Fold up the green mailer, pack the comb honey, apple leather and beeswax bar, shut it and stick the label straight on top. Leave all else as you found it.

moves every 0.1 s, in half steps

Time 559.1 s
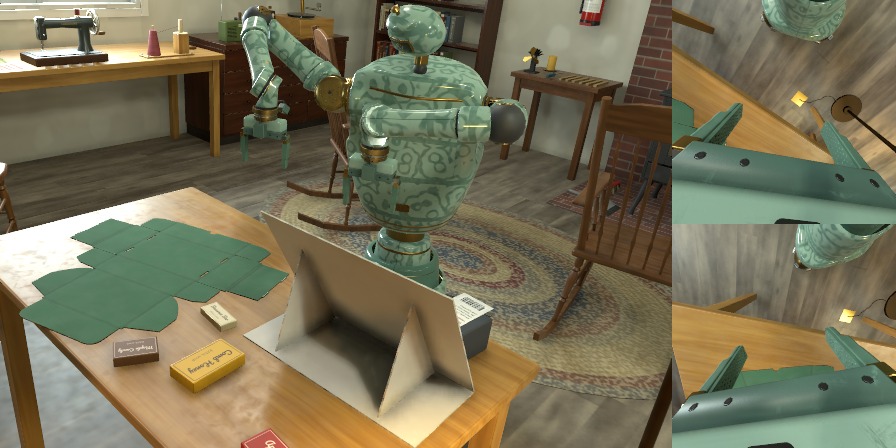C526 R459653648500600500595500469110e446564711 L532658595500600500595500468110e601592574

hold
L500498503
L499498504503498502500
L497500510508498503500e503498500
R502498501 L495500516512496504500e507502498
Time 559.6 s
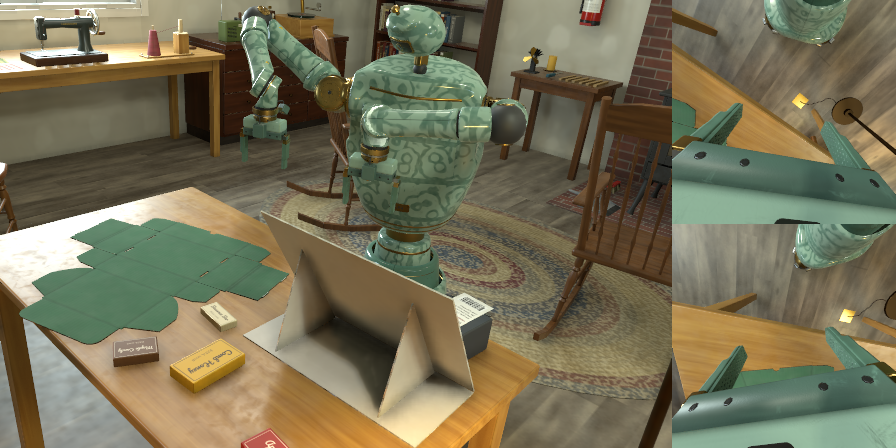C526 R459653648500600500595500469110e446565711 L532658596499600503595502469110e601592574

L492496524517494508500e510502497
L490494530522490511500e512502497
L488492536526488512500e512502497
L483488542532484514500e516506495
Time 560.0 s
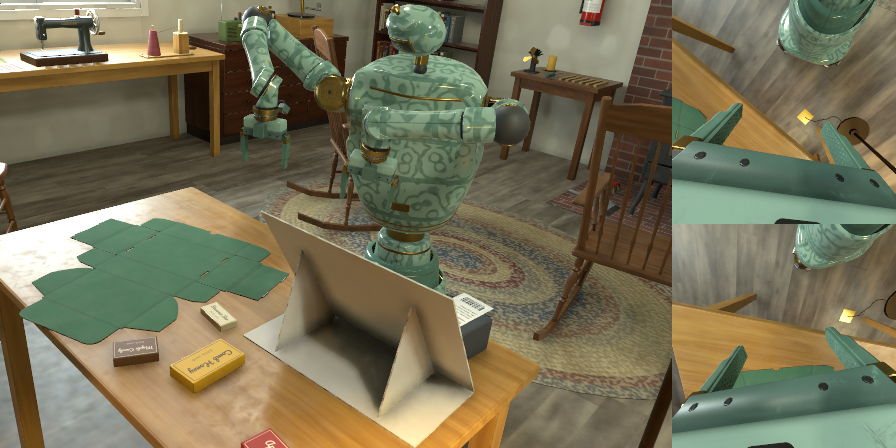C526 R460653648500600500595500469110e446564711 L530657603492598518596512476110e603593573

L477480545538480516500e519504494
L473470547542476517500e522506494
L468460546547470517500e525508494
L463450543551464518500e526506495
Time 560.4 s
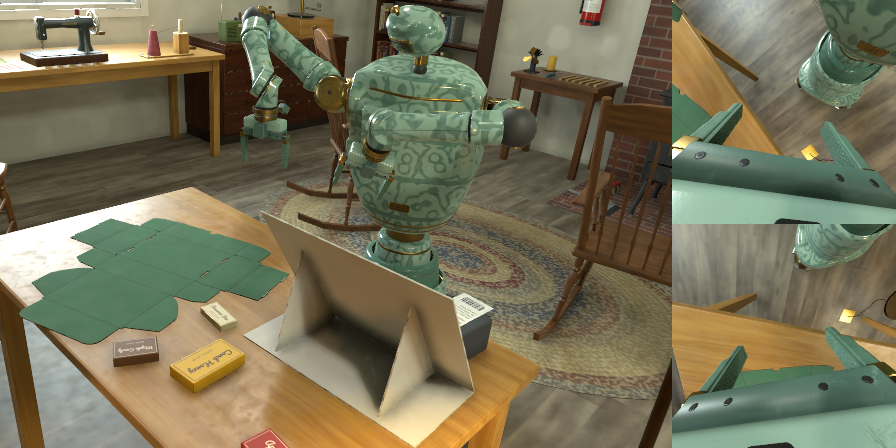C526 R459653648500600500595500469110e446565711 L525652611478589540597526496110e608594572

L457438535554460521500e529506494
L452426521557454520500e532508494
L448418503562448517500e532512494
L445412484567442517500e534510495
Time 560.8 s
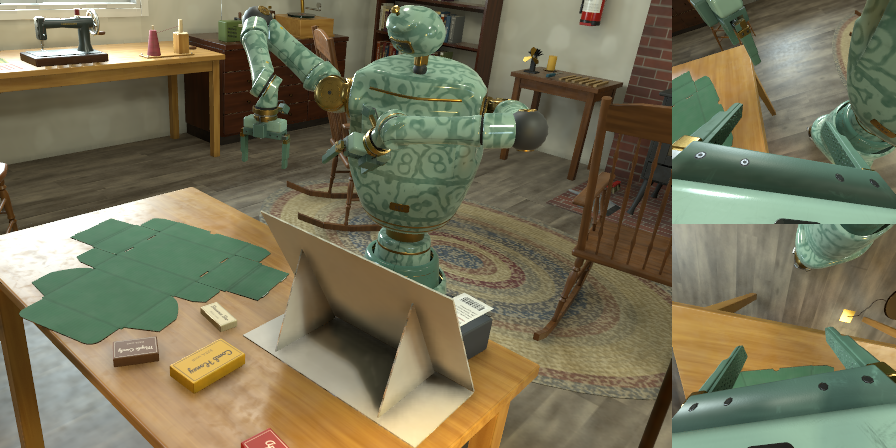C526 R459653648500600500595500469110e446564711 L514636617447560561585530544110e613594571

L445410459568436516500e535510496
L452414434570432513500e535514496
L460422410573430509500e537512497
L469436387574426505500e538510499
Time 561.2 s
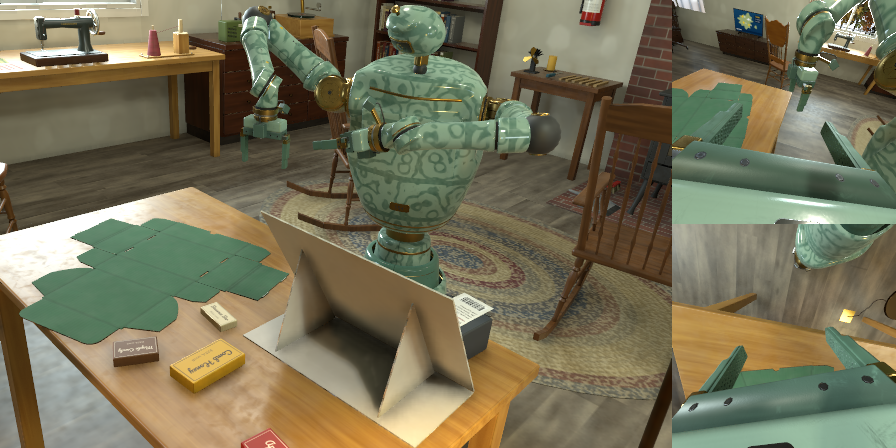C526 R460653648500600500595500469110e446564711 L503618604416524548550500587110e621596571

L484454368574424501500
L500476356574422498500
L519496344574420495500e534512501
L540510340572418494500
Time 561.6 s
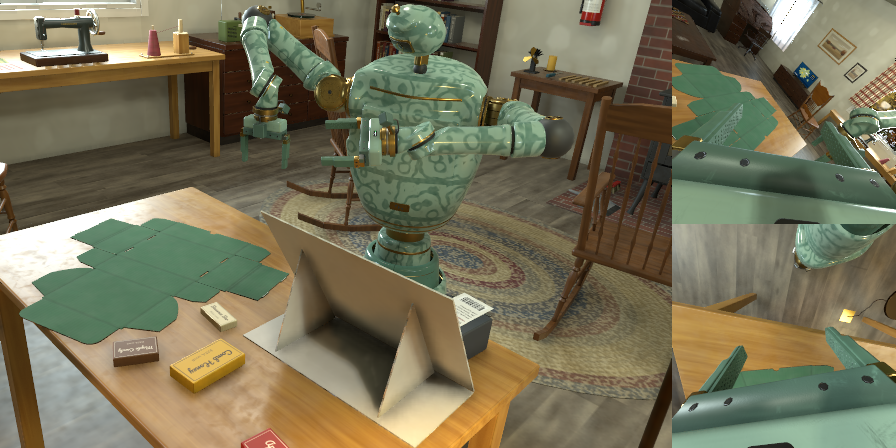C526 R459653648500600500595500469110e446564711 L502612574401512503497450586110e629597571

L563524342573418492500
L582530349572418494500e541504505
L600538365570418493500e542506507
L612546386569420491500e537504507
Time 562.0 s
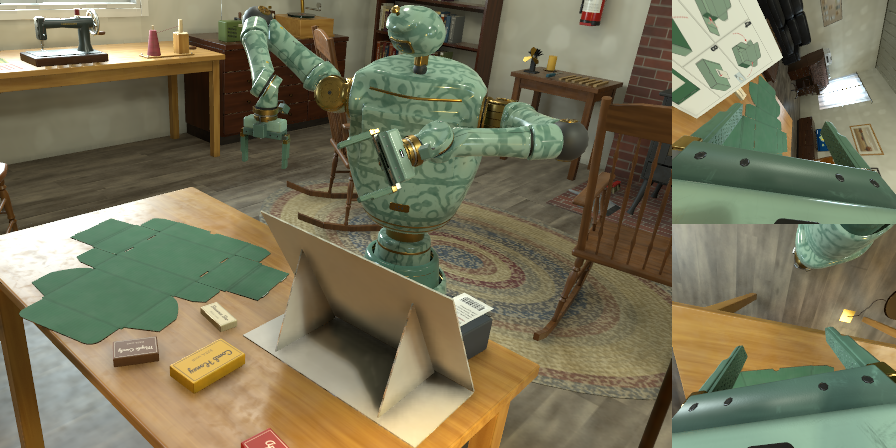C526 R460653648500600500595500469110e446564711 L518618542415529457455417533110e637598572

L620550412564426491500e536500509
L621552438559432491500e533496509
L620552460556436489500e533496509
L616548479551442488500e528500509
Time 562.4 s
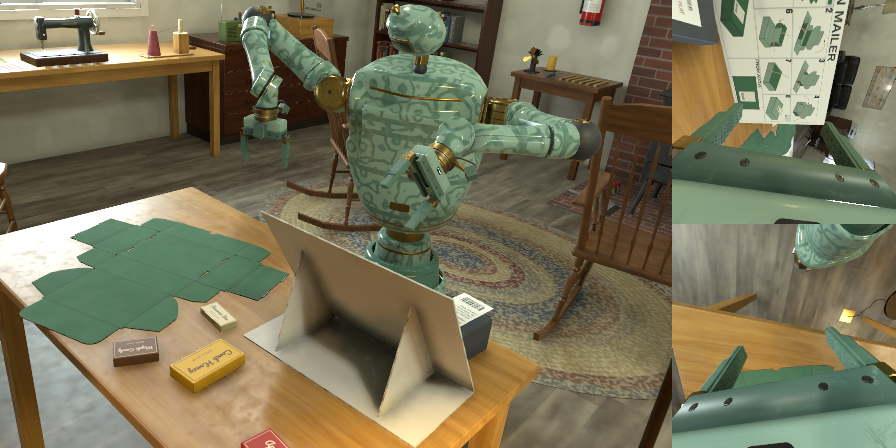C526 R460653648500600500595500469110e446564711 L543629527445558440449420469110e645598574

L606542494547450487500e526500509
L597534507541456488500e521498508
L586528515537462487500e521498508
L577524517532468487500e515498506
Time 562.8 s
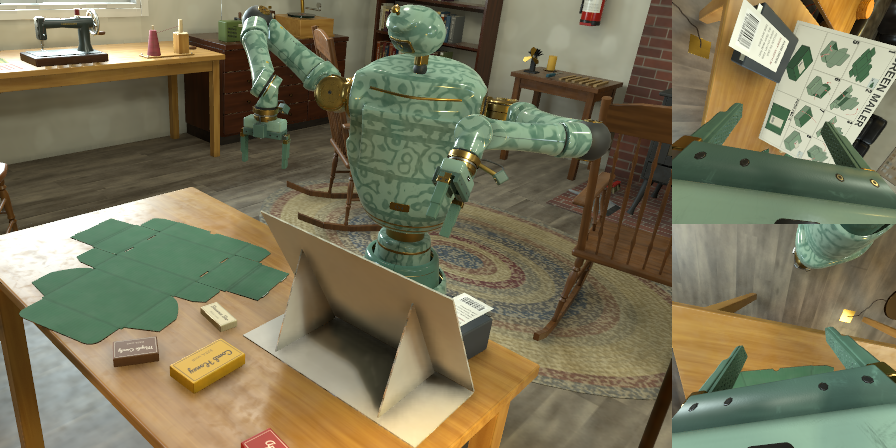C526 R460653648500600500595500469110e446564711 L564638528470579447460439431110e651599576

L566516519527474488500e515500506
L554510521523478490500e515498506
L543508519519482492500e509498504
L532506514513488492500e509498504
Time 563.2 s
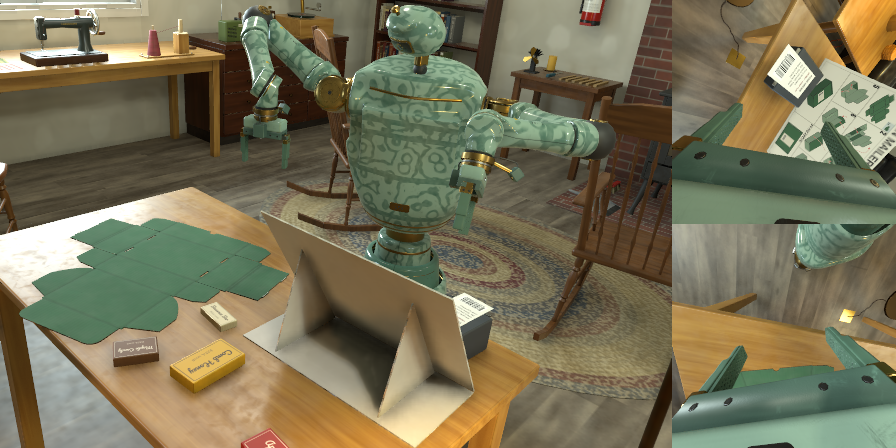C526 R460653648500600500595500469110e446564711 L576640532484589458469455416110e654599577

L521502508508492496500e502500501
L511500506504496498500
hold
L502500501
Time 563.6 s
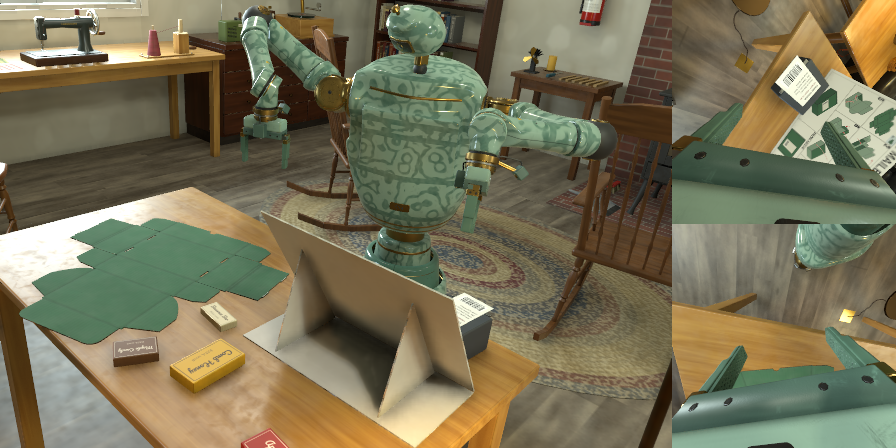C526 R460653648500600500595500469110e446564711 L579641533487591461471459414110e655599578

hold
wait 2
B500495499
B501488498
B501480497
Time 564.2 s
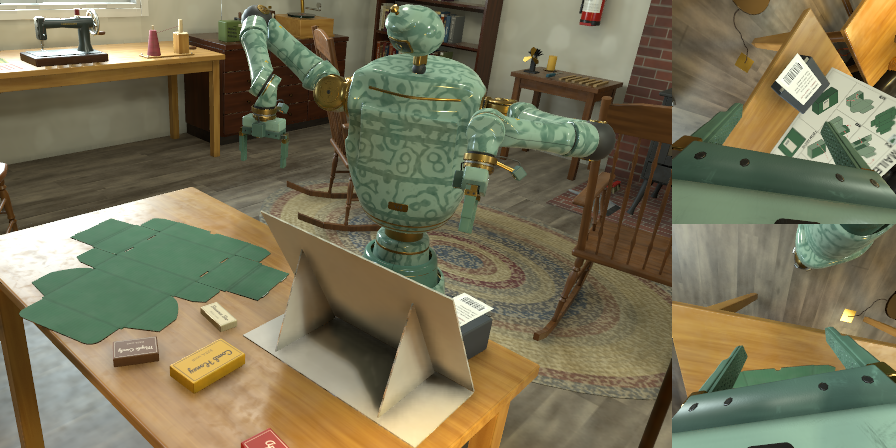C526 R458653649499600500595501469110e444564712 L577641534487591461471459414110e652599578

B501472495
B501464494
B502458492
B502453491
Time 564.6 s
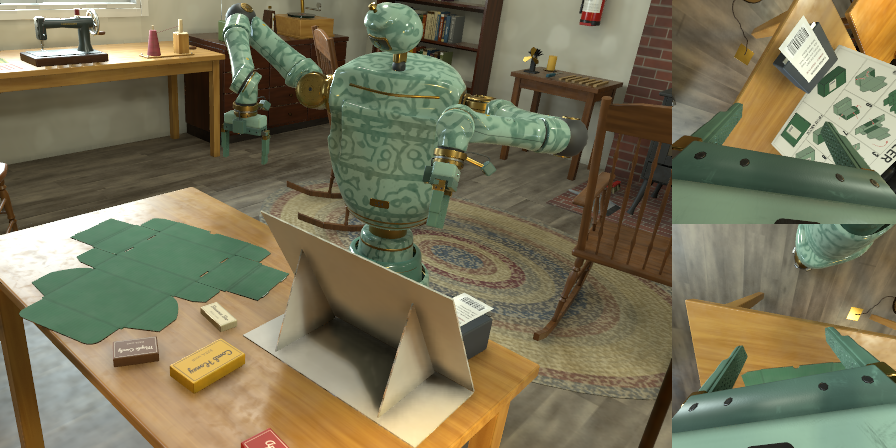C526 R442653655499600500595501467110e430564718 L560641538486591461469459414110e636599581

B502448491
B502443491
B502441490
B502439489
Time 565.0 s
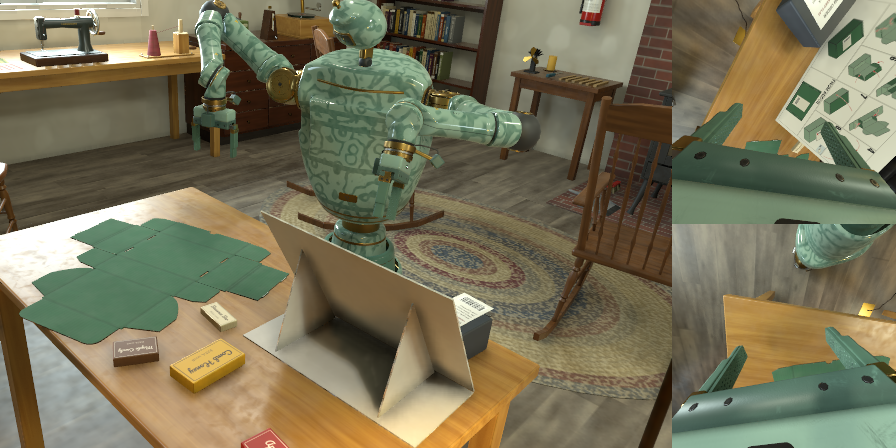C526 R418653665500600500594500465110e408564729 L533641545485591462467459415110e610599586

B502439489
B502440489
B502442490
B502445491
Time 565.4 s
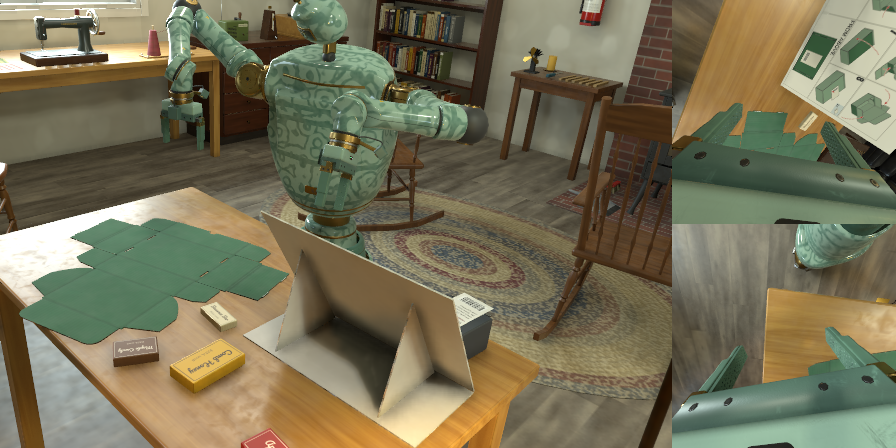C526 R393653678500600500592500462110e385564742 L503641554484591462464459416110e582599592

B502449491
B502455492
B501461493
B501467494
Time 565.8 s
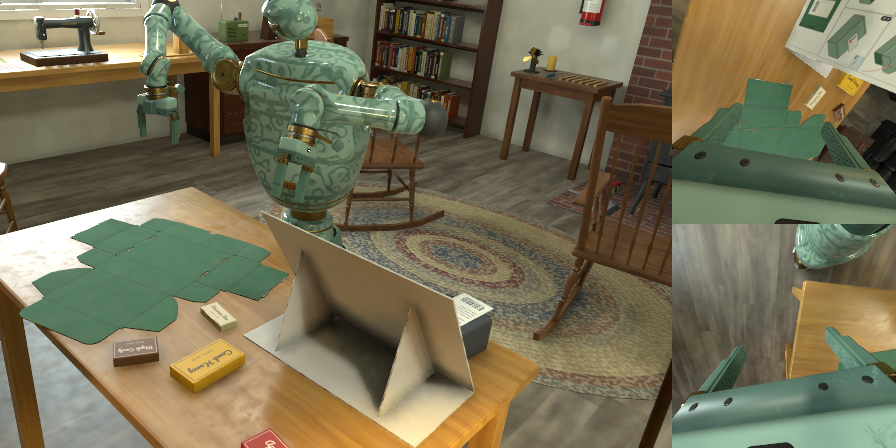C526 R373653688500600500591500460110e367564752 L480641561483591463462459417110e561599597

B501475496
B501483497
B500491498
hold
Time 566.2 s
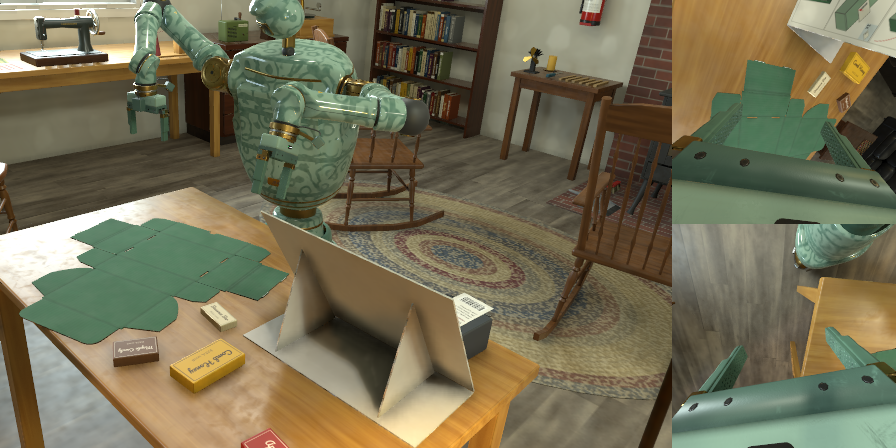C526 R366653692500600500591500459110e360564756 L472641564483591463461459418110e552599600

hold
hold
hold
hold
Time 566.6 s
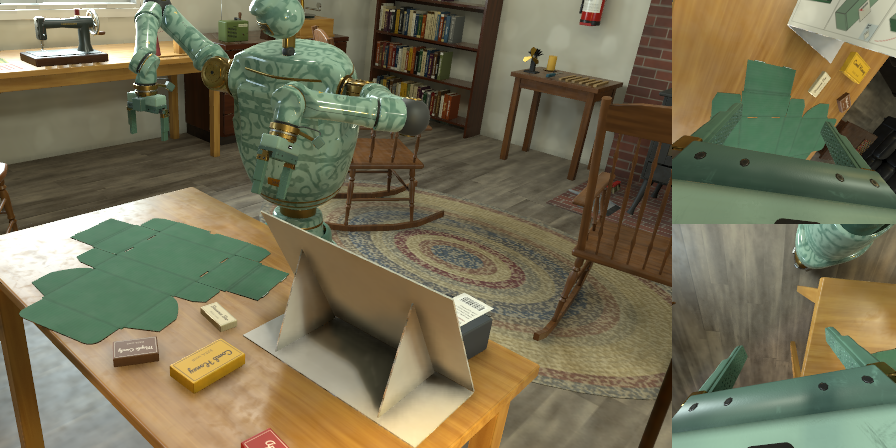C526 R366653692500600500591500459110e360564756 L472641564482591463461459418110e552599600

hold
hold
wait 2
R501500498
R503500492495504496500
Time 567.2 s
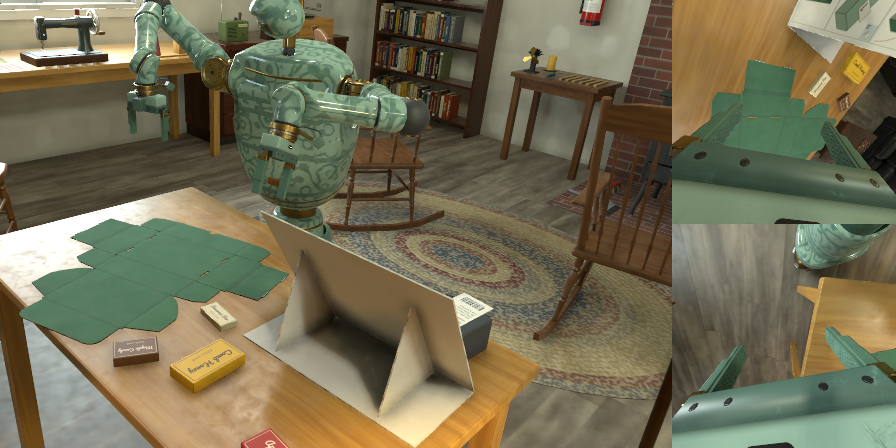C526 R366653692500600500591500458110e360564756 L472641564482591463461459418110e552599600

R508500483490508490500
R512498471485512484500e491518508
R516498455478518476500e487524508
R517494440471524468500e484536511
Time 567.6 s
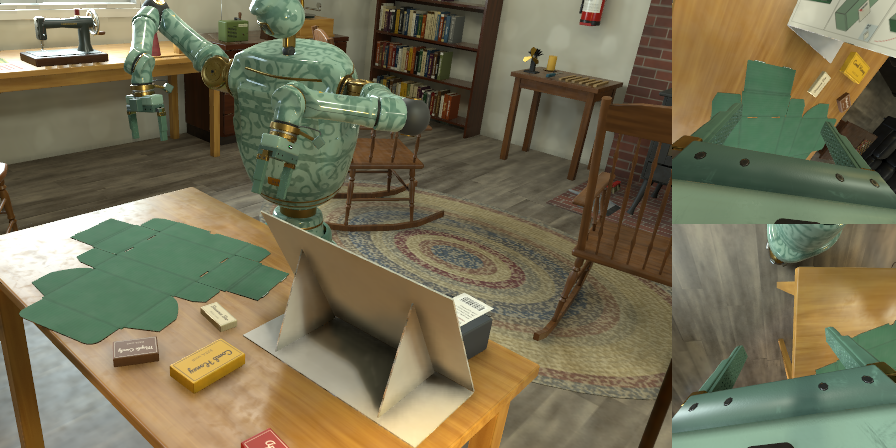C526 R369653684514598486584481450110e358568758 L472641564482591463461459418110e552599600

R513486425466528462500e480548513
R510476410461534456500e476558512
R504464398457540451500e472568507
R491452388453544445500e472572504
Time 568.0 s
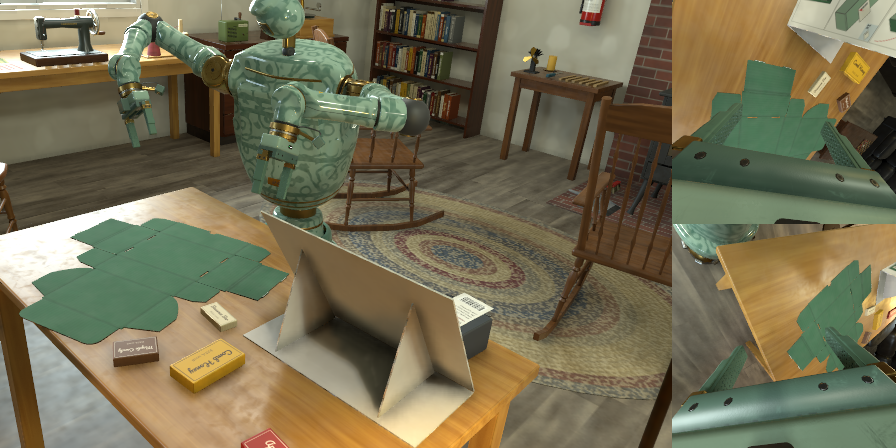C526 R370647664536581453556441442110e353580760 L472641564482591463461459418110e552599600

R473442382451550441500e472576497
R452436380453556435500e472580487
R432434380456560432500
R410442383458564429500
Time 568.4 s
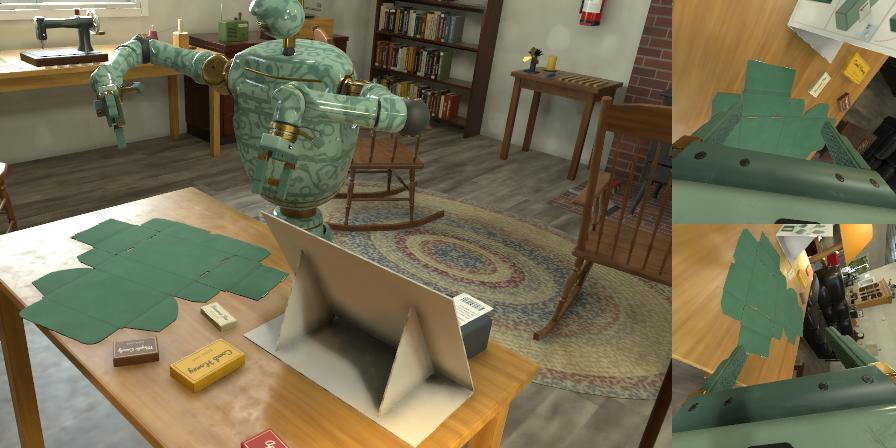C526 R359635638538540417496411455110e347598757 L472641564482591463461459418110e552599600

R392456387463566425500
R382478394473568422500
R378506399483568422500e482578427
R385532404491566421500
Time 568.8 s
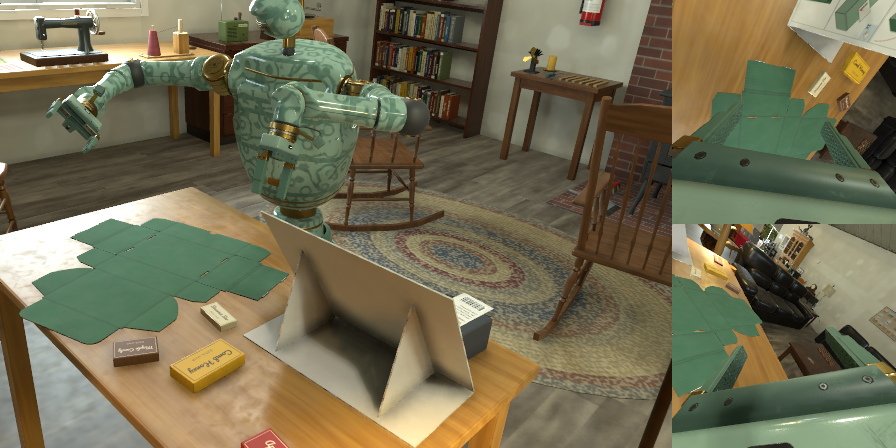C526 R338632619510513401439422483110e342615744 L472641564483591463461459418110e552599600

R402558407500562423500e491554408
R425582414511556426500e497550400
R451598419520552433500e505542396
R478606426528546439500e510530393
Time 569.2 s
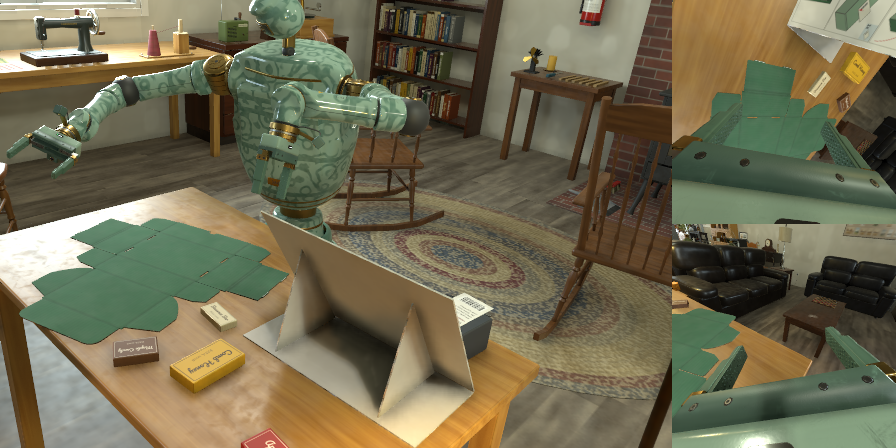C526 R321651597476526407406470516110e341626723 L472641564483591463461459418110e552599600

R503602432533540445500
R524598441539534451500
R543584449541528458500
R558570459541522465500
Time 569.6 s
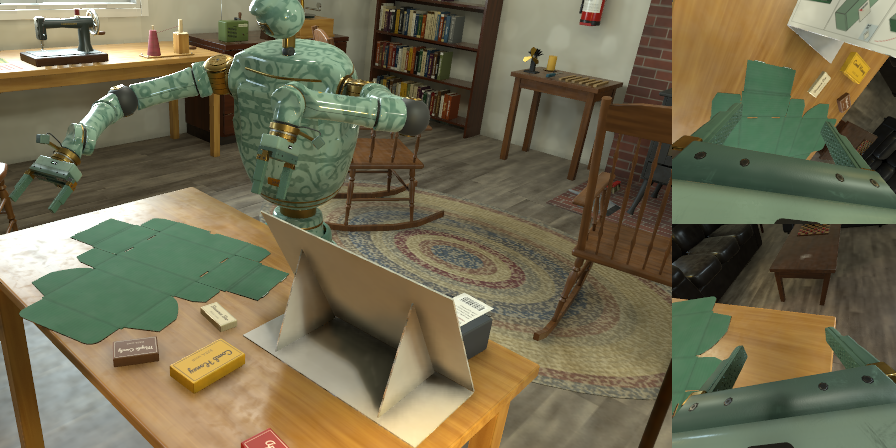C526 R326671585470559425406496534110e345628701 L472641564483591463461459418110e552599600

R568554469542516471500e534486408
R570538477540510477500e534478418
R566524485536506482500e534476428
R564514491532504484500e534478438
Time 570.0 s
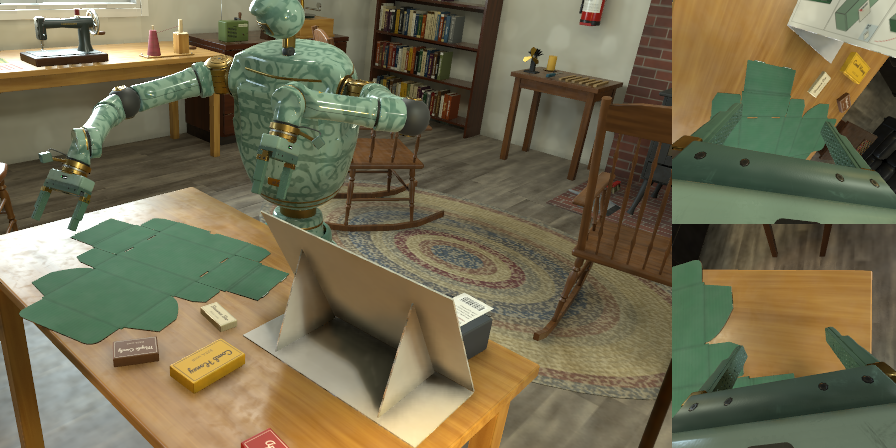C526 R341679580477581447409500541110e353625684 L472641564483591463461459418110e552599600

R558506493528502486500e532480447
R551502495523502490500e528482456
R541500498518500493500e522484467
R530496500514500495500
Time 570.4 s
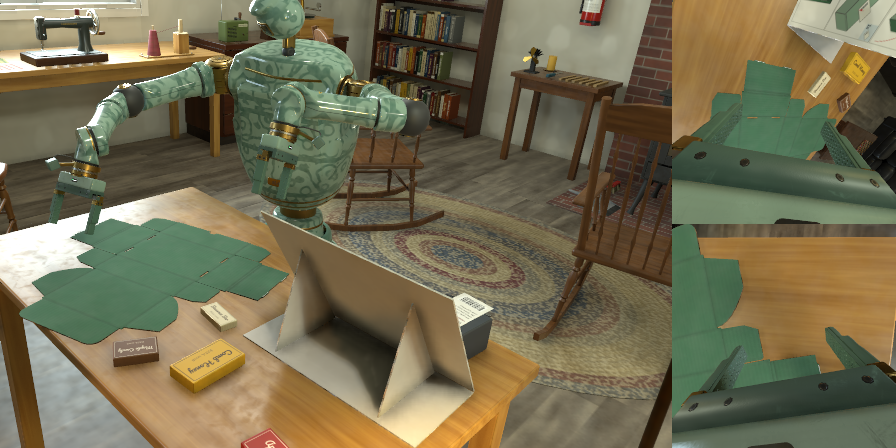C526 R351680579482590460409500542110e359621674 L472641564483591463461459418110e552599600

R519494502510500497500
R510496500
hold
hold
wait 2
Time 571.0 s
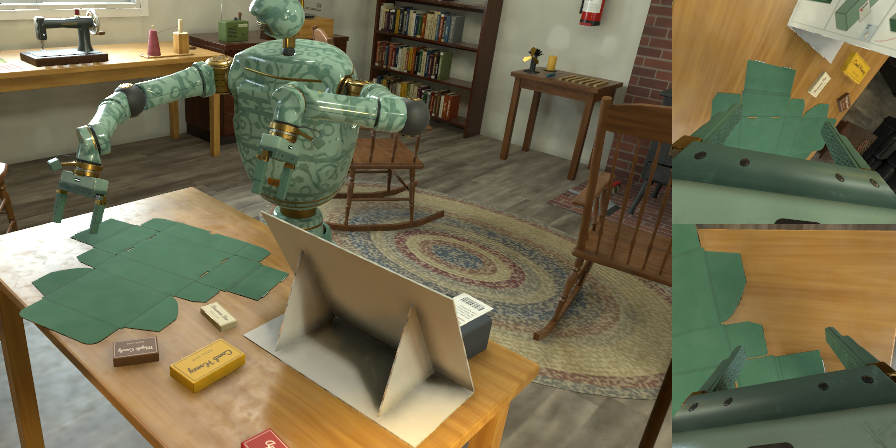C526 R353680579483591463409500542110e360620672 L472641564482591463461459418110e552599600

hold
R500498503
hold
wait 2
L492518484500500500460
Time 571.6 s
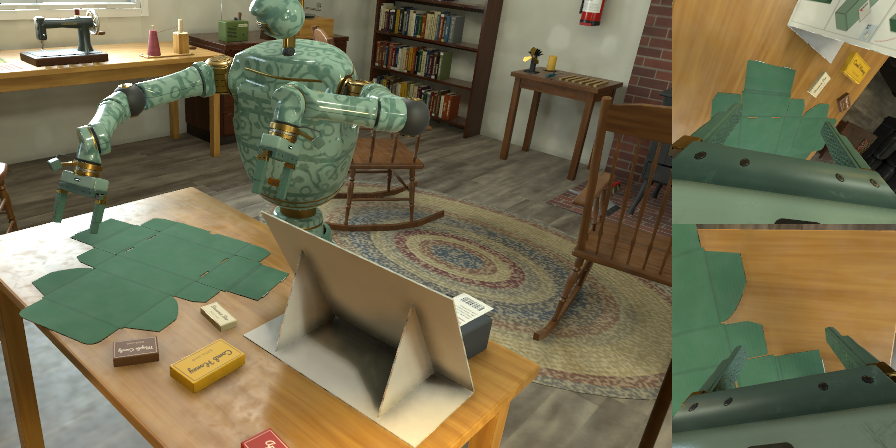C526 R353679580483591463409500542110e360620672 L472641564482591463461459418110e552599600

L483540465500500500460
L473564445500500500460
L467580431500500500460
L463588423500500500460
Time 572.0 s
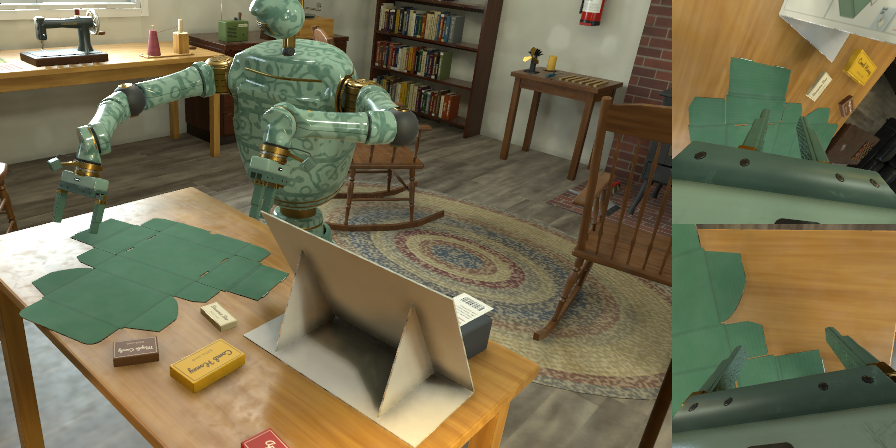C526 R353679580483591463409500542110e360620672 L466654553483592464461460417030e544606597

L463590423497500500470
L463588425
L467580431
L475562444
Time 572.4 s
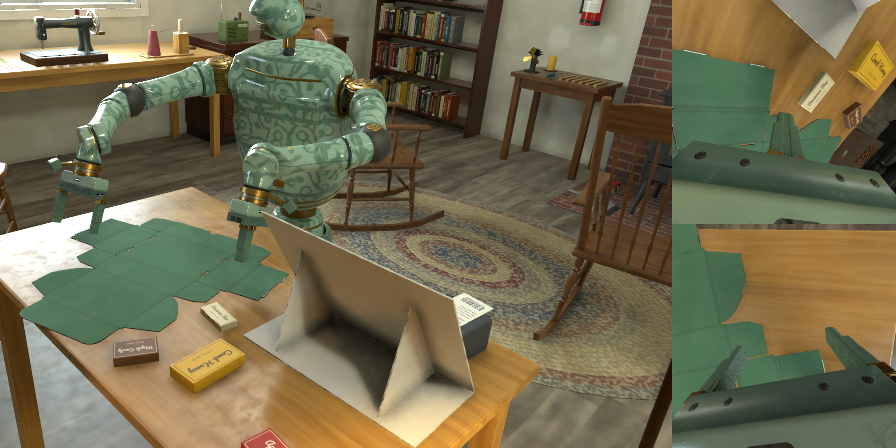C526 R353679579483591463409500542110e360620672 L458672537483592464461460417000e529617596

L483542462
L492520481
hold
hold
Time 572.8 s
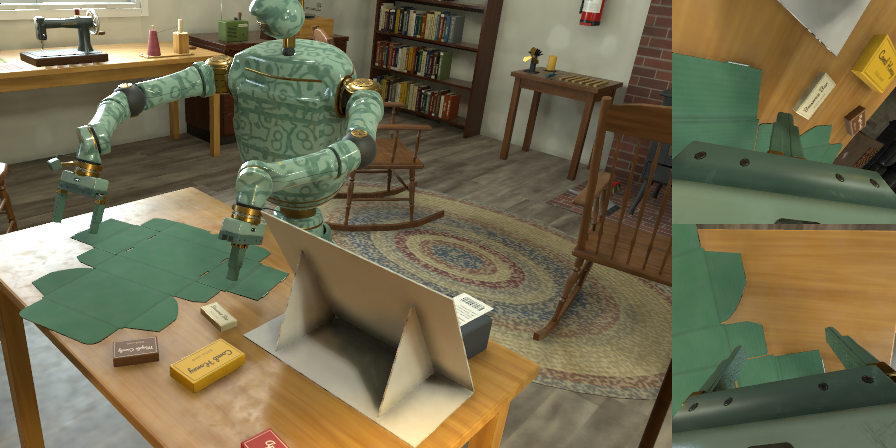C526 R352679580483591463409500542110e360620672 L456678532483591463461459417000e522620596

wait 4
L500498500
hold
hold
hold
R498498499 L501498498 B499500500
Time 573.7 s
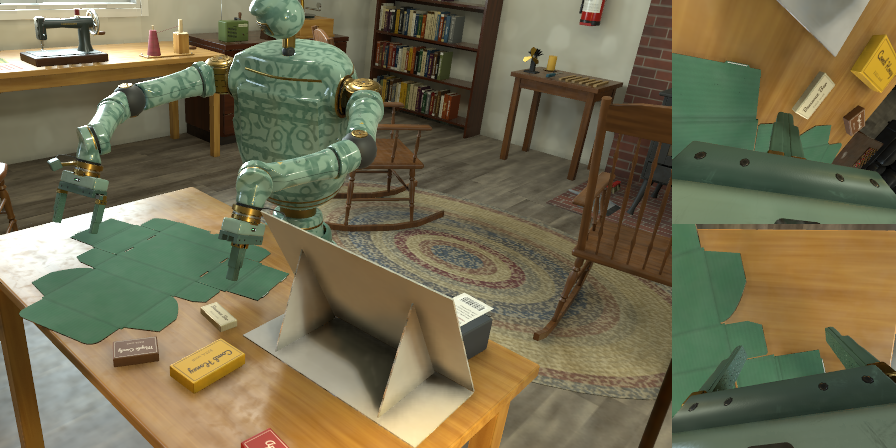C526 R353680580483591463409500542110e360620672 L456678531482591463461459418000e522620596

R498498493 L499498492 B496499500
R498498486 L497498488 B493499499
R498498486 L497496488500500500500 B492499499
R498498489 L499498492 B493499499
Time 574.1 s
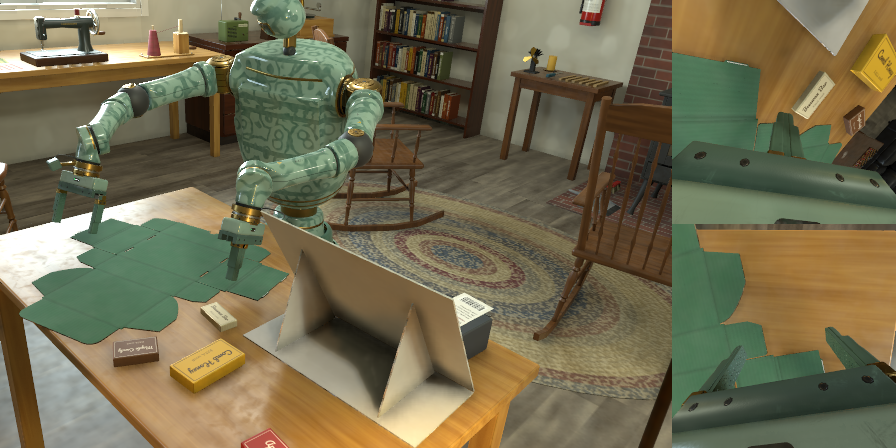C526 R352679580483591463409500542110e363620672 L456678531482591463461459418000e520621599

R500500493500498500500 L499498494
hold
hold
hold
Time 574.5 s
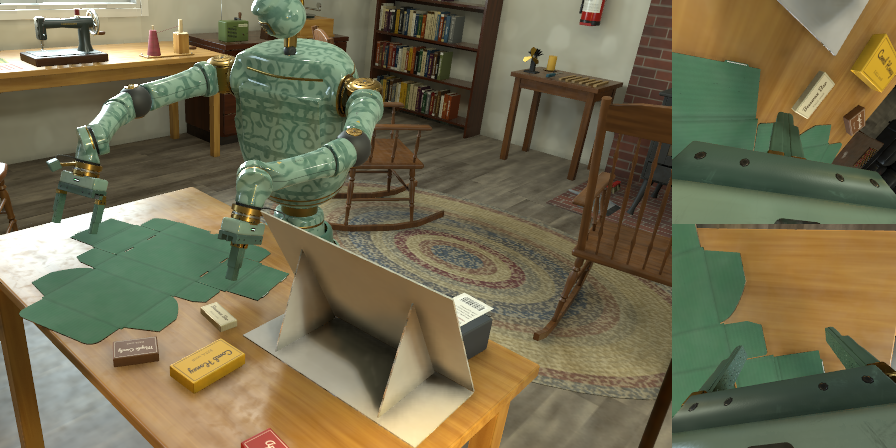C526 R352680580483592463409500541110e365620672 L456678531482591463461459418000e519620600

R500496503
hold
hold
R500520500500500500460 L502518501
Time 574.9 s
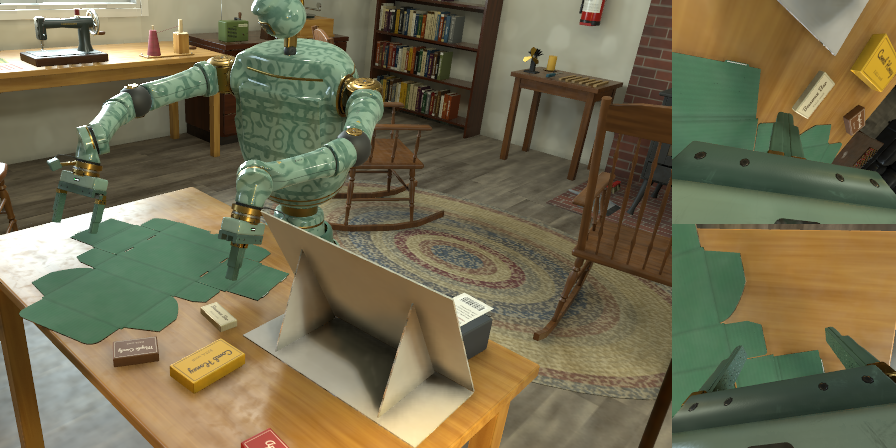C526 R352680580483592463409500542110e364620672 L456678531482591463461459418000e519620600

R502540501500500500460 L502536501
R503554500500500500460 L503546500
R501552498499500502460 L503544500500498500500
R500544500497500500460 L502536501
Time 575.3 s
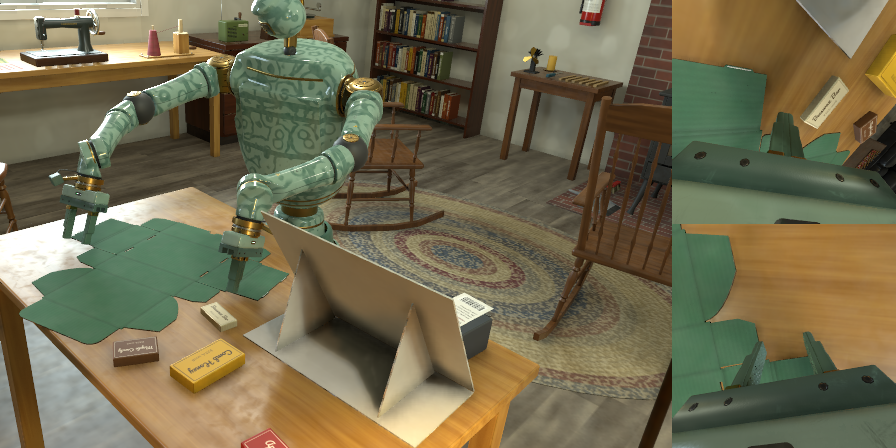C526 R352690580483592464409500541038e367625671 L456687531483591463461459417000e517625601

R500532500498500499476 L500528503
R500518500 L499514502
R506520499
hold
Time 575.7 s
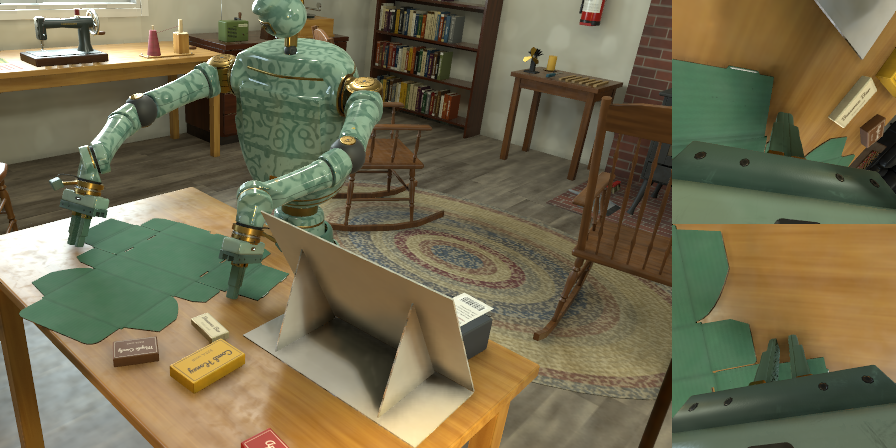C526 R352692580482591463409499542015e368627671 L456690532483591463462459417000e516627602

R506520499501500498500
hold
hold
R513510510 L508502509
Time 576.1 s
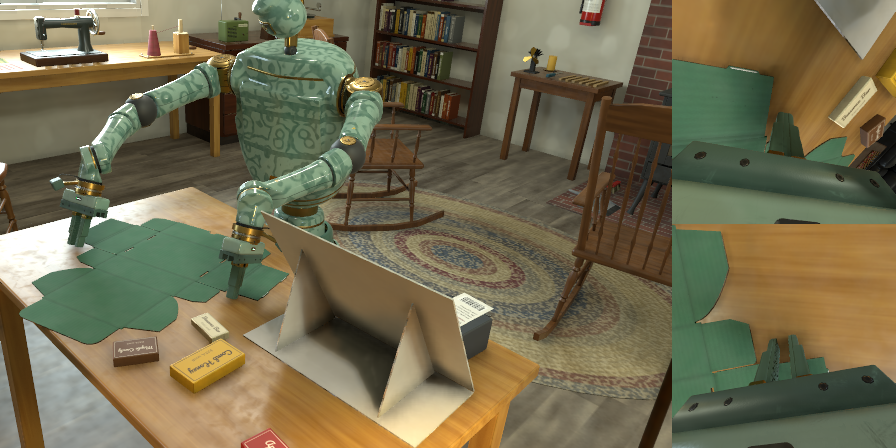C526 R352692580481591463409499542014e368627671 L456690532482591463462459417000e516627602

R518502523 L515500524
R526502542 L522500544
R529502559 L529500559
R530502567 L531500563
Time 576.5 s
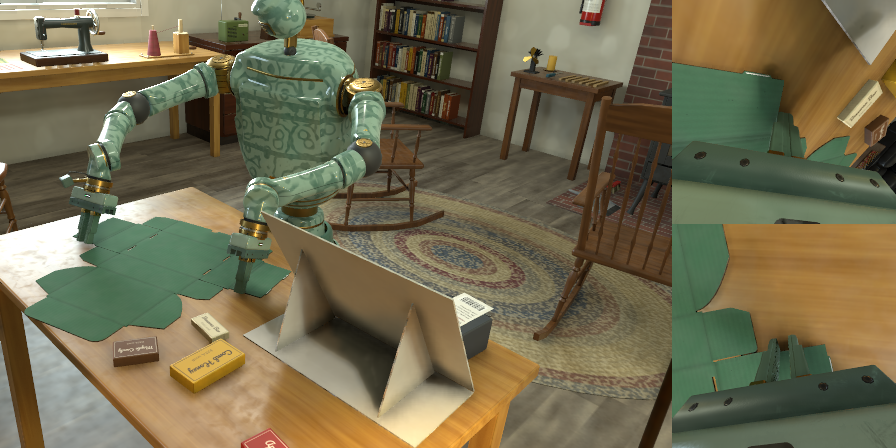C526 R356692587482591462409500542014e360627679 L460690539483591462462458417000e528627601

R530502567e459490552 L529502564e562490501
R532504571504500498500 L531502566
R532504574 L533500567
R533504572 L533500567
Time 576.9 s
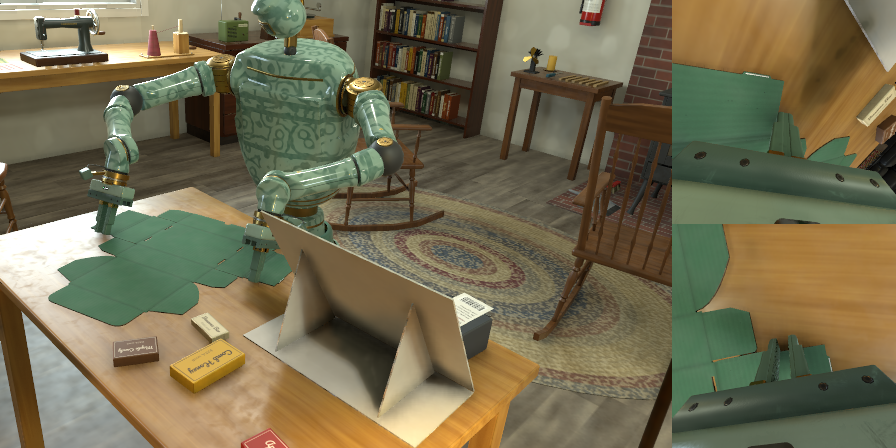C526 R362692600482591462409500542014e352625690 L466690553483591462462459417000e541625602

R532504571 L531500566
R530504570 L529502564
R530504567 L527500560
R525504556 L523500550
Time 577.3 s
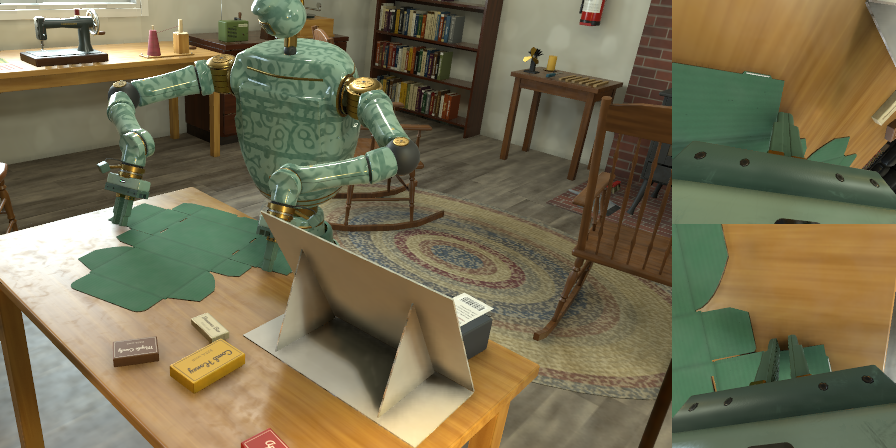C526 R368691614483591462409500542014e347624699 L472690566482591462462459417000e551625604

R519504542503500500500 L517500535
R509498522 L508496516
R500490503 L498486499
R496468495 L496466492
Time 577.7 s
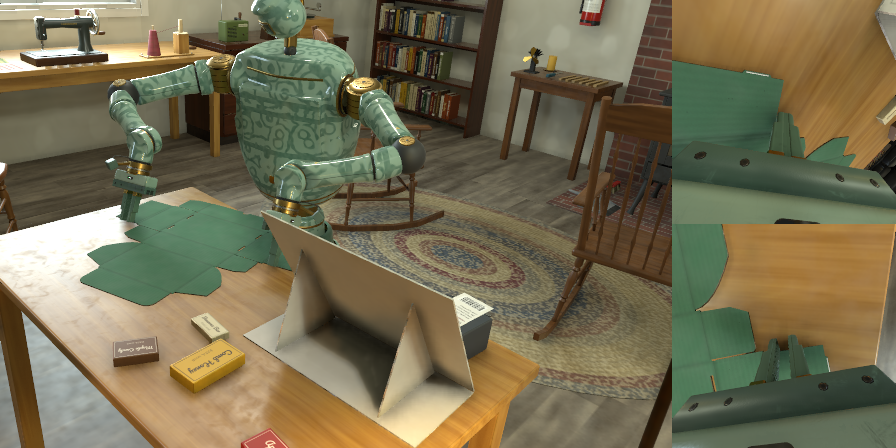C526 R370691619483591463409500542014e346624702 L474689570483591463462459417000e553624605

R499450494 L496450495
R501462498 L498462499
R500486500 L500486500
hold
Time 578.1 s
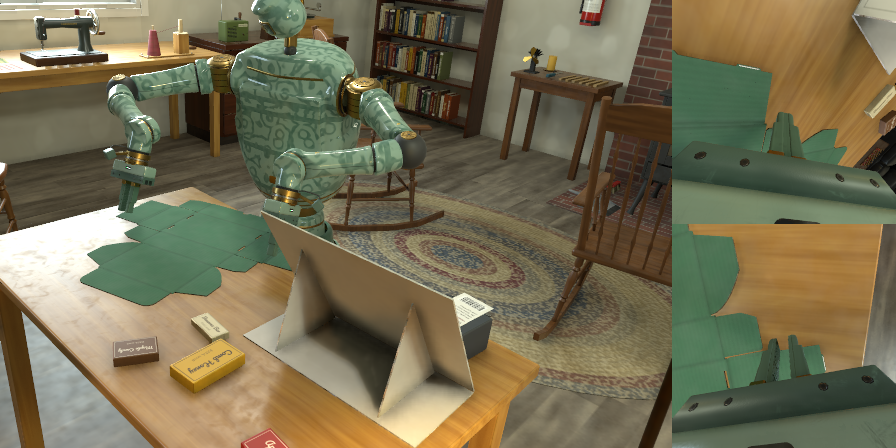C526 R370684618483591463409500542014e346621702 L474682570483591463462459417000e554621604

hold
R517482498503500500540 L497484518501500498540
R537470490507500498540 L490472540504500498540
R574476478512500494540 L478480576507500498540
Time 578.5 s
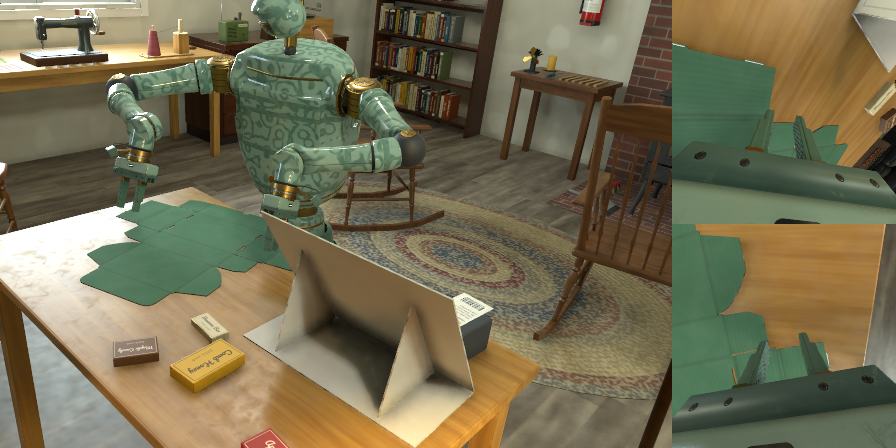C526 R374681617484592465409500542054e346619699 L473679573483592464461461417040e553620604

R606492469519500492540 L468494606508500496540e467488488
R620498462522500491540 L464502623509500494540e452490484
R623500462522500491517 L463502627511500496516e439492485
R625498463523500490500 L463502630511500496500
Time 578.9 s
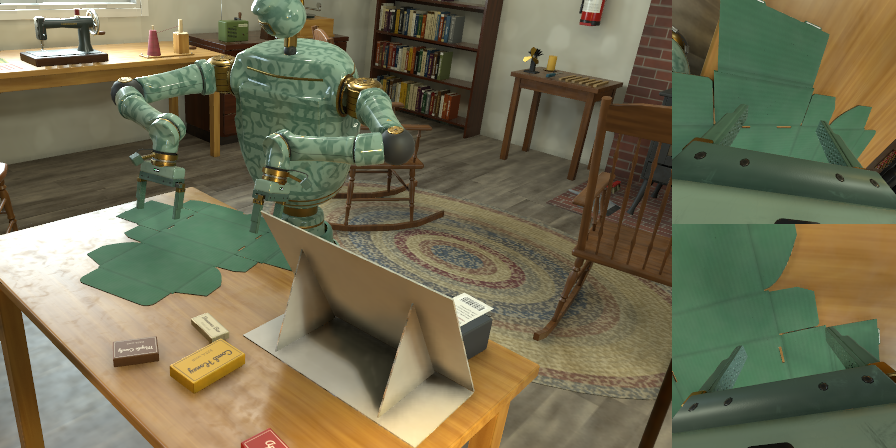C526 R398680609490597479409500542110e359617678 L465679598486594470460467414096e544618601

R626496464521500488500 L463502630511500496500
R622496464520500490500 L464504625511502496500
R612498466519500492500 L466502617511502496500
R591498475514500491500 L474500595509500494500
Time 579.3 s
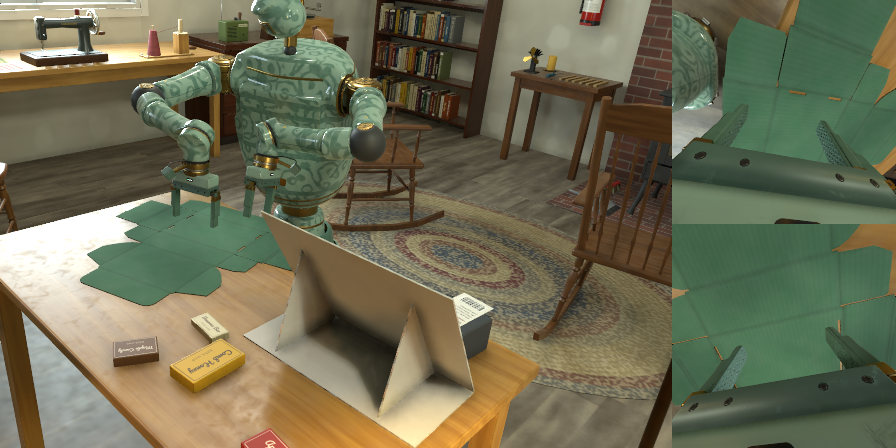C526 R424680602497600496409499542110e380616660 L458679624489597477459474413096e525616599

R563498482509500494500 L481500568
R532498491 L491500536504500498500
R511500498501498498500 L496500512
R500500500
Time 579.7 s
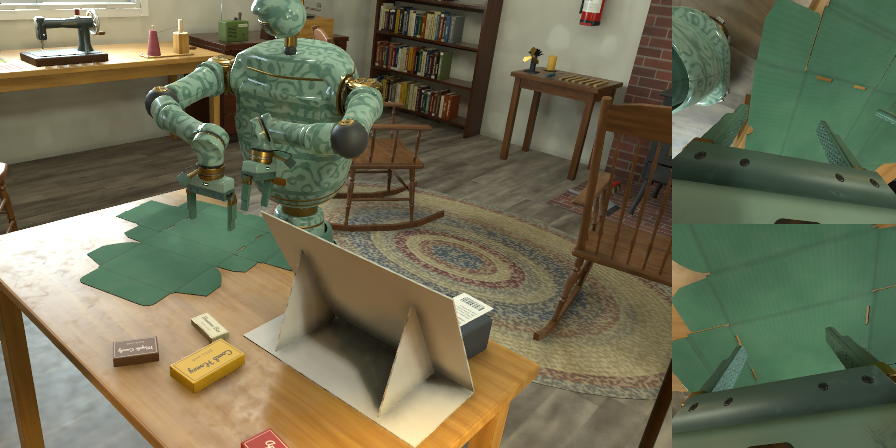C526 R433680599500600501409499542110e388617656 L456679633491597479459478412096e517615600

R497500500498500499500
hold
hold
R504518498 L503520502
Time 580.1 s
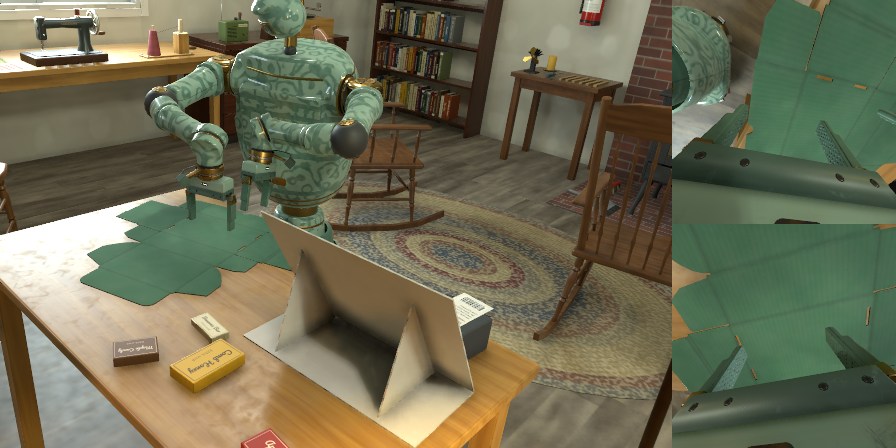C526 R433680599500600500409500542110e388617656 L455679633491598480458478412096e517615599

R509536494 L505542504
R510546493e519522494 L506552502499502502500
R509546494 L506550502
R507538498 L503542502
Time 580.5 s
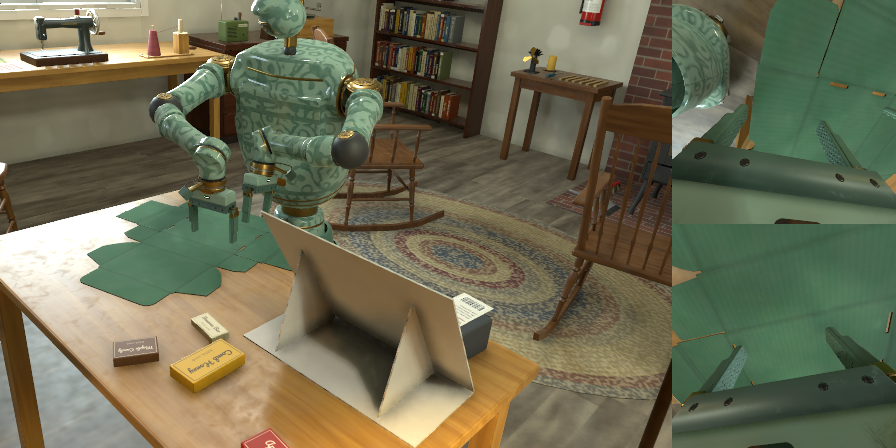C526 R435689598500600500409500542110e391622656 L456689633490597480458477412096e518623601

R503530500 L500532503
R500516500 L499518502
L500506500
hold
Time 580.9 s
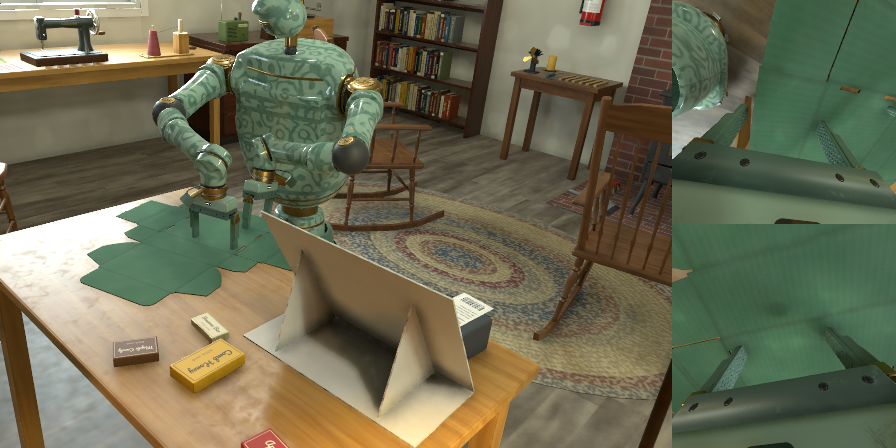C526 R435692598499600500409499542110e393624656 L456693634490597479458476412096e518626601

hold
R502514501 L496492495481500508500
R500520500 L496478489460500517500e473496502
R500522500 L494468488465502517500
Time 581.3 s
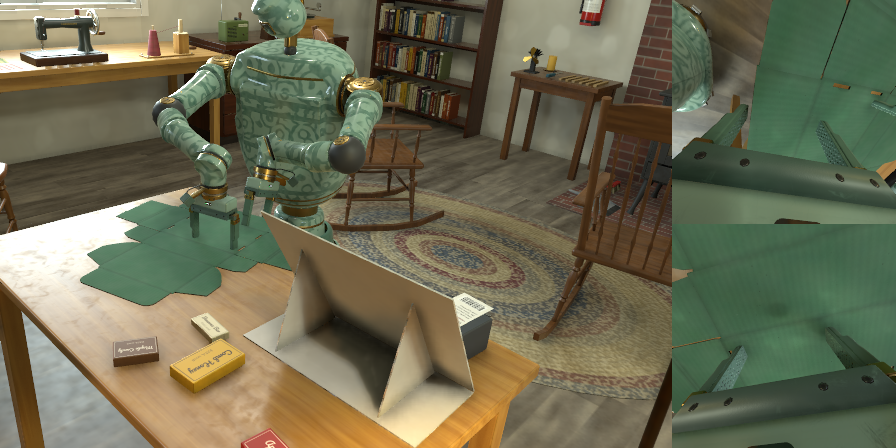C526 R435692598499600500409499542110e393624656 L456691633483592465460461417096e515626602

L494468491483500510500
L496466489
L492460487
L490458480
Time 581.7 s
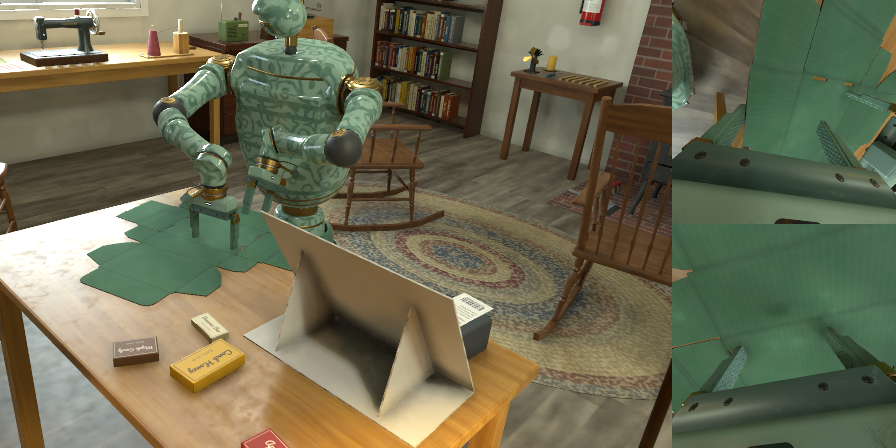C526 R435692598499600500409499542110e393624656 L455684631480589458462454420097e514621601

L488460476
L486462472
L486468469
L490482463503500500500
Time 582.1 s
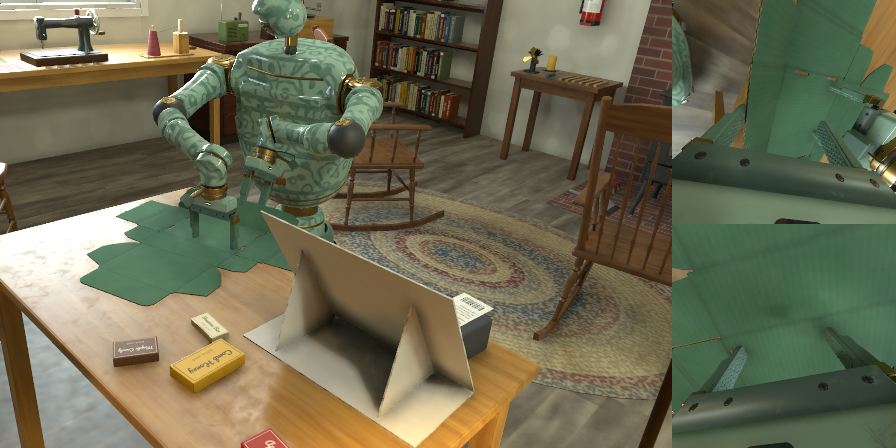C526 R435692598499600500409499542110e393624656 L454676627480589459462454420097e515615600

L497498460509500494500
R500518503 L501512458517500490500
R500516503 L503520462523500490500
L502516471515500494500
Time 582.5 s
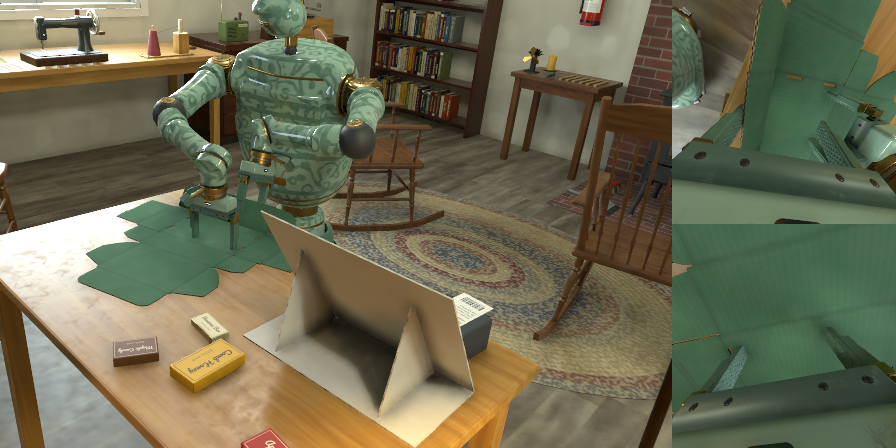C526 R435692598499600499409499542110e393624656 L454678621486594470459467415096e522616599

hold
L498500496500500500500
hold
L501502498503500500460
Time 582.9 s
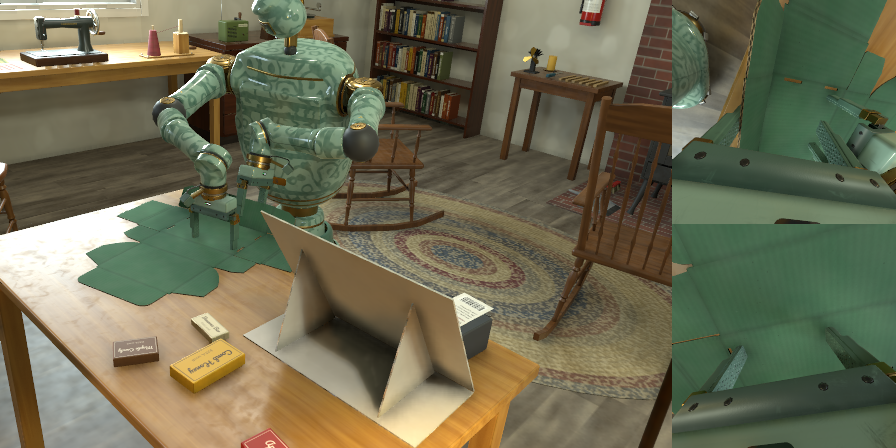C526 R435692598499600500409499542110e393624656 L454679619487595472458469414096e523617599

L507508508514500495460
L514516515523500490460
L517522518528500486460
R500514503 L518520519528500486460
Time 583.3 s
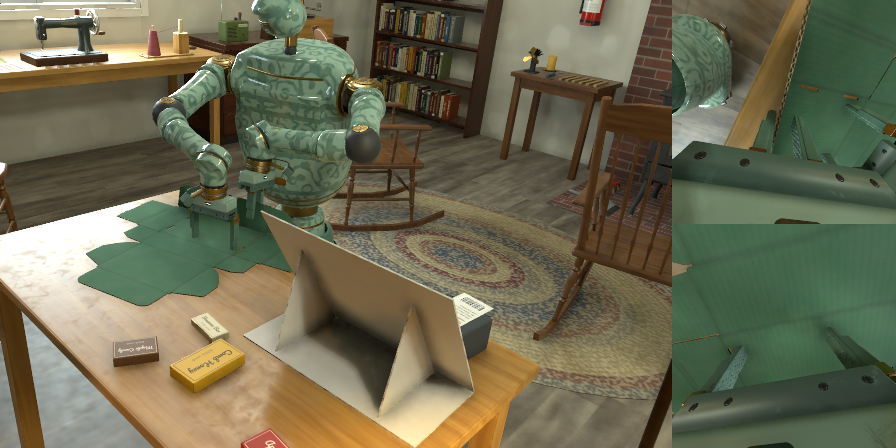C526 R435692598499600499409499542110e393624656 L457682623494599488456487411015e525618599

R500502503 L510512513519498492477
R498484503
R480454503498502493500
R465430504496502489500
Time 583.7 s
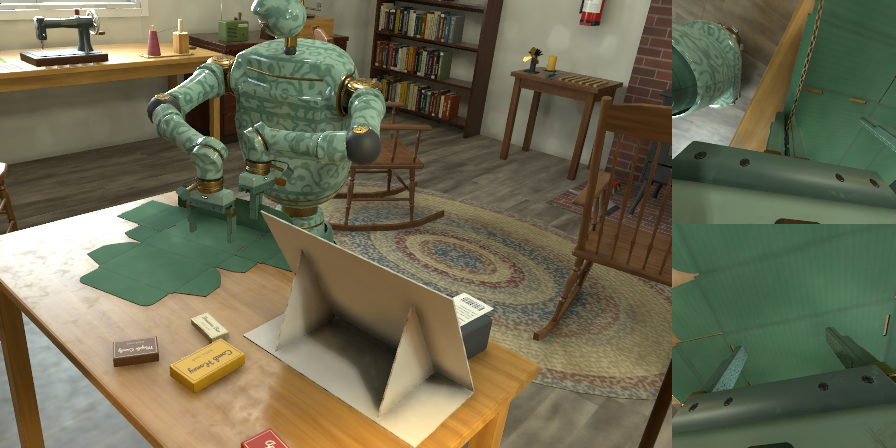C526 R432686598502600499410503543110e389622656 L457683624496600492456491410003e525619599

R470450503496500492500 L502504504
R489480502
hold
hold
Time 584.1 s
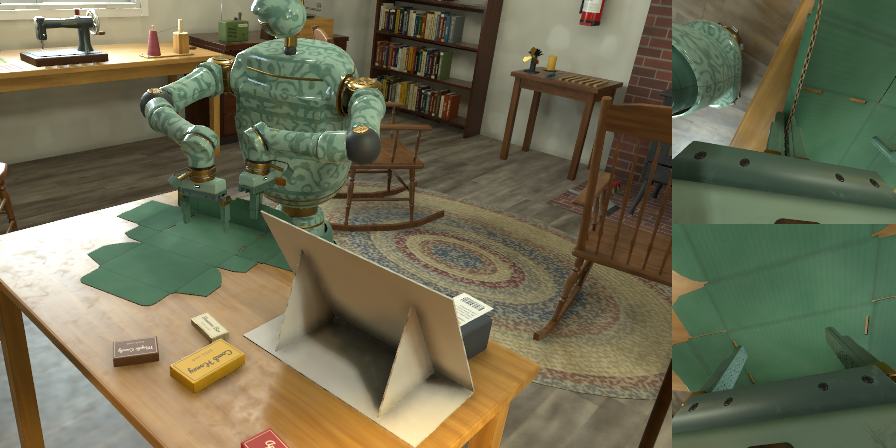C526 R429681598505600497410505542110e384619658 L457683624497600492457492410003e525619599

R475496506500500497460 L503502502
R447492511498500493460 L503502502504500501500
R420488517496500489460 L502498501
R402484522494500485460 L502496501505500504500
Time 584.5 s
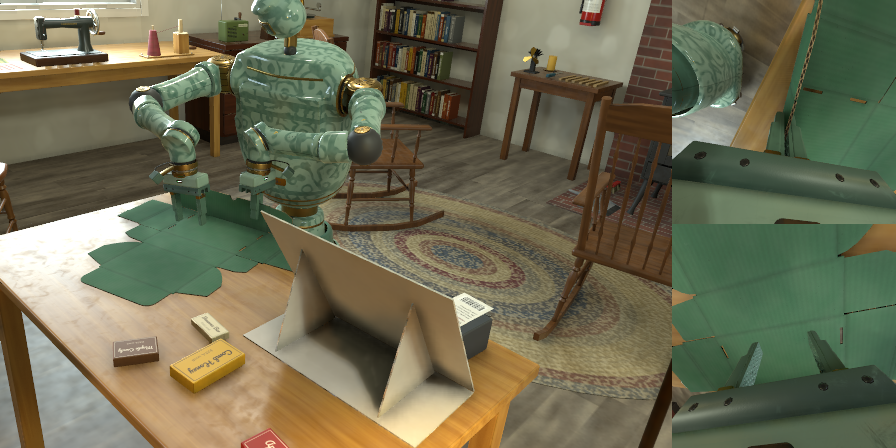C526 R416679601510599495410512542049e375619664 L458682624496600493456492410003e526619599

R390480523492500484460e415498567 L502492501504500505500
R389480522492500481466 L502490501504498505500
R394486521490500477500 L502488501505498506500
R400494523487500470500 L504484501506500509500
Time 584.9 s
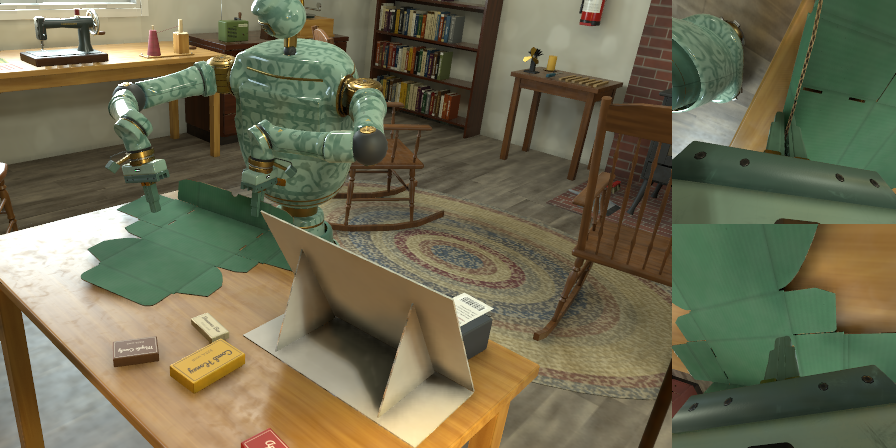C526 R393676605526596488413529540000e358621679 L458680623492600495457492410003e529618599

R403496523483500465500 L504482501507500510500
R406494522482500464500 L506482499507500510500
R413490520482500467500 L506482499506500509500
R422494517486500472500 L506484499506500509500
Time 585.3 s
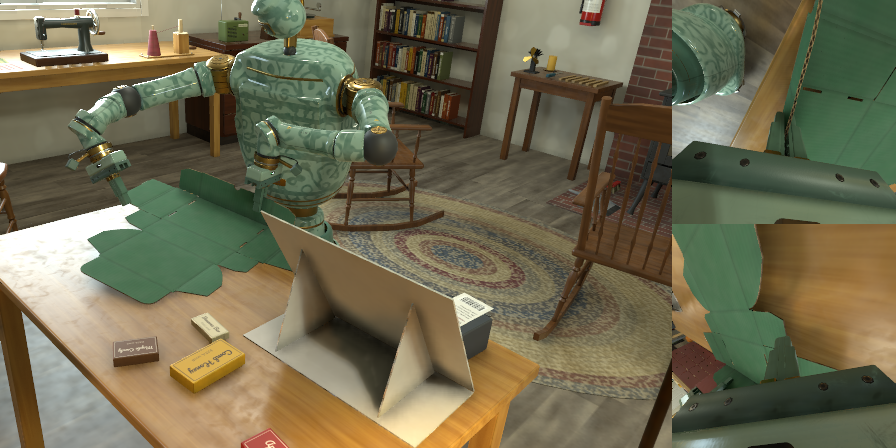C526 R373675610549584477424554536000e350627694 L459676623485599499457492410003e535618599

R456528509492500484500 L503490500
R493564500498500493500
R517570490e516528489
R531554486
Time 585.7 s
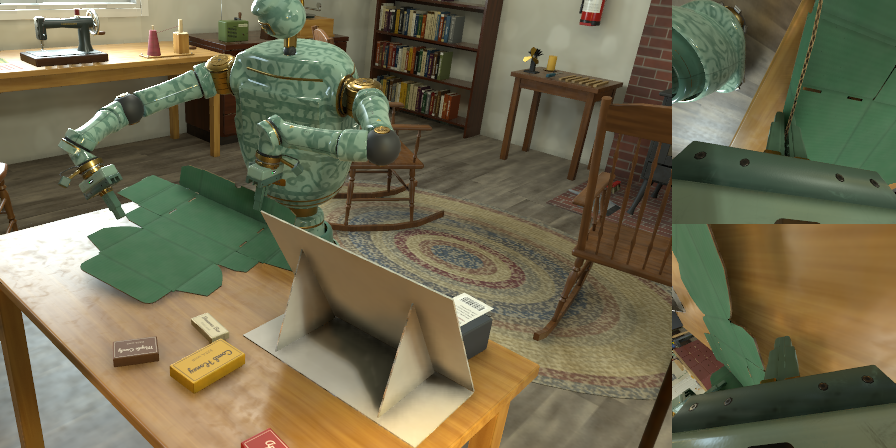C526 R372687610554581475427559534000e351632695 L459675623484599500457493410003e537618600

R542526481
R547504480
R543476482
R535454486500500503500 L499500502
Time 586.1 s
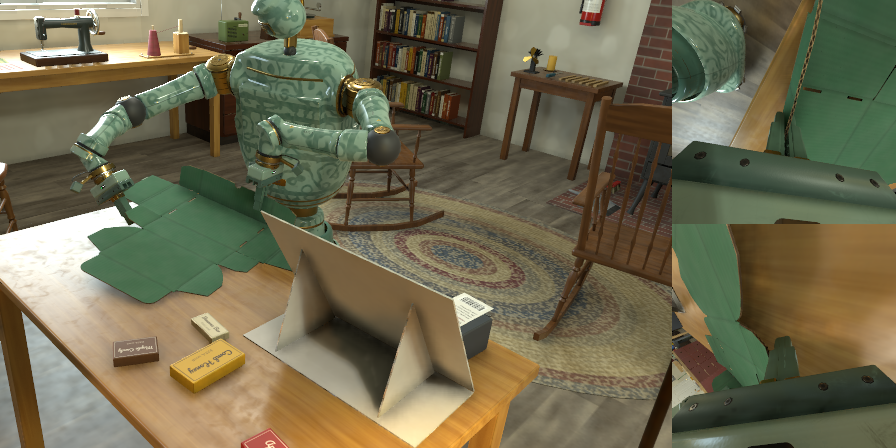C526 R381685605553581475427559534000e354634692 L459675623484599500458493410003e537618600

R527448490504500511500 L498504503501500498500
R524454491508500519500 L498508503500500497500
R526464489512500524500 L498514503498502493500
R531472488514500528500 L498516503497502490500
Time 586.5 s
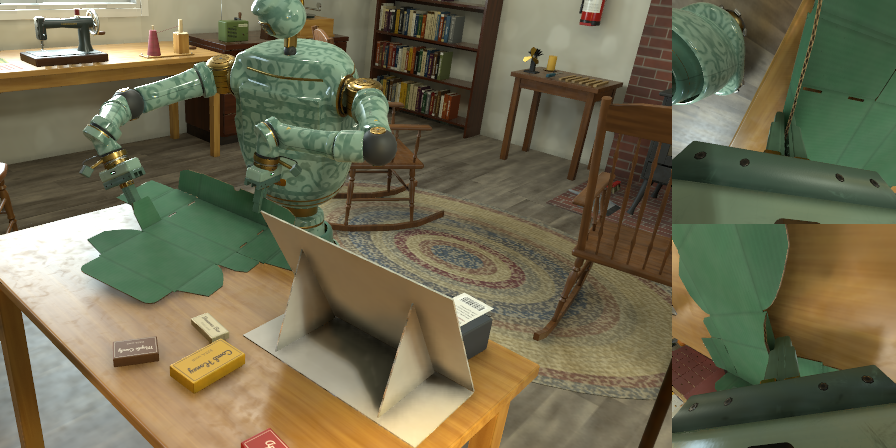C526 R386677603543588480420548537000e354627687 L459677623486599498458493410003e535619599

R532488487516500529500 L495518504496500489500
R538504483516500532500 L496518502496500489500
R542518481515500534500 L498518503496502489500
R546530479515500534500 L498516503497502490500
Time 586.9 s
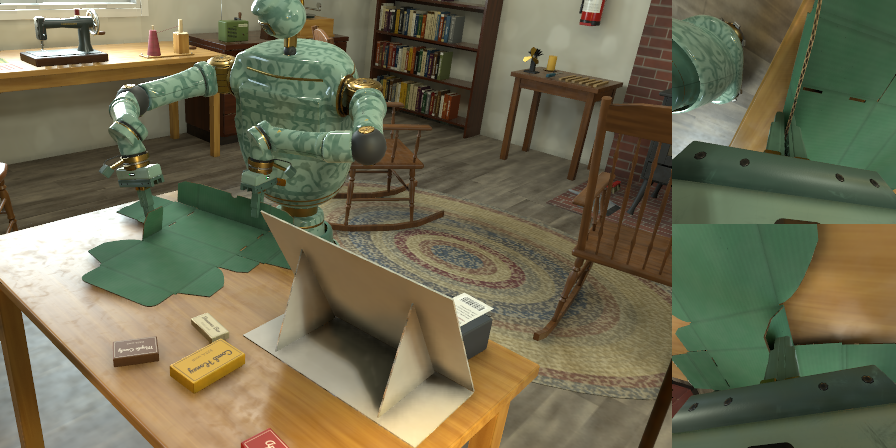C526 R393678600521597490412523541000e362621675 L458681623494600495458492410003e528618599

R544544481515500534500e569490434 L498512503
R542552481514500531500 L499508502500502497500
R530552487510500520500 L499504502
R518548493 L500504503
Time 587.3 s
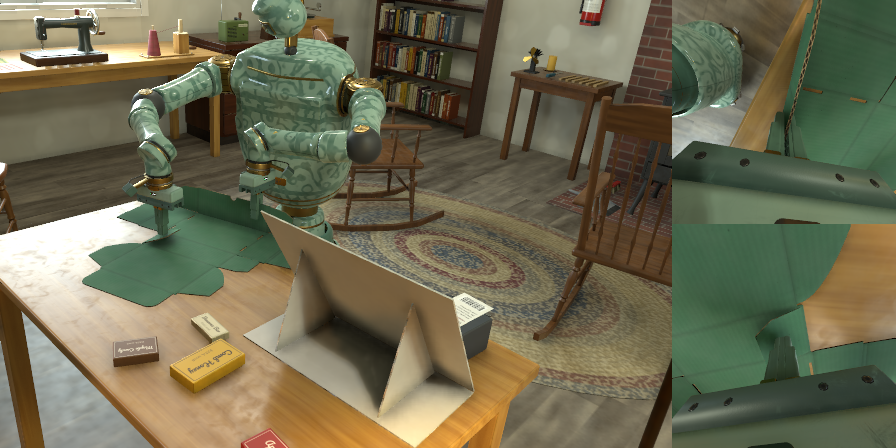C526 R402688595500600500410500543000e376621663 L458683624497600493457492410003e525618599

R507530498
hold
R500504500
hold
R500500503500500500540
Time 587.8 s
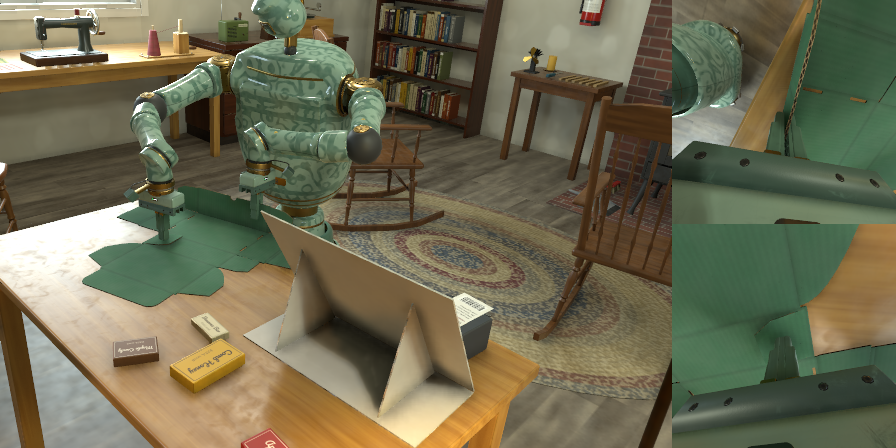C526 R403691595500600500410500543000e378623663 L458683624497600492457492410003e525618599

R504478511500500500540
R512450521500500500540
R514424531500500500539
R516416542501502498500
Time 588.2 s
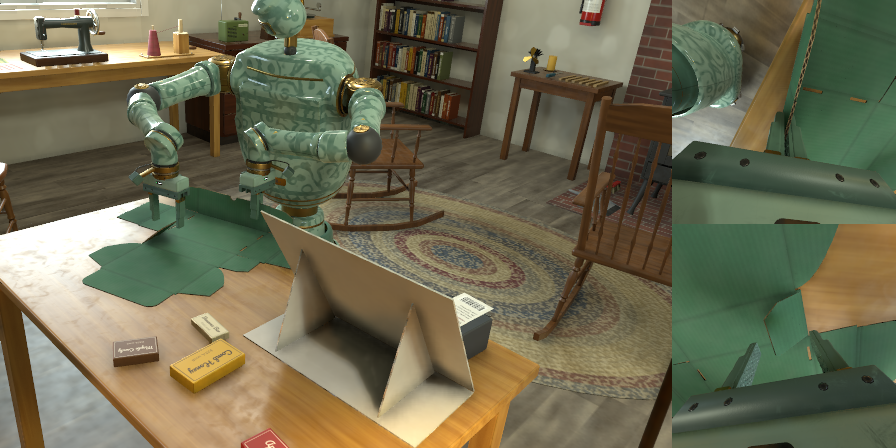C526 R405679600499600499410500543070e373618665 L458683624497600493457492410003e525618599

R521424568501512498500
R524438595503526500500e446440542
R517460605503554500500
R506480602503578500500
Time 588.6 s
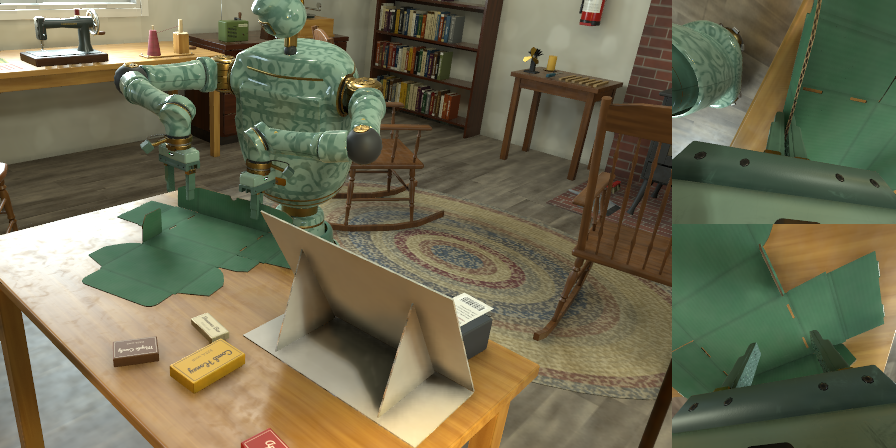C526 R409668619499600498426501567070e362606673 L458683624497600493457492410003e525618599

R500492597504590498500
R498496593504592498500
R496498592504592498500
R498498593503592500500
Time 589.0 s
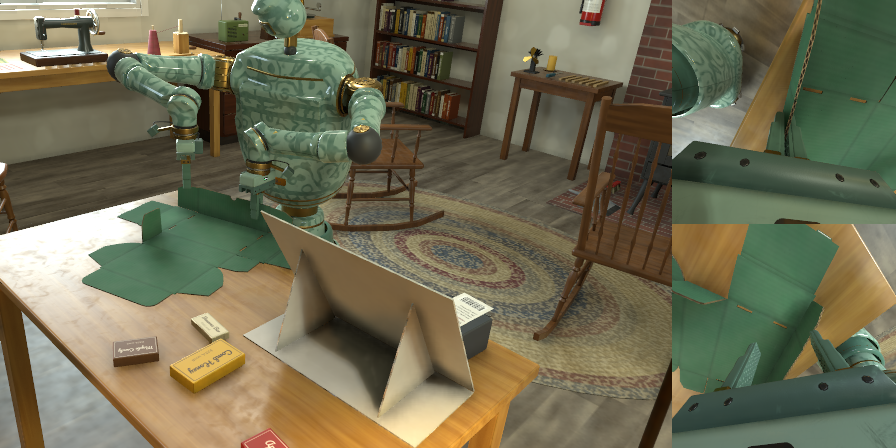C526 R408667638500600499484501599070e354598684 L458683624497600493457492410003e525618599

R504502602504586501500
R508510610504578501500
R509530599503562500500
R507552575501546498500
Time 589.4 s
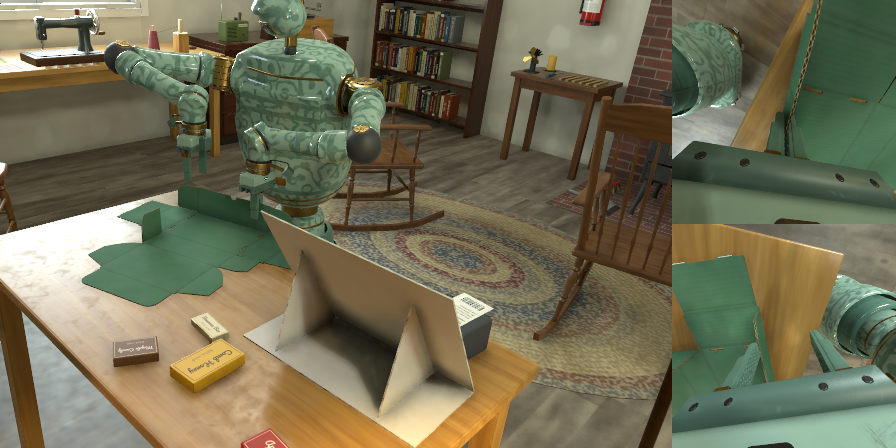C526 R410671659500600499535501593070e349594693 L458683624497600493457492410003e525618599

R498572533503526500500 L500504500503500500500
R487576490
R479550447
R483518420
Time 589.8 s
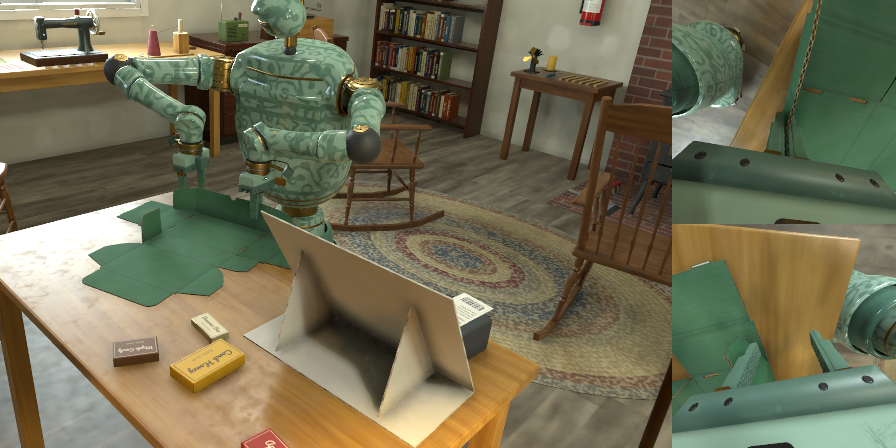C526 R407684657500600500542500591070e349603692 L458683624497600493457493410003e525618599

R513500410498500499500
R545498419
R571500448497500500500
R581500478494500501500
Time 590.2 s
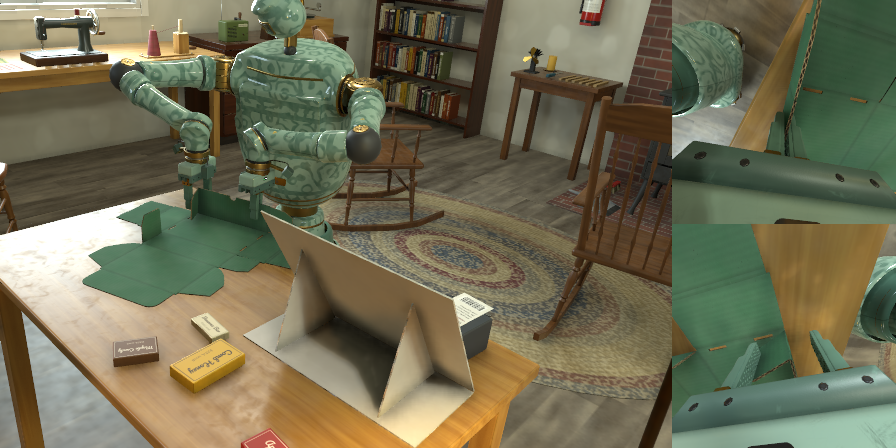C526 R417684641500600499542501591070e358604678 L458683624497600493457493410003e525618599

R574502505490500500500
R561504515487500498500
R548504509488500493500
R544502495491498488500
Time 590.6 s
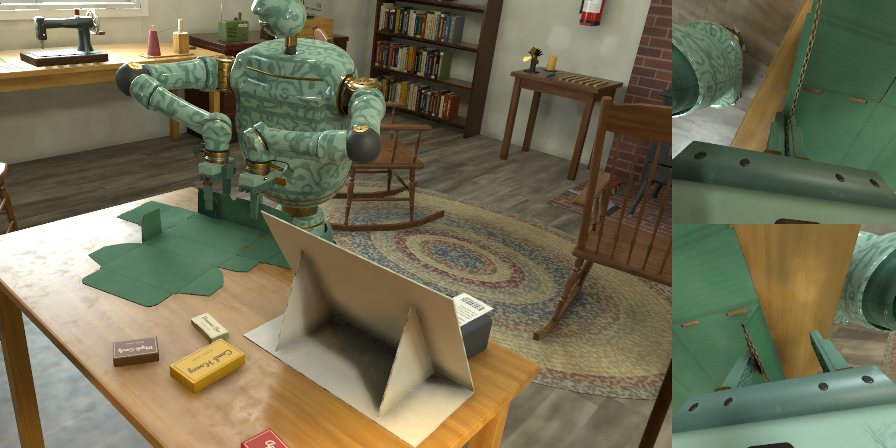C526 R430685642503600491543507590070e364605671 L458683624497600493457492410003e525618599

R542500484494498488500
R538498476494498488500
R518498466496500492500
R496500462498500496500
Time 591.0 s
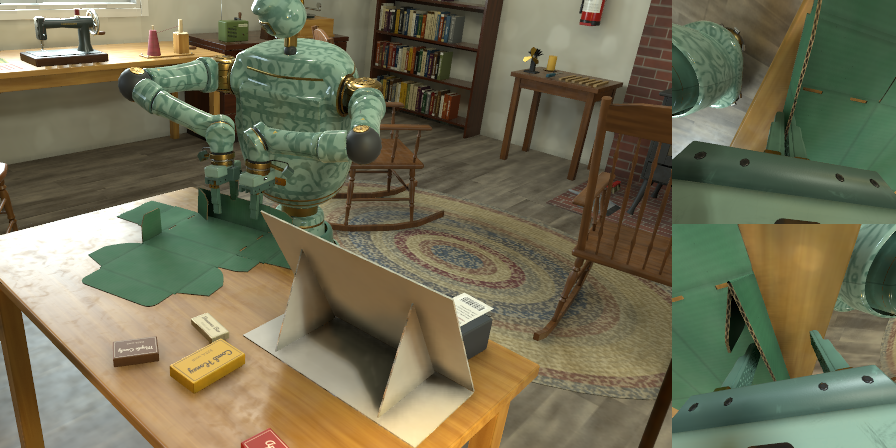C526 R436685636509599488543507590070e366608669 L458683624497600493457493410003e525618599

R492500474
hold
R500498500
hold
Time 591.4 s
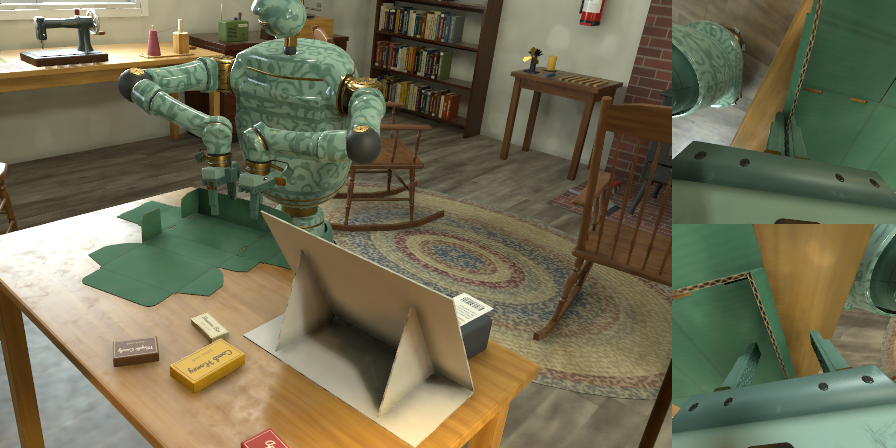C526 R435685634510599488542507590070e366608669 L458683624497600493457493410003e525618599

hold
hold
hold
hold
R500500500500500500460
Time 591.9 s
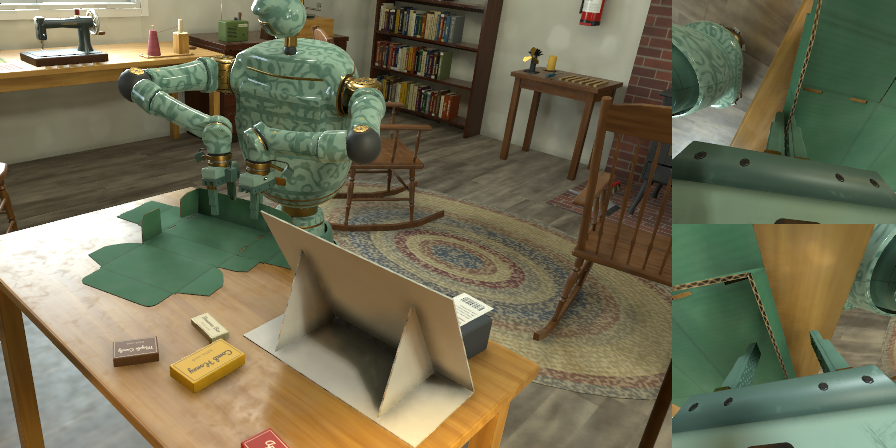C526 R435685634510599488542507590070e366608669 L458683624497600493457493410003e525618599

R500500500500500500460
R500500500500500500460
R500500500500500500460
hold
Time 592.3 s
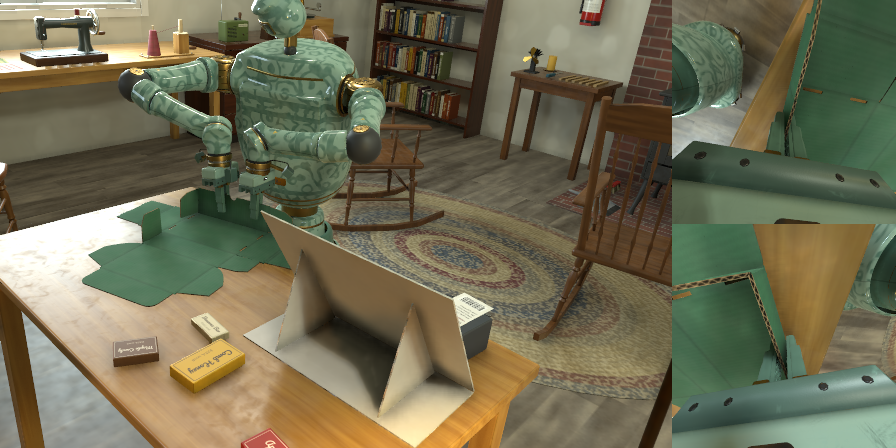C526 R435685634510599488542507590003e366608669 L458683624497600493457493410003e525618599

hold
hold
hold
L508482499502500501530e511496498
L521460496503500500500e525480496
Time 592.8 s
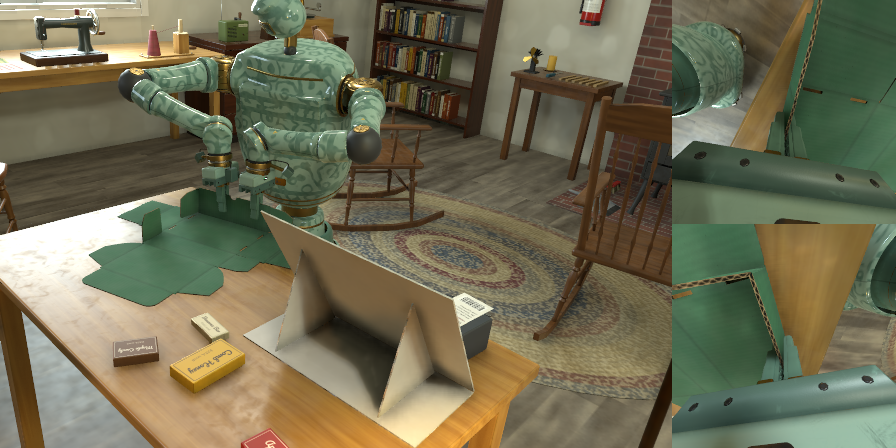C526 R435685634509599487542507590002e366608669 L458682624498600494457493410012e526618599

L538440486507500498500
L554438481510500497500
L574452495508500496500
L582474511505500496500
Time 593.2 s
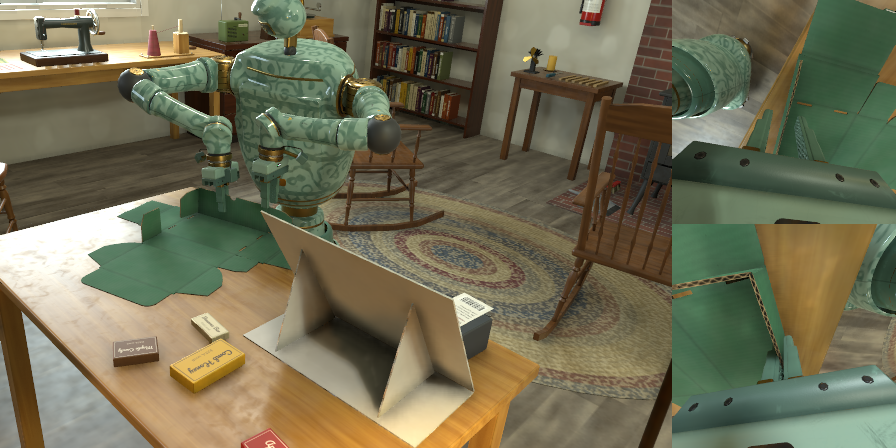C526 R435685633509599487542508590002e366608669 L469670621499600499457498410033e538610599

L568518519
L548556513
L525568486
L508556456
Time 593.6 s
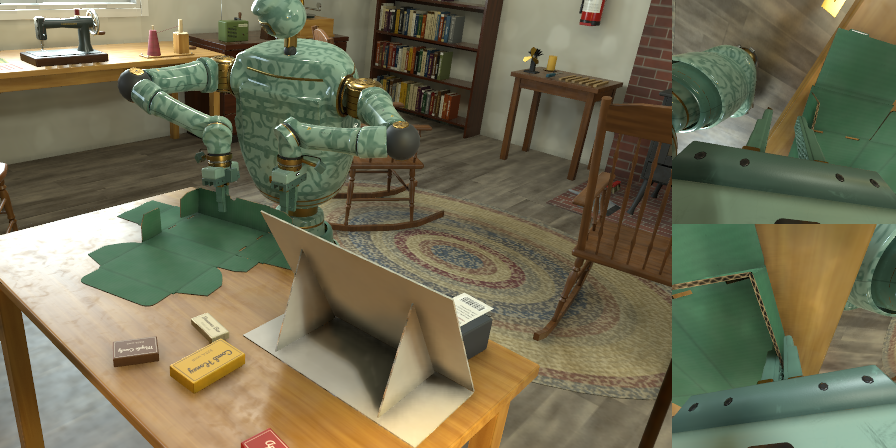C526 R435685634509599487542508590002e366608669 L480679622500600500457500410033e549616602

L483532435
L462522424
L436522432
L417522458
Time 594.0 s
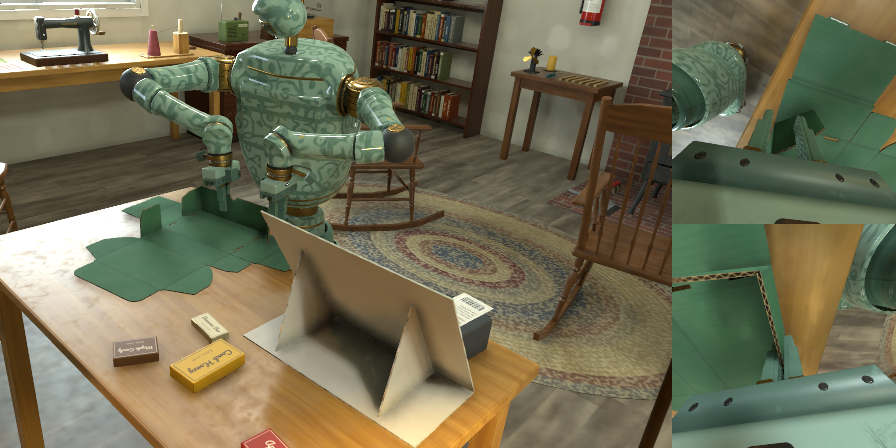C526 R436685634511599491544503590003e367608669 L471680610499600499455498411031e543617601

L415522494
L419510525
L440496540
L465496541
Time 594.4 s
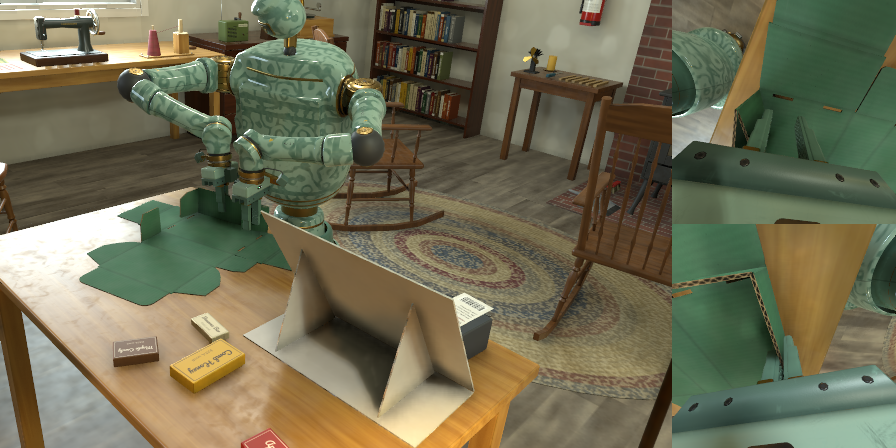C526 R435685634510599487543508590002e366608669 L455683612501600500457500410033e526619599

L486498525
L496498509
L499498504502500501500
hold
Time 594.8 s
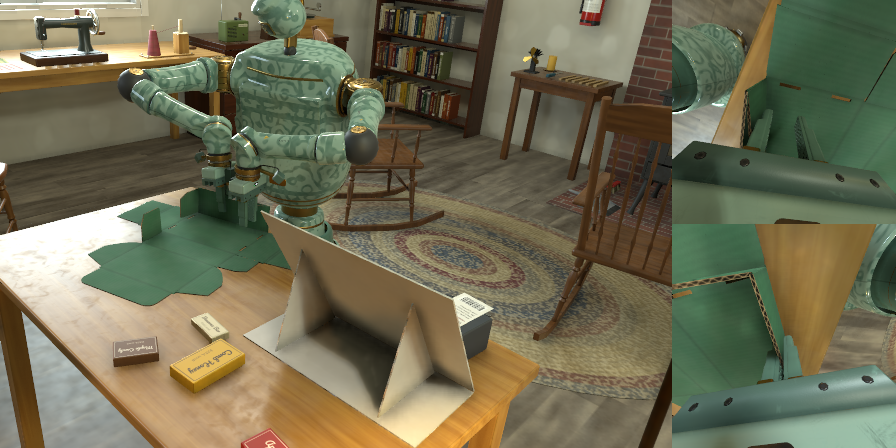C526 R435685634510599487542508590002e366608669 L454683615500600500457500410032e523619599

L498498499500502500468
L490496477500506500500
L481494451502514501500
R499496502501500498500 L481490428500532503500
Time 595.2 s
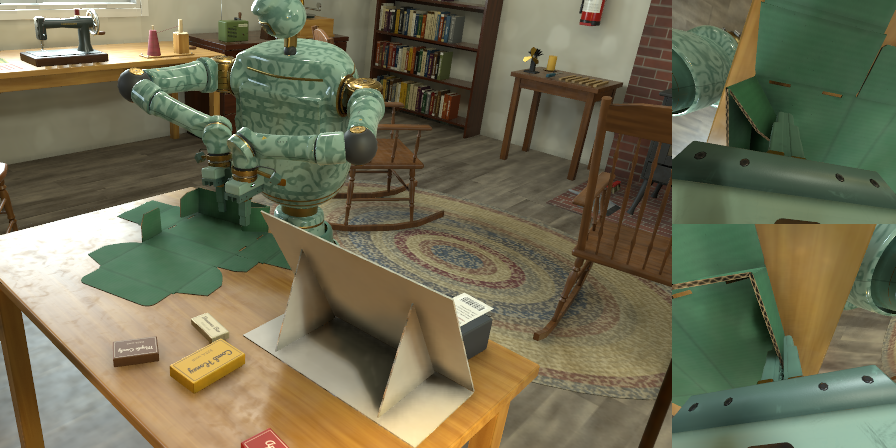C526 R435685634510599487542507590002e366608669 L451682610500600500452501412000e522619599

R499492502500500497500 L486482415498552509500
R499488502498500496500 L498472416499566512500
R499486502498502493500 L509468422498576513500
R499484502498502493500 L513468425498582516500
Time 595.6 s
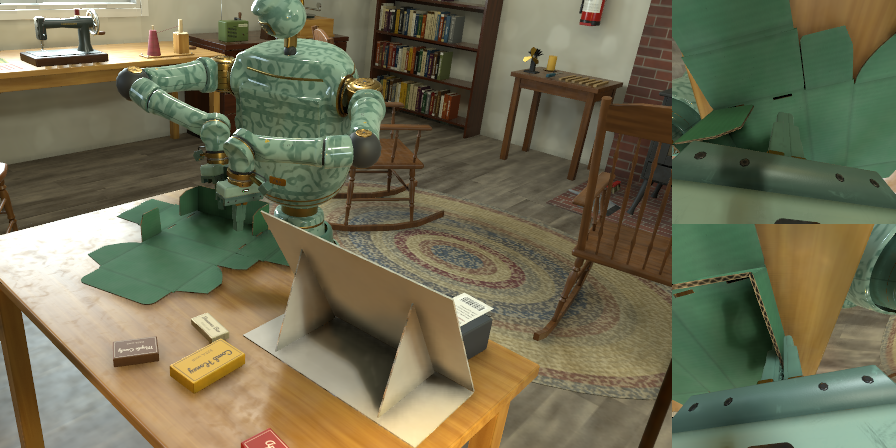C526 R434683634512598486542507590002e364608671 L450677593493600502418496443000e526621599

R499484502498500493500 L518470426498580519500
R499482502497500490500 L530482430497574528500
R498482503497500490500 L542492434497570538500
R498482503497500490500 L554500438497564548500
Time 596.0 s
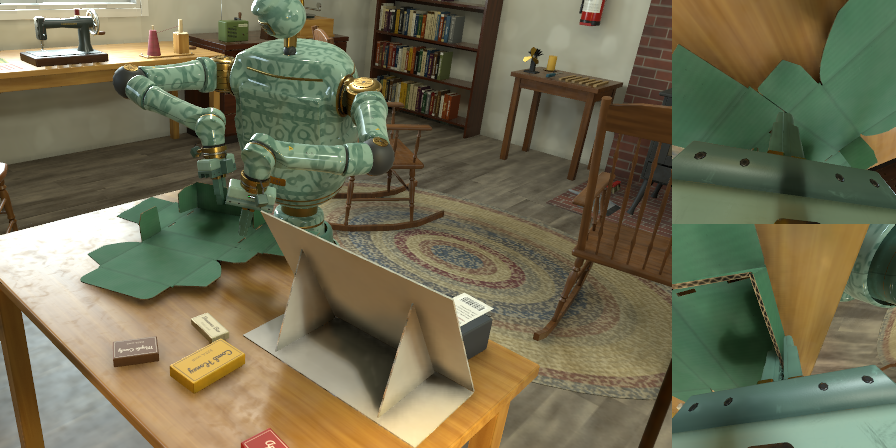C526 R434679634517597484543507590002e361607674 L456673577476597509403476496000e536626601

R498480503496500492500 L560502443498558553500
R498482503496500492500 L561500445497554550500
R498486503496500492500 L552504454498548543500
R499492502 L528536476500528527500
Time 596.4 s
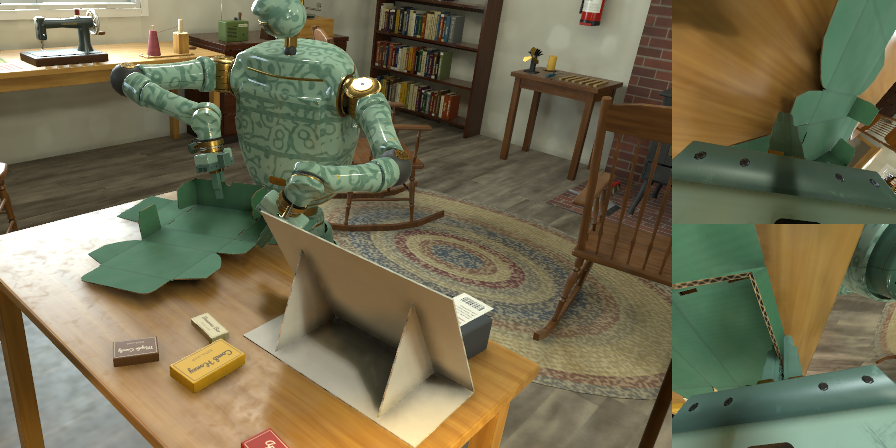C526 R433676634522596481543508590002e358607678 L469674565449583523423444532000e546634605

L502566497500510510500
R502498501501500498500 L483570510
L471552516
L460526520
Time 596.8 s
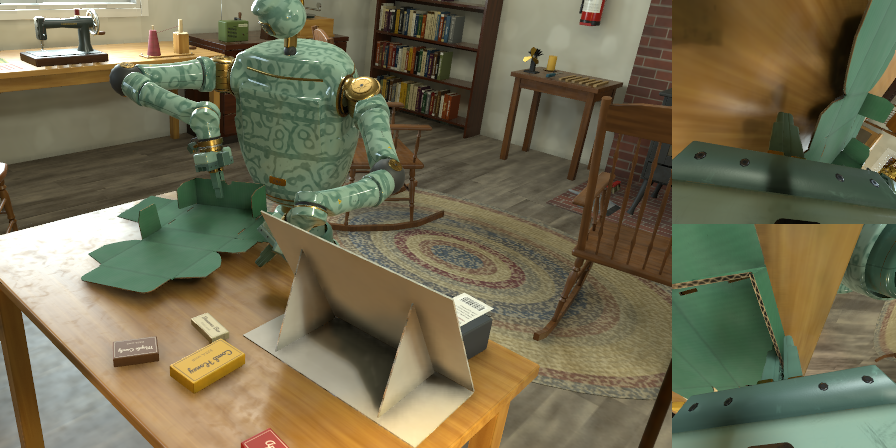C526 R433675634523596481543507590002e357607678 L466687566447580526427441535000e542641607

L455502524
L459474522
L467454518497500498500
R502504501502500501500 L475448514496500489500
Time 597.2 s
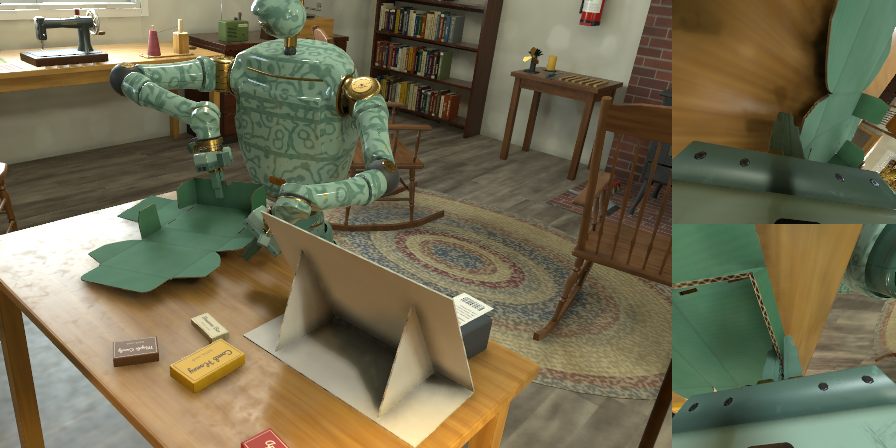C526 R433675634523596481544507590002e357607678 L458683570447581525427442535000e539640606

R503512500502498504500 L476452512492500481500
R504518498504498505500 L474462511488500476500
R506520499504500508500 L472472514486500472500
R506522499506500509500 L467486518487500470500
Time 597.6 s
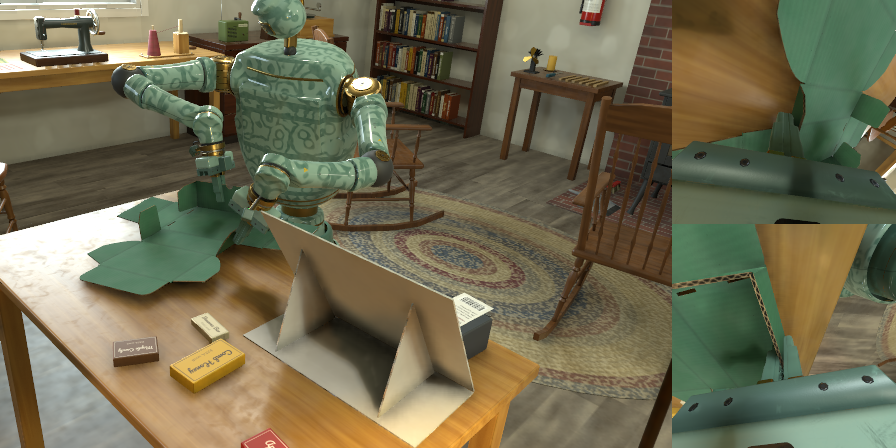C526 R434679634519597483544508590002e360607675 L452675573462591518418458539000e533633603

R504524501507498510500 L463502520486500469500
R503522500506498509500 L457518521484502468500
R503520500506498509500 L456528522485502466500
R503516500504498508500 L456540522483500465500
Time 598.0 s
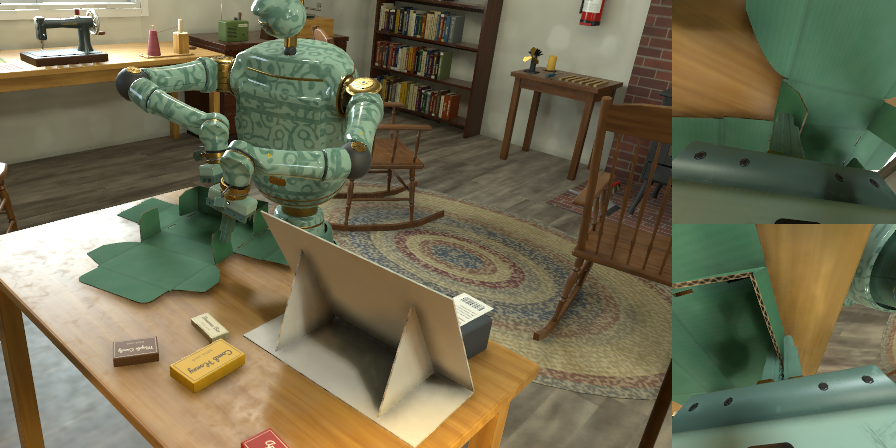C526 R434683634513598486543507590002e365608671 L445677576482598509412480543000e518629602

R504510501 L460550520484500468500
R502504501 L471552516490500480500
L484546511
L496528505
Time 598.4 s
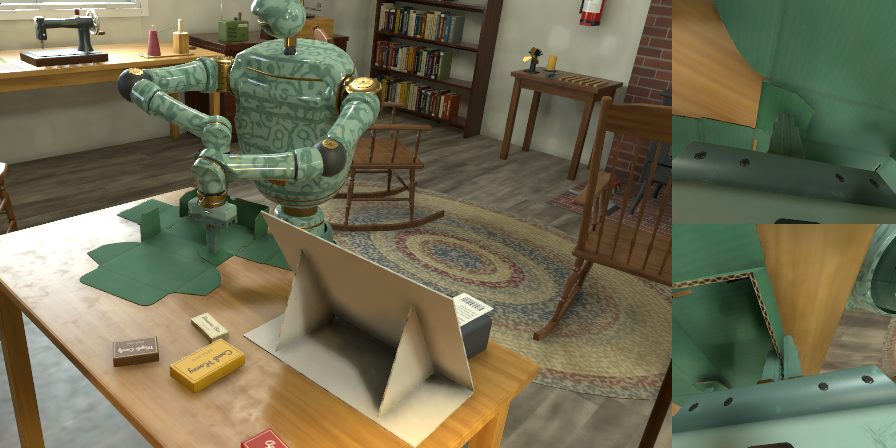C526 R434685634510599487542507590002e366608670 L437689580501600500410501543000e504631605

hold
hold
R503500500504500498500 L509482494502500501536
R501500498507500498500 L518454486
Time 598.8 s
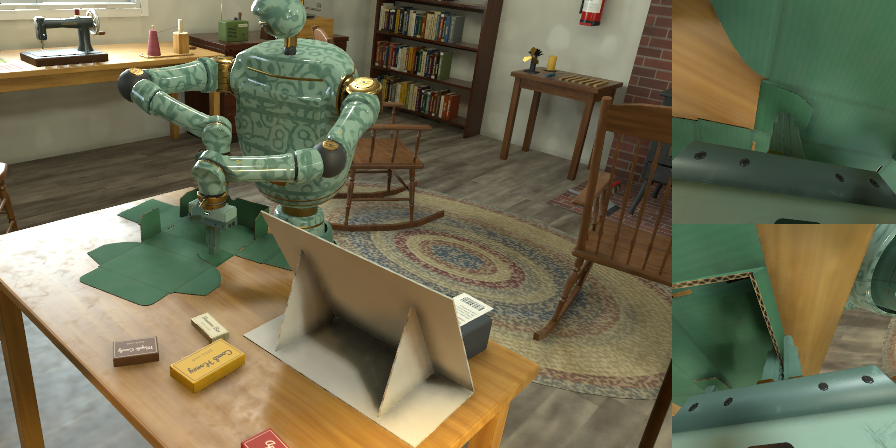C526 R435685634510599488543507590002e366608669 L437688580500600500410500544000e505630605

R501498498508500496500 L525430476
R500498500508500496500 L528422476
R500500500507500498500 L526432475
R500500500507500498500 L522454477
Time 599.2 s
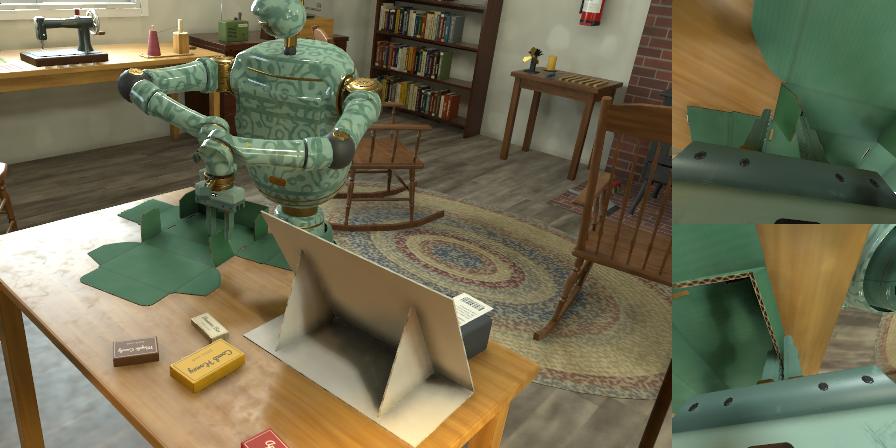C526 R435685633512599492543502590002e366609670 L442674575500600500410500543036e510623602

L514498488
L505536496
L502552501
L500546500
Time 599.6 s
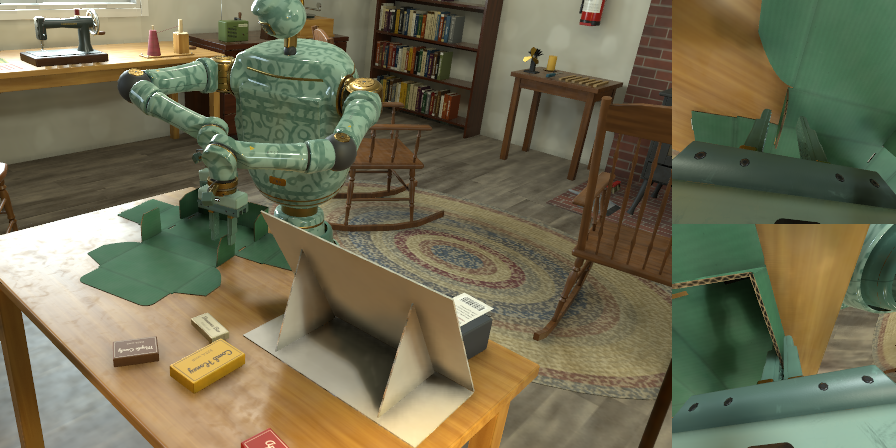C526 R435685633513599494543500590002e366609670 L444678573500600501410500543036e511625602

L502528501
hold
L500500500
hold
hold
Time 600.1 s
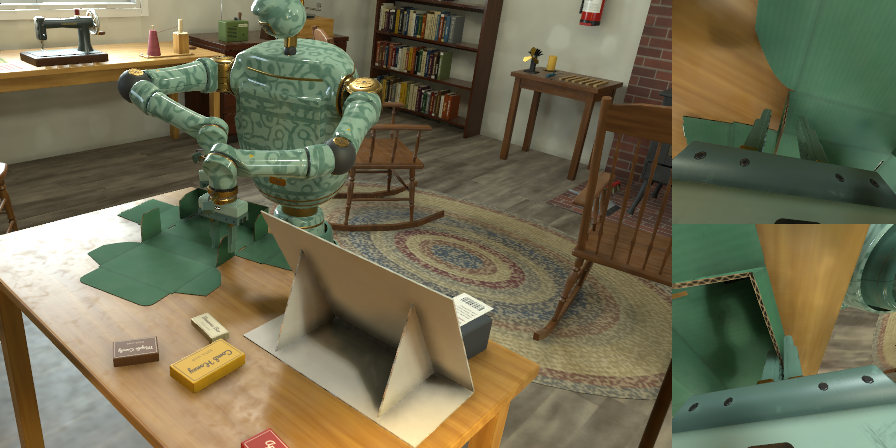C526 R435685633513599494543500590002e366609670 L445681573500600500410500543036e510627603

L500498503500500500496
hold
L500498500500500500496
hold
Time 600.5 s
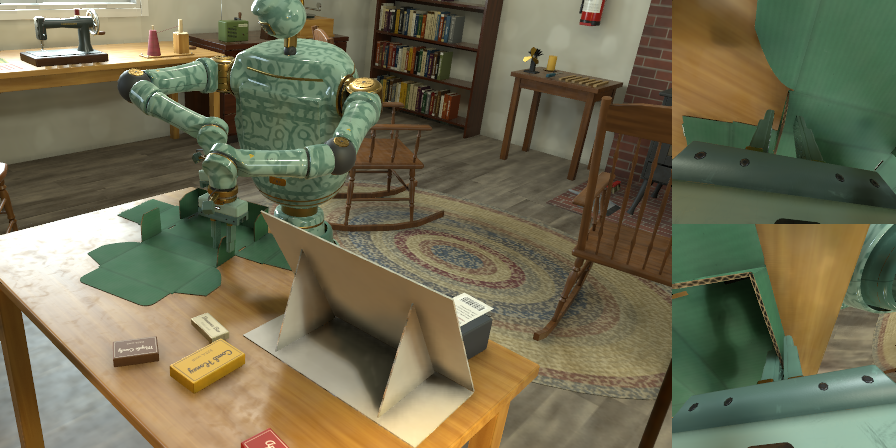C526 R435685633513599494543500590002e366609670 L444681573500600500410500543028e510627603

L500498500500500500496
hold
L502500501498500499496
hold
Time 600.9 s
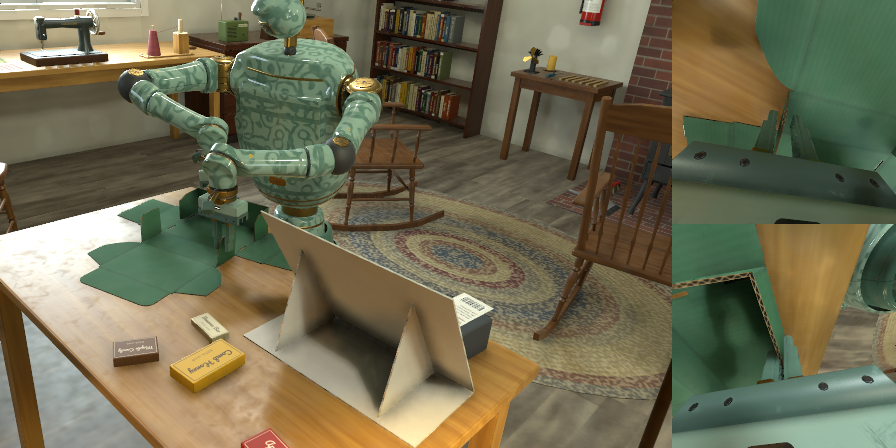C526 R435685633513599494543500590002e366609670 L445681573500600500410500544020e510627603

L500498500500500500496
L499498502
L499498502500500500496
hold
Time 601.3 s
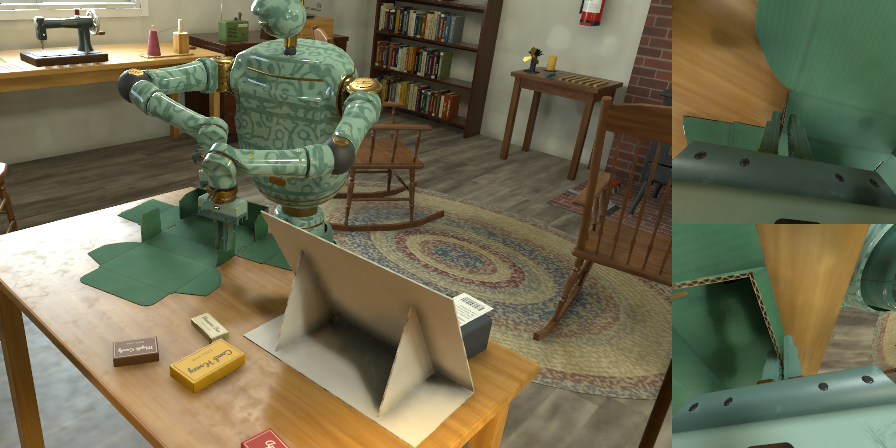C526 R435685633513599494543500590002e366609670 L444681573501600500410500544012e510627603

L502500501499500502497
hold
L502498501500500500497
L500498500
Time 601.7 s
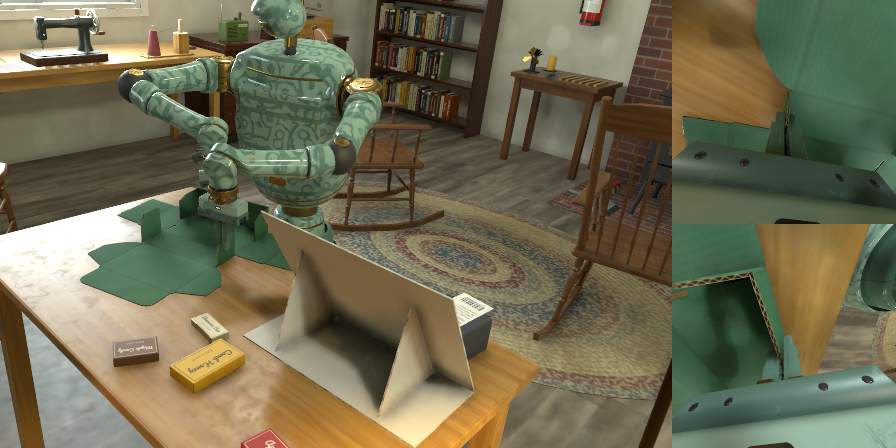C526 R435685633513599494543500590002e366609670 L445681573500600500410500544003e511628603

L500498500500500500497
hold
L502496504
L506486515492498504506
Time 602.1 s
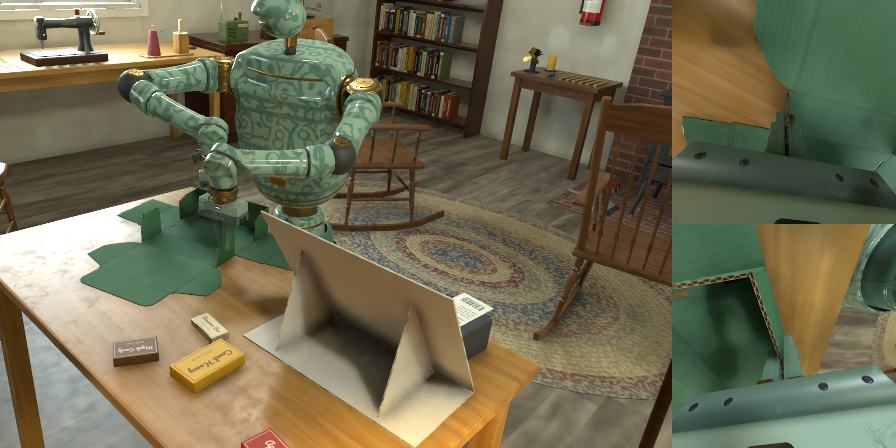C526 R435685633513599494543500590002e366609670 L445681573500600500410500544002e511628603

L514476528481500508500
L521474543479500512500e566492489
L521478553482502511500
L520488557482502511500
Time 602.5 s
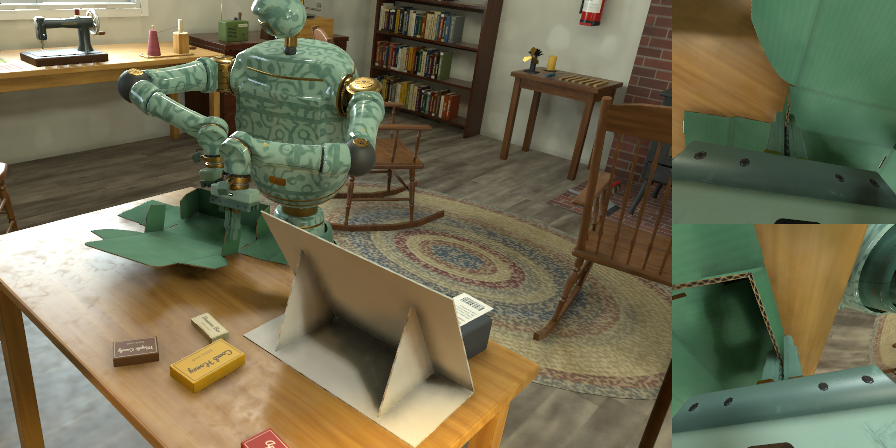C526 R435685634514599495541499591002e365609670 L449677579492598482409501542003e524627601

L520500560482504511500
L523510560482504511500
L521518558482504511500
L519526552483504510500
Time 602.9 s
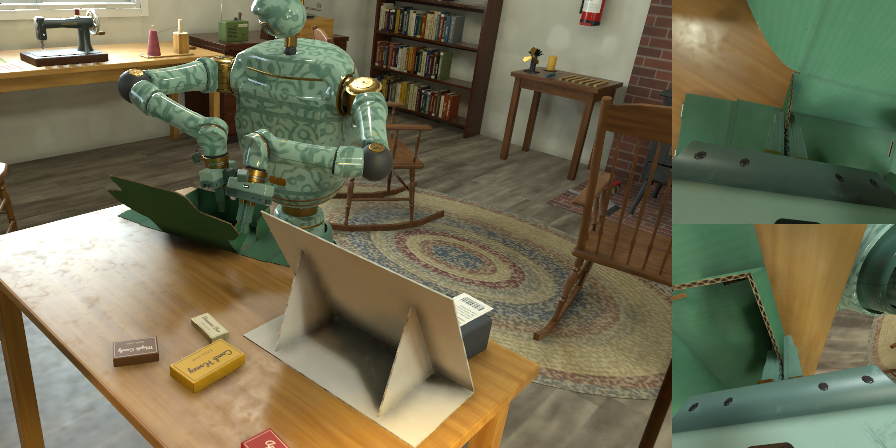C526 R435685634514599496541498591002e366609670 L453678589483592464409500542003e535630602

L515534544485504506500
L508546529
L502552514
L499556504509502494500
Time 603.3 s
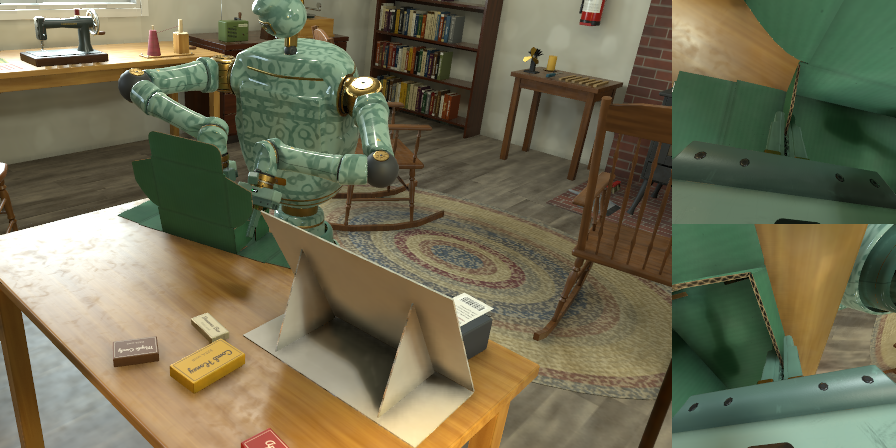C526 R435685634513599495543499590002e366609670 L455684595479588457410500543003e538635604

R500500497500500500500 L500552497
L502544497505500496500
L501538498501500498500
L499530492493500502500
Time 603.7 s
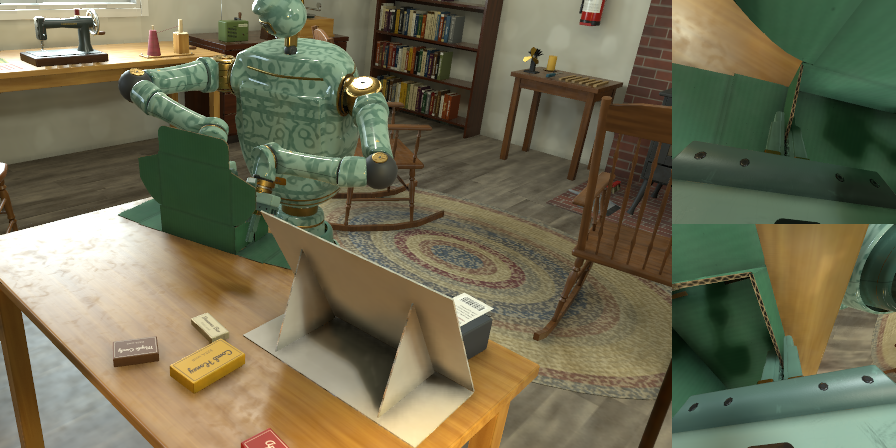C526 R435685633513599495543499590002e366609669 L455686595480589459410500543003e537636605

L497524488484500508500
L497520488484500508500
L499520492490500503500
L501518496498500499500
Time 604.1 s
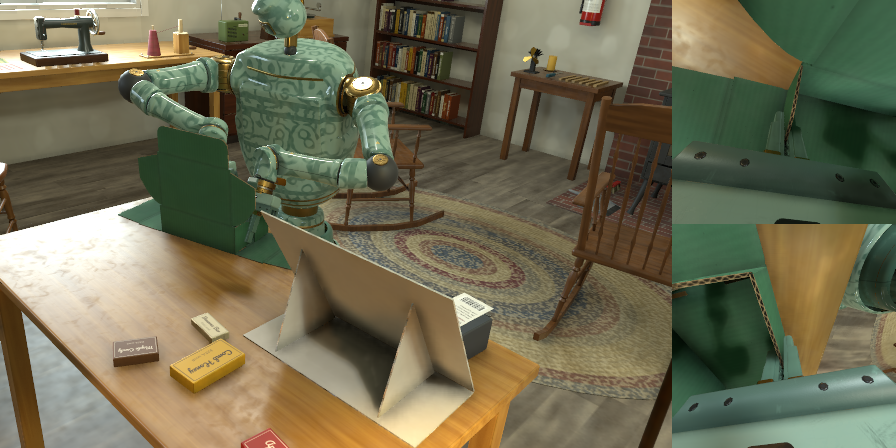C526 R435685633513599496543498590002e366609670 L455686594478587455410500543003e538637605

L503516500506500495500
L502516501508500496500
hold
hold
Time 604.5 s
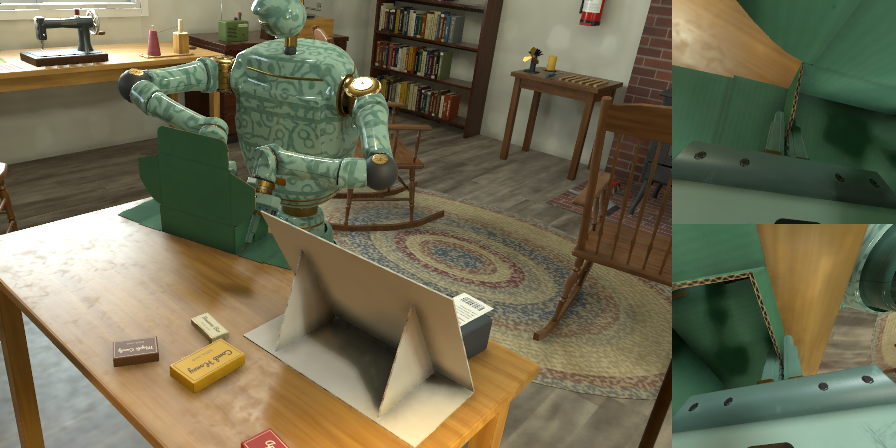C526 R435685633513599495543499590002e366609670 L455686595479588457410499543003e538637605

L502524501505500496500
L503534502506500495500
L504534501506500495500
hold
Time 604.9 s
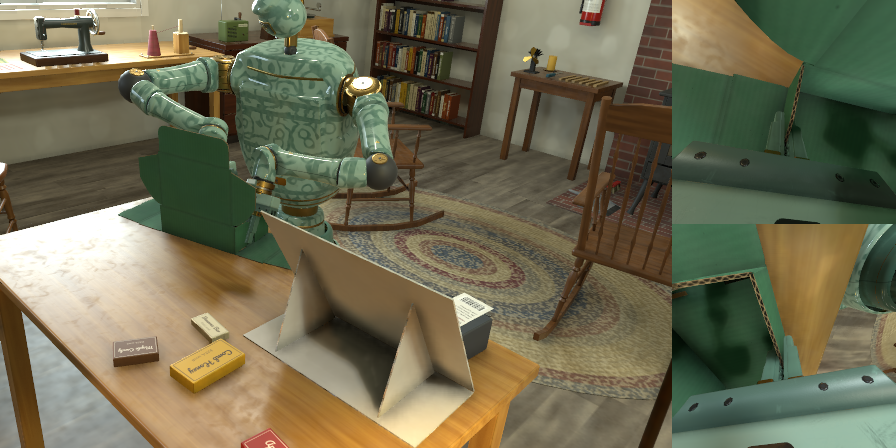C526 R435685633513599495543498590002e366609670 L455687595480589459410499543003e537637605

L503522500498500499500
L501512498
L501510498497500500500
hold
hold
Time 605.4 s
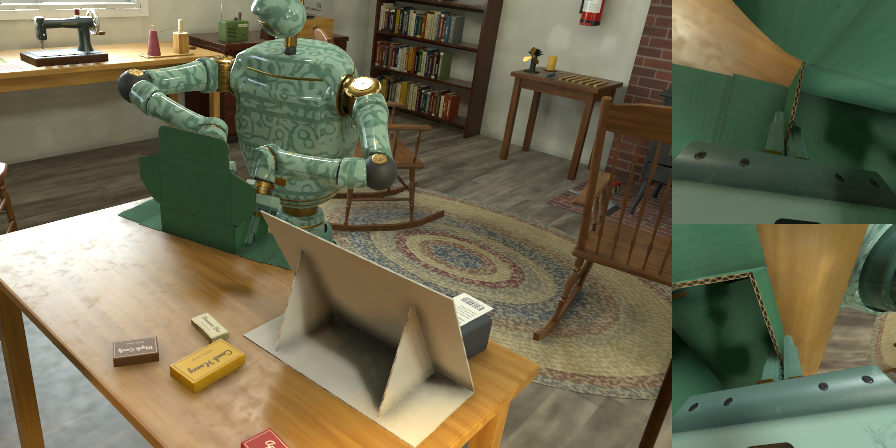C526 R435685633513599496543498590002e366609670 L455687595480589460410500544003e537637605

R497474500499500502540 L501510498497500500490
R492448501499500502540
R485428504497496500526
R472428507493490502500
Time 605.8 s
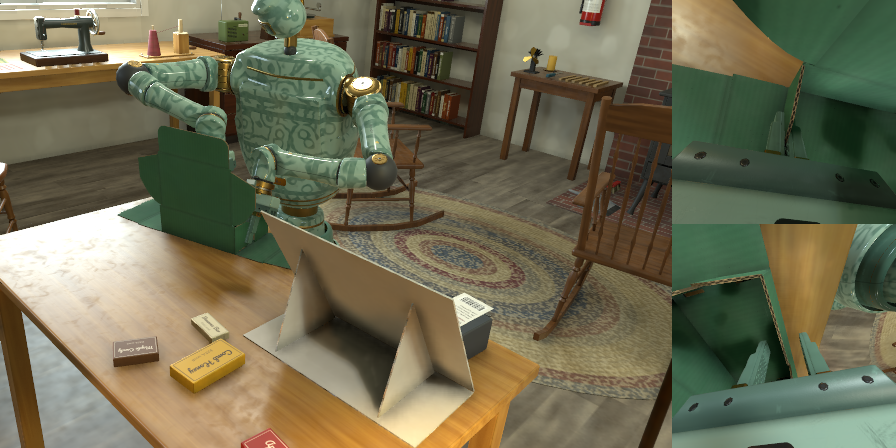C526 R433676634513599495542500591043e364602671 L455687595480589460410500544002e537637605

R440446507483470510500 L502510497499498504500
R407470508475450516500 L502510497500498507500
R390484508470438520500 L502510497500500507500
R386486505467434521500 L501510498500500507500
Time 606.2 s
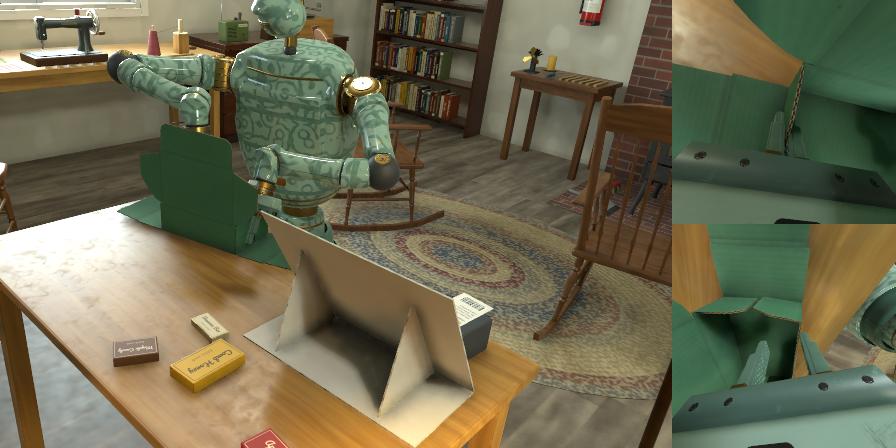C526 R415667635507598481510519598043e352600686 L455687595477589461410496544002e539637605

R386486505467434521500 L501510498501500508500
R388482506469434522500 L502510497501498508500
R390478508470432520500 L502510497501498508500
R392476507470432520500 L501510498501498508500
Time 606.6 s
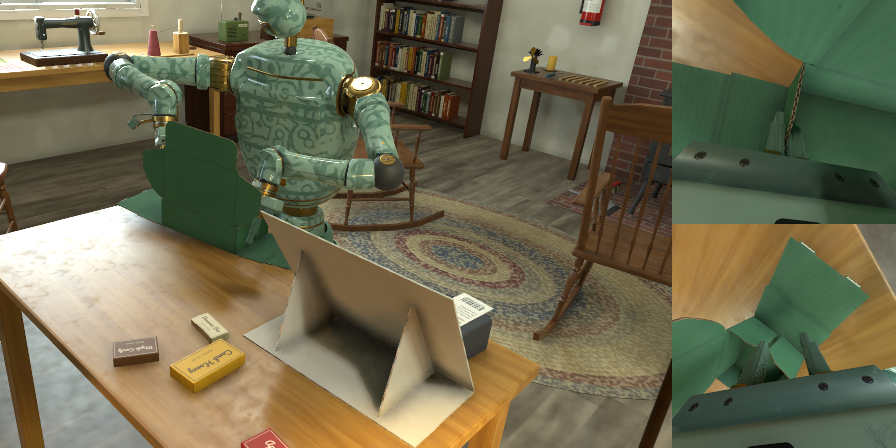C526 R391663636507592461459538583043e341606714 L455687595472589463411490543002e543637606

R392474507468432519500 L501510498501498508500
R397472508471434516500 L501510498501500508500
R407482511471448506500 L502510497503500512500
R423496513473464492500 L502510497504498515500
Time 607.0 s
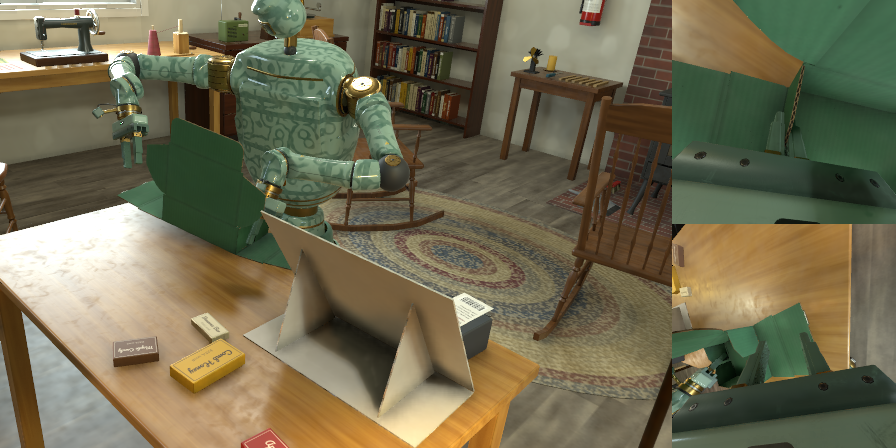C526 R369658639519583448425546547043e340608738 L455687595466588466412483543002e546638607

R442508514478480483500 L502510497505498516500
R458518513483494480500 L502510497505498514500
R470552510487500480500 L501510498503498510500
R479582504490500483500
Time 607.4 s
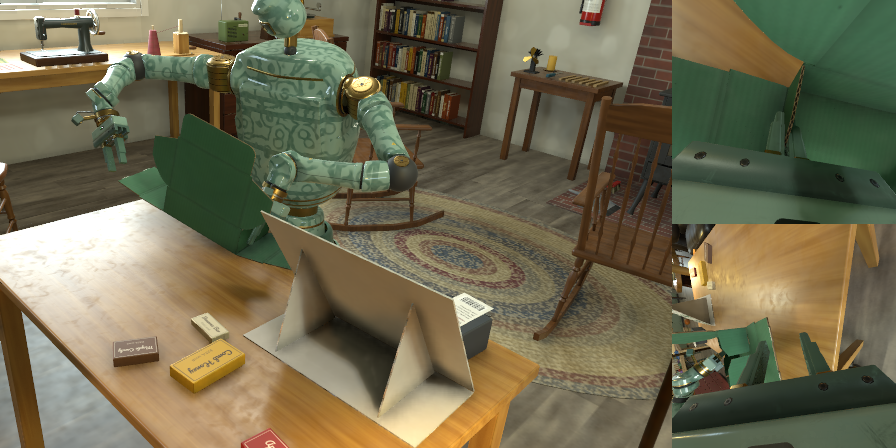C526 R359664642535572440429562534043e342610746 L456687594458586470413473542002e551638608

R496584499
R516568492
R538542483500500500500e495508474
R550514477 L500510497497498500500
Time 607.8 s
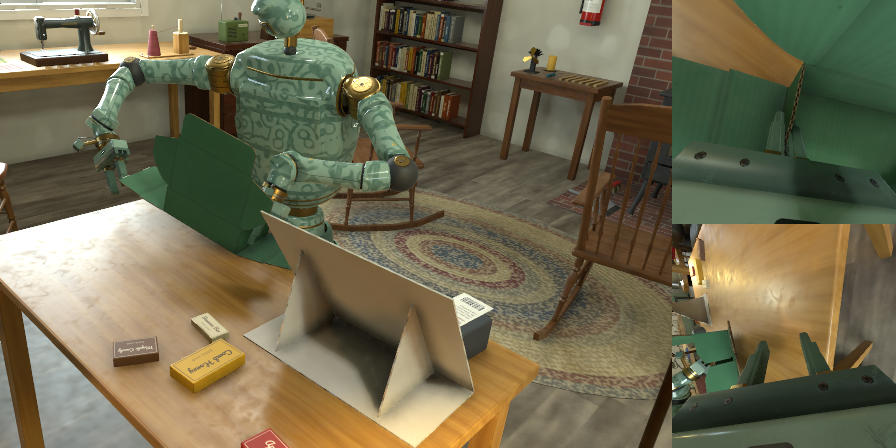C526 R361679640538569439432566532043e341614742 L456687594458586470413473542002e551638608

R542476481 L498508499497498498500
R531450488 L498508499495498494500
R530438487 L498510499493500490500
R539444484500500497500 L498510499491500488500
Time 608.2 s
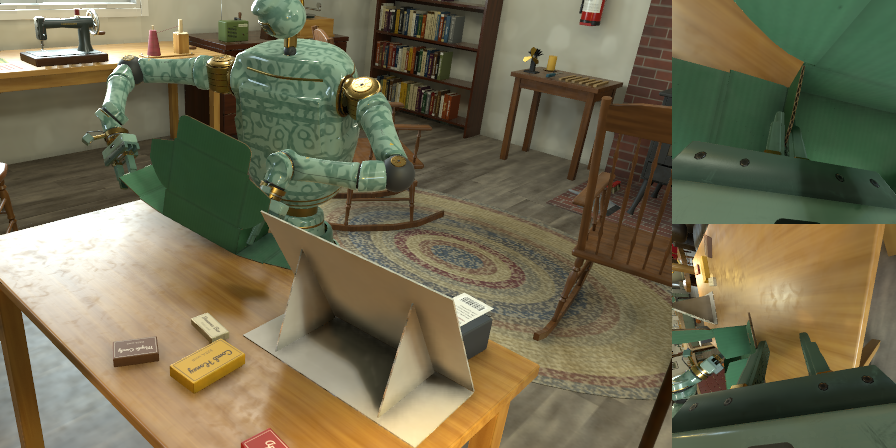C526 R369670637538569439432566532043e341612740 L456687594463587468412478543002e548638607

R548462479499500494500 L498510499489500484500
R558480473496500492500 L498510499487500480500
R567500467494500491500 L497510500487500478500
R575510463496500492500e497506448 L497510500487500480500
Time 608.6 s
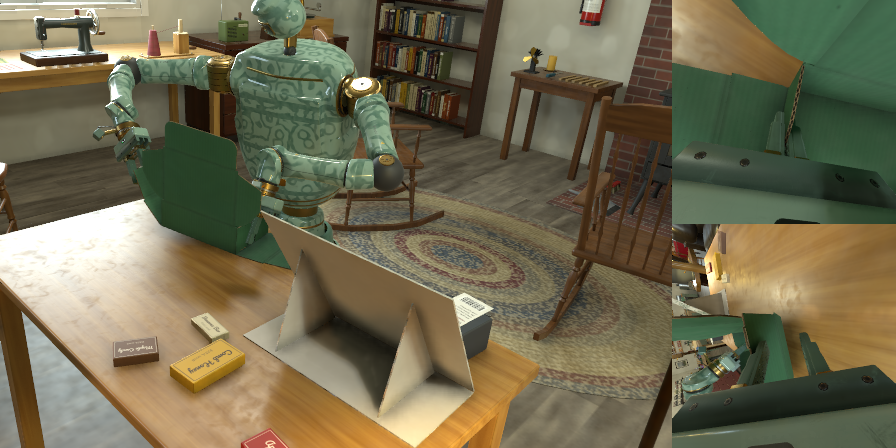C526 R381665631541566437435570530043e340613735 L455687595476589461410494543002e540637605

R580510463 L498510499493500490500
R580506463502500501500
R575514466 L501510498497500500500
R562522471502500504500
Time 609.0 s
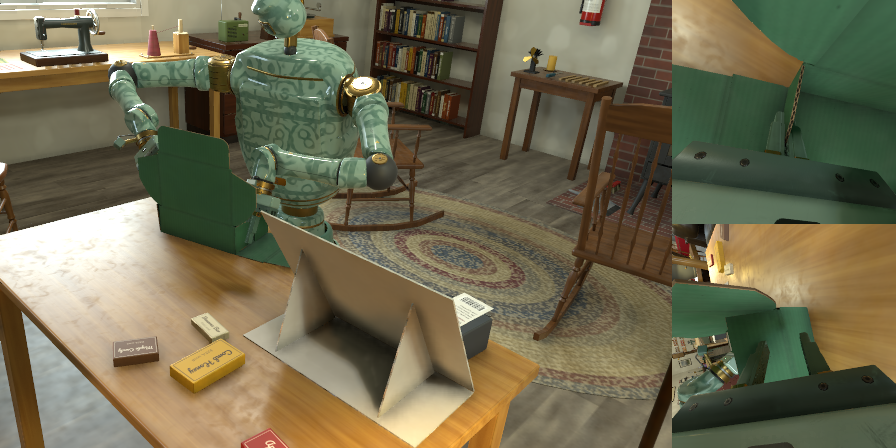C526 R398667623542565437436571530043e341614720 L455687595480589459410500543002e537637605

R547526480508498513500
R534526485512498527500
R522524491518500536500
R514522495521500543500
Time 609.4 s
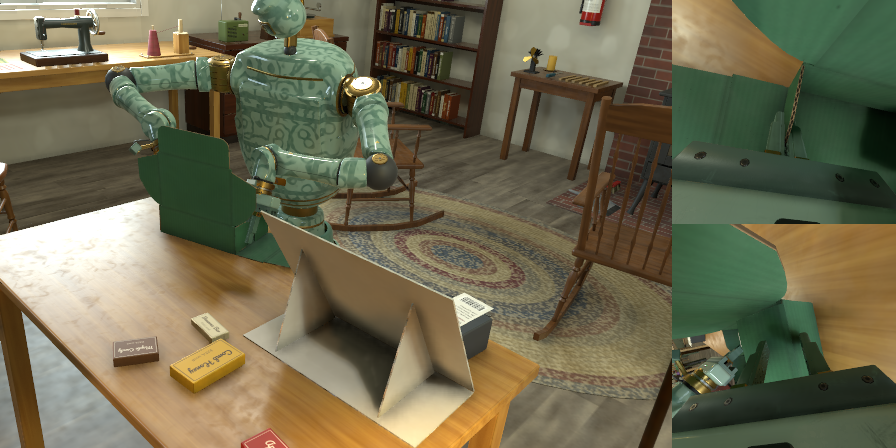C526 R406672620531576442426557535043e343615706 L455687595480589459410500544002e537637605

R508522499522500544500
R504524498522500544500
R501528498522500541500
R500530500520500540500
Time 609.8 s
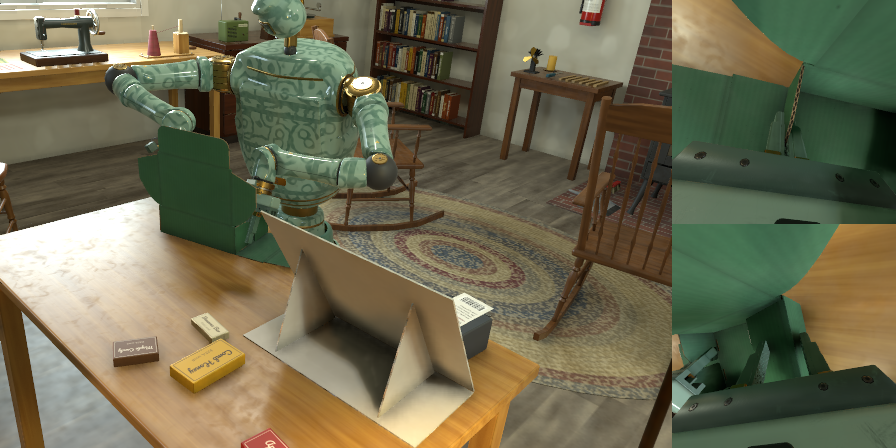C526 R407676619505589454413526541043e350610690 L455687595480589459410500543002e537637605

R496538502520500537500
R489544504517500535500
R480542510514500528500
R473534512512500521500
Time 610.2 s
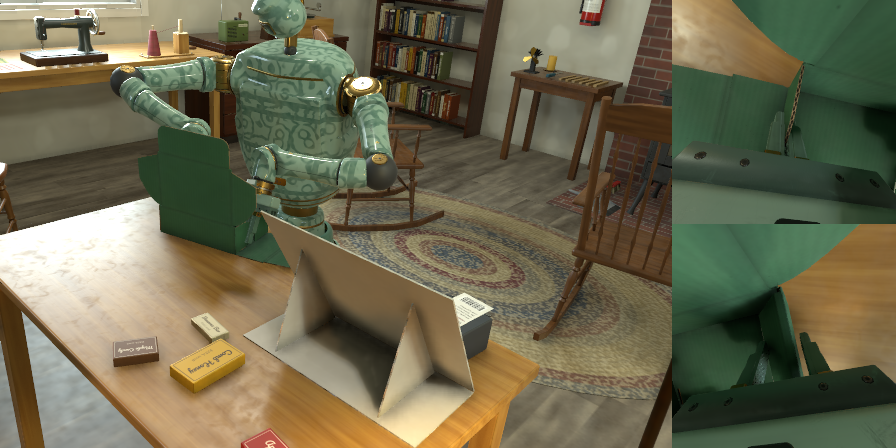C526 R405685620483592464409500542044e358609678 L455687595480589459410500543002e537637605

R481518508508500513500
hold
R492508504
hold
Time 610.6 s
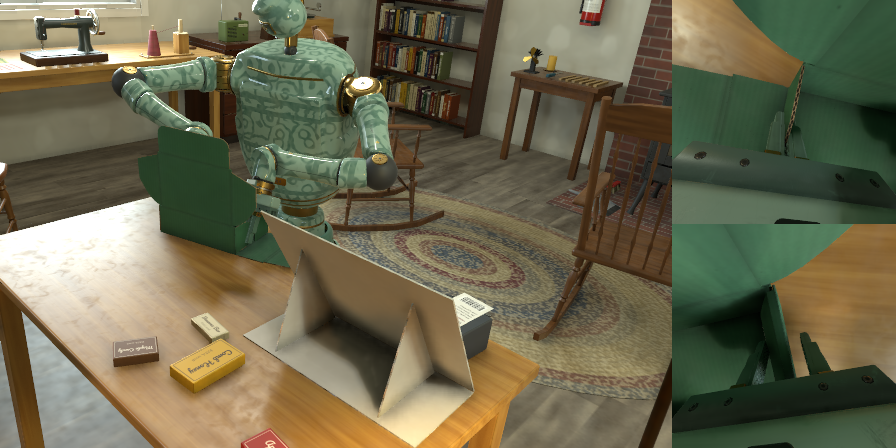C526 R404686620479592466409494542044e359609677 L455687595480589459410499543002e537637605

R492508504503502502460
R492508504503502502460
R488508503502500504471
hold
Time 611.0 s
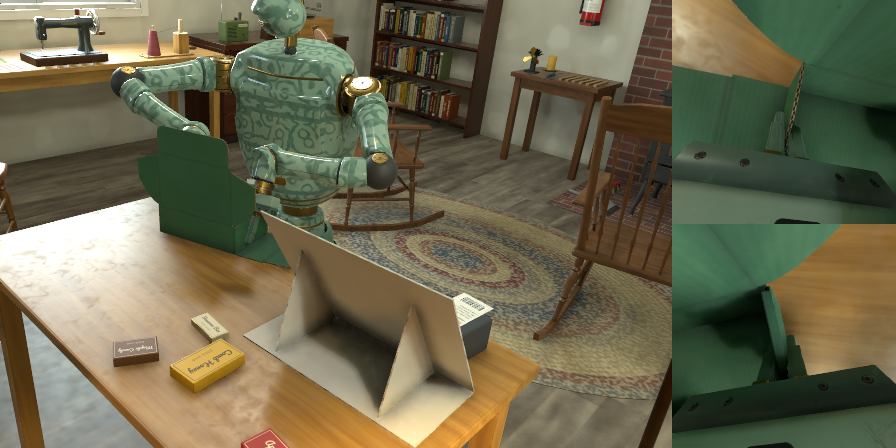C526 R403686621481592465409498542009e357609679 L455687595480589460410499544002e537637605

hold
R496512502
R497514500
R497520500
R497526500
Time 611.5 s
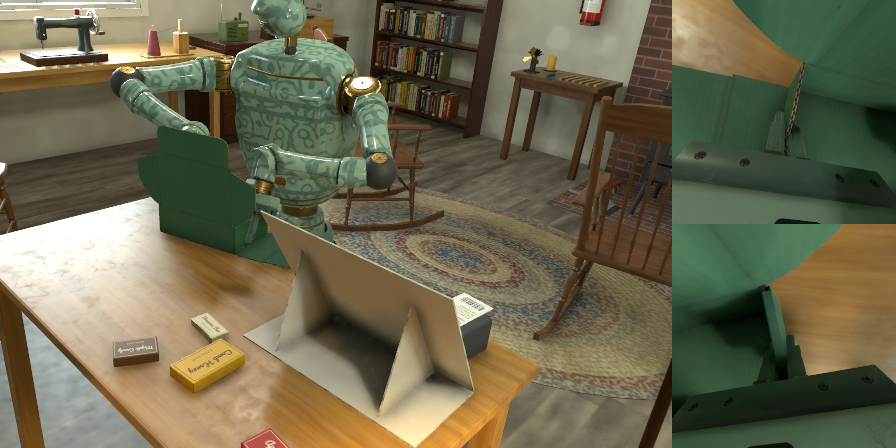C526 R403686621482592465409498541009e357610679 L455687595480589460410499544002e537637605

R497532500
R497534500
R497536500
hold
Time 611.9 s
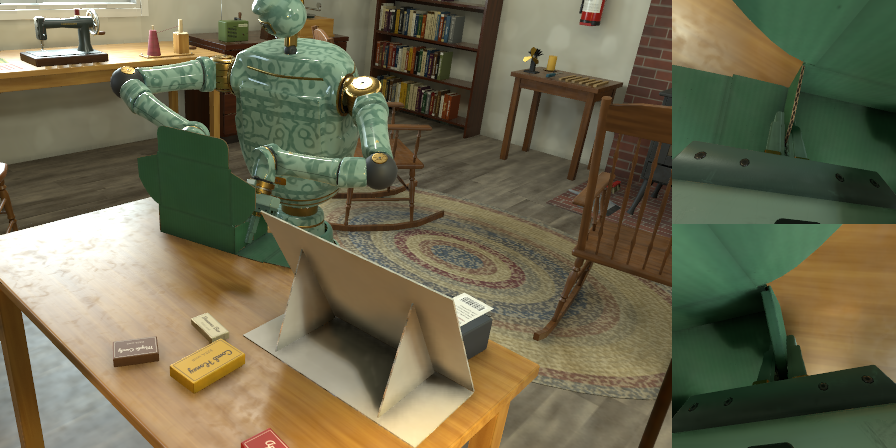C526 R403686621482592464409498541009e357610679 L455687595480589459410499544002e537637605

hold
hold
R494540501510504513500
R493546500512506517500
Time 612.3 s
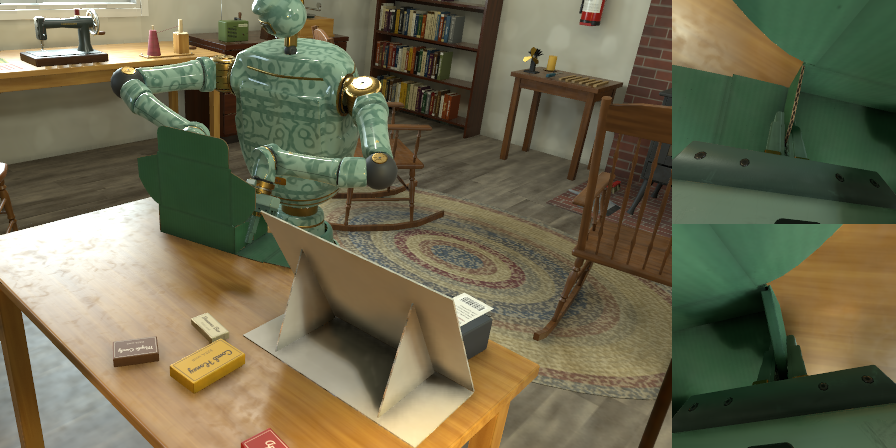C526 R403686621481592465409497541009e357610679 L455687595480589459410499544002e537637605

R493548500
R494548501
hold
R494540501
hold
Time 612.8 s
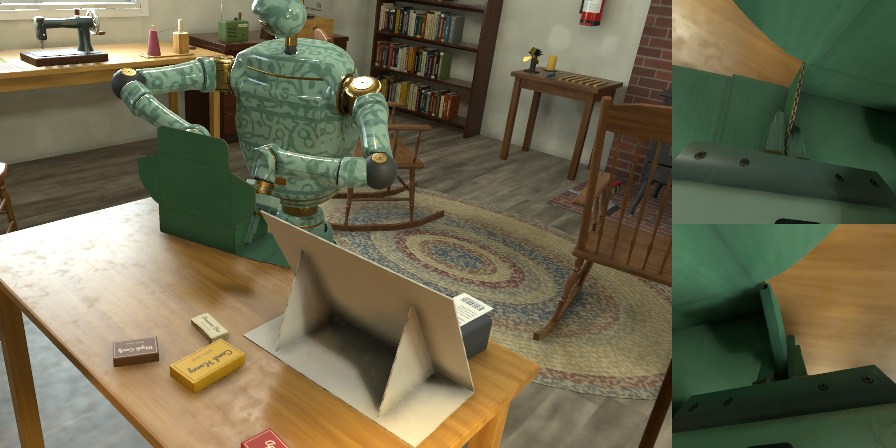C526 R403688621480591465409496542010e358611678 L455687595480589459410499544002e537637605

hold
R494540501512506514510
R494540501512506514503
R496534499
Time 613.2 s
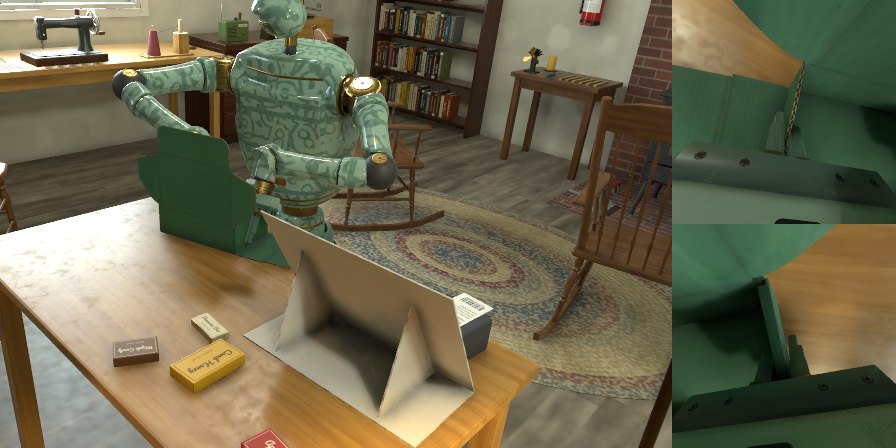C526 R403689621479593470409493541013e359611677 L455687595480589459410499544002e537637605

R496532495502506511500
hold
R495532494
hold
hold
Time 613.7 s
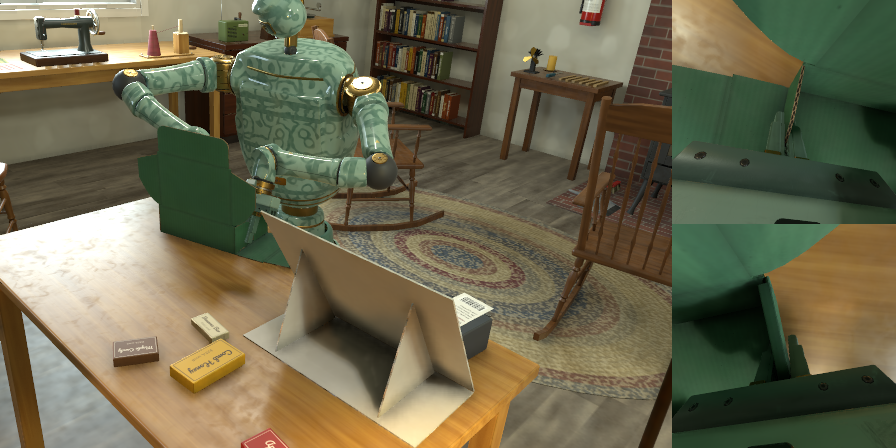C526 R403690622479594472409492541014e360611676 L455687595480589459410499544002e537637605

hold
hold
R493536492e517512480
R493540492e519516482
R493542492
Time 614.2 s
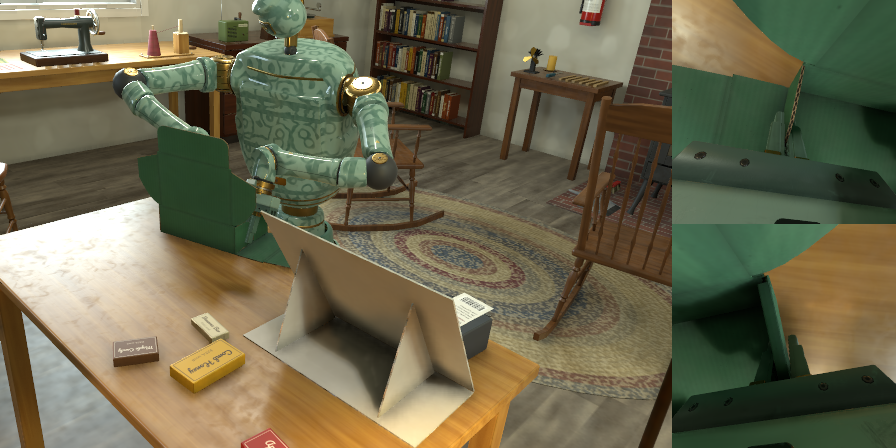C526 R403690622479594472409492541014e360610676 L455687595480589459410499544002e537637605

R493544492
hold
R499502494500500500500 L499504494500500500500
hold
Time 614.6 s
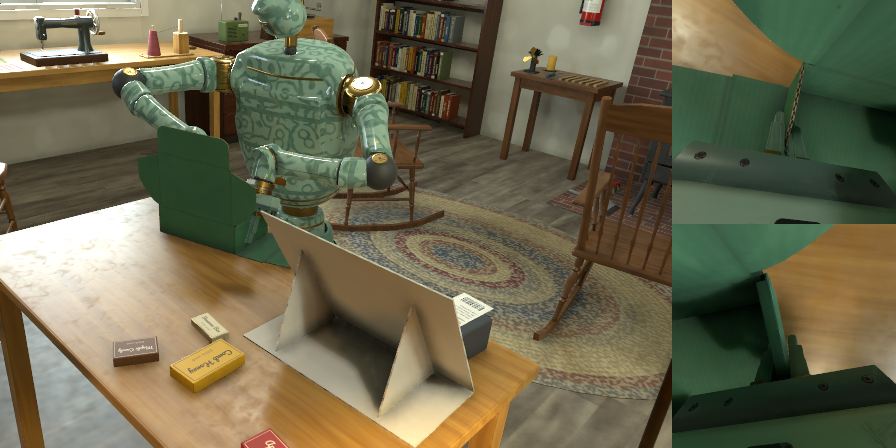C526 R403690621483595475408494539013e359610676 L455687594480589460410499543002e537637605

L501504496500500500500
hold
hold
R498500493488504509493 L504482511500500500540
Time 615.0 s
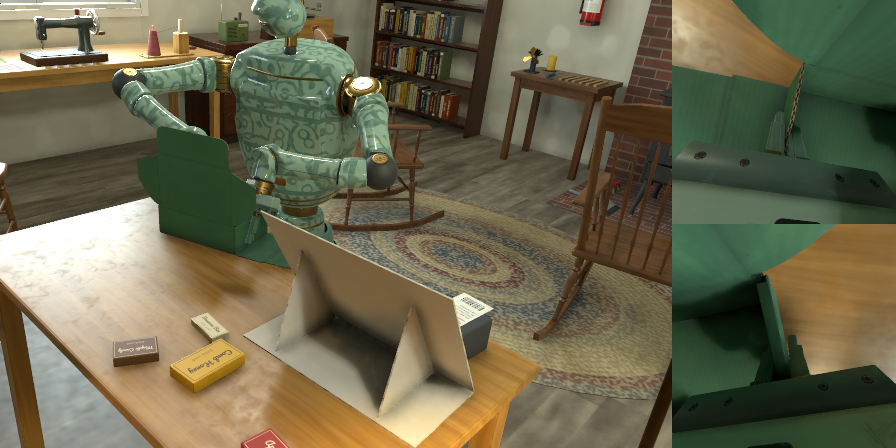C526 R403690621481595473409493540013e359610676 L455687594480589460410499543005e538636605

R494498488480504513493 L509458522500500500540
R492500491483504512494 L514440528500500500524
R489506494493504512495 L518434529
R488510496497502510495 L530432517505500504500
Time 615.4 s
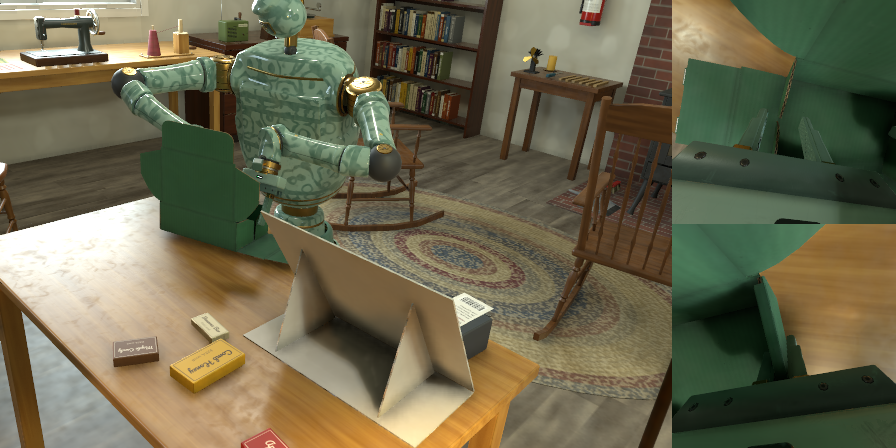C526 R404688620482592466409497541009e359610677 L458673601479589460410499544045e539630603

R487510498496502509495 L543436502508500509500
R490510500495504506500 L561454475511500516500
R490508500493502502500 L576472452516500522500
R491508498490500497500 L584478438519500524500
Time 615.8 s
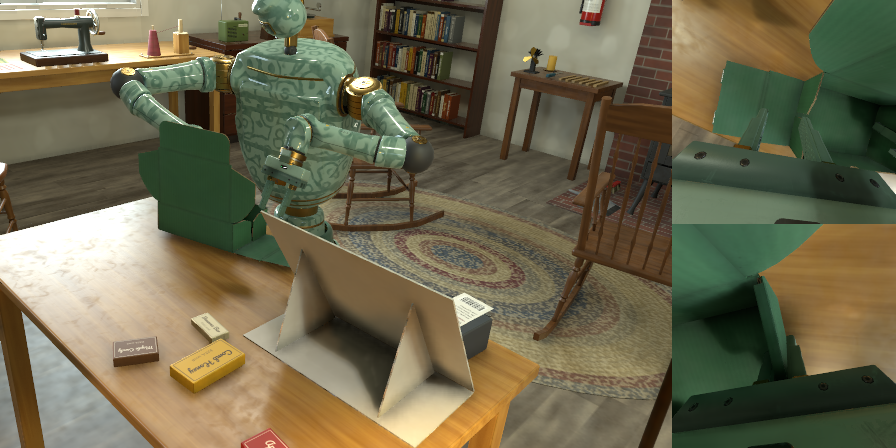C526 R403688620483592465410499543009e357610679 L473664594467589468411482543045e559624607

R492508497488498493500 L584474438518500523500
R491508498489498492500 L581470438516500525500
R491508498489498492500 L579470441518500526500
R491508498486498489500 L571480448518500529500
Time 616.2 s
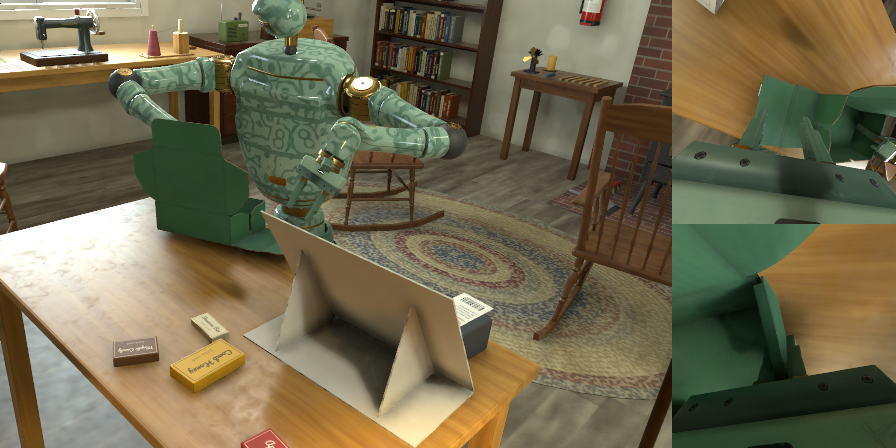C526 R403688620491592462410509543009e354612683 L490658582450585480417460539045e581618621

R494508498485498486500 L561494458516500532500
R494508498485498486500 L550508470514500531500
R494508498486500489500 L538522479512500527500
R494508498489500494500 L528554486509500522500
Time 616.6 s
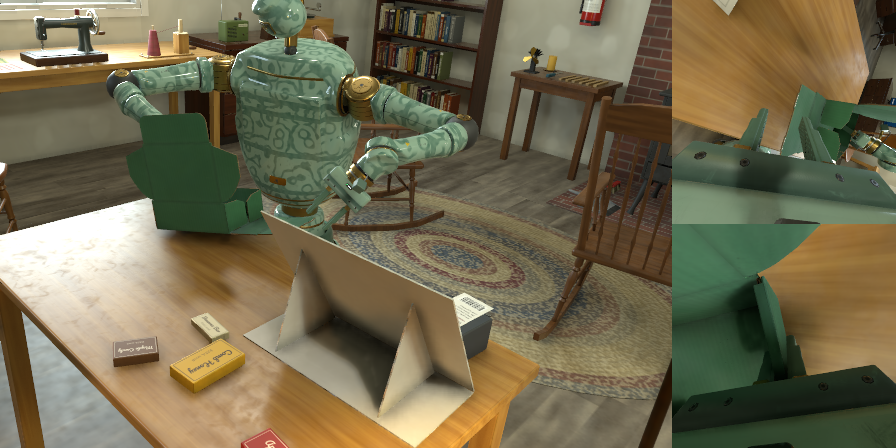C526 R402688620502590456412522542009e350614690 L500661576433573489428439534045e590614630

L519584492507500518500
L504586498
L484568508500500503500
L461542519
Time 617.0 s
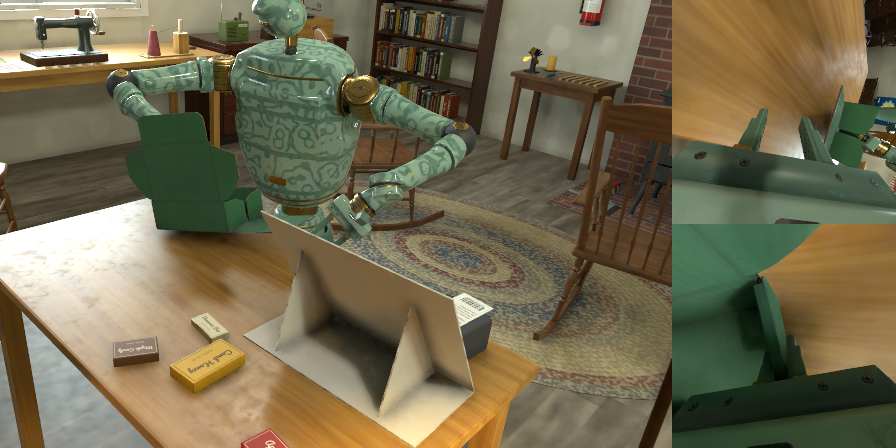C526 R402689620503590457412523542009e350614691 L499677576429569491432434532045e589619630

L450516523
R495508496494500508500 L457478521
R497508498498500513500 L469448514
R498508496500500517500 L470438513
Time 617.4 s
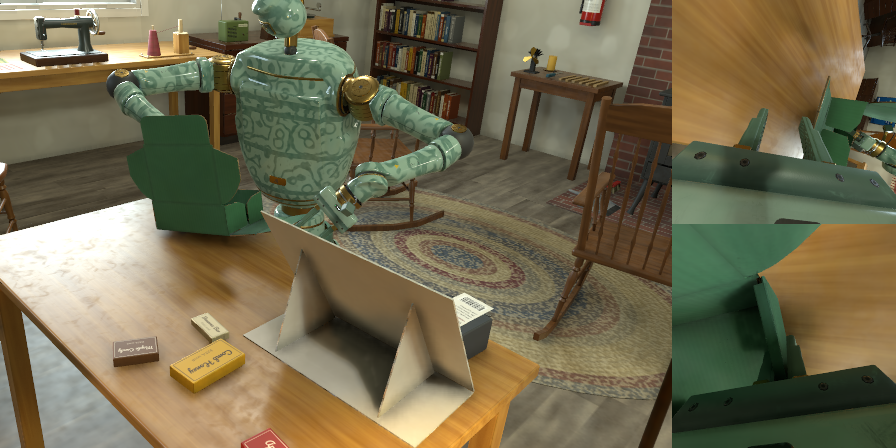C526 R402689620498591458411518543009e350614689 L491671580429570490432434532044e587620628

R498508496500498520500 L464444515502500501500
R498508496500498523500 L452462521504500505500e486500485
R498508496504498528500 L441480526504500508500e480508480
R500508497506498529500 L432500531504500511500e472520477
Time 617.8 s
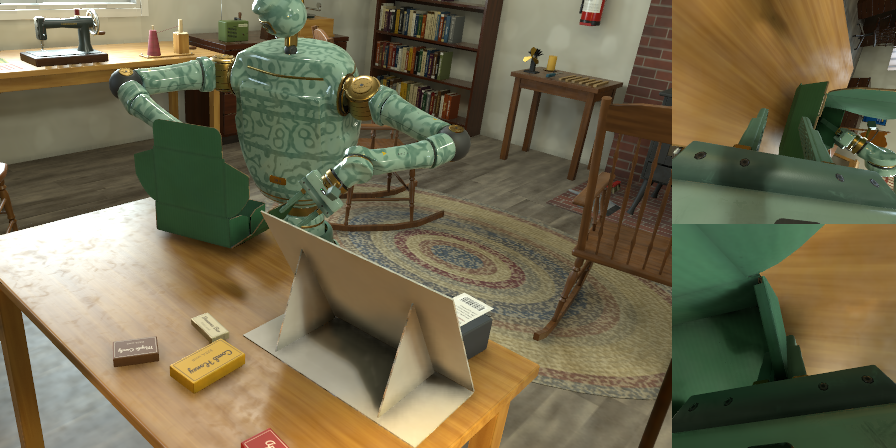C526 R402689620485592465410502544009e355611682 L480664585426567492434431531044e585620625

R501508496504496528500 L424510535504500511500
R498508496498496519500 L419510539502500504500
L419508539
R494510501499500514500 L427512535498500499500
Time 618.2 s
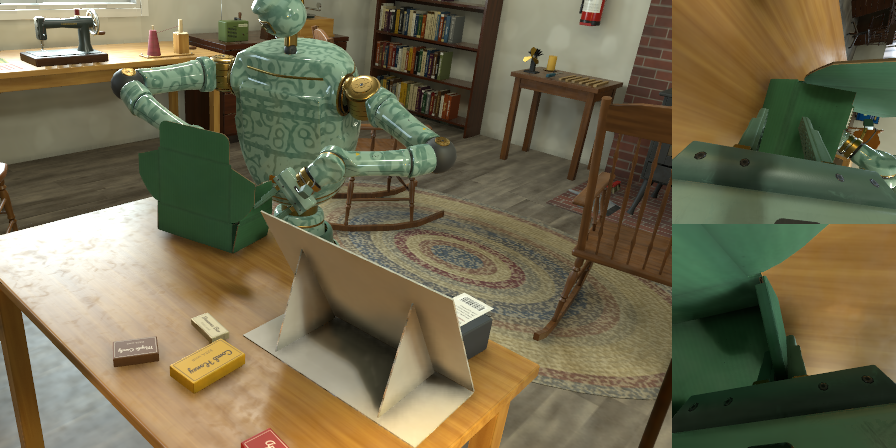C526 R403688620481592466410497543009e358610678 L463666593424565493436429530045e575627618

L438522529498500496500
L453526523494500485500
L465526517488500473500
L475524514485502464500
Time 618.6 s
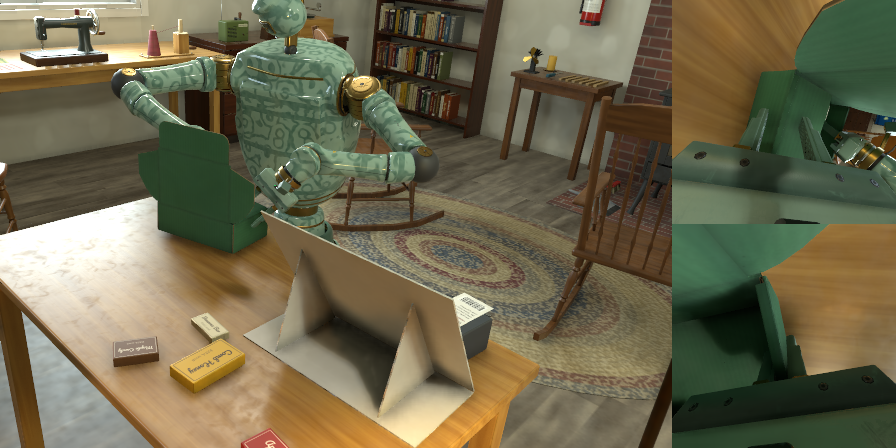C526 R403688620481592466410497543009e358610678 L454671597431571489430437533045e564632612

L487522508481502458500
L495522504481500456500
L495524504481500456500
L496528502481500458497
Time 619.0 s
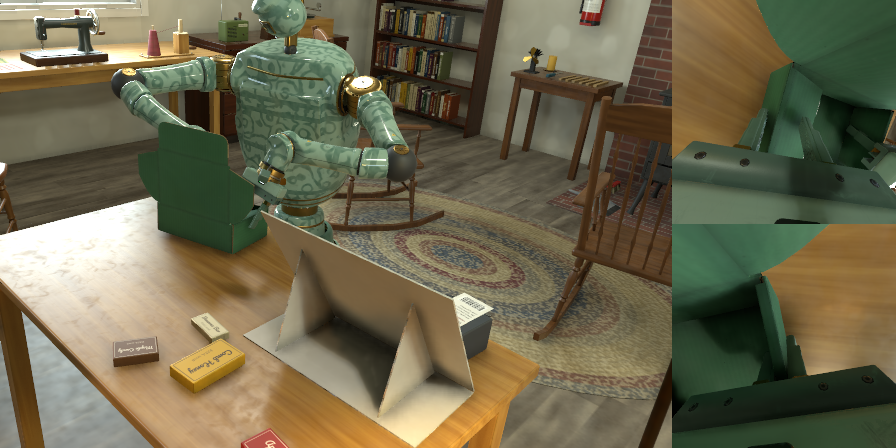C526 R403689620482593467410497543009e358610678 L452675598459588476413471541044e549630605

L497532500483500462509
L503540500485502464500
L509546494486502465500
L520544490489500472500
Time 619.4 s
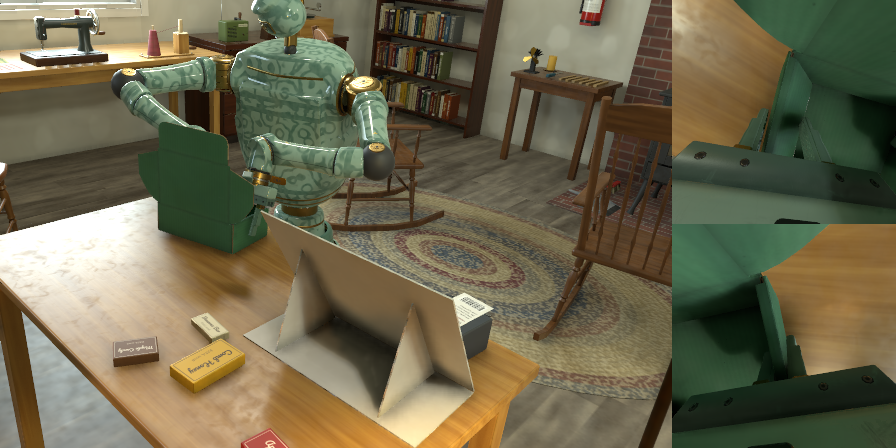C526 R403689620481592467410497543009e358610678 L453683597482592465410498543044e535629602

L526534489491500478500
L519520492495500486500
hold
L508508496
hold
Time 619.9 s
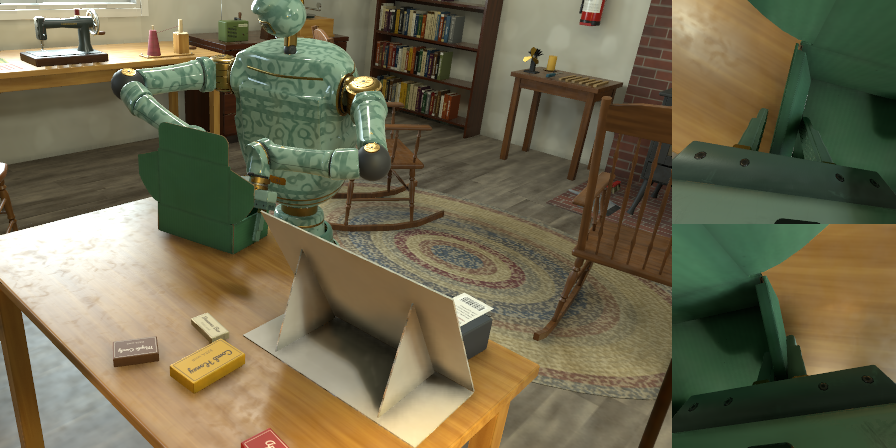C526 R403689620482593467410497543009e358610678 L455686597488592463410506543045e533630602

L508508496500500497460
L508508496500500497460
L510508493498498496466
hold
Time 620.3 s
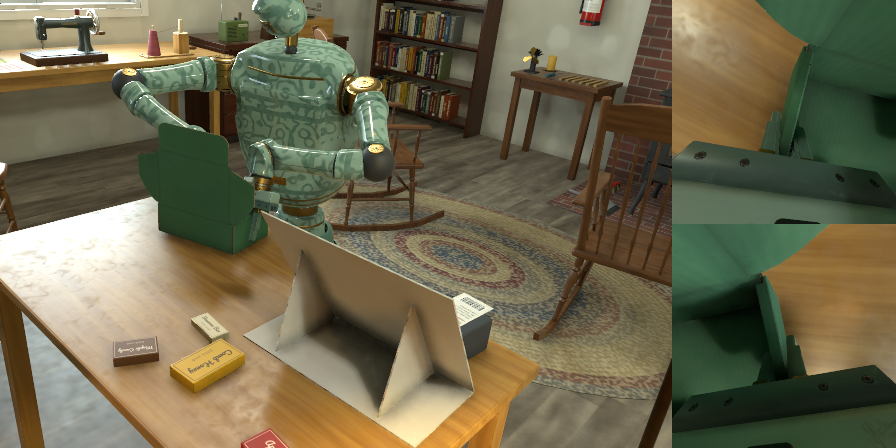C526 R403689620482593467409497542009e358610678 L456685596485592463410503544010e535630602

hold
hold
L501512498
L500518500
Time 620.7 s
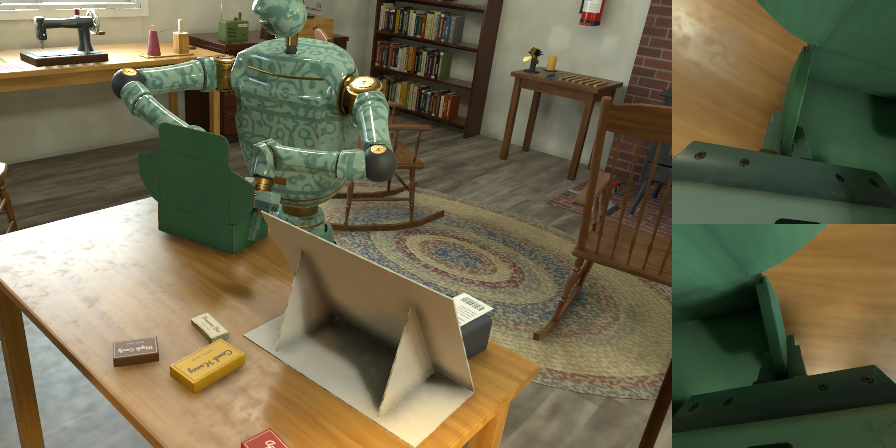C526 R403689620482593467409497542009e358610678 L456685596484592464411502545009e536630603

L500526500
L500530500
L501532498
L501532498
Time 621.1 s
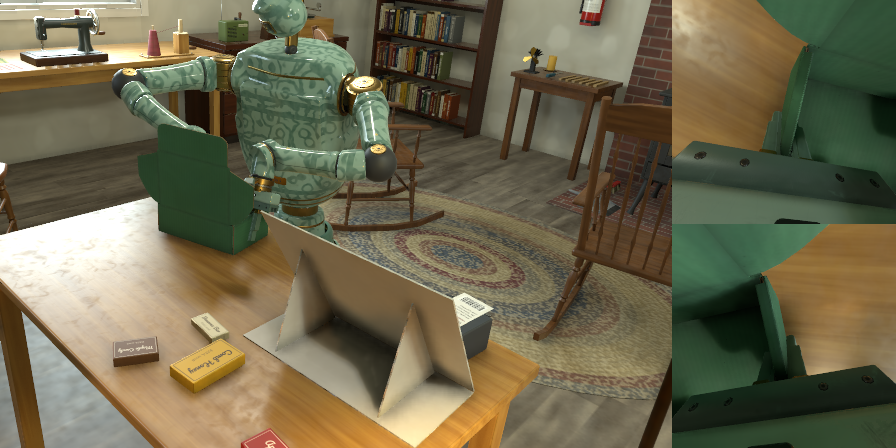C526 R403689620482593468409497542009e358611678 L456686596484592465411501545009e536630603

hold
R492502497
hold
L500530500493494490510
L500530500493494490504
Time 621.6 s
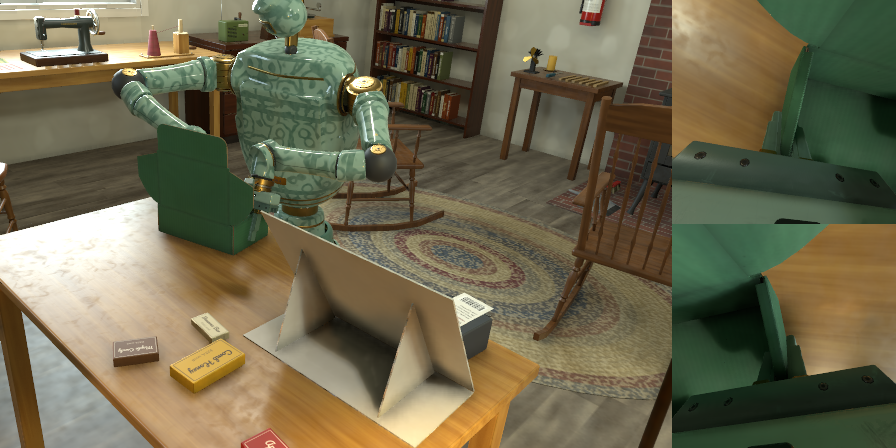C526 R403689620482593468409497542009e358611678 L456687597484593466411502545019e536631603

hold
hold
L500520493
hold
L500522493492494494497
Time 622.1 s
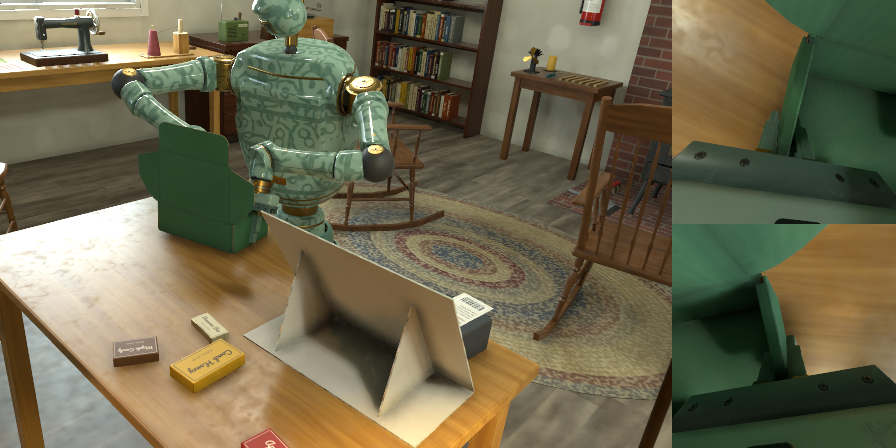C526 R403689620482592467410497543009e358611678 L456687597486593466411503545015e534631603

hold
hold
L500522493
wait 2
L500514493491494496493
L500508493491494496493
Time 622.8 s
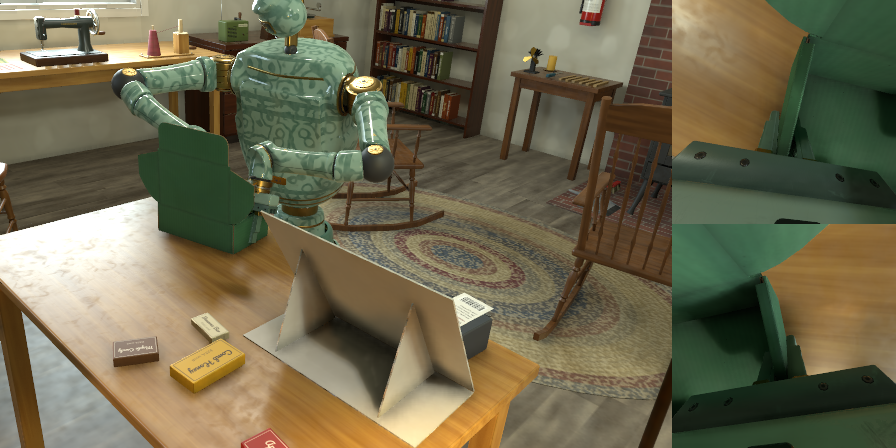C526 R403689620482593467410497543009e358611678 L456687597486593466411503545014e534631603

L500506493491494496493
L499508494490496493495
L499508494490496493495
L499510494492496491495
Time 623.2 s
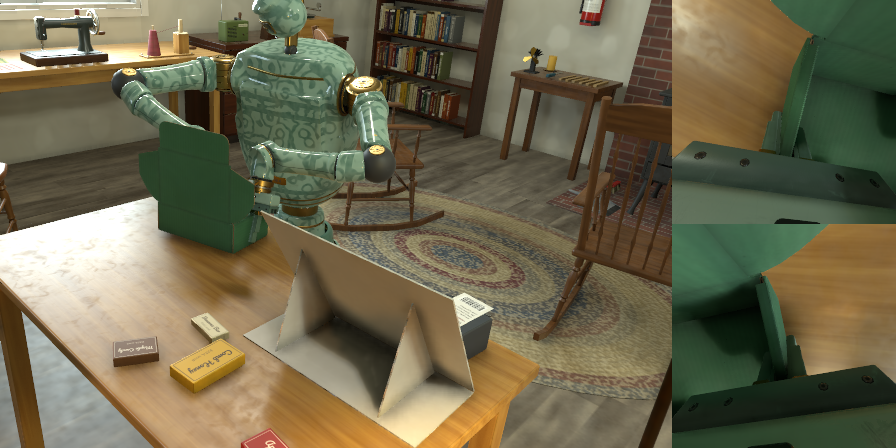C526 R403688620481592466410497543009e358610678 L456687597485593466410502545010e535631603

L499514494
L499520494
L499526494
L499530494
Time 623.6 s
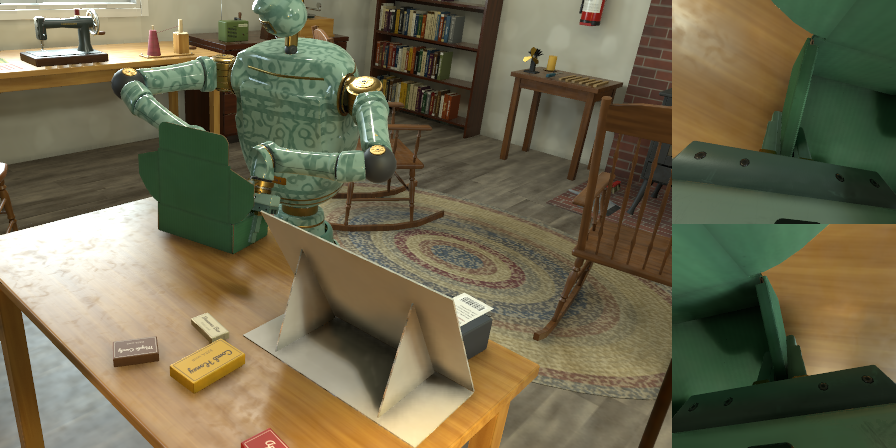C526 R403689620481592467410497543009e358610678 L456687597485593467411501545009e536631603

L499532494
hold
hold
L500532493489494492510
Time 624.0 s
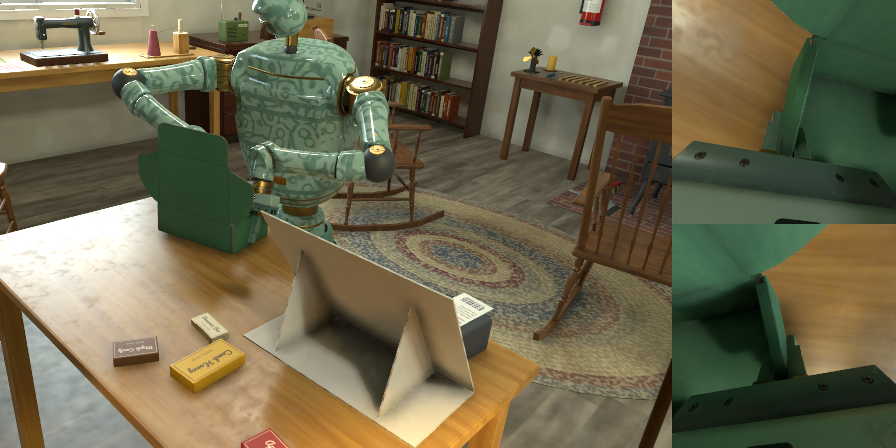C526 R403689620482593467410497543009e358611678 L456688597485593467411501545009e535631603

L500534493489494492504
hold
L498530493
hold
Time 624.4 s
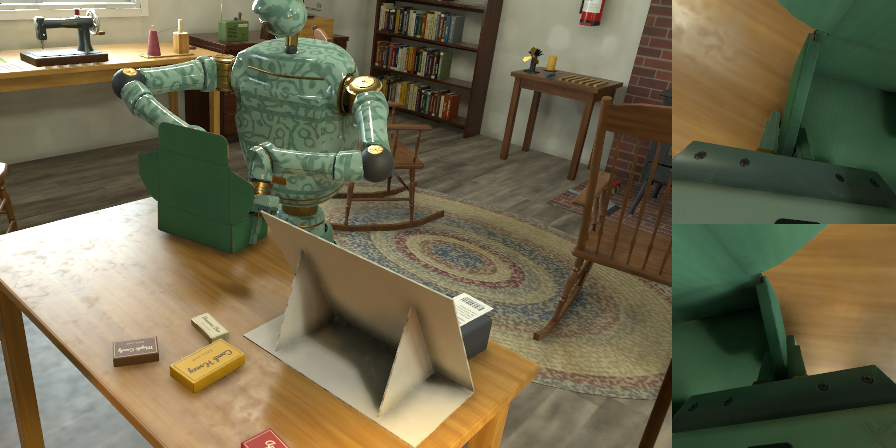C526 R403689620481593467410497543009e358611678 L456688597488594467411504545013e534631603

hold
hold
R494506495496498515537 L496528492487494500533
hold
hold
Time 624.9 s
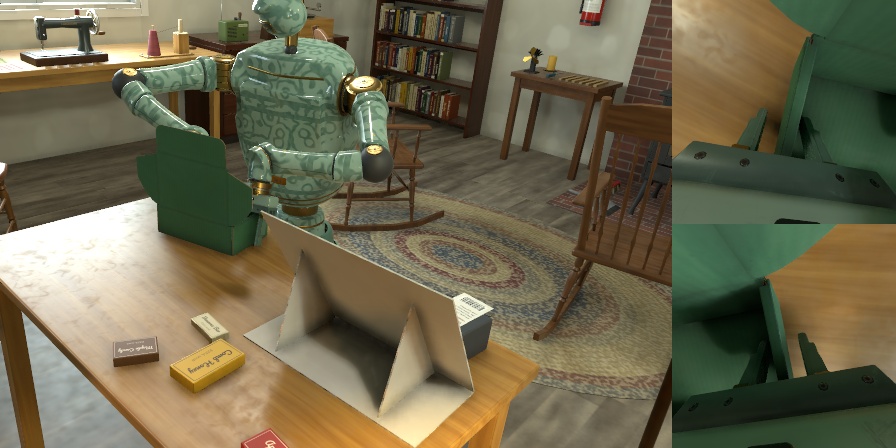C526 R403689620480592467410496542039e359610677 L456689596488594467411505545046e534631603

R497508500 L500528497488494499500
R502494507497500508500 L501512506
R511470516 L504486515
R518440523 L505452526
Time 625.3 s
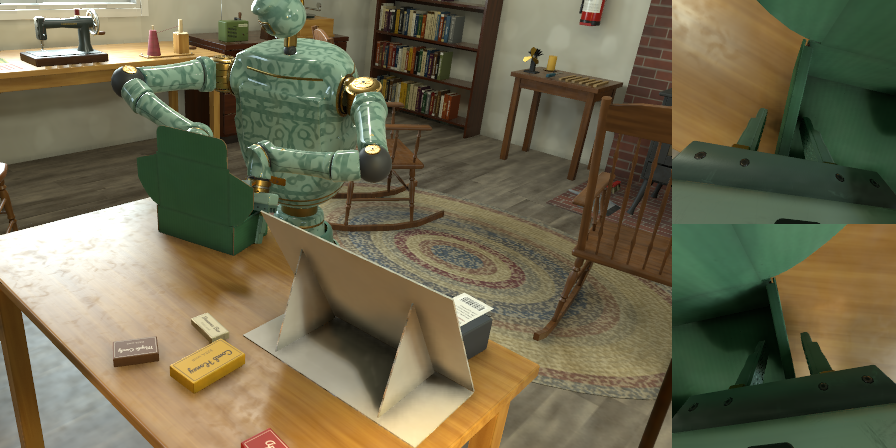C526 R404685622477591466410492542046e359608676 L457686599490593466410506544046e533630602

R523414532 L509416534
R523404542500506500500 L512402544496502502500
R520400547503514492500 L512402551501512498500
R515398556508526483500 L514410568508534493500
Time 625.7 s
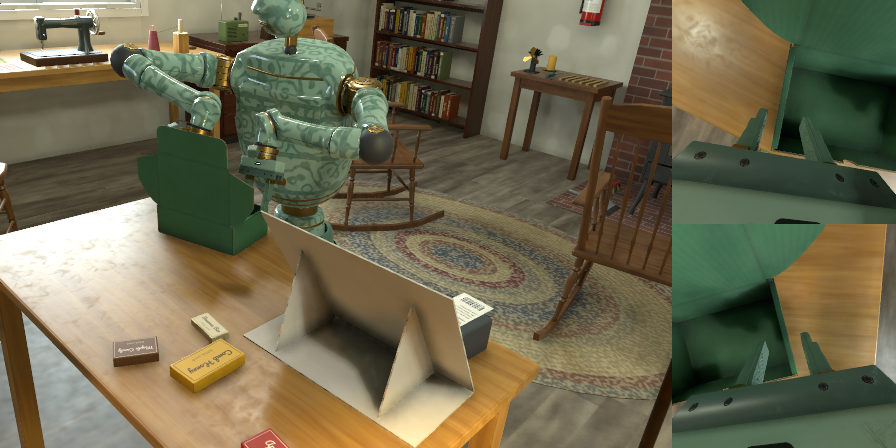C526 R408664630477592468413495548046e359594679 L459666609487593465413507550046e533618599

R509394569511542476500 L516424592517564490500
R511398586514554471500 L517436608522582491500
R518408600517558470500 L517440608519588494500
R524416605518556473500 L516448592517578498500
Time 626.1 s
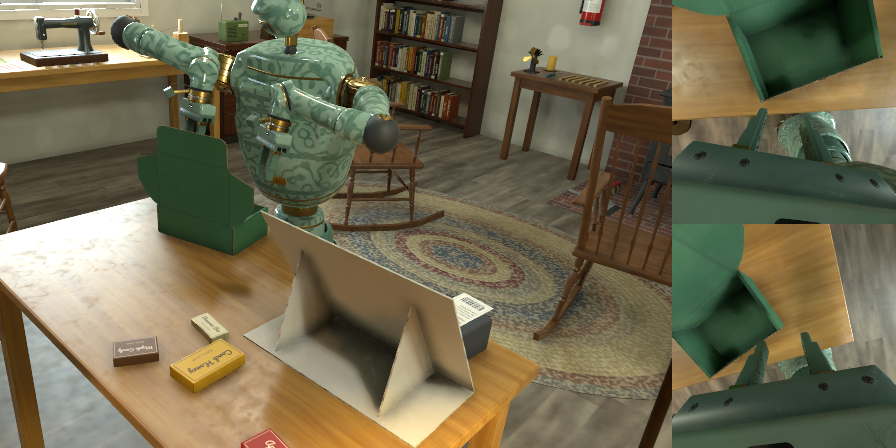C526 R411643649487598484438505578046e356576692 L463653630478597487455502589046e535610599

R525422604520554477500 L513462570514560501500
R521434588519546482500 L508476546509538502500
R517450568516536485500
R511470543510522490500
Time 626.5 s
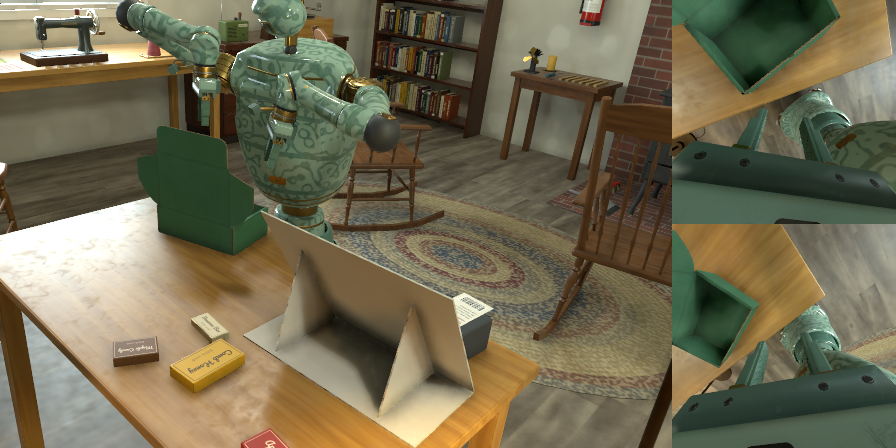C526 R414631666497600496465502594046e356565706 L464648638475597496477498597046e536610599

hold
R504496505504502498500
hold
hold
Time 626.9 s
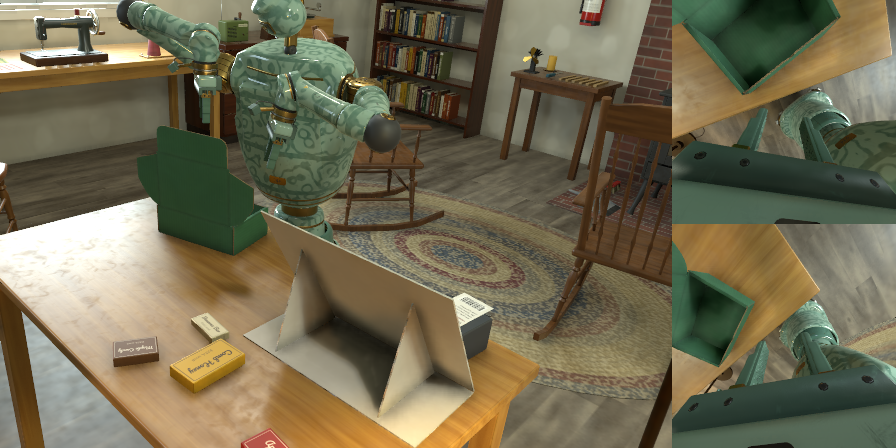C526 R415630667498600499467501594046e356564708 L464648638475597497477497597046e536610599

hold
hold
L500500503
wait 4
B502501502
B504503505
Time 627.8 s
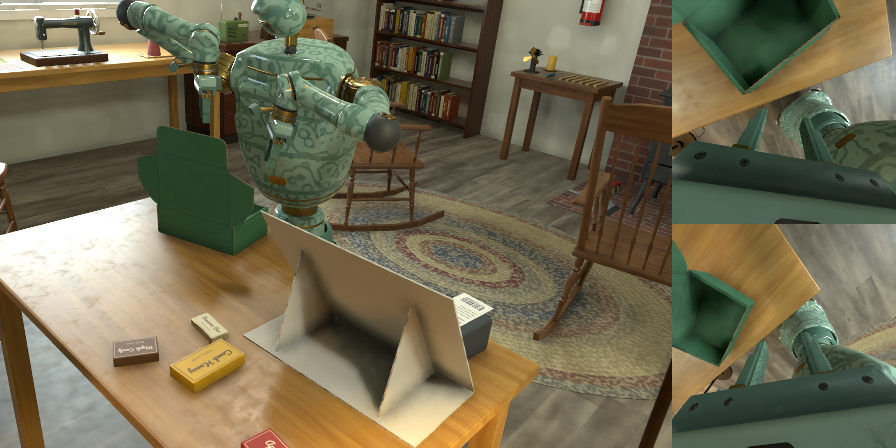C526 R415630666498600498466501594046e356564707 L465648637475597497476497597046e536610599

B506505508
B508507510
B509509512
R500500500 B511510515
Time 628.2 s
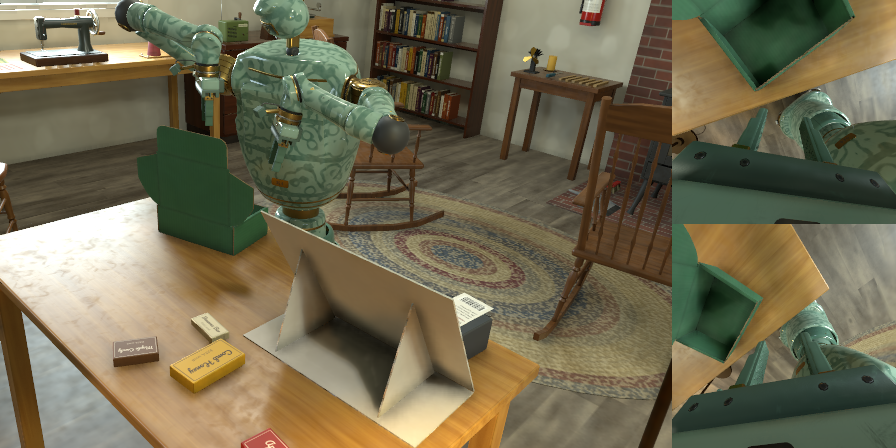C526 R418630659498600498463501593046e358564699 L469648632476597496473497596046e541610596

B513511518
B515513520
B517515522
B518516524
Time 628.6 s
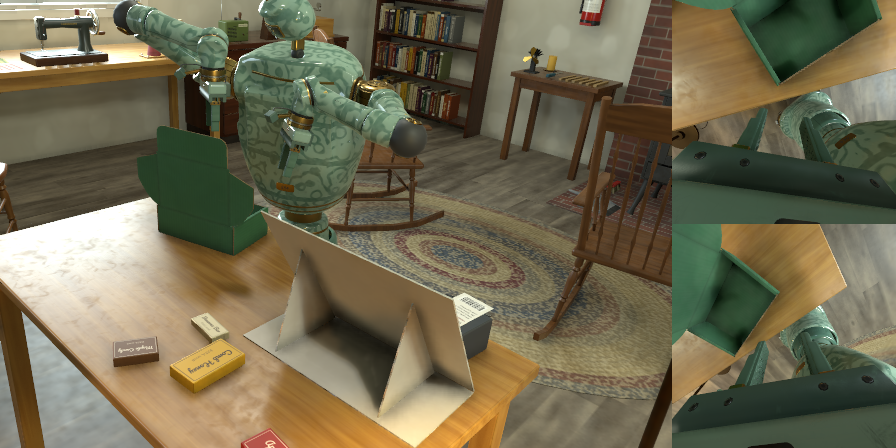C526 R425630647498600498457501590046e362564684 L477648623476597494467497594046e551610592

B520517526
B521519528
B522520530
B523521531
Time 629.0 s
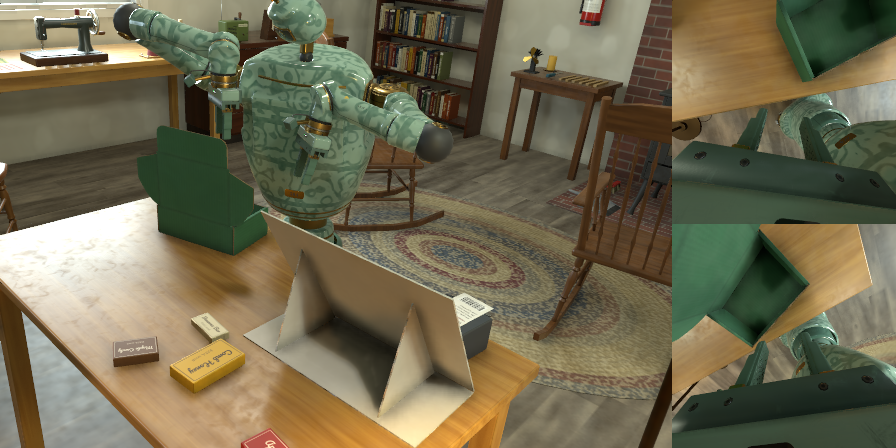C526 R436630630498600498450501586046e369565662 L490648611476597492459497591046e565610587

B524522532
L500500500 B525522534
B526523535
B527524535
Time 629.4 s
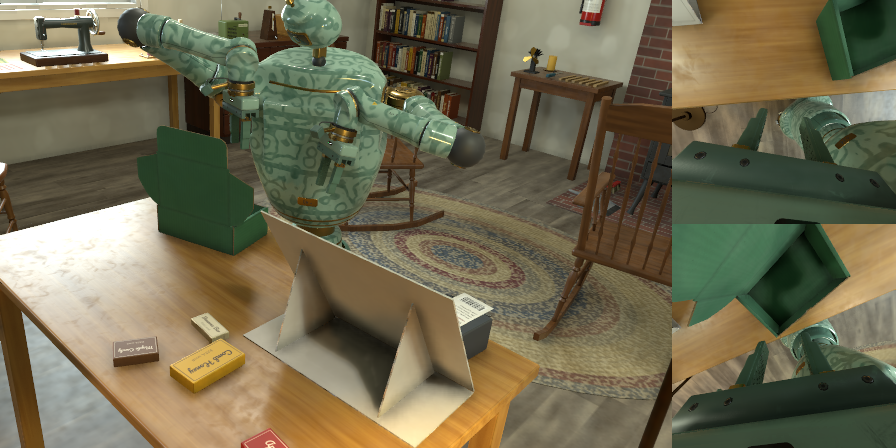C526 R450630612498600498441501581046e380564637 L506649598477597490450497586046e583610582

B527524536
B527524537
B527525537
B527525536
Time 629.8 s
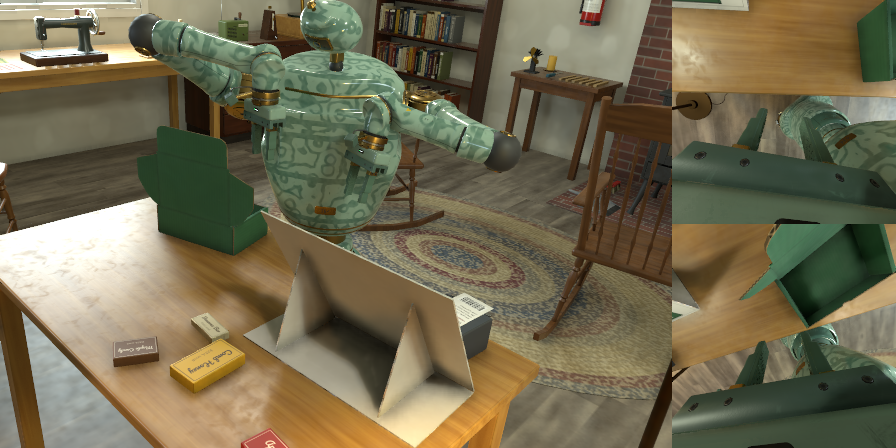C526 R468630594499600498433501574046e395564612 L525649586479597488441497580046e603610579

L502500501 B527525536
B527524537
B527524536
B526524535
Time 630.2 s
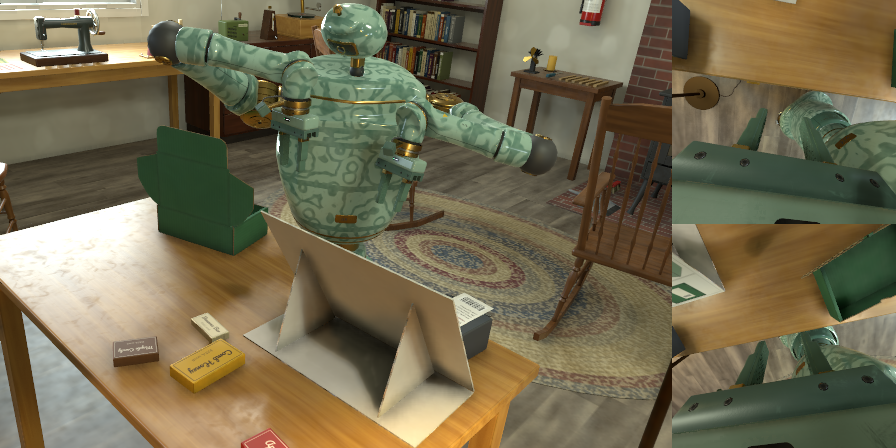C526 R487630578499600498425501566046e413564588 L544649577480597485432497574046e623610578

B525523534
B525522533
B524521532
B523520531
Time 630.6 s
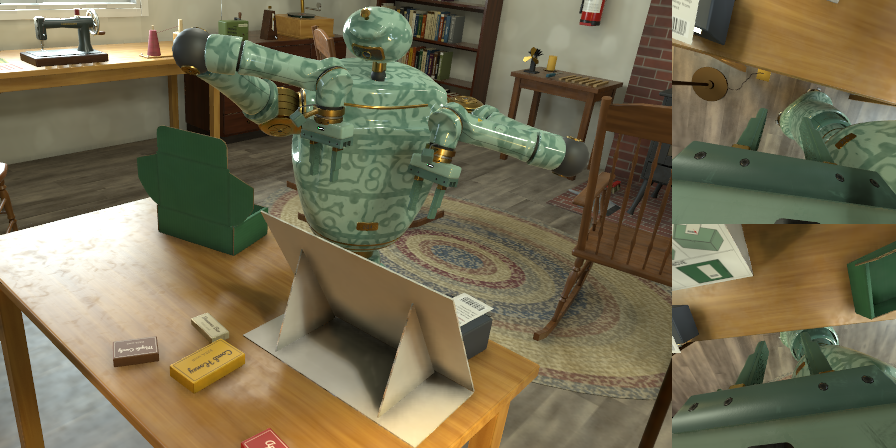C526 R506630565499600498419500558046e432564568 L563649570482597483425497566046e642610579

B522519529
B520518527
B519517525
B517516523
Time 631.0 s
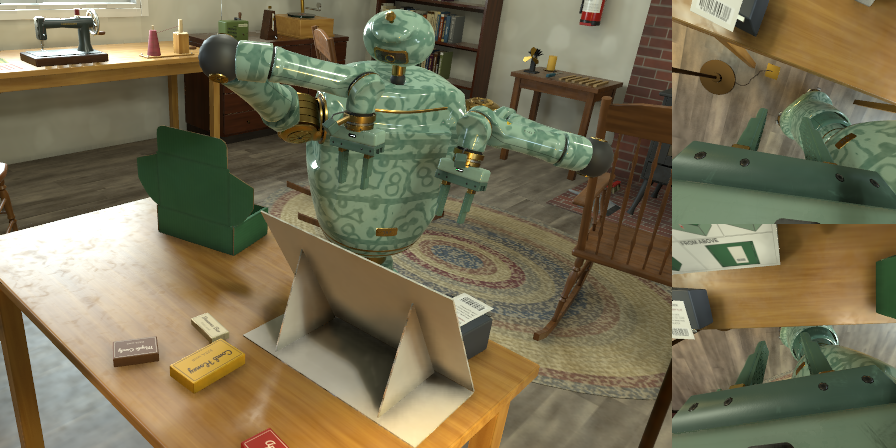C526 R522630557499600498414501552046e448564553 L578649566483597482420497560046e657610581

B516514521
B514512519
B512511517
B511510514
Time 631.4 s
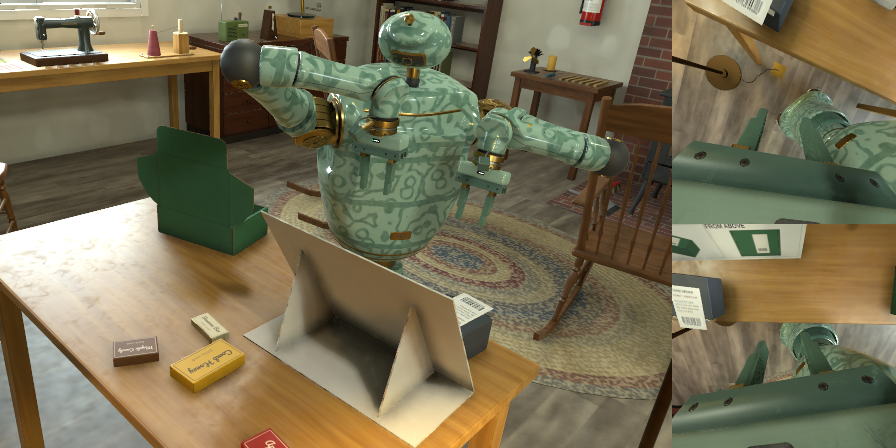C526 R533630552499600498412501547046e461564543 L589649564484597481417497556046e667610584

B509508511
B507506509
B505504507
B503502504
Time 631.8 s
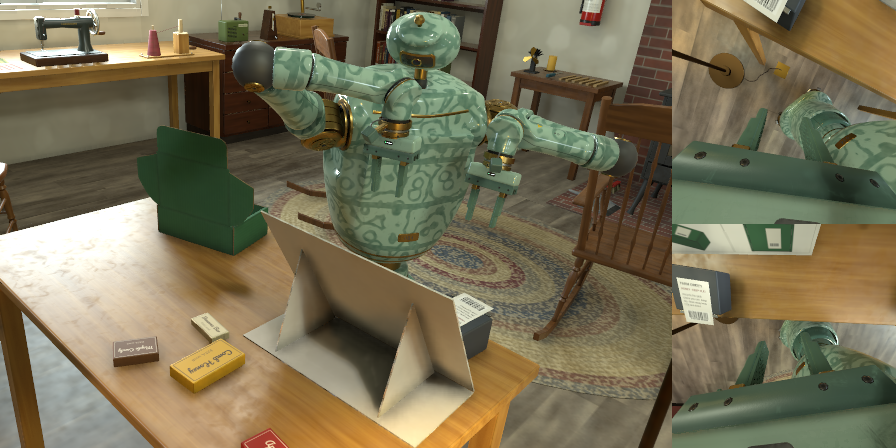C526 R538630550499600498411500545046e467564538 L594649563484597481416497554046e673610585

hold
hold
R479488484500500500540
R459474462500502500540
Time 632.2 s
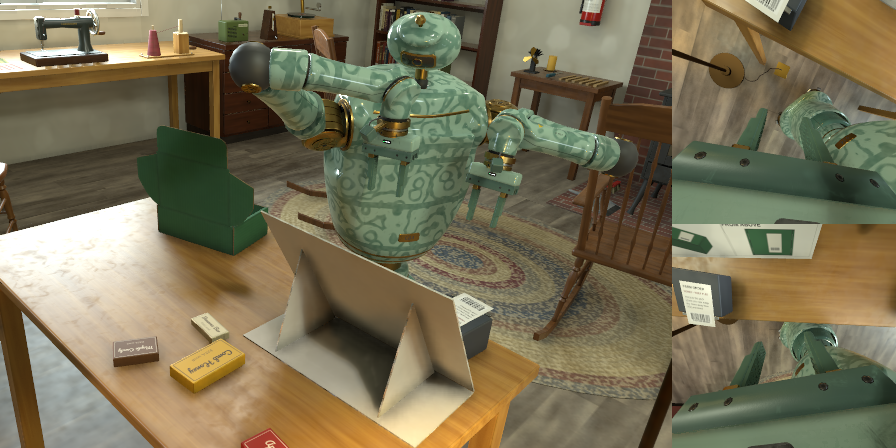C526 R536628547499600498411500545070e466565539 L595649563484597481416497554046e673610585

R436462442501504498540
R422454427501504498517
R413452420500504500500
R411454416499504502500
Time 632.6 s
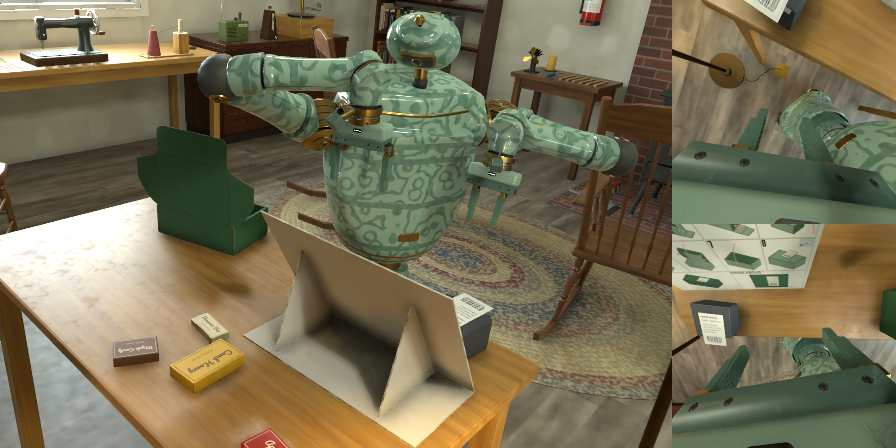C526 R519619531500600498412501548102e449573546 L594649563484597481416497554046e673610585

R409462412499506502500
R405472409500506500500
R402486407500506500500
R402496407
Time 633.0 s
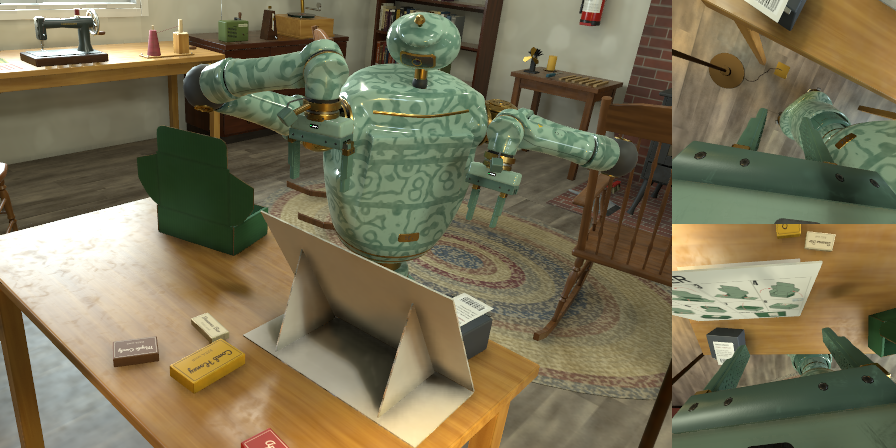C526 R498614511501600499415501552102e441579551 L594649563484597481416497554046e673610585

R401502406499504502500
R401504406497506500500
R399506408497506500500
R401510409498506503500
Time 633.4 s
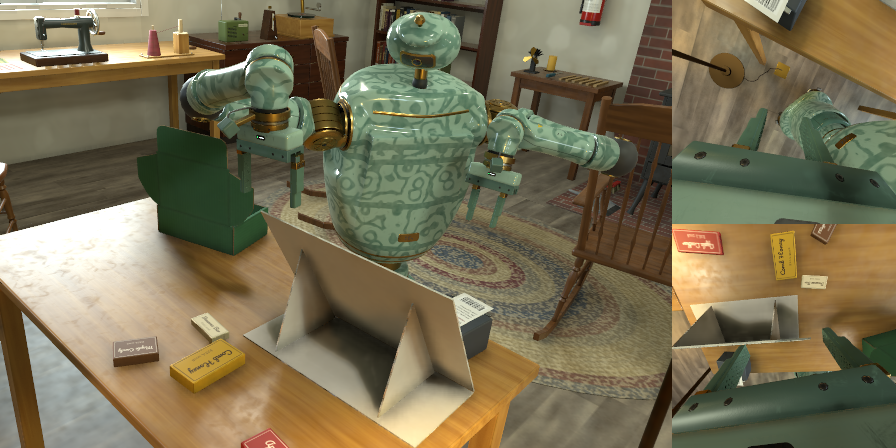C526 R477615491501600500417501555102e439585550 L594649563484597481416497554046e673610585

R409534415498506503500
R422564424499508502500
R442596447499508502500
R463618465497506500500
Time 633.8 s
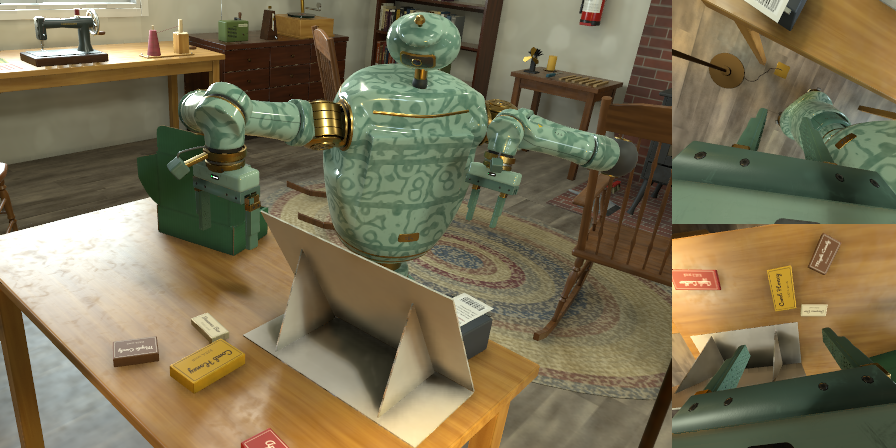C526 R462631478500600501419500559102e441591546 L594649563484597481416497554046e673610585

R475628476497506500500
R477630480497506500500
R479626482497506500500
R482618481497506500500
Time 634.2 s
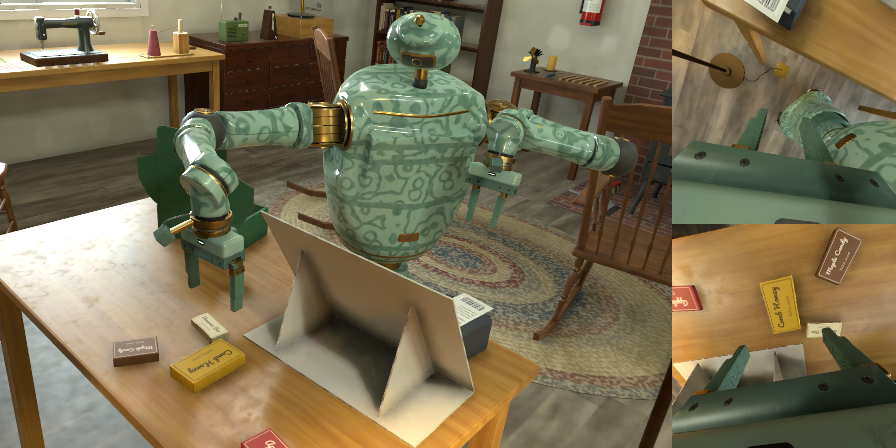C526 R458656474500600501421500562102e440601545 L594649563484597481416497554046e673610585

R486592485499504502500e510522487
R492564491499504502500e508514489
R495532496497502500500e501506498
hold
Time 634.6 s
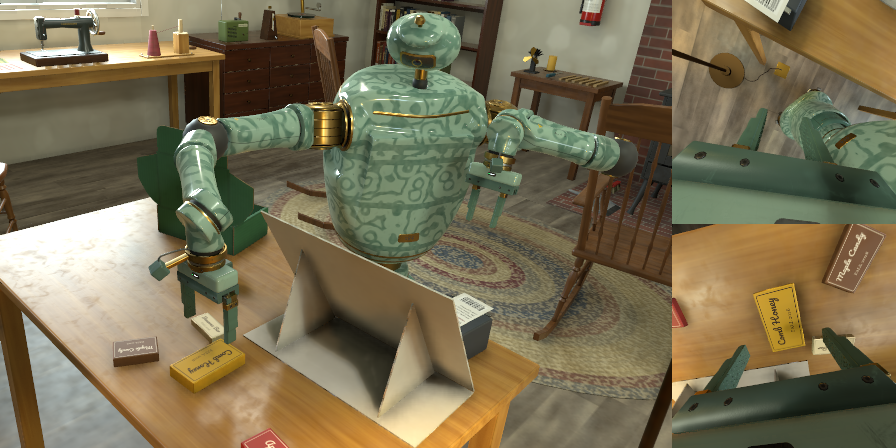C526 R456671472500600500423500564102e441604542 L594649563484597481416497554046e673610585

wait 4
R502500501
hold
hold
hold
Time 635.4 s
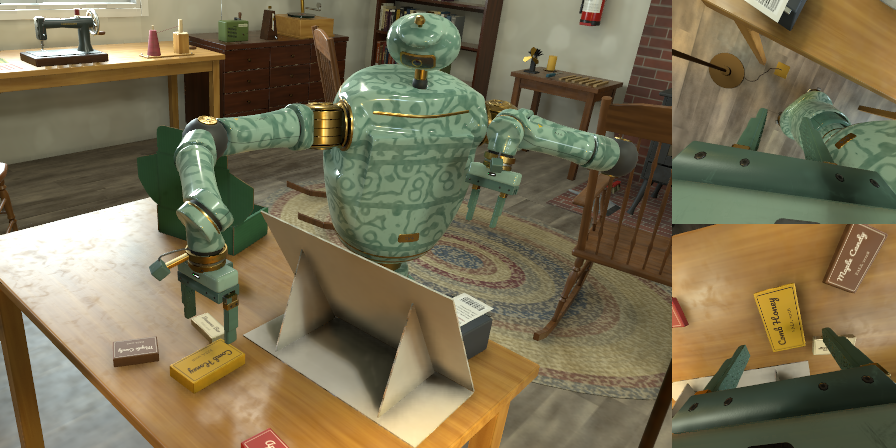C526 R456671472500600500423500564102e441604543 L594649563484597481416497554046e673610585

R498524496
R496552492500498500500
R495568494
R496570495
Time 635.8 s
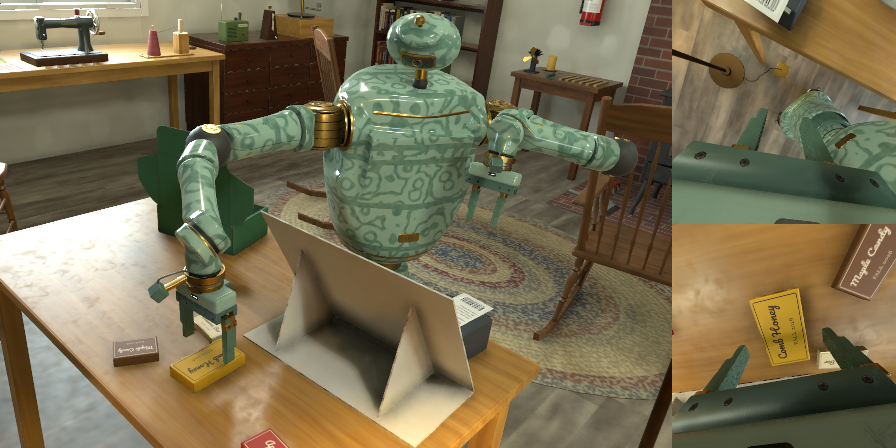C526 R455682471500600501422500563102e443607540 L594649563484597481416497554046e673610585

R497560498
R498546499
R500524500
hold
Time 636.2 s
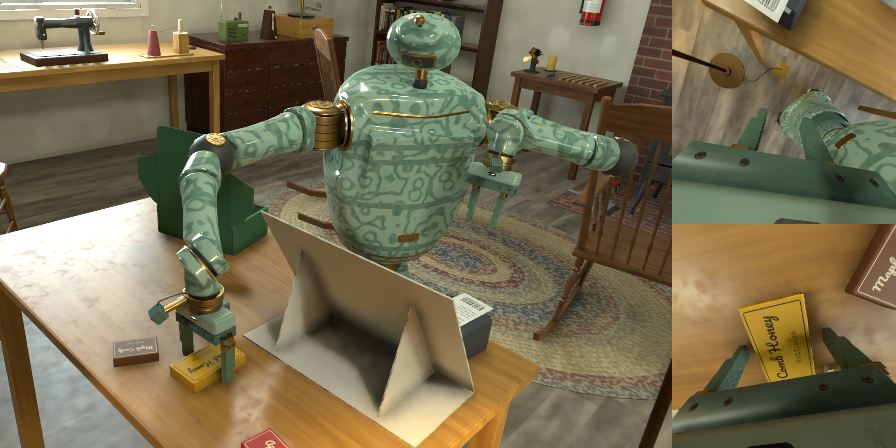C526 R455691470500600500422500563102e446611539 L594649563484597481416497554046e673610585

hold
hold
R500500500500500500460
R500500500500500500460
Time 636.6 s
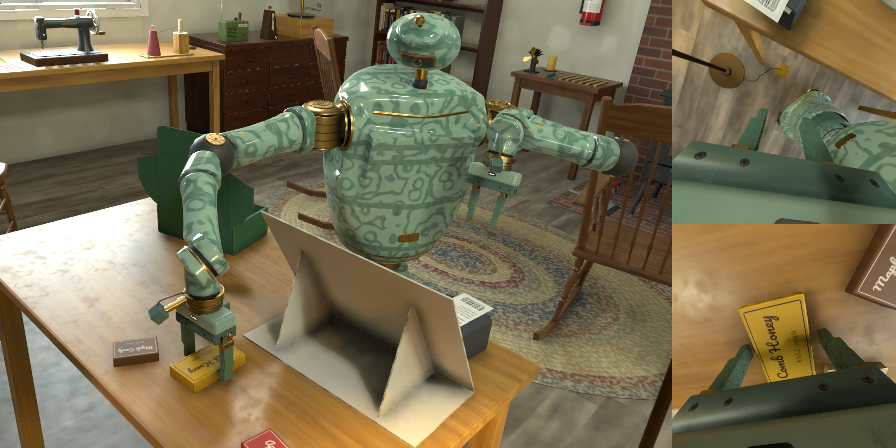C526 R455691470500600500422500563078e446611539 L594649563484597481416497554046e673610585

R499500502500500500460
R499498502500500500460
R499498502500500500490
R500498500500500500490
R500498500500500500490
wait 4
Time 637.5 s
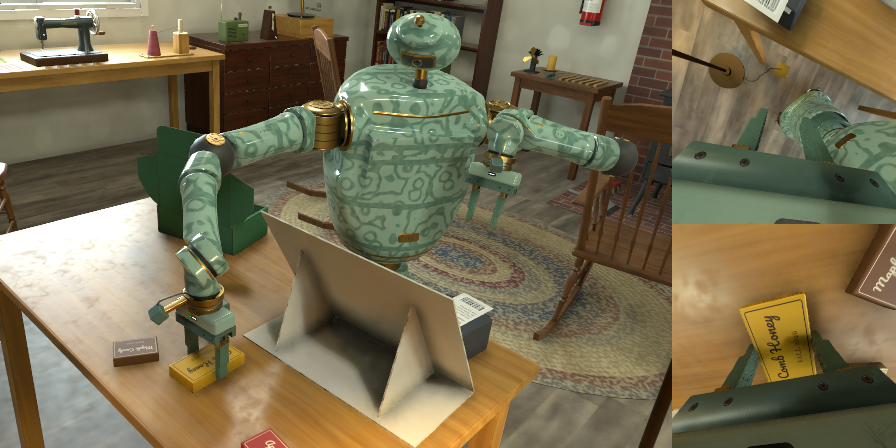C526 R455691470500600500422500562069e446611539 L594649563484597481416497554046e673610585

R500472503
R500440503
R500410503e487464510
R502394504500502500500
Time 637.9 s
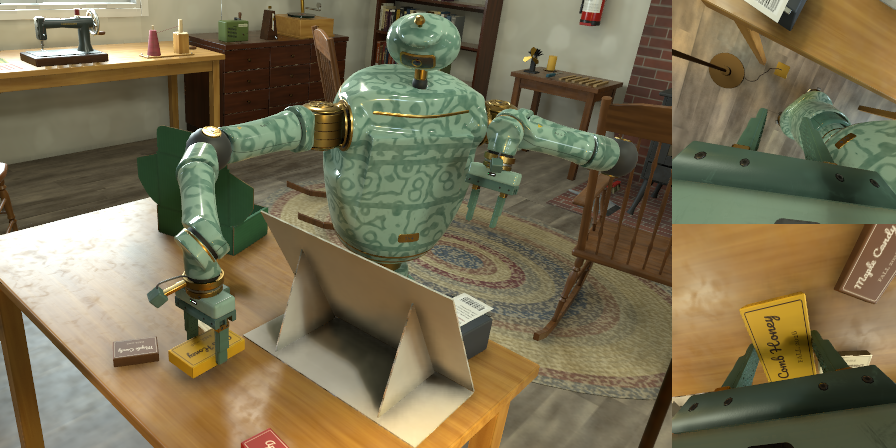C526 R455680470500600500422500563069e443607541 L594649563485597481416497554046e673610585

R502380504500504500500
R502374507501506498500
R502370507503506500500
R501368508502508501500
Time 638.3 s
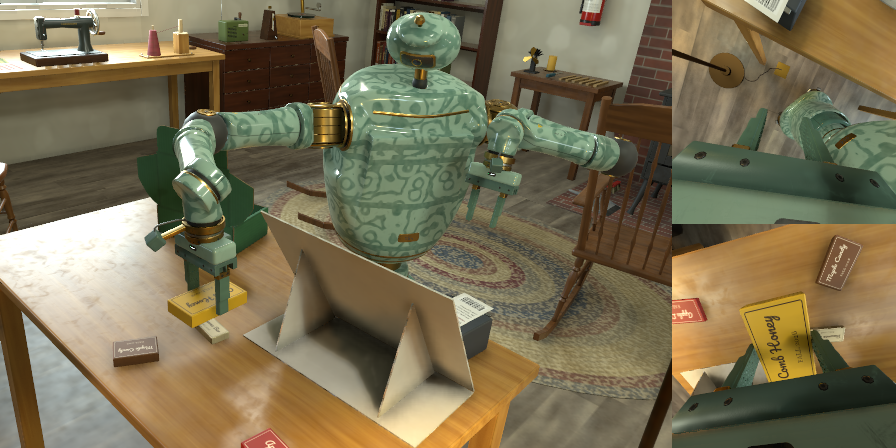C526 R456654471500600500425500566069e441600543 L594649563485597481416497554046e673610585

R504368508500508500500e511450498 Le500502500
R507370510500506500500
R520374523502508501500
R539386539502510501500
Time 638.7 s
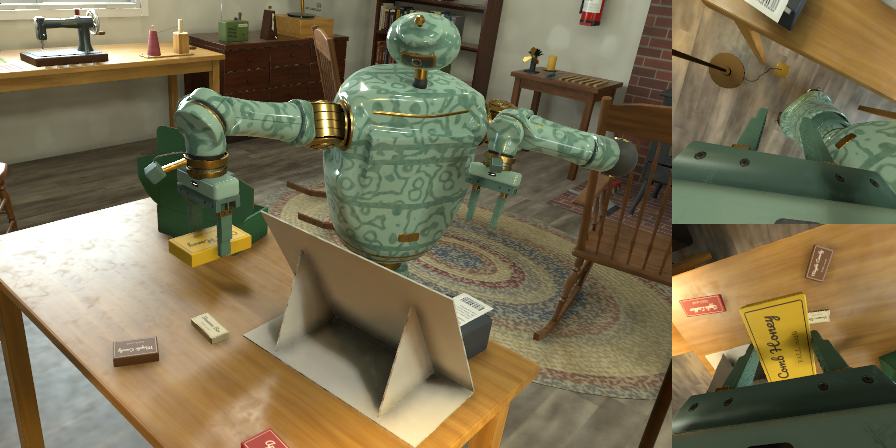C526 R458627474500600500429500571069e443589543 L594649563485597481416497554046e673610585

R561416558502508501500
R581446575503508500500
R592470584503508500500
R597482587503508500500
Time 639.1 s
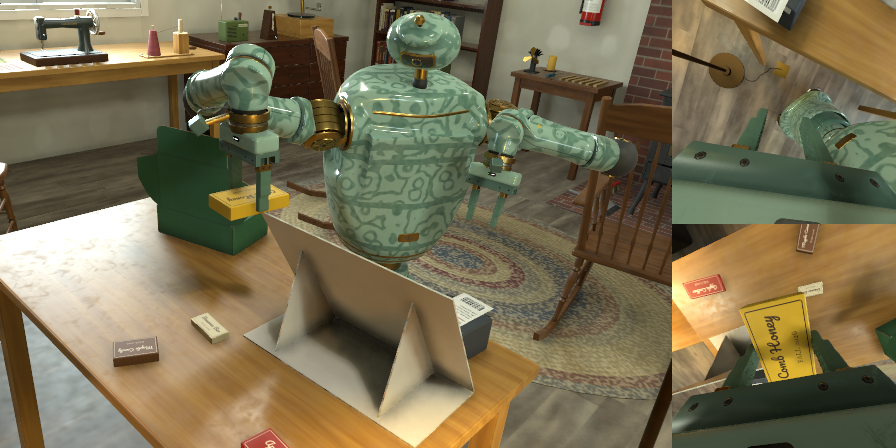C526 R474614488499600499434501575069e441584549 L594649563484597481416497554046e673610585

R597486590503508500500e497474518
R597486590504508498500e505460516
R600486590504508498500e514442521
R600492590503508500500e525422526
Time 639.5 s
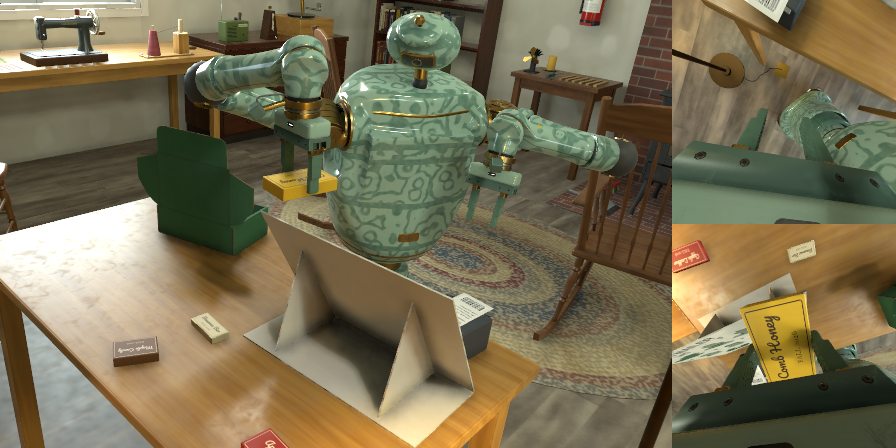C526 R492611504500600499438501579069e441576552 L594649563485597481416497554046e673610585

R596500589503508500500e530430520
R593510589503510500500
R591522585503510500500e534476481
R589534584502508501500e540496460
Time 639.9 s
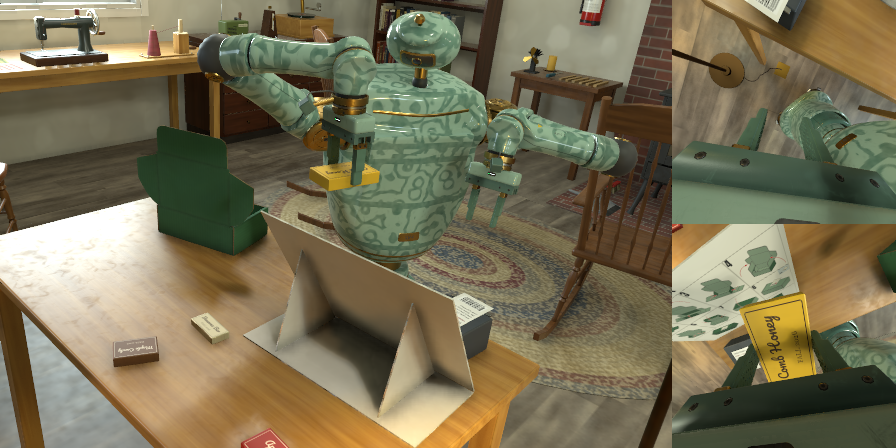C526 R515614525499600500444500583069e448565553 L594649563485597481416497554046e673610585

R591540583500508500500e548506446
R588542583501508498500e560508440
R583542579501508498500e573494449
R578540573501508498500
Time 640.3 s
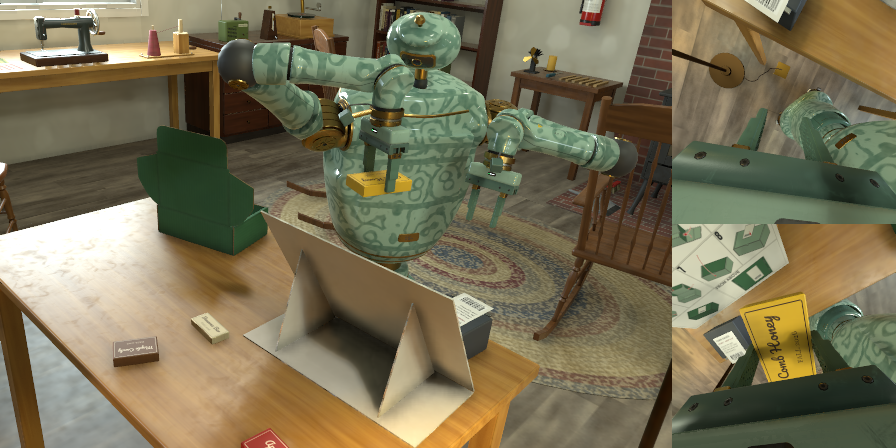C526 R534623542499600499449500586069e462564542 L594649563485597481416497554046e673610585

R563530559501506498500
R543520542
R522510521501502498500
hold
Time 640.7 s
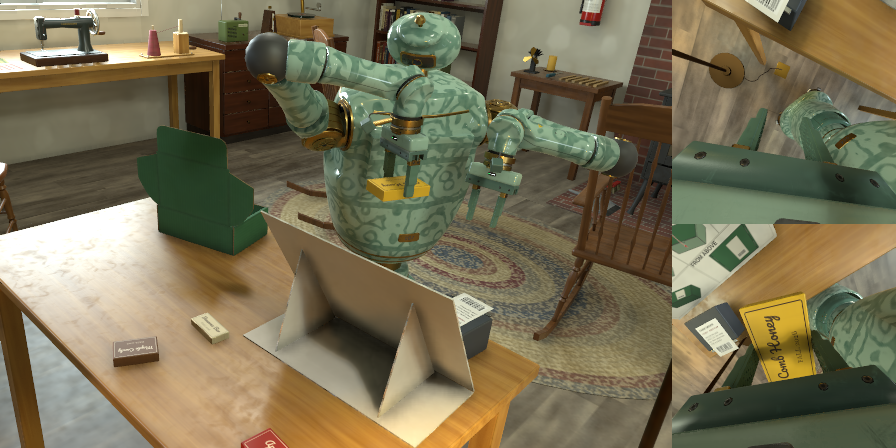C526 R544628551500600499451500587069e473560538 L594649563485597481416497554046e673610585

hold
hold
R500498503
B500501495
B500501485
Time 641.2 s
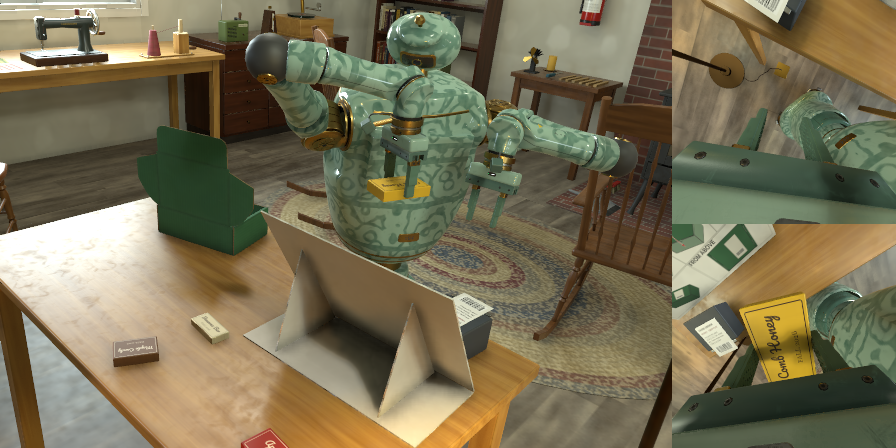C526 R544628551500600500452500588069e473560539 L594649563484597481416497554046e673610584

B500502474
B500503464
B500504455
B500504446
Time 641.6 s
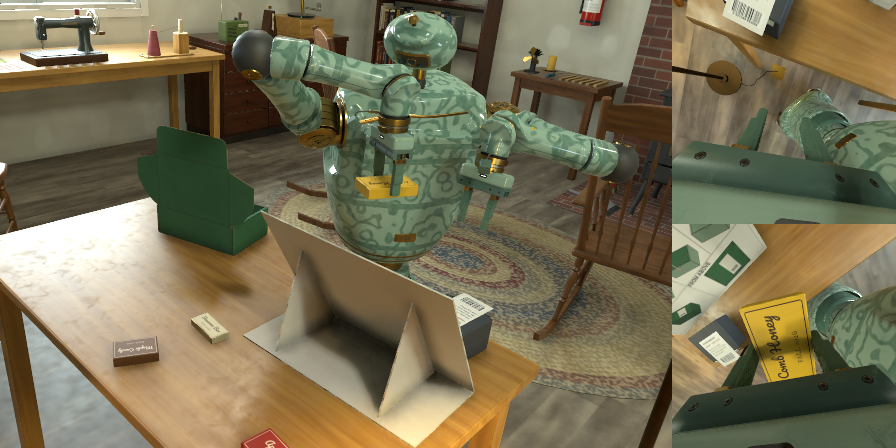C526 R536628552500600500461500592069e464560547 L587649559482597482422497562046e668610572

B500505438
B500506432
B501506427
B501506423
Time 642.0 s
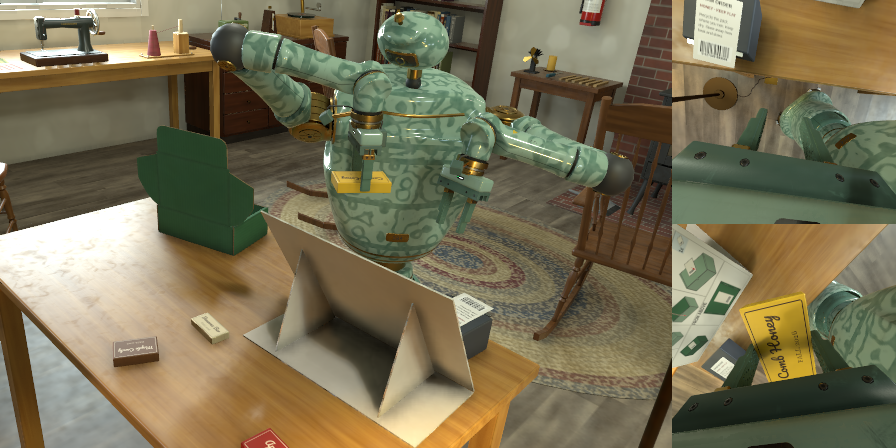C526 R522628557500600500480500598069e450560566 L573649553479597486436497577046e654610550

B500506420
B500507419
B500507420
B500506423
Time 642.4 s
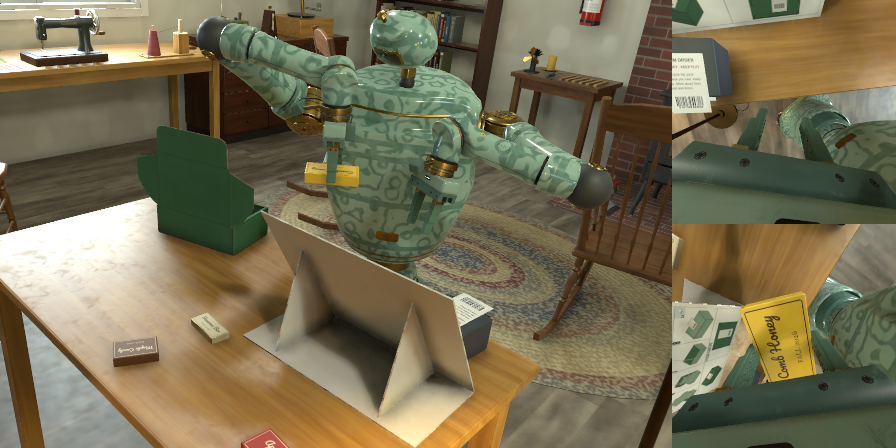C526 R506628566500600500504500600069e439560593 L554649550477597492456497590046e633610528

B501506427
B501506431
B500505438
B500504446
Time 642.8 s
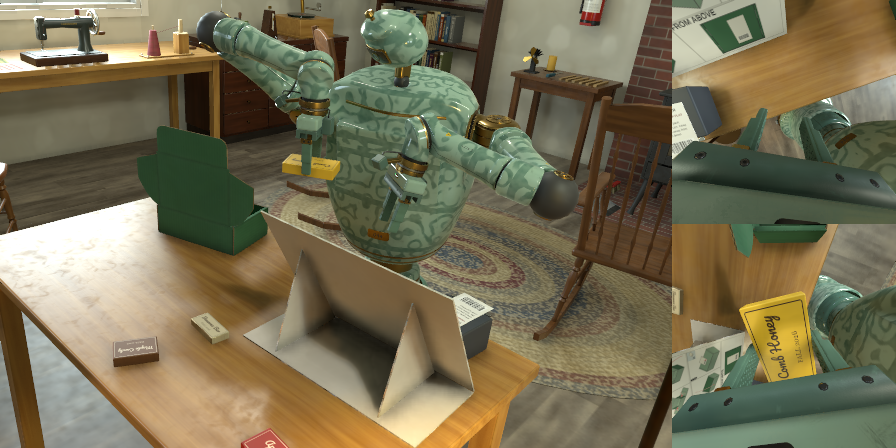C526 R494628577500600500525500597069e434560617 L539649551476597497476497597046e611610513

B500503455
B500503464
B500502474
B500501485
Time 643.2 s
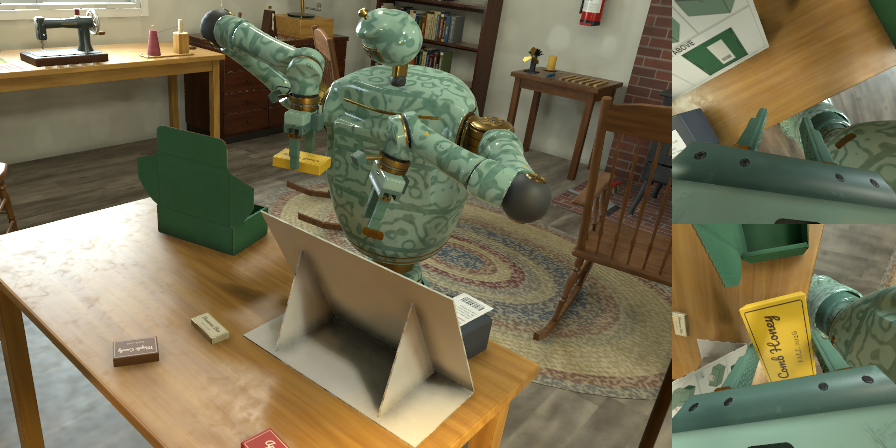C526 R489628584500600500536500593069e433560630 L530649554475597499487497599046e597610508

hold
hold
hold
R480512513
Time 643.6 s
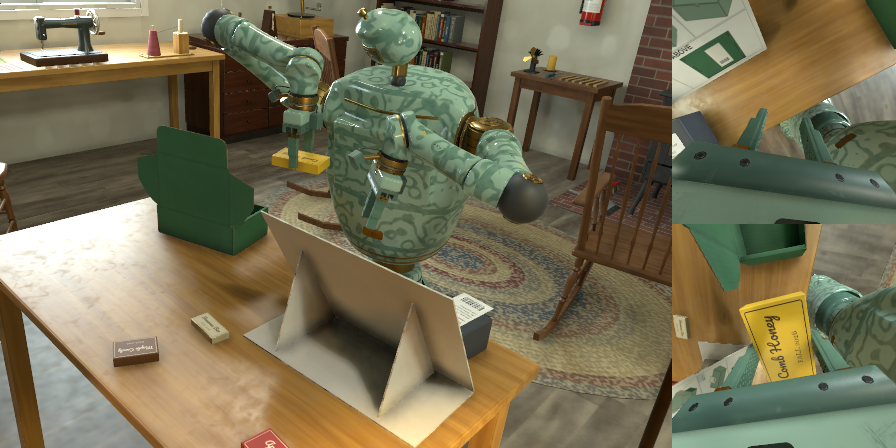C526 R488628585500600500536500593069e433560631 L529649554475597500488497599046e596610507

R456528525500502500500
R431544536
R416554542500504500500
R409562549
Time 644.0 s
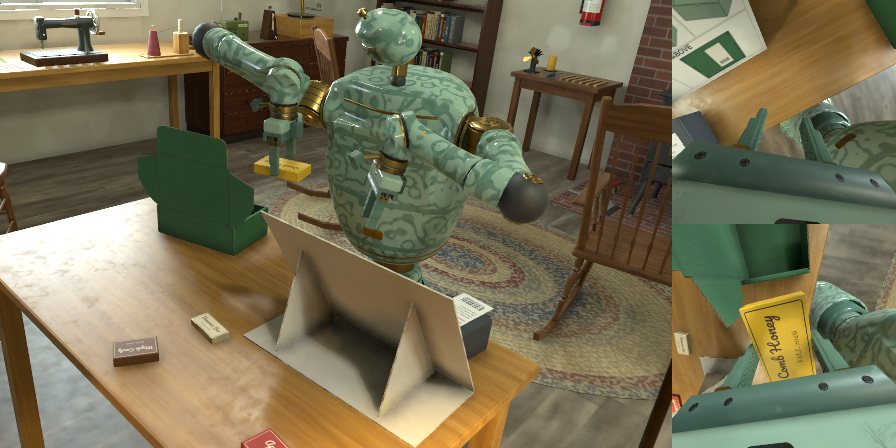C526 R474637591500600500538500592069e424572643 L529649554475597500488497599046e596610507

R406564552500504500500
R405562551
R403562550500502503500
R404564548500504503500
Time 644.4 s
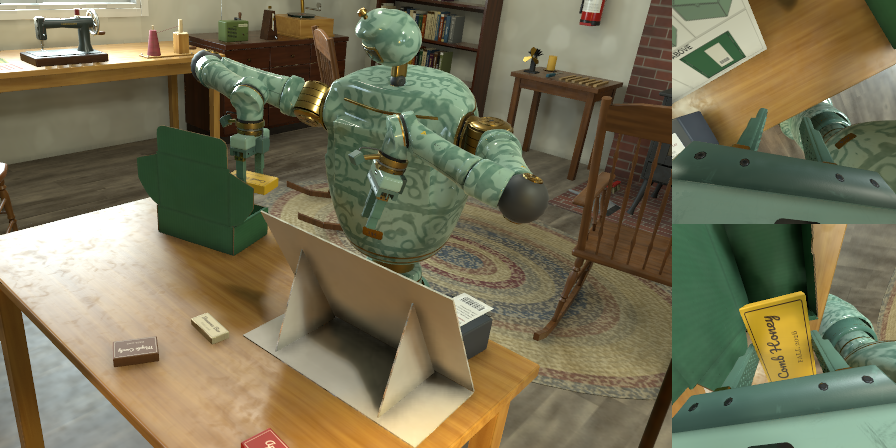C526 R454651602501600500540500592069e419593667 L529649554475597500488497599046e596610507

R407566548499504502500
R414568545499504502500
R427574538
R456582522502502501500
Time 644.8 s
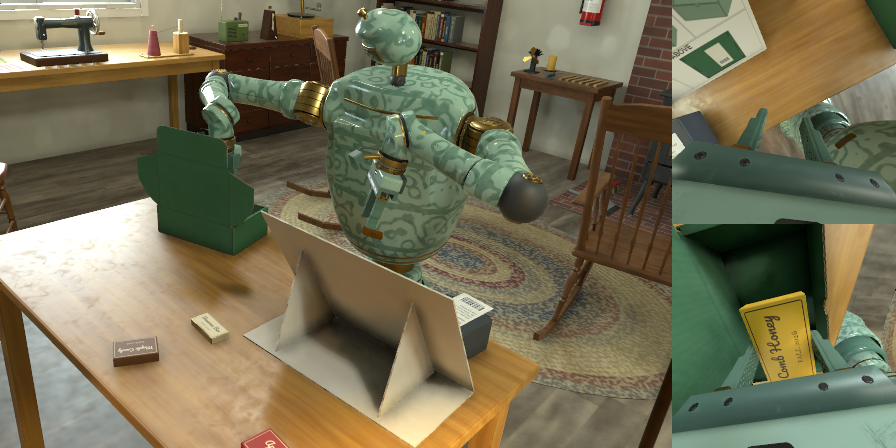C526 R435667612501600500543500590069e424608684 L529649554475597500488497599046e596610507

R484588508
R497582500
R498570499499500502500
R500552500
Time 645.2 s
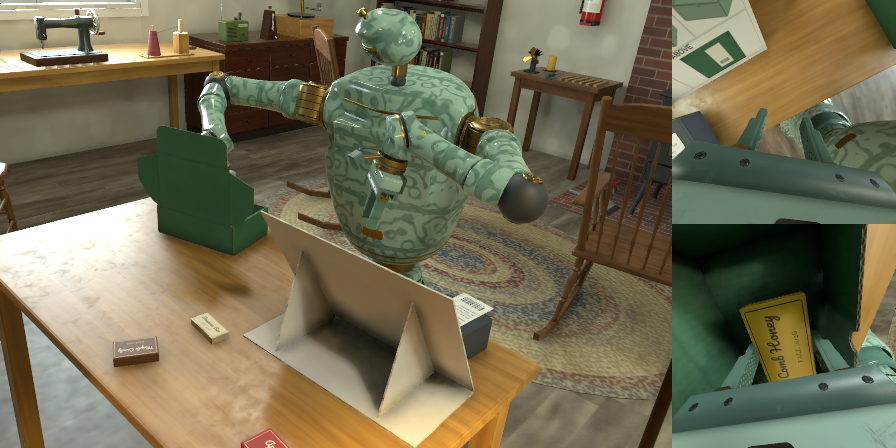C526 R433685613500600501543499590069e423609682 L529649554475597500488497599046e596610507

R500536500
R501518498
hold
hold
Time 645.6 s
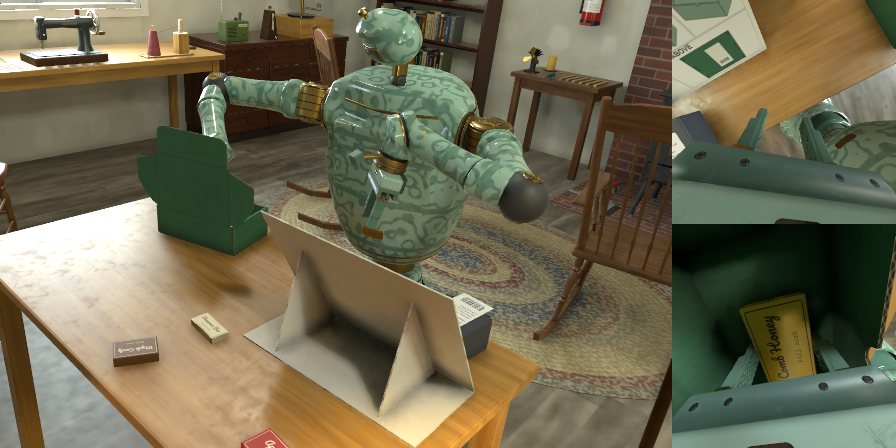C526 R433690613499600499543501590069e422609681 L529649554475597500488497599046e596610507

hold
R500502500503502500516
R500500500
hold
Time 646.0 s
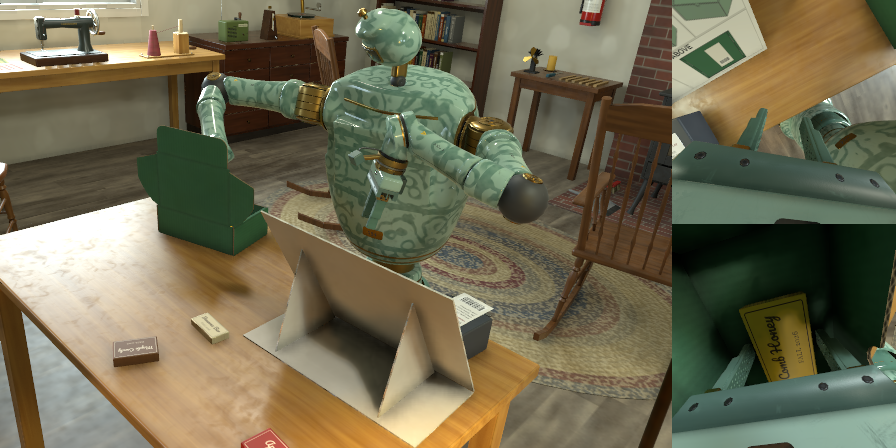C526 R433690613500600500543500590085e422609680 L529649554475597500488497599046e596610507

R502496501
hold
hold
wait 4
R500500503
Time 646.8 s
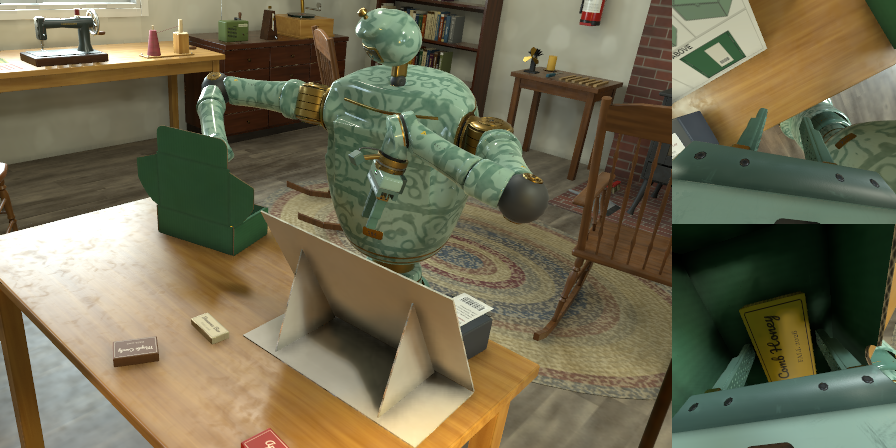C526 R433690613500600501543500590085e422609680 L529649554475597500488497599046e596610507

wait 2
R500498500
hold
R500494500
R502472501
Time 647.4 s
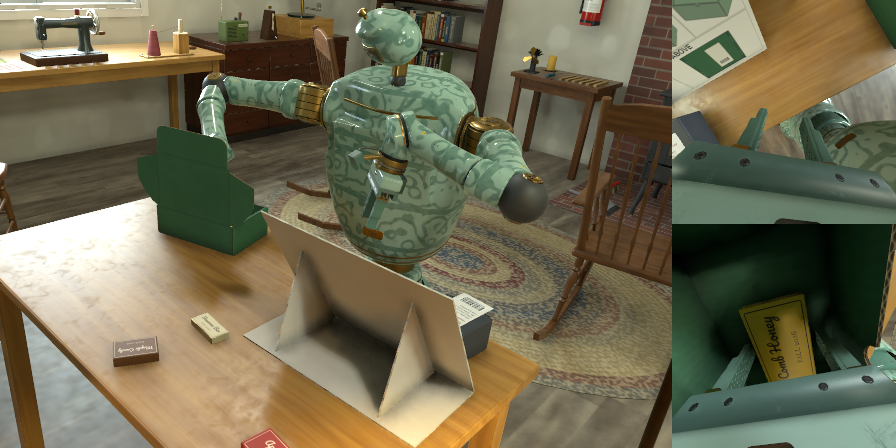C526 R433689613500600501543500590085e422609681 L529649554475597500488497599046e596610507

R502444501
R502418501500498500500
R506404499500500500500
R524400491500514500500
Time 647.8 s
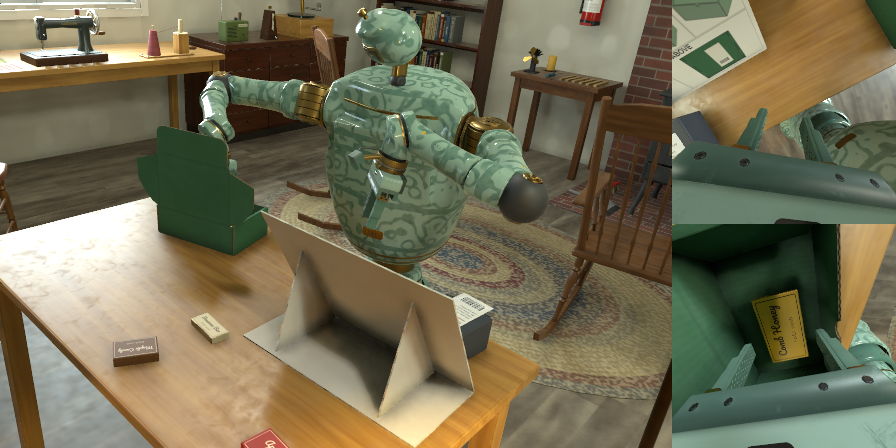C526 R433673613499600500544500590085e424609685 L529649554475597500488497599046e596610507

R550404480501530498500
R574414468503544500500
R591422458503554500500
R598426456503560500500
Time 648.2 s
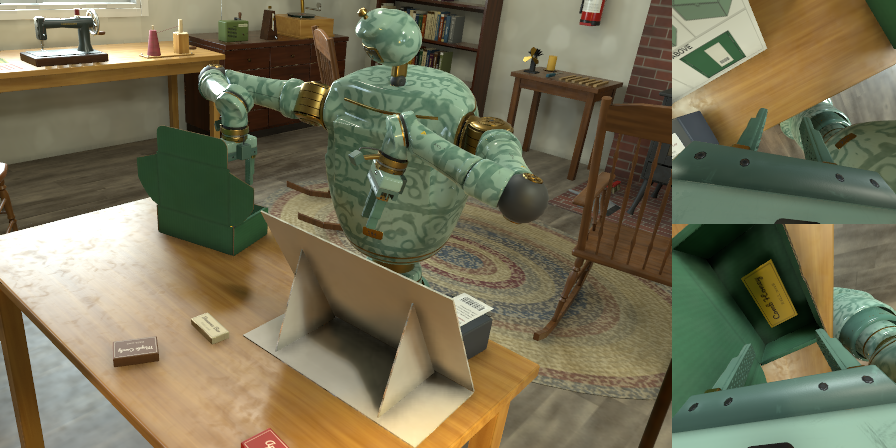C526 R448654606499600500569501573085e420601674 L529649554475597500488497599046e596610507

R599426457503562500500
R597430457501560498500
R591434461501554498500
R572448471501544498500
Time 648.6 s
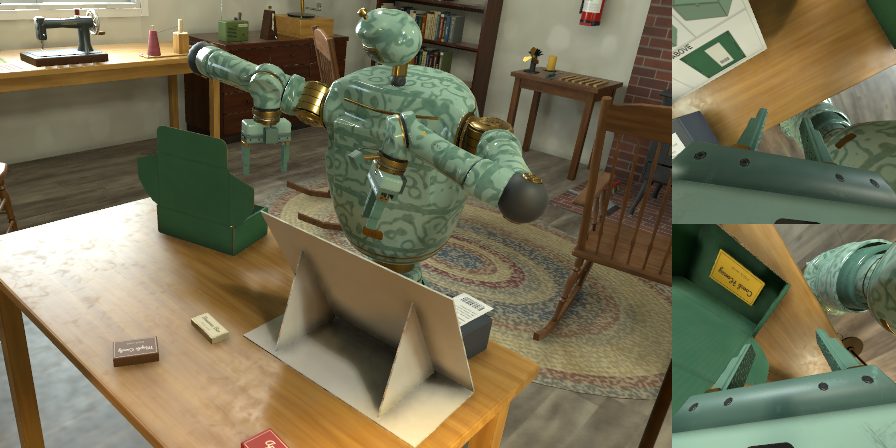C526 R468639597499600500593501537085e420581651 L529649554475597500488497599046e596610507

R550464480501530498500
R526480489500516497500
hold
hold
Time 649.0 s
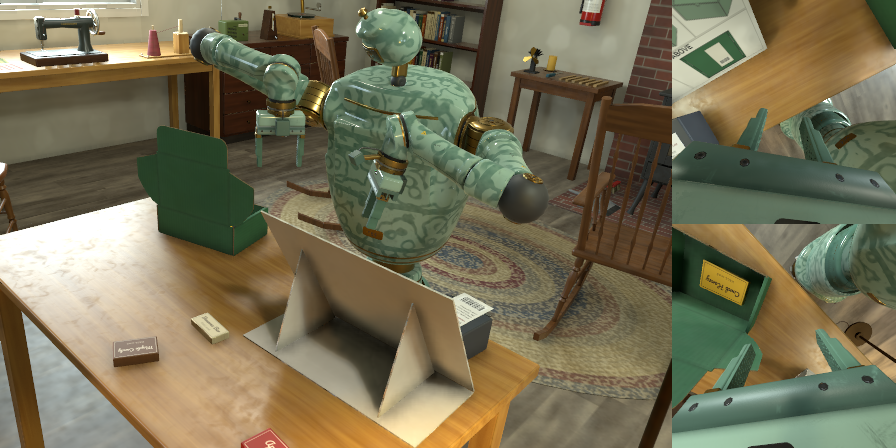C526 R475634594500600500597500523085e423574645 L529649554475597500488497599046e596610507

R502500501
R503498500 L502498501
R502488501e503488502 L502488501e505476504
R500472503499500502500e505476506 L502472501e511448508
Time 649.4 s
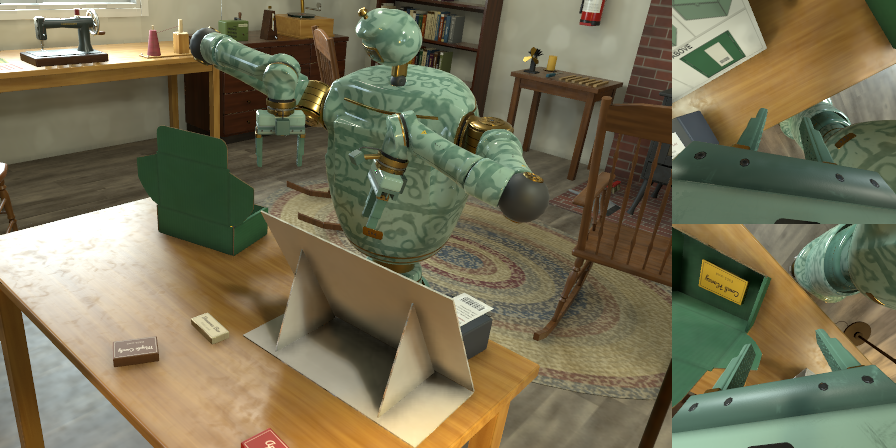C526 R475634594500600500597500523085e423573645 L529648554475597500488497599046e597608507

R502456504e506466509 L500454503499500502500e514432511
R503450502e507462508 L500450503e513432512
R502456501e505464506 L500456500e513444512
R500462500e505464506 L501460498e513450512
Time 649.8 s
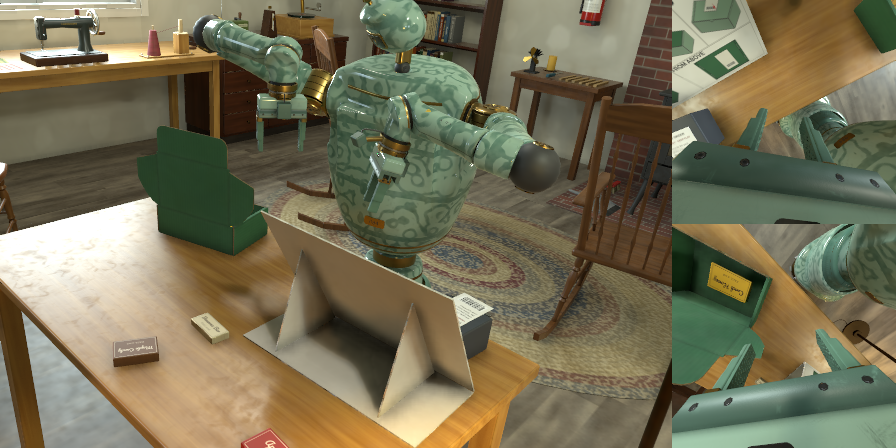C526 R475624594499600500597501523085e425565647 L529638554475597499488498599046e599594510

R500464500e505466506 L502464501e512456511
R500466500e504468505 L500466500e509458512
R498472499e502472501 L500474500e509464512
R498488499501500498500e500484500 L501488498e508478509
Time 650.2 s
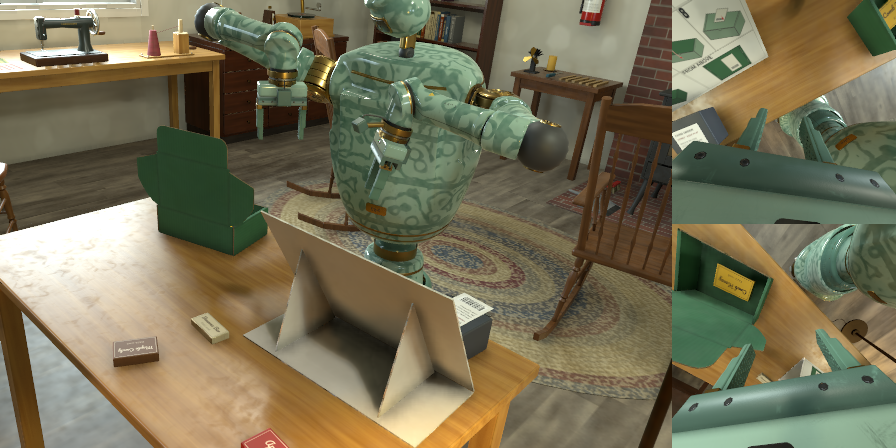C526 R475617594499600500597501523085e425558648 L529631554475597499488497599046e602585512

hold
hold
hold
R502496501 L499496502500500500500
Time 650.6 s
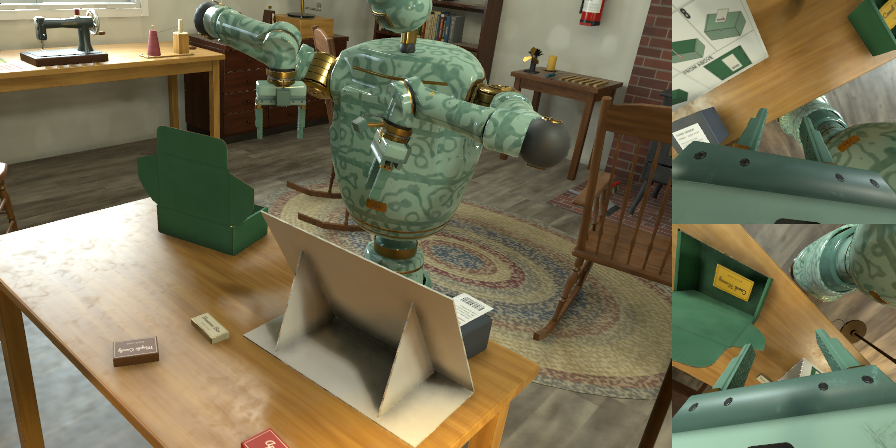C526 R475617594500600501597500523085e425558647 L529631554475597499488497599046e602584513

hold
B500500504
B501501513
B502502525
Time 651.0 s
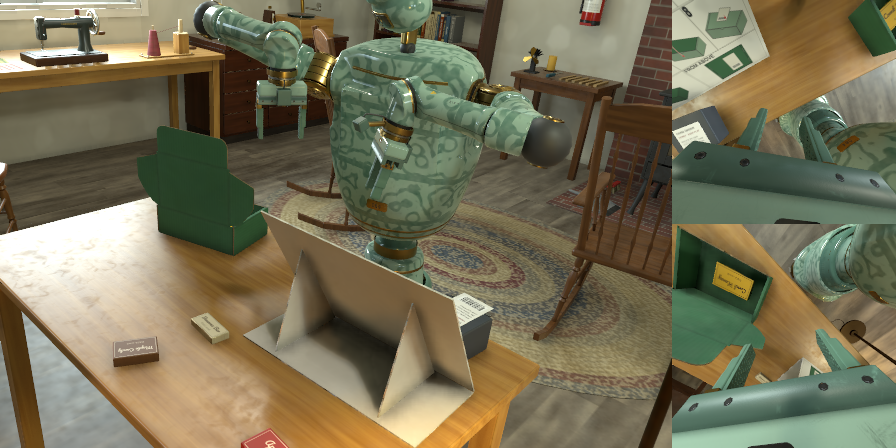C526 R475617592500600500597500525085e425558645 L531631553475597499486497599046e604584513

B502502536
L503500500 B502503545
B503504554
B504504562
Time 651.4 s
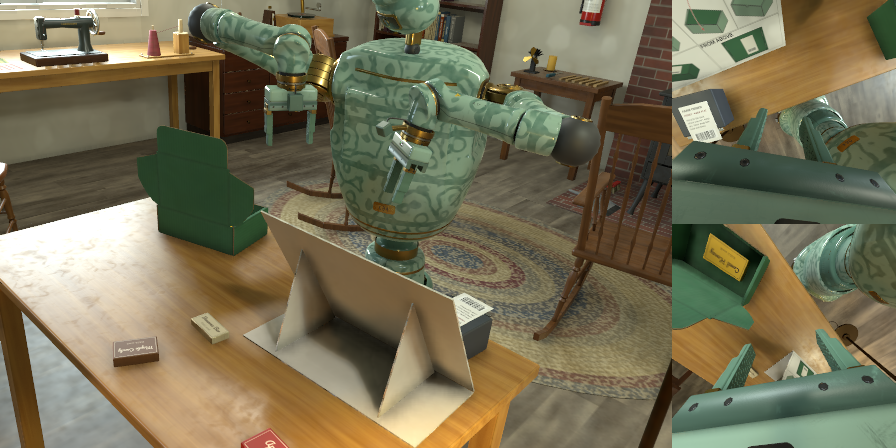C526 R483616581500600500593500537085e426558626 L543631549475597496473497596046e621584519

B504504568
B504505573
B504505577
B504505580
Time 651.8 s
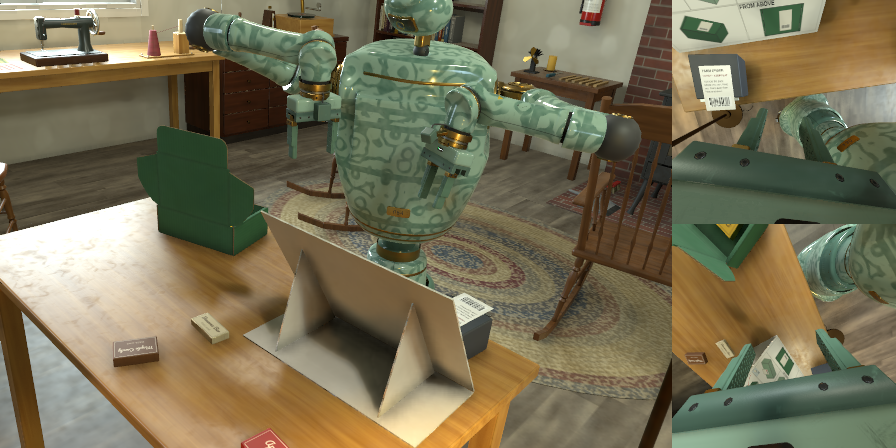C526 R498616563500600500583500556085e432558595 L563631545477597491453497588046e646584533

B504505580
B504505579
B504505576
B504505572
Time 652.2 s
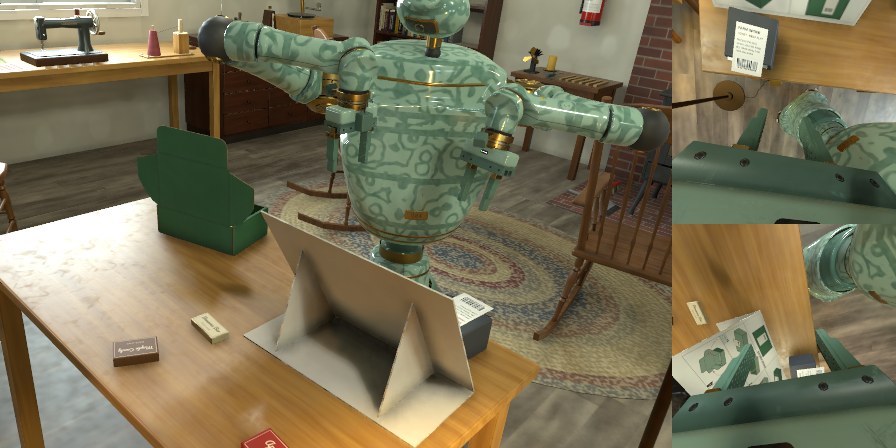C526 R518616548500600500567500574085e447558564 L586631546480597485434497575046e669584554

B504504567
B504504560
B503504551
B502503542
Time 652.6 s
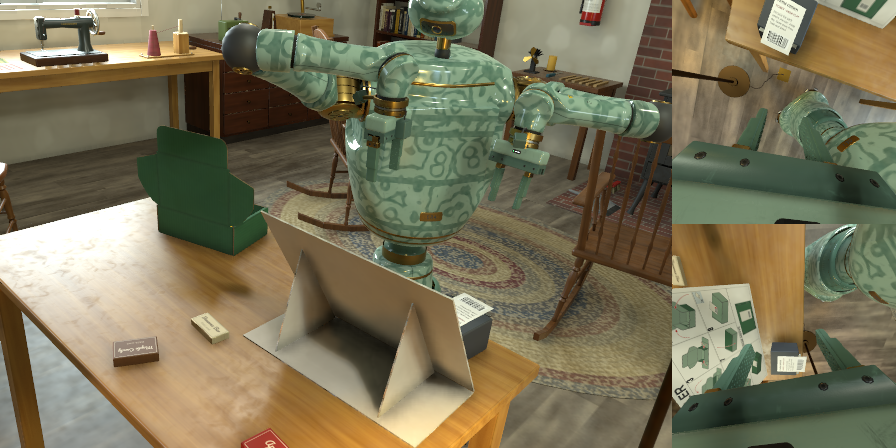C526 R536616540500600500552500585085e463558543 L603631550482597482421497561046e683584573

B502502532
B501501522
B501500511
B502500504
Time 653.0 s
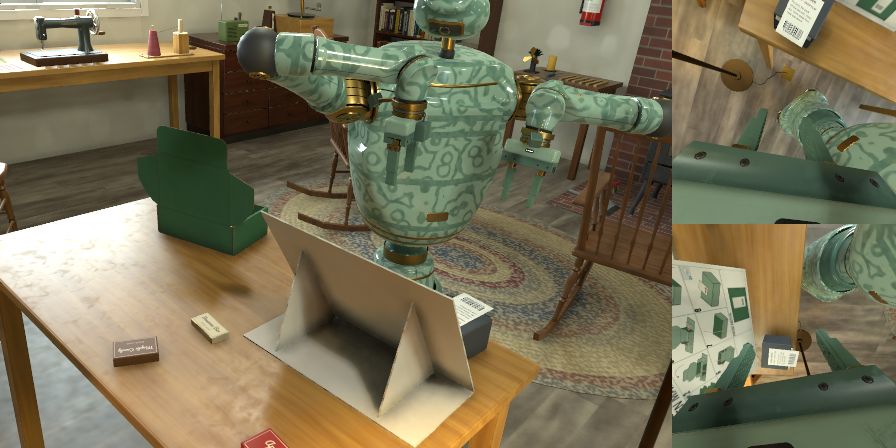C526 R543616538500600500546500589085e470558536 L609631553484597481417497556046e688584581

B505501504
B509502509
B513503513
B516504517
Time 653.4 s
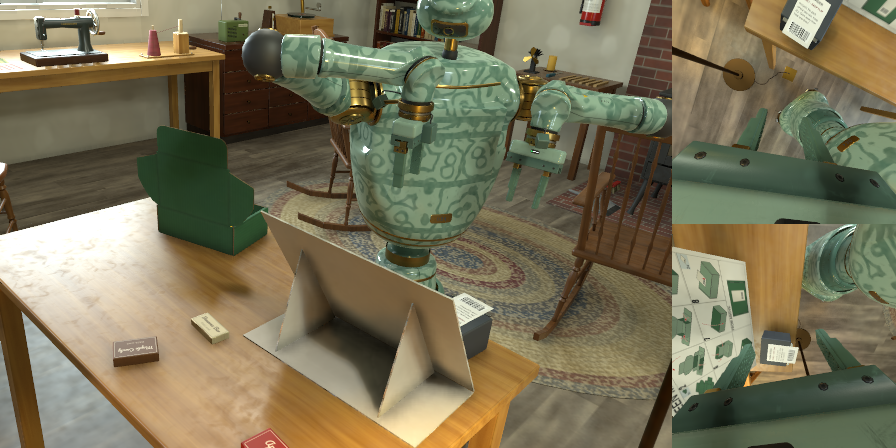C526 R547616535500600500544500590085e474558530 L612631551484597480416497553046e691584581

B520505521
B523505524
B525506526
B526507528
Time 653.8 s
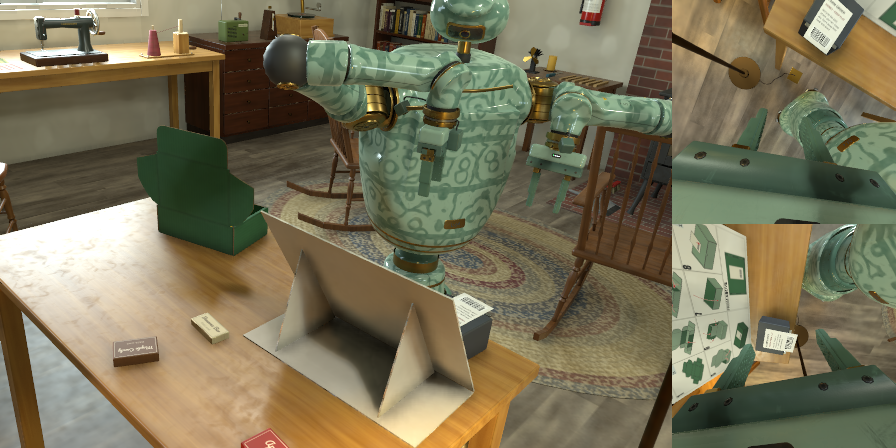C526 R558616525500600500538500593085e486558516 L623631546486597479412497547046e699584582

B527507528
B527506528
B526506528
B524506526
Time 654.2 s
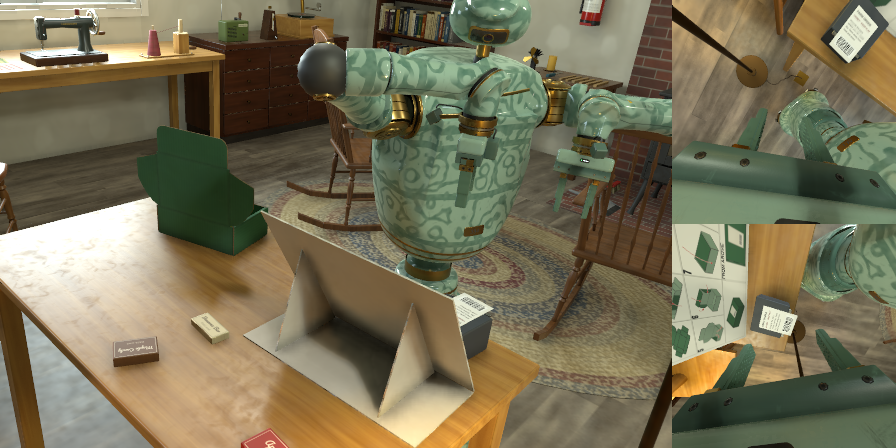C526 R574617515500600500530500596085e502558500 L636631541488597478408497540046e709584583

B522505524
B520505521
B517504517
B513503513
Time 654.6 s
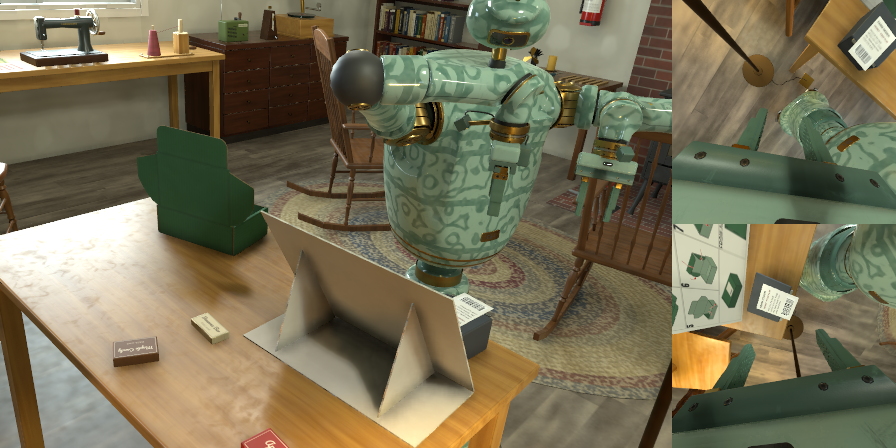C526 R586616508500600500524500597085e515558489 L646631539489597478406497534046e716584585

B508502509
B504501505
hold
hold
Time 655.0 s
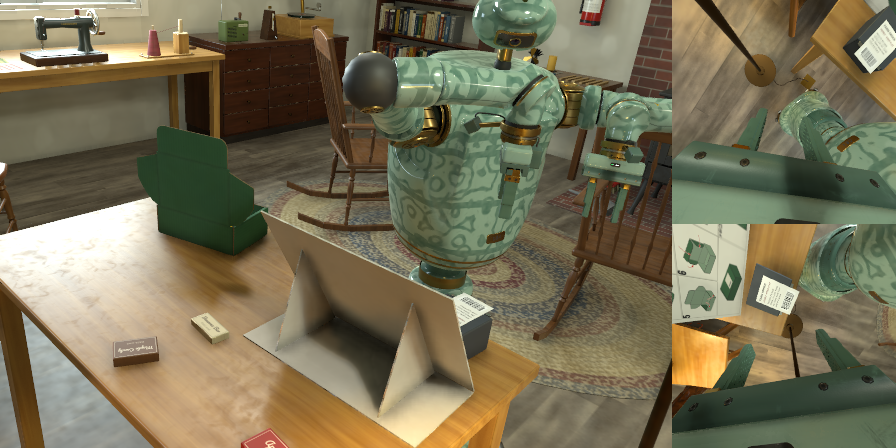C526 R589616507500600500522500598085e519558486 L649631538489597477405497532046e718584586

R476500485498502499500
R451498466498506499500
R425498447498510496500
R407498433498512496500
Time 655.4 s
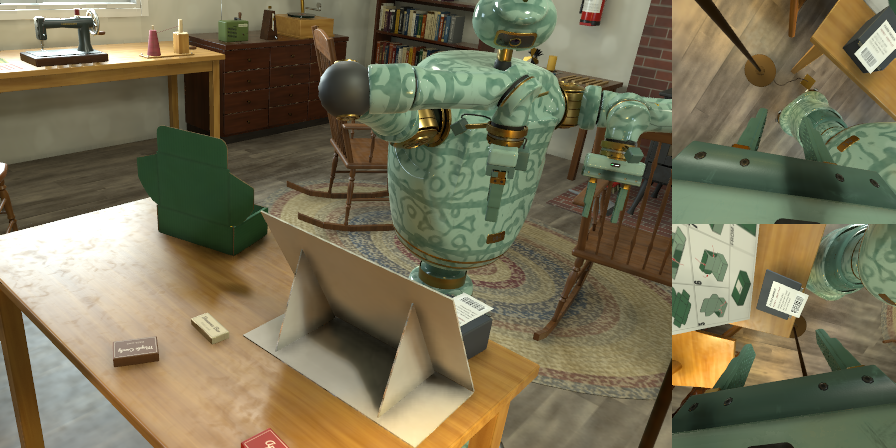C526 R582616502501600500525500597085e507564489 L649631538489597477405497532046e718584586

R398498426497514498500
R396498425496514499500
R396498422494514498500
R394498421495514496500
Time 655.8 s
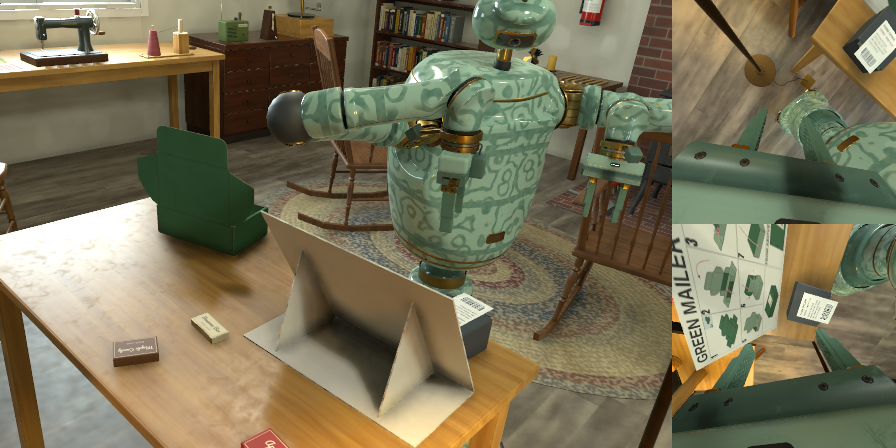C526 R560616486503600497535501594085e487580501 L649631538489597477405497532046e718584586

R394498421497514498500
R394500421496516499500
R394500421494516498500
R393500420494514498500
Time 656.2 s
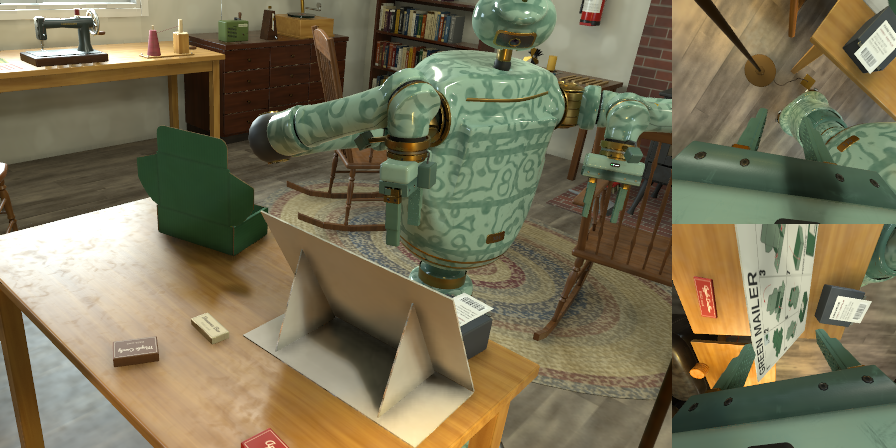C526 R534616467506600495546502589085e479591511 L649631538489597477405497532046e718584586

R391500419496514499500
R393500420497516498500
R394506421495516496500e503508500
R396516422495516496500e505506494
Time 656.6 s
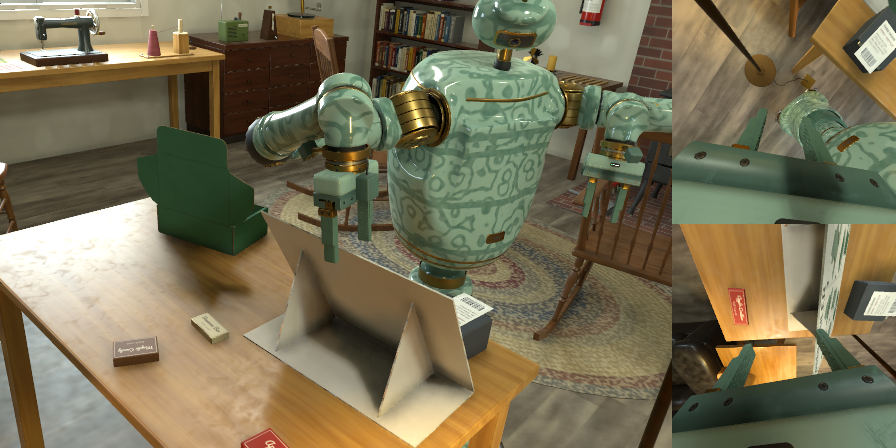C526 R511616450509599492555502583085e478594513 L649631538489597477405497532046e718584586

R407544431495516496500e504512498
R423576440495518496500
R442602454495518496500
R456618465494516498500
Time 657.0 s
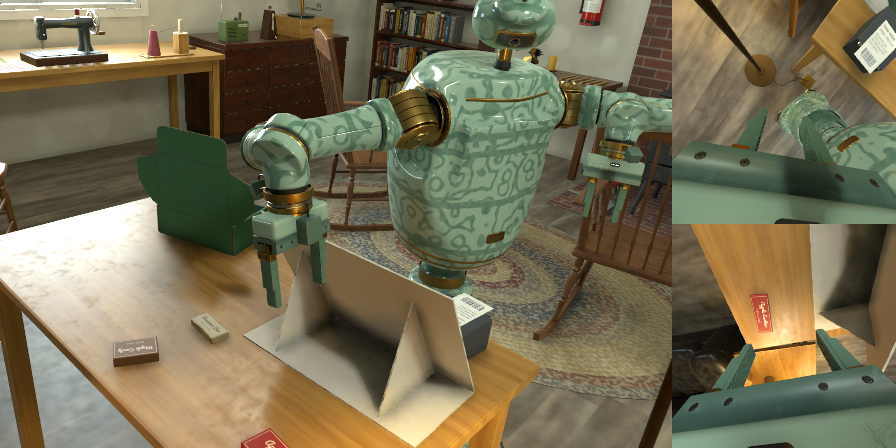C526 R494631437511599490565500576085e478596513 L649631538489597477405497532046e718584586

R464622471494516498500
R464622471495516496500e501490496
R465618474496516495500e509474482
R466608475495514496500e517476470
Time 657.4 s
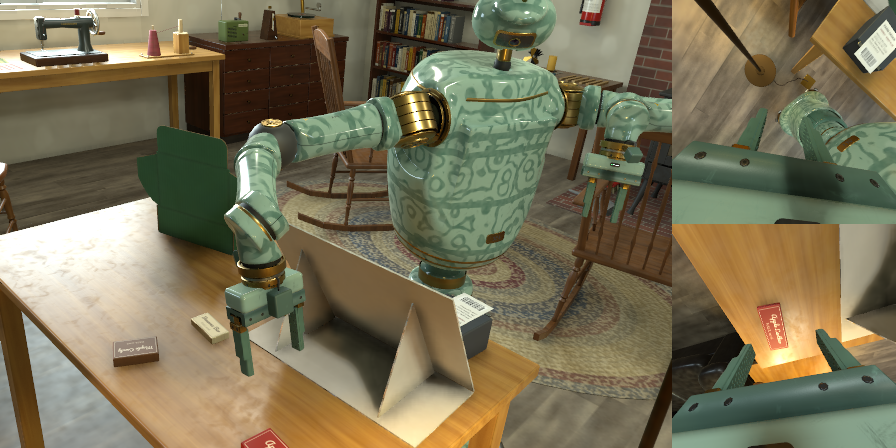C526 R487658432513598488573499569085e479594511 L649631538489597477405497532046e718584586

R471584478494512498500
R479558484496508499500
R489528492
R495508496497502500500
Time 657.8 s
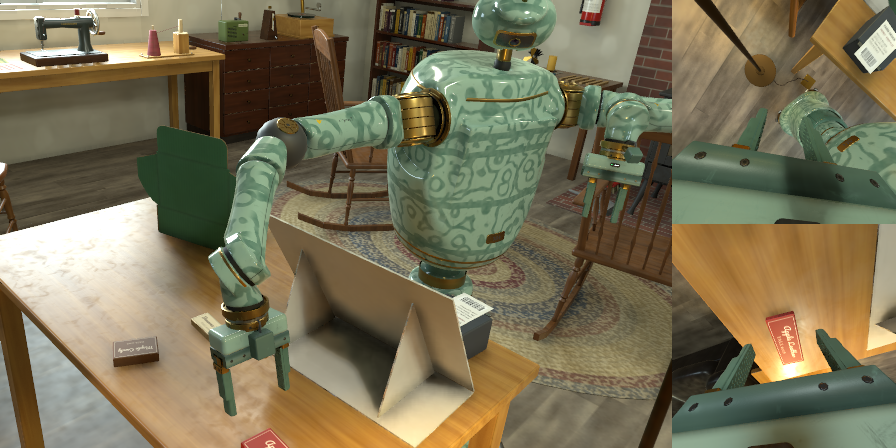C526 R483671428513598485576500565085e483591504 L649631538489597477405497532046e718584586

hold
hold
hold
hold
R502500501
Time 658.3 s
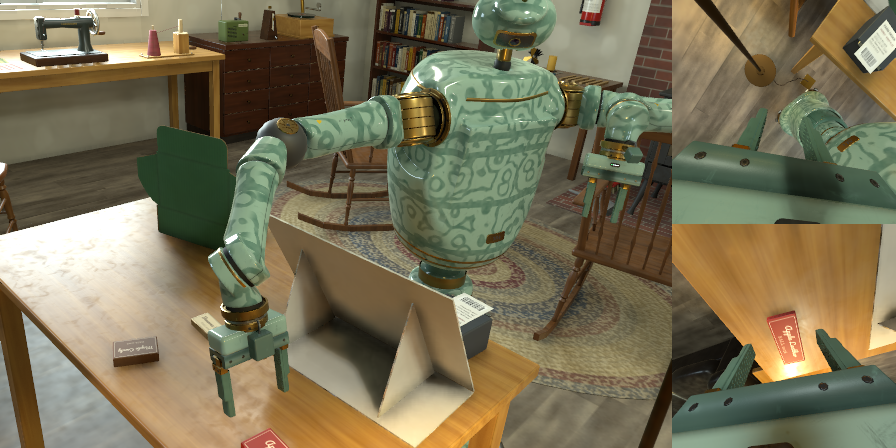C526 R483672428513598484576500564085e483591505 L649631538489597477405497532046e718584586

R503500500
hold
hold
hold
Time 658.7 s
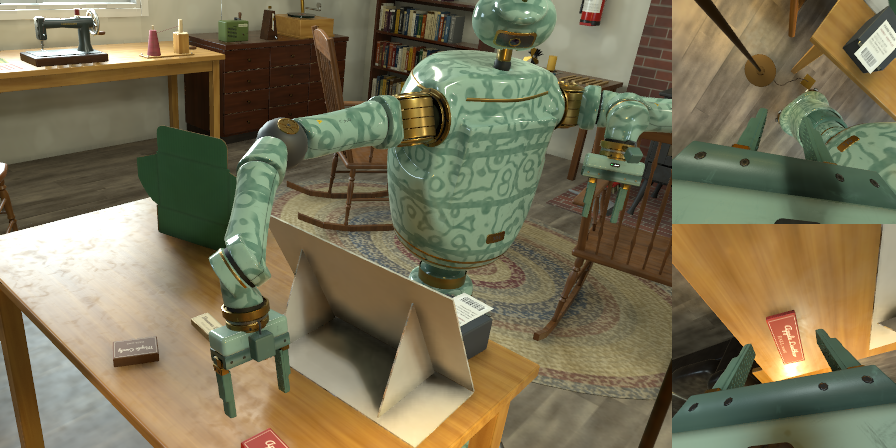C526 R483672428513598484576500564085e483591504 L649631538489597477405497532046e718584586

R502516494
R504536488500498500500
R508552483e540510460
R509560482499498502500e541530458
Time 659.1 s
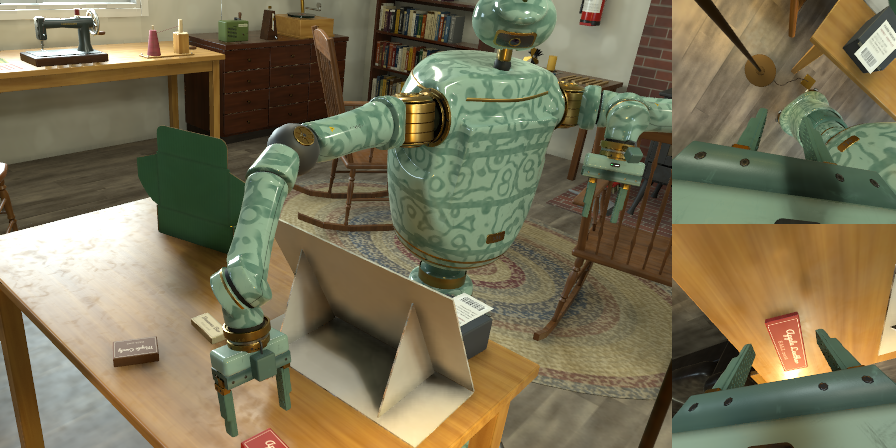C526 R484681425514598484576500566085e489592498 L649631538489597477405497532046e718584586

R506558485e540538463
R506548489e532538474
R505534494e521532486
R502522497
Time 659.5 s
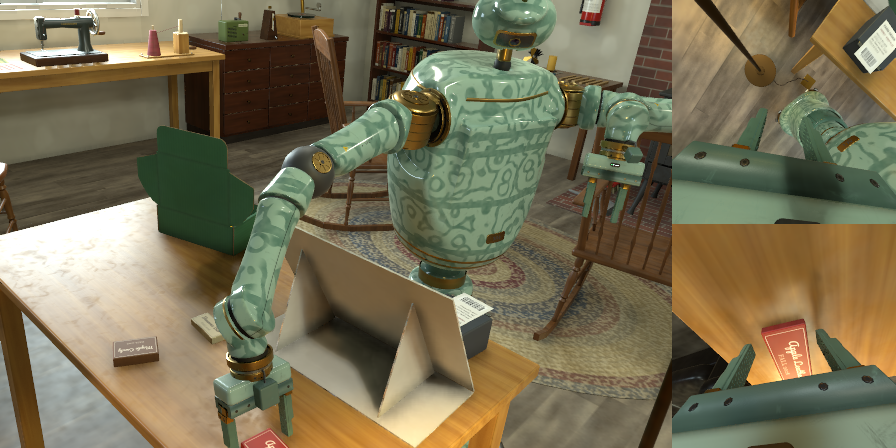C526 R486691424514598485575500566085e496600493 L649631538489597477405497532046e718584586

R501510498
hold
hold
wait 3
R497498500
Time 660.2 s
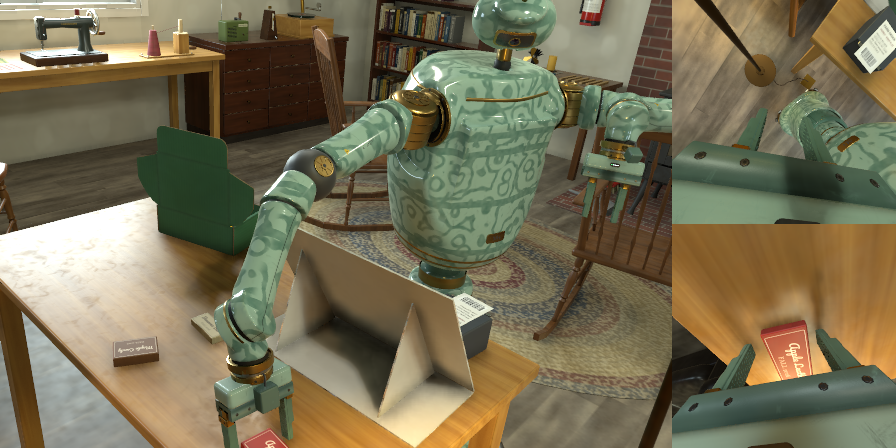C526 R486691423513598484575500566085e497601492 L649631538489597477405497532046e718584586

R497496500500498500500
hold
hold
hold
R499498502500500500460
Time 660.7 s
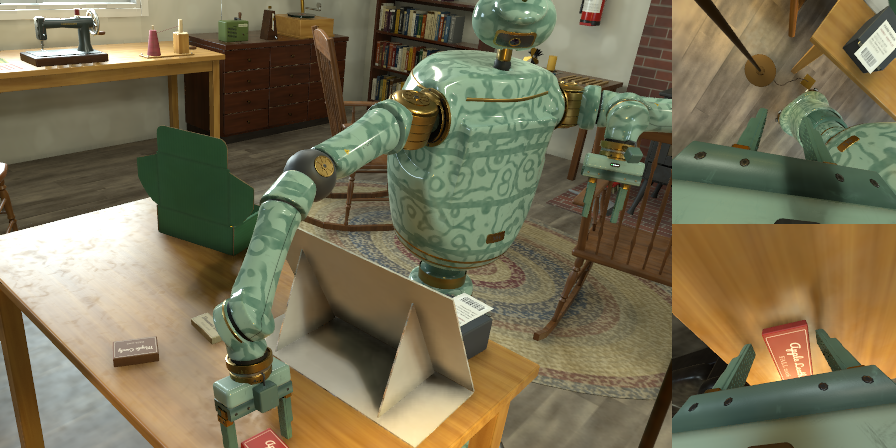C526 R486691423514598484575500567085e497601492 L649631538489597477405497532046e718584586

R499498502500500500460
R500500500500500500460
R500500500500500500490
R500500500500500500490
R500500500500500500490
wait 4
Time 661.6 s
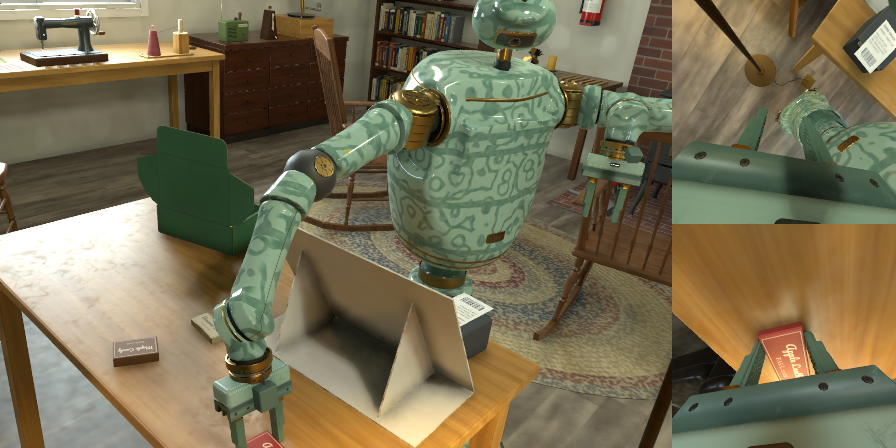C526 R486691423513598484575500567055e497601492 L649631538489597477405497532046e718584586

R500472503
R502440504
R505408506501496498500e453460537
R510390510501492498500
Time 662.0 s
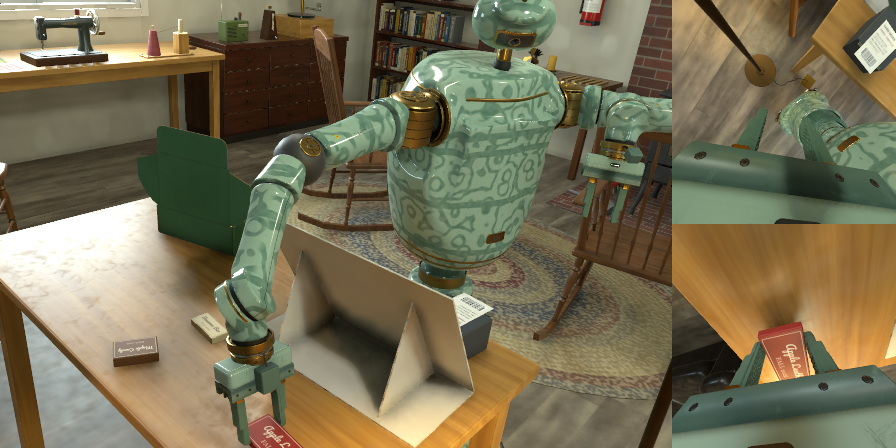C526 R486680424514598485574500567055e491595497 L649631538489597477405497532046e718584586

R515376514500484500500
R521372518500476500500
R522370521502474501500
R523368522502474501500
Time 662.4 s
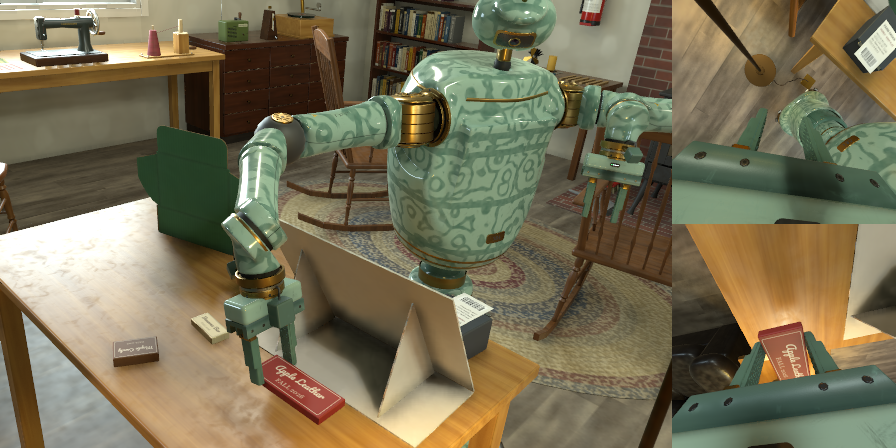C526 R490653427515598487564501577055e482590507 L649631538489597477405497532046e718584586

R524368521502474501500
R526370522502472501500
R532374527503470502500
R544382535502470501500
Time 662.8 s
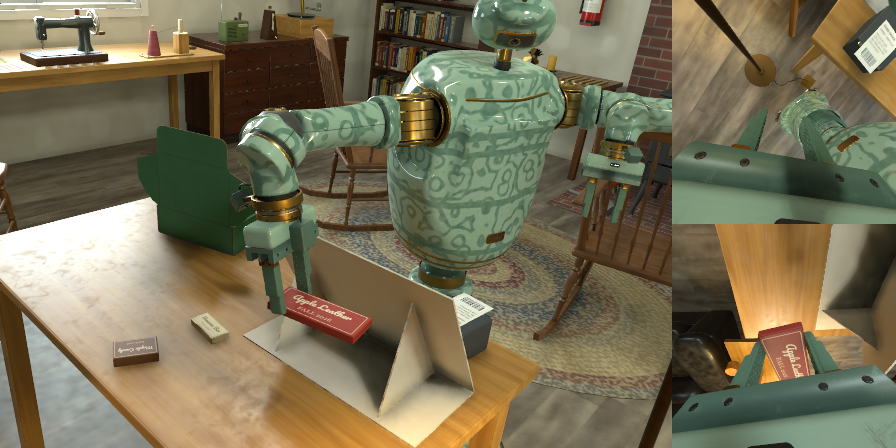C526 R496625431516598490548501588055e481588508 L649631538489597477405497532046e718584586

R568408553502470501500
R590440570503468500500
R603470579503470500500
R608492583504472498500
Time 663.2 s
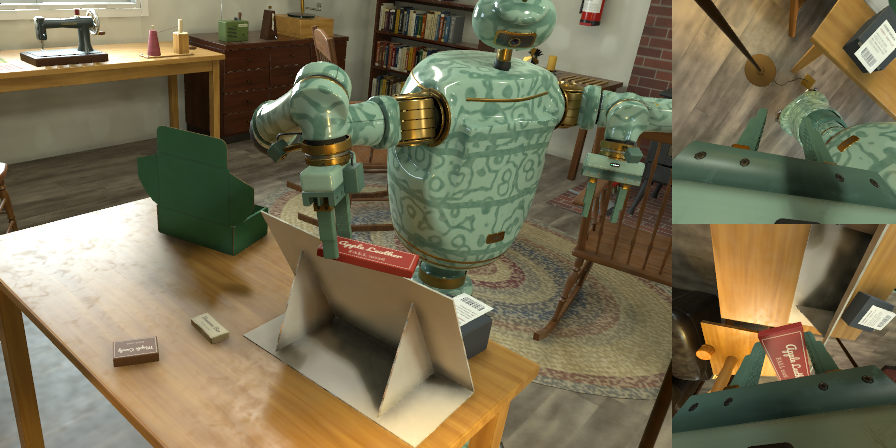C526 R513611444516598493528502596055e480587510 L649631538489597477405497532046e718584586

R609502584504472498500
R609502584504472498500
R611502585504472498500
R611502585504472498500
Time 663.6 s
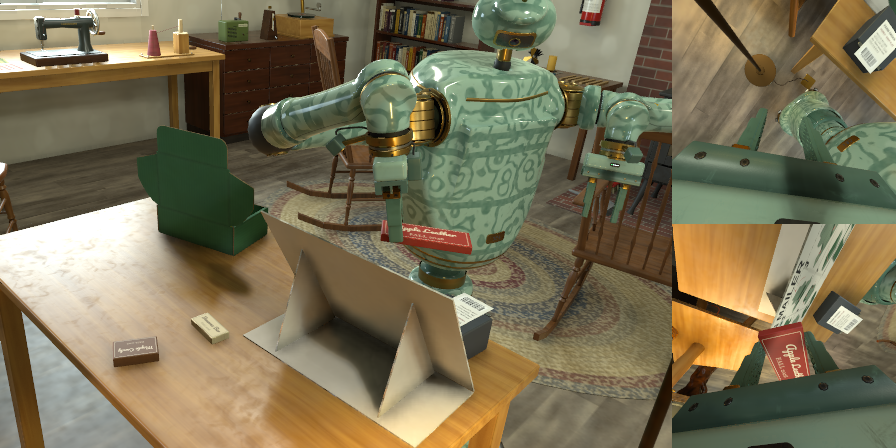C526 R536611462517598497509502600055e479587510 L649631538489597477405497532046e718584586

R611502585504474498500
R609500584502474497500
R608498586504472495500e539476454 Le500498500
R608496586505472496500e550468450
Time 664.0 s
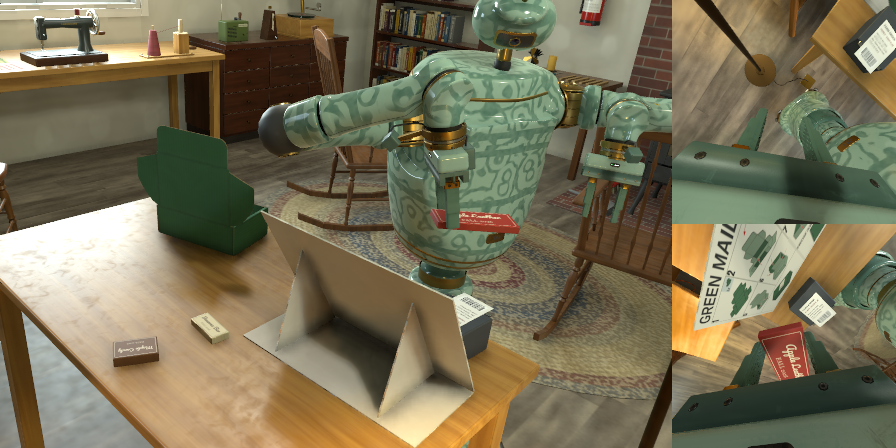C526 R560611479518598501489501599055e486584502 L649631538490597477405497532046e718584586

R606494582502474497500e561458445
R598496576502478497500e565456449
R575496561502482497500e560466460
R552498544502486497500
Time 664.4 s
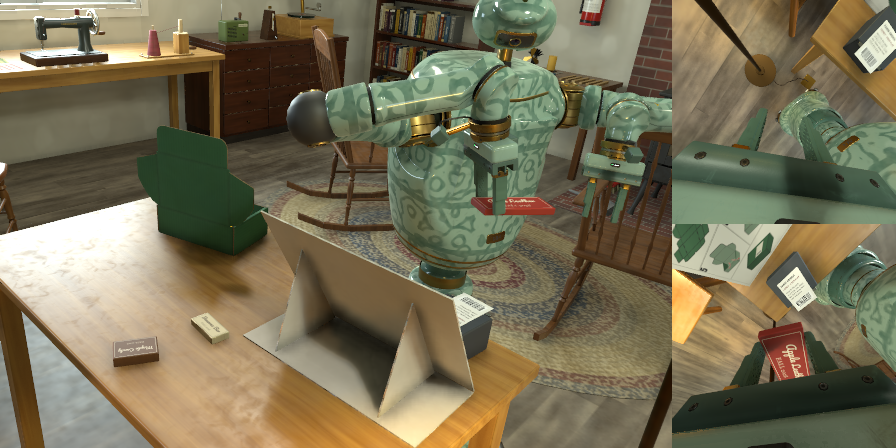C526 R580610494519598504473501596055e499575491 L649631538489597477405497532046e718584586

R526500525
R510500510
R502498504
hold
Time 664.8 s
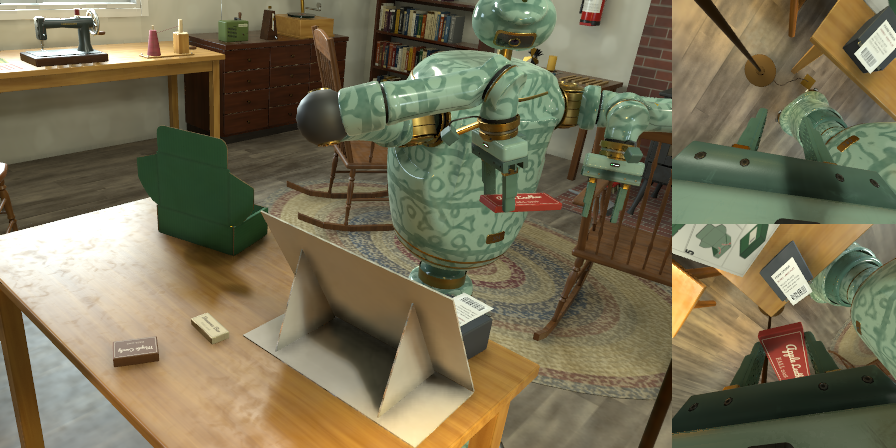C526 R583610497520598506470500596055e502574489 L649631538489597477405497532046e718584586

hold
hold
B499500498
B495498490
B488496479
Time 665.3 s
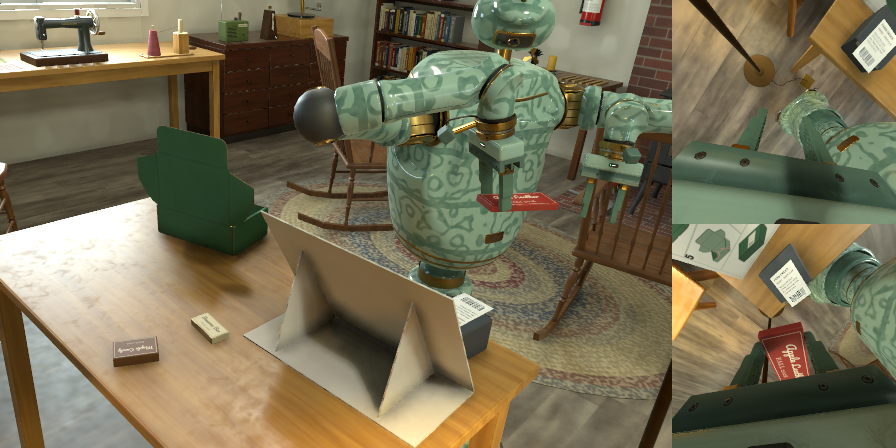C526 R581611498520598506472500596055e500574491 L647631538489597478406497534046e717584585

B482495467
B476493456
B470492447
B466491439
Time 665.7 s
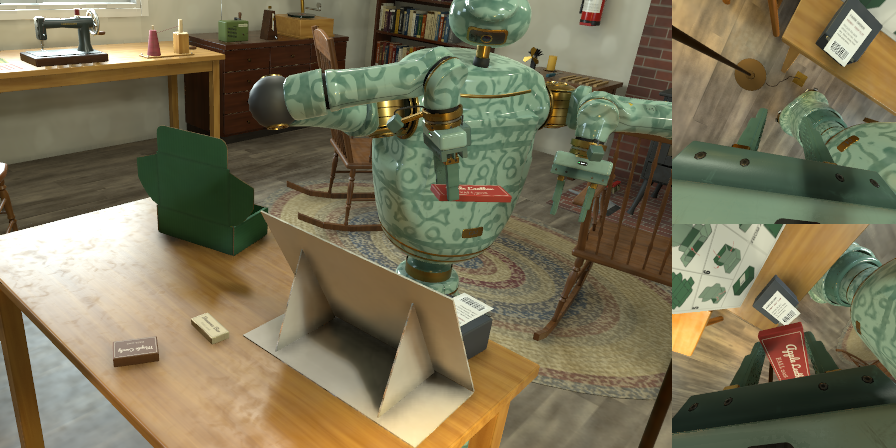C526 R558611508521598503486500599055e479574510 L629631538486597479412497547046e706584576

B462490432
B459489427
B457489423
B456489421
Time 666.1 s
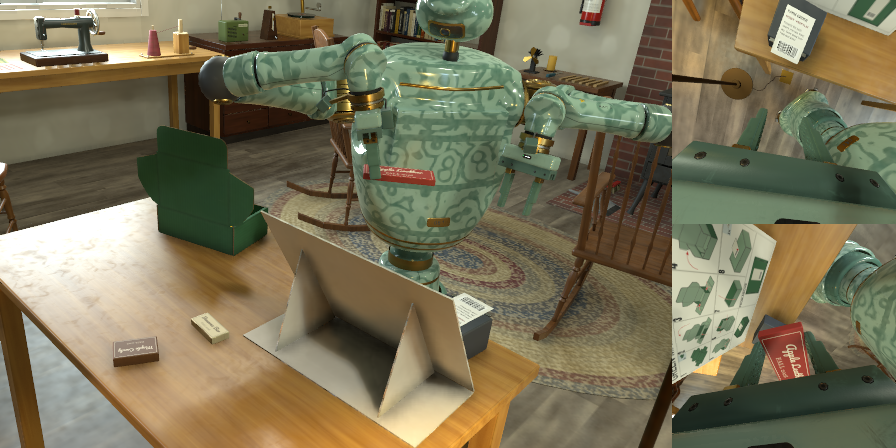C526 R525610530521598498508500600055e449574548 L601631543482597483424497565046e686584563

B455488421
B456488423
B458489426
B461490431
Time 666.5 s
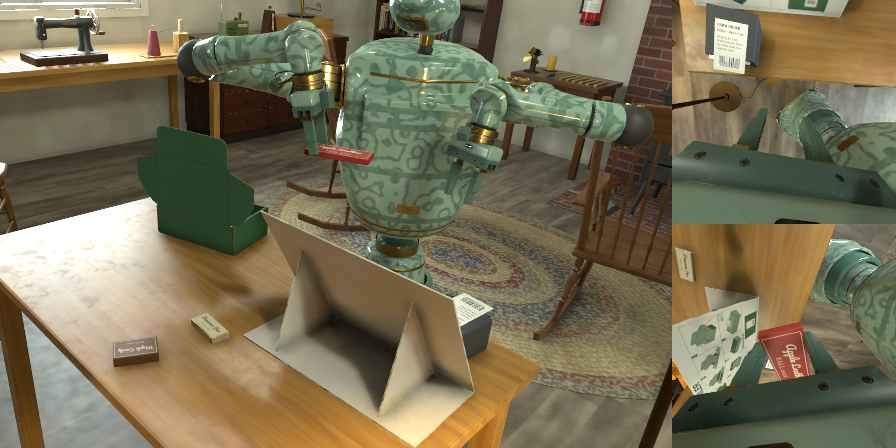C526 R497610559520598493531500595055e427574595 L574631556479597488441497581046e661584555

B465491437
B470492445
B475493455
B481494465
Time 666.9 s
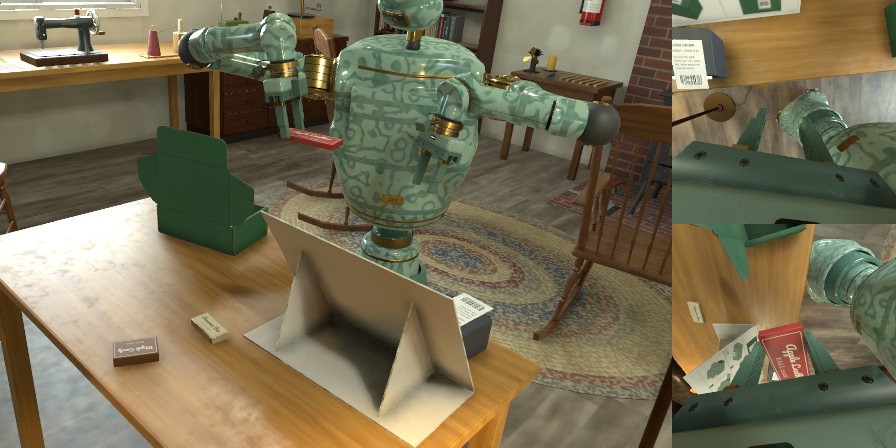C526 R482610583519598490545500589055e419574631 L558631567477597491454497589046e642584553

B487496476
B493498488
B498497493
B501493488
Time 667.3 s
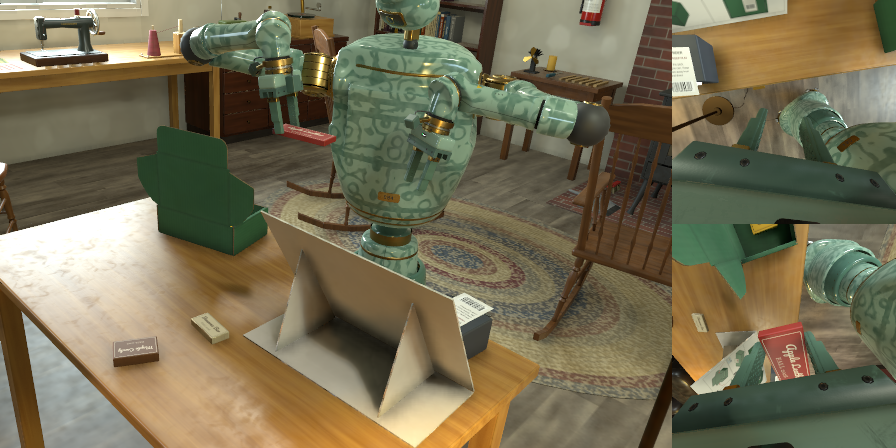C526 R479610588518598490549500587055e417574641 L554631569476597492458497591046e636584553

B502487477
B502479465
B502473454
B502468445
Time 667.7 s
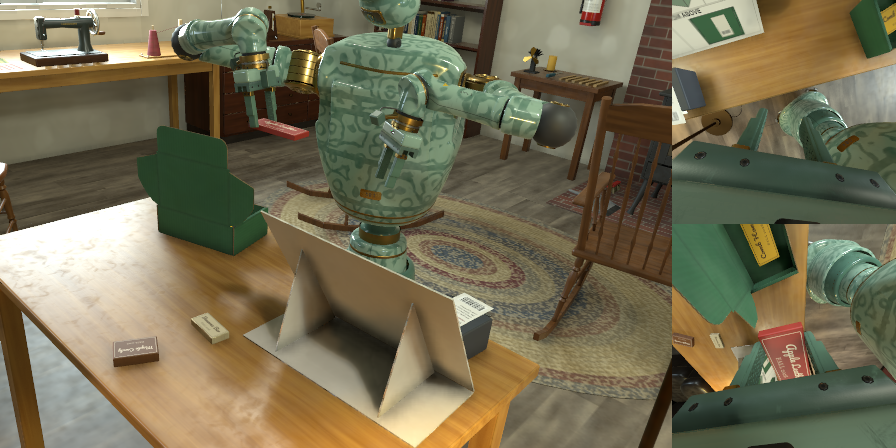C526 R462610599517598488558500581055e408574657 L534631572475597495469497595046e617584546

B502463436
B502459430
B502456425
B502454422
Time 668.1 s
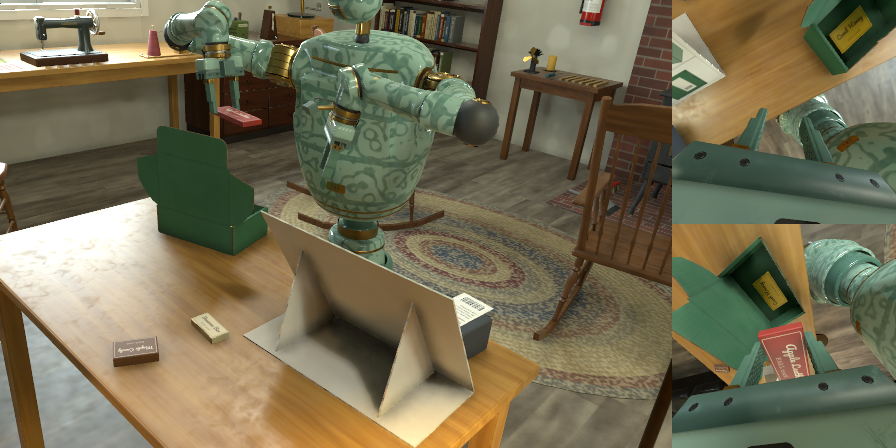C526 R434610625514598484574500567055e394574691 L498631583475597500490497599046e576584540

B502454422
B501456424
B501458427
B502460433
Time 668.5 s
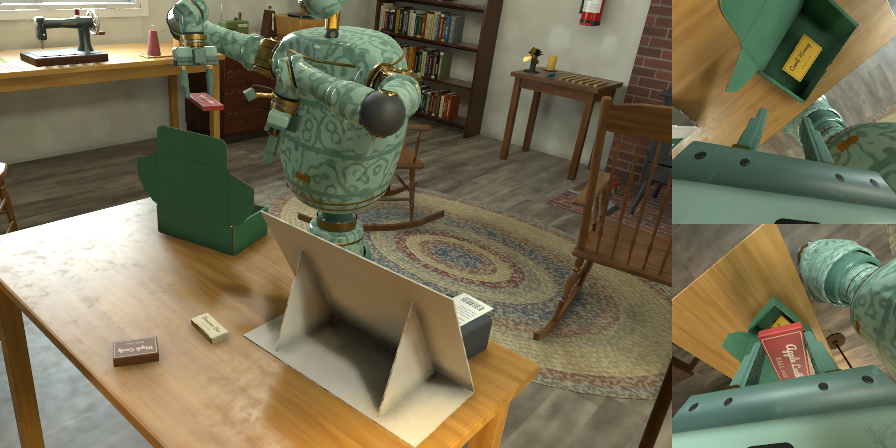C526 R411610658510598481587500548055e387574731 L465631602476597506512497599046e531584543

B502464440
B502470448
B502476458
B502483470
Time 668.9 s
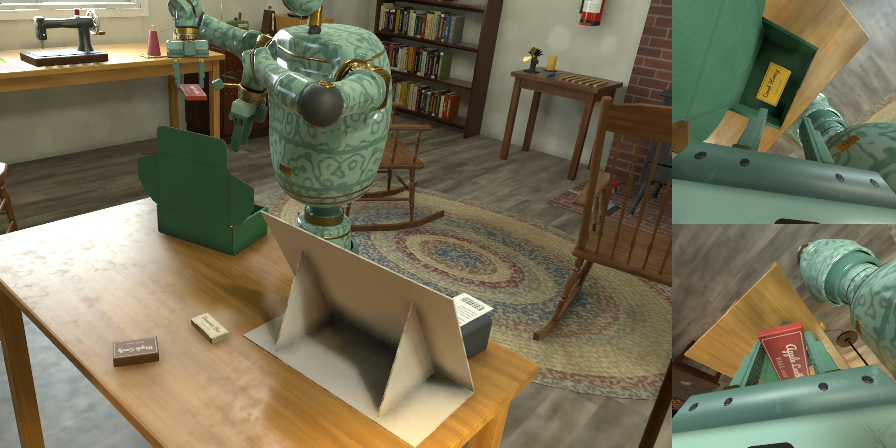C526 R401610681507598480594500535055e388574760 L446631618477597509526497596046e500584551

B501490483
hold
hold
hold
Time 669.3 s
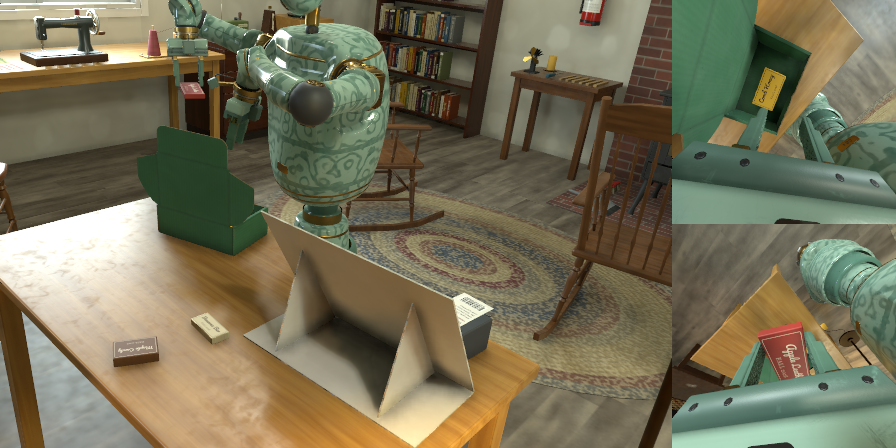C526 R400610684507598480594500534055e388574765 L444631620477597510528497596046e494584553

hold
hold
hold
hold
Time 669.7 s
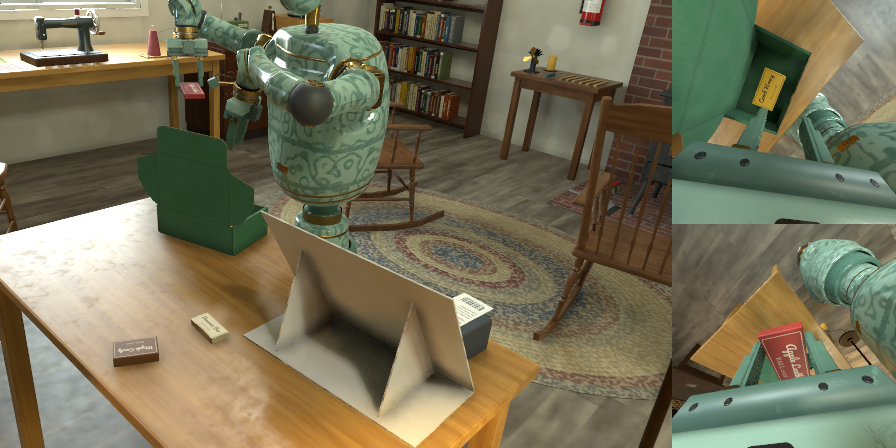C526 R400610684507598480594500534055e388574765 L444631620477597510528497596046e494584553

L515486476501486496526
L530472450500468493500
L546456422501452488500
R502502497 L556448402501442486500
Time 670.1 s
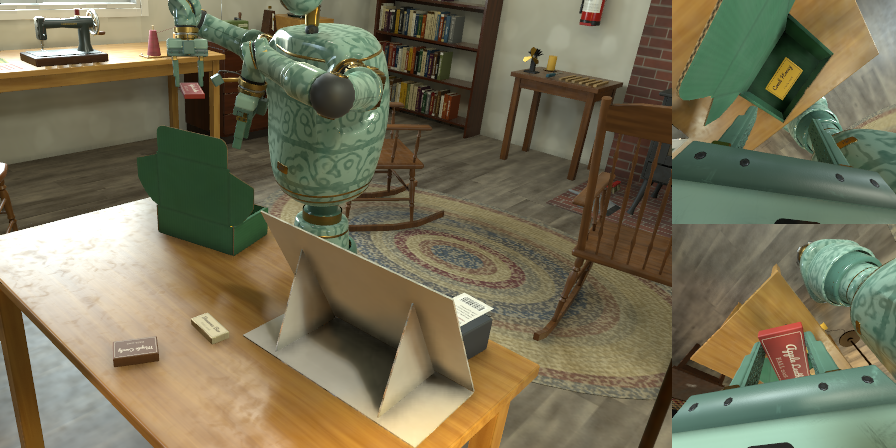C526 R400610684507598480594500534055e388574765 L451624608481598505502495600072e505578550

R506518482500494500500 L560442393501434486500
R509536464502486501500 L562442389499430484500
R513558442502480501500 L556456382496426485500
R518576426500474500500 L543480375494422485500
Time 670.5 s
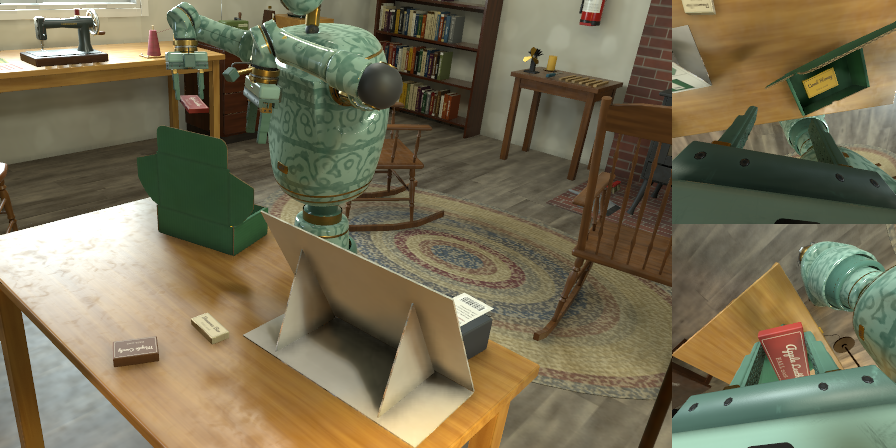C526 R402620674509598483590500544055e384575757 L463614583490599497451498587072e528572549

R519586417500470500500 L518522379491422488500
R519588414499470502500 L493560385487424490500
R519588414497470500500 L480582390486426492500
R522586414497470500500 L476588395485430494500
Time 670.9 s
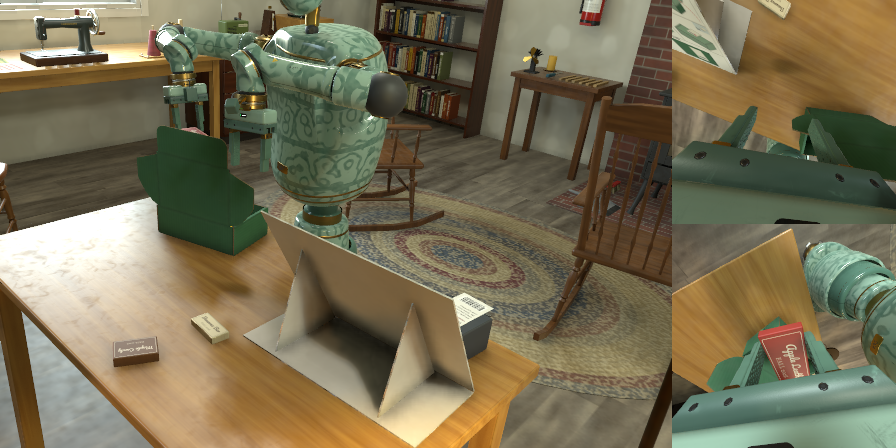C526 R406640656513598486577499564055e377584736 L461627559502599487412508548072e531576549

R529582412497470500500 L475588399484432495500
R537576407497468500500 L475588399482432497500
R545566403498468499500 L475588396480432500500
R551558401498470499500 L475590396478432503500e446526499
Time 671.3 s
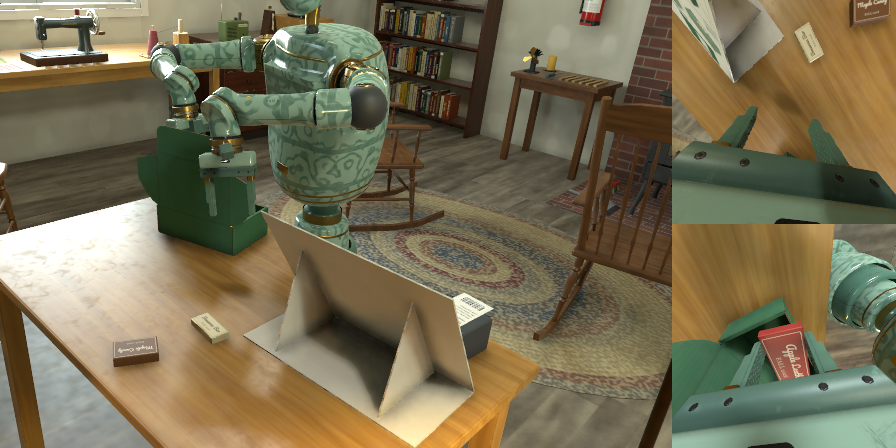C526 R415656636516598489560499580055e377596712 L455646537513597480401513498072e521582548

R555554399497470500500 L474588398476434505500
R553556405496472499500 L472586400475436504500
R540568430496480499500 L475584404475438504500
R523580460497488500500 L477578410476440505500
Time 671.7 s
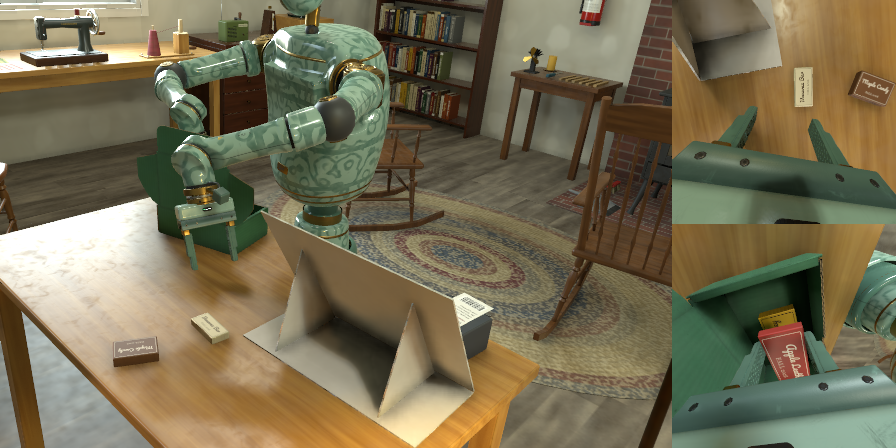C526 R425670619518598491545499589055e385606691 L449665516523593473413507451072e506590549

R510578483497494500500 L483560430479454504500
R502568494 L486542452485468504500
R500554500 L494520475490484503500
R499538502
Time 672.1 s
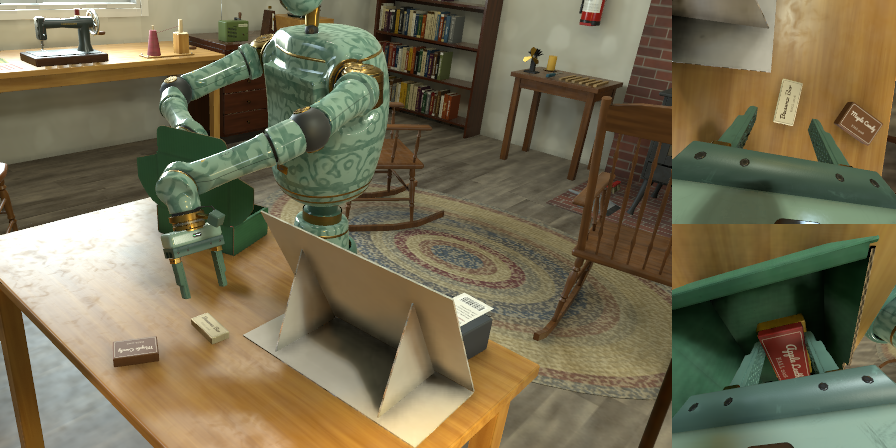C526 R426684617518598491544500590055e390616689 L447672507527591470425501434072e494598554

R500518503 L500500500
R500508503
hold
hold
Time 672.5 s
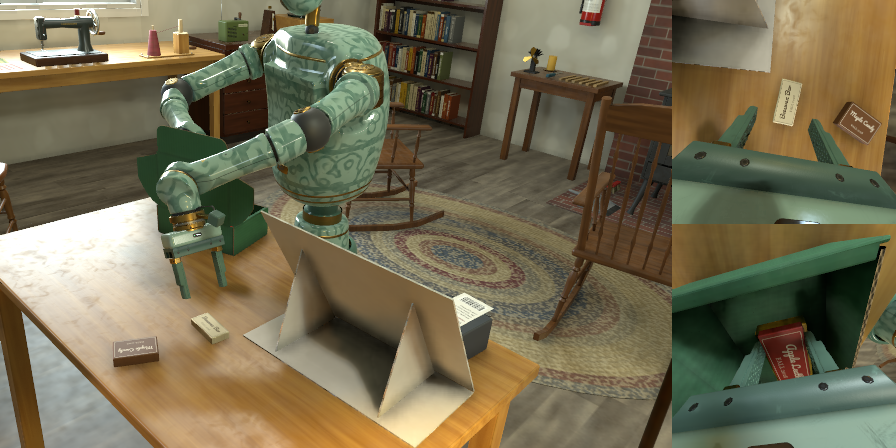C526 R426684617519598491543500590055e390617690 L447673507527591470425500434072e494598554

R500504503502500501515
R499502502
R500498500
hold
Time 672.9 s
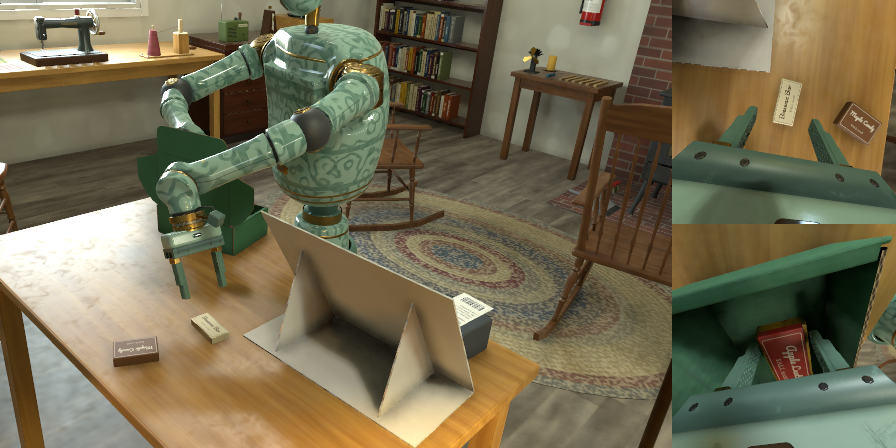C526 R426685617519598491543500590070e390617690 L447673507527591470425500434072e494598554

hold
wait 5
R500500503
hold
hold
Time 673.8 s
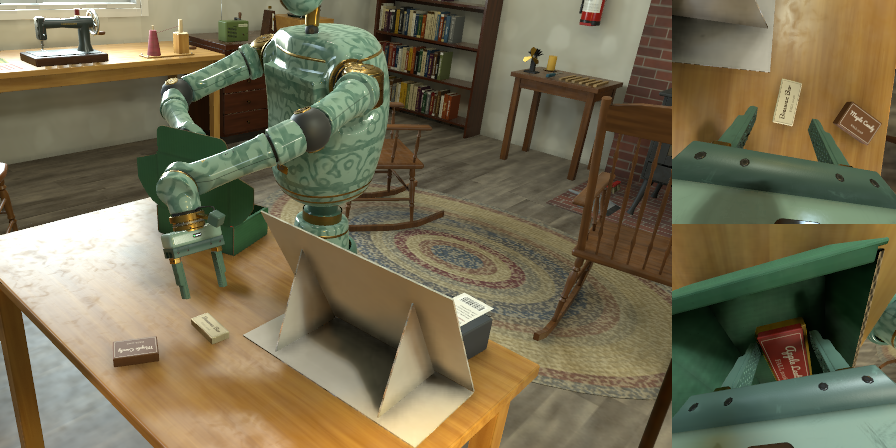C526 R425685618519598491543500590070e390617690 L447673507527591470425500434072e494598554

hold
L504516495
L507534488
L510550483500502500500
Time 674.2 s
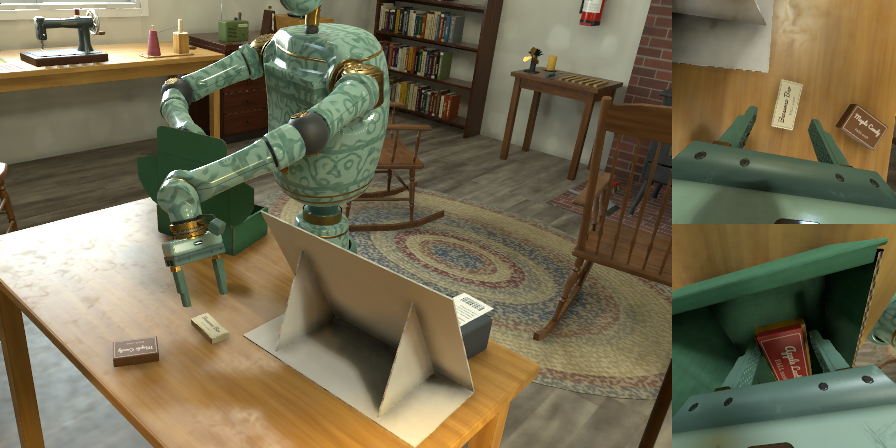C526 R425685618519598491543500590070e390617690 L448678505527591470425501434072e493601555

L512558481
L513556482497502500500
L512546484
L510532487
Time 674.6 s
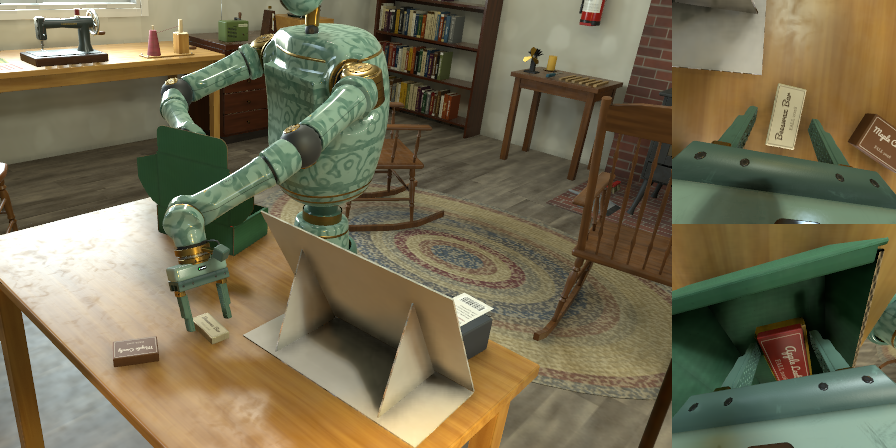C526 R425685618519598491543500590070e390617690 L450689502527591469424500435072e489609558

L506518492
L504508498
hold
hold
hold
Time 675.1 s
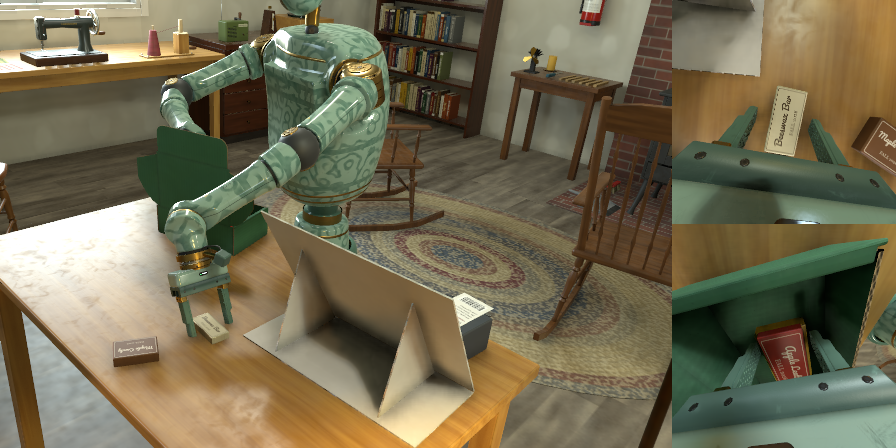C526 R425685618519598491543500590070e390617690 L451691501527591469424500435072e488611559

L500500500500500500460
L500500500502500501460
L502500501502500501460
L502502501500500500461
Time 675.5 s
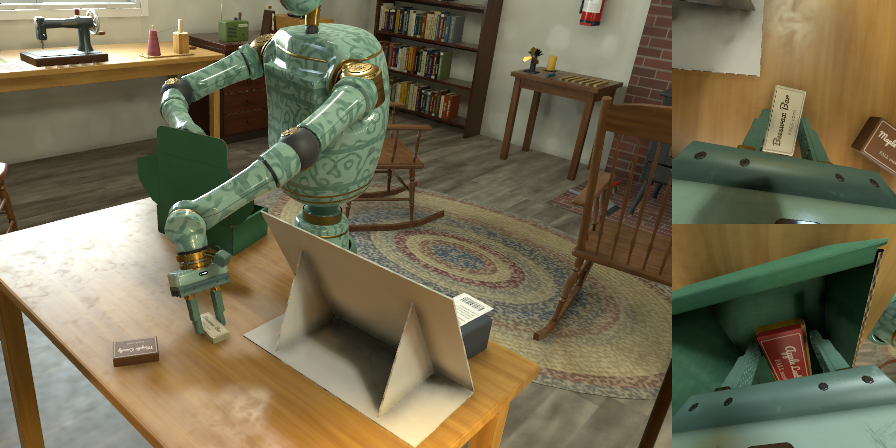C526 R425685618519598491543500590070e390617690 L451690501526591469424500435039e488611559

hold
hold
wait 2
R496472502 L502474501
R491444506 L500444503
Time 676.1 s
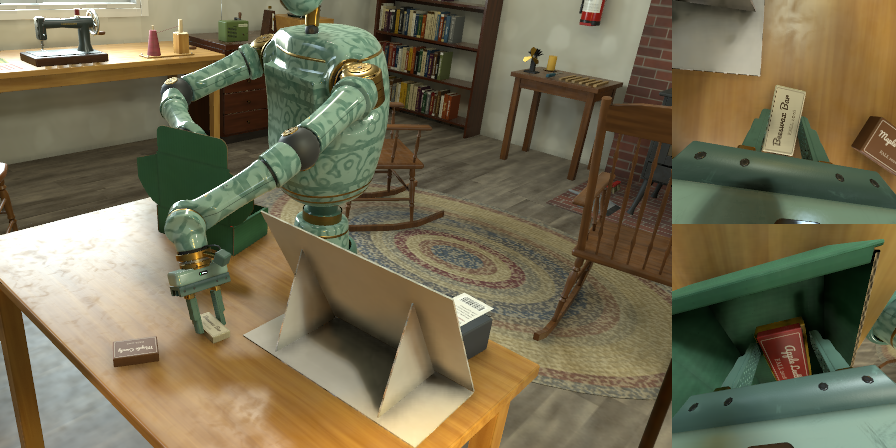C526 R425683618519598491544500590070e389616690 L451689501527591469424500435039e489610558

R484420511499498502500 L502414517504508501500e547432463
R477410520497492500500 L504404538507518500500
R457418545492470504500 L509410572513530500500
R437434568487448510500 L510422597517542498500
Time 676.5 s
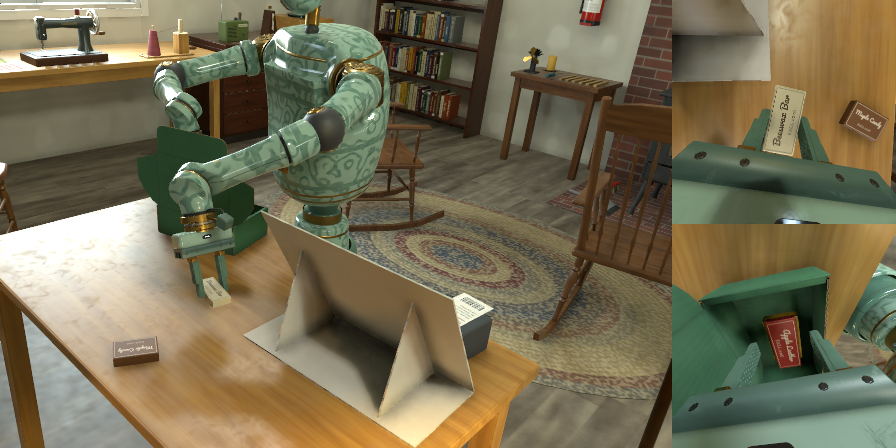C526 R419665622518598490535503594070e383606696 L451671509522593470416502446039e503595550

R426444582485436514500 L510428610520550497500
R421448586484430515500 L512428614522552497500
R417454585484428515500 L515428614521552498500
R411458583485428516500 L518424610518552499500
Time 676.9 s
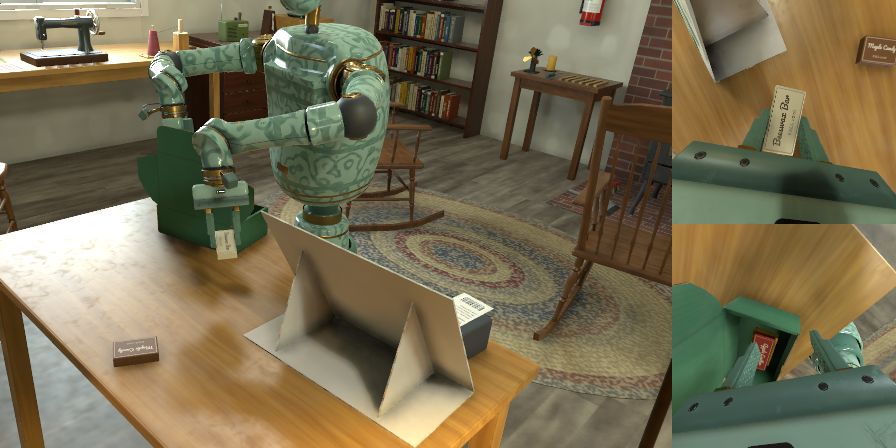C526 R402654640513598485485517597070e377602719 L454655533512596476402508482039e518587548

R403466577487428518500 L524420605518552499500
R397472571488428519500 L529416599516552499500e548460503
R394476568488428519500 L537412590514554501500e554466505
R394476568487430520500 L544408585513554502500e557472507
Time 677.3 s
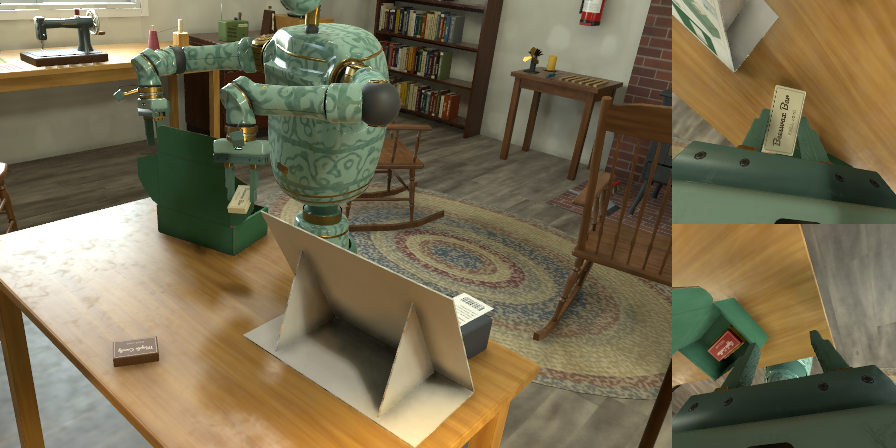C526 R380647656509598482435519574070e378601738 L460638554503598483403507522039e530580548

R394476568489430522500 L547406580512554504500
R393474567490430523500 L546404582511556506500
R398478564490434523500 L535416593511562506500
R407478558492440521500 L515434604510568507500
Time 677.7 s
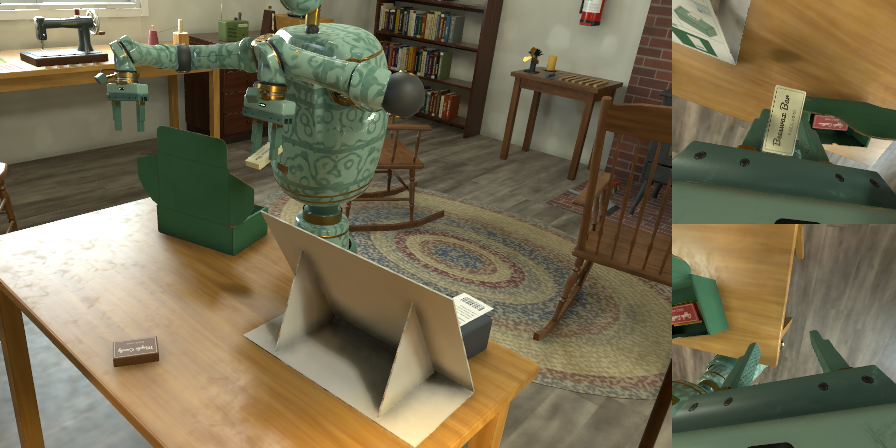C526 R357642670504597477405511531070e381602749 L469618572493599491420500560039e540575551

R425484547494452518500 L478476606506570509500
R449490532496466512500 L444518605504566511500
R474496515498482506500 L423544597503562512500
R490498503e500500500 L417556591504558515500e395522494
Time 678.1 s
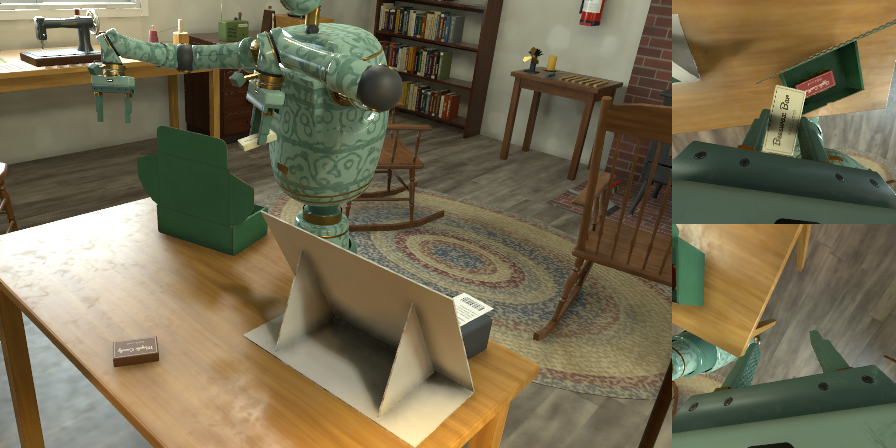C526 R345640677503597475400504504070e382602752 L460620594484599499458494590039e525573549

R500498500e500496503 L418564586502556517500
L422572581501556518500
L430586567498556519500
L441602549497558520500
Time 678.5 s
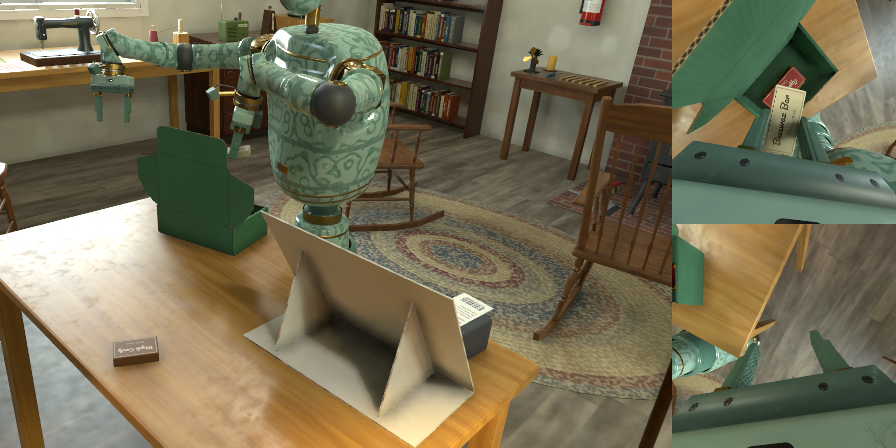C526 R345640677502597475400503504070e382601752 L443636610474596508499492600039e504585550

L457616528496556522500
L470624513494552521500
L479622504494544518500
L486614502496534515500
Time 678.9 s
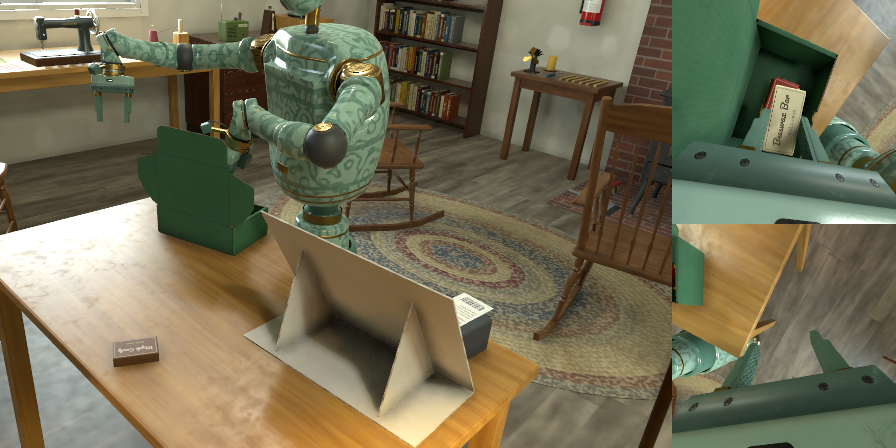C526 R345640677502597475400503504070e381601752 L435661614466593516537497593039e504608552

L494598501497518510500
L500580500
L502560501
L502542501
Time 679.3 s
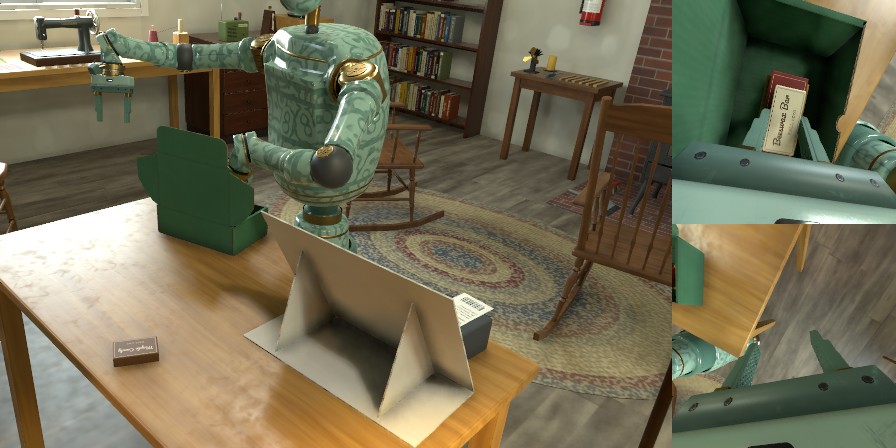C526 R345640677502597475400503504070e381601752 L434679614464591518544500590039e507619555

L500520500
L503510500
hold
hold
hold
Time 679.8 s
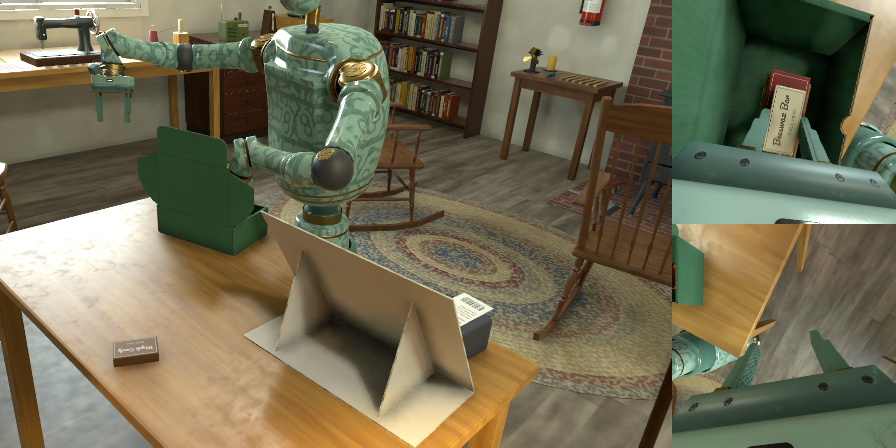C526 R345640677502597475400503504070e382601752 L434680614463591518544500590039e507620556

hold
R500498497
hold
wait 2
L503506500500500497516
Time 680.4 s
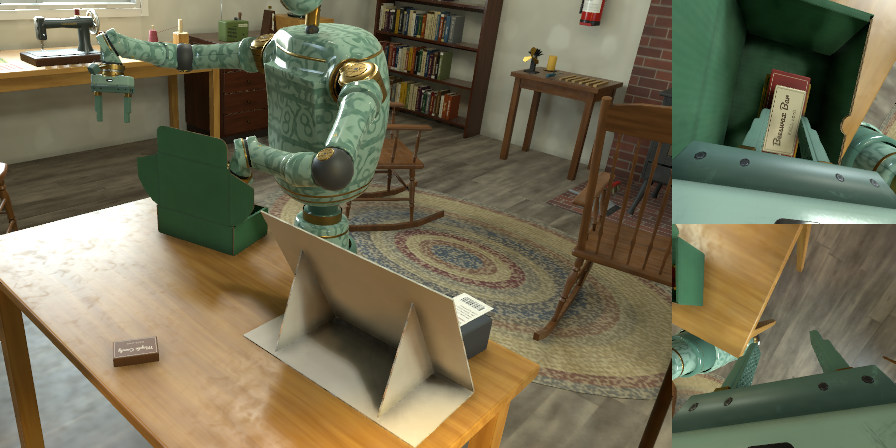C526 R345640677502597475400503504070e381601751 L434680614463591518544500590039e507620556

L503502500
L502500501500500500500
L502500501
hold
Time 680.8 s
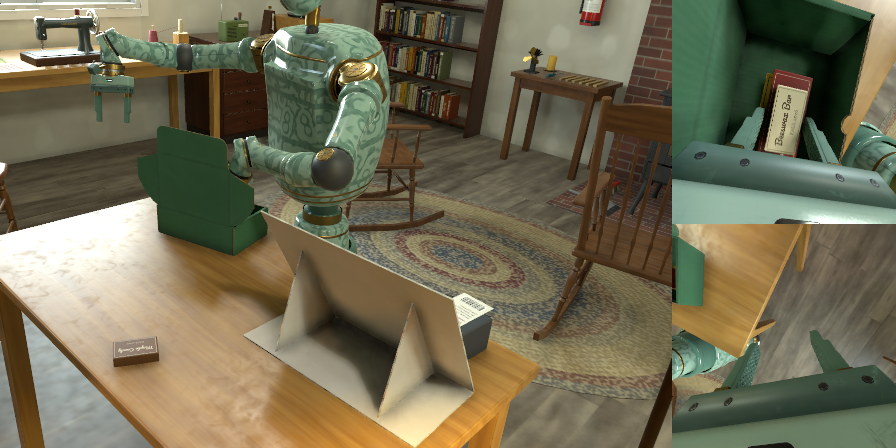C526 R345640677502597475400503504070e381601751 L435680614463591518544500590055e507620556

hold
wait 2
L508480496
L518456493
L524434488
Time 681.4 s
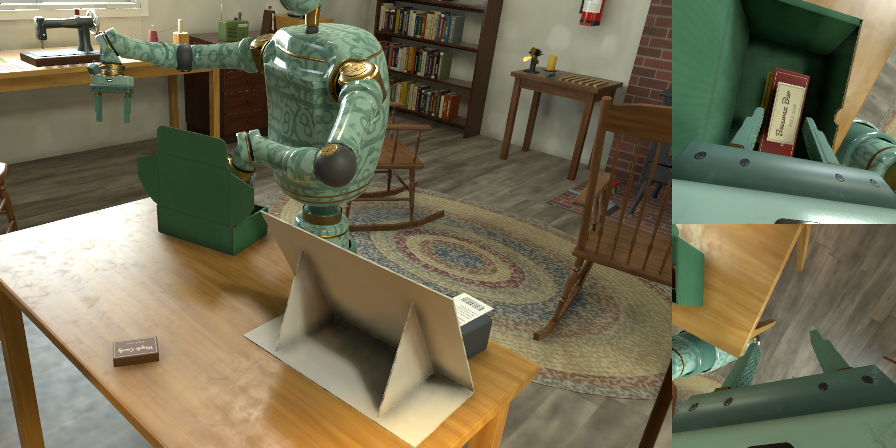C526 R345640677502597475400503504070e381601751 L437674613463591518544500590055e509617554

L524420488500496497500
L505406494496482489500
L483400502492468484500
L470402510489462482500
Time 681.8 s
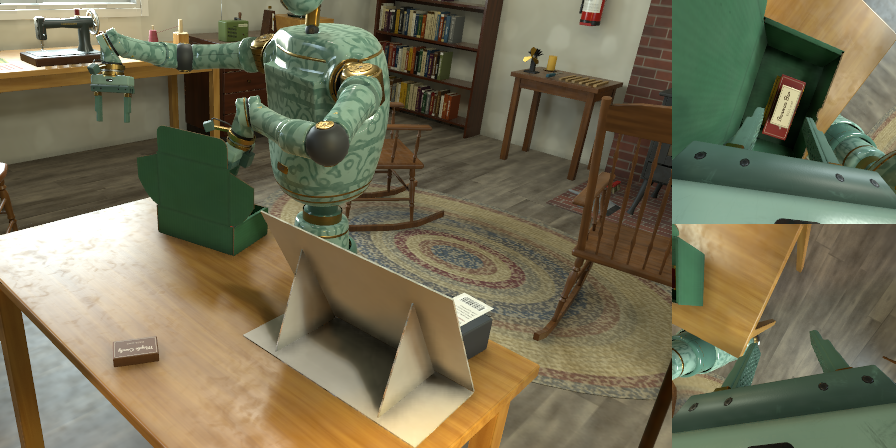C526 R345640677502597475400503504070e381601751 L437654612468594509529501596055e504604552

L469410512488462483500
L477428508491468488500
L484450505493478492500
L493474502495488496500
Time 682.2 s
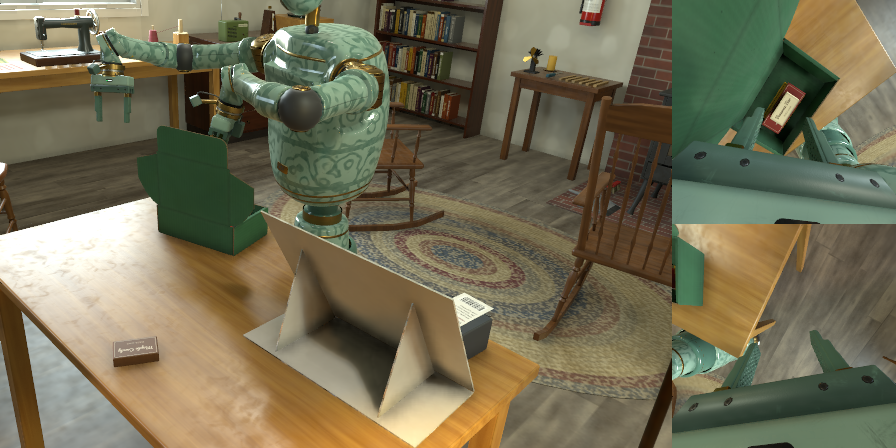C526 R345640677502597475400503504070e381601751 L432641614475597497509506599055e488588556

L497490500498496499500
L500498500
hold
hold
B496496508
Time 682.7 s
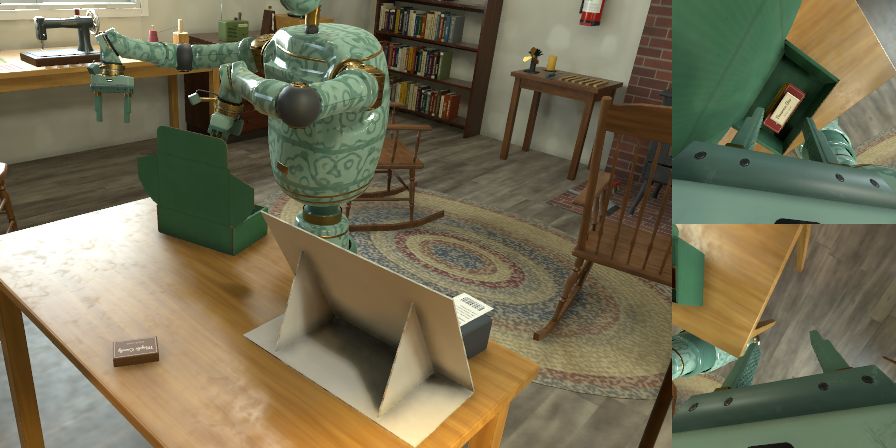C526 R345640677502597475400503504070e381601751 L432640614475597497508506599055e487586556

B490490522
B483484536
B477479549
B472474560
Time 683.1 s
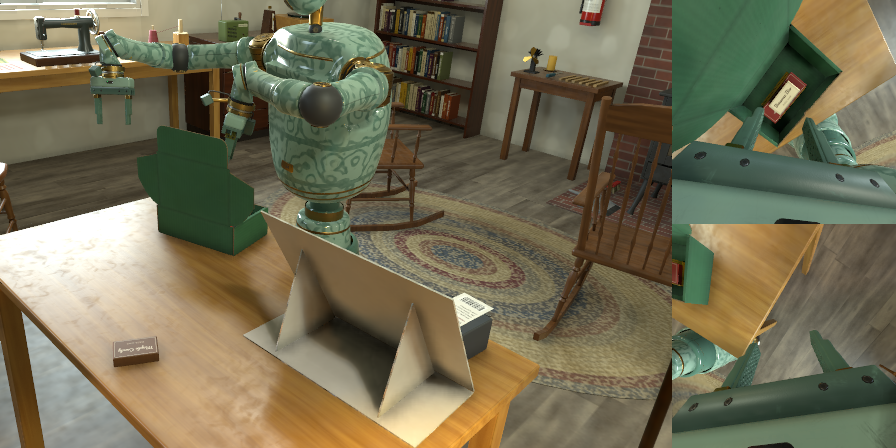C526 R348640672504597476400503496070e377601748 L439640615476597495501506600055e502586564

B469470568
B467468571
B467469571
B469470568
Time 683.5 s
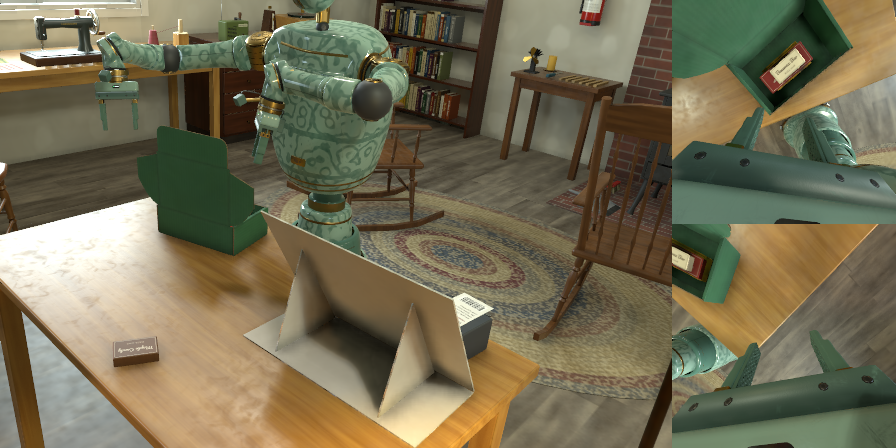C526 R358640658510597477404503473070e370601739 L460640624477597489478506597055e530586586

B472473561
B477478550
B483484536
B490491522
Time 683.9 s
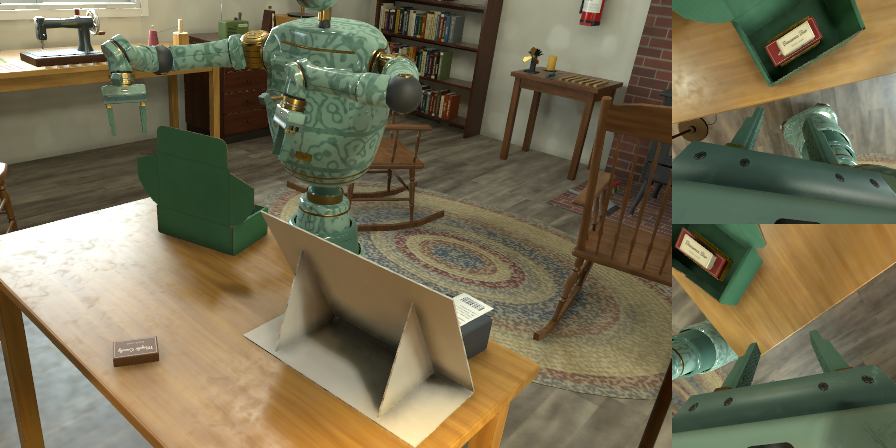C526 R366640650513597479409503459070e366601732 L472640632479597486463506593055e547586605

hold
hold
hold
hold
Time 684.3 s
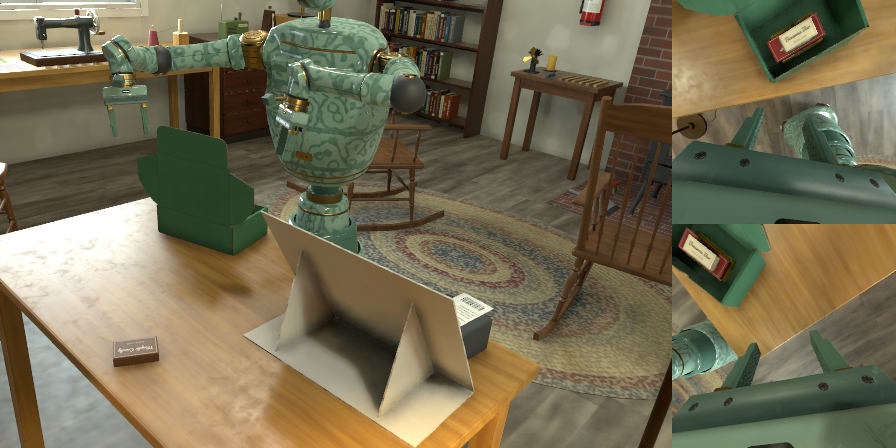C526 R367640648513597479409503458070e365601731 L474641632480597486462506592055e549586607

hold
R500508500e500514497 L500508500e498504499
R501524498e499534494 L500524500e496516495
R501542498e496550495 L500540500e494530491
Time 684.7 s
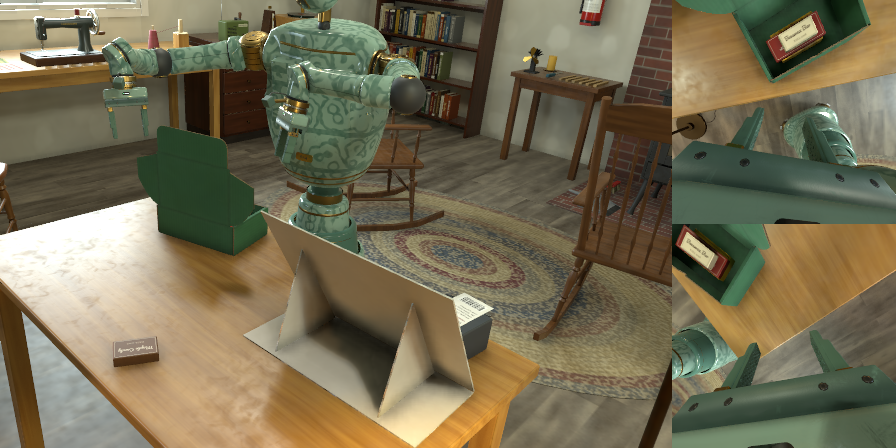C526 R367642649513597479409503458070e365605731 L473643632480597486462506592055e549588606

R500552500e495558496 L500550500e494538488
R499550502e495556496 L500550500501500498500e492538487
R500542500e495548496 L500540500e494534488
R500534500500500500500e494542495 L502534501e494530488
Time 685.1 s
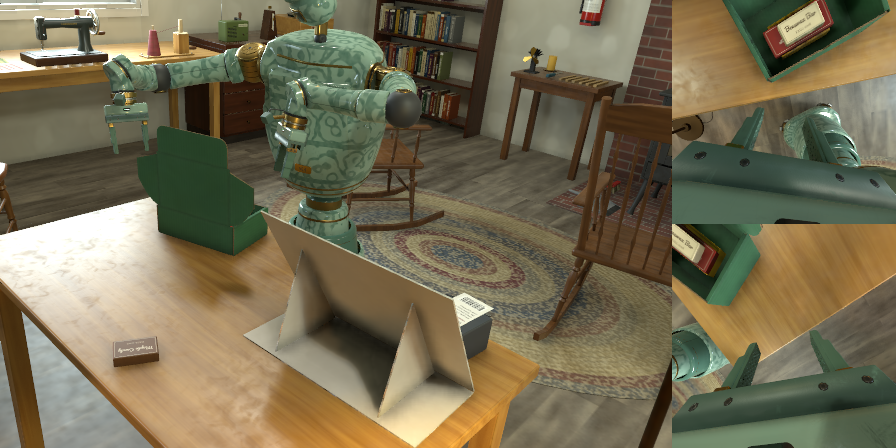C526 R367653648513597479409503458070e364617731 L473653632480597486462505592055e547596603

R502532501e492542497 L502534501e494526488
R502524501e491540498 L502526501499500502500e492520487
R502510504e494526498 L500510503e496506492
hold
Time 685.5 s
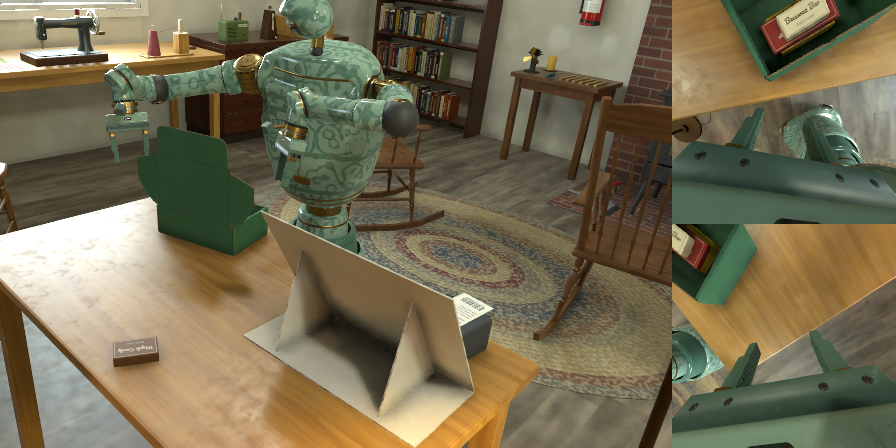C526 R367659648513597479409504458070e363625730 L473659632480597486462506592055e546600601

hold
R502500501
hold
R500500497500498500476 L501500496500500500491
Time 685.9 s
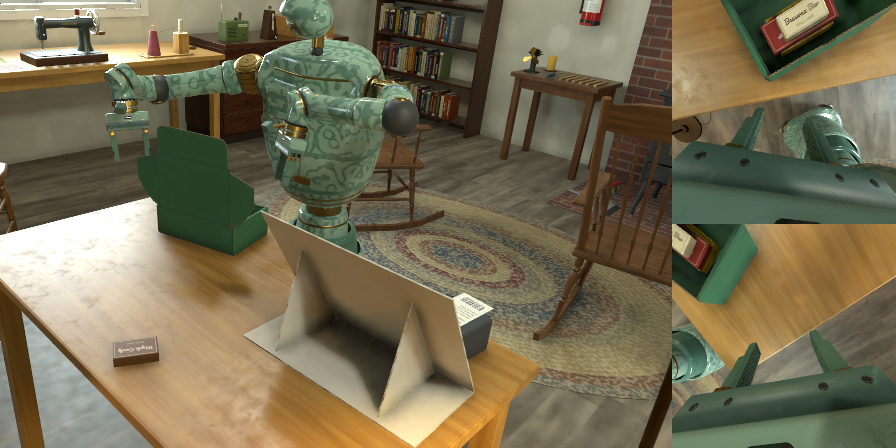C526 R367658649513597479409504458070e363624730 L473659632480597486462506592055e546600601

R507488480500492500500 L508492479502506501500
R517476458502486501500 L516482452505512504500
R525462429503476500500 L527472420510520507500
R531452408503470500500 L534464398512526511500
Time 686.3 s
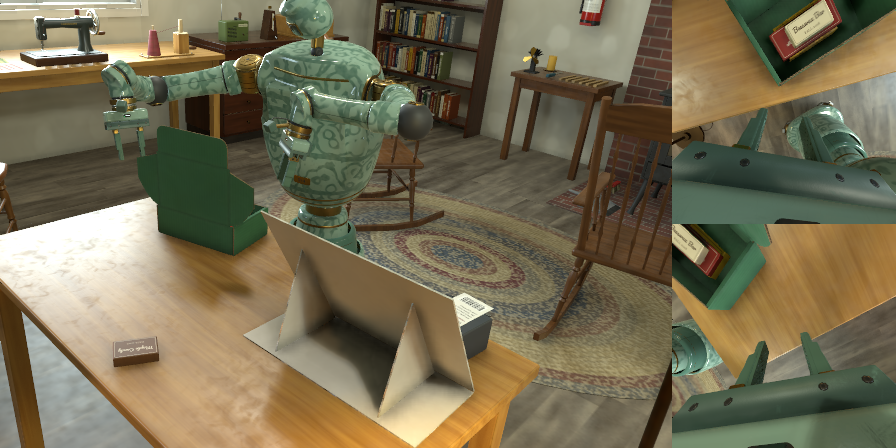C526 R370654640516597482414505448046e364623719 L476655622476597491470501595046e558603602

R533446402503468500500 L536460387510530513500
R532448407501468498500 L535460386510532513500
R526458425501474498500 L513464385510532513500
R518470446500482500500 L485474386509532514500
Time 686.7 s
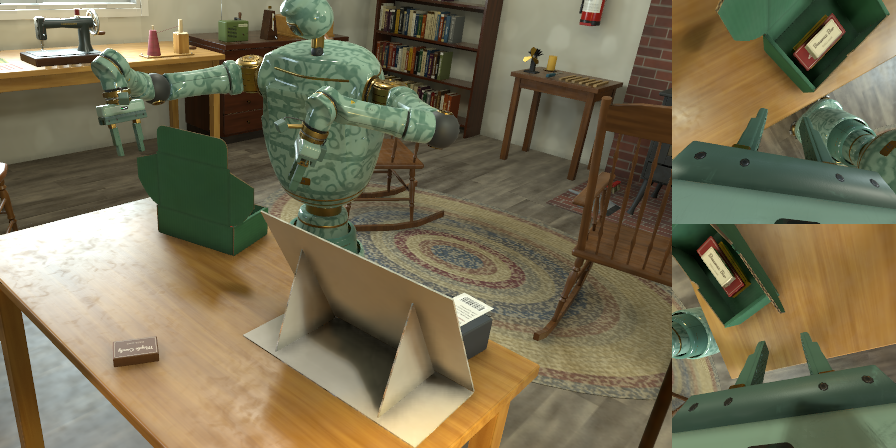C526 R377643621521597489428508431046e373615695 L482647597467594506493491599046e571607605

R509484472500490500500 L453484395506530515500
L432492407504528515500e403542480
L435496429503522512500e394566488
L452502454503514510500e404572498
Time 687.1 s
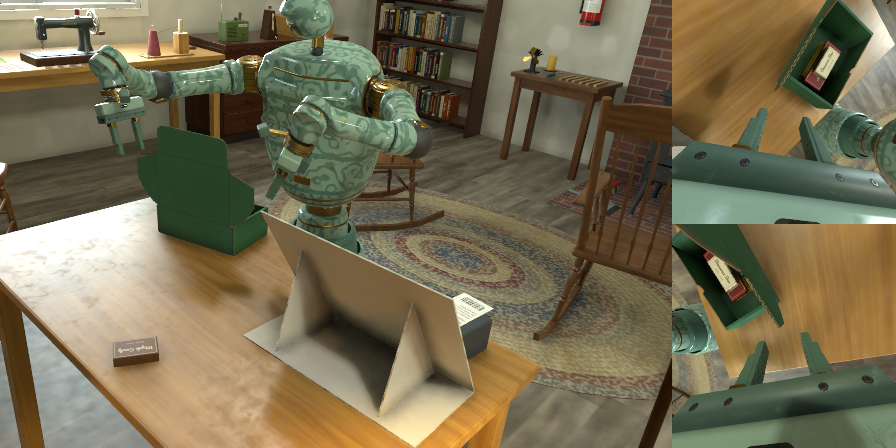C526 R378641617522597490431508428046e376613690 L472644578460590518513486598046e554615601

L475504476501506506500e440546503
Le479518502
hold
L498500503498500499500
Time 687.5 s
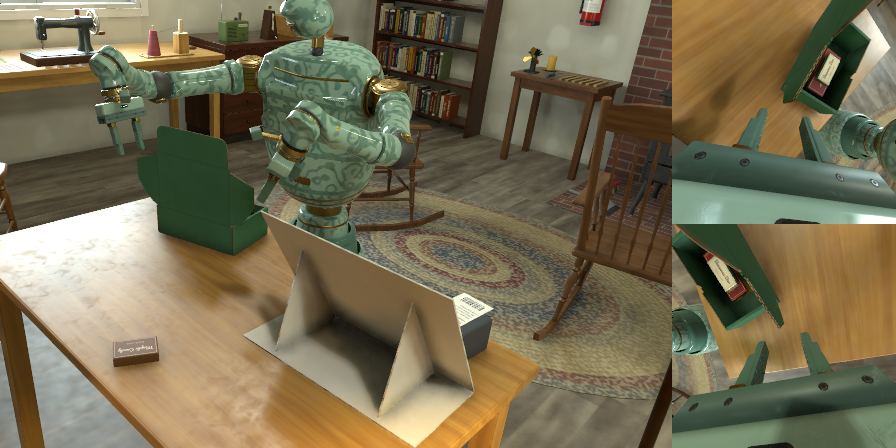C526 R378641617522597490431508428046e375613690 L468644574458588521518485597046e546621602

hold
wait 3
L502498501
hold
hold
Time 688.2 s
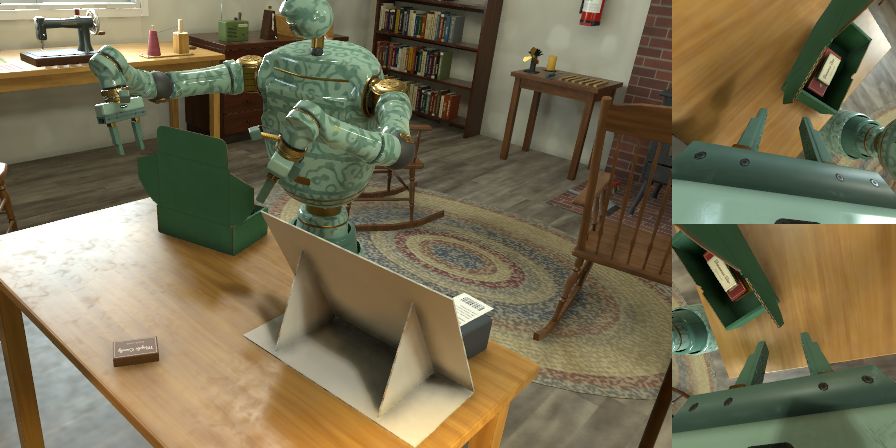C526 R378641617522597490431508428046e375613690 L468644574458588521518485597046e546621602

L502498501
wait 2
R516510495497500500500 L483510512497500500500e489518504
R534522488496500502500 L467520521496500502500e477534508
R538528489496500502500 L462526524496500502500e477534508
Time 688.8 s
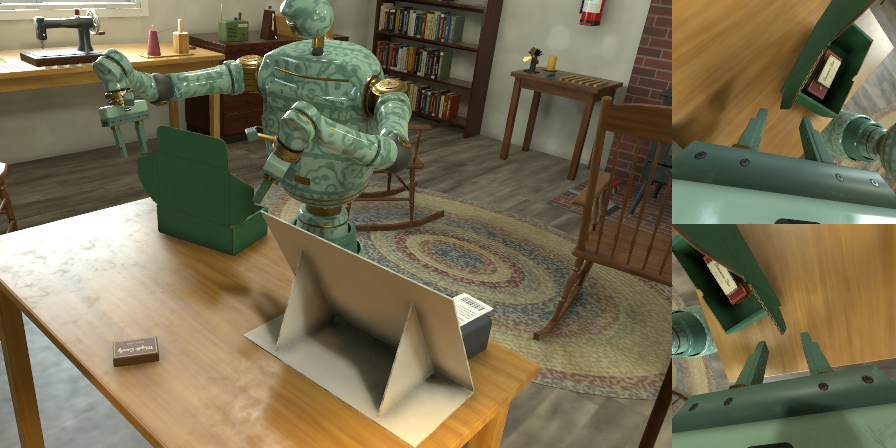C526 R381644616521597488431506428046e376615690 L464647576457588520518487598046e544625603

R534522491496500502500 L468522519496498502500
R522510494 L480512513
R508502499
hold
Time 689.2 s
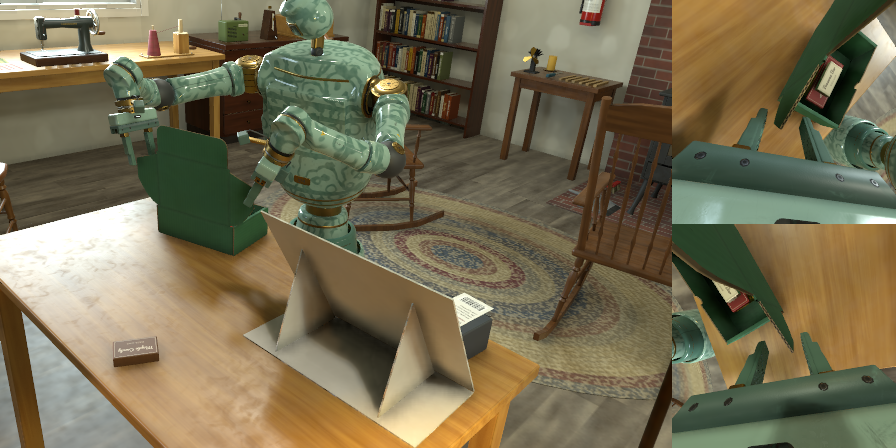C526 R386647614520597487431504428046e376618690 L460650578457588518517489598046e542628603

hold
R502498501500500500460 L500498500500500500460
R502498501500500500460 L502498501500500500460
R500498500500500500463 L500498503499500502466
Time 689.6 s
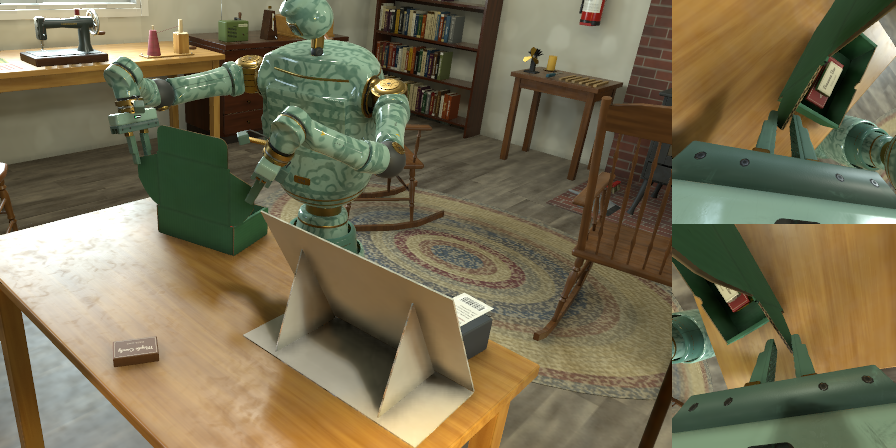C526 R386647614520597487431504428007e376618690 L460650578457588518517489598007e542628603

hold
hold
R497500500499500502500
hold
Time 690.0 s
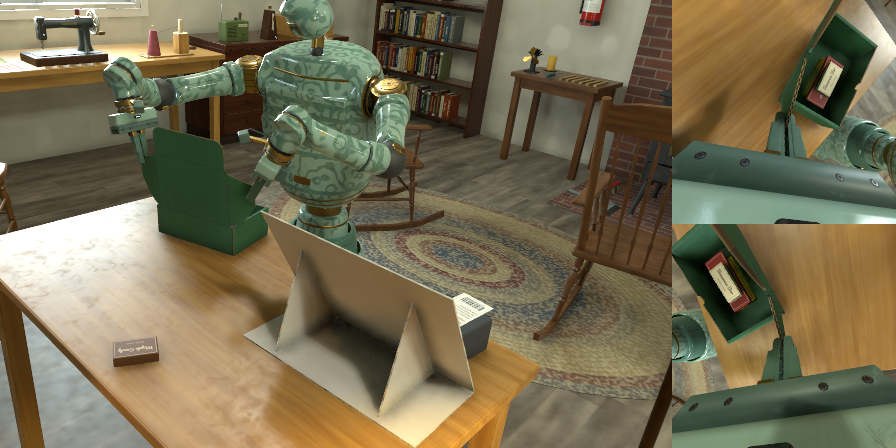C526 R387647614522597488432506427002e377618689 L460649579456588517518490598002e542628604

hold
R501500508491486508500e497522510 L504500508488510503500e502520507
R506502515486480512500e499548514 L507502518477516508500e498556519
R516502522490516510500e494544525 L507502530482482504500e510560520
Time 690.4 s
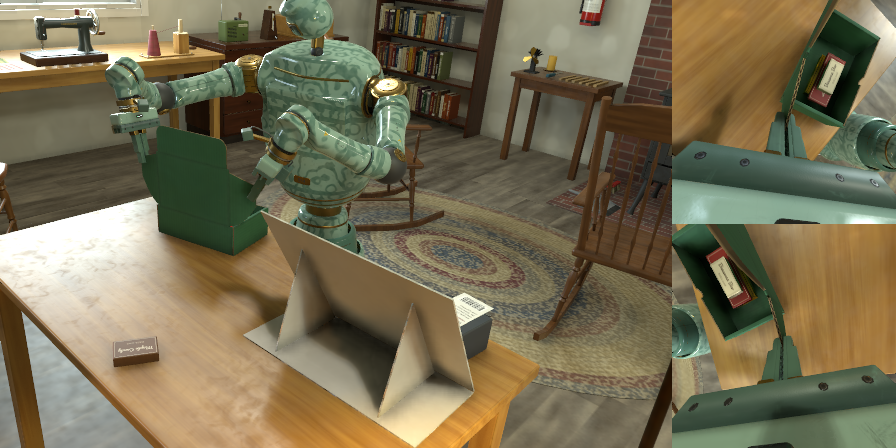C526 R387647615520597484438500422002e377623691 L461650580453588511524500597002e543634605

R524502525496558505500e482520534 L504500538494440498500e525534514
R532502524502580501500e479500534 L498500543501420498500
R536502522503588500500e482490524 L492500544500416500500
R540504517501588498500 L486502542499414502500
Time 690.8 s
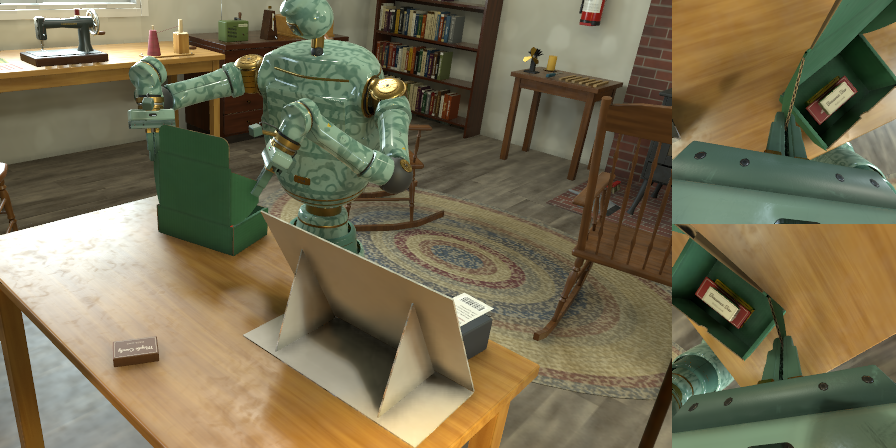C526 R393647620508596474407497464002e373625698 L461650588453587484471502596002e548639607

R540506513498588499500 L482502541499414502500
R541508508496586499500 L477502538496416505500e447470491
R539510504494582498500 L475504534494418508500e435466494
R535512503488574499500 L476506529490428510500e435466497
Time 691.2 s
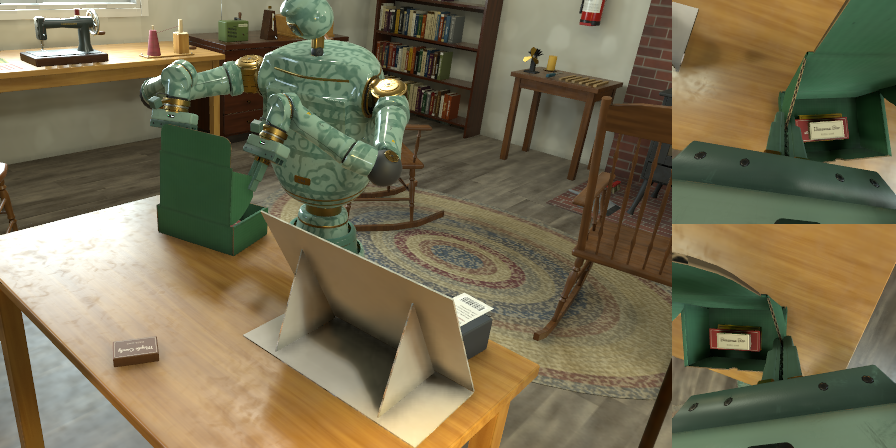C526 R402648622490595469403498526002e372620697 L456651596469584456420501559002e538633605

R528516506482562501500 L481510526485440514500e443474500
R521524516475538506500 L492518524477462518500e471500506
R512530524469518512500 L503524522468484519500e497526510
R508536529466506515500 L512528521464496515500
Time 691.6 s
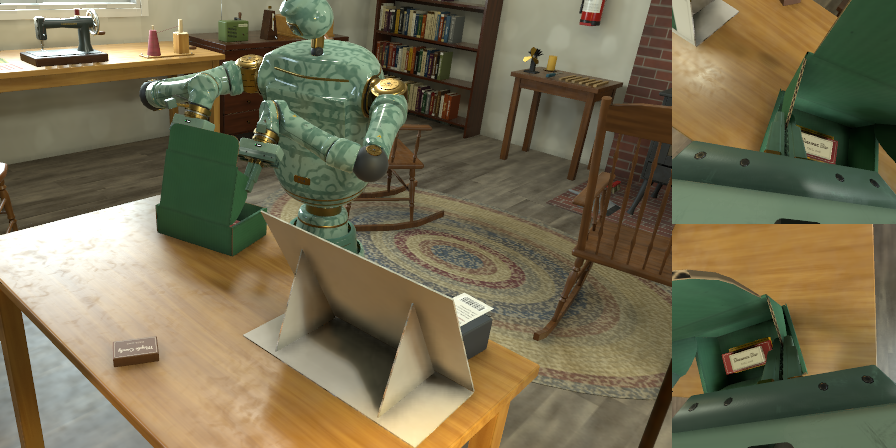C526 R408651624475586454415503552002e371622699 L454654602473571435406496534002e531633607

R507538528467500518500 L516528519464502515500
R504532525475496516500 L515524514470506510500
R499526522485492514500 L514518508476508505500
R495516514496488512500 L512510501486510499500
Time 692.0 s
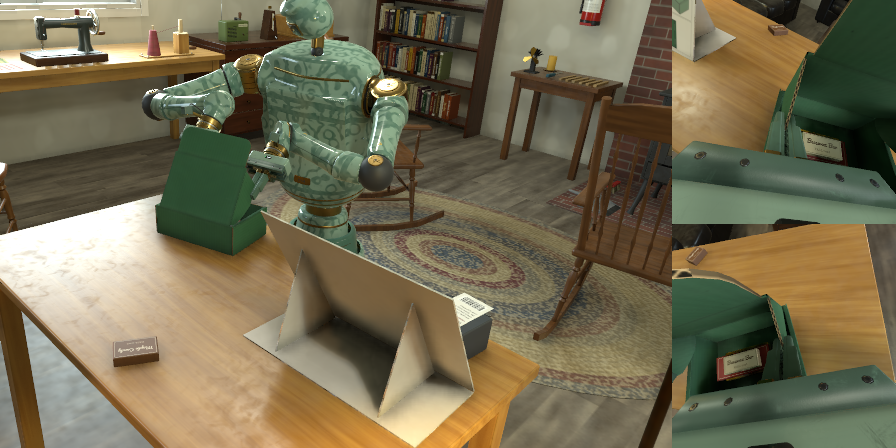C526 R409657629468570436412503547002e370632708 L456660605464552422409497540002e536639608

R491508508503488510500 L510502497492510494500
L508498496496506495500
hold
R498504503503502500500 L502498497500498500500
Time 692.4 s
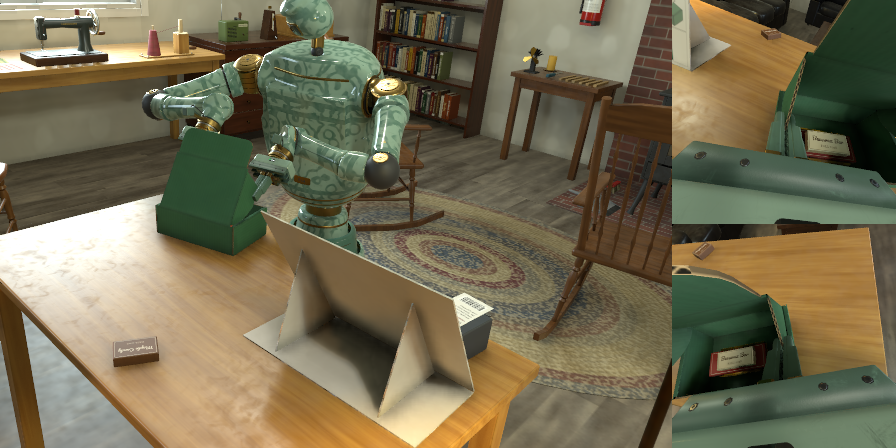C526 R408657630469568434409499541002e369632711 L457660605460550423411501546002e539636607

hold
hold
R504486521503502500540
R510468537504506495540
R498450543507524480540 L504500498
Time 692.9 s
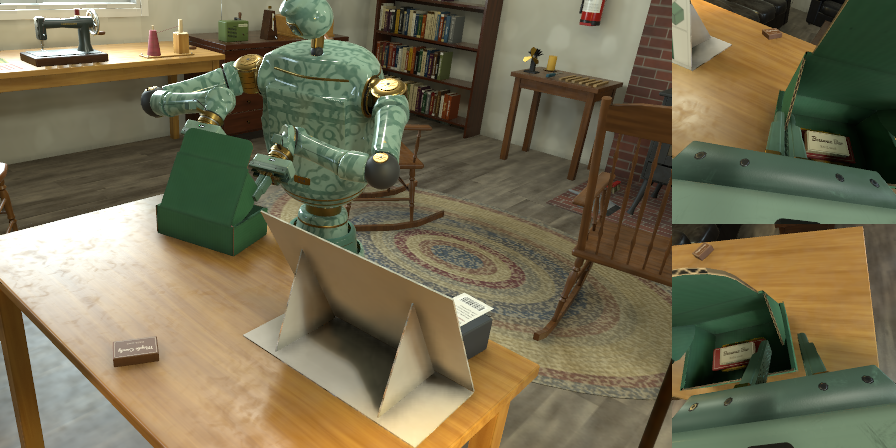C526 R409653635469570436411502545043e368629711 L458660605461550423411501545002e539636607

R479446539510544463525
R465446534513558450500
R457448528515564444500
R456448512515570444500
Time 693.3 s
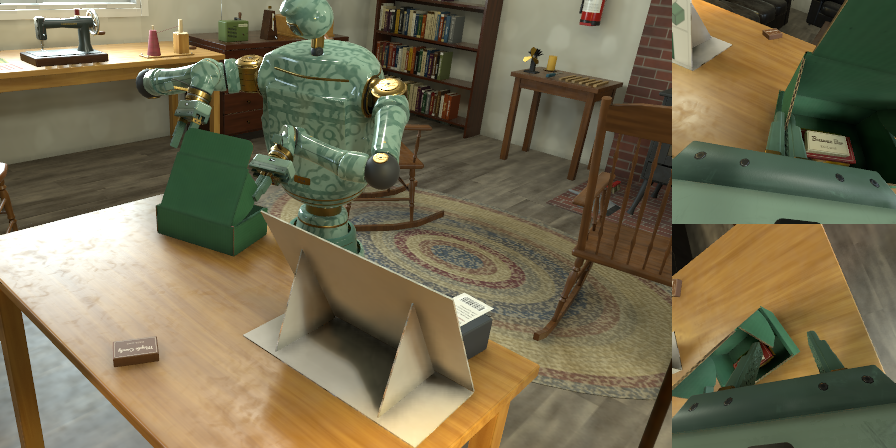C526 R401642641475586455443524578063e365616713 L458660605461550423411501545002e539637607

R460446493514574448500
R466442465513578452500
R474442441513580460500
R485442426515582464500
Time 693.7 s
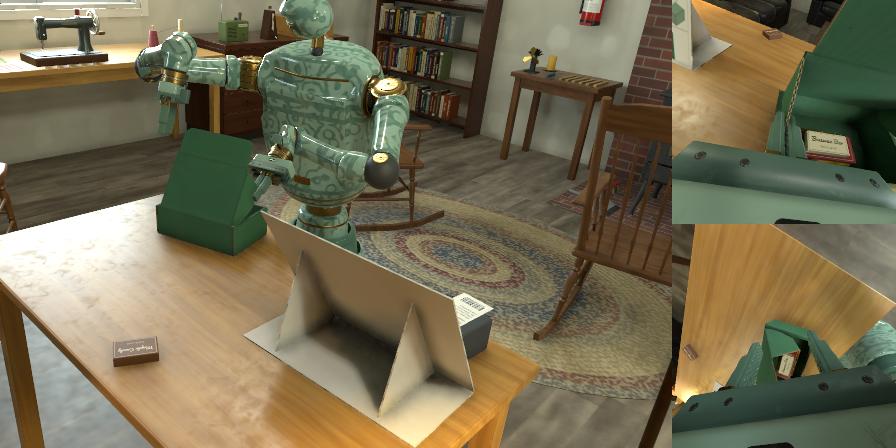C526 R394630632486596477505524597063e366602707 L458660605461550423411501545002e539637607

R503446422514576468500
R547464427508552479500
R589486434504526491500e560474420
R610498440501510498500e567488417
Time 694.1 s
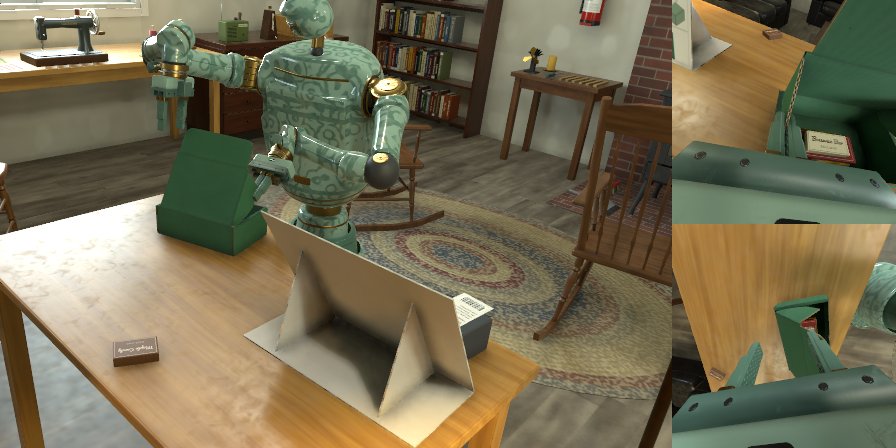C526 R406624617493599487540515590063e378590689 L458660605461550423411501545002e539637607

R613502445501506498500
R599508464501504498500
R583520489501502498500
R556536519501500498500
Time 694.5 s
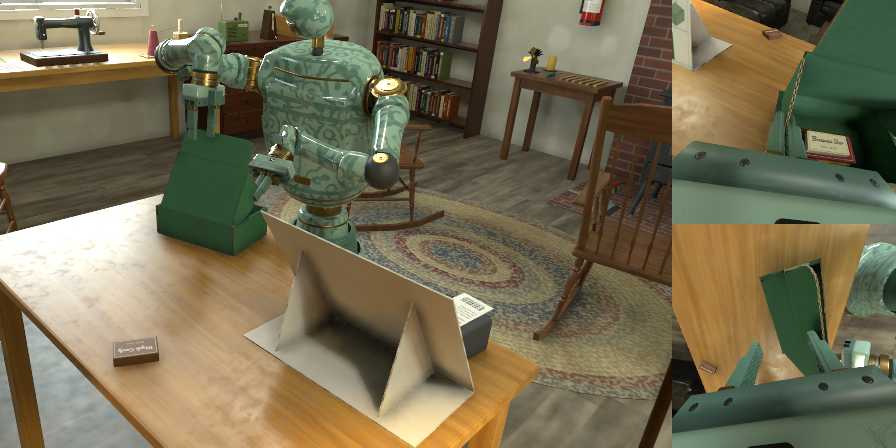C526 R426627611494599489544513589063e390588677 L458660605461550423411501546002e539637607

R534548538
R518562536
R512574521
R502576501504500498500
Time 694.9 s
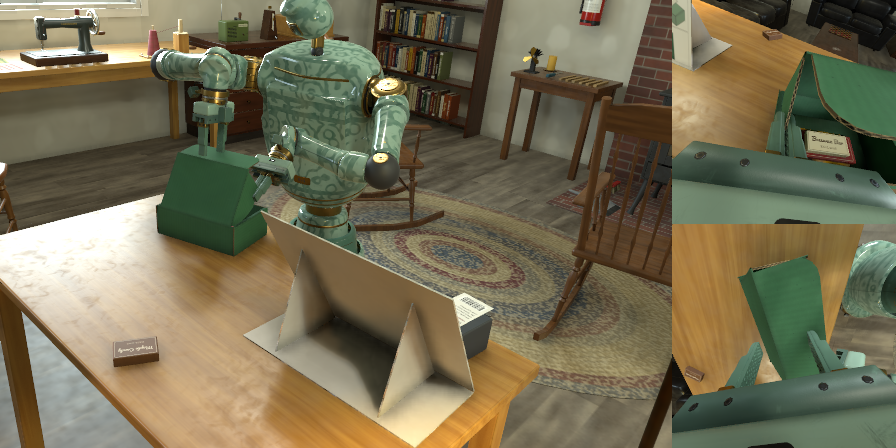C526 R430640617495599489544512589063e387594679 L458660605461550422411501545002e539637607

R494568488505500496500
R492556481508498496500
R492544481511498496500
R494528488
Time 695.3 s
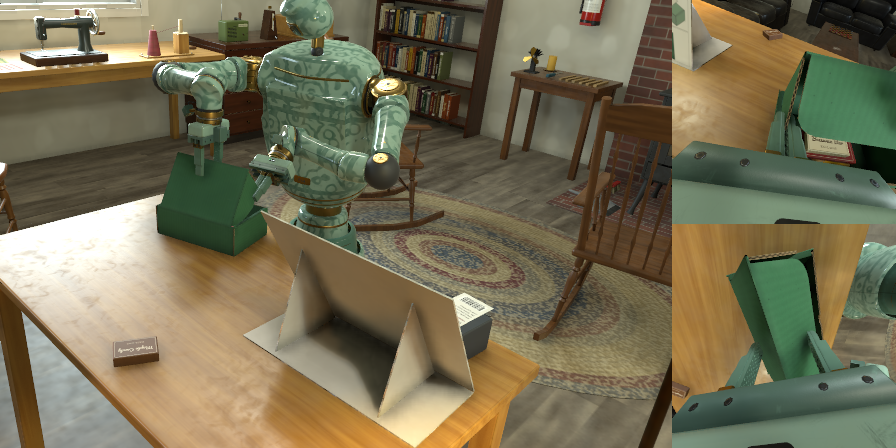C526 R428650614498600497544504590063e388602676 L458660605461550423411501545002e539637607

hold
hold
hold
R499502502499500502484 L500498500500500500520
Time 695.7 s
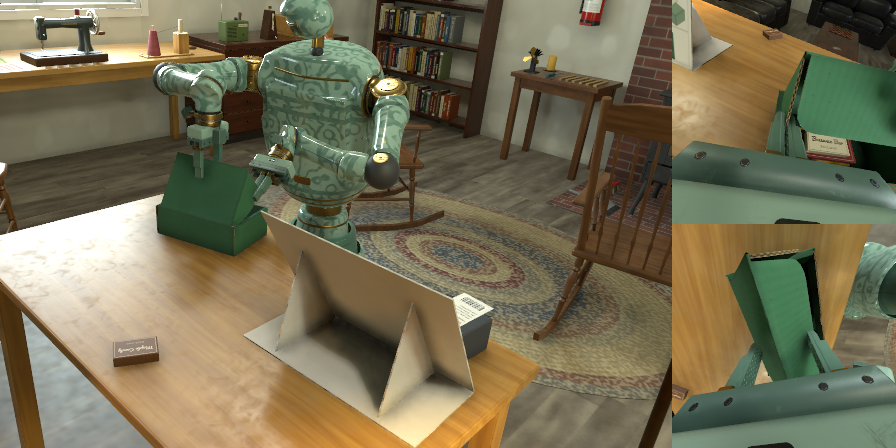C526 R428651613498600496544504590063e389603676 L458660605461550423411501545002e539637607

hold
R498502499
R500504500500498500497
hold
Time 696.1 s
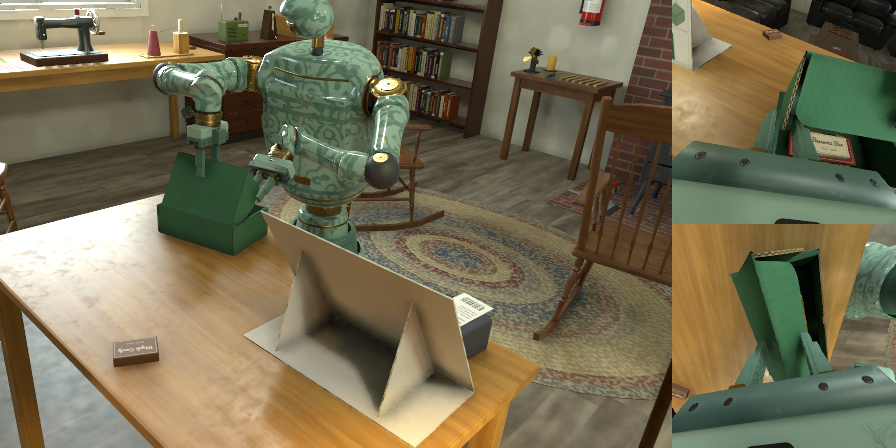C526 R428651613498600496544505590046e389603676 L458660605461550423411501545022e539637607

hold
hold
hold
R500500500500500500500
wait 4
L507500518503500500500
R502502504500498500500 L514502531504500498500
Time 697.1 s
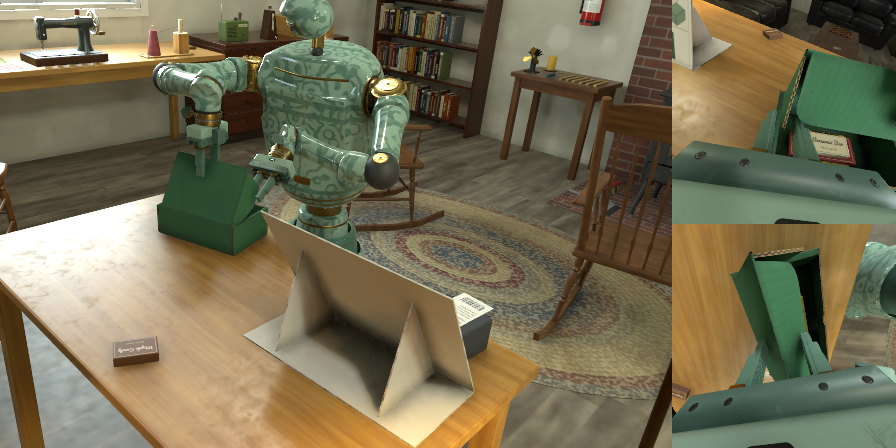C526 R428651613498600496544505590046e389603676 L458660606461551423411501545022e539637607

L521504533508500496500
L528504526515500494500
R504504505496498502500 L550502503523500490500
R506510509490498503500 L571498475528500486500
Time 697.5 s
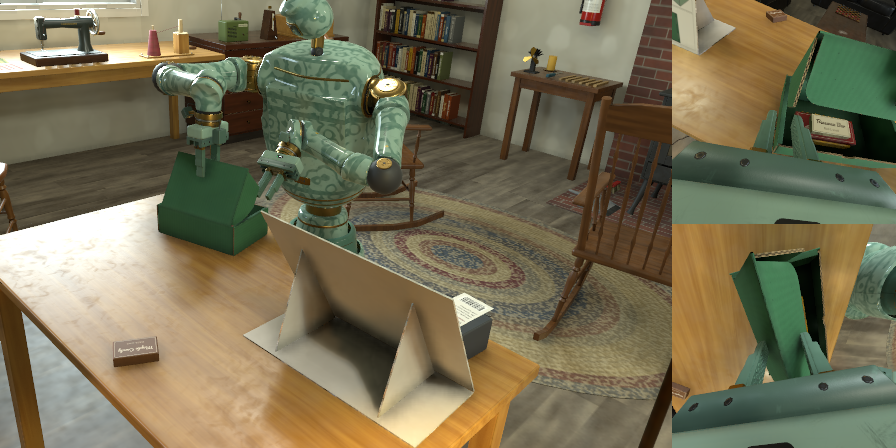C526 R428651613497600495543506590046e388603676 L465661610464561429411500546022e543639608

R508518516481500508500 L574484448540500487500
R509528522472500514500 L569470431551500488500
R509536524466500519500 L565460423556500489500
R508544526459500522500 L561458428552502491500
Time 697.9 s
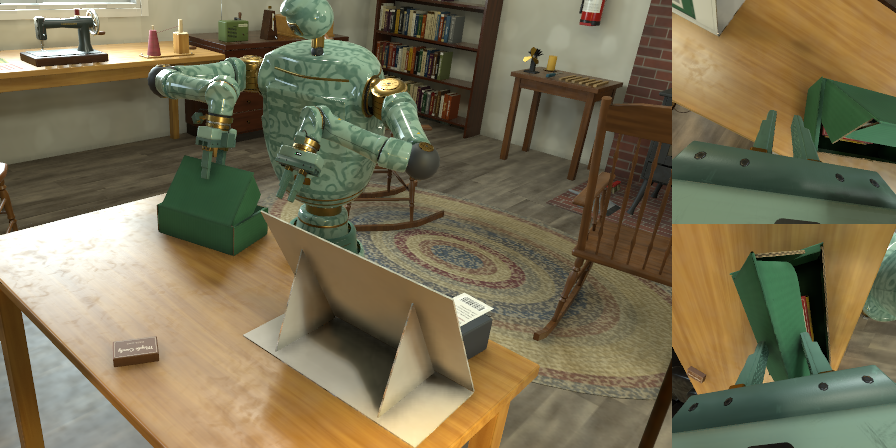C526 R430655617487596475542528586046e383607681 L480656597471584454411494545022e565626605

R506550525456500522500 L547466443542502494500
R506548522460500520500 L533476462530500497500
R505536516476500512500 L517486480517500498500
R503524512495500504500
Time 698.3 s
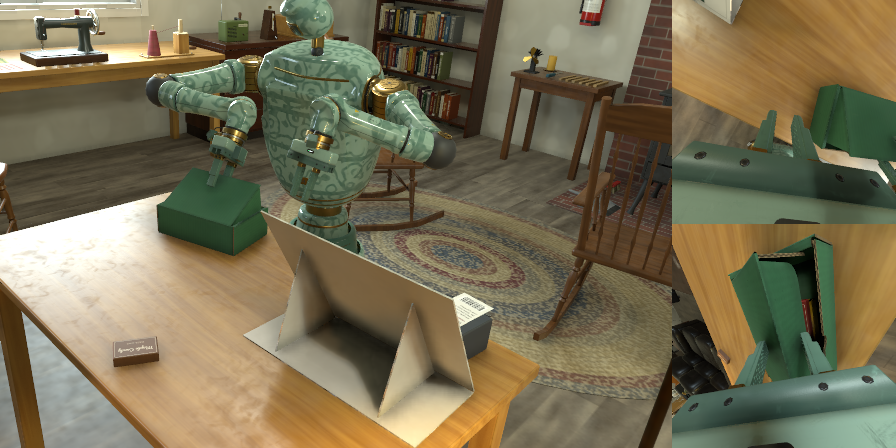C526 R432664621476583449536556575046e381614684 L488651588473593475411486544022e572620606

R503516510515500494500
R503510510528500486500
R504502508537500480500
R502498507540500480500
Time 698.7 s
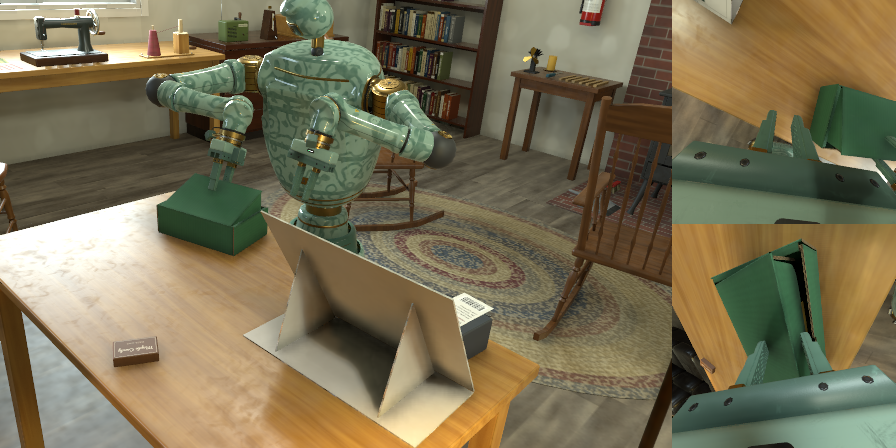C526 R432666623483592464540540583046e381613683 L488650588473593476411486544022e572620606

R502496504527500488500 L500500500
hold
hold
R502504501501500498525
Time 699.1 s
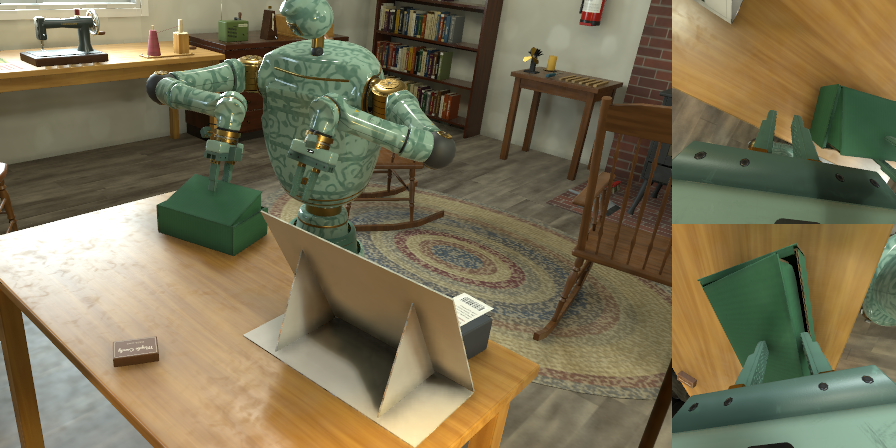C526 R433666624488596475542528587046e382611682 L488651588473593475411486544022e572620606

R502508504504500498500
R502512507509500494500
R504514508513500492500
R504520508519500492500
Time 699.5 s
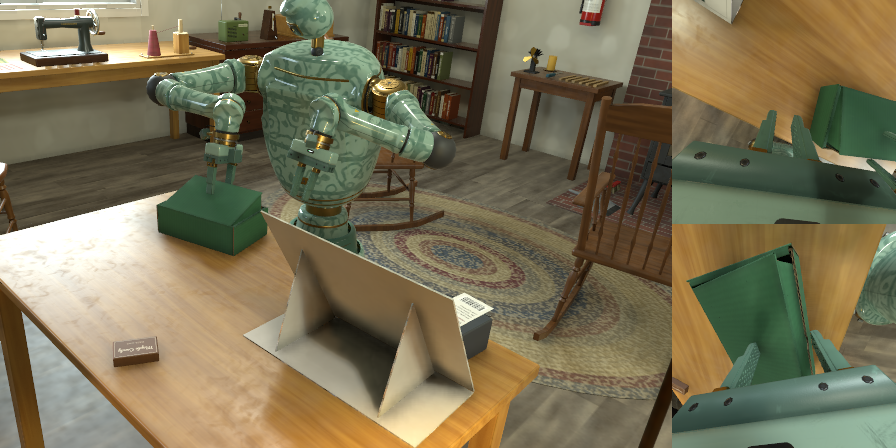C526 R433668625491598481542521588072e382613682 L488651588473593475411486544022e572620606

R504524508522500491500
R504522505520500490500
R503518502517500490500
R502514501
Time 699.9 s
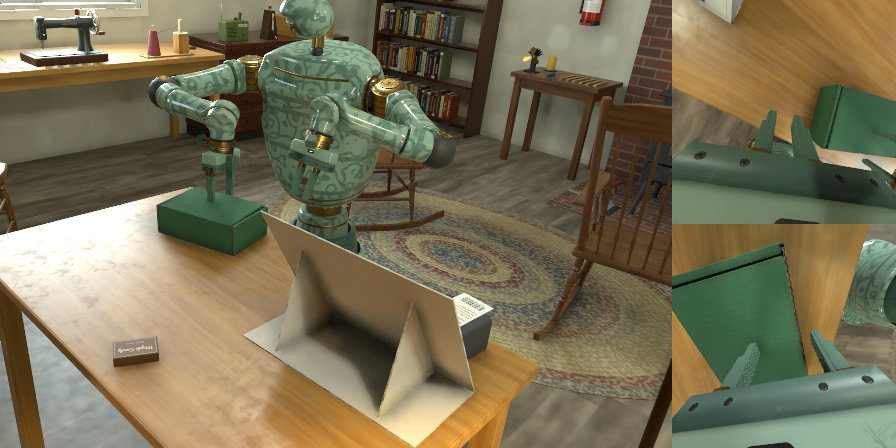C526 R434672626498600495543505590071e384615680 L488651588473593475411486544022e572620606

R502510501504500498500
hold
R499500502
R500482503
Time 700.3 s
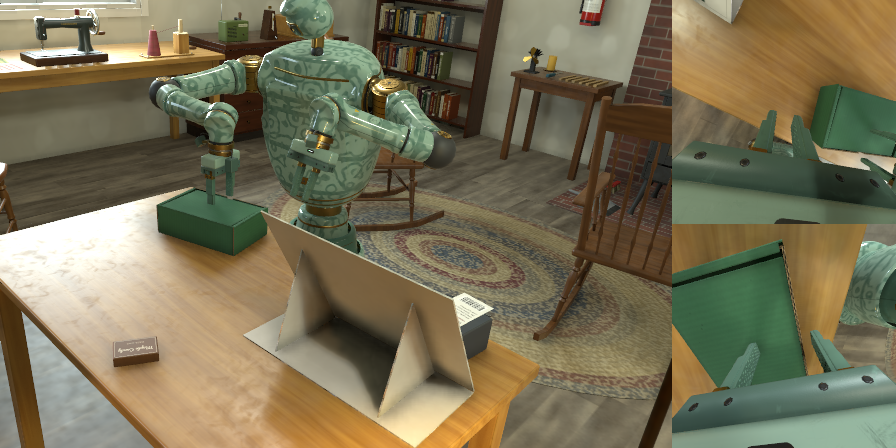C526 R434673626498600497544504590071e384615680 L488651588473593475411486544022e572620606

R500458503
R500434500
R502426501e502456497
R502436501
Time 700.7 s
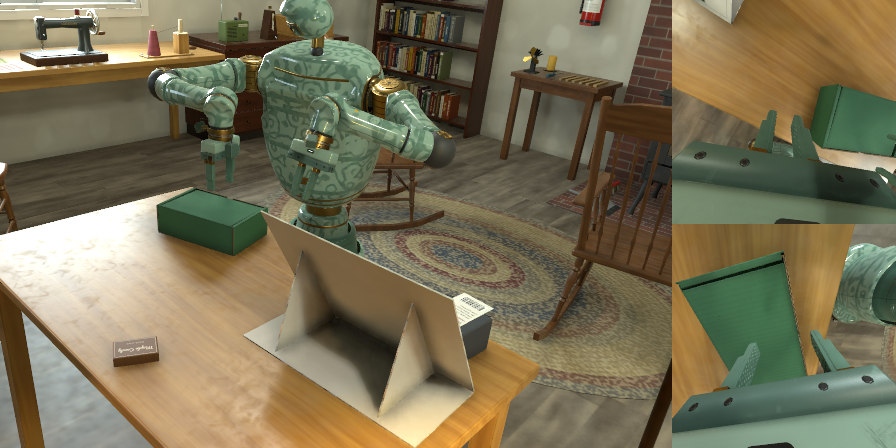C526 R434661626499600497544504590071e384607680 L488651588473593475411486544022e572620606

R502454501
R500476500
hold
hold
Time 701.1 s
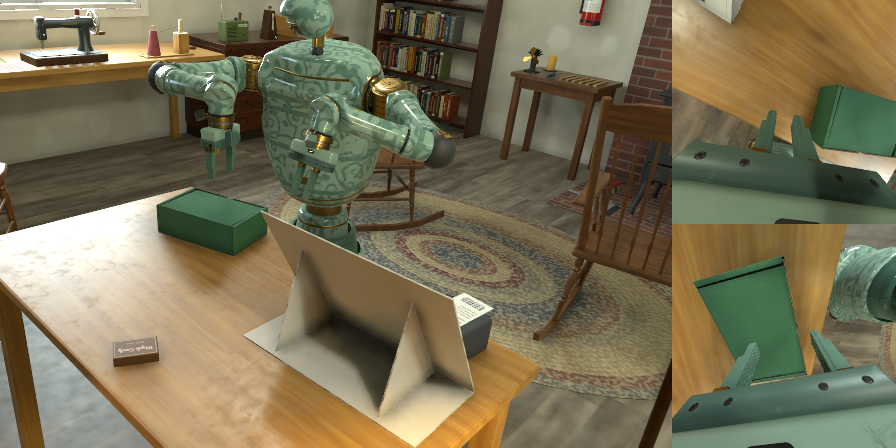C526 R434655626499600497544503590071e384603680 L488651588473593476411486544022e572620606

hold
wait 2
B496505499
B490513498
R505496504 B483521497
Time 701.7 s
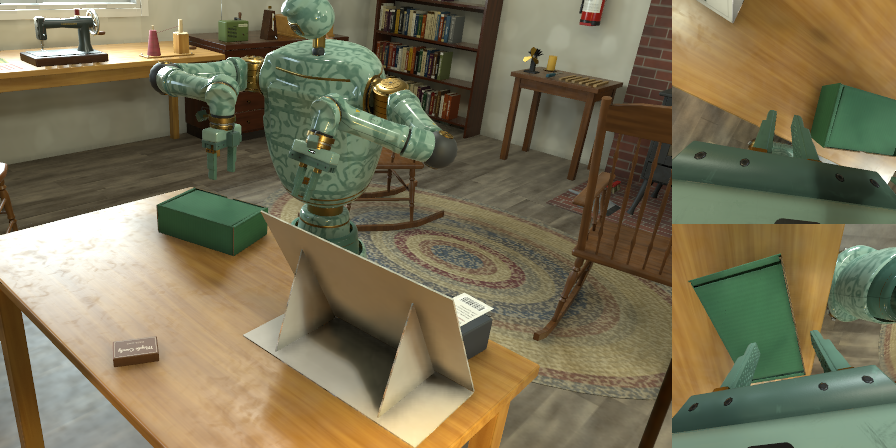C526 R436656626499600497544503590071e387603681 L490651588474593476411486544022e575620607

B477528497
B474533496
B473535495
B473534495
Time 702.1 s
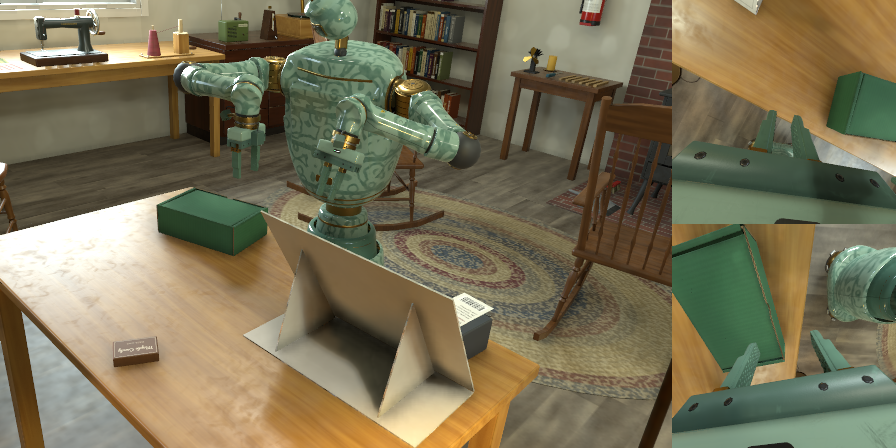C526 R452655630499600497545503589071e403603686 L506651592473593476412486545022e590620609

B475530496
B481524497
B487516498
hold
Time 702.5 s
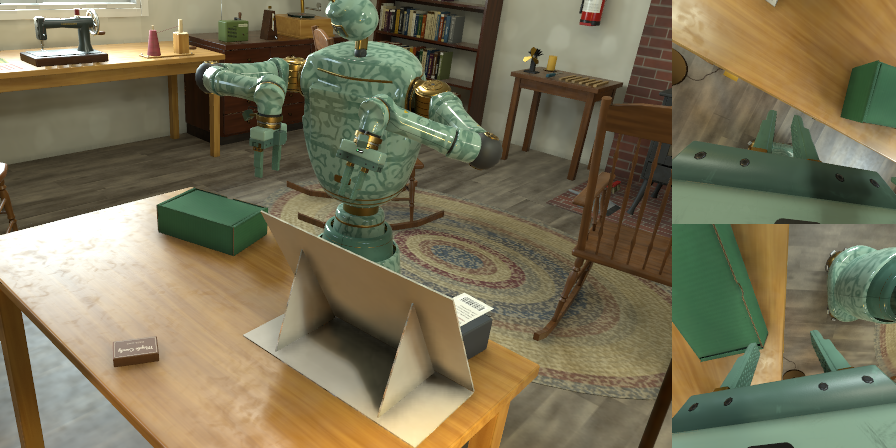C526 R465655634498600497546503589071e416603689 L518651594472593476412486546022e602620611

hold
hold
hold
hold
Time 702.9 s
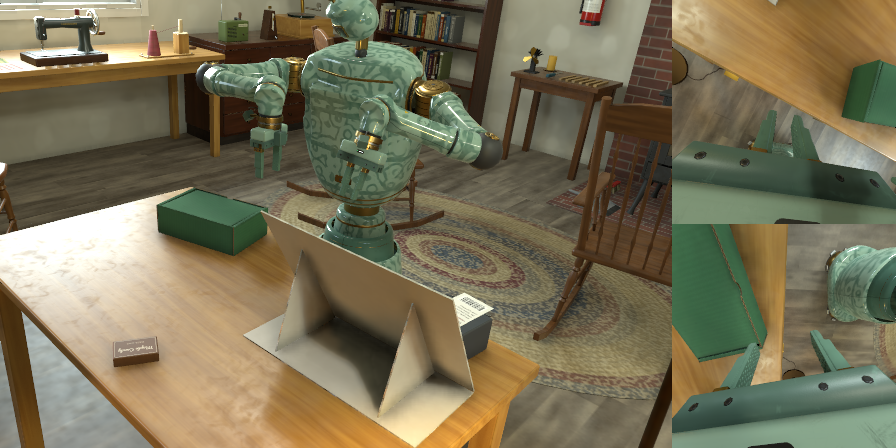C526 R465655634498600497546503589071e416603689 L518651594473593476412486546022e602620611

hold
hold
hold
hold
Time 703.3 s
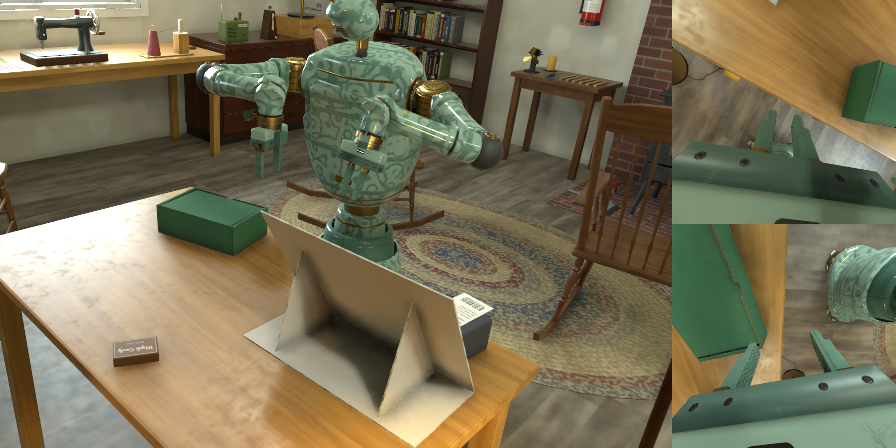C526 R465655634498600497546503589071e416603689 L518651594473593476412486546022e602620611

R473498500499484502464 L520502483500492507522
R442496497499466502500 L540506463498484513500
R413494493499450502500 L563510442498474519500
R390492490498436503500 L579514427499468524500
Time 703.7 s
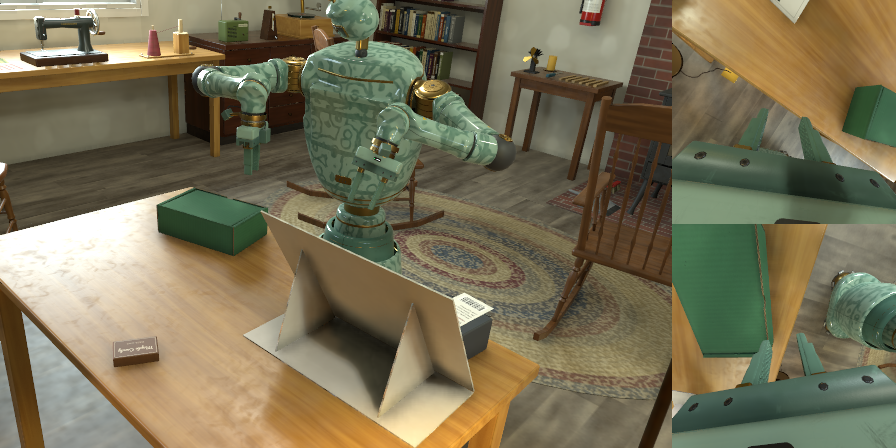C526 R450654632498600496519504598035e412606694 L528653585466590472409476533044e612622615

R377494491496430505500 L588516419498466529500
R373494490498426506500 L589514417499466532500
R371492489497426508500 L591514415501466533500
R371492489497426508500 L593514415501466533500
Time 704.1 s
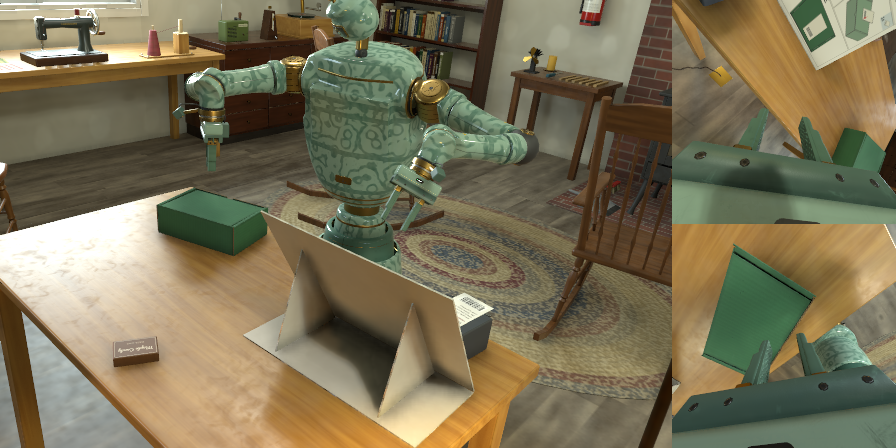C526 R423653630497600494465505593035e407613702 L547656567455581462411455510044e630620627

R371492489497426508500 L593514415502466534500
R374492488498426509500 L592514417502468534500
R377492488497430510500 L592514417504470535500
R387492488496436509500 L592514417505470536500
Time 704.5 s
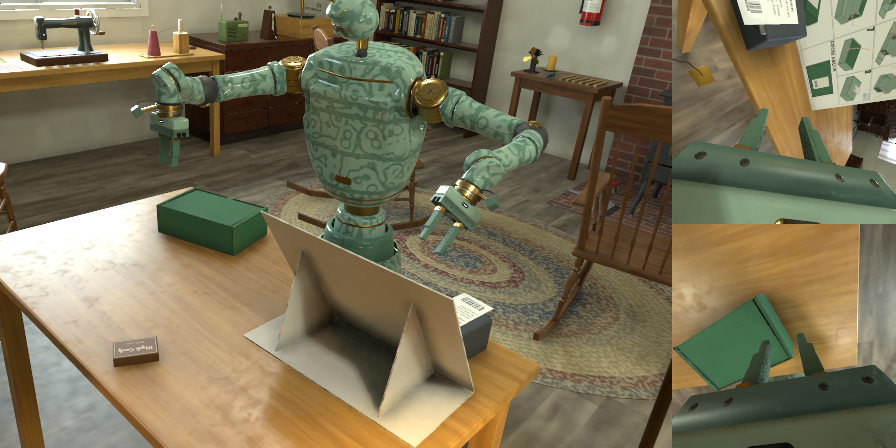C526 R396652628497600492422502563035e407616702 L567659548445569453426434489044e637616634

R412494491497450508500 L592514417507472538500
R439496495498464506500 L591514415507474538500
R468496496498482506500 L587514420507476538500
L579512427508478536500
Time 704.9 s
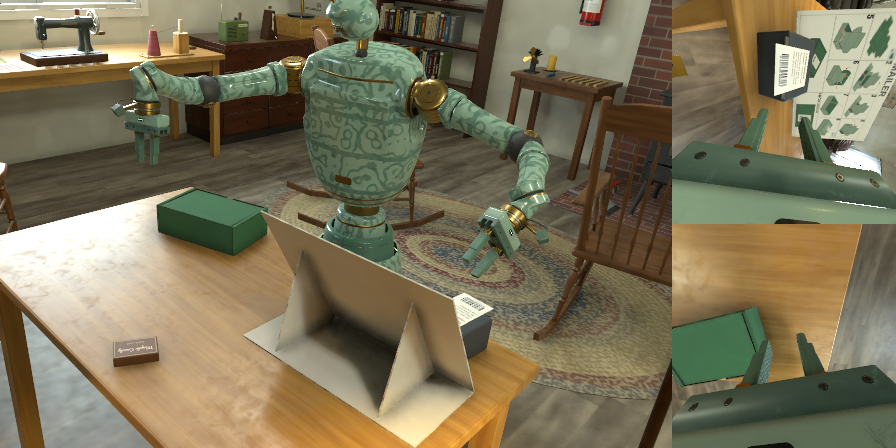C526 R384652627496599491410500544035e409616699 L586662530438556446450418472044e635622632

R501496498499500502500 L561510445507482528500
R501498498 L537508463504488518500
L517504480503494510500
hold
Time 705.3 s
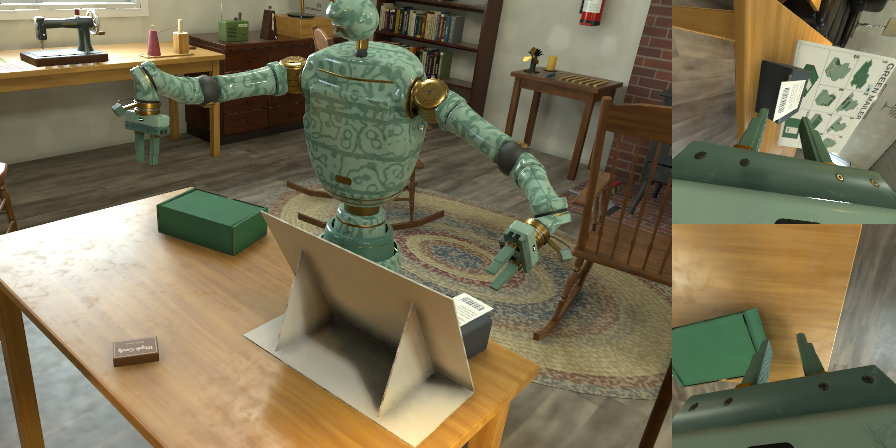C526 R384652627496599491410500544035e409615699 L594664523435550443463413466044e627628627

hold
hold
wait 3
L499500502
hold
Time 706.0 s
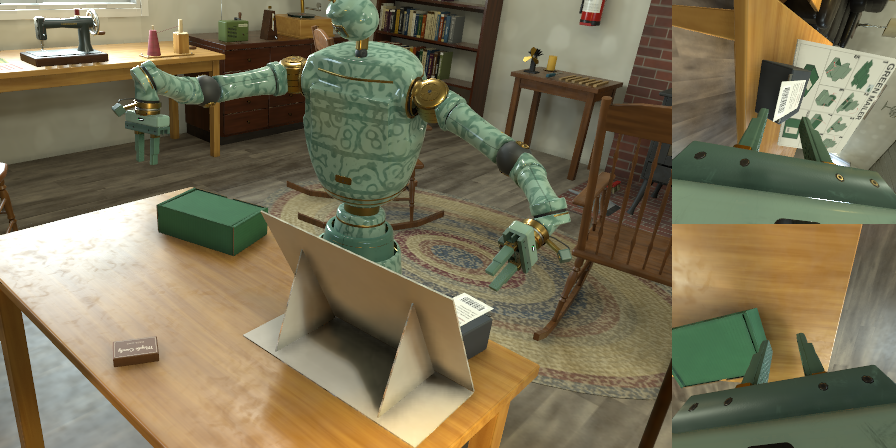C526 R384651627496599491410500544035e409615699 L594664523435550443463414466044e627628627

hold
L500498500
hold
L492504494
L482512481
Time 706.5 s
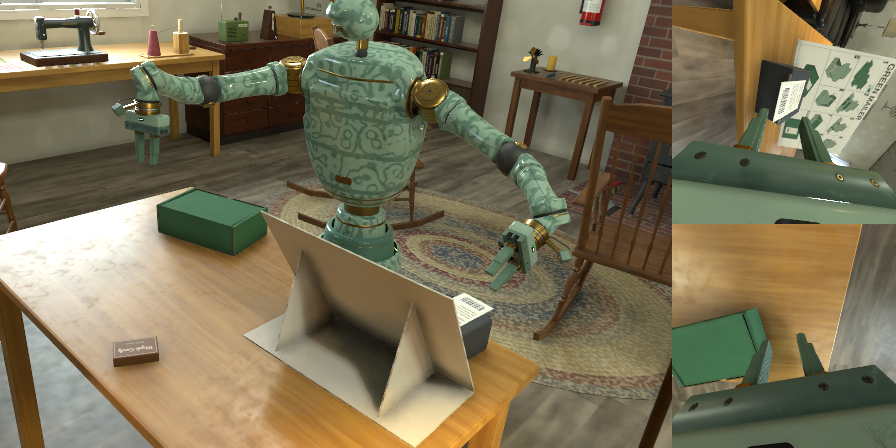C526 R385651627496599491410500544035e409615699 L593664522435550443463414466044e626629626

L470518473500502500500
L469520472
L471520476
L476518479
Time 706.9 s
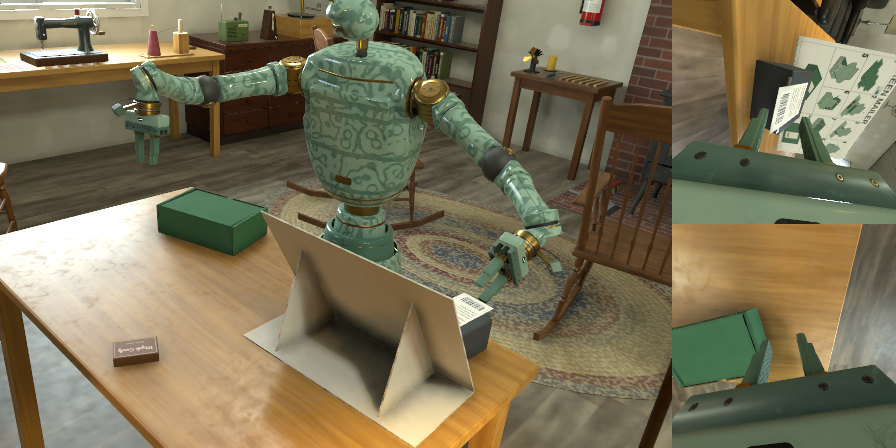C526 R384652627496599491410500544035e409615699 L587669517435550443462414467044e615631619

L482512484
hold
hold
hold
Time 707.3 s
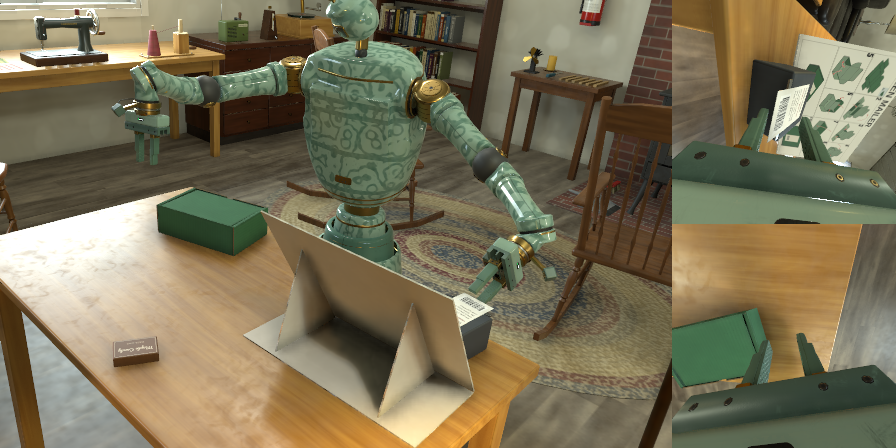C526 R384652627496599491410500544035e409615699 L584670514435550443462414467044e610631617

hold
L500500500
L500500500500500500460
L500498500500500500460
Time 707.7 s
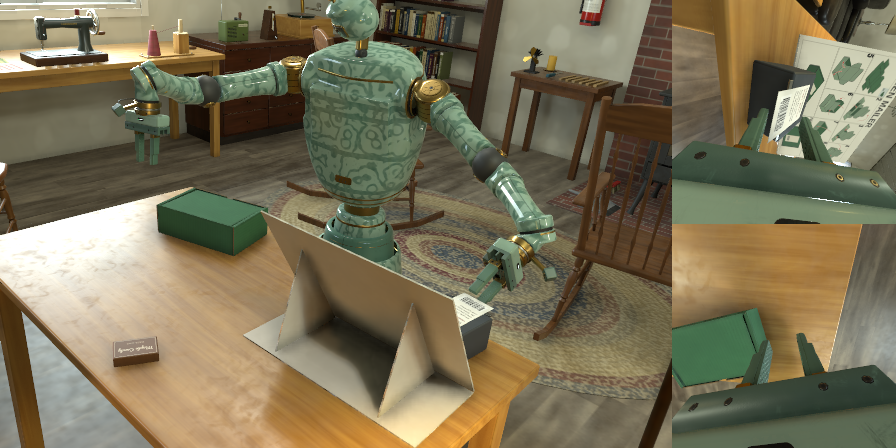C526 R384652627496599491410500544035e409615699 L584670514435550443462414467042e609631616

L502498501500500500460
L496496499499500502489
hold
hold
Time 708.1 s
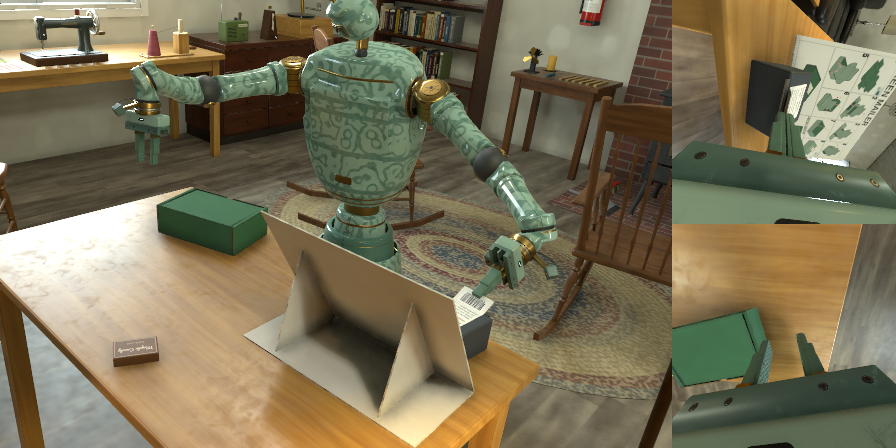C526 R385652627496599490410500544035e409615699 L585669515434549443463413468000e610631617

hold
L494494498
L491476496
L488456493
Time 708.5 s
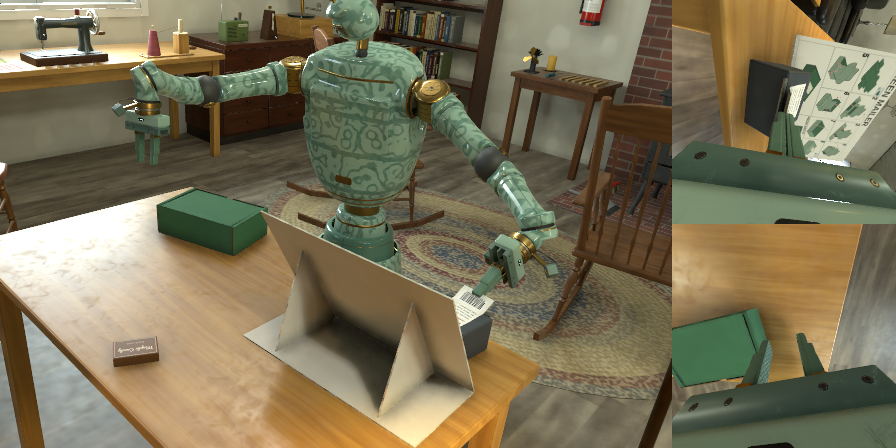C526 R385652627496599491410500544035e409616699 L584667514435550443463413467000e611630617

L489448492e508472496
L488438489
L487430490
L485422496
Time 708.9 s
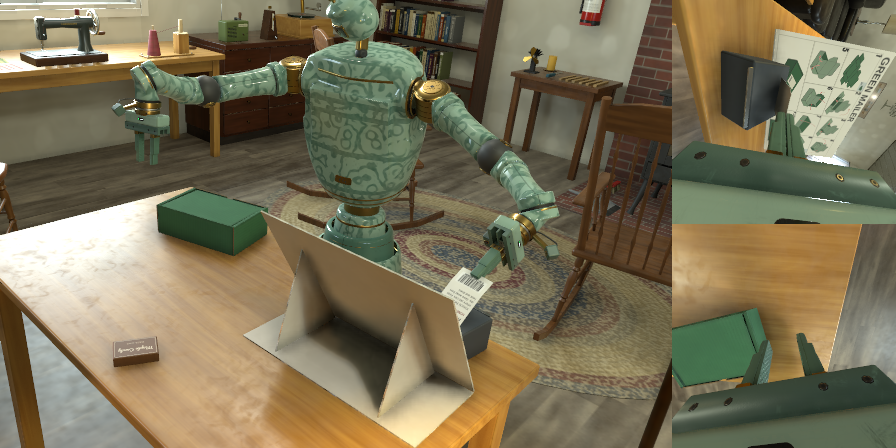C526 R384651627496599491410500544035e409616699 L581654512435550443462414467000e612624615

L482420507500498500500
L460446527500496500500
L435480547500494500500
L415498561499494502500
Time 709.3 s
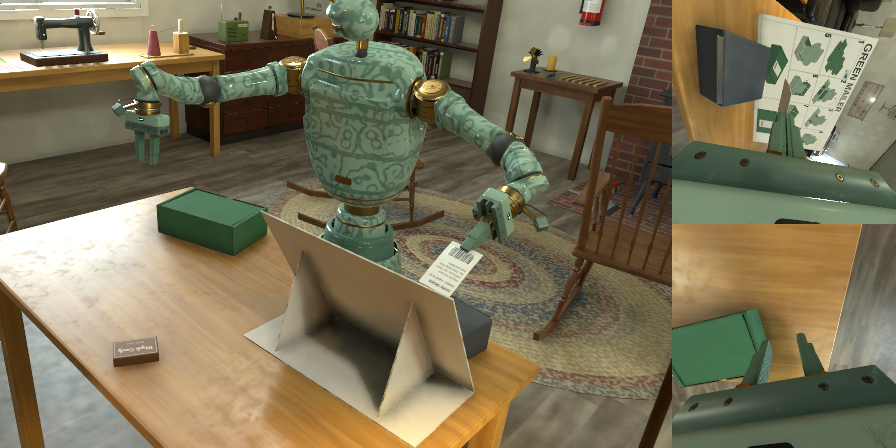C526 R385651627496599491410500544035e409616699 L573643517437551441463414465000e621621620

L402500572499494502500e546484532
L393500580499494502500
L392500582500494500500
L392502582500494500500
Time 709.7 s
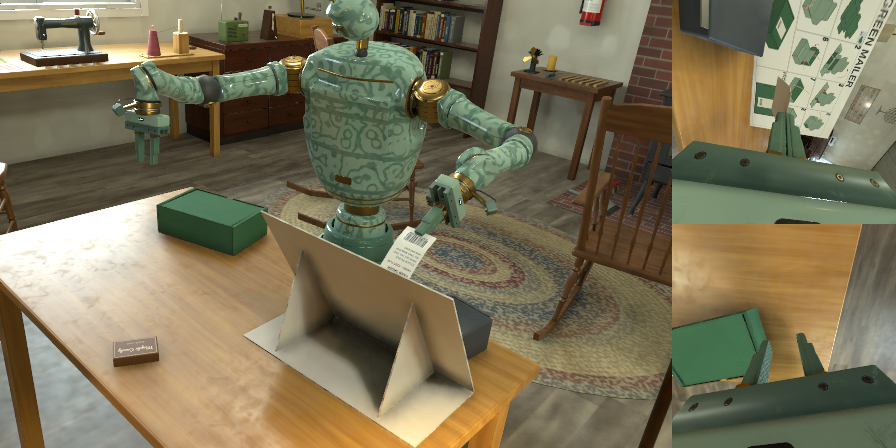C526 R385651627496599491410500544035e409615699 L551644533440550438465414464000e628618625

L391500579499492502500
L393500580500492503500
L394498578502492501500
L393498577500492500500
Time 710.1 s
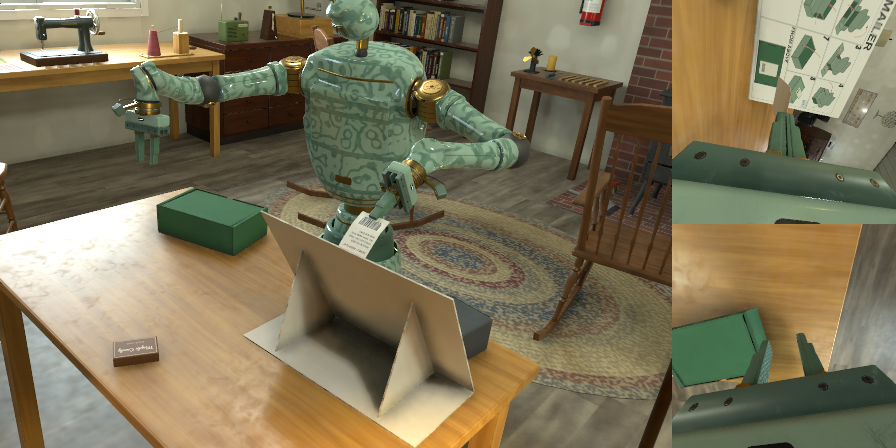C526 R385651627496599491410500544035e409615699 L528644550444550434467413462000e622623621

L393498577499492502500
L393498580499492502500
L393498580500492500500
L394500578500492500500
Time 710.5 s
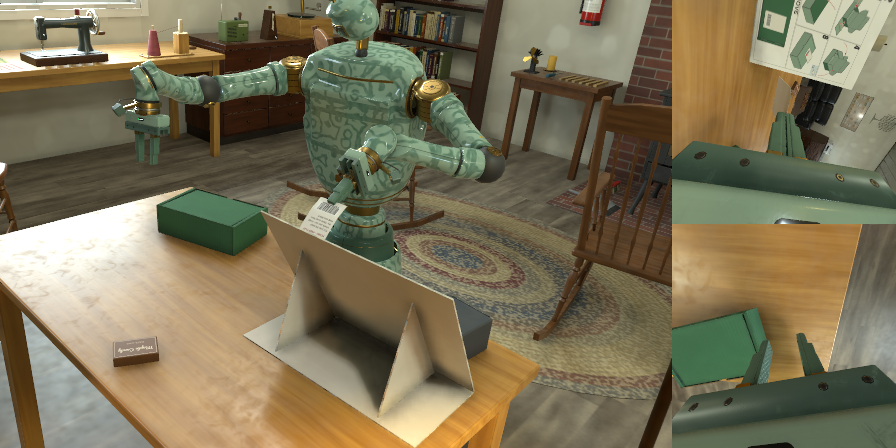C526 R385651627496599491410500544035e409615699 L505644567447549431470413461000e604631614

L394500578500492500500
L394498578500490500500
L394500578500490500500e366524502
L397500578497492500500e370520513
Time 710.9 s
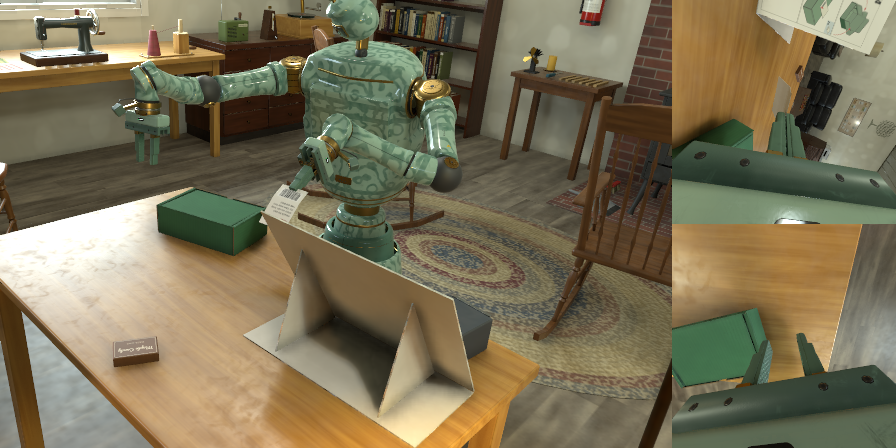C526 R384651627496599491410500544035e409615699 L482644584452549427473413459000e576638613

L402498574497494500500e375518524
L407498571499494502500e382514534
L411498569500492500500e389508542
L414500568500494500500
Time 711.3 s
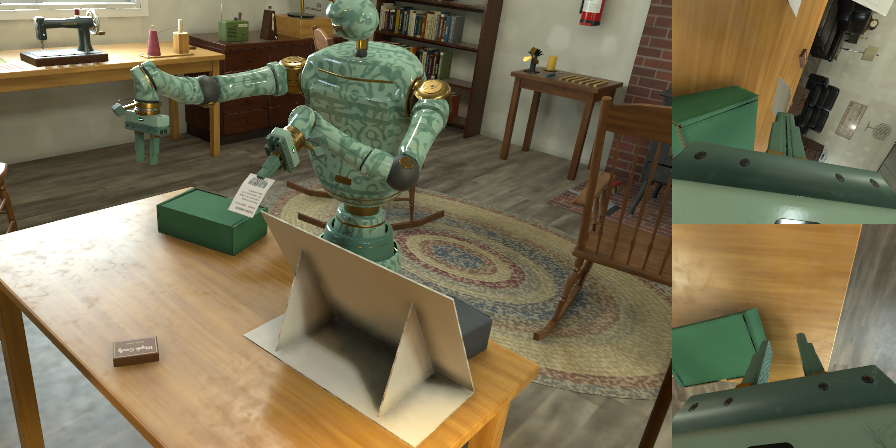C526 R384651627496599491410500544035e409615699 L461644599456548424476412458000e550641619

L417498565497494500500
L418498563497494500500
L418498563499494502500
L425498557499496502500e427476555
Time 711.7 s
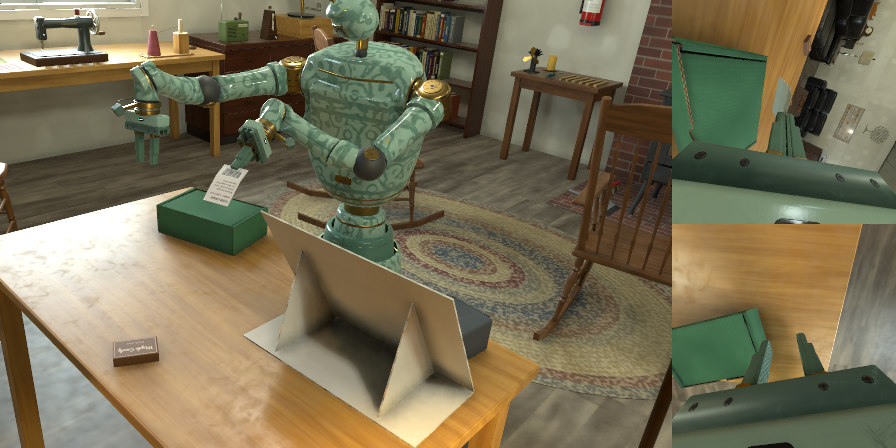C526 R384652627496599491410500544035e409616699 L445644611459548422477412458000e530640632

L442498544499496502500e445474544
L463500530
L485500514
hold
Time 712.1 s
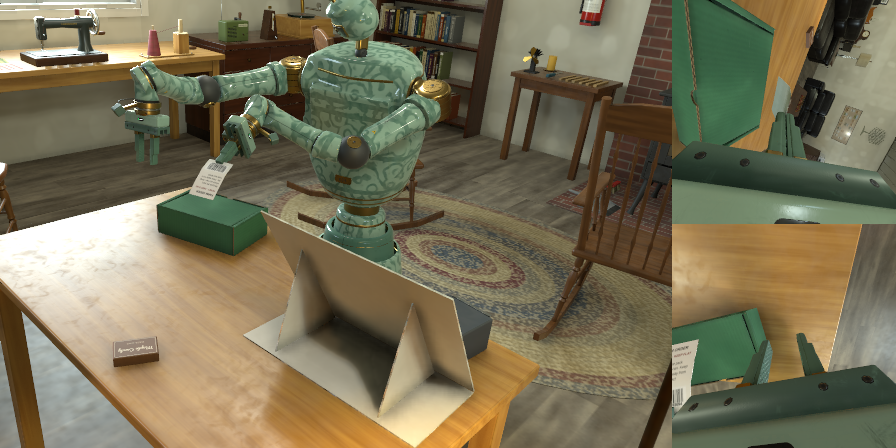C526 R384652627496599491410500544035e409615699 L434644620461547421479412458000e521636639

R502498501
hold
hold
hold
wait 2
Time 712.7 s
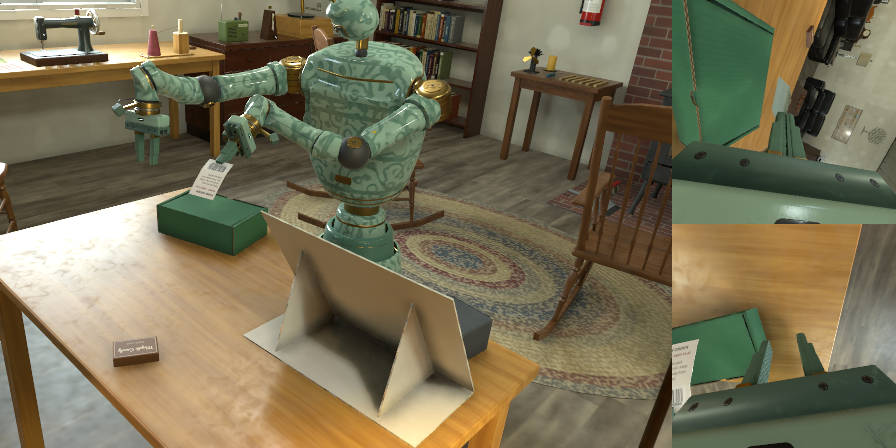C526 R384652627496599491410500544035e409615699 L434644619461547421479412458000e521636639

R521504488 L500518500496498502500
R545508473 L498540499493498502500
R568514459 L497550498
R581514451 L500550497499500502500
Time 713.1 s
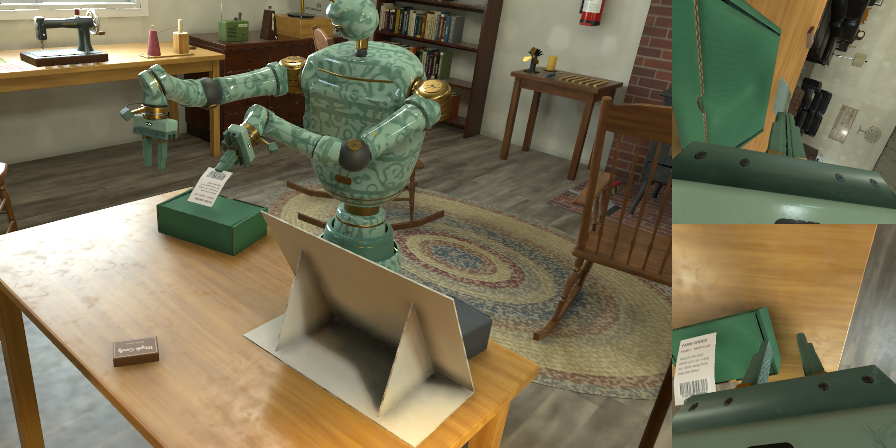C526 R393654622496599490410500544035e412617695 L433651619461544419481410460000e522638640

R588516449 L503548502498500503500
R589518447 L505546506496500502500
R589518447 L504544511494500501500
R588520449500500500500 L506540512493500502500e505514504
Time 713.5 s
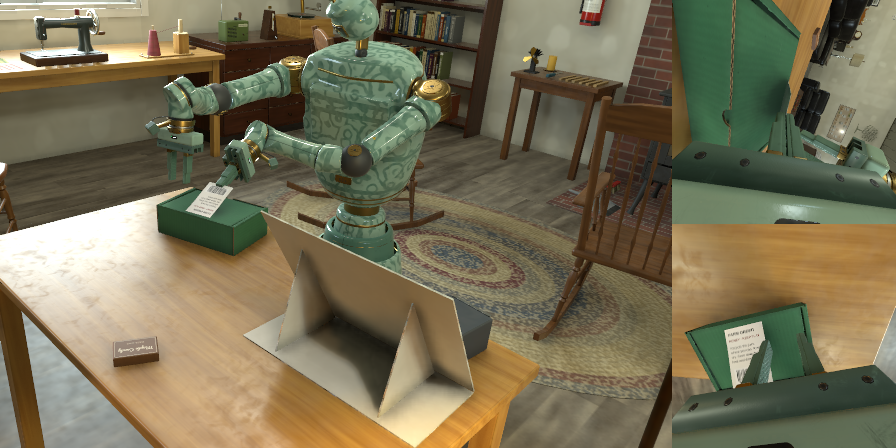C526 R412658610495599490410500544035e420618686 L434661620461541418482409463000e524643641

R579532457 L506538515495500504500
R564544468500500500500 L506534512495500504500
R538552486 L502520507
R516552499
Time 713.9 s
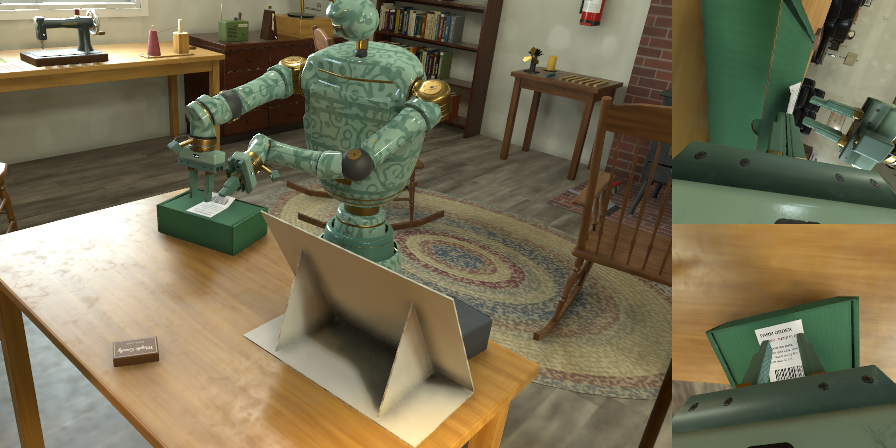C526 R425667603495599491410500544035e429622680 L435668622460537416484407466000e524646642

R502542504
R500528503
R500514503
hold
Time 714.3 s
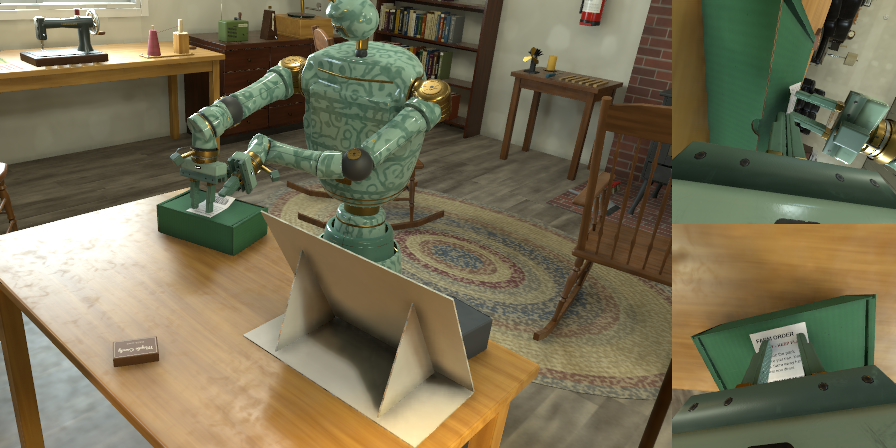C526 R426673604495599490410500544035e429625681 L435668622460537416484407466000e524645642

L500500503
hold
L500500503500500500512
hold
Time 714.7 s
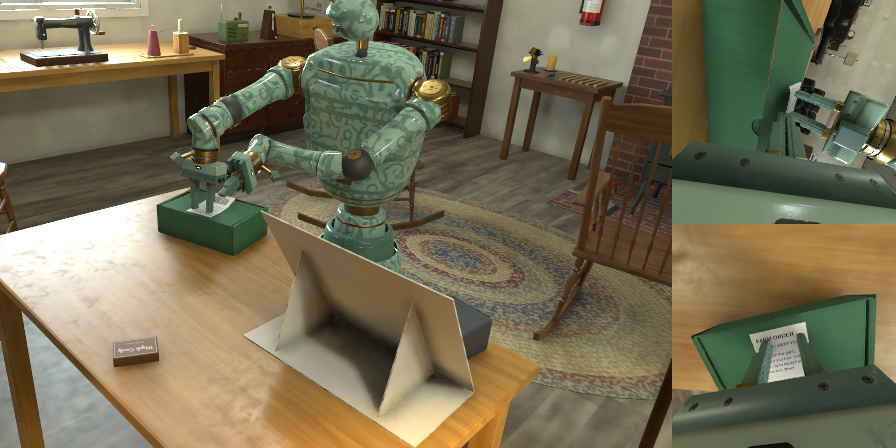C526 R426673604495599490410500543035e429626681 L435668622460537416484407466012e524646642

L500498503
hold
L502498507
L509500522
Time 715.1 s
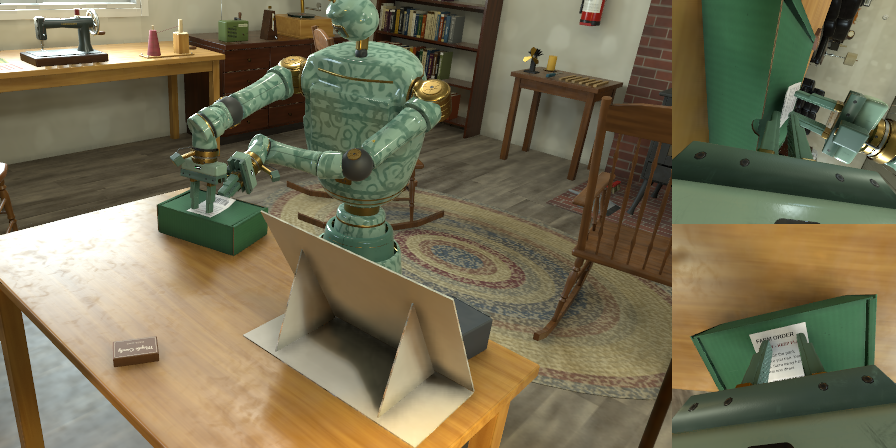C526 R426673604495599491410500544035e429626681 L435668622460537416484407466012e525646642

R500502500 L518498536
R502490501 L524492548
R502476507 L526484552
R515478536 L525466554e503520520
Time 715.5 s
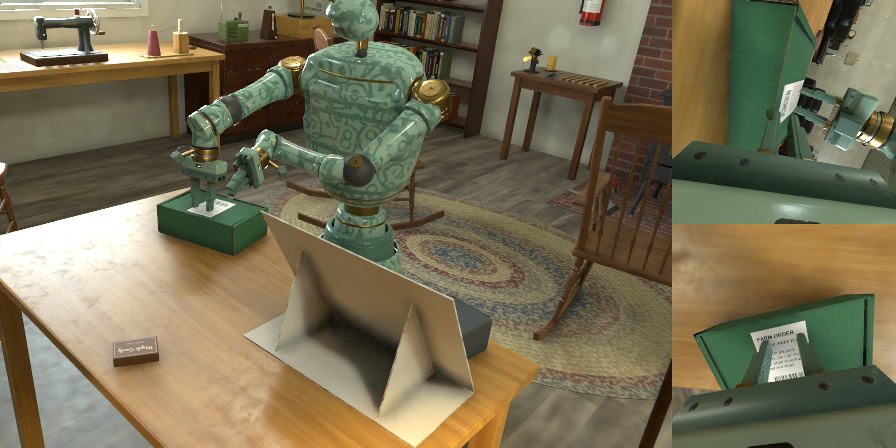C526 R426671604495599491410500544035e428625681 L439666632460538417484407466012e526652646

R531496563 L525450554
R522514551 L519452544
R510520520 L514466528
R503520502 L508482513
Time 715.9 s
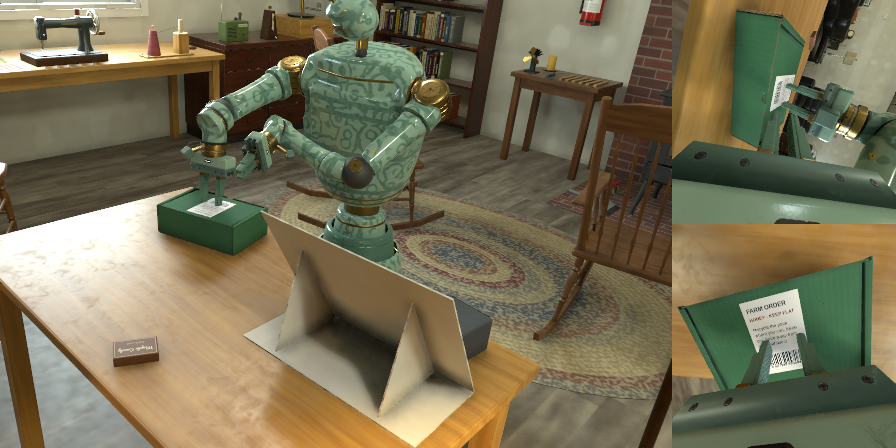C526 R430672613495599490410500544035e421630689 L444657641460538417484407466012e526655650

R502512501
R500506503
R502504501
R502492501
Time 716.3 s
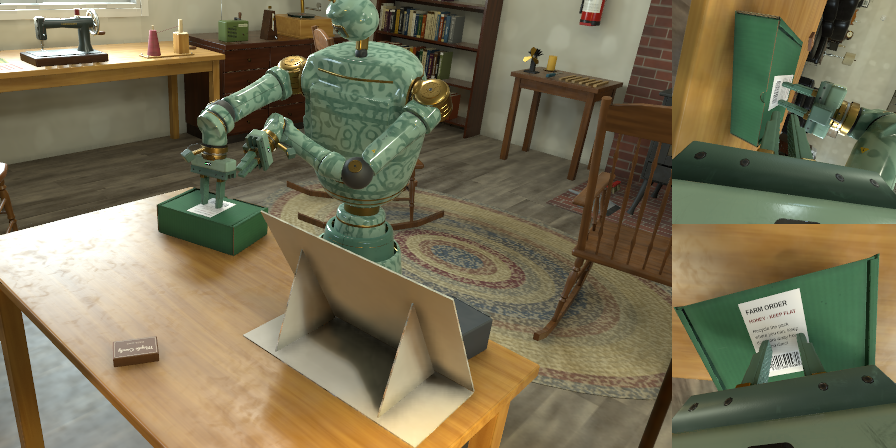C526 R430673613495599490410500544035e422631689 L444657641460537416484407466012e526655651

R504478508 L500498500
R517478538
R531492563502500501500
R523512550
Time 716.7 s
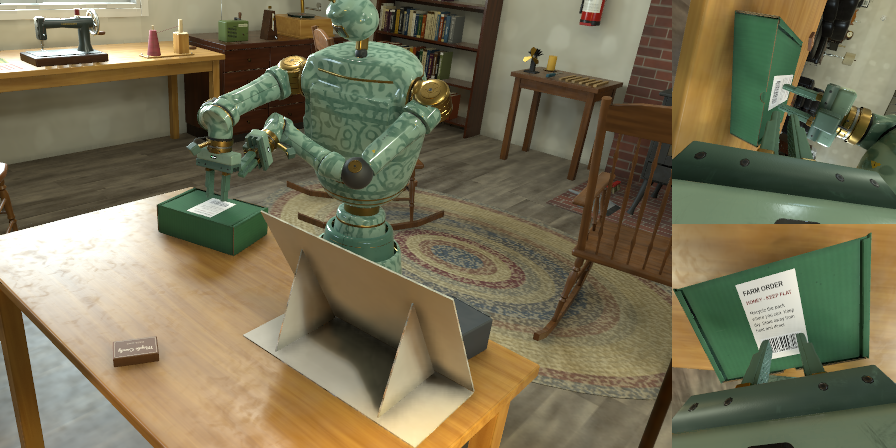C526 R434670620495599490410500544035e417630693 L444657641460537416484407466012e526655651

R508520519
R502520501
R500514500501500498500
R500508503
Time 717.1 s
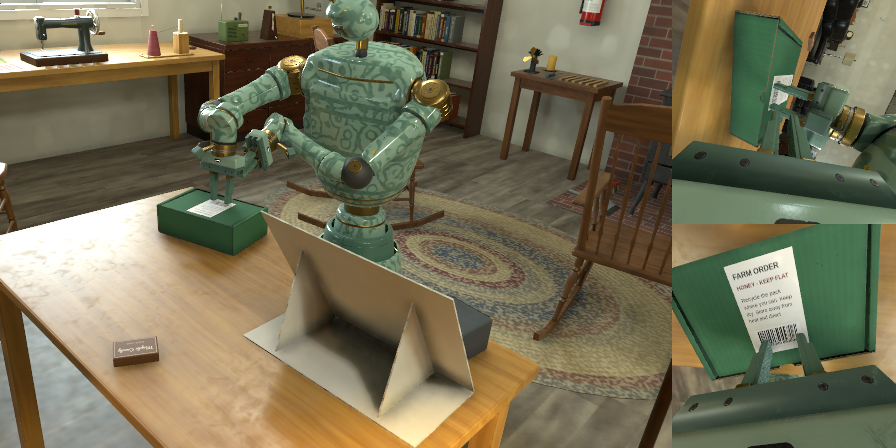C526 R434673622495599491410500544035e416632695 L444657641460537416484407466012e526655651

hold
hold
R500480503 L511484496
R495450506 L523466490
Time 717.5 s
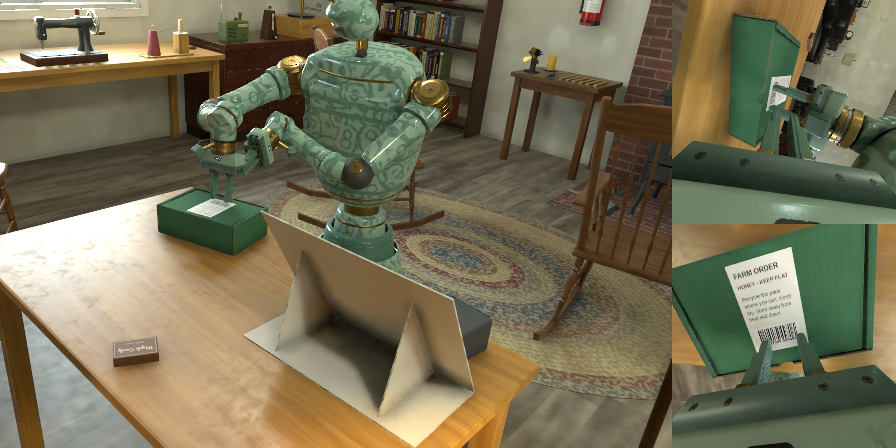C526 R434670622495599491410500544035e416632695 L445654640460538416484407466012e526655651

R471428518 L532452487
R447426535 L535446486
R423432547 L530454487e508500489
R409442555 L521466488
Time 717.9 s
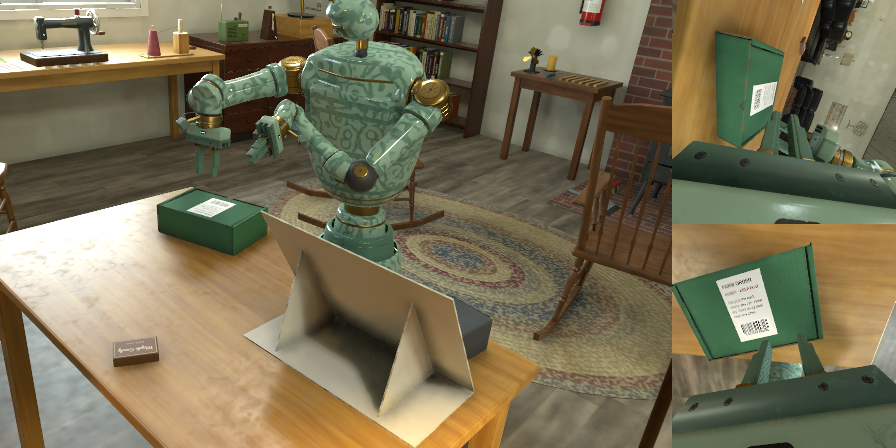C526 R421656629495599490410500544035e409622701 L452645637460538417484407466012e529656649

R407448558 L512480494
R412450554
R431458543500500500500
R450470530
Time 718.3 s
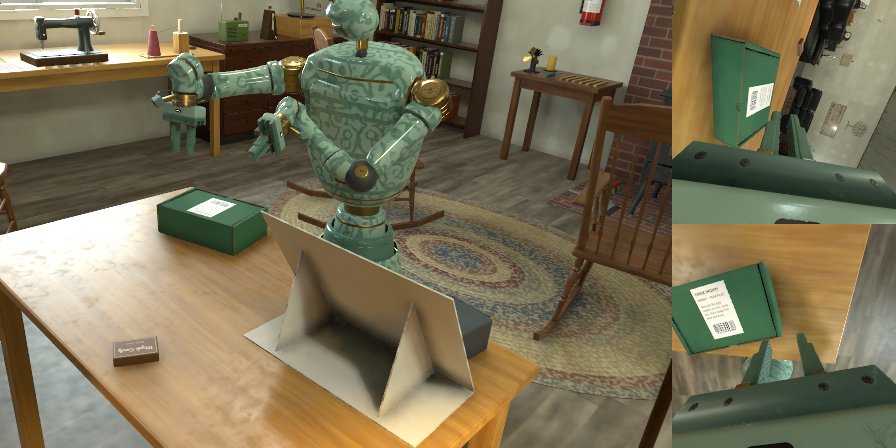C526 R404646640496599490410500544035e401616712 L453643637460537416484407466012e529656648

R474486515
hold
hold
R502498501
R502498501500500500534 L502498501500500500540
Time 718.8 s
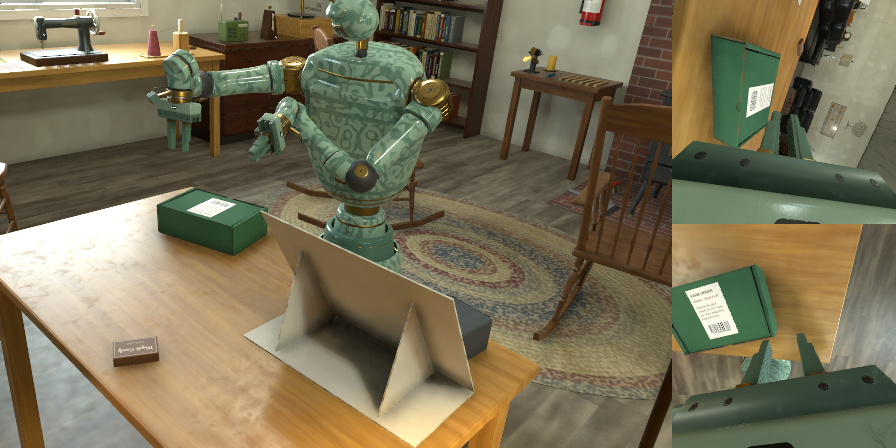C526 R402645641496599491410500544035e401615714 L453643637460537416484407466012e529656648

L500498500500500500540
L500498500500500500540
L502498501500500500525
hold
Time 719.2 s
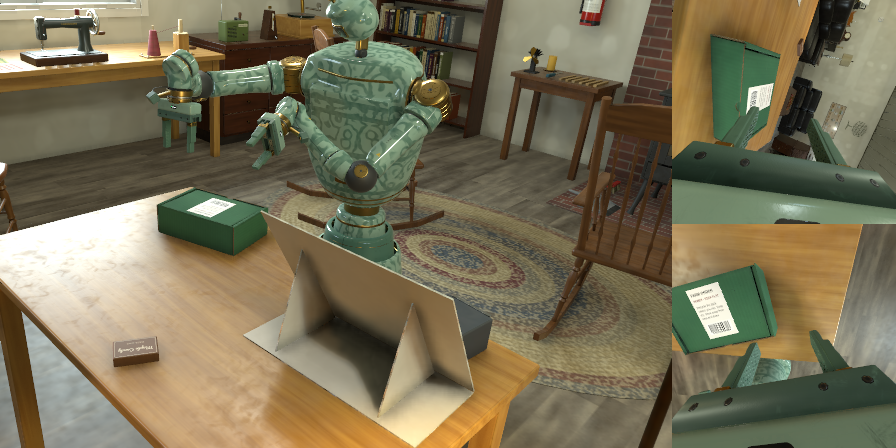C526 R402645641496599491410500544069e401615714 L453643637460537416484407466068e529656648

hold
L500500500
hold
hold
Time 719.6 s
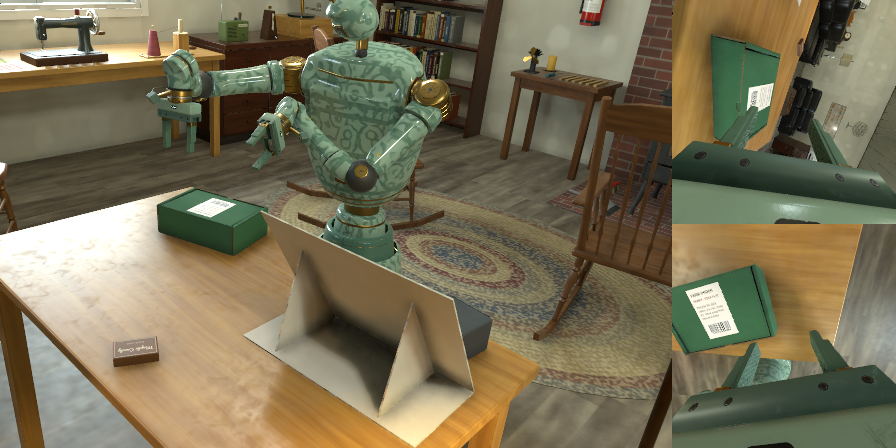C526 R402645641496599491410500544069e401615714 L453643637460538416484407466071e529656648

hold
hold
hold
hold
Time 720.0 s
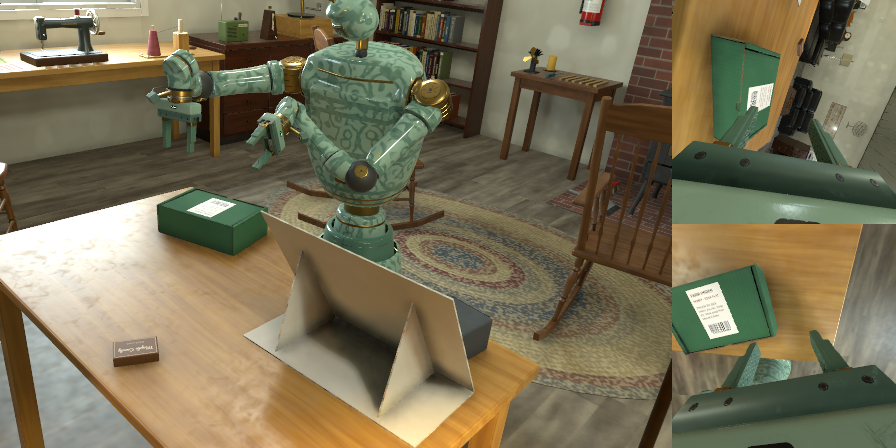C526 R402645641496599491410500544069e401615714 L453643637460537416484407466071e529656648

done
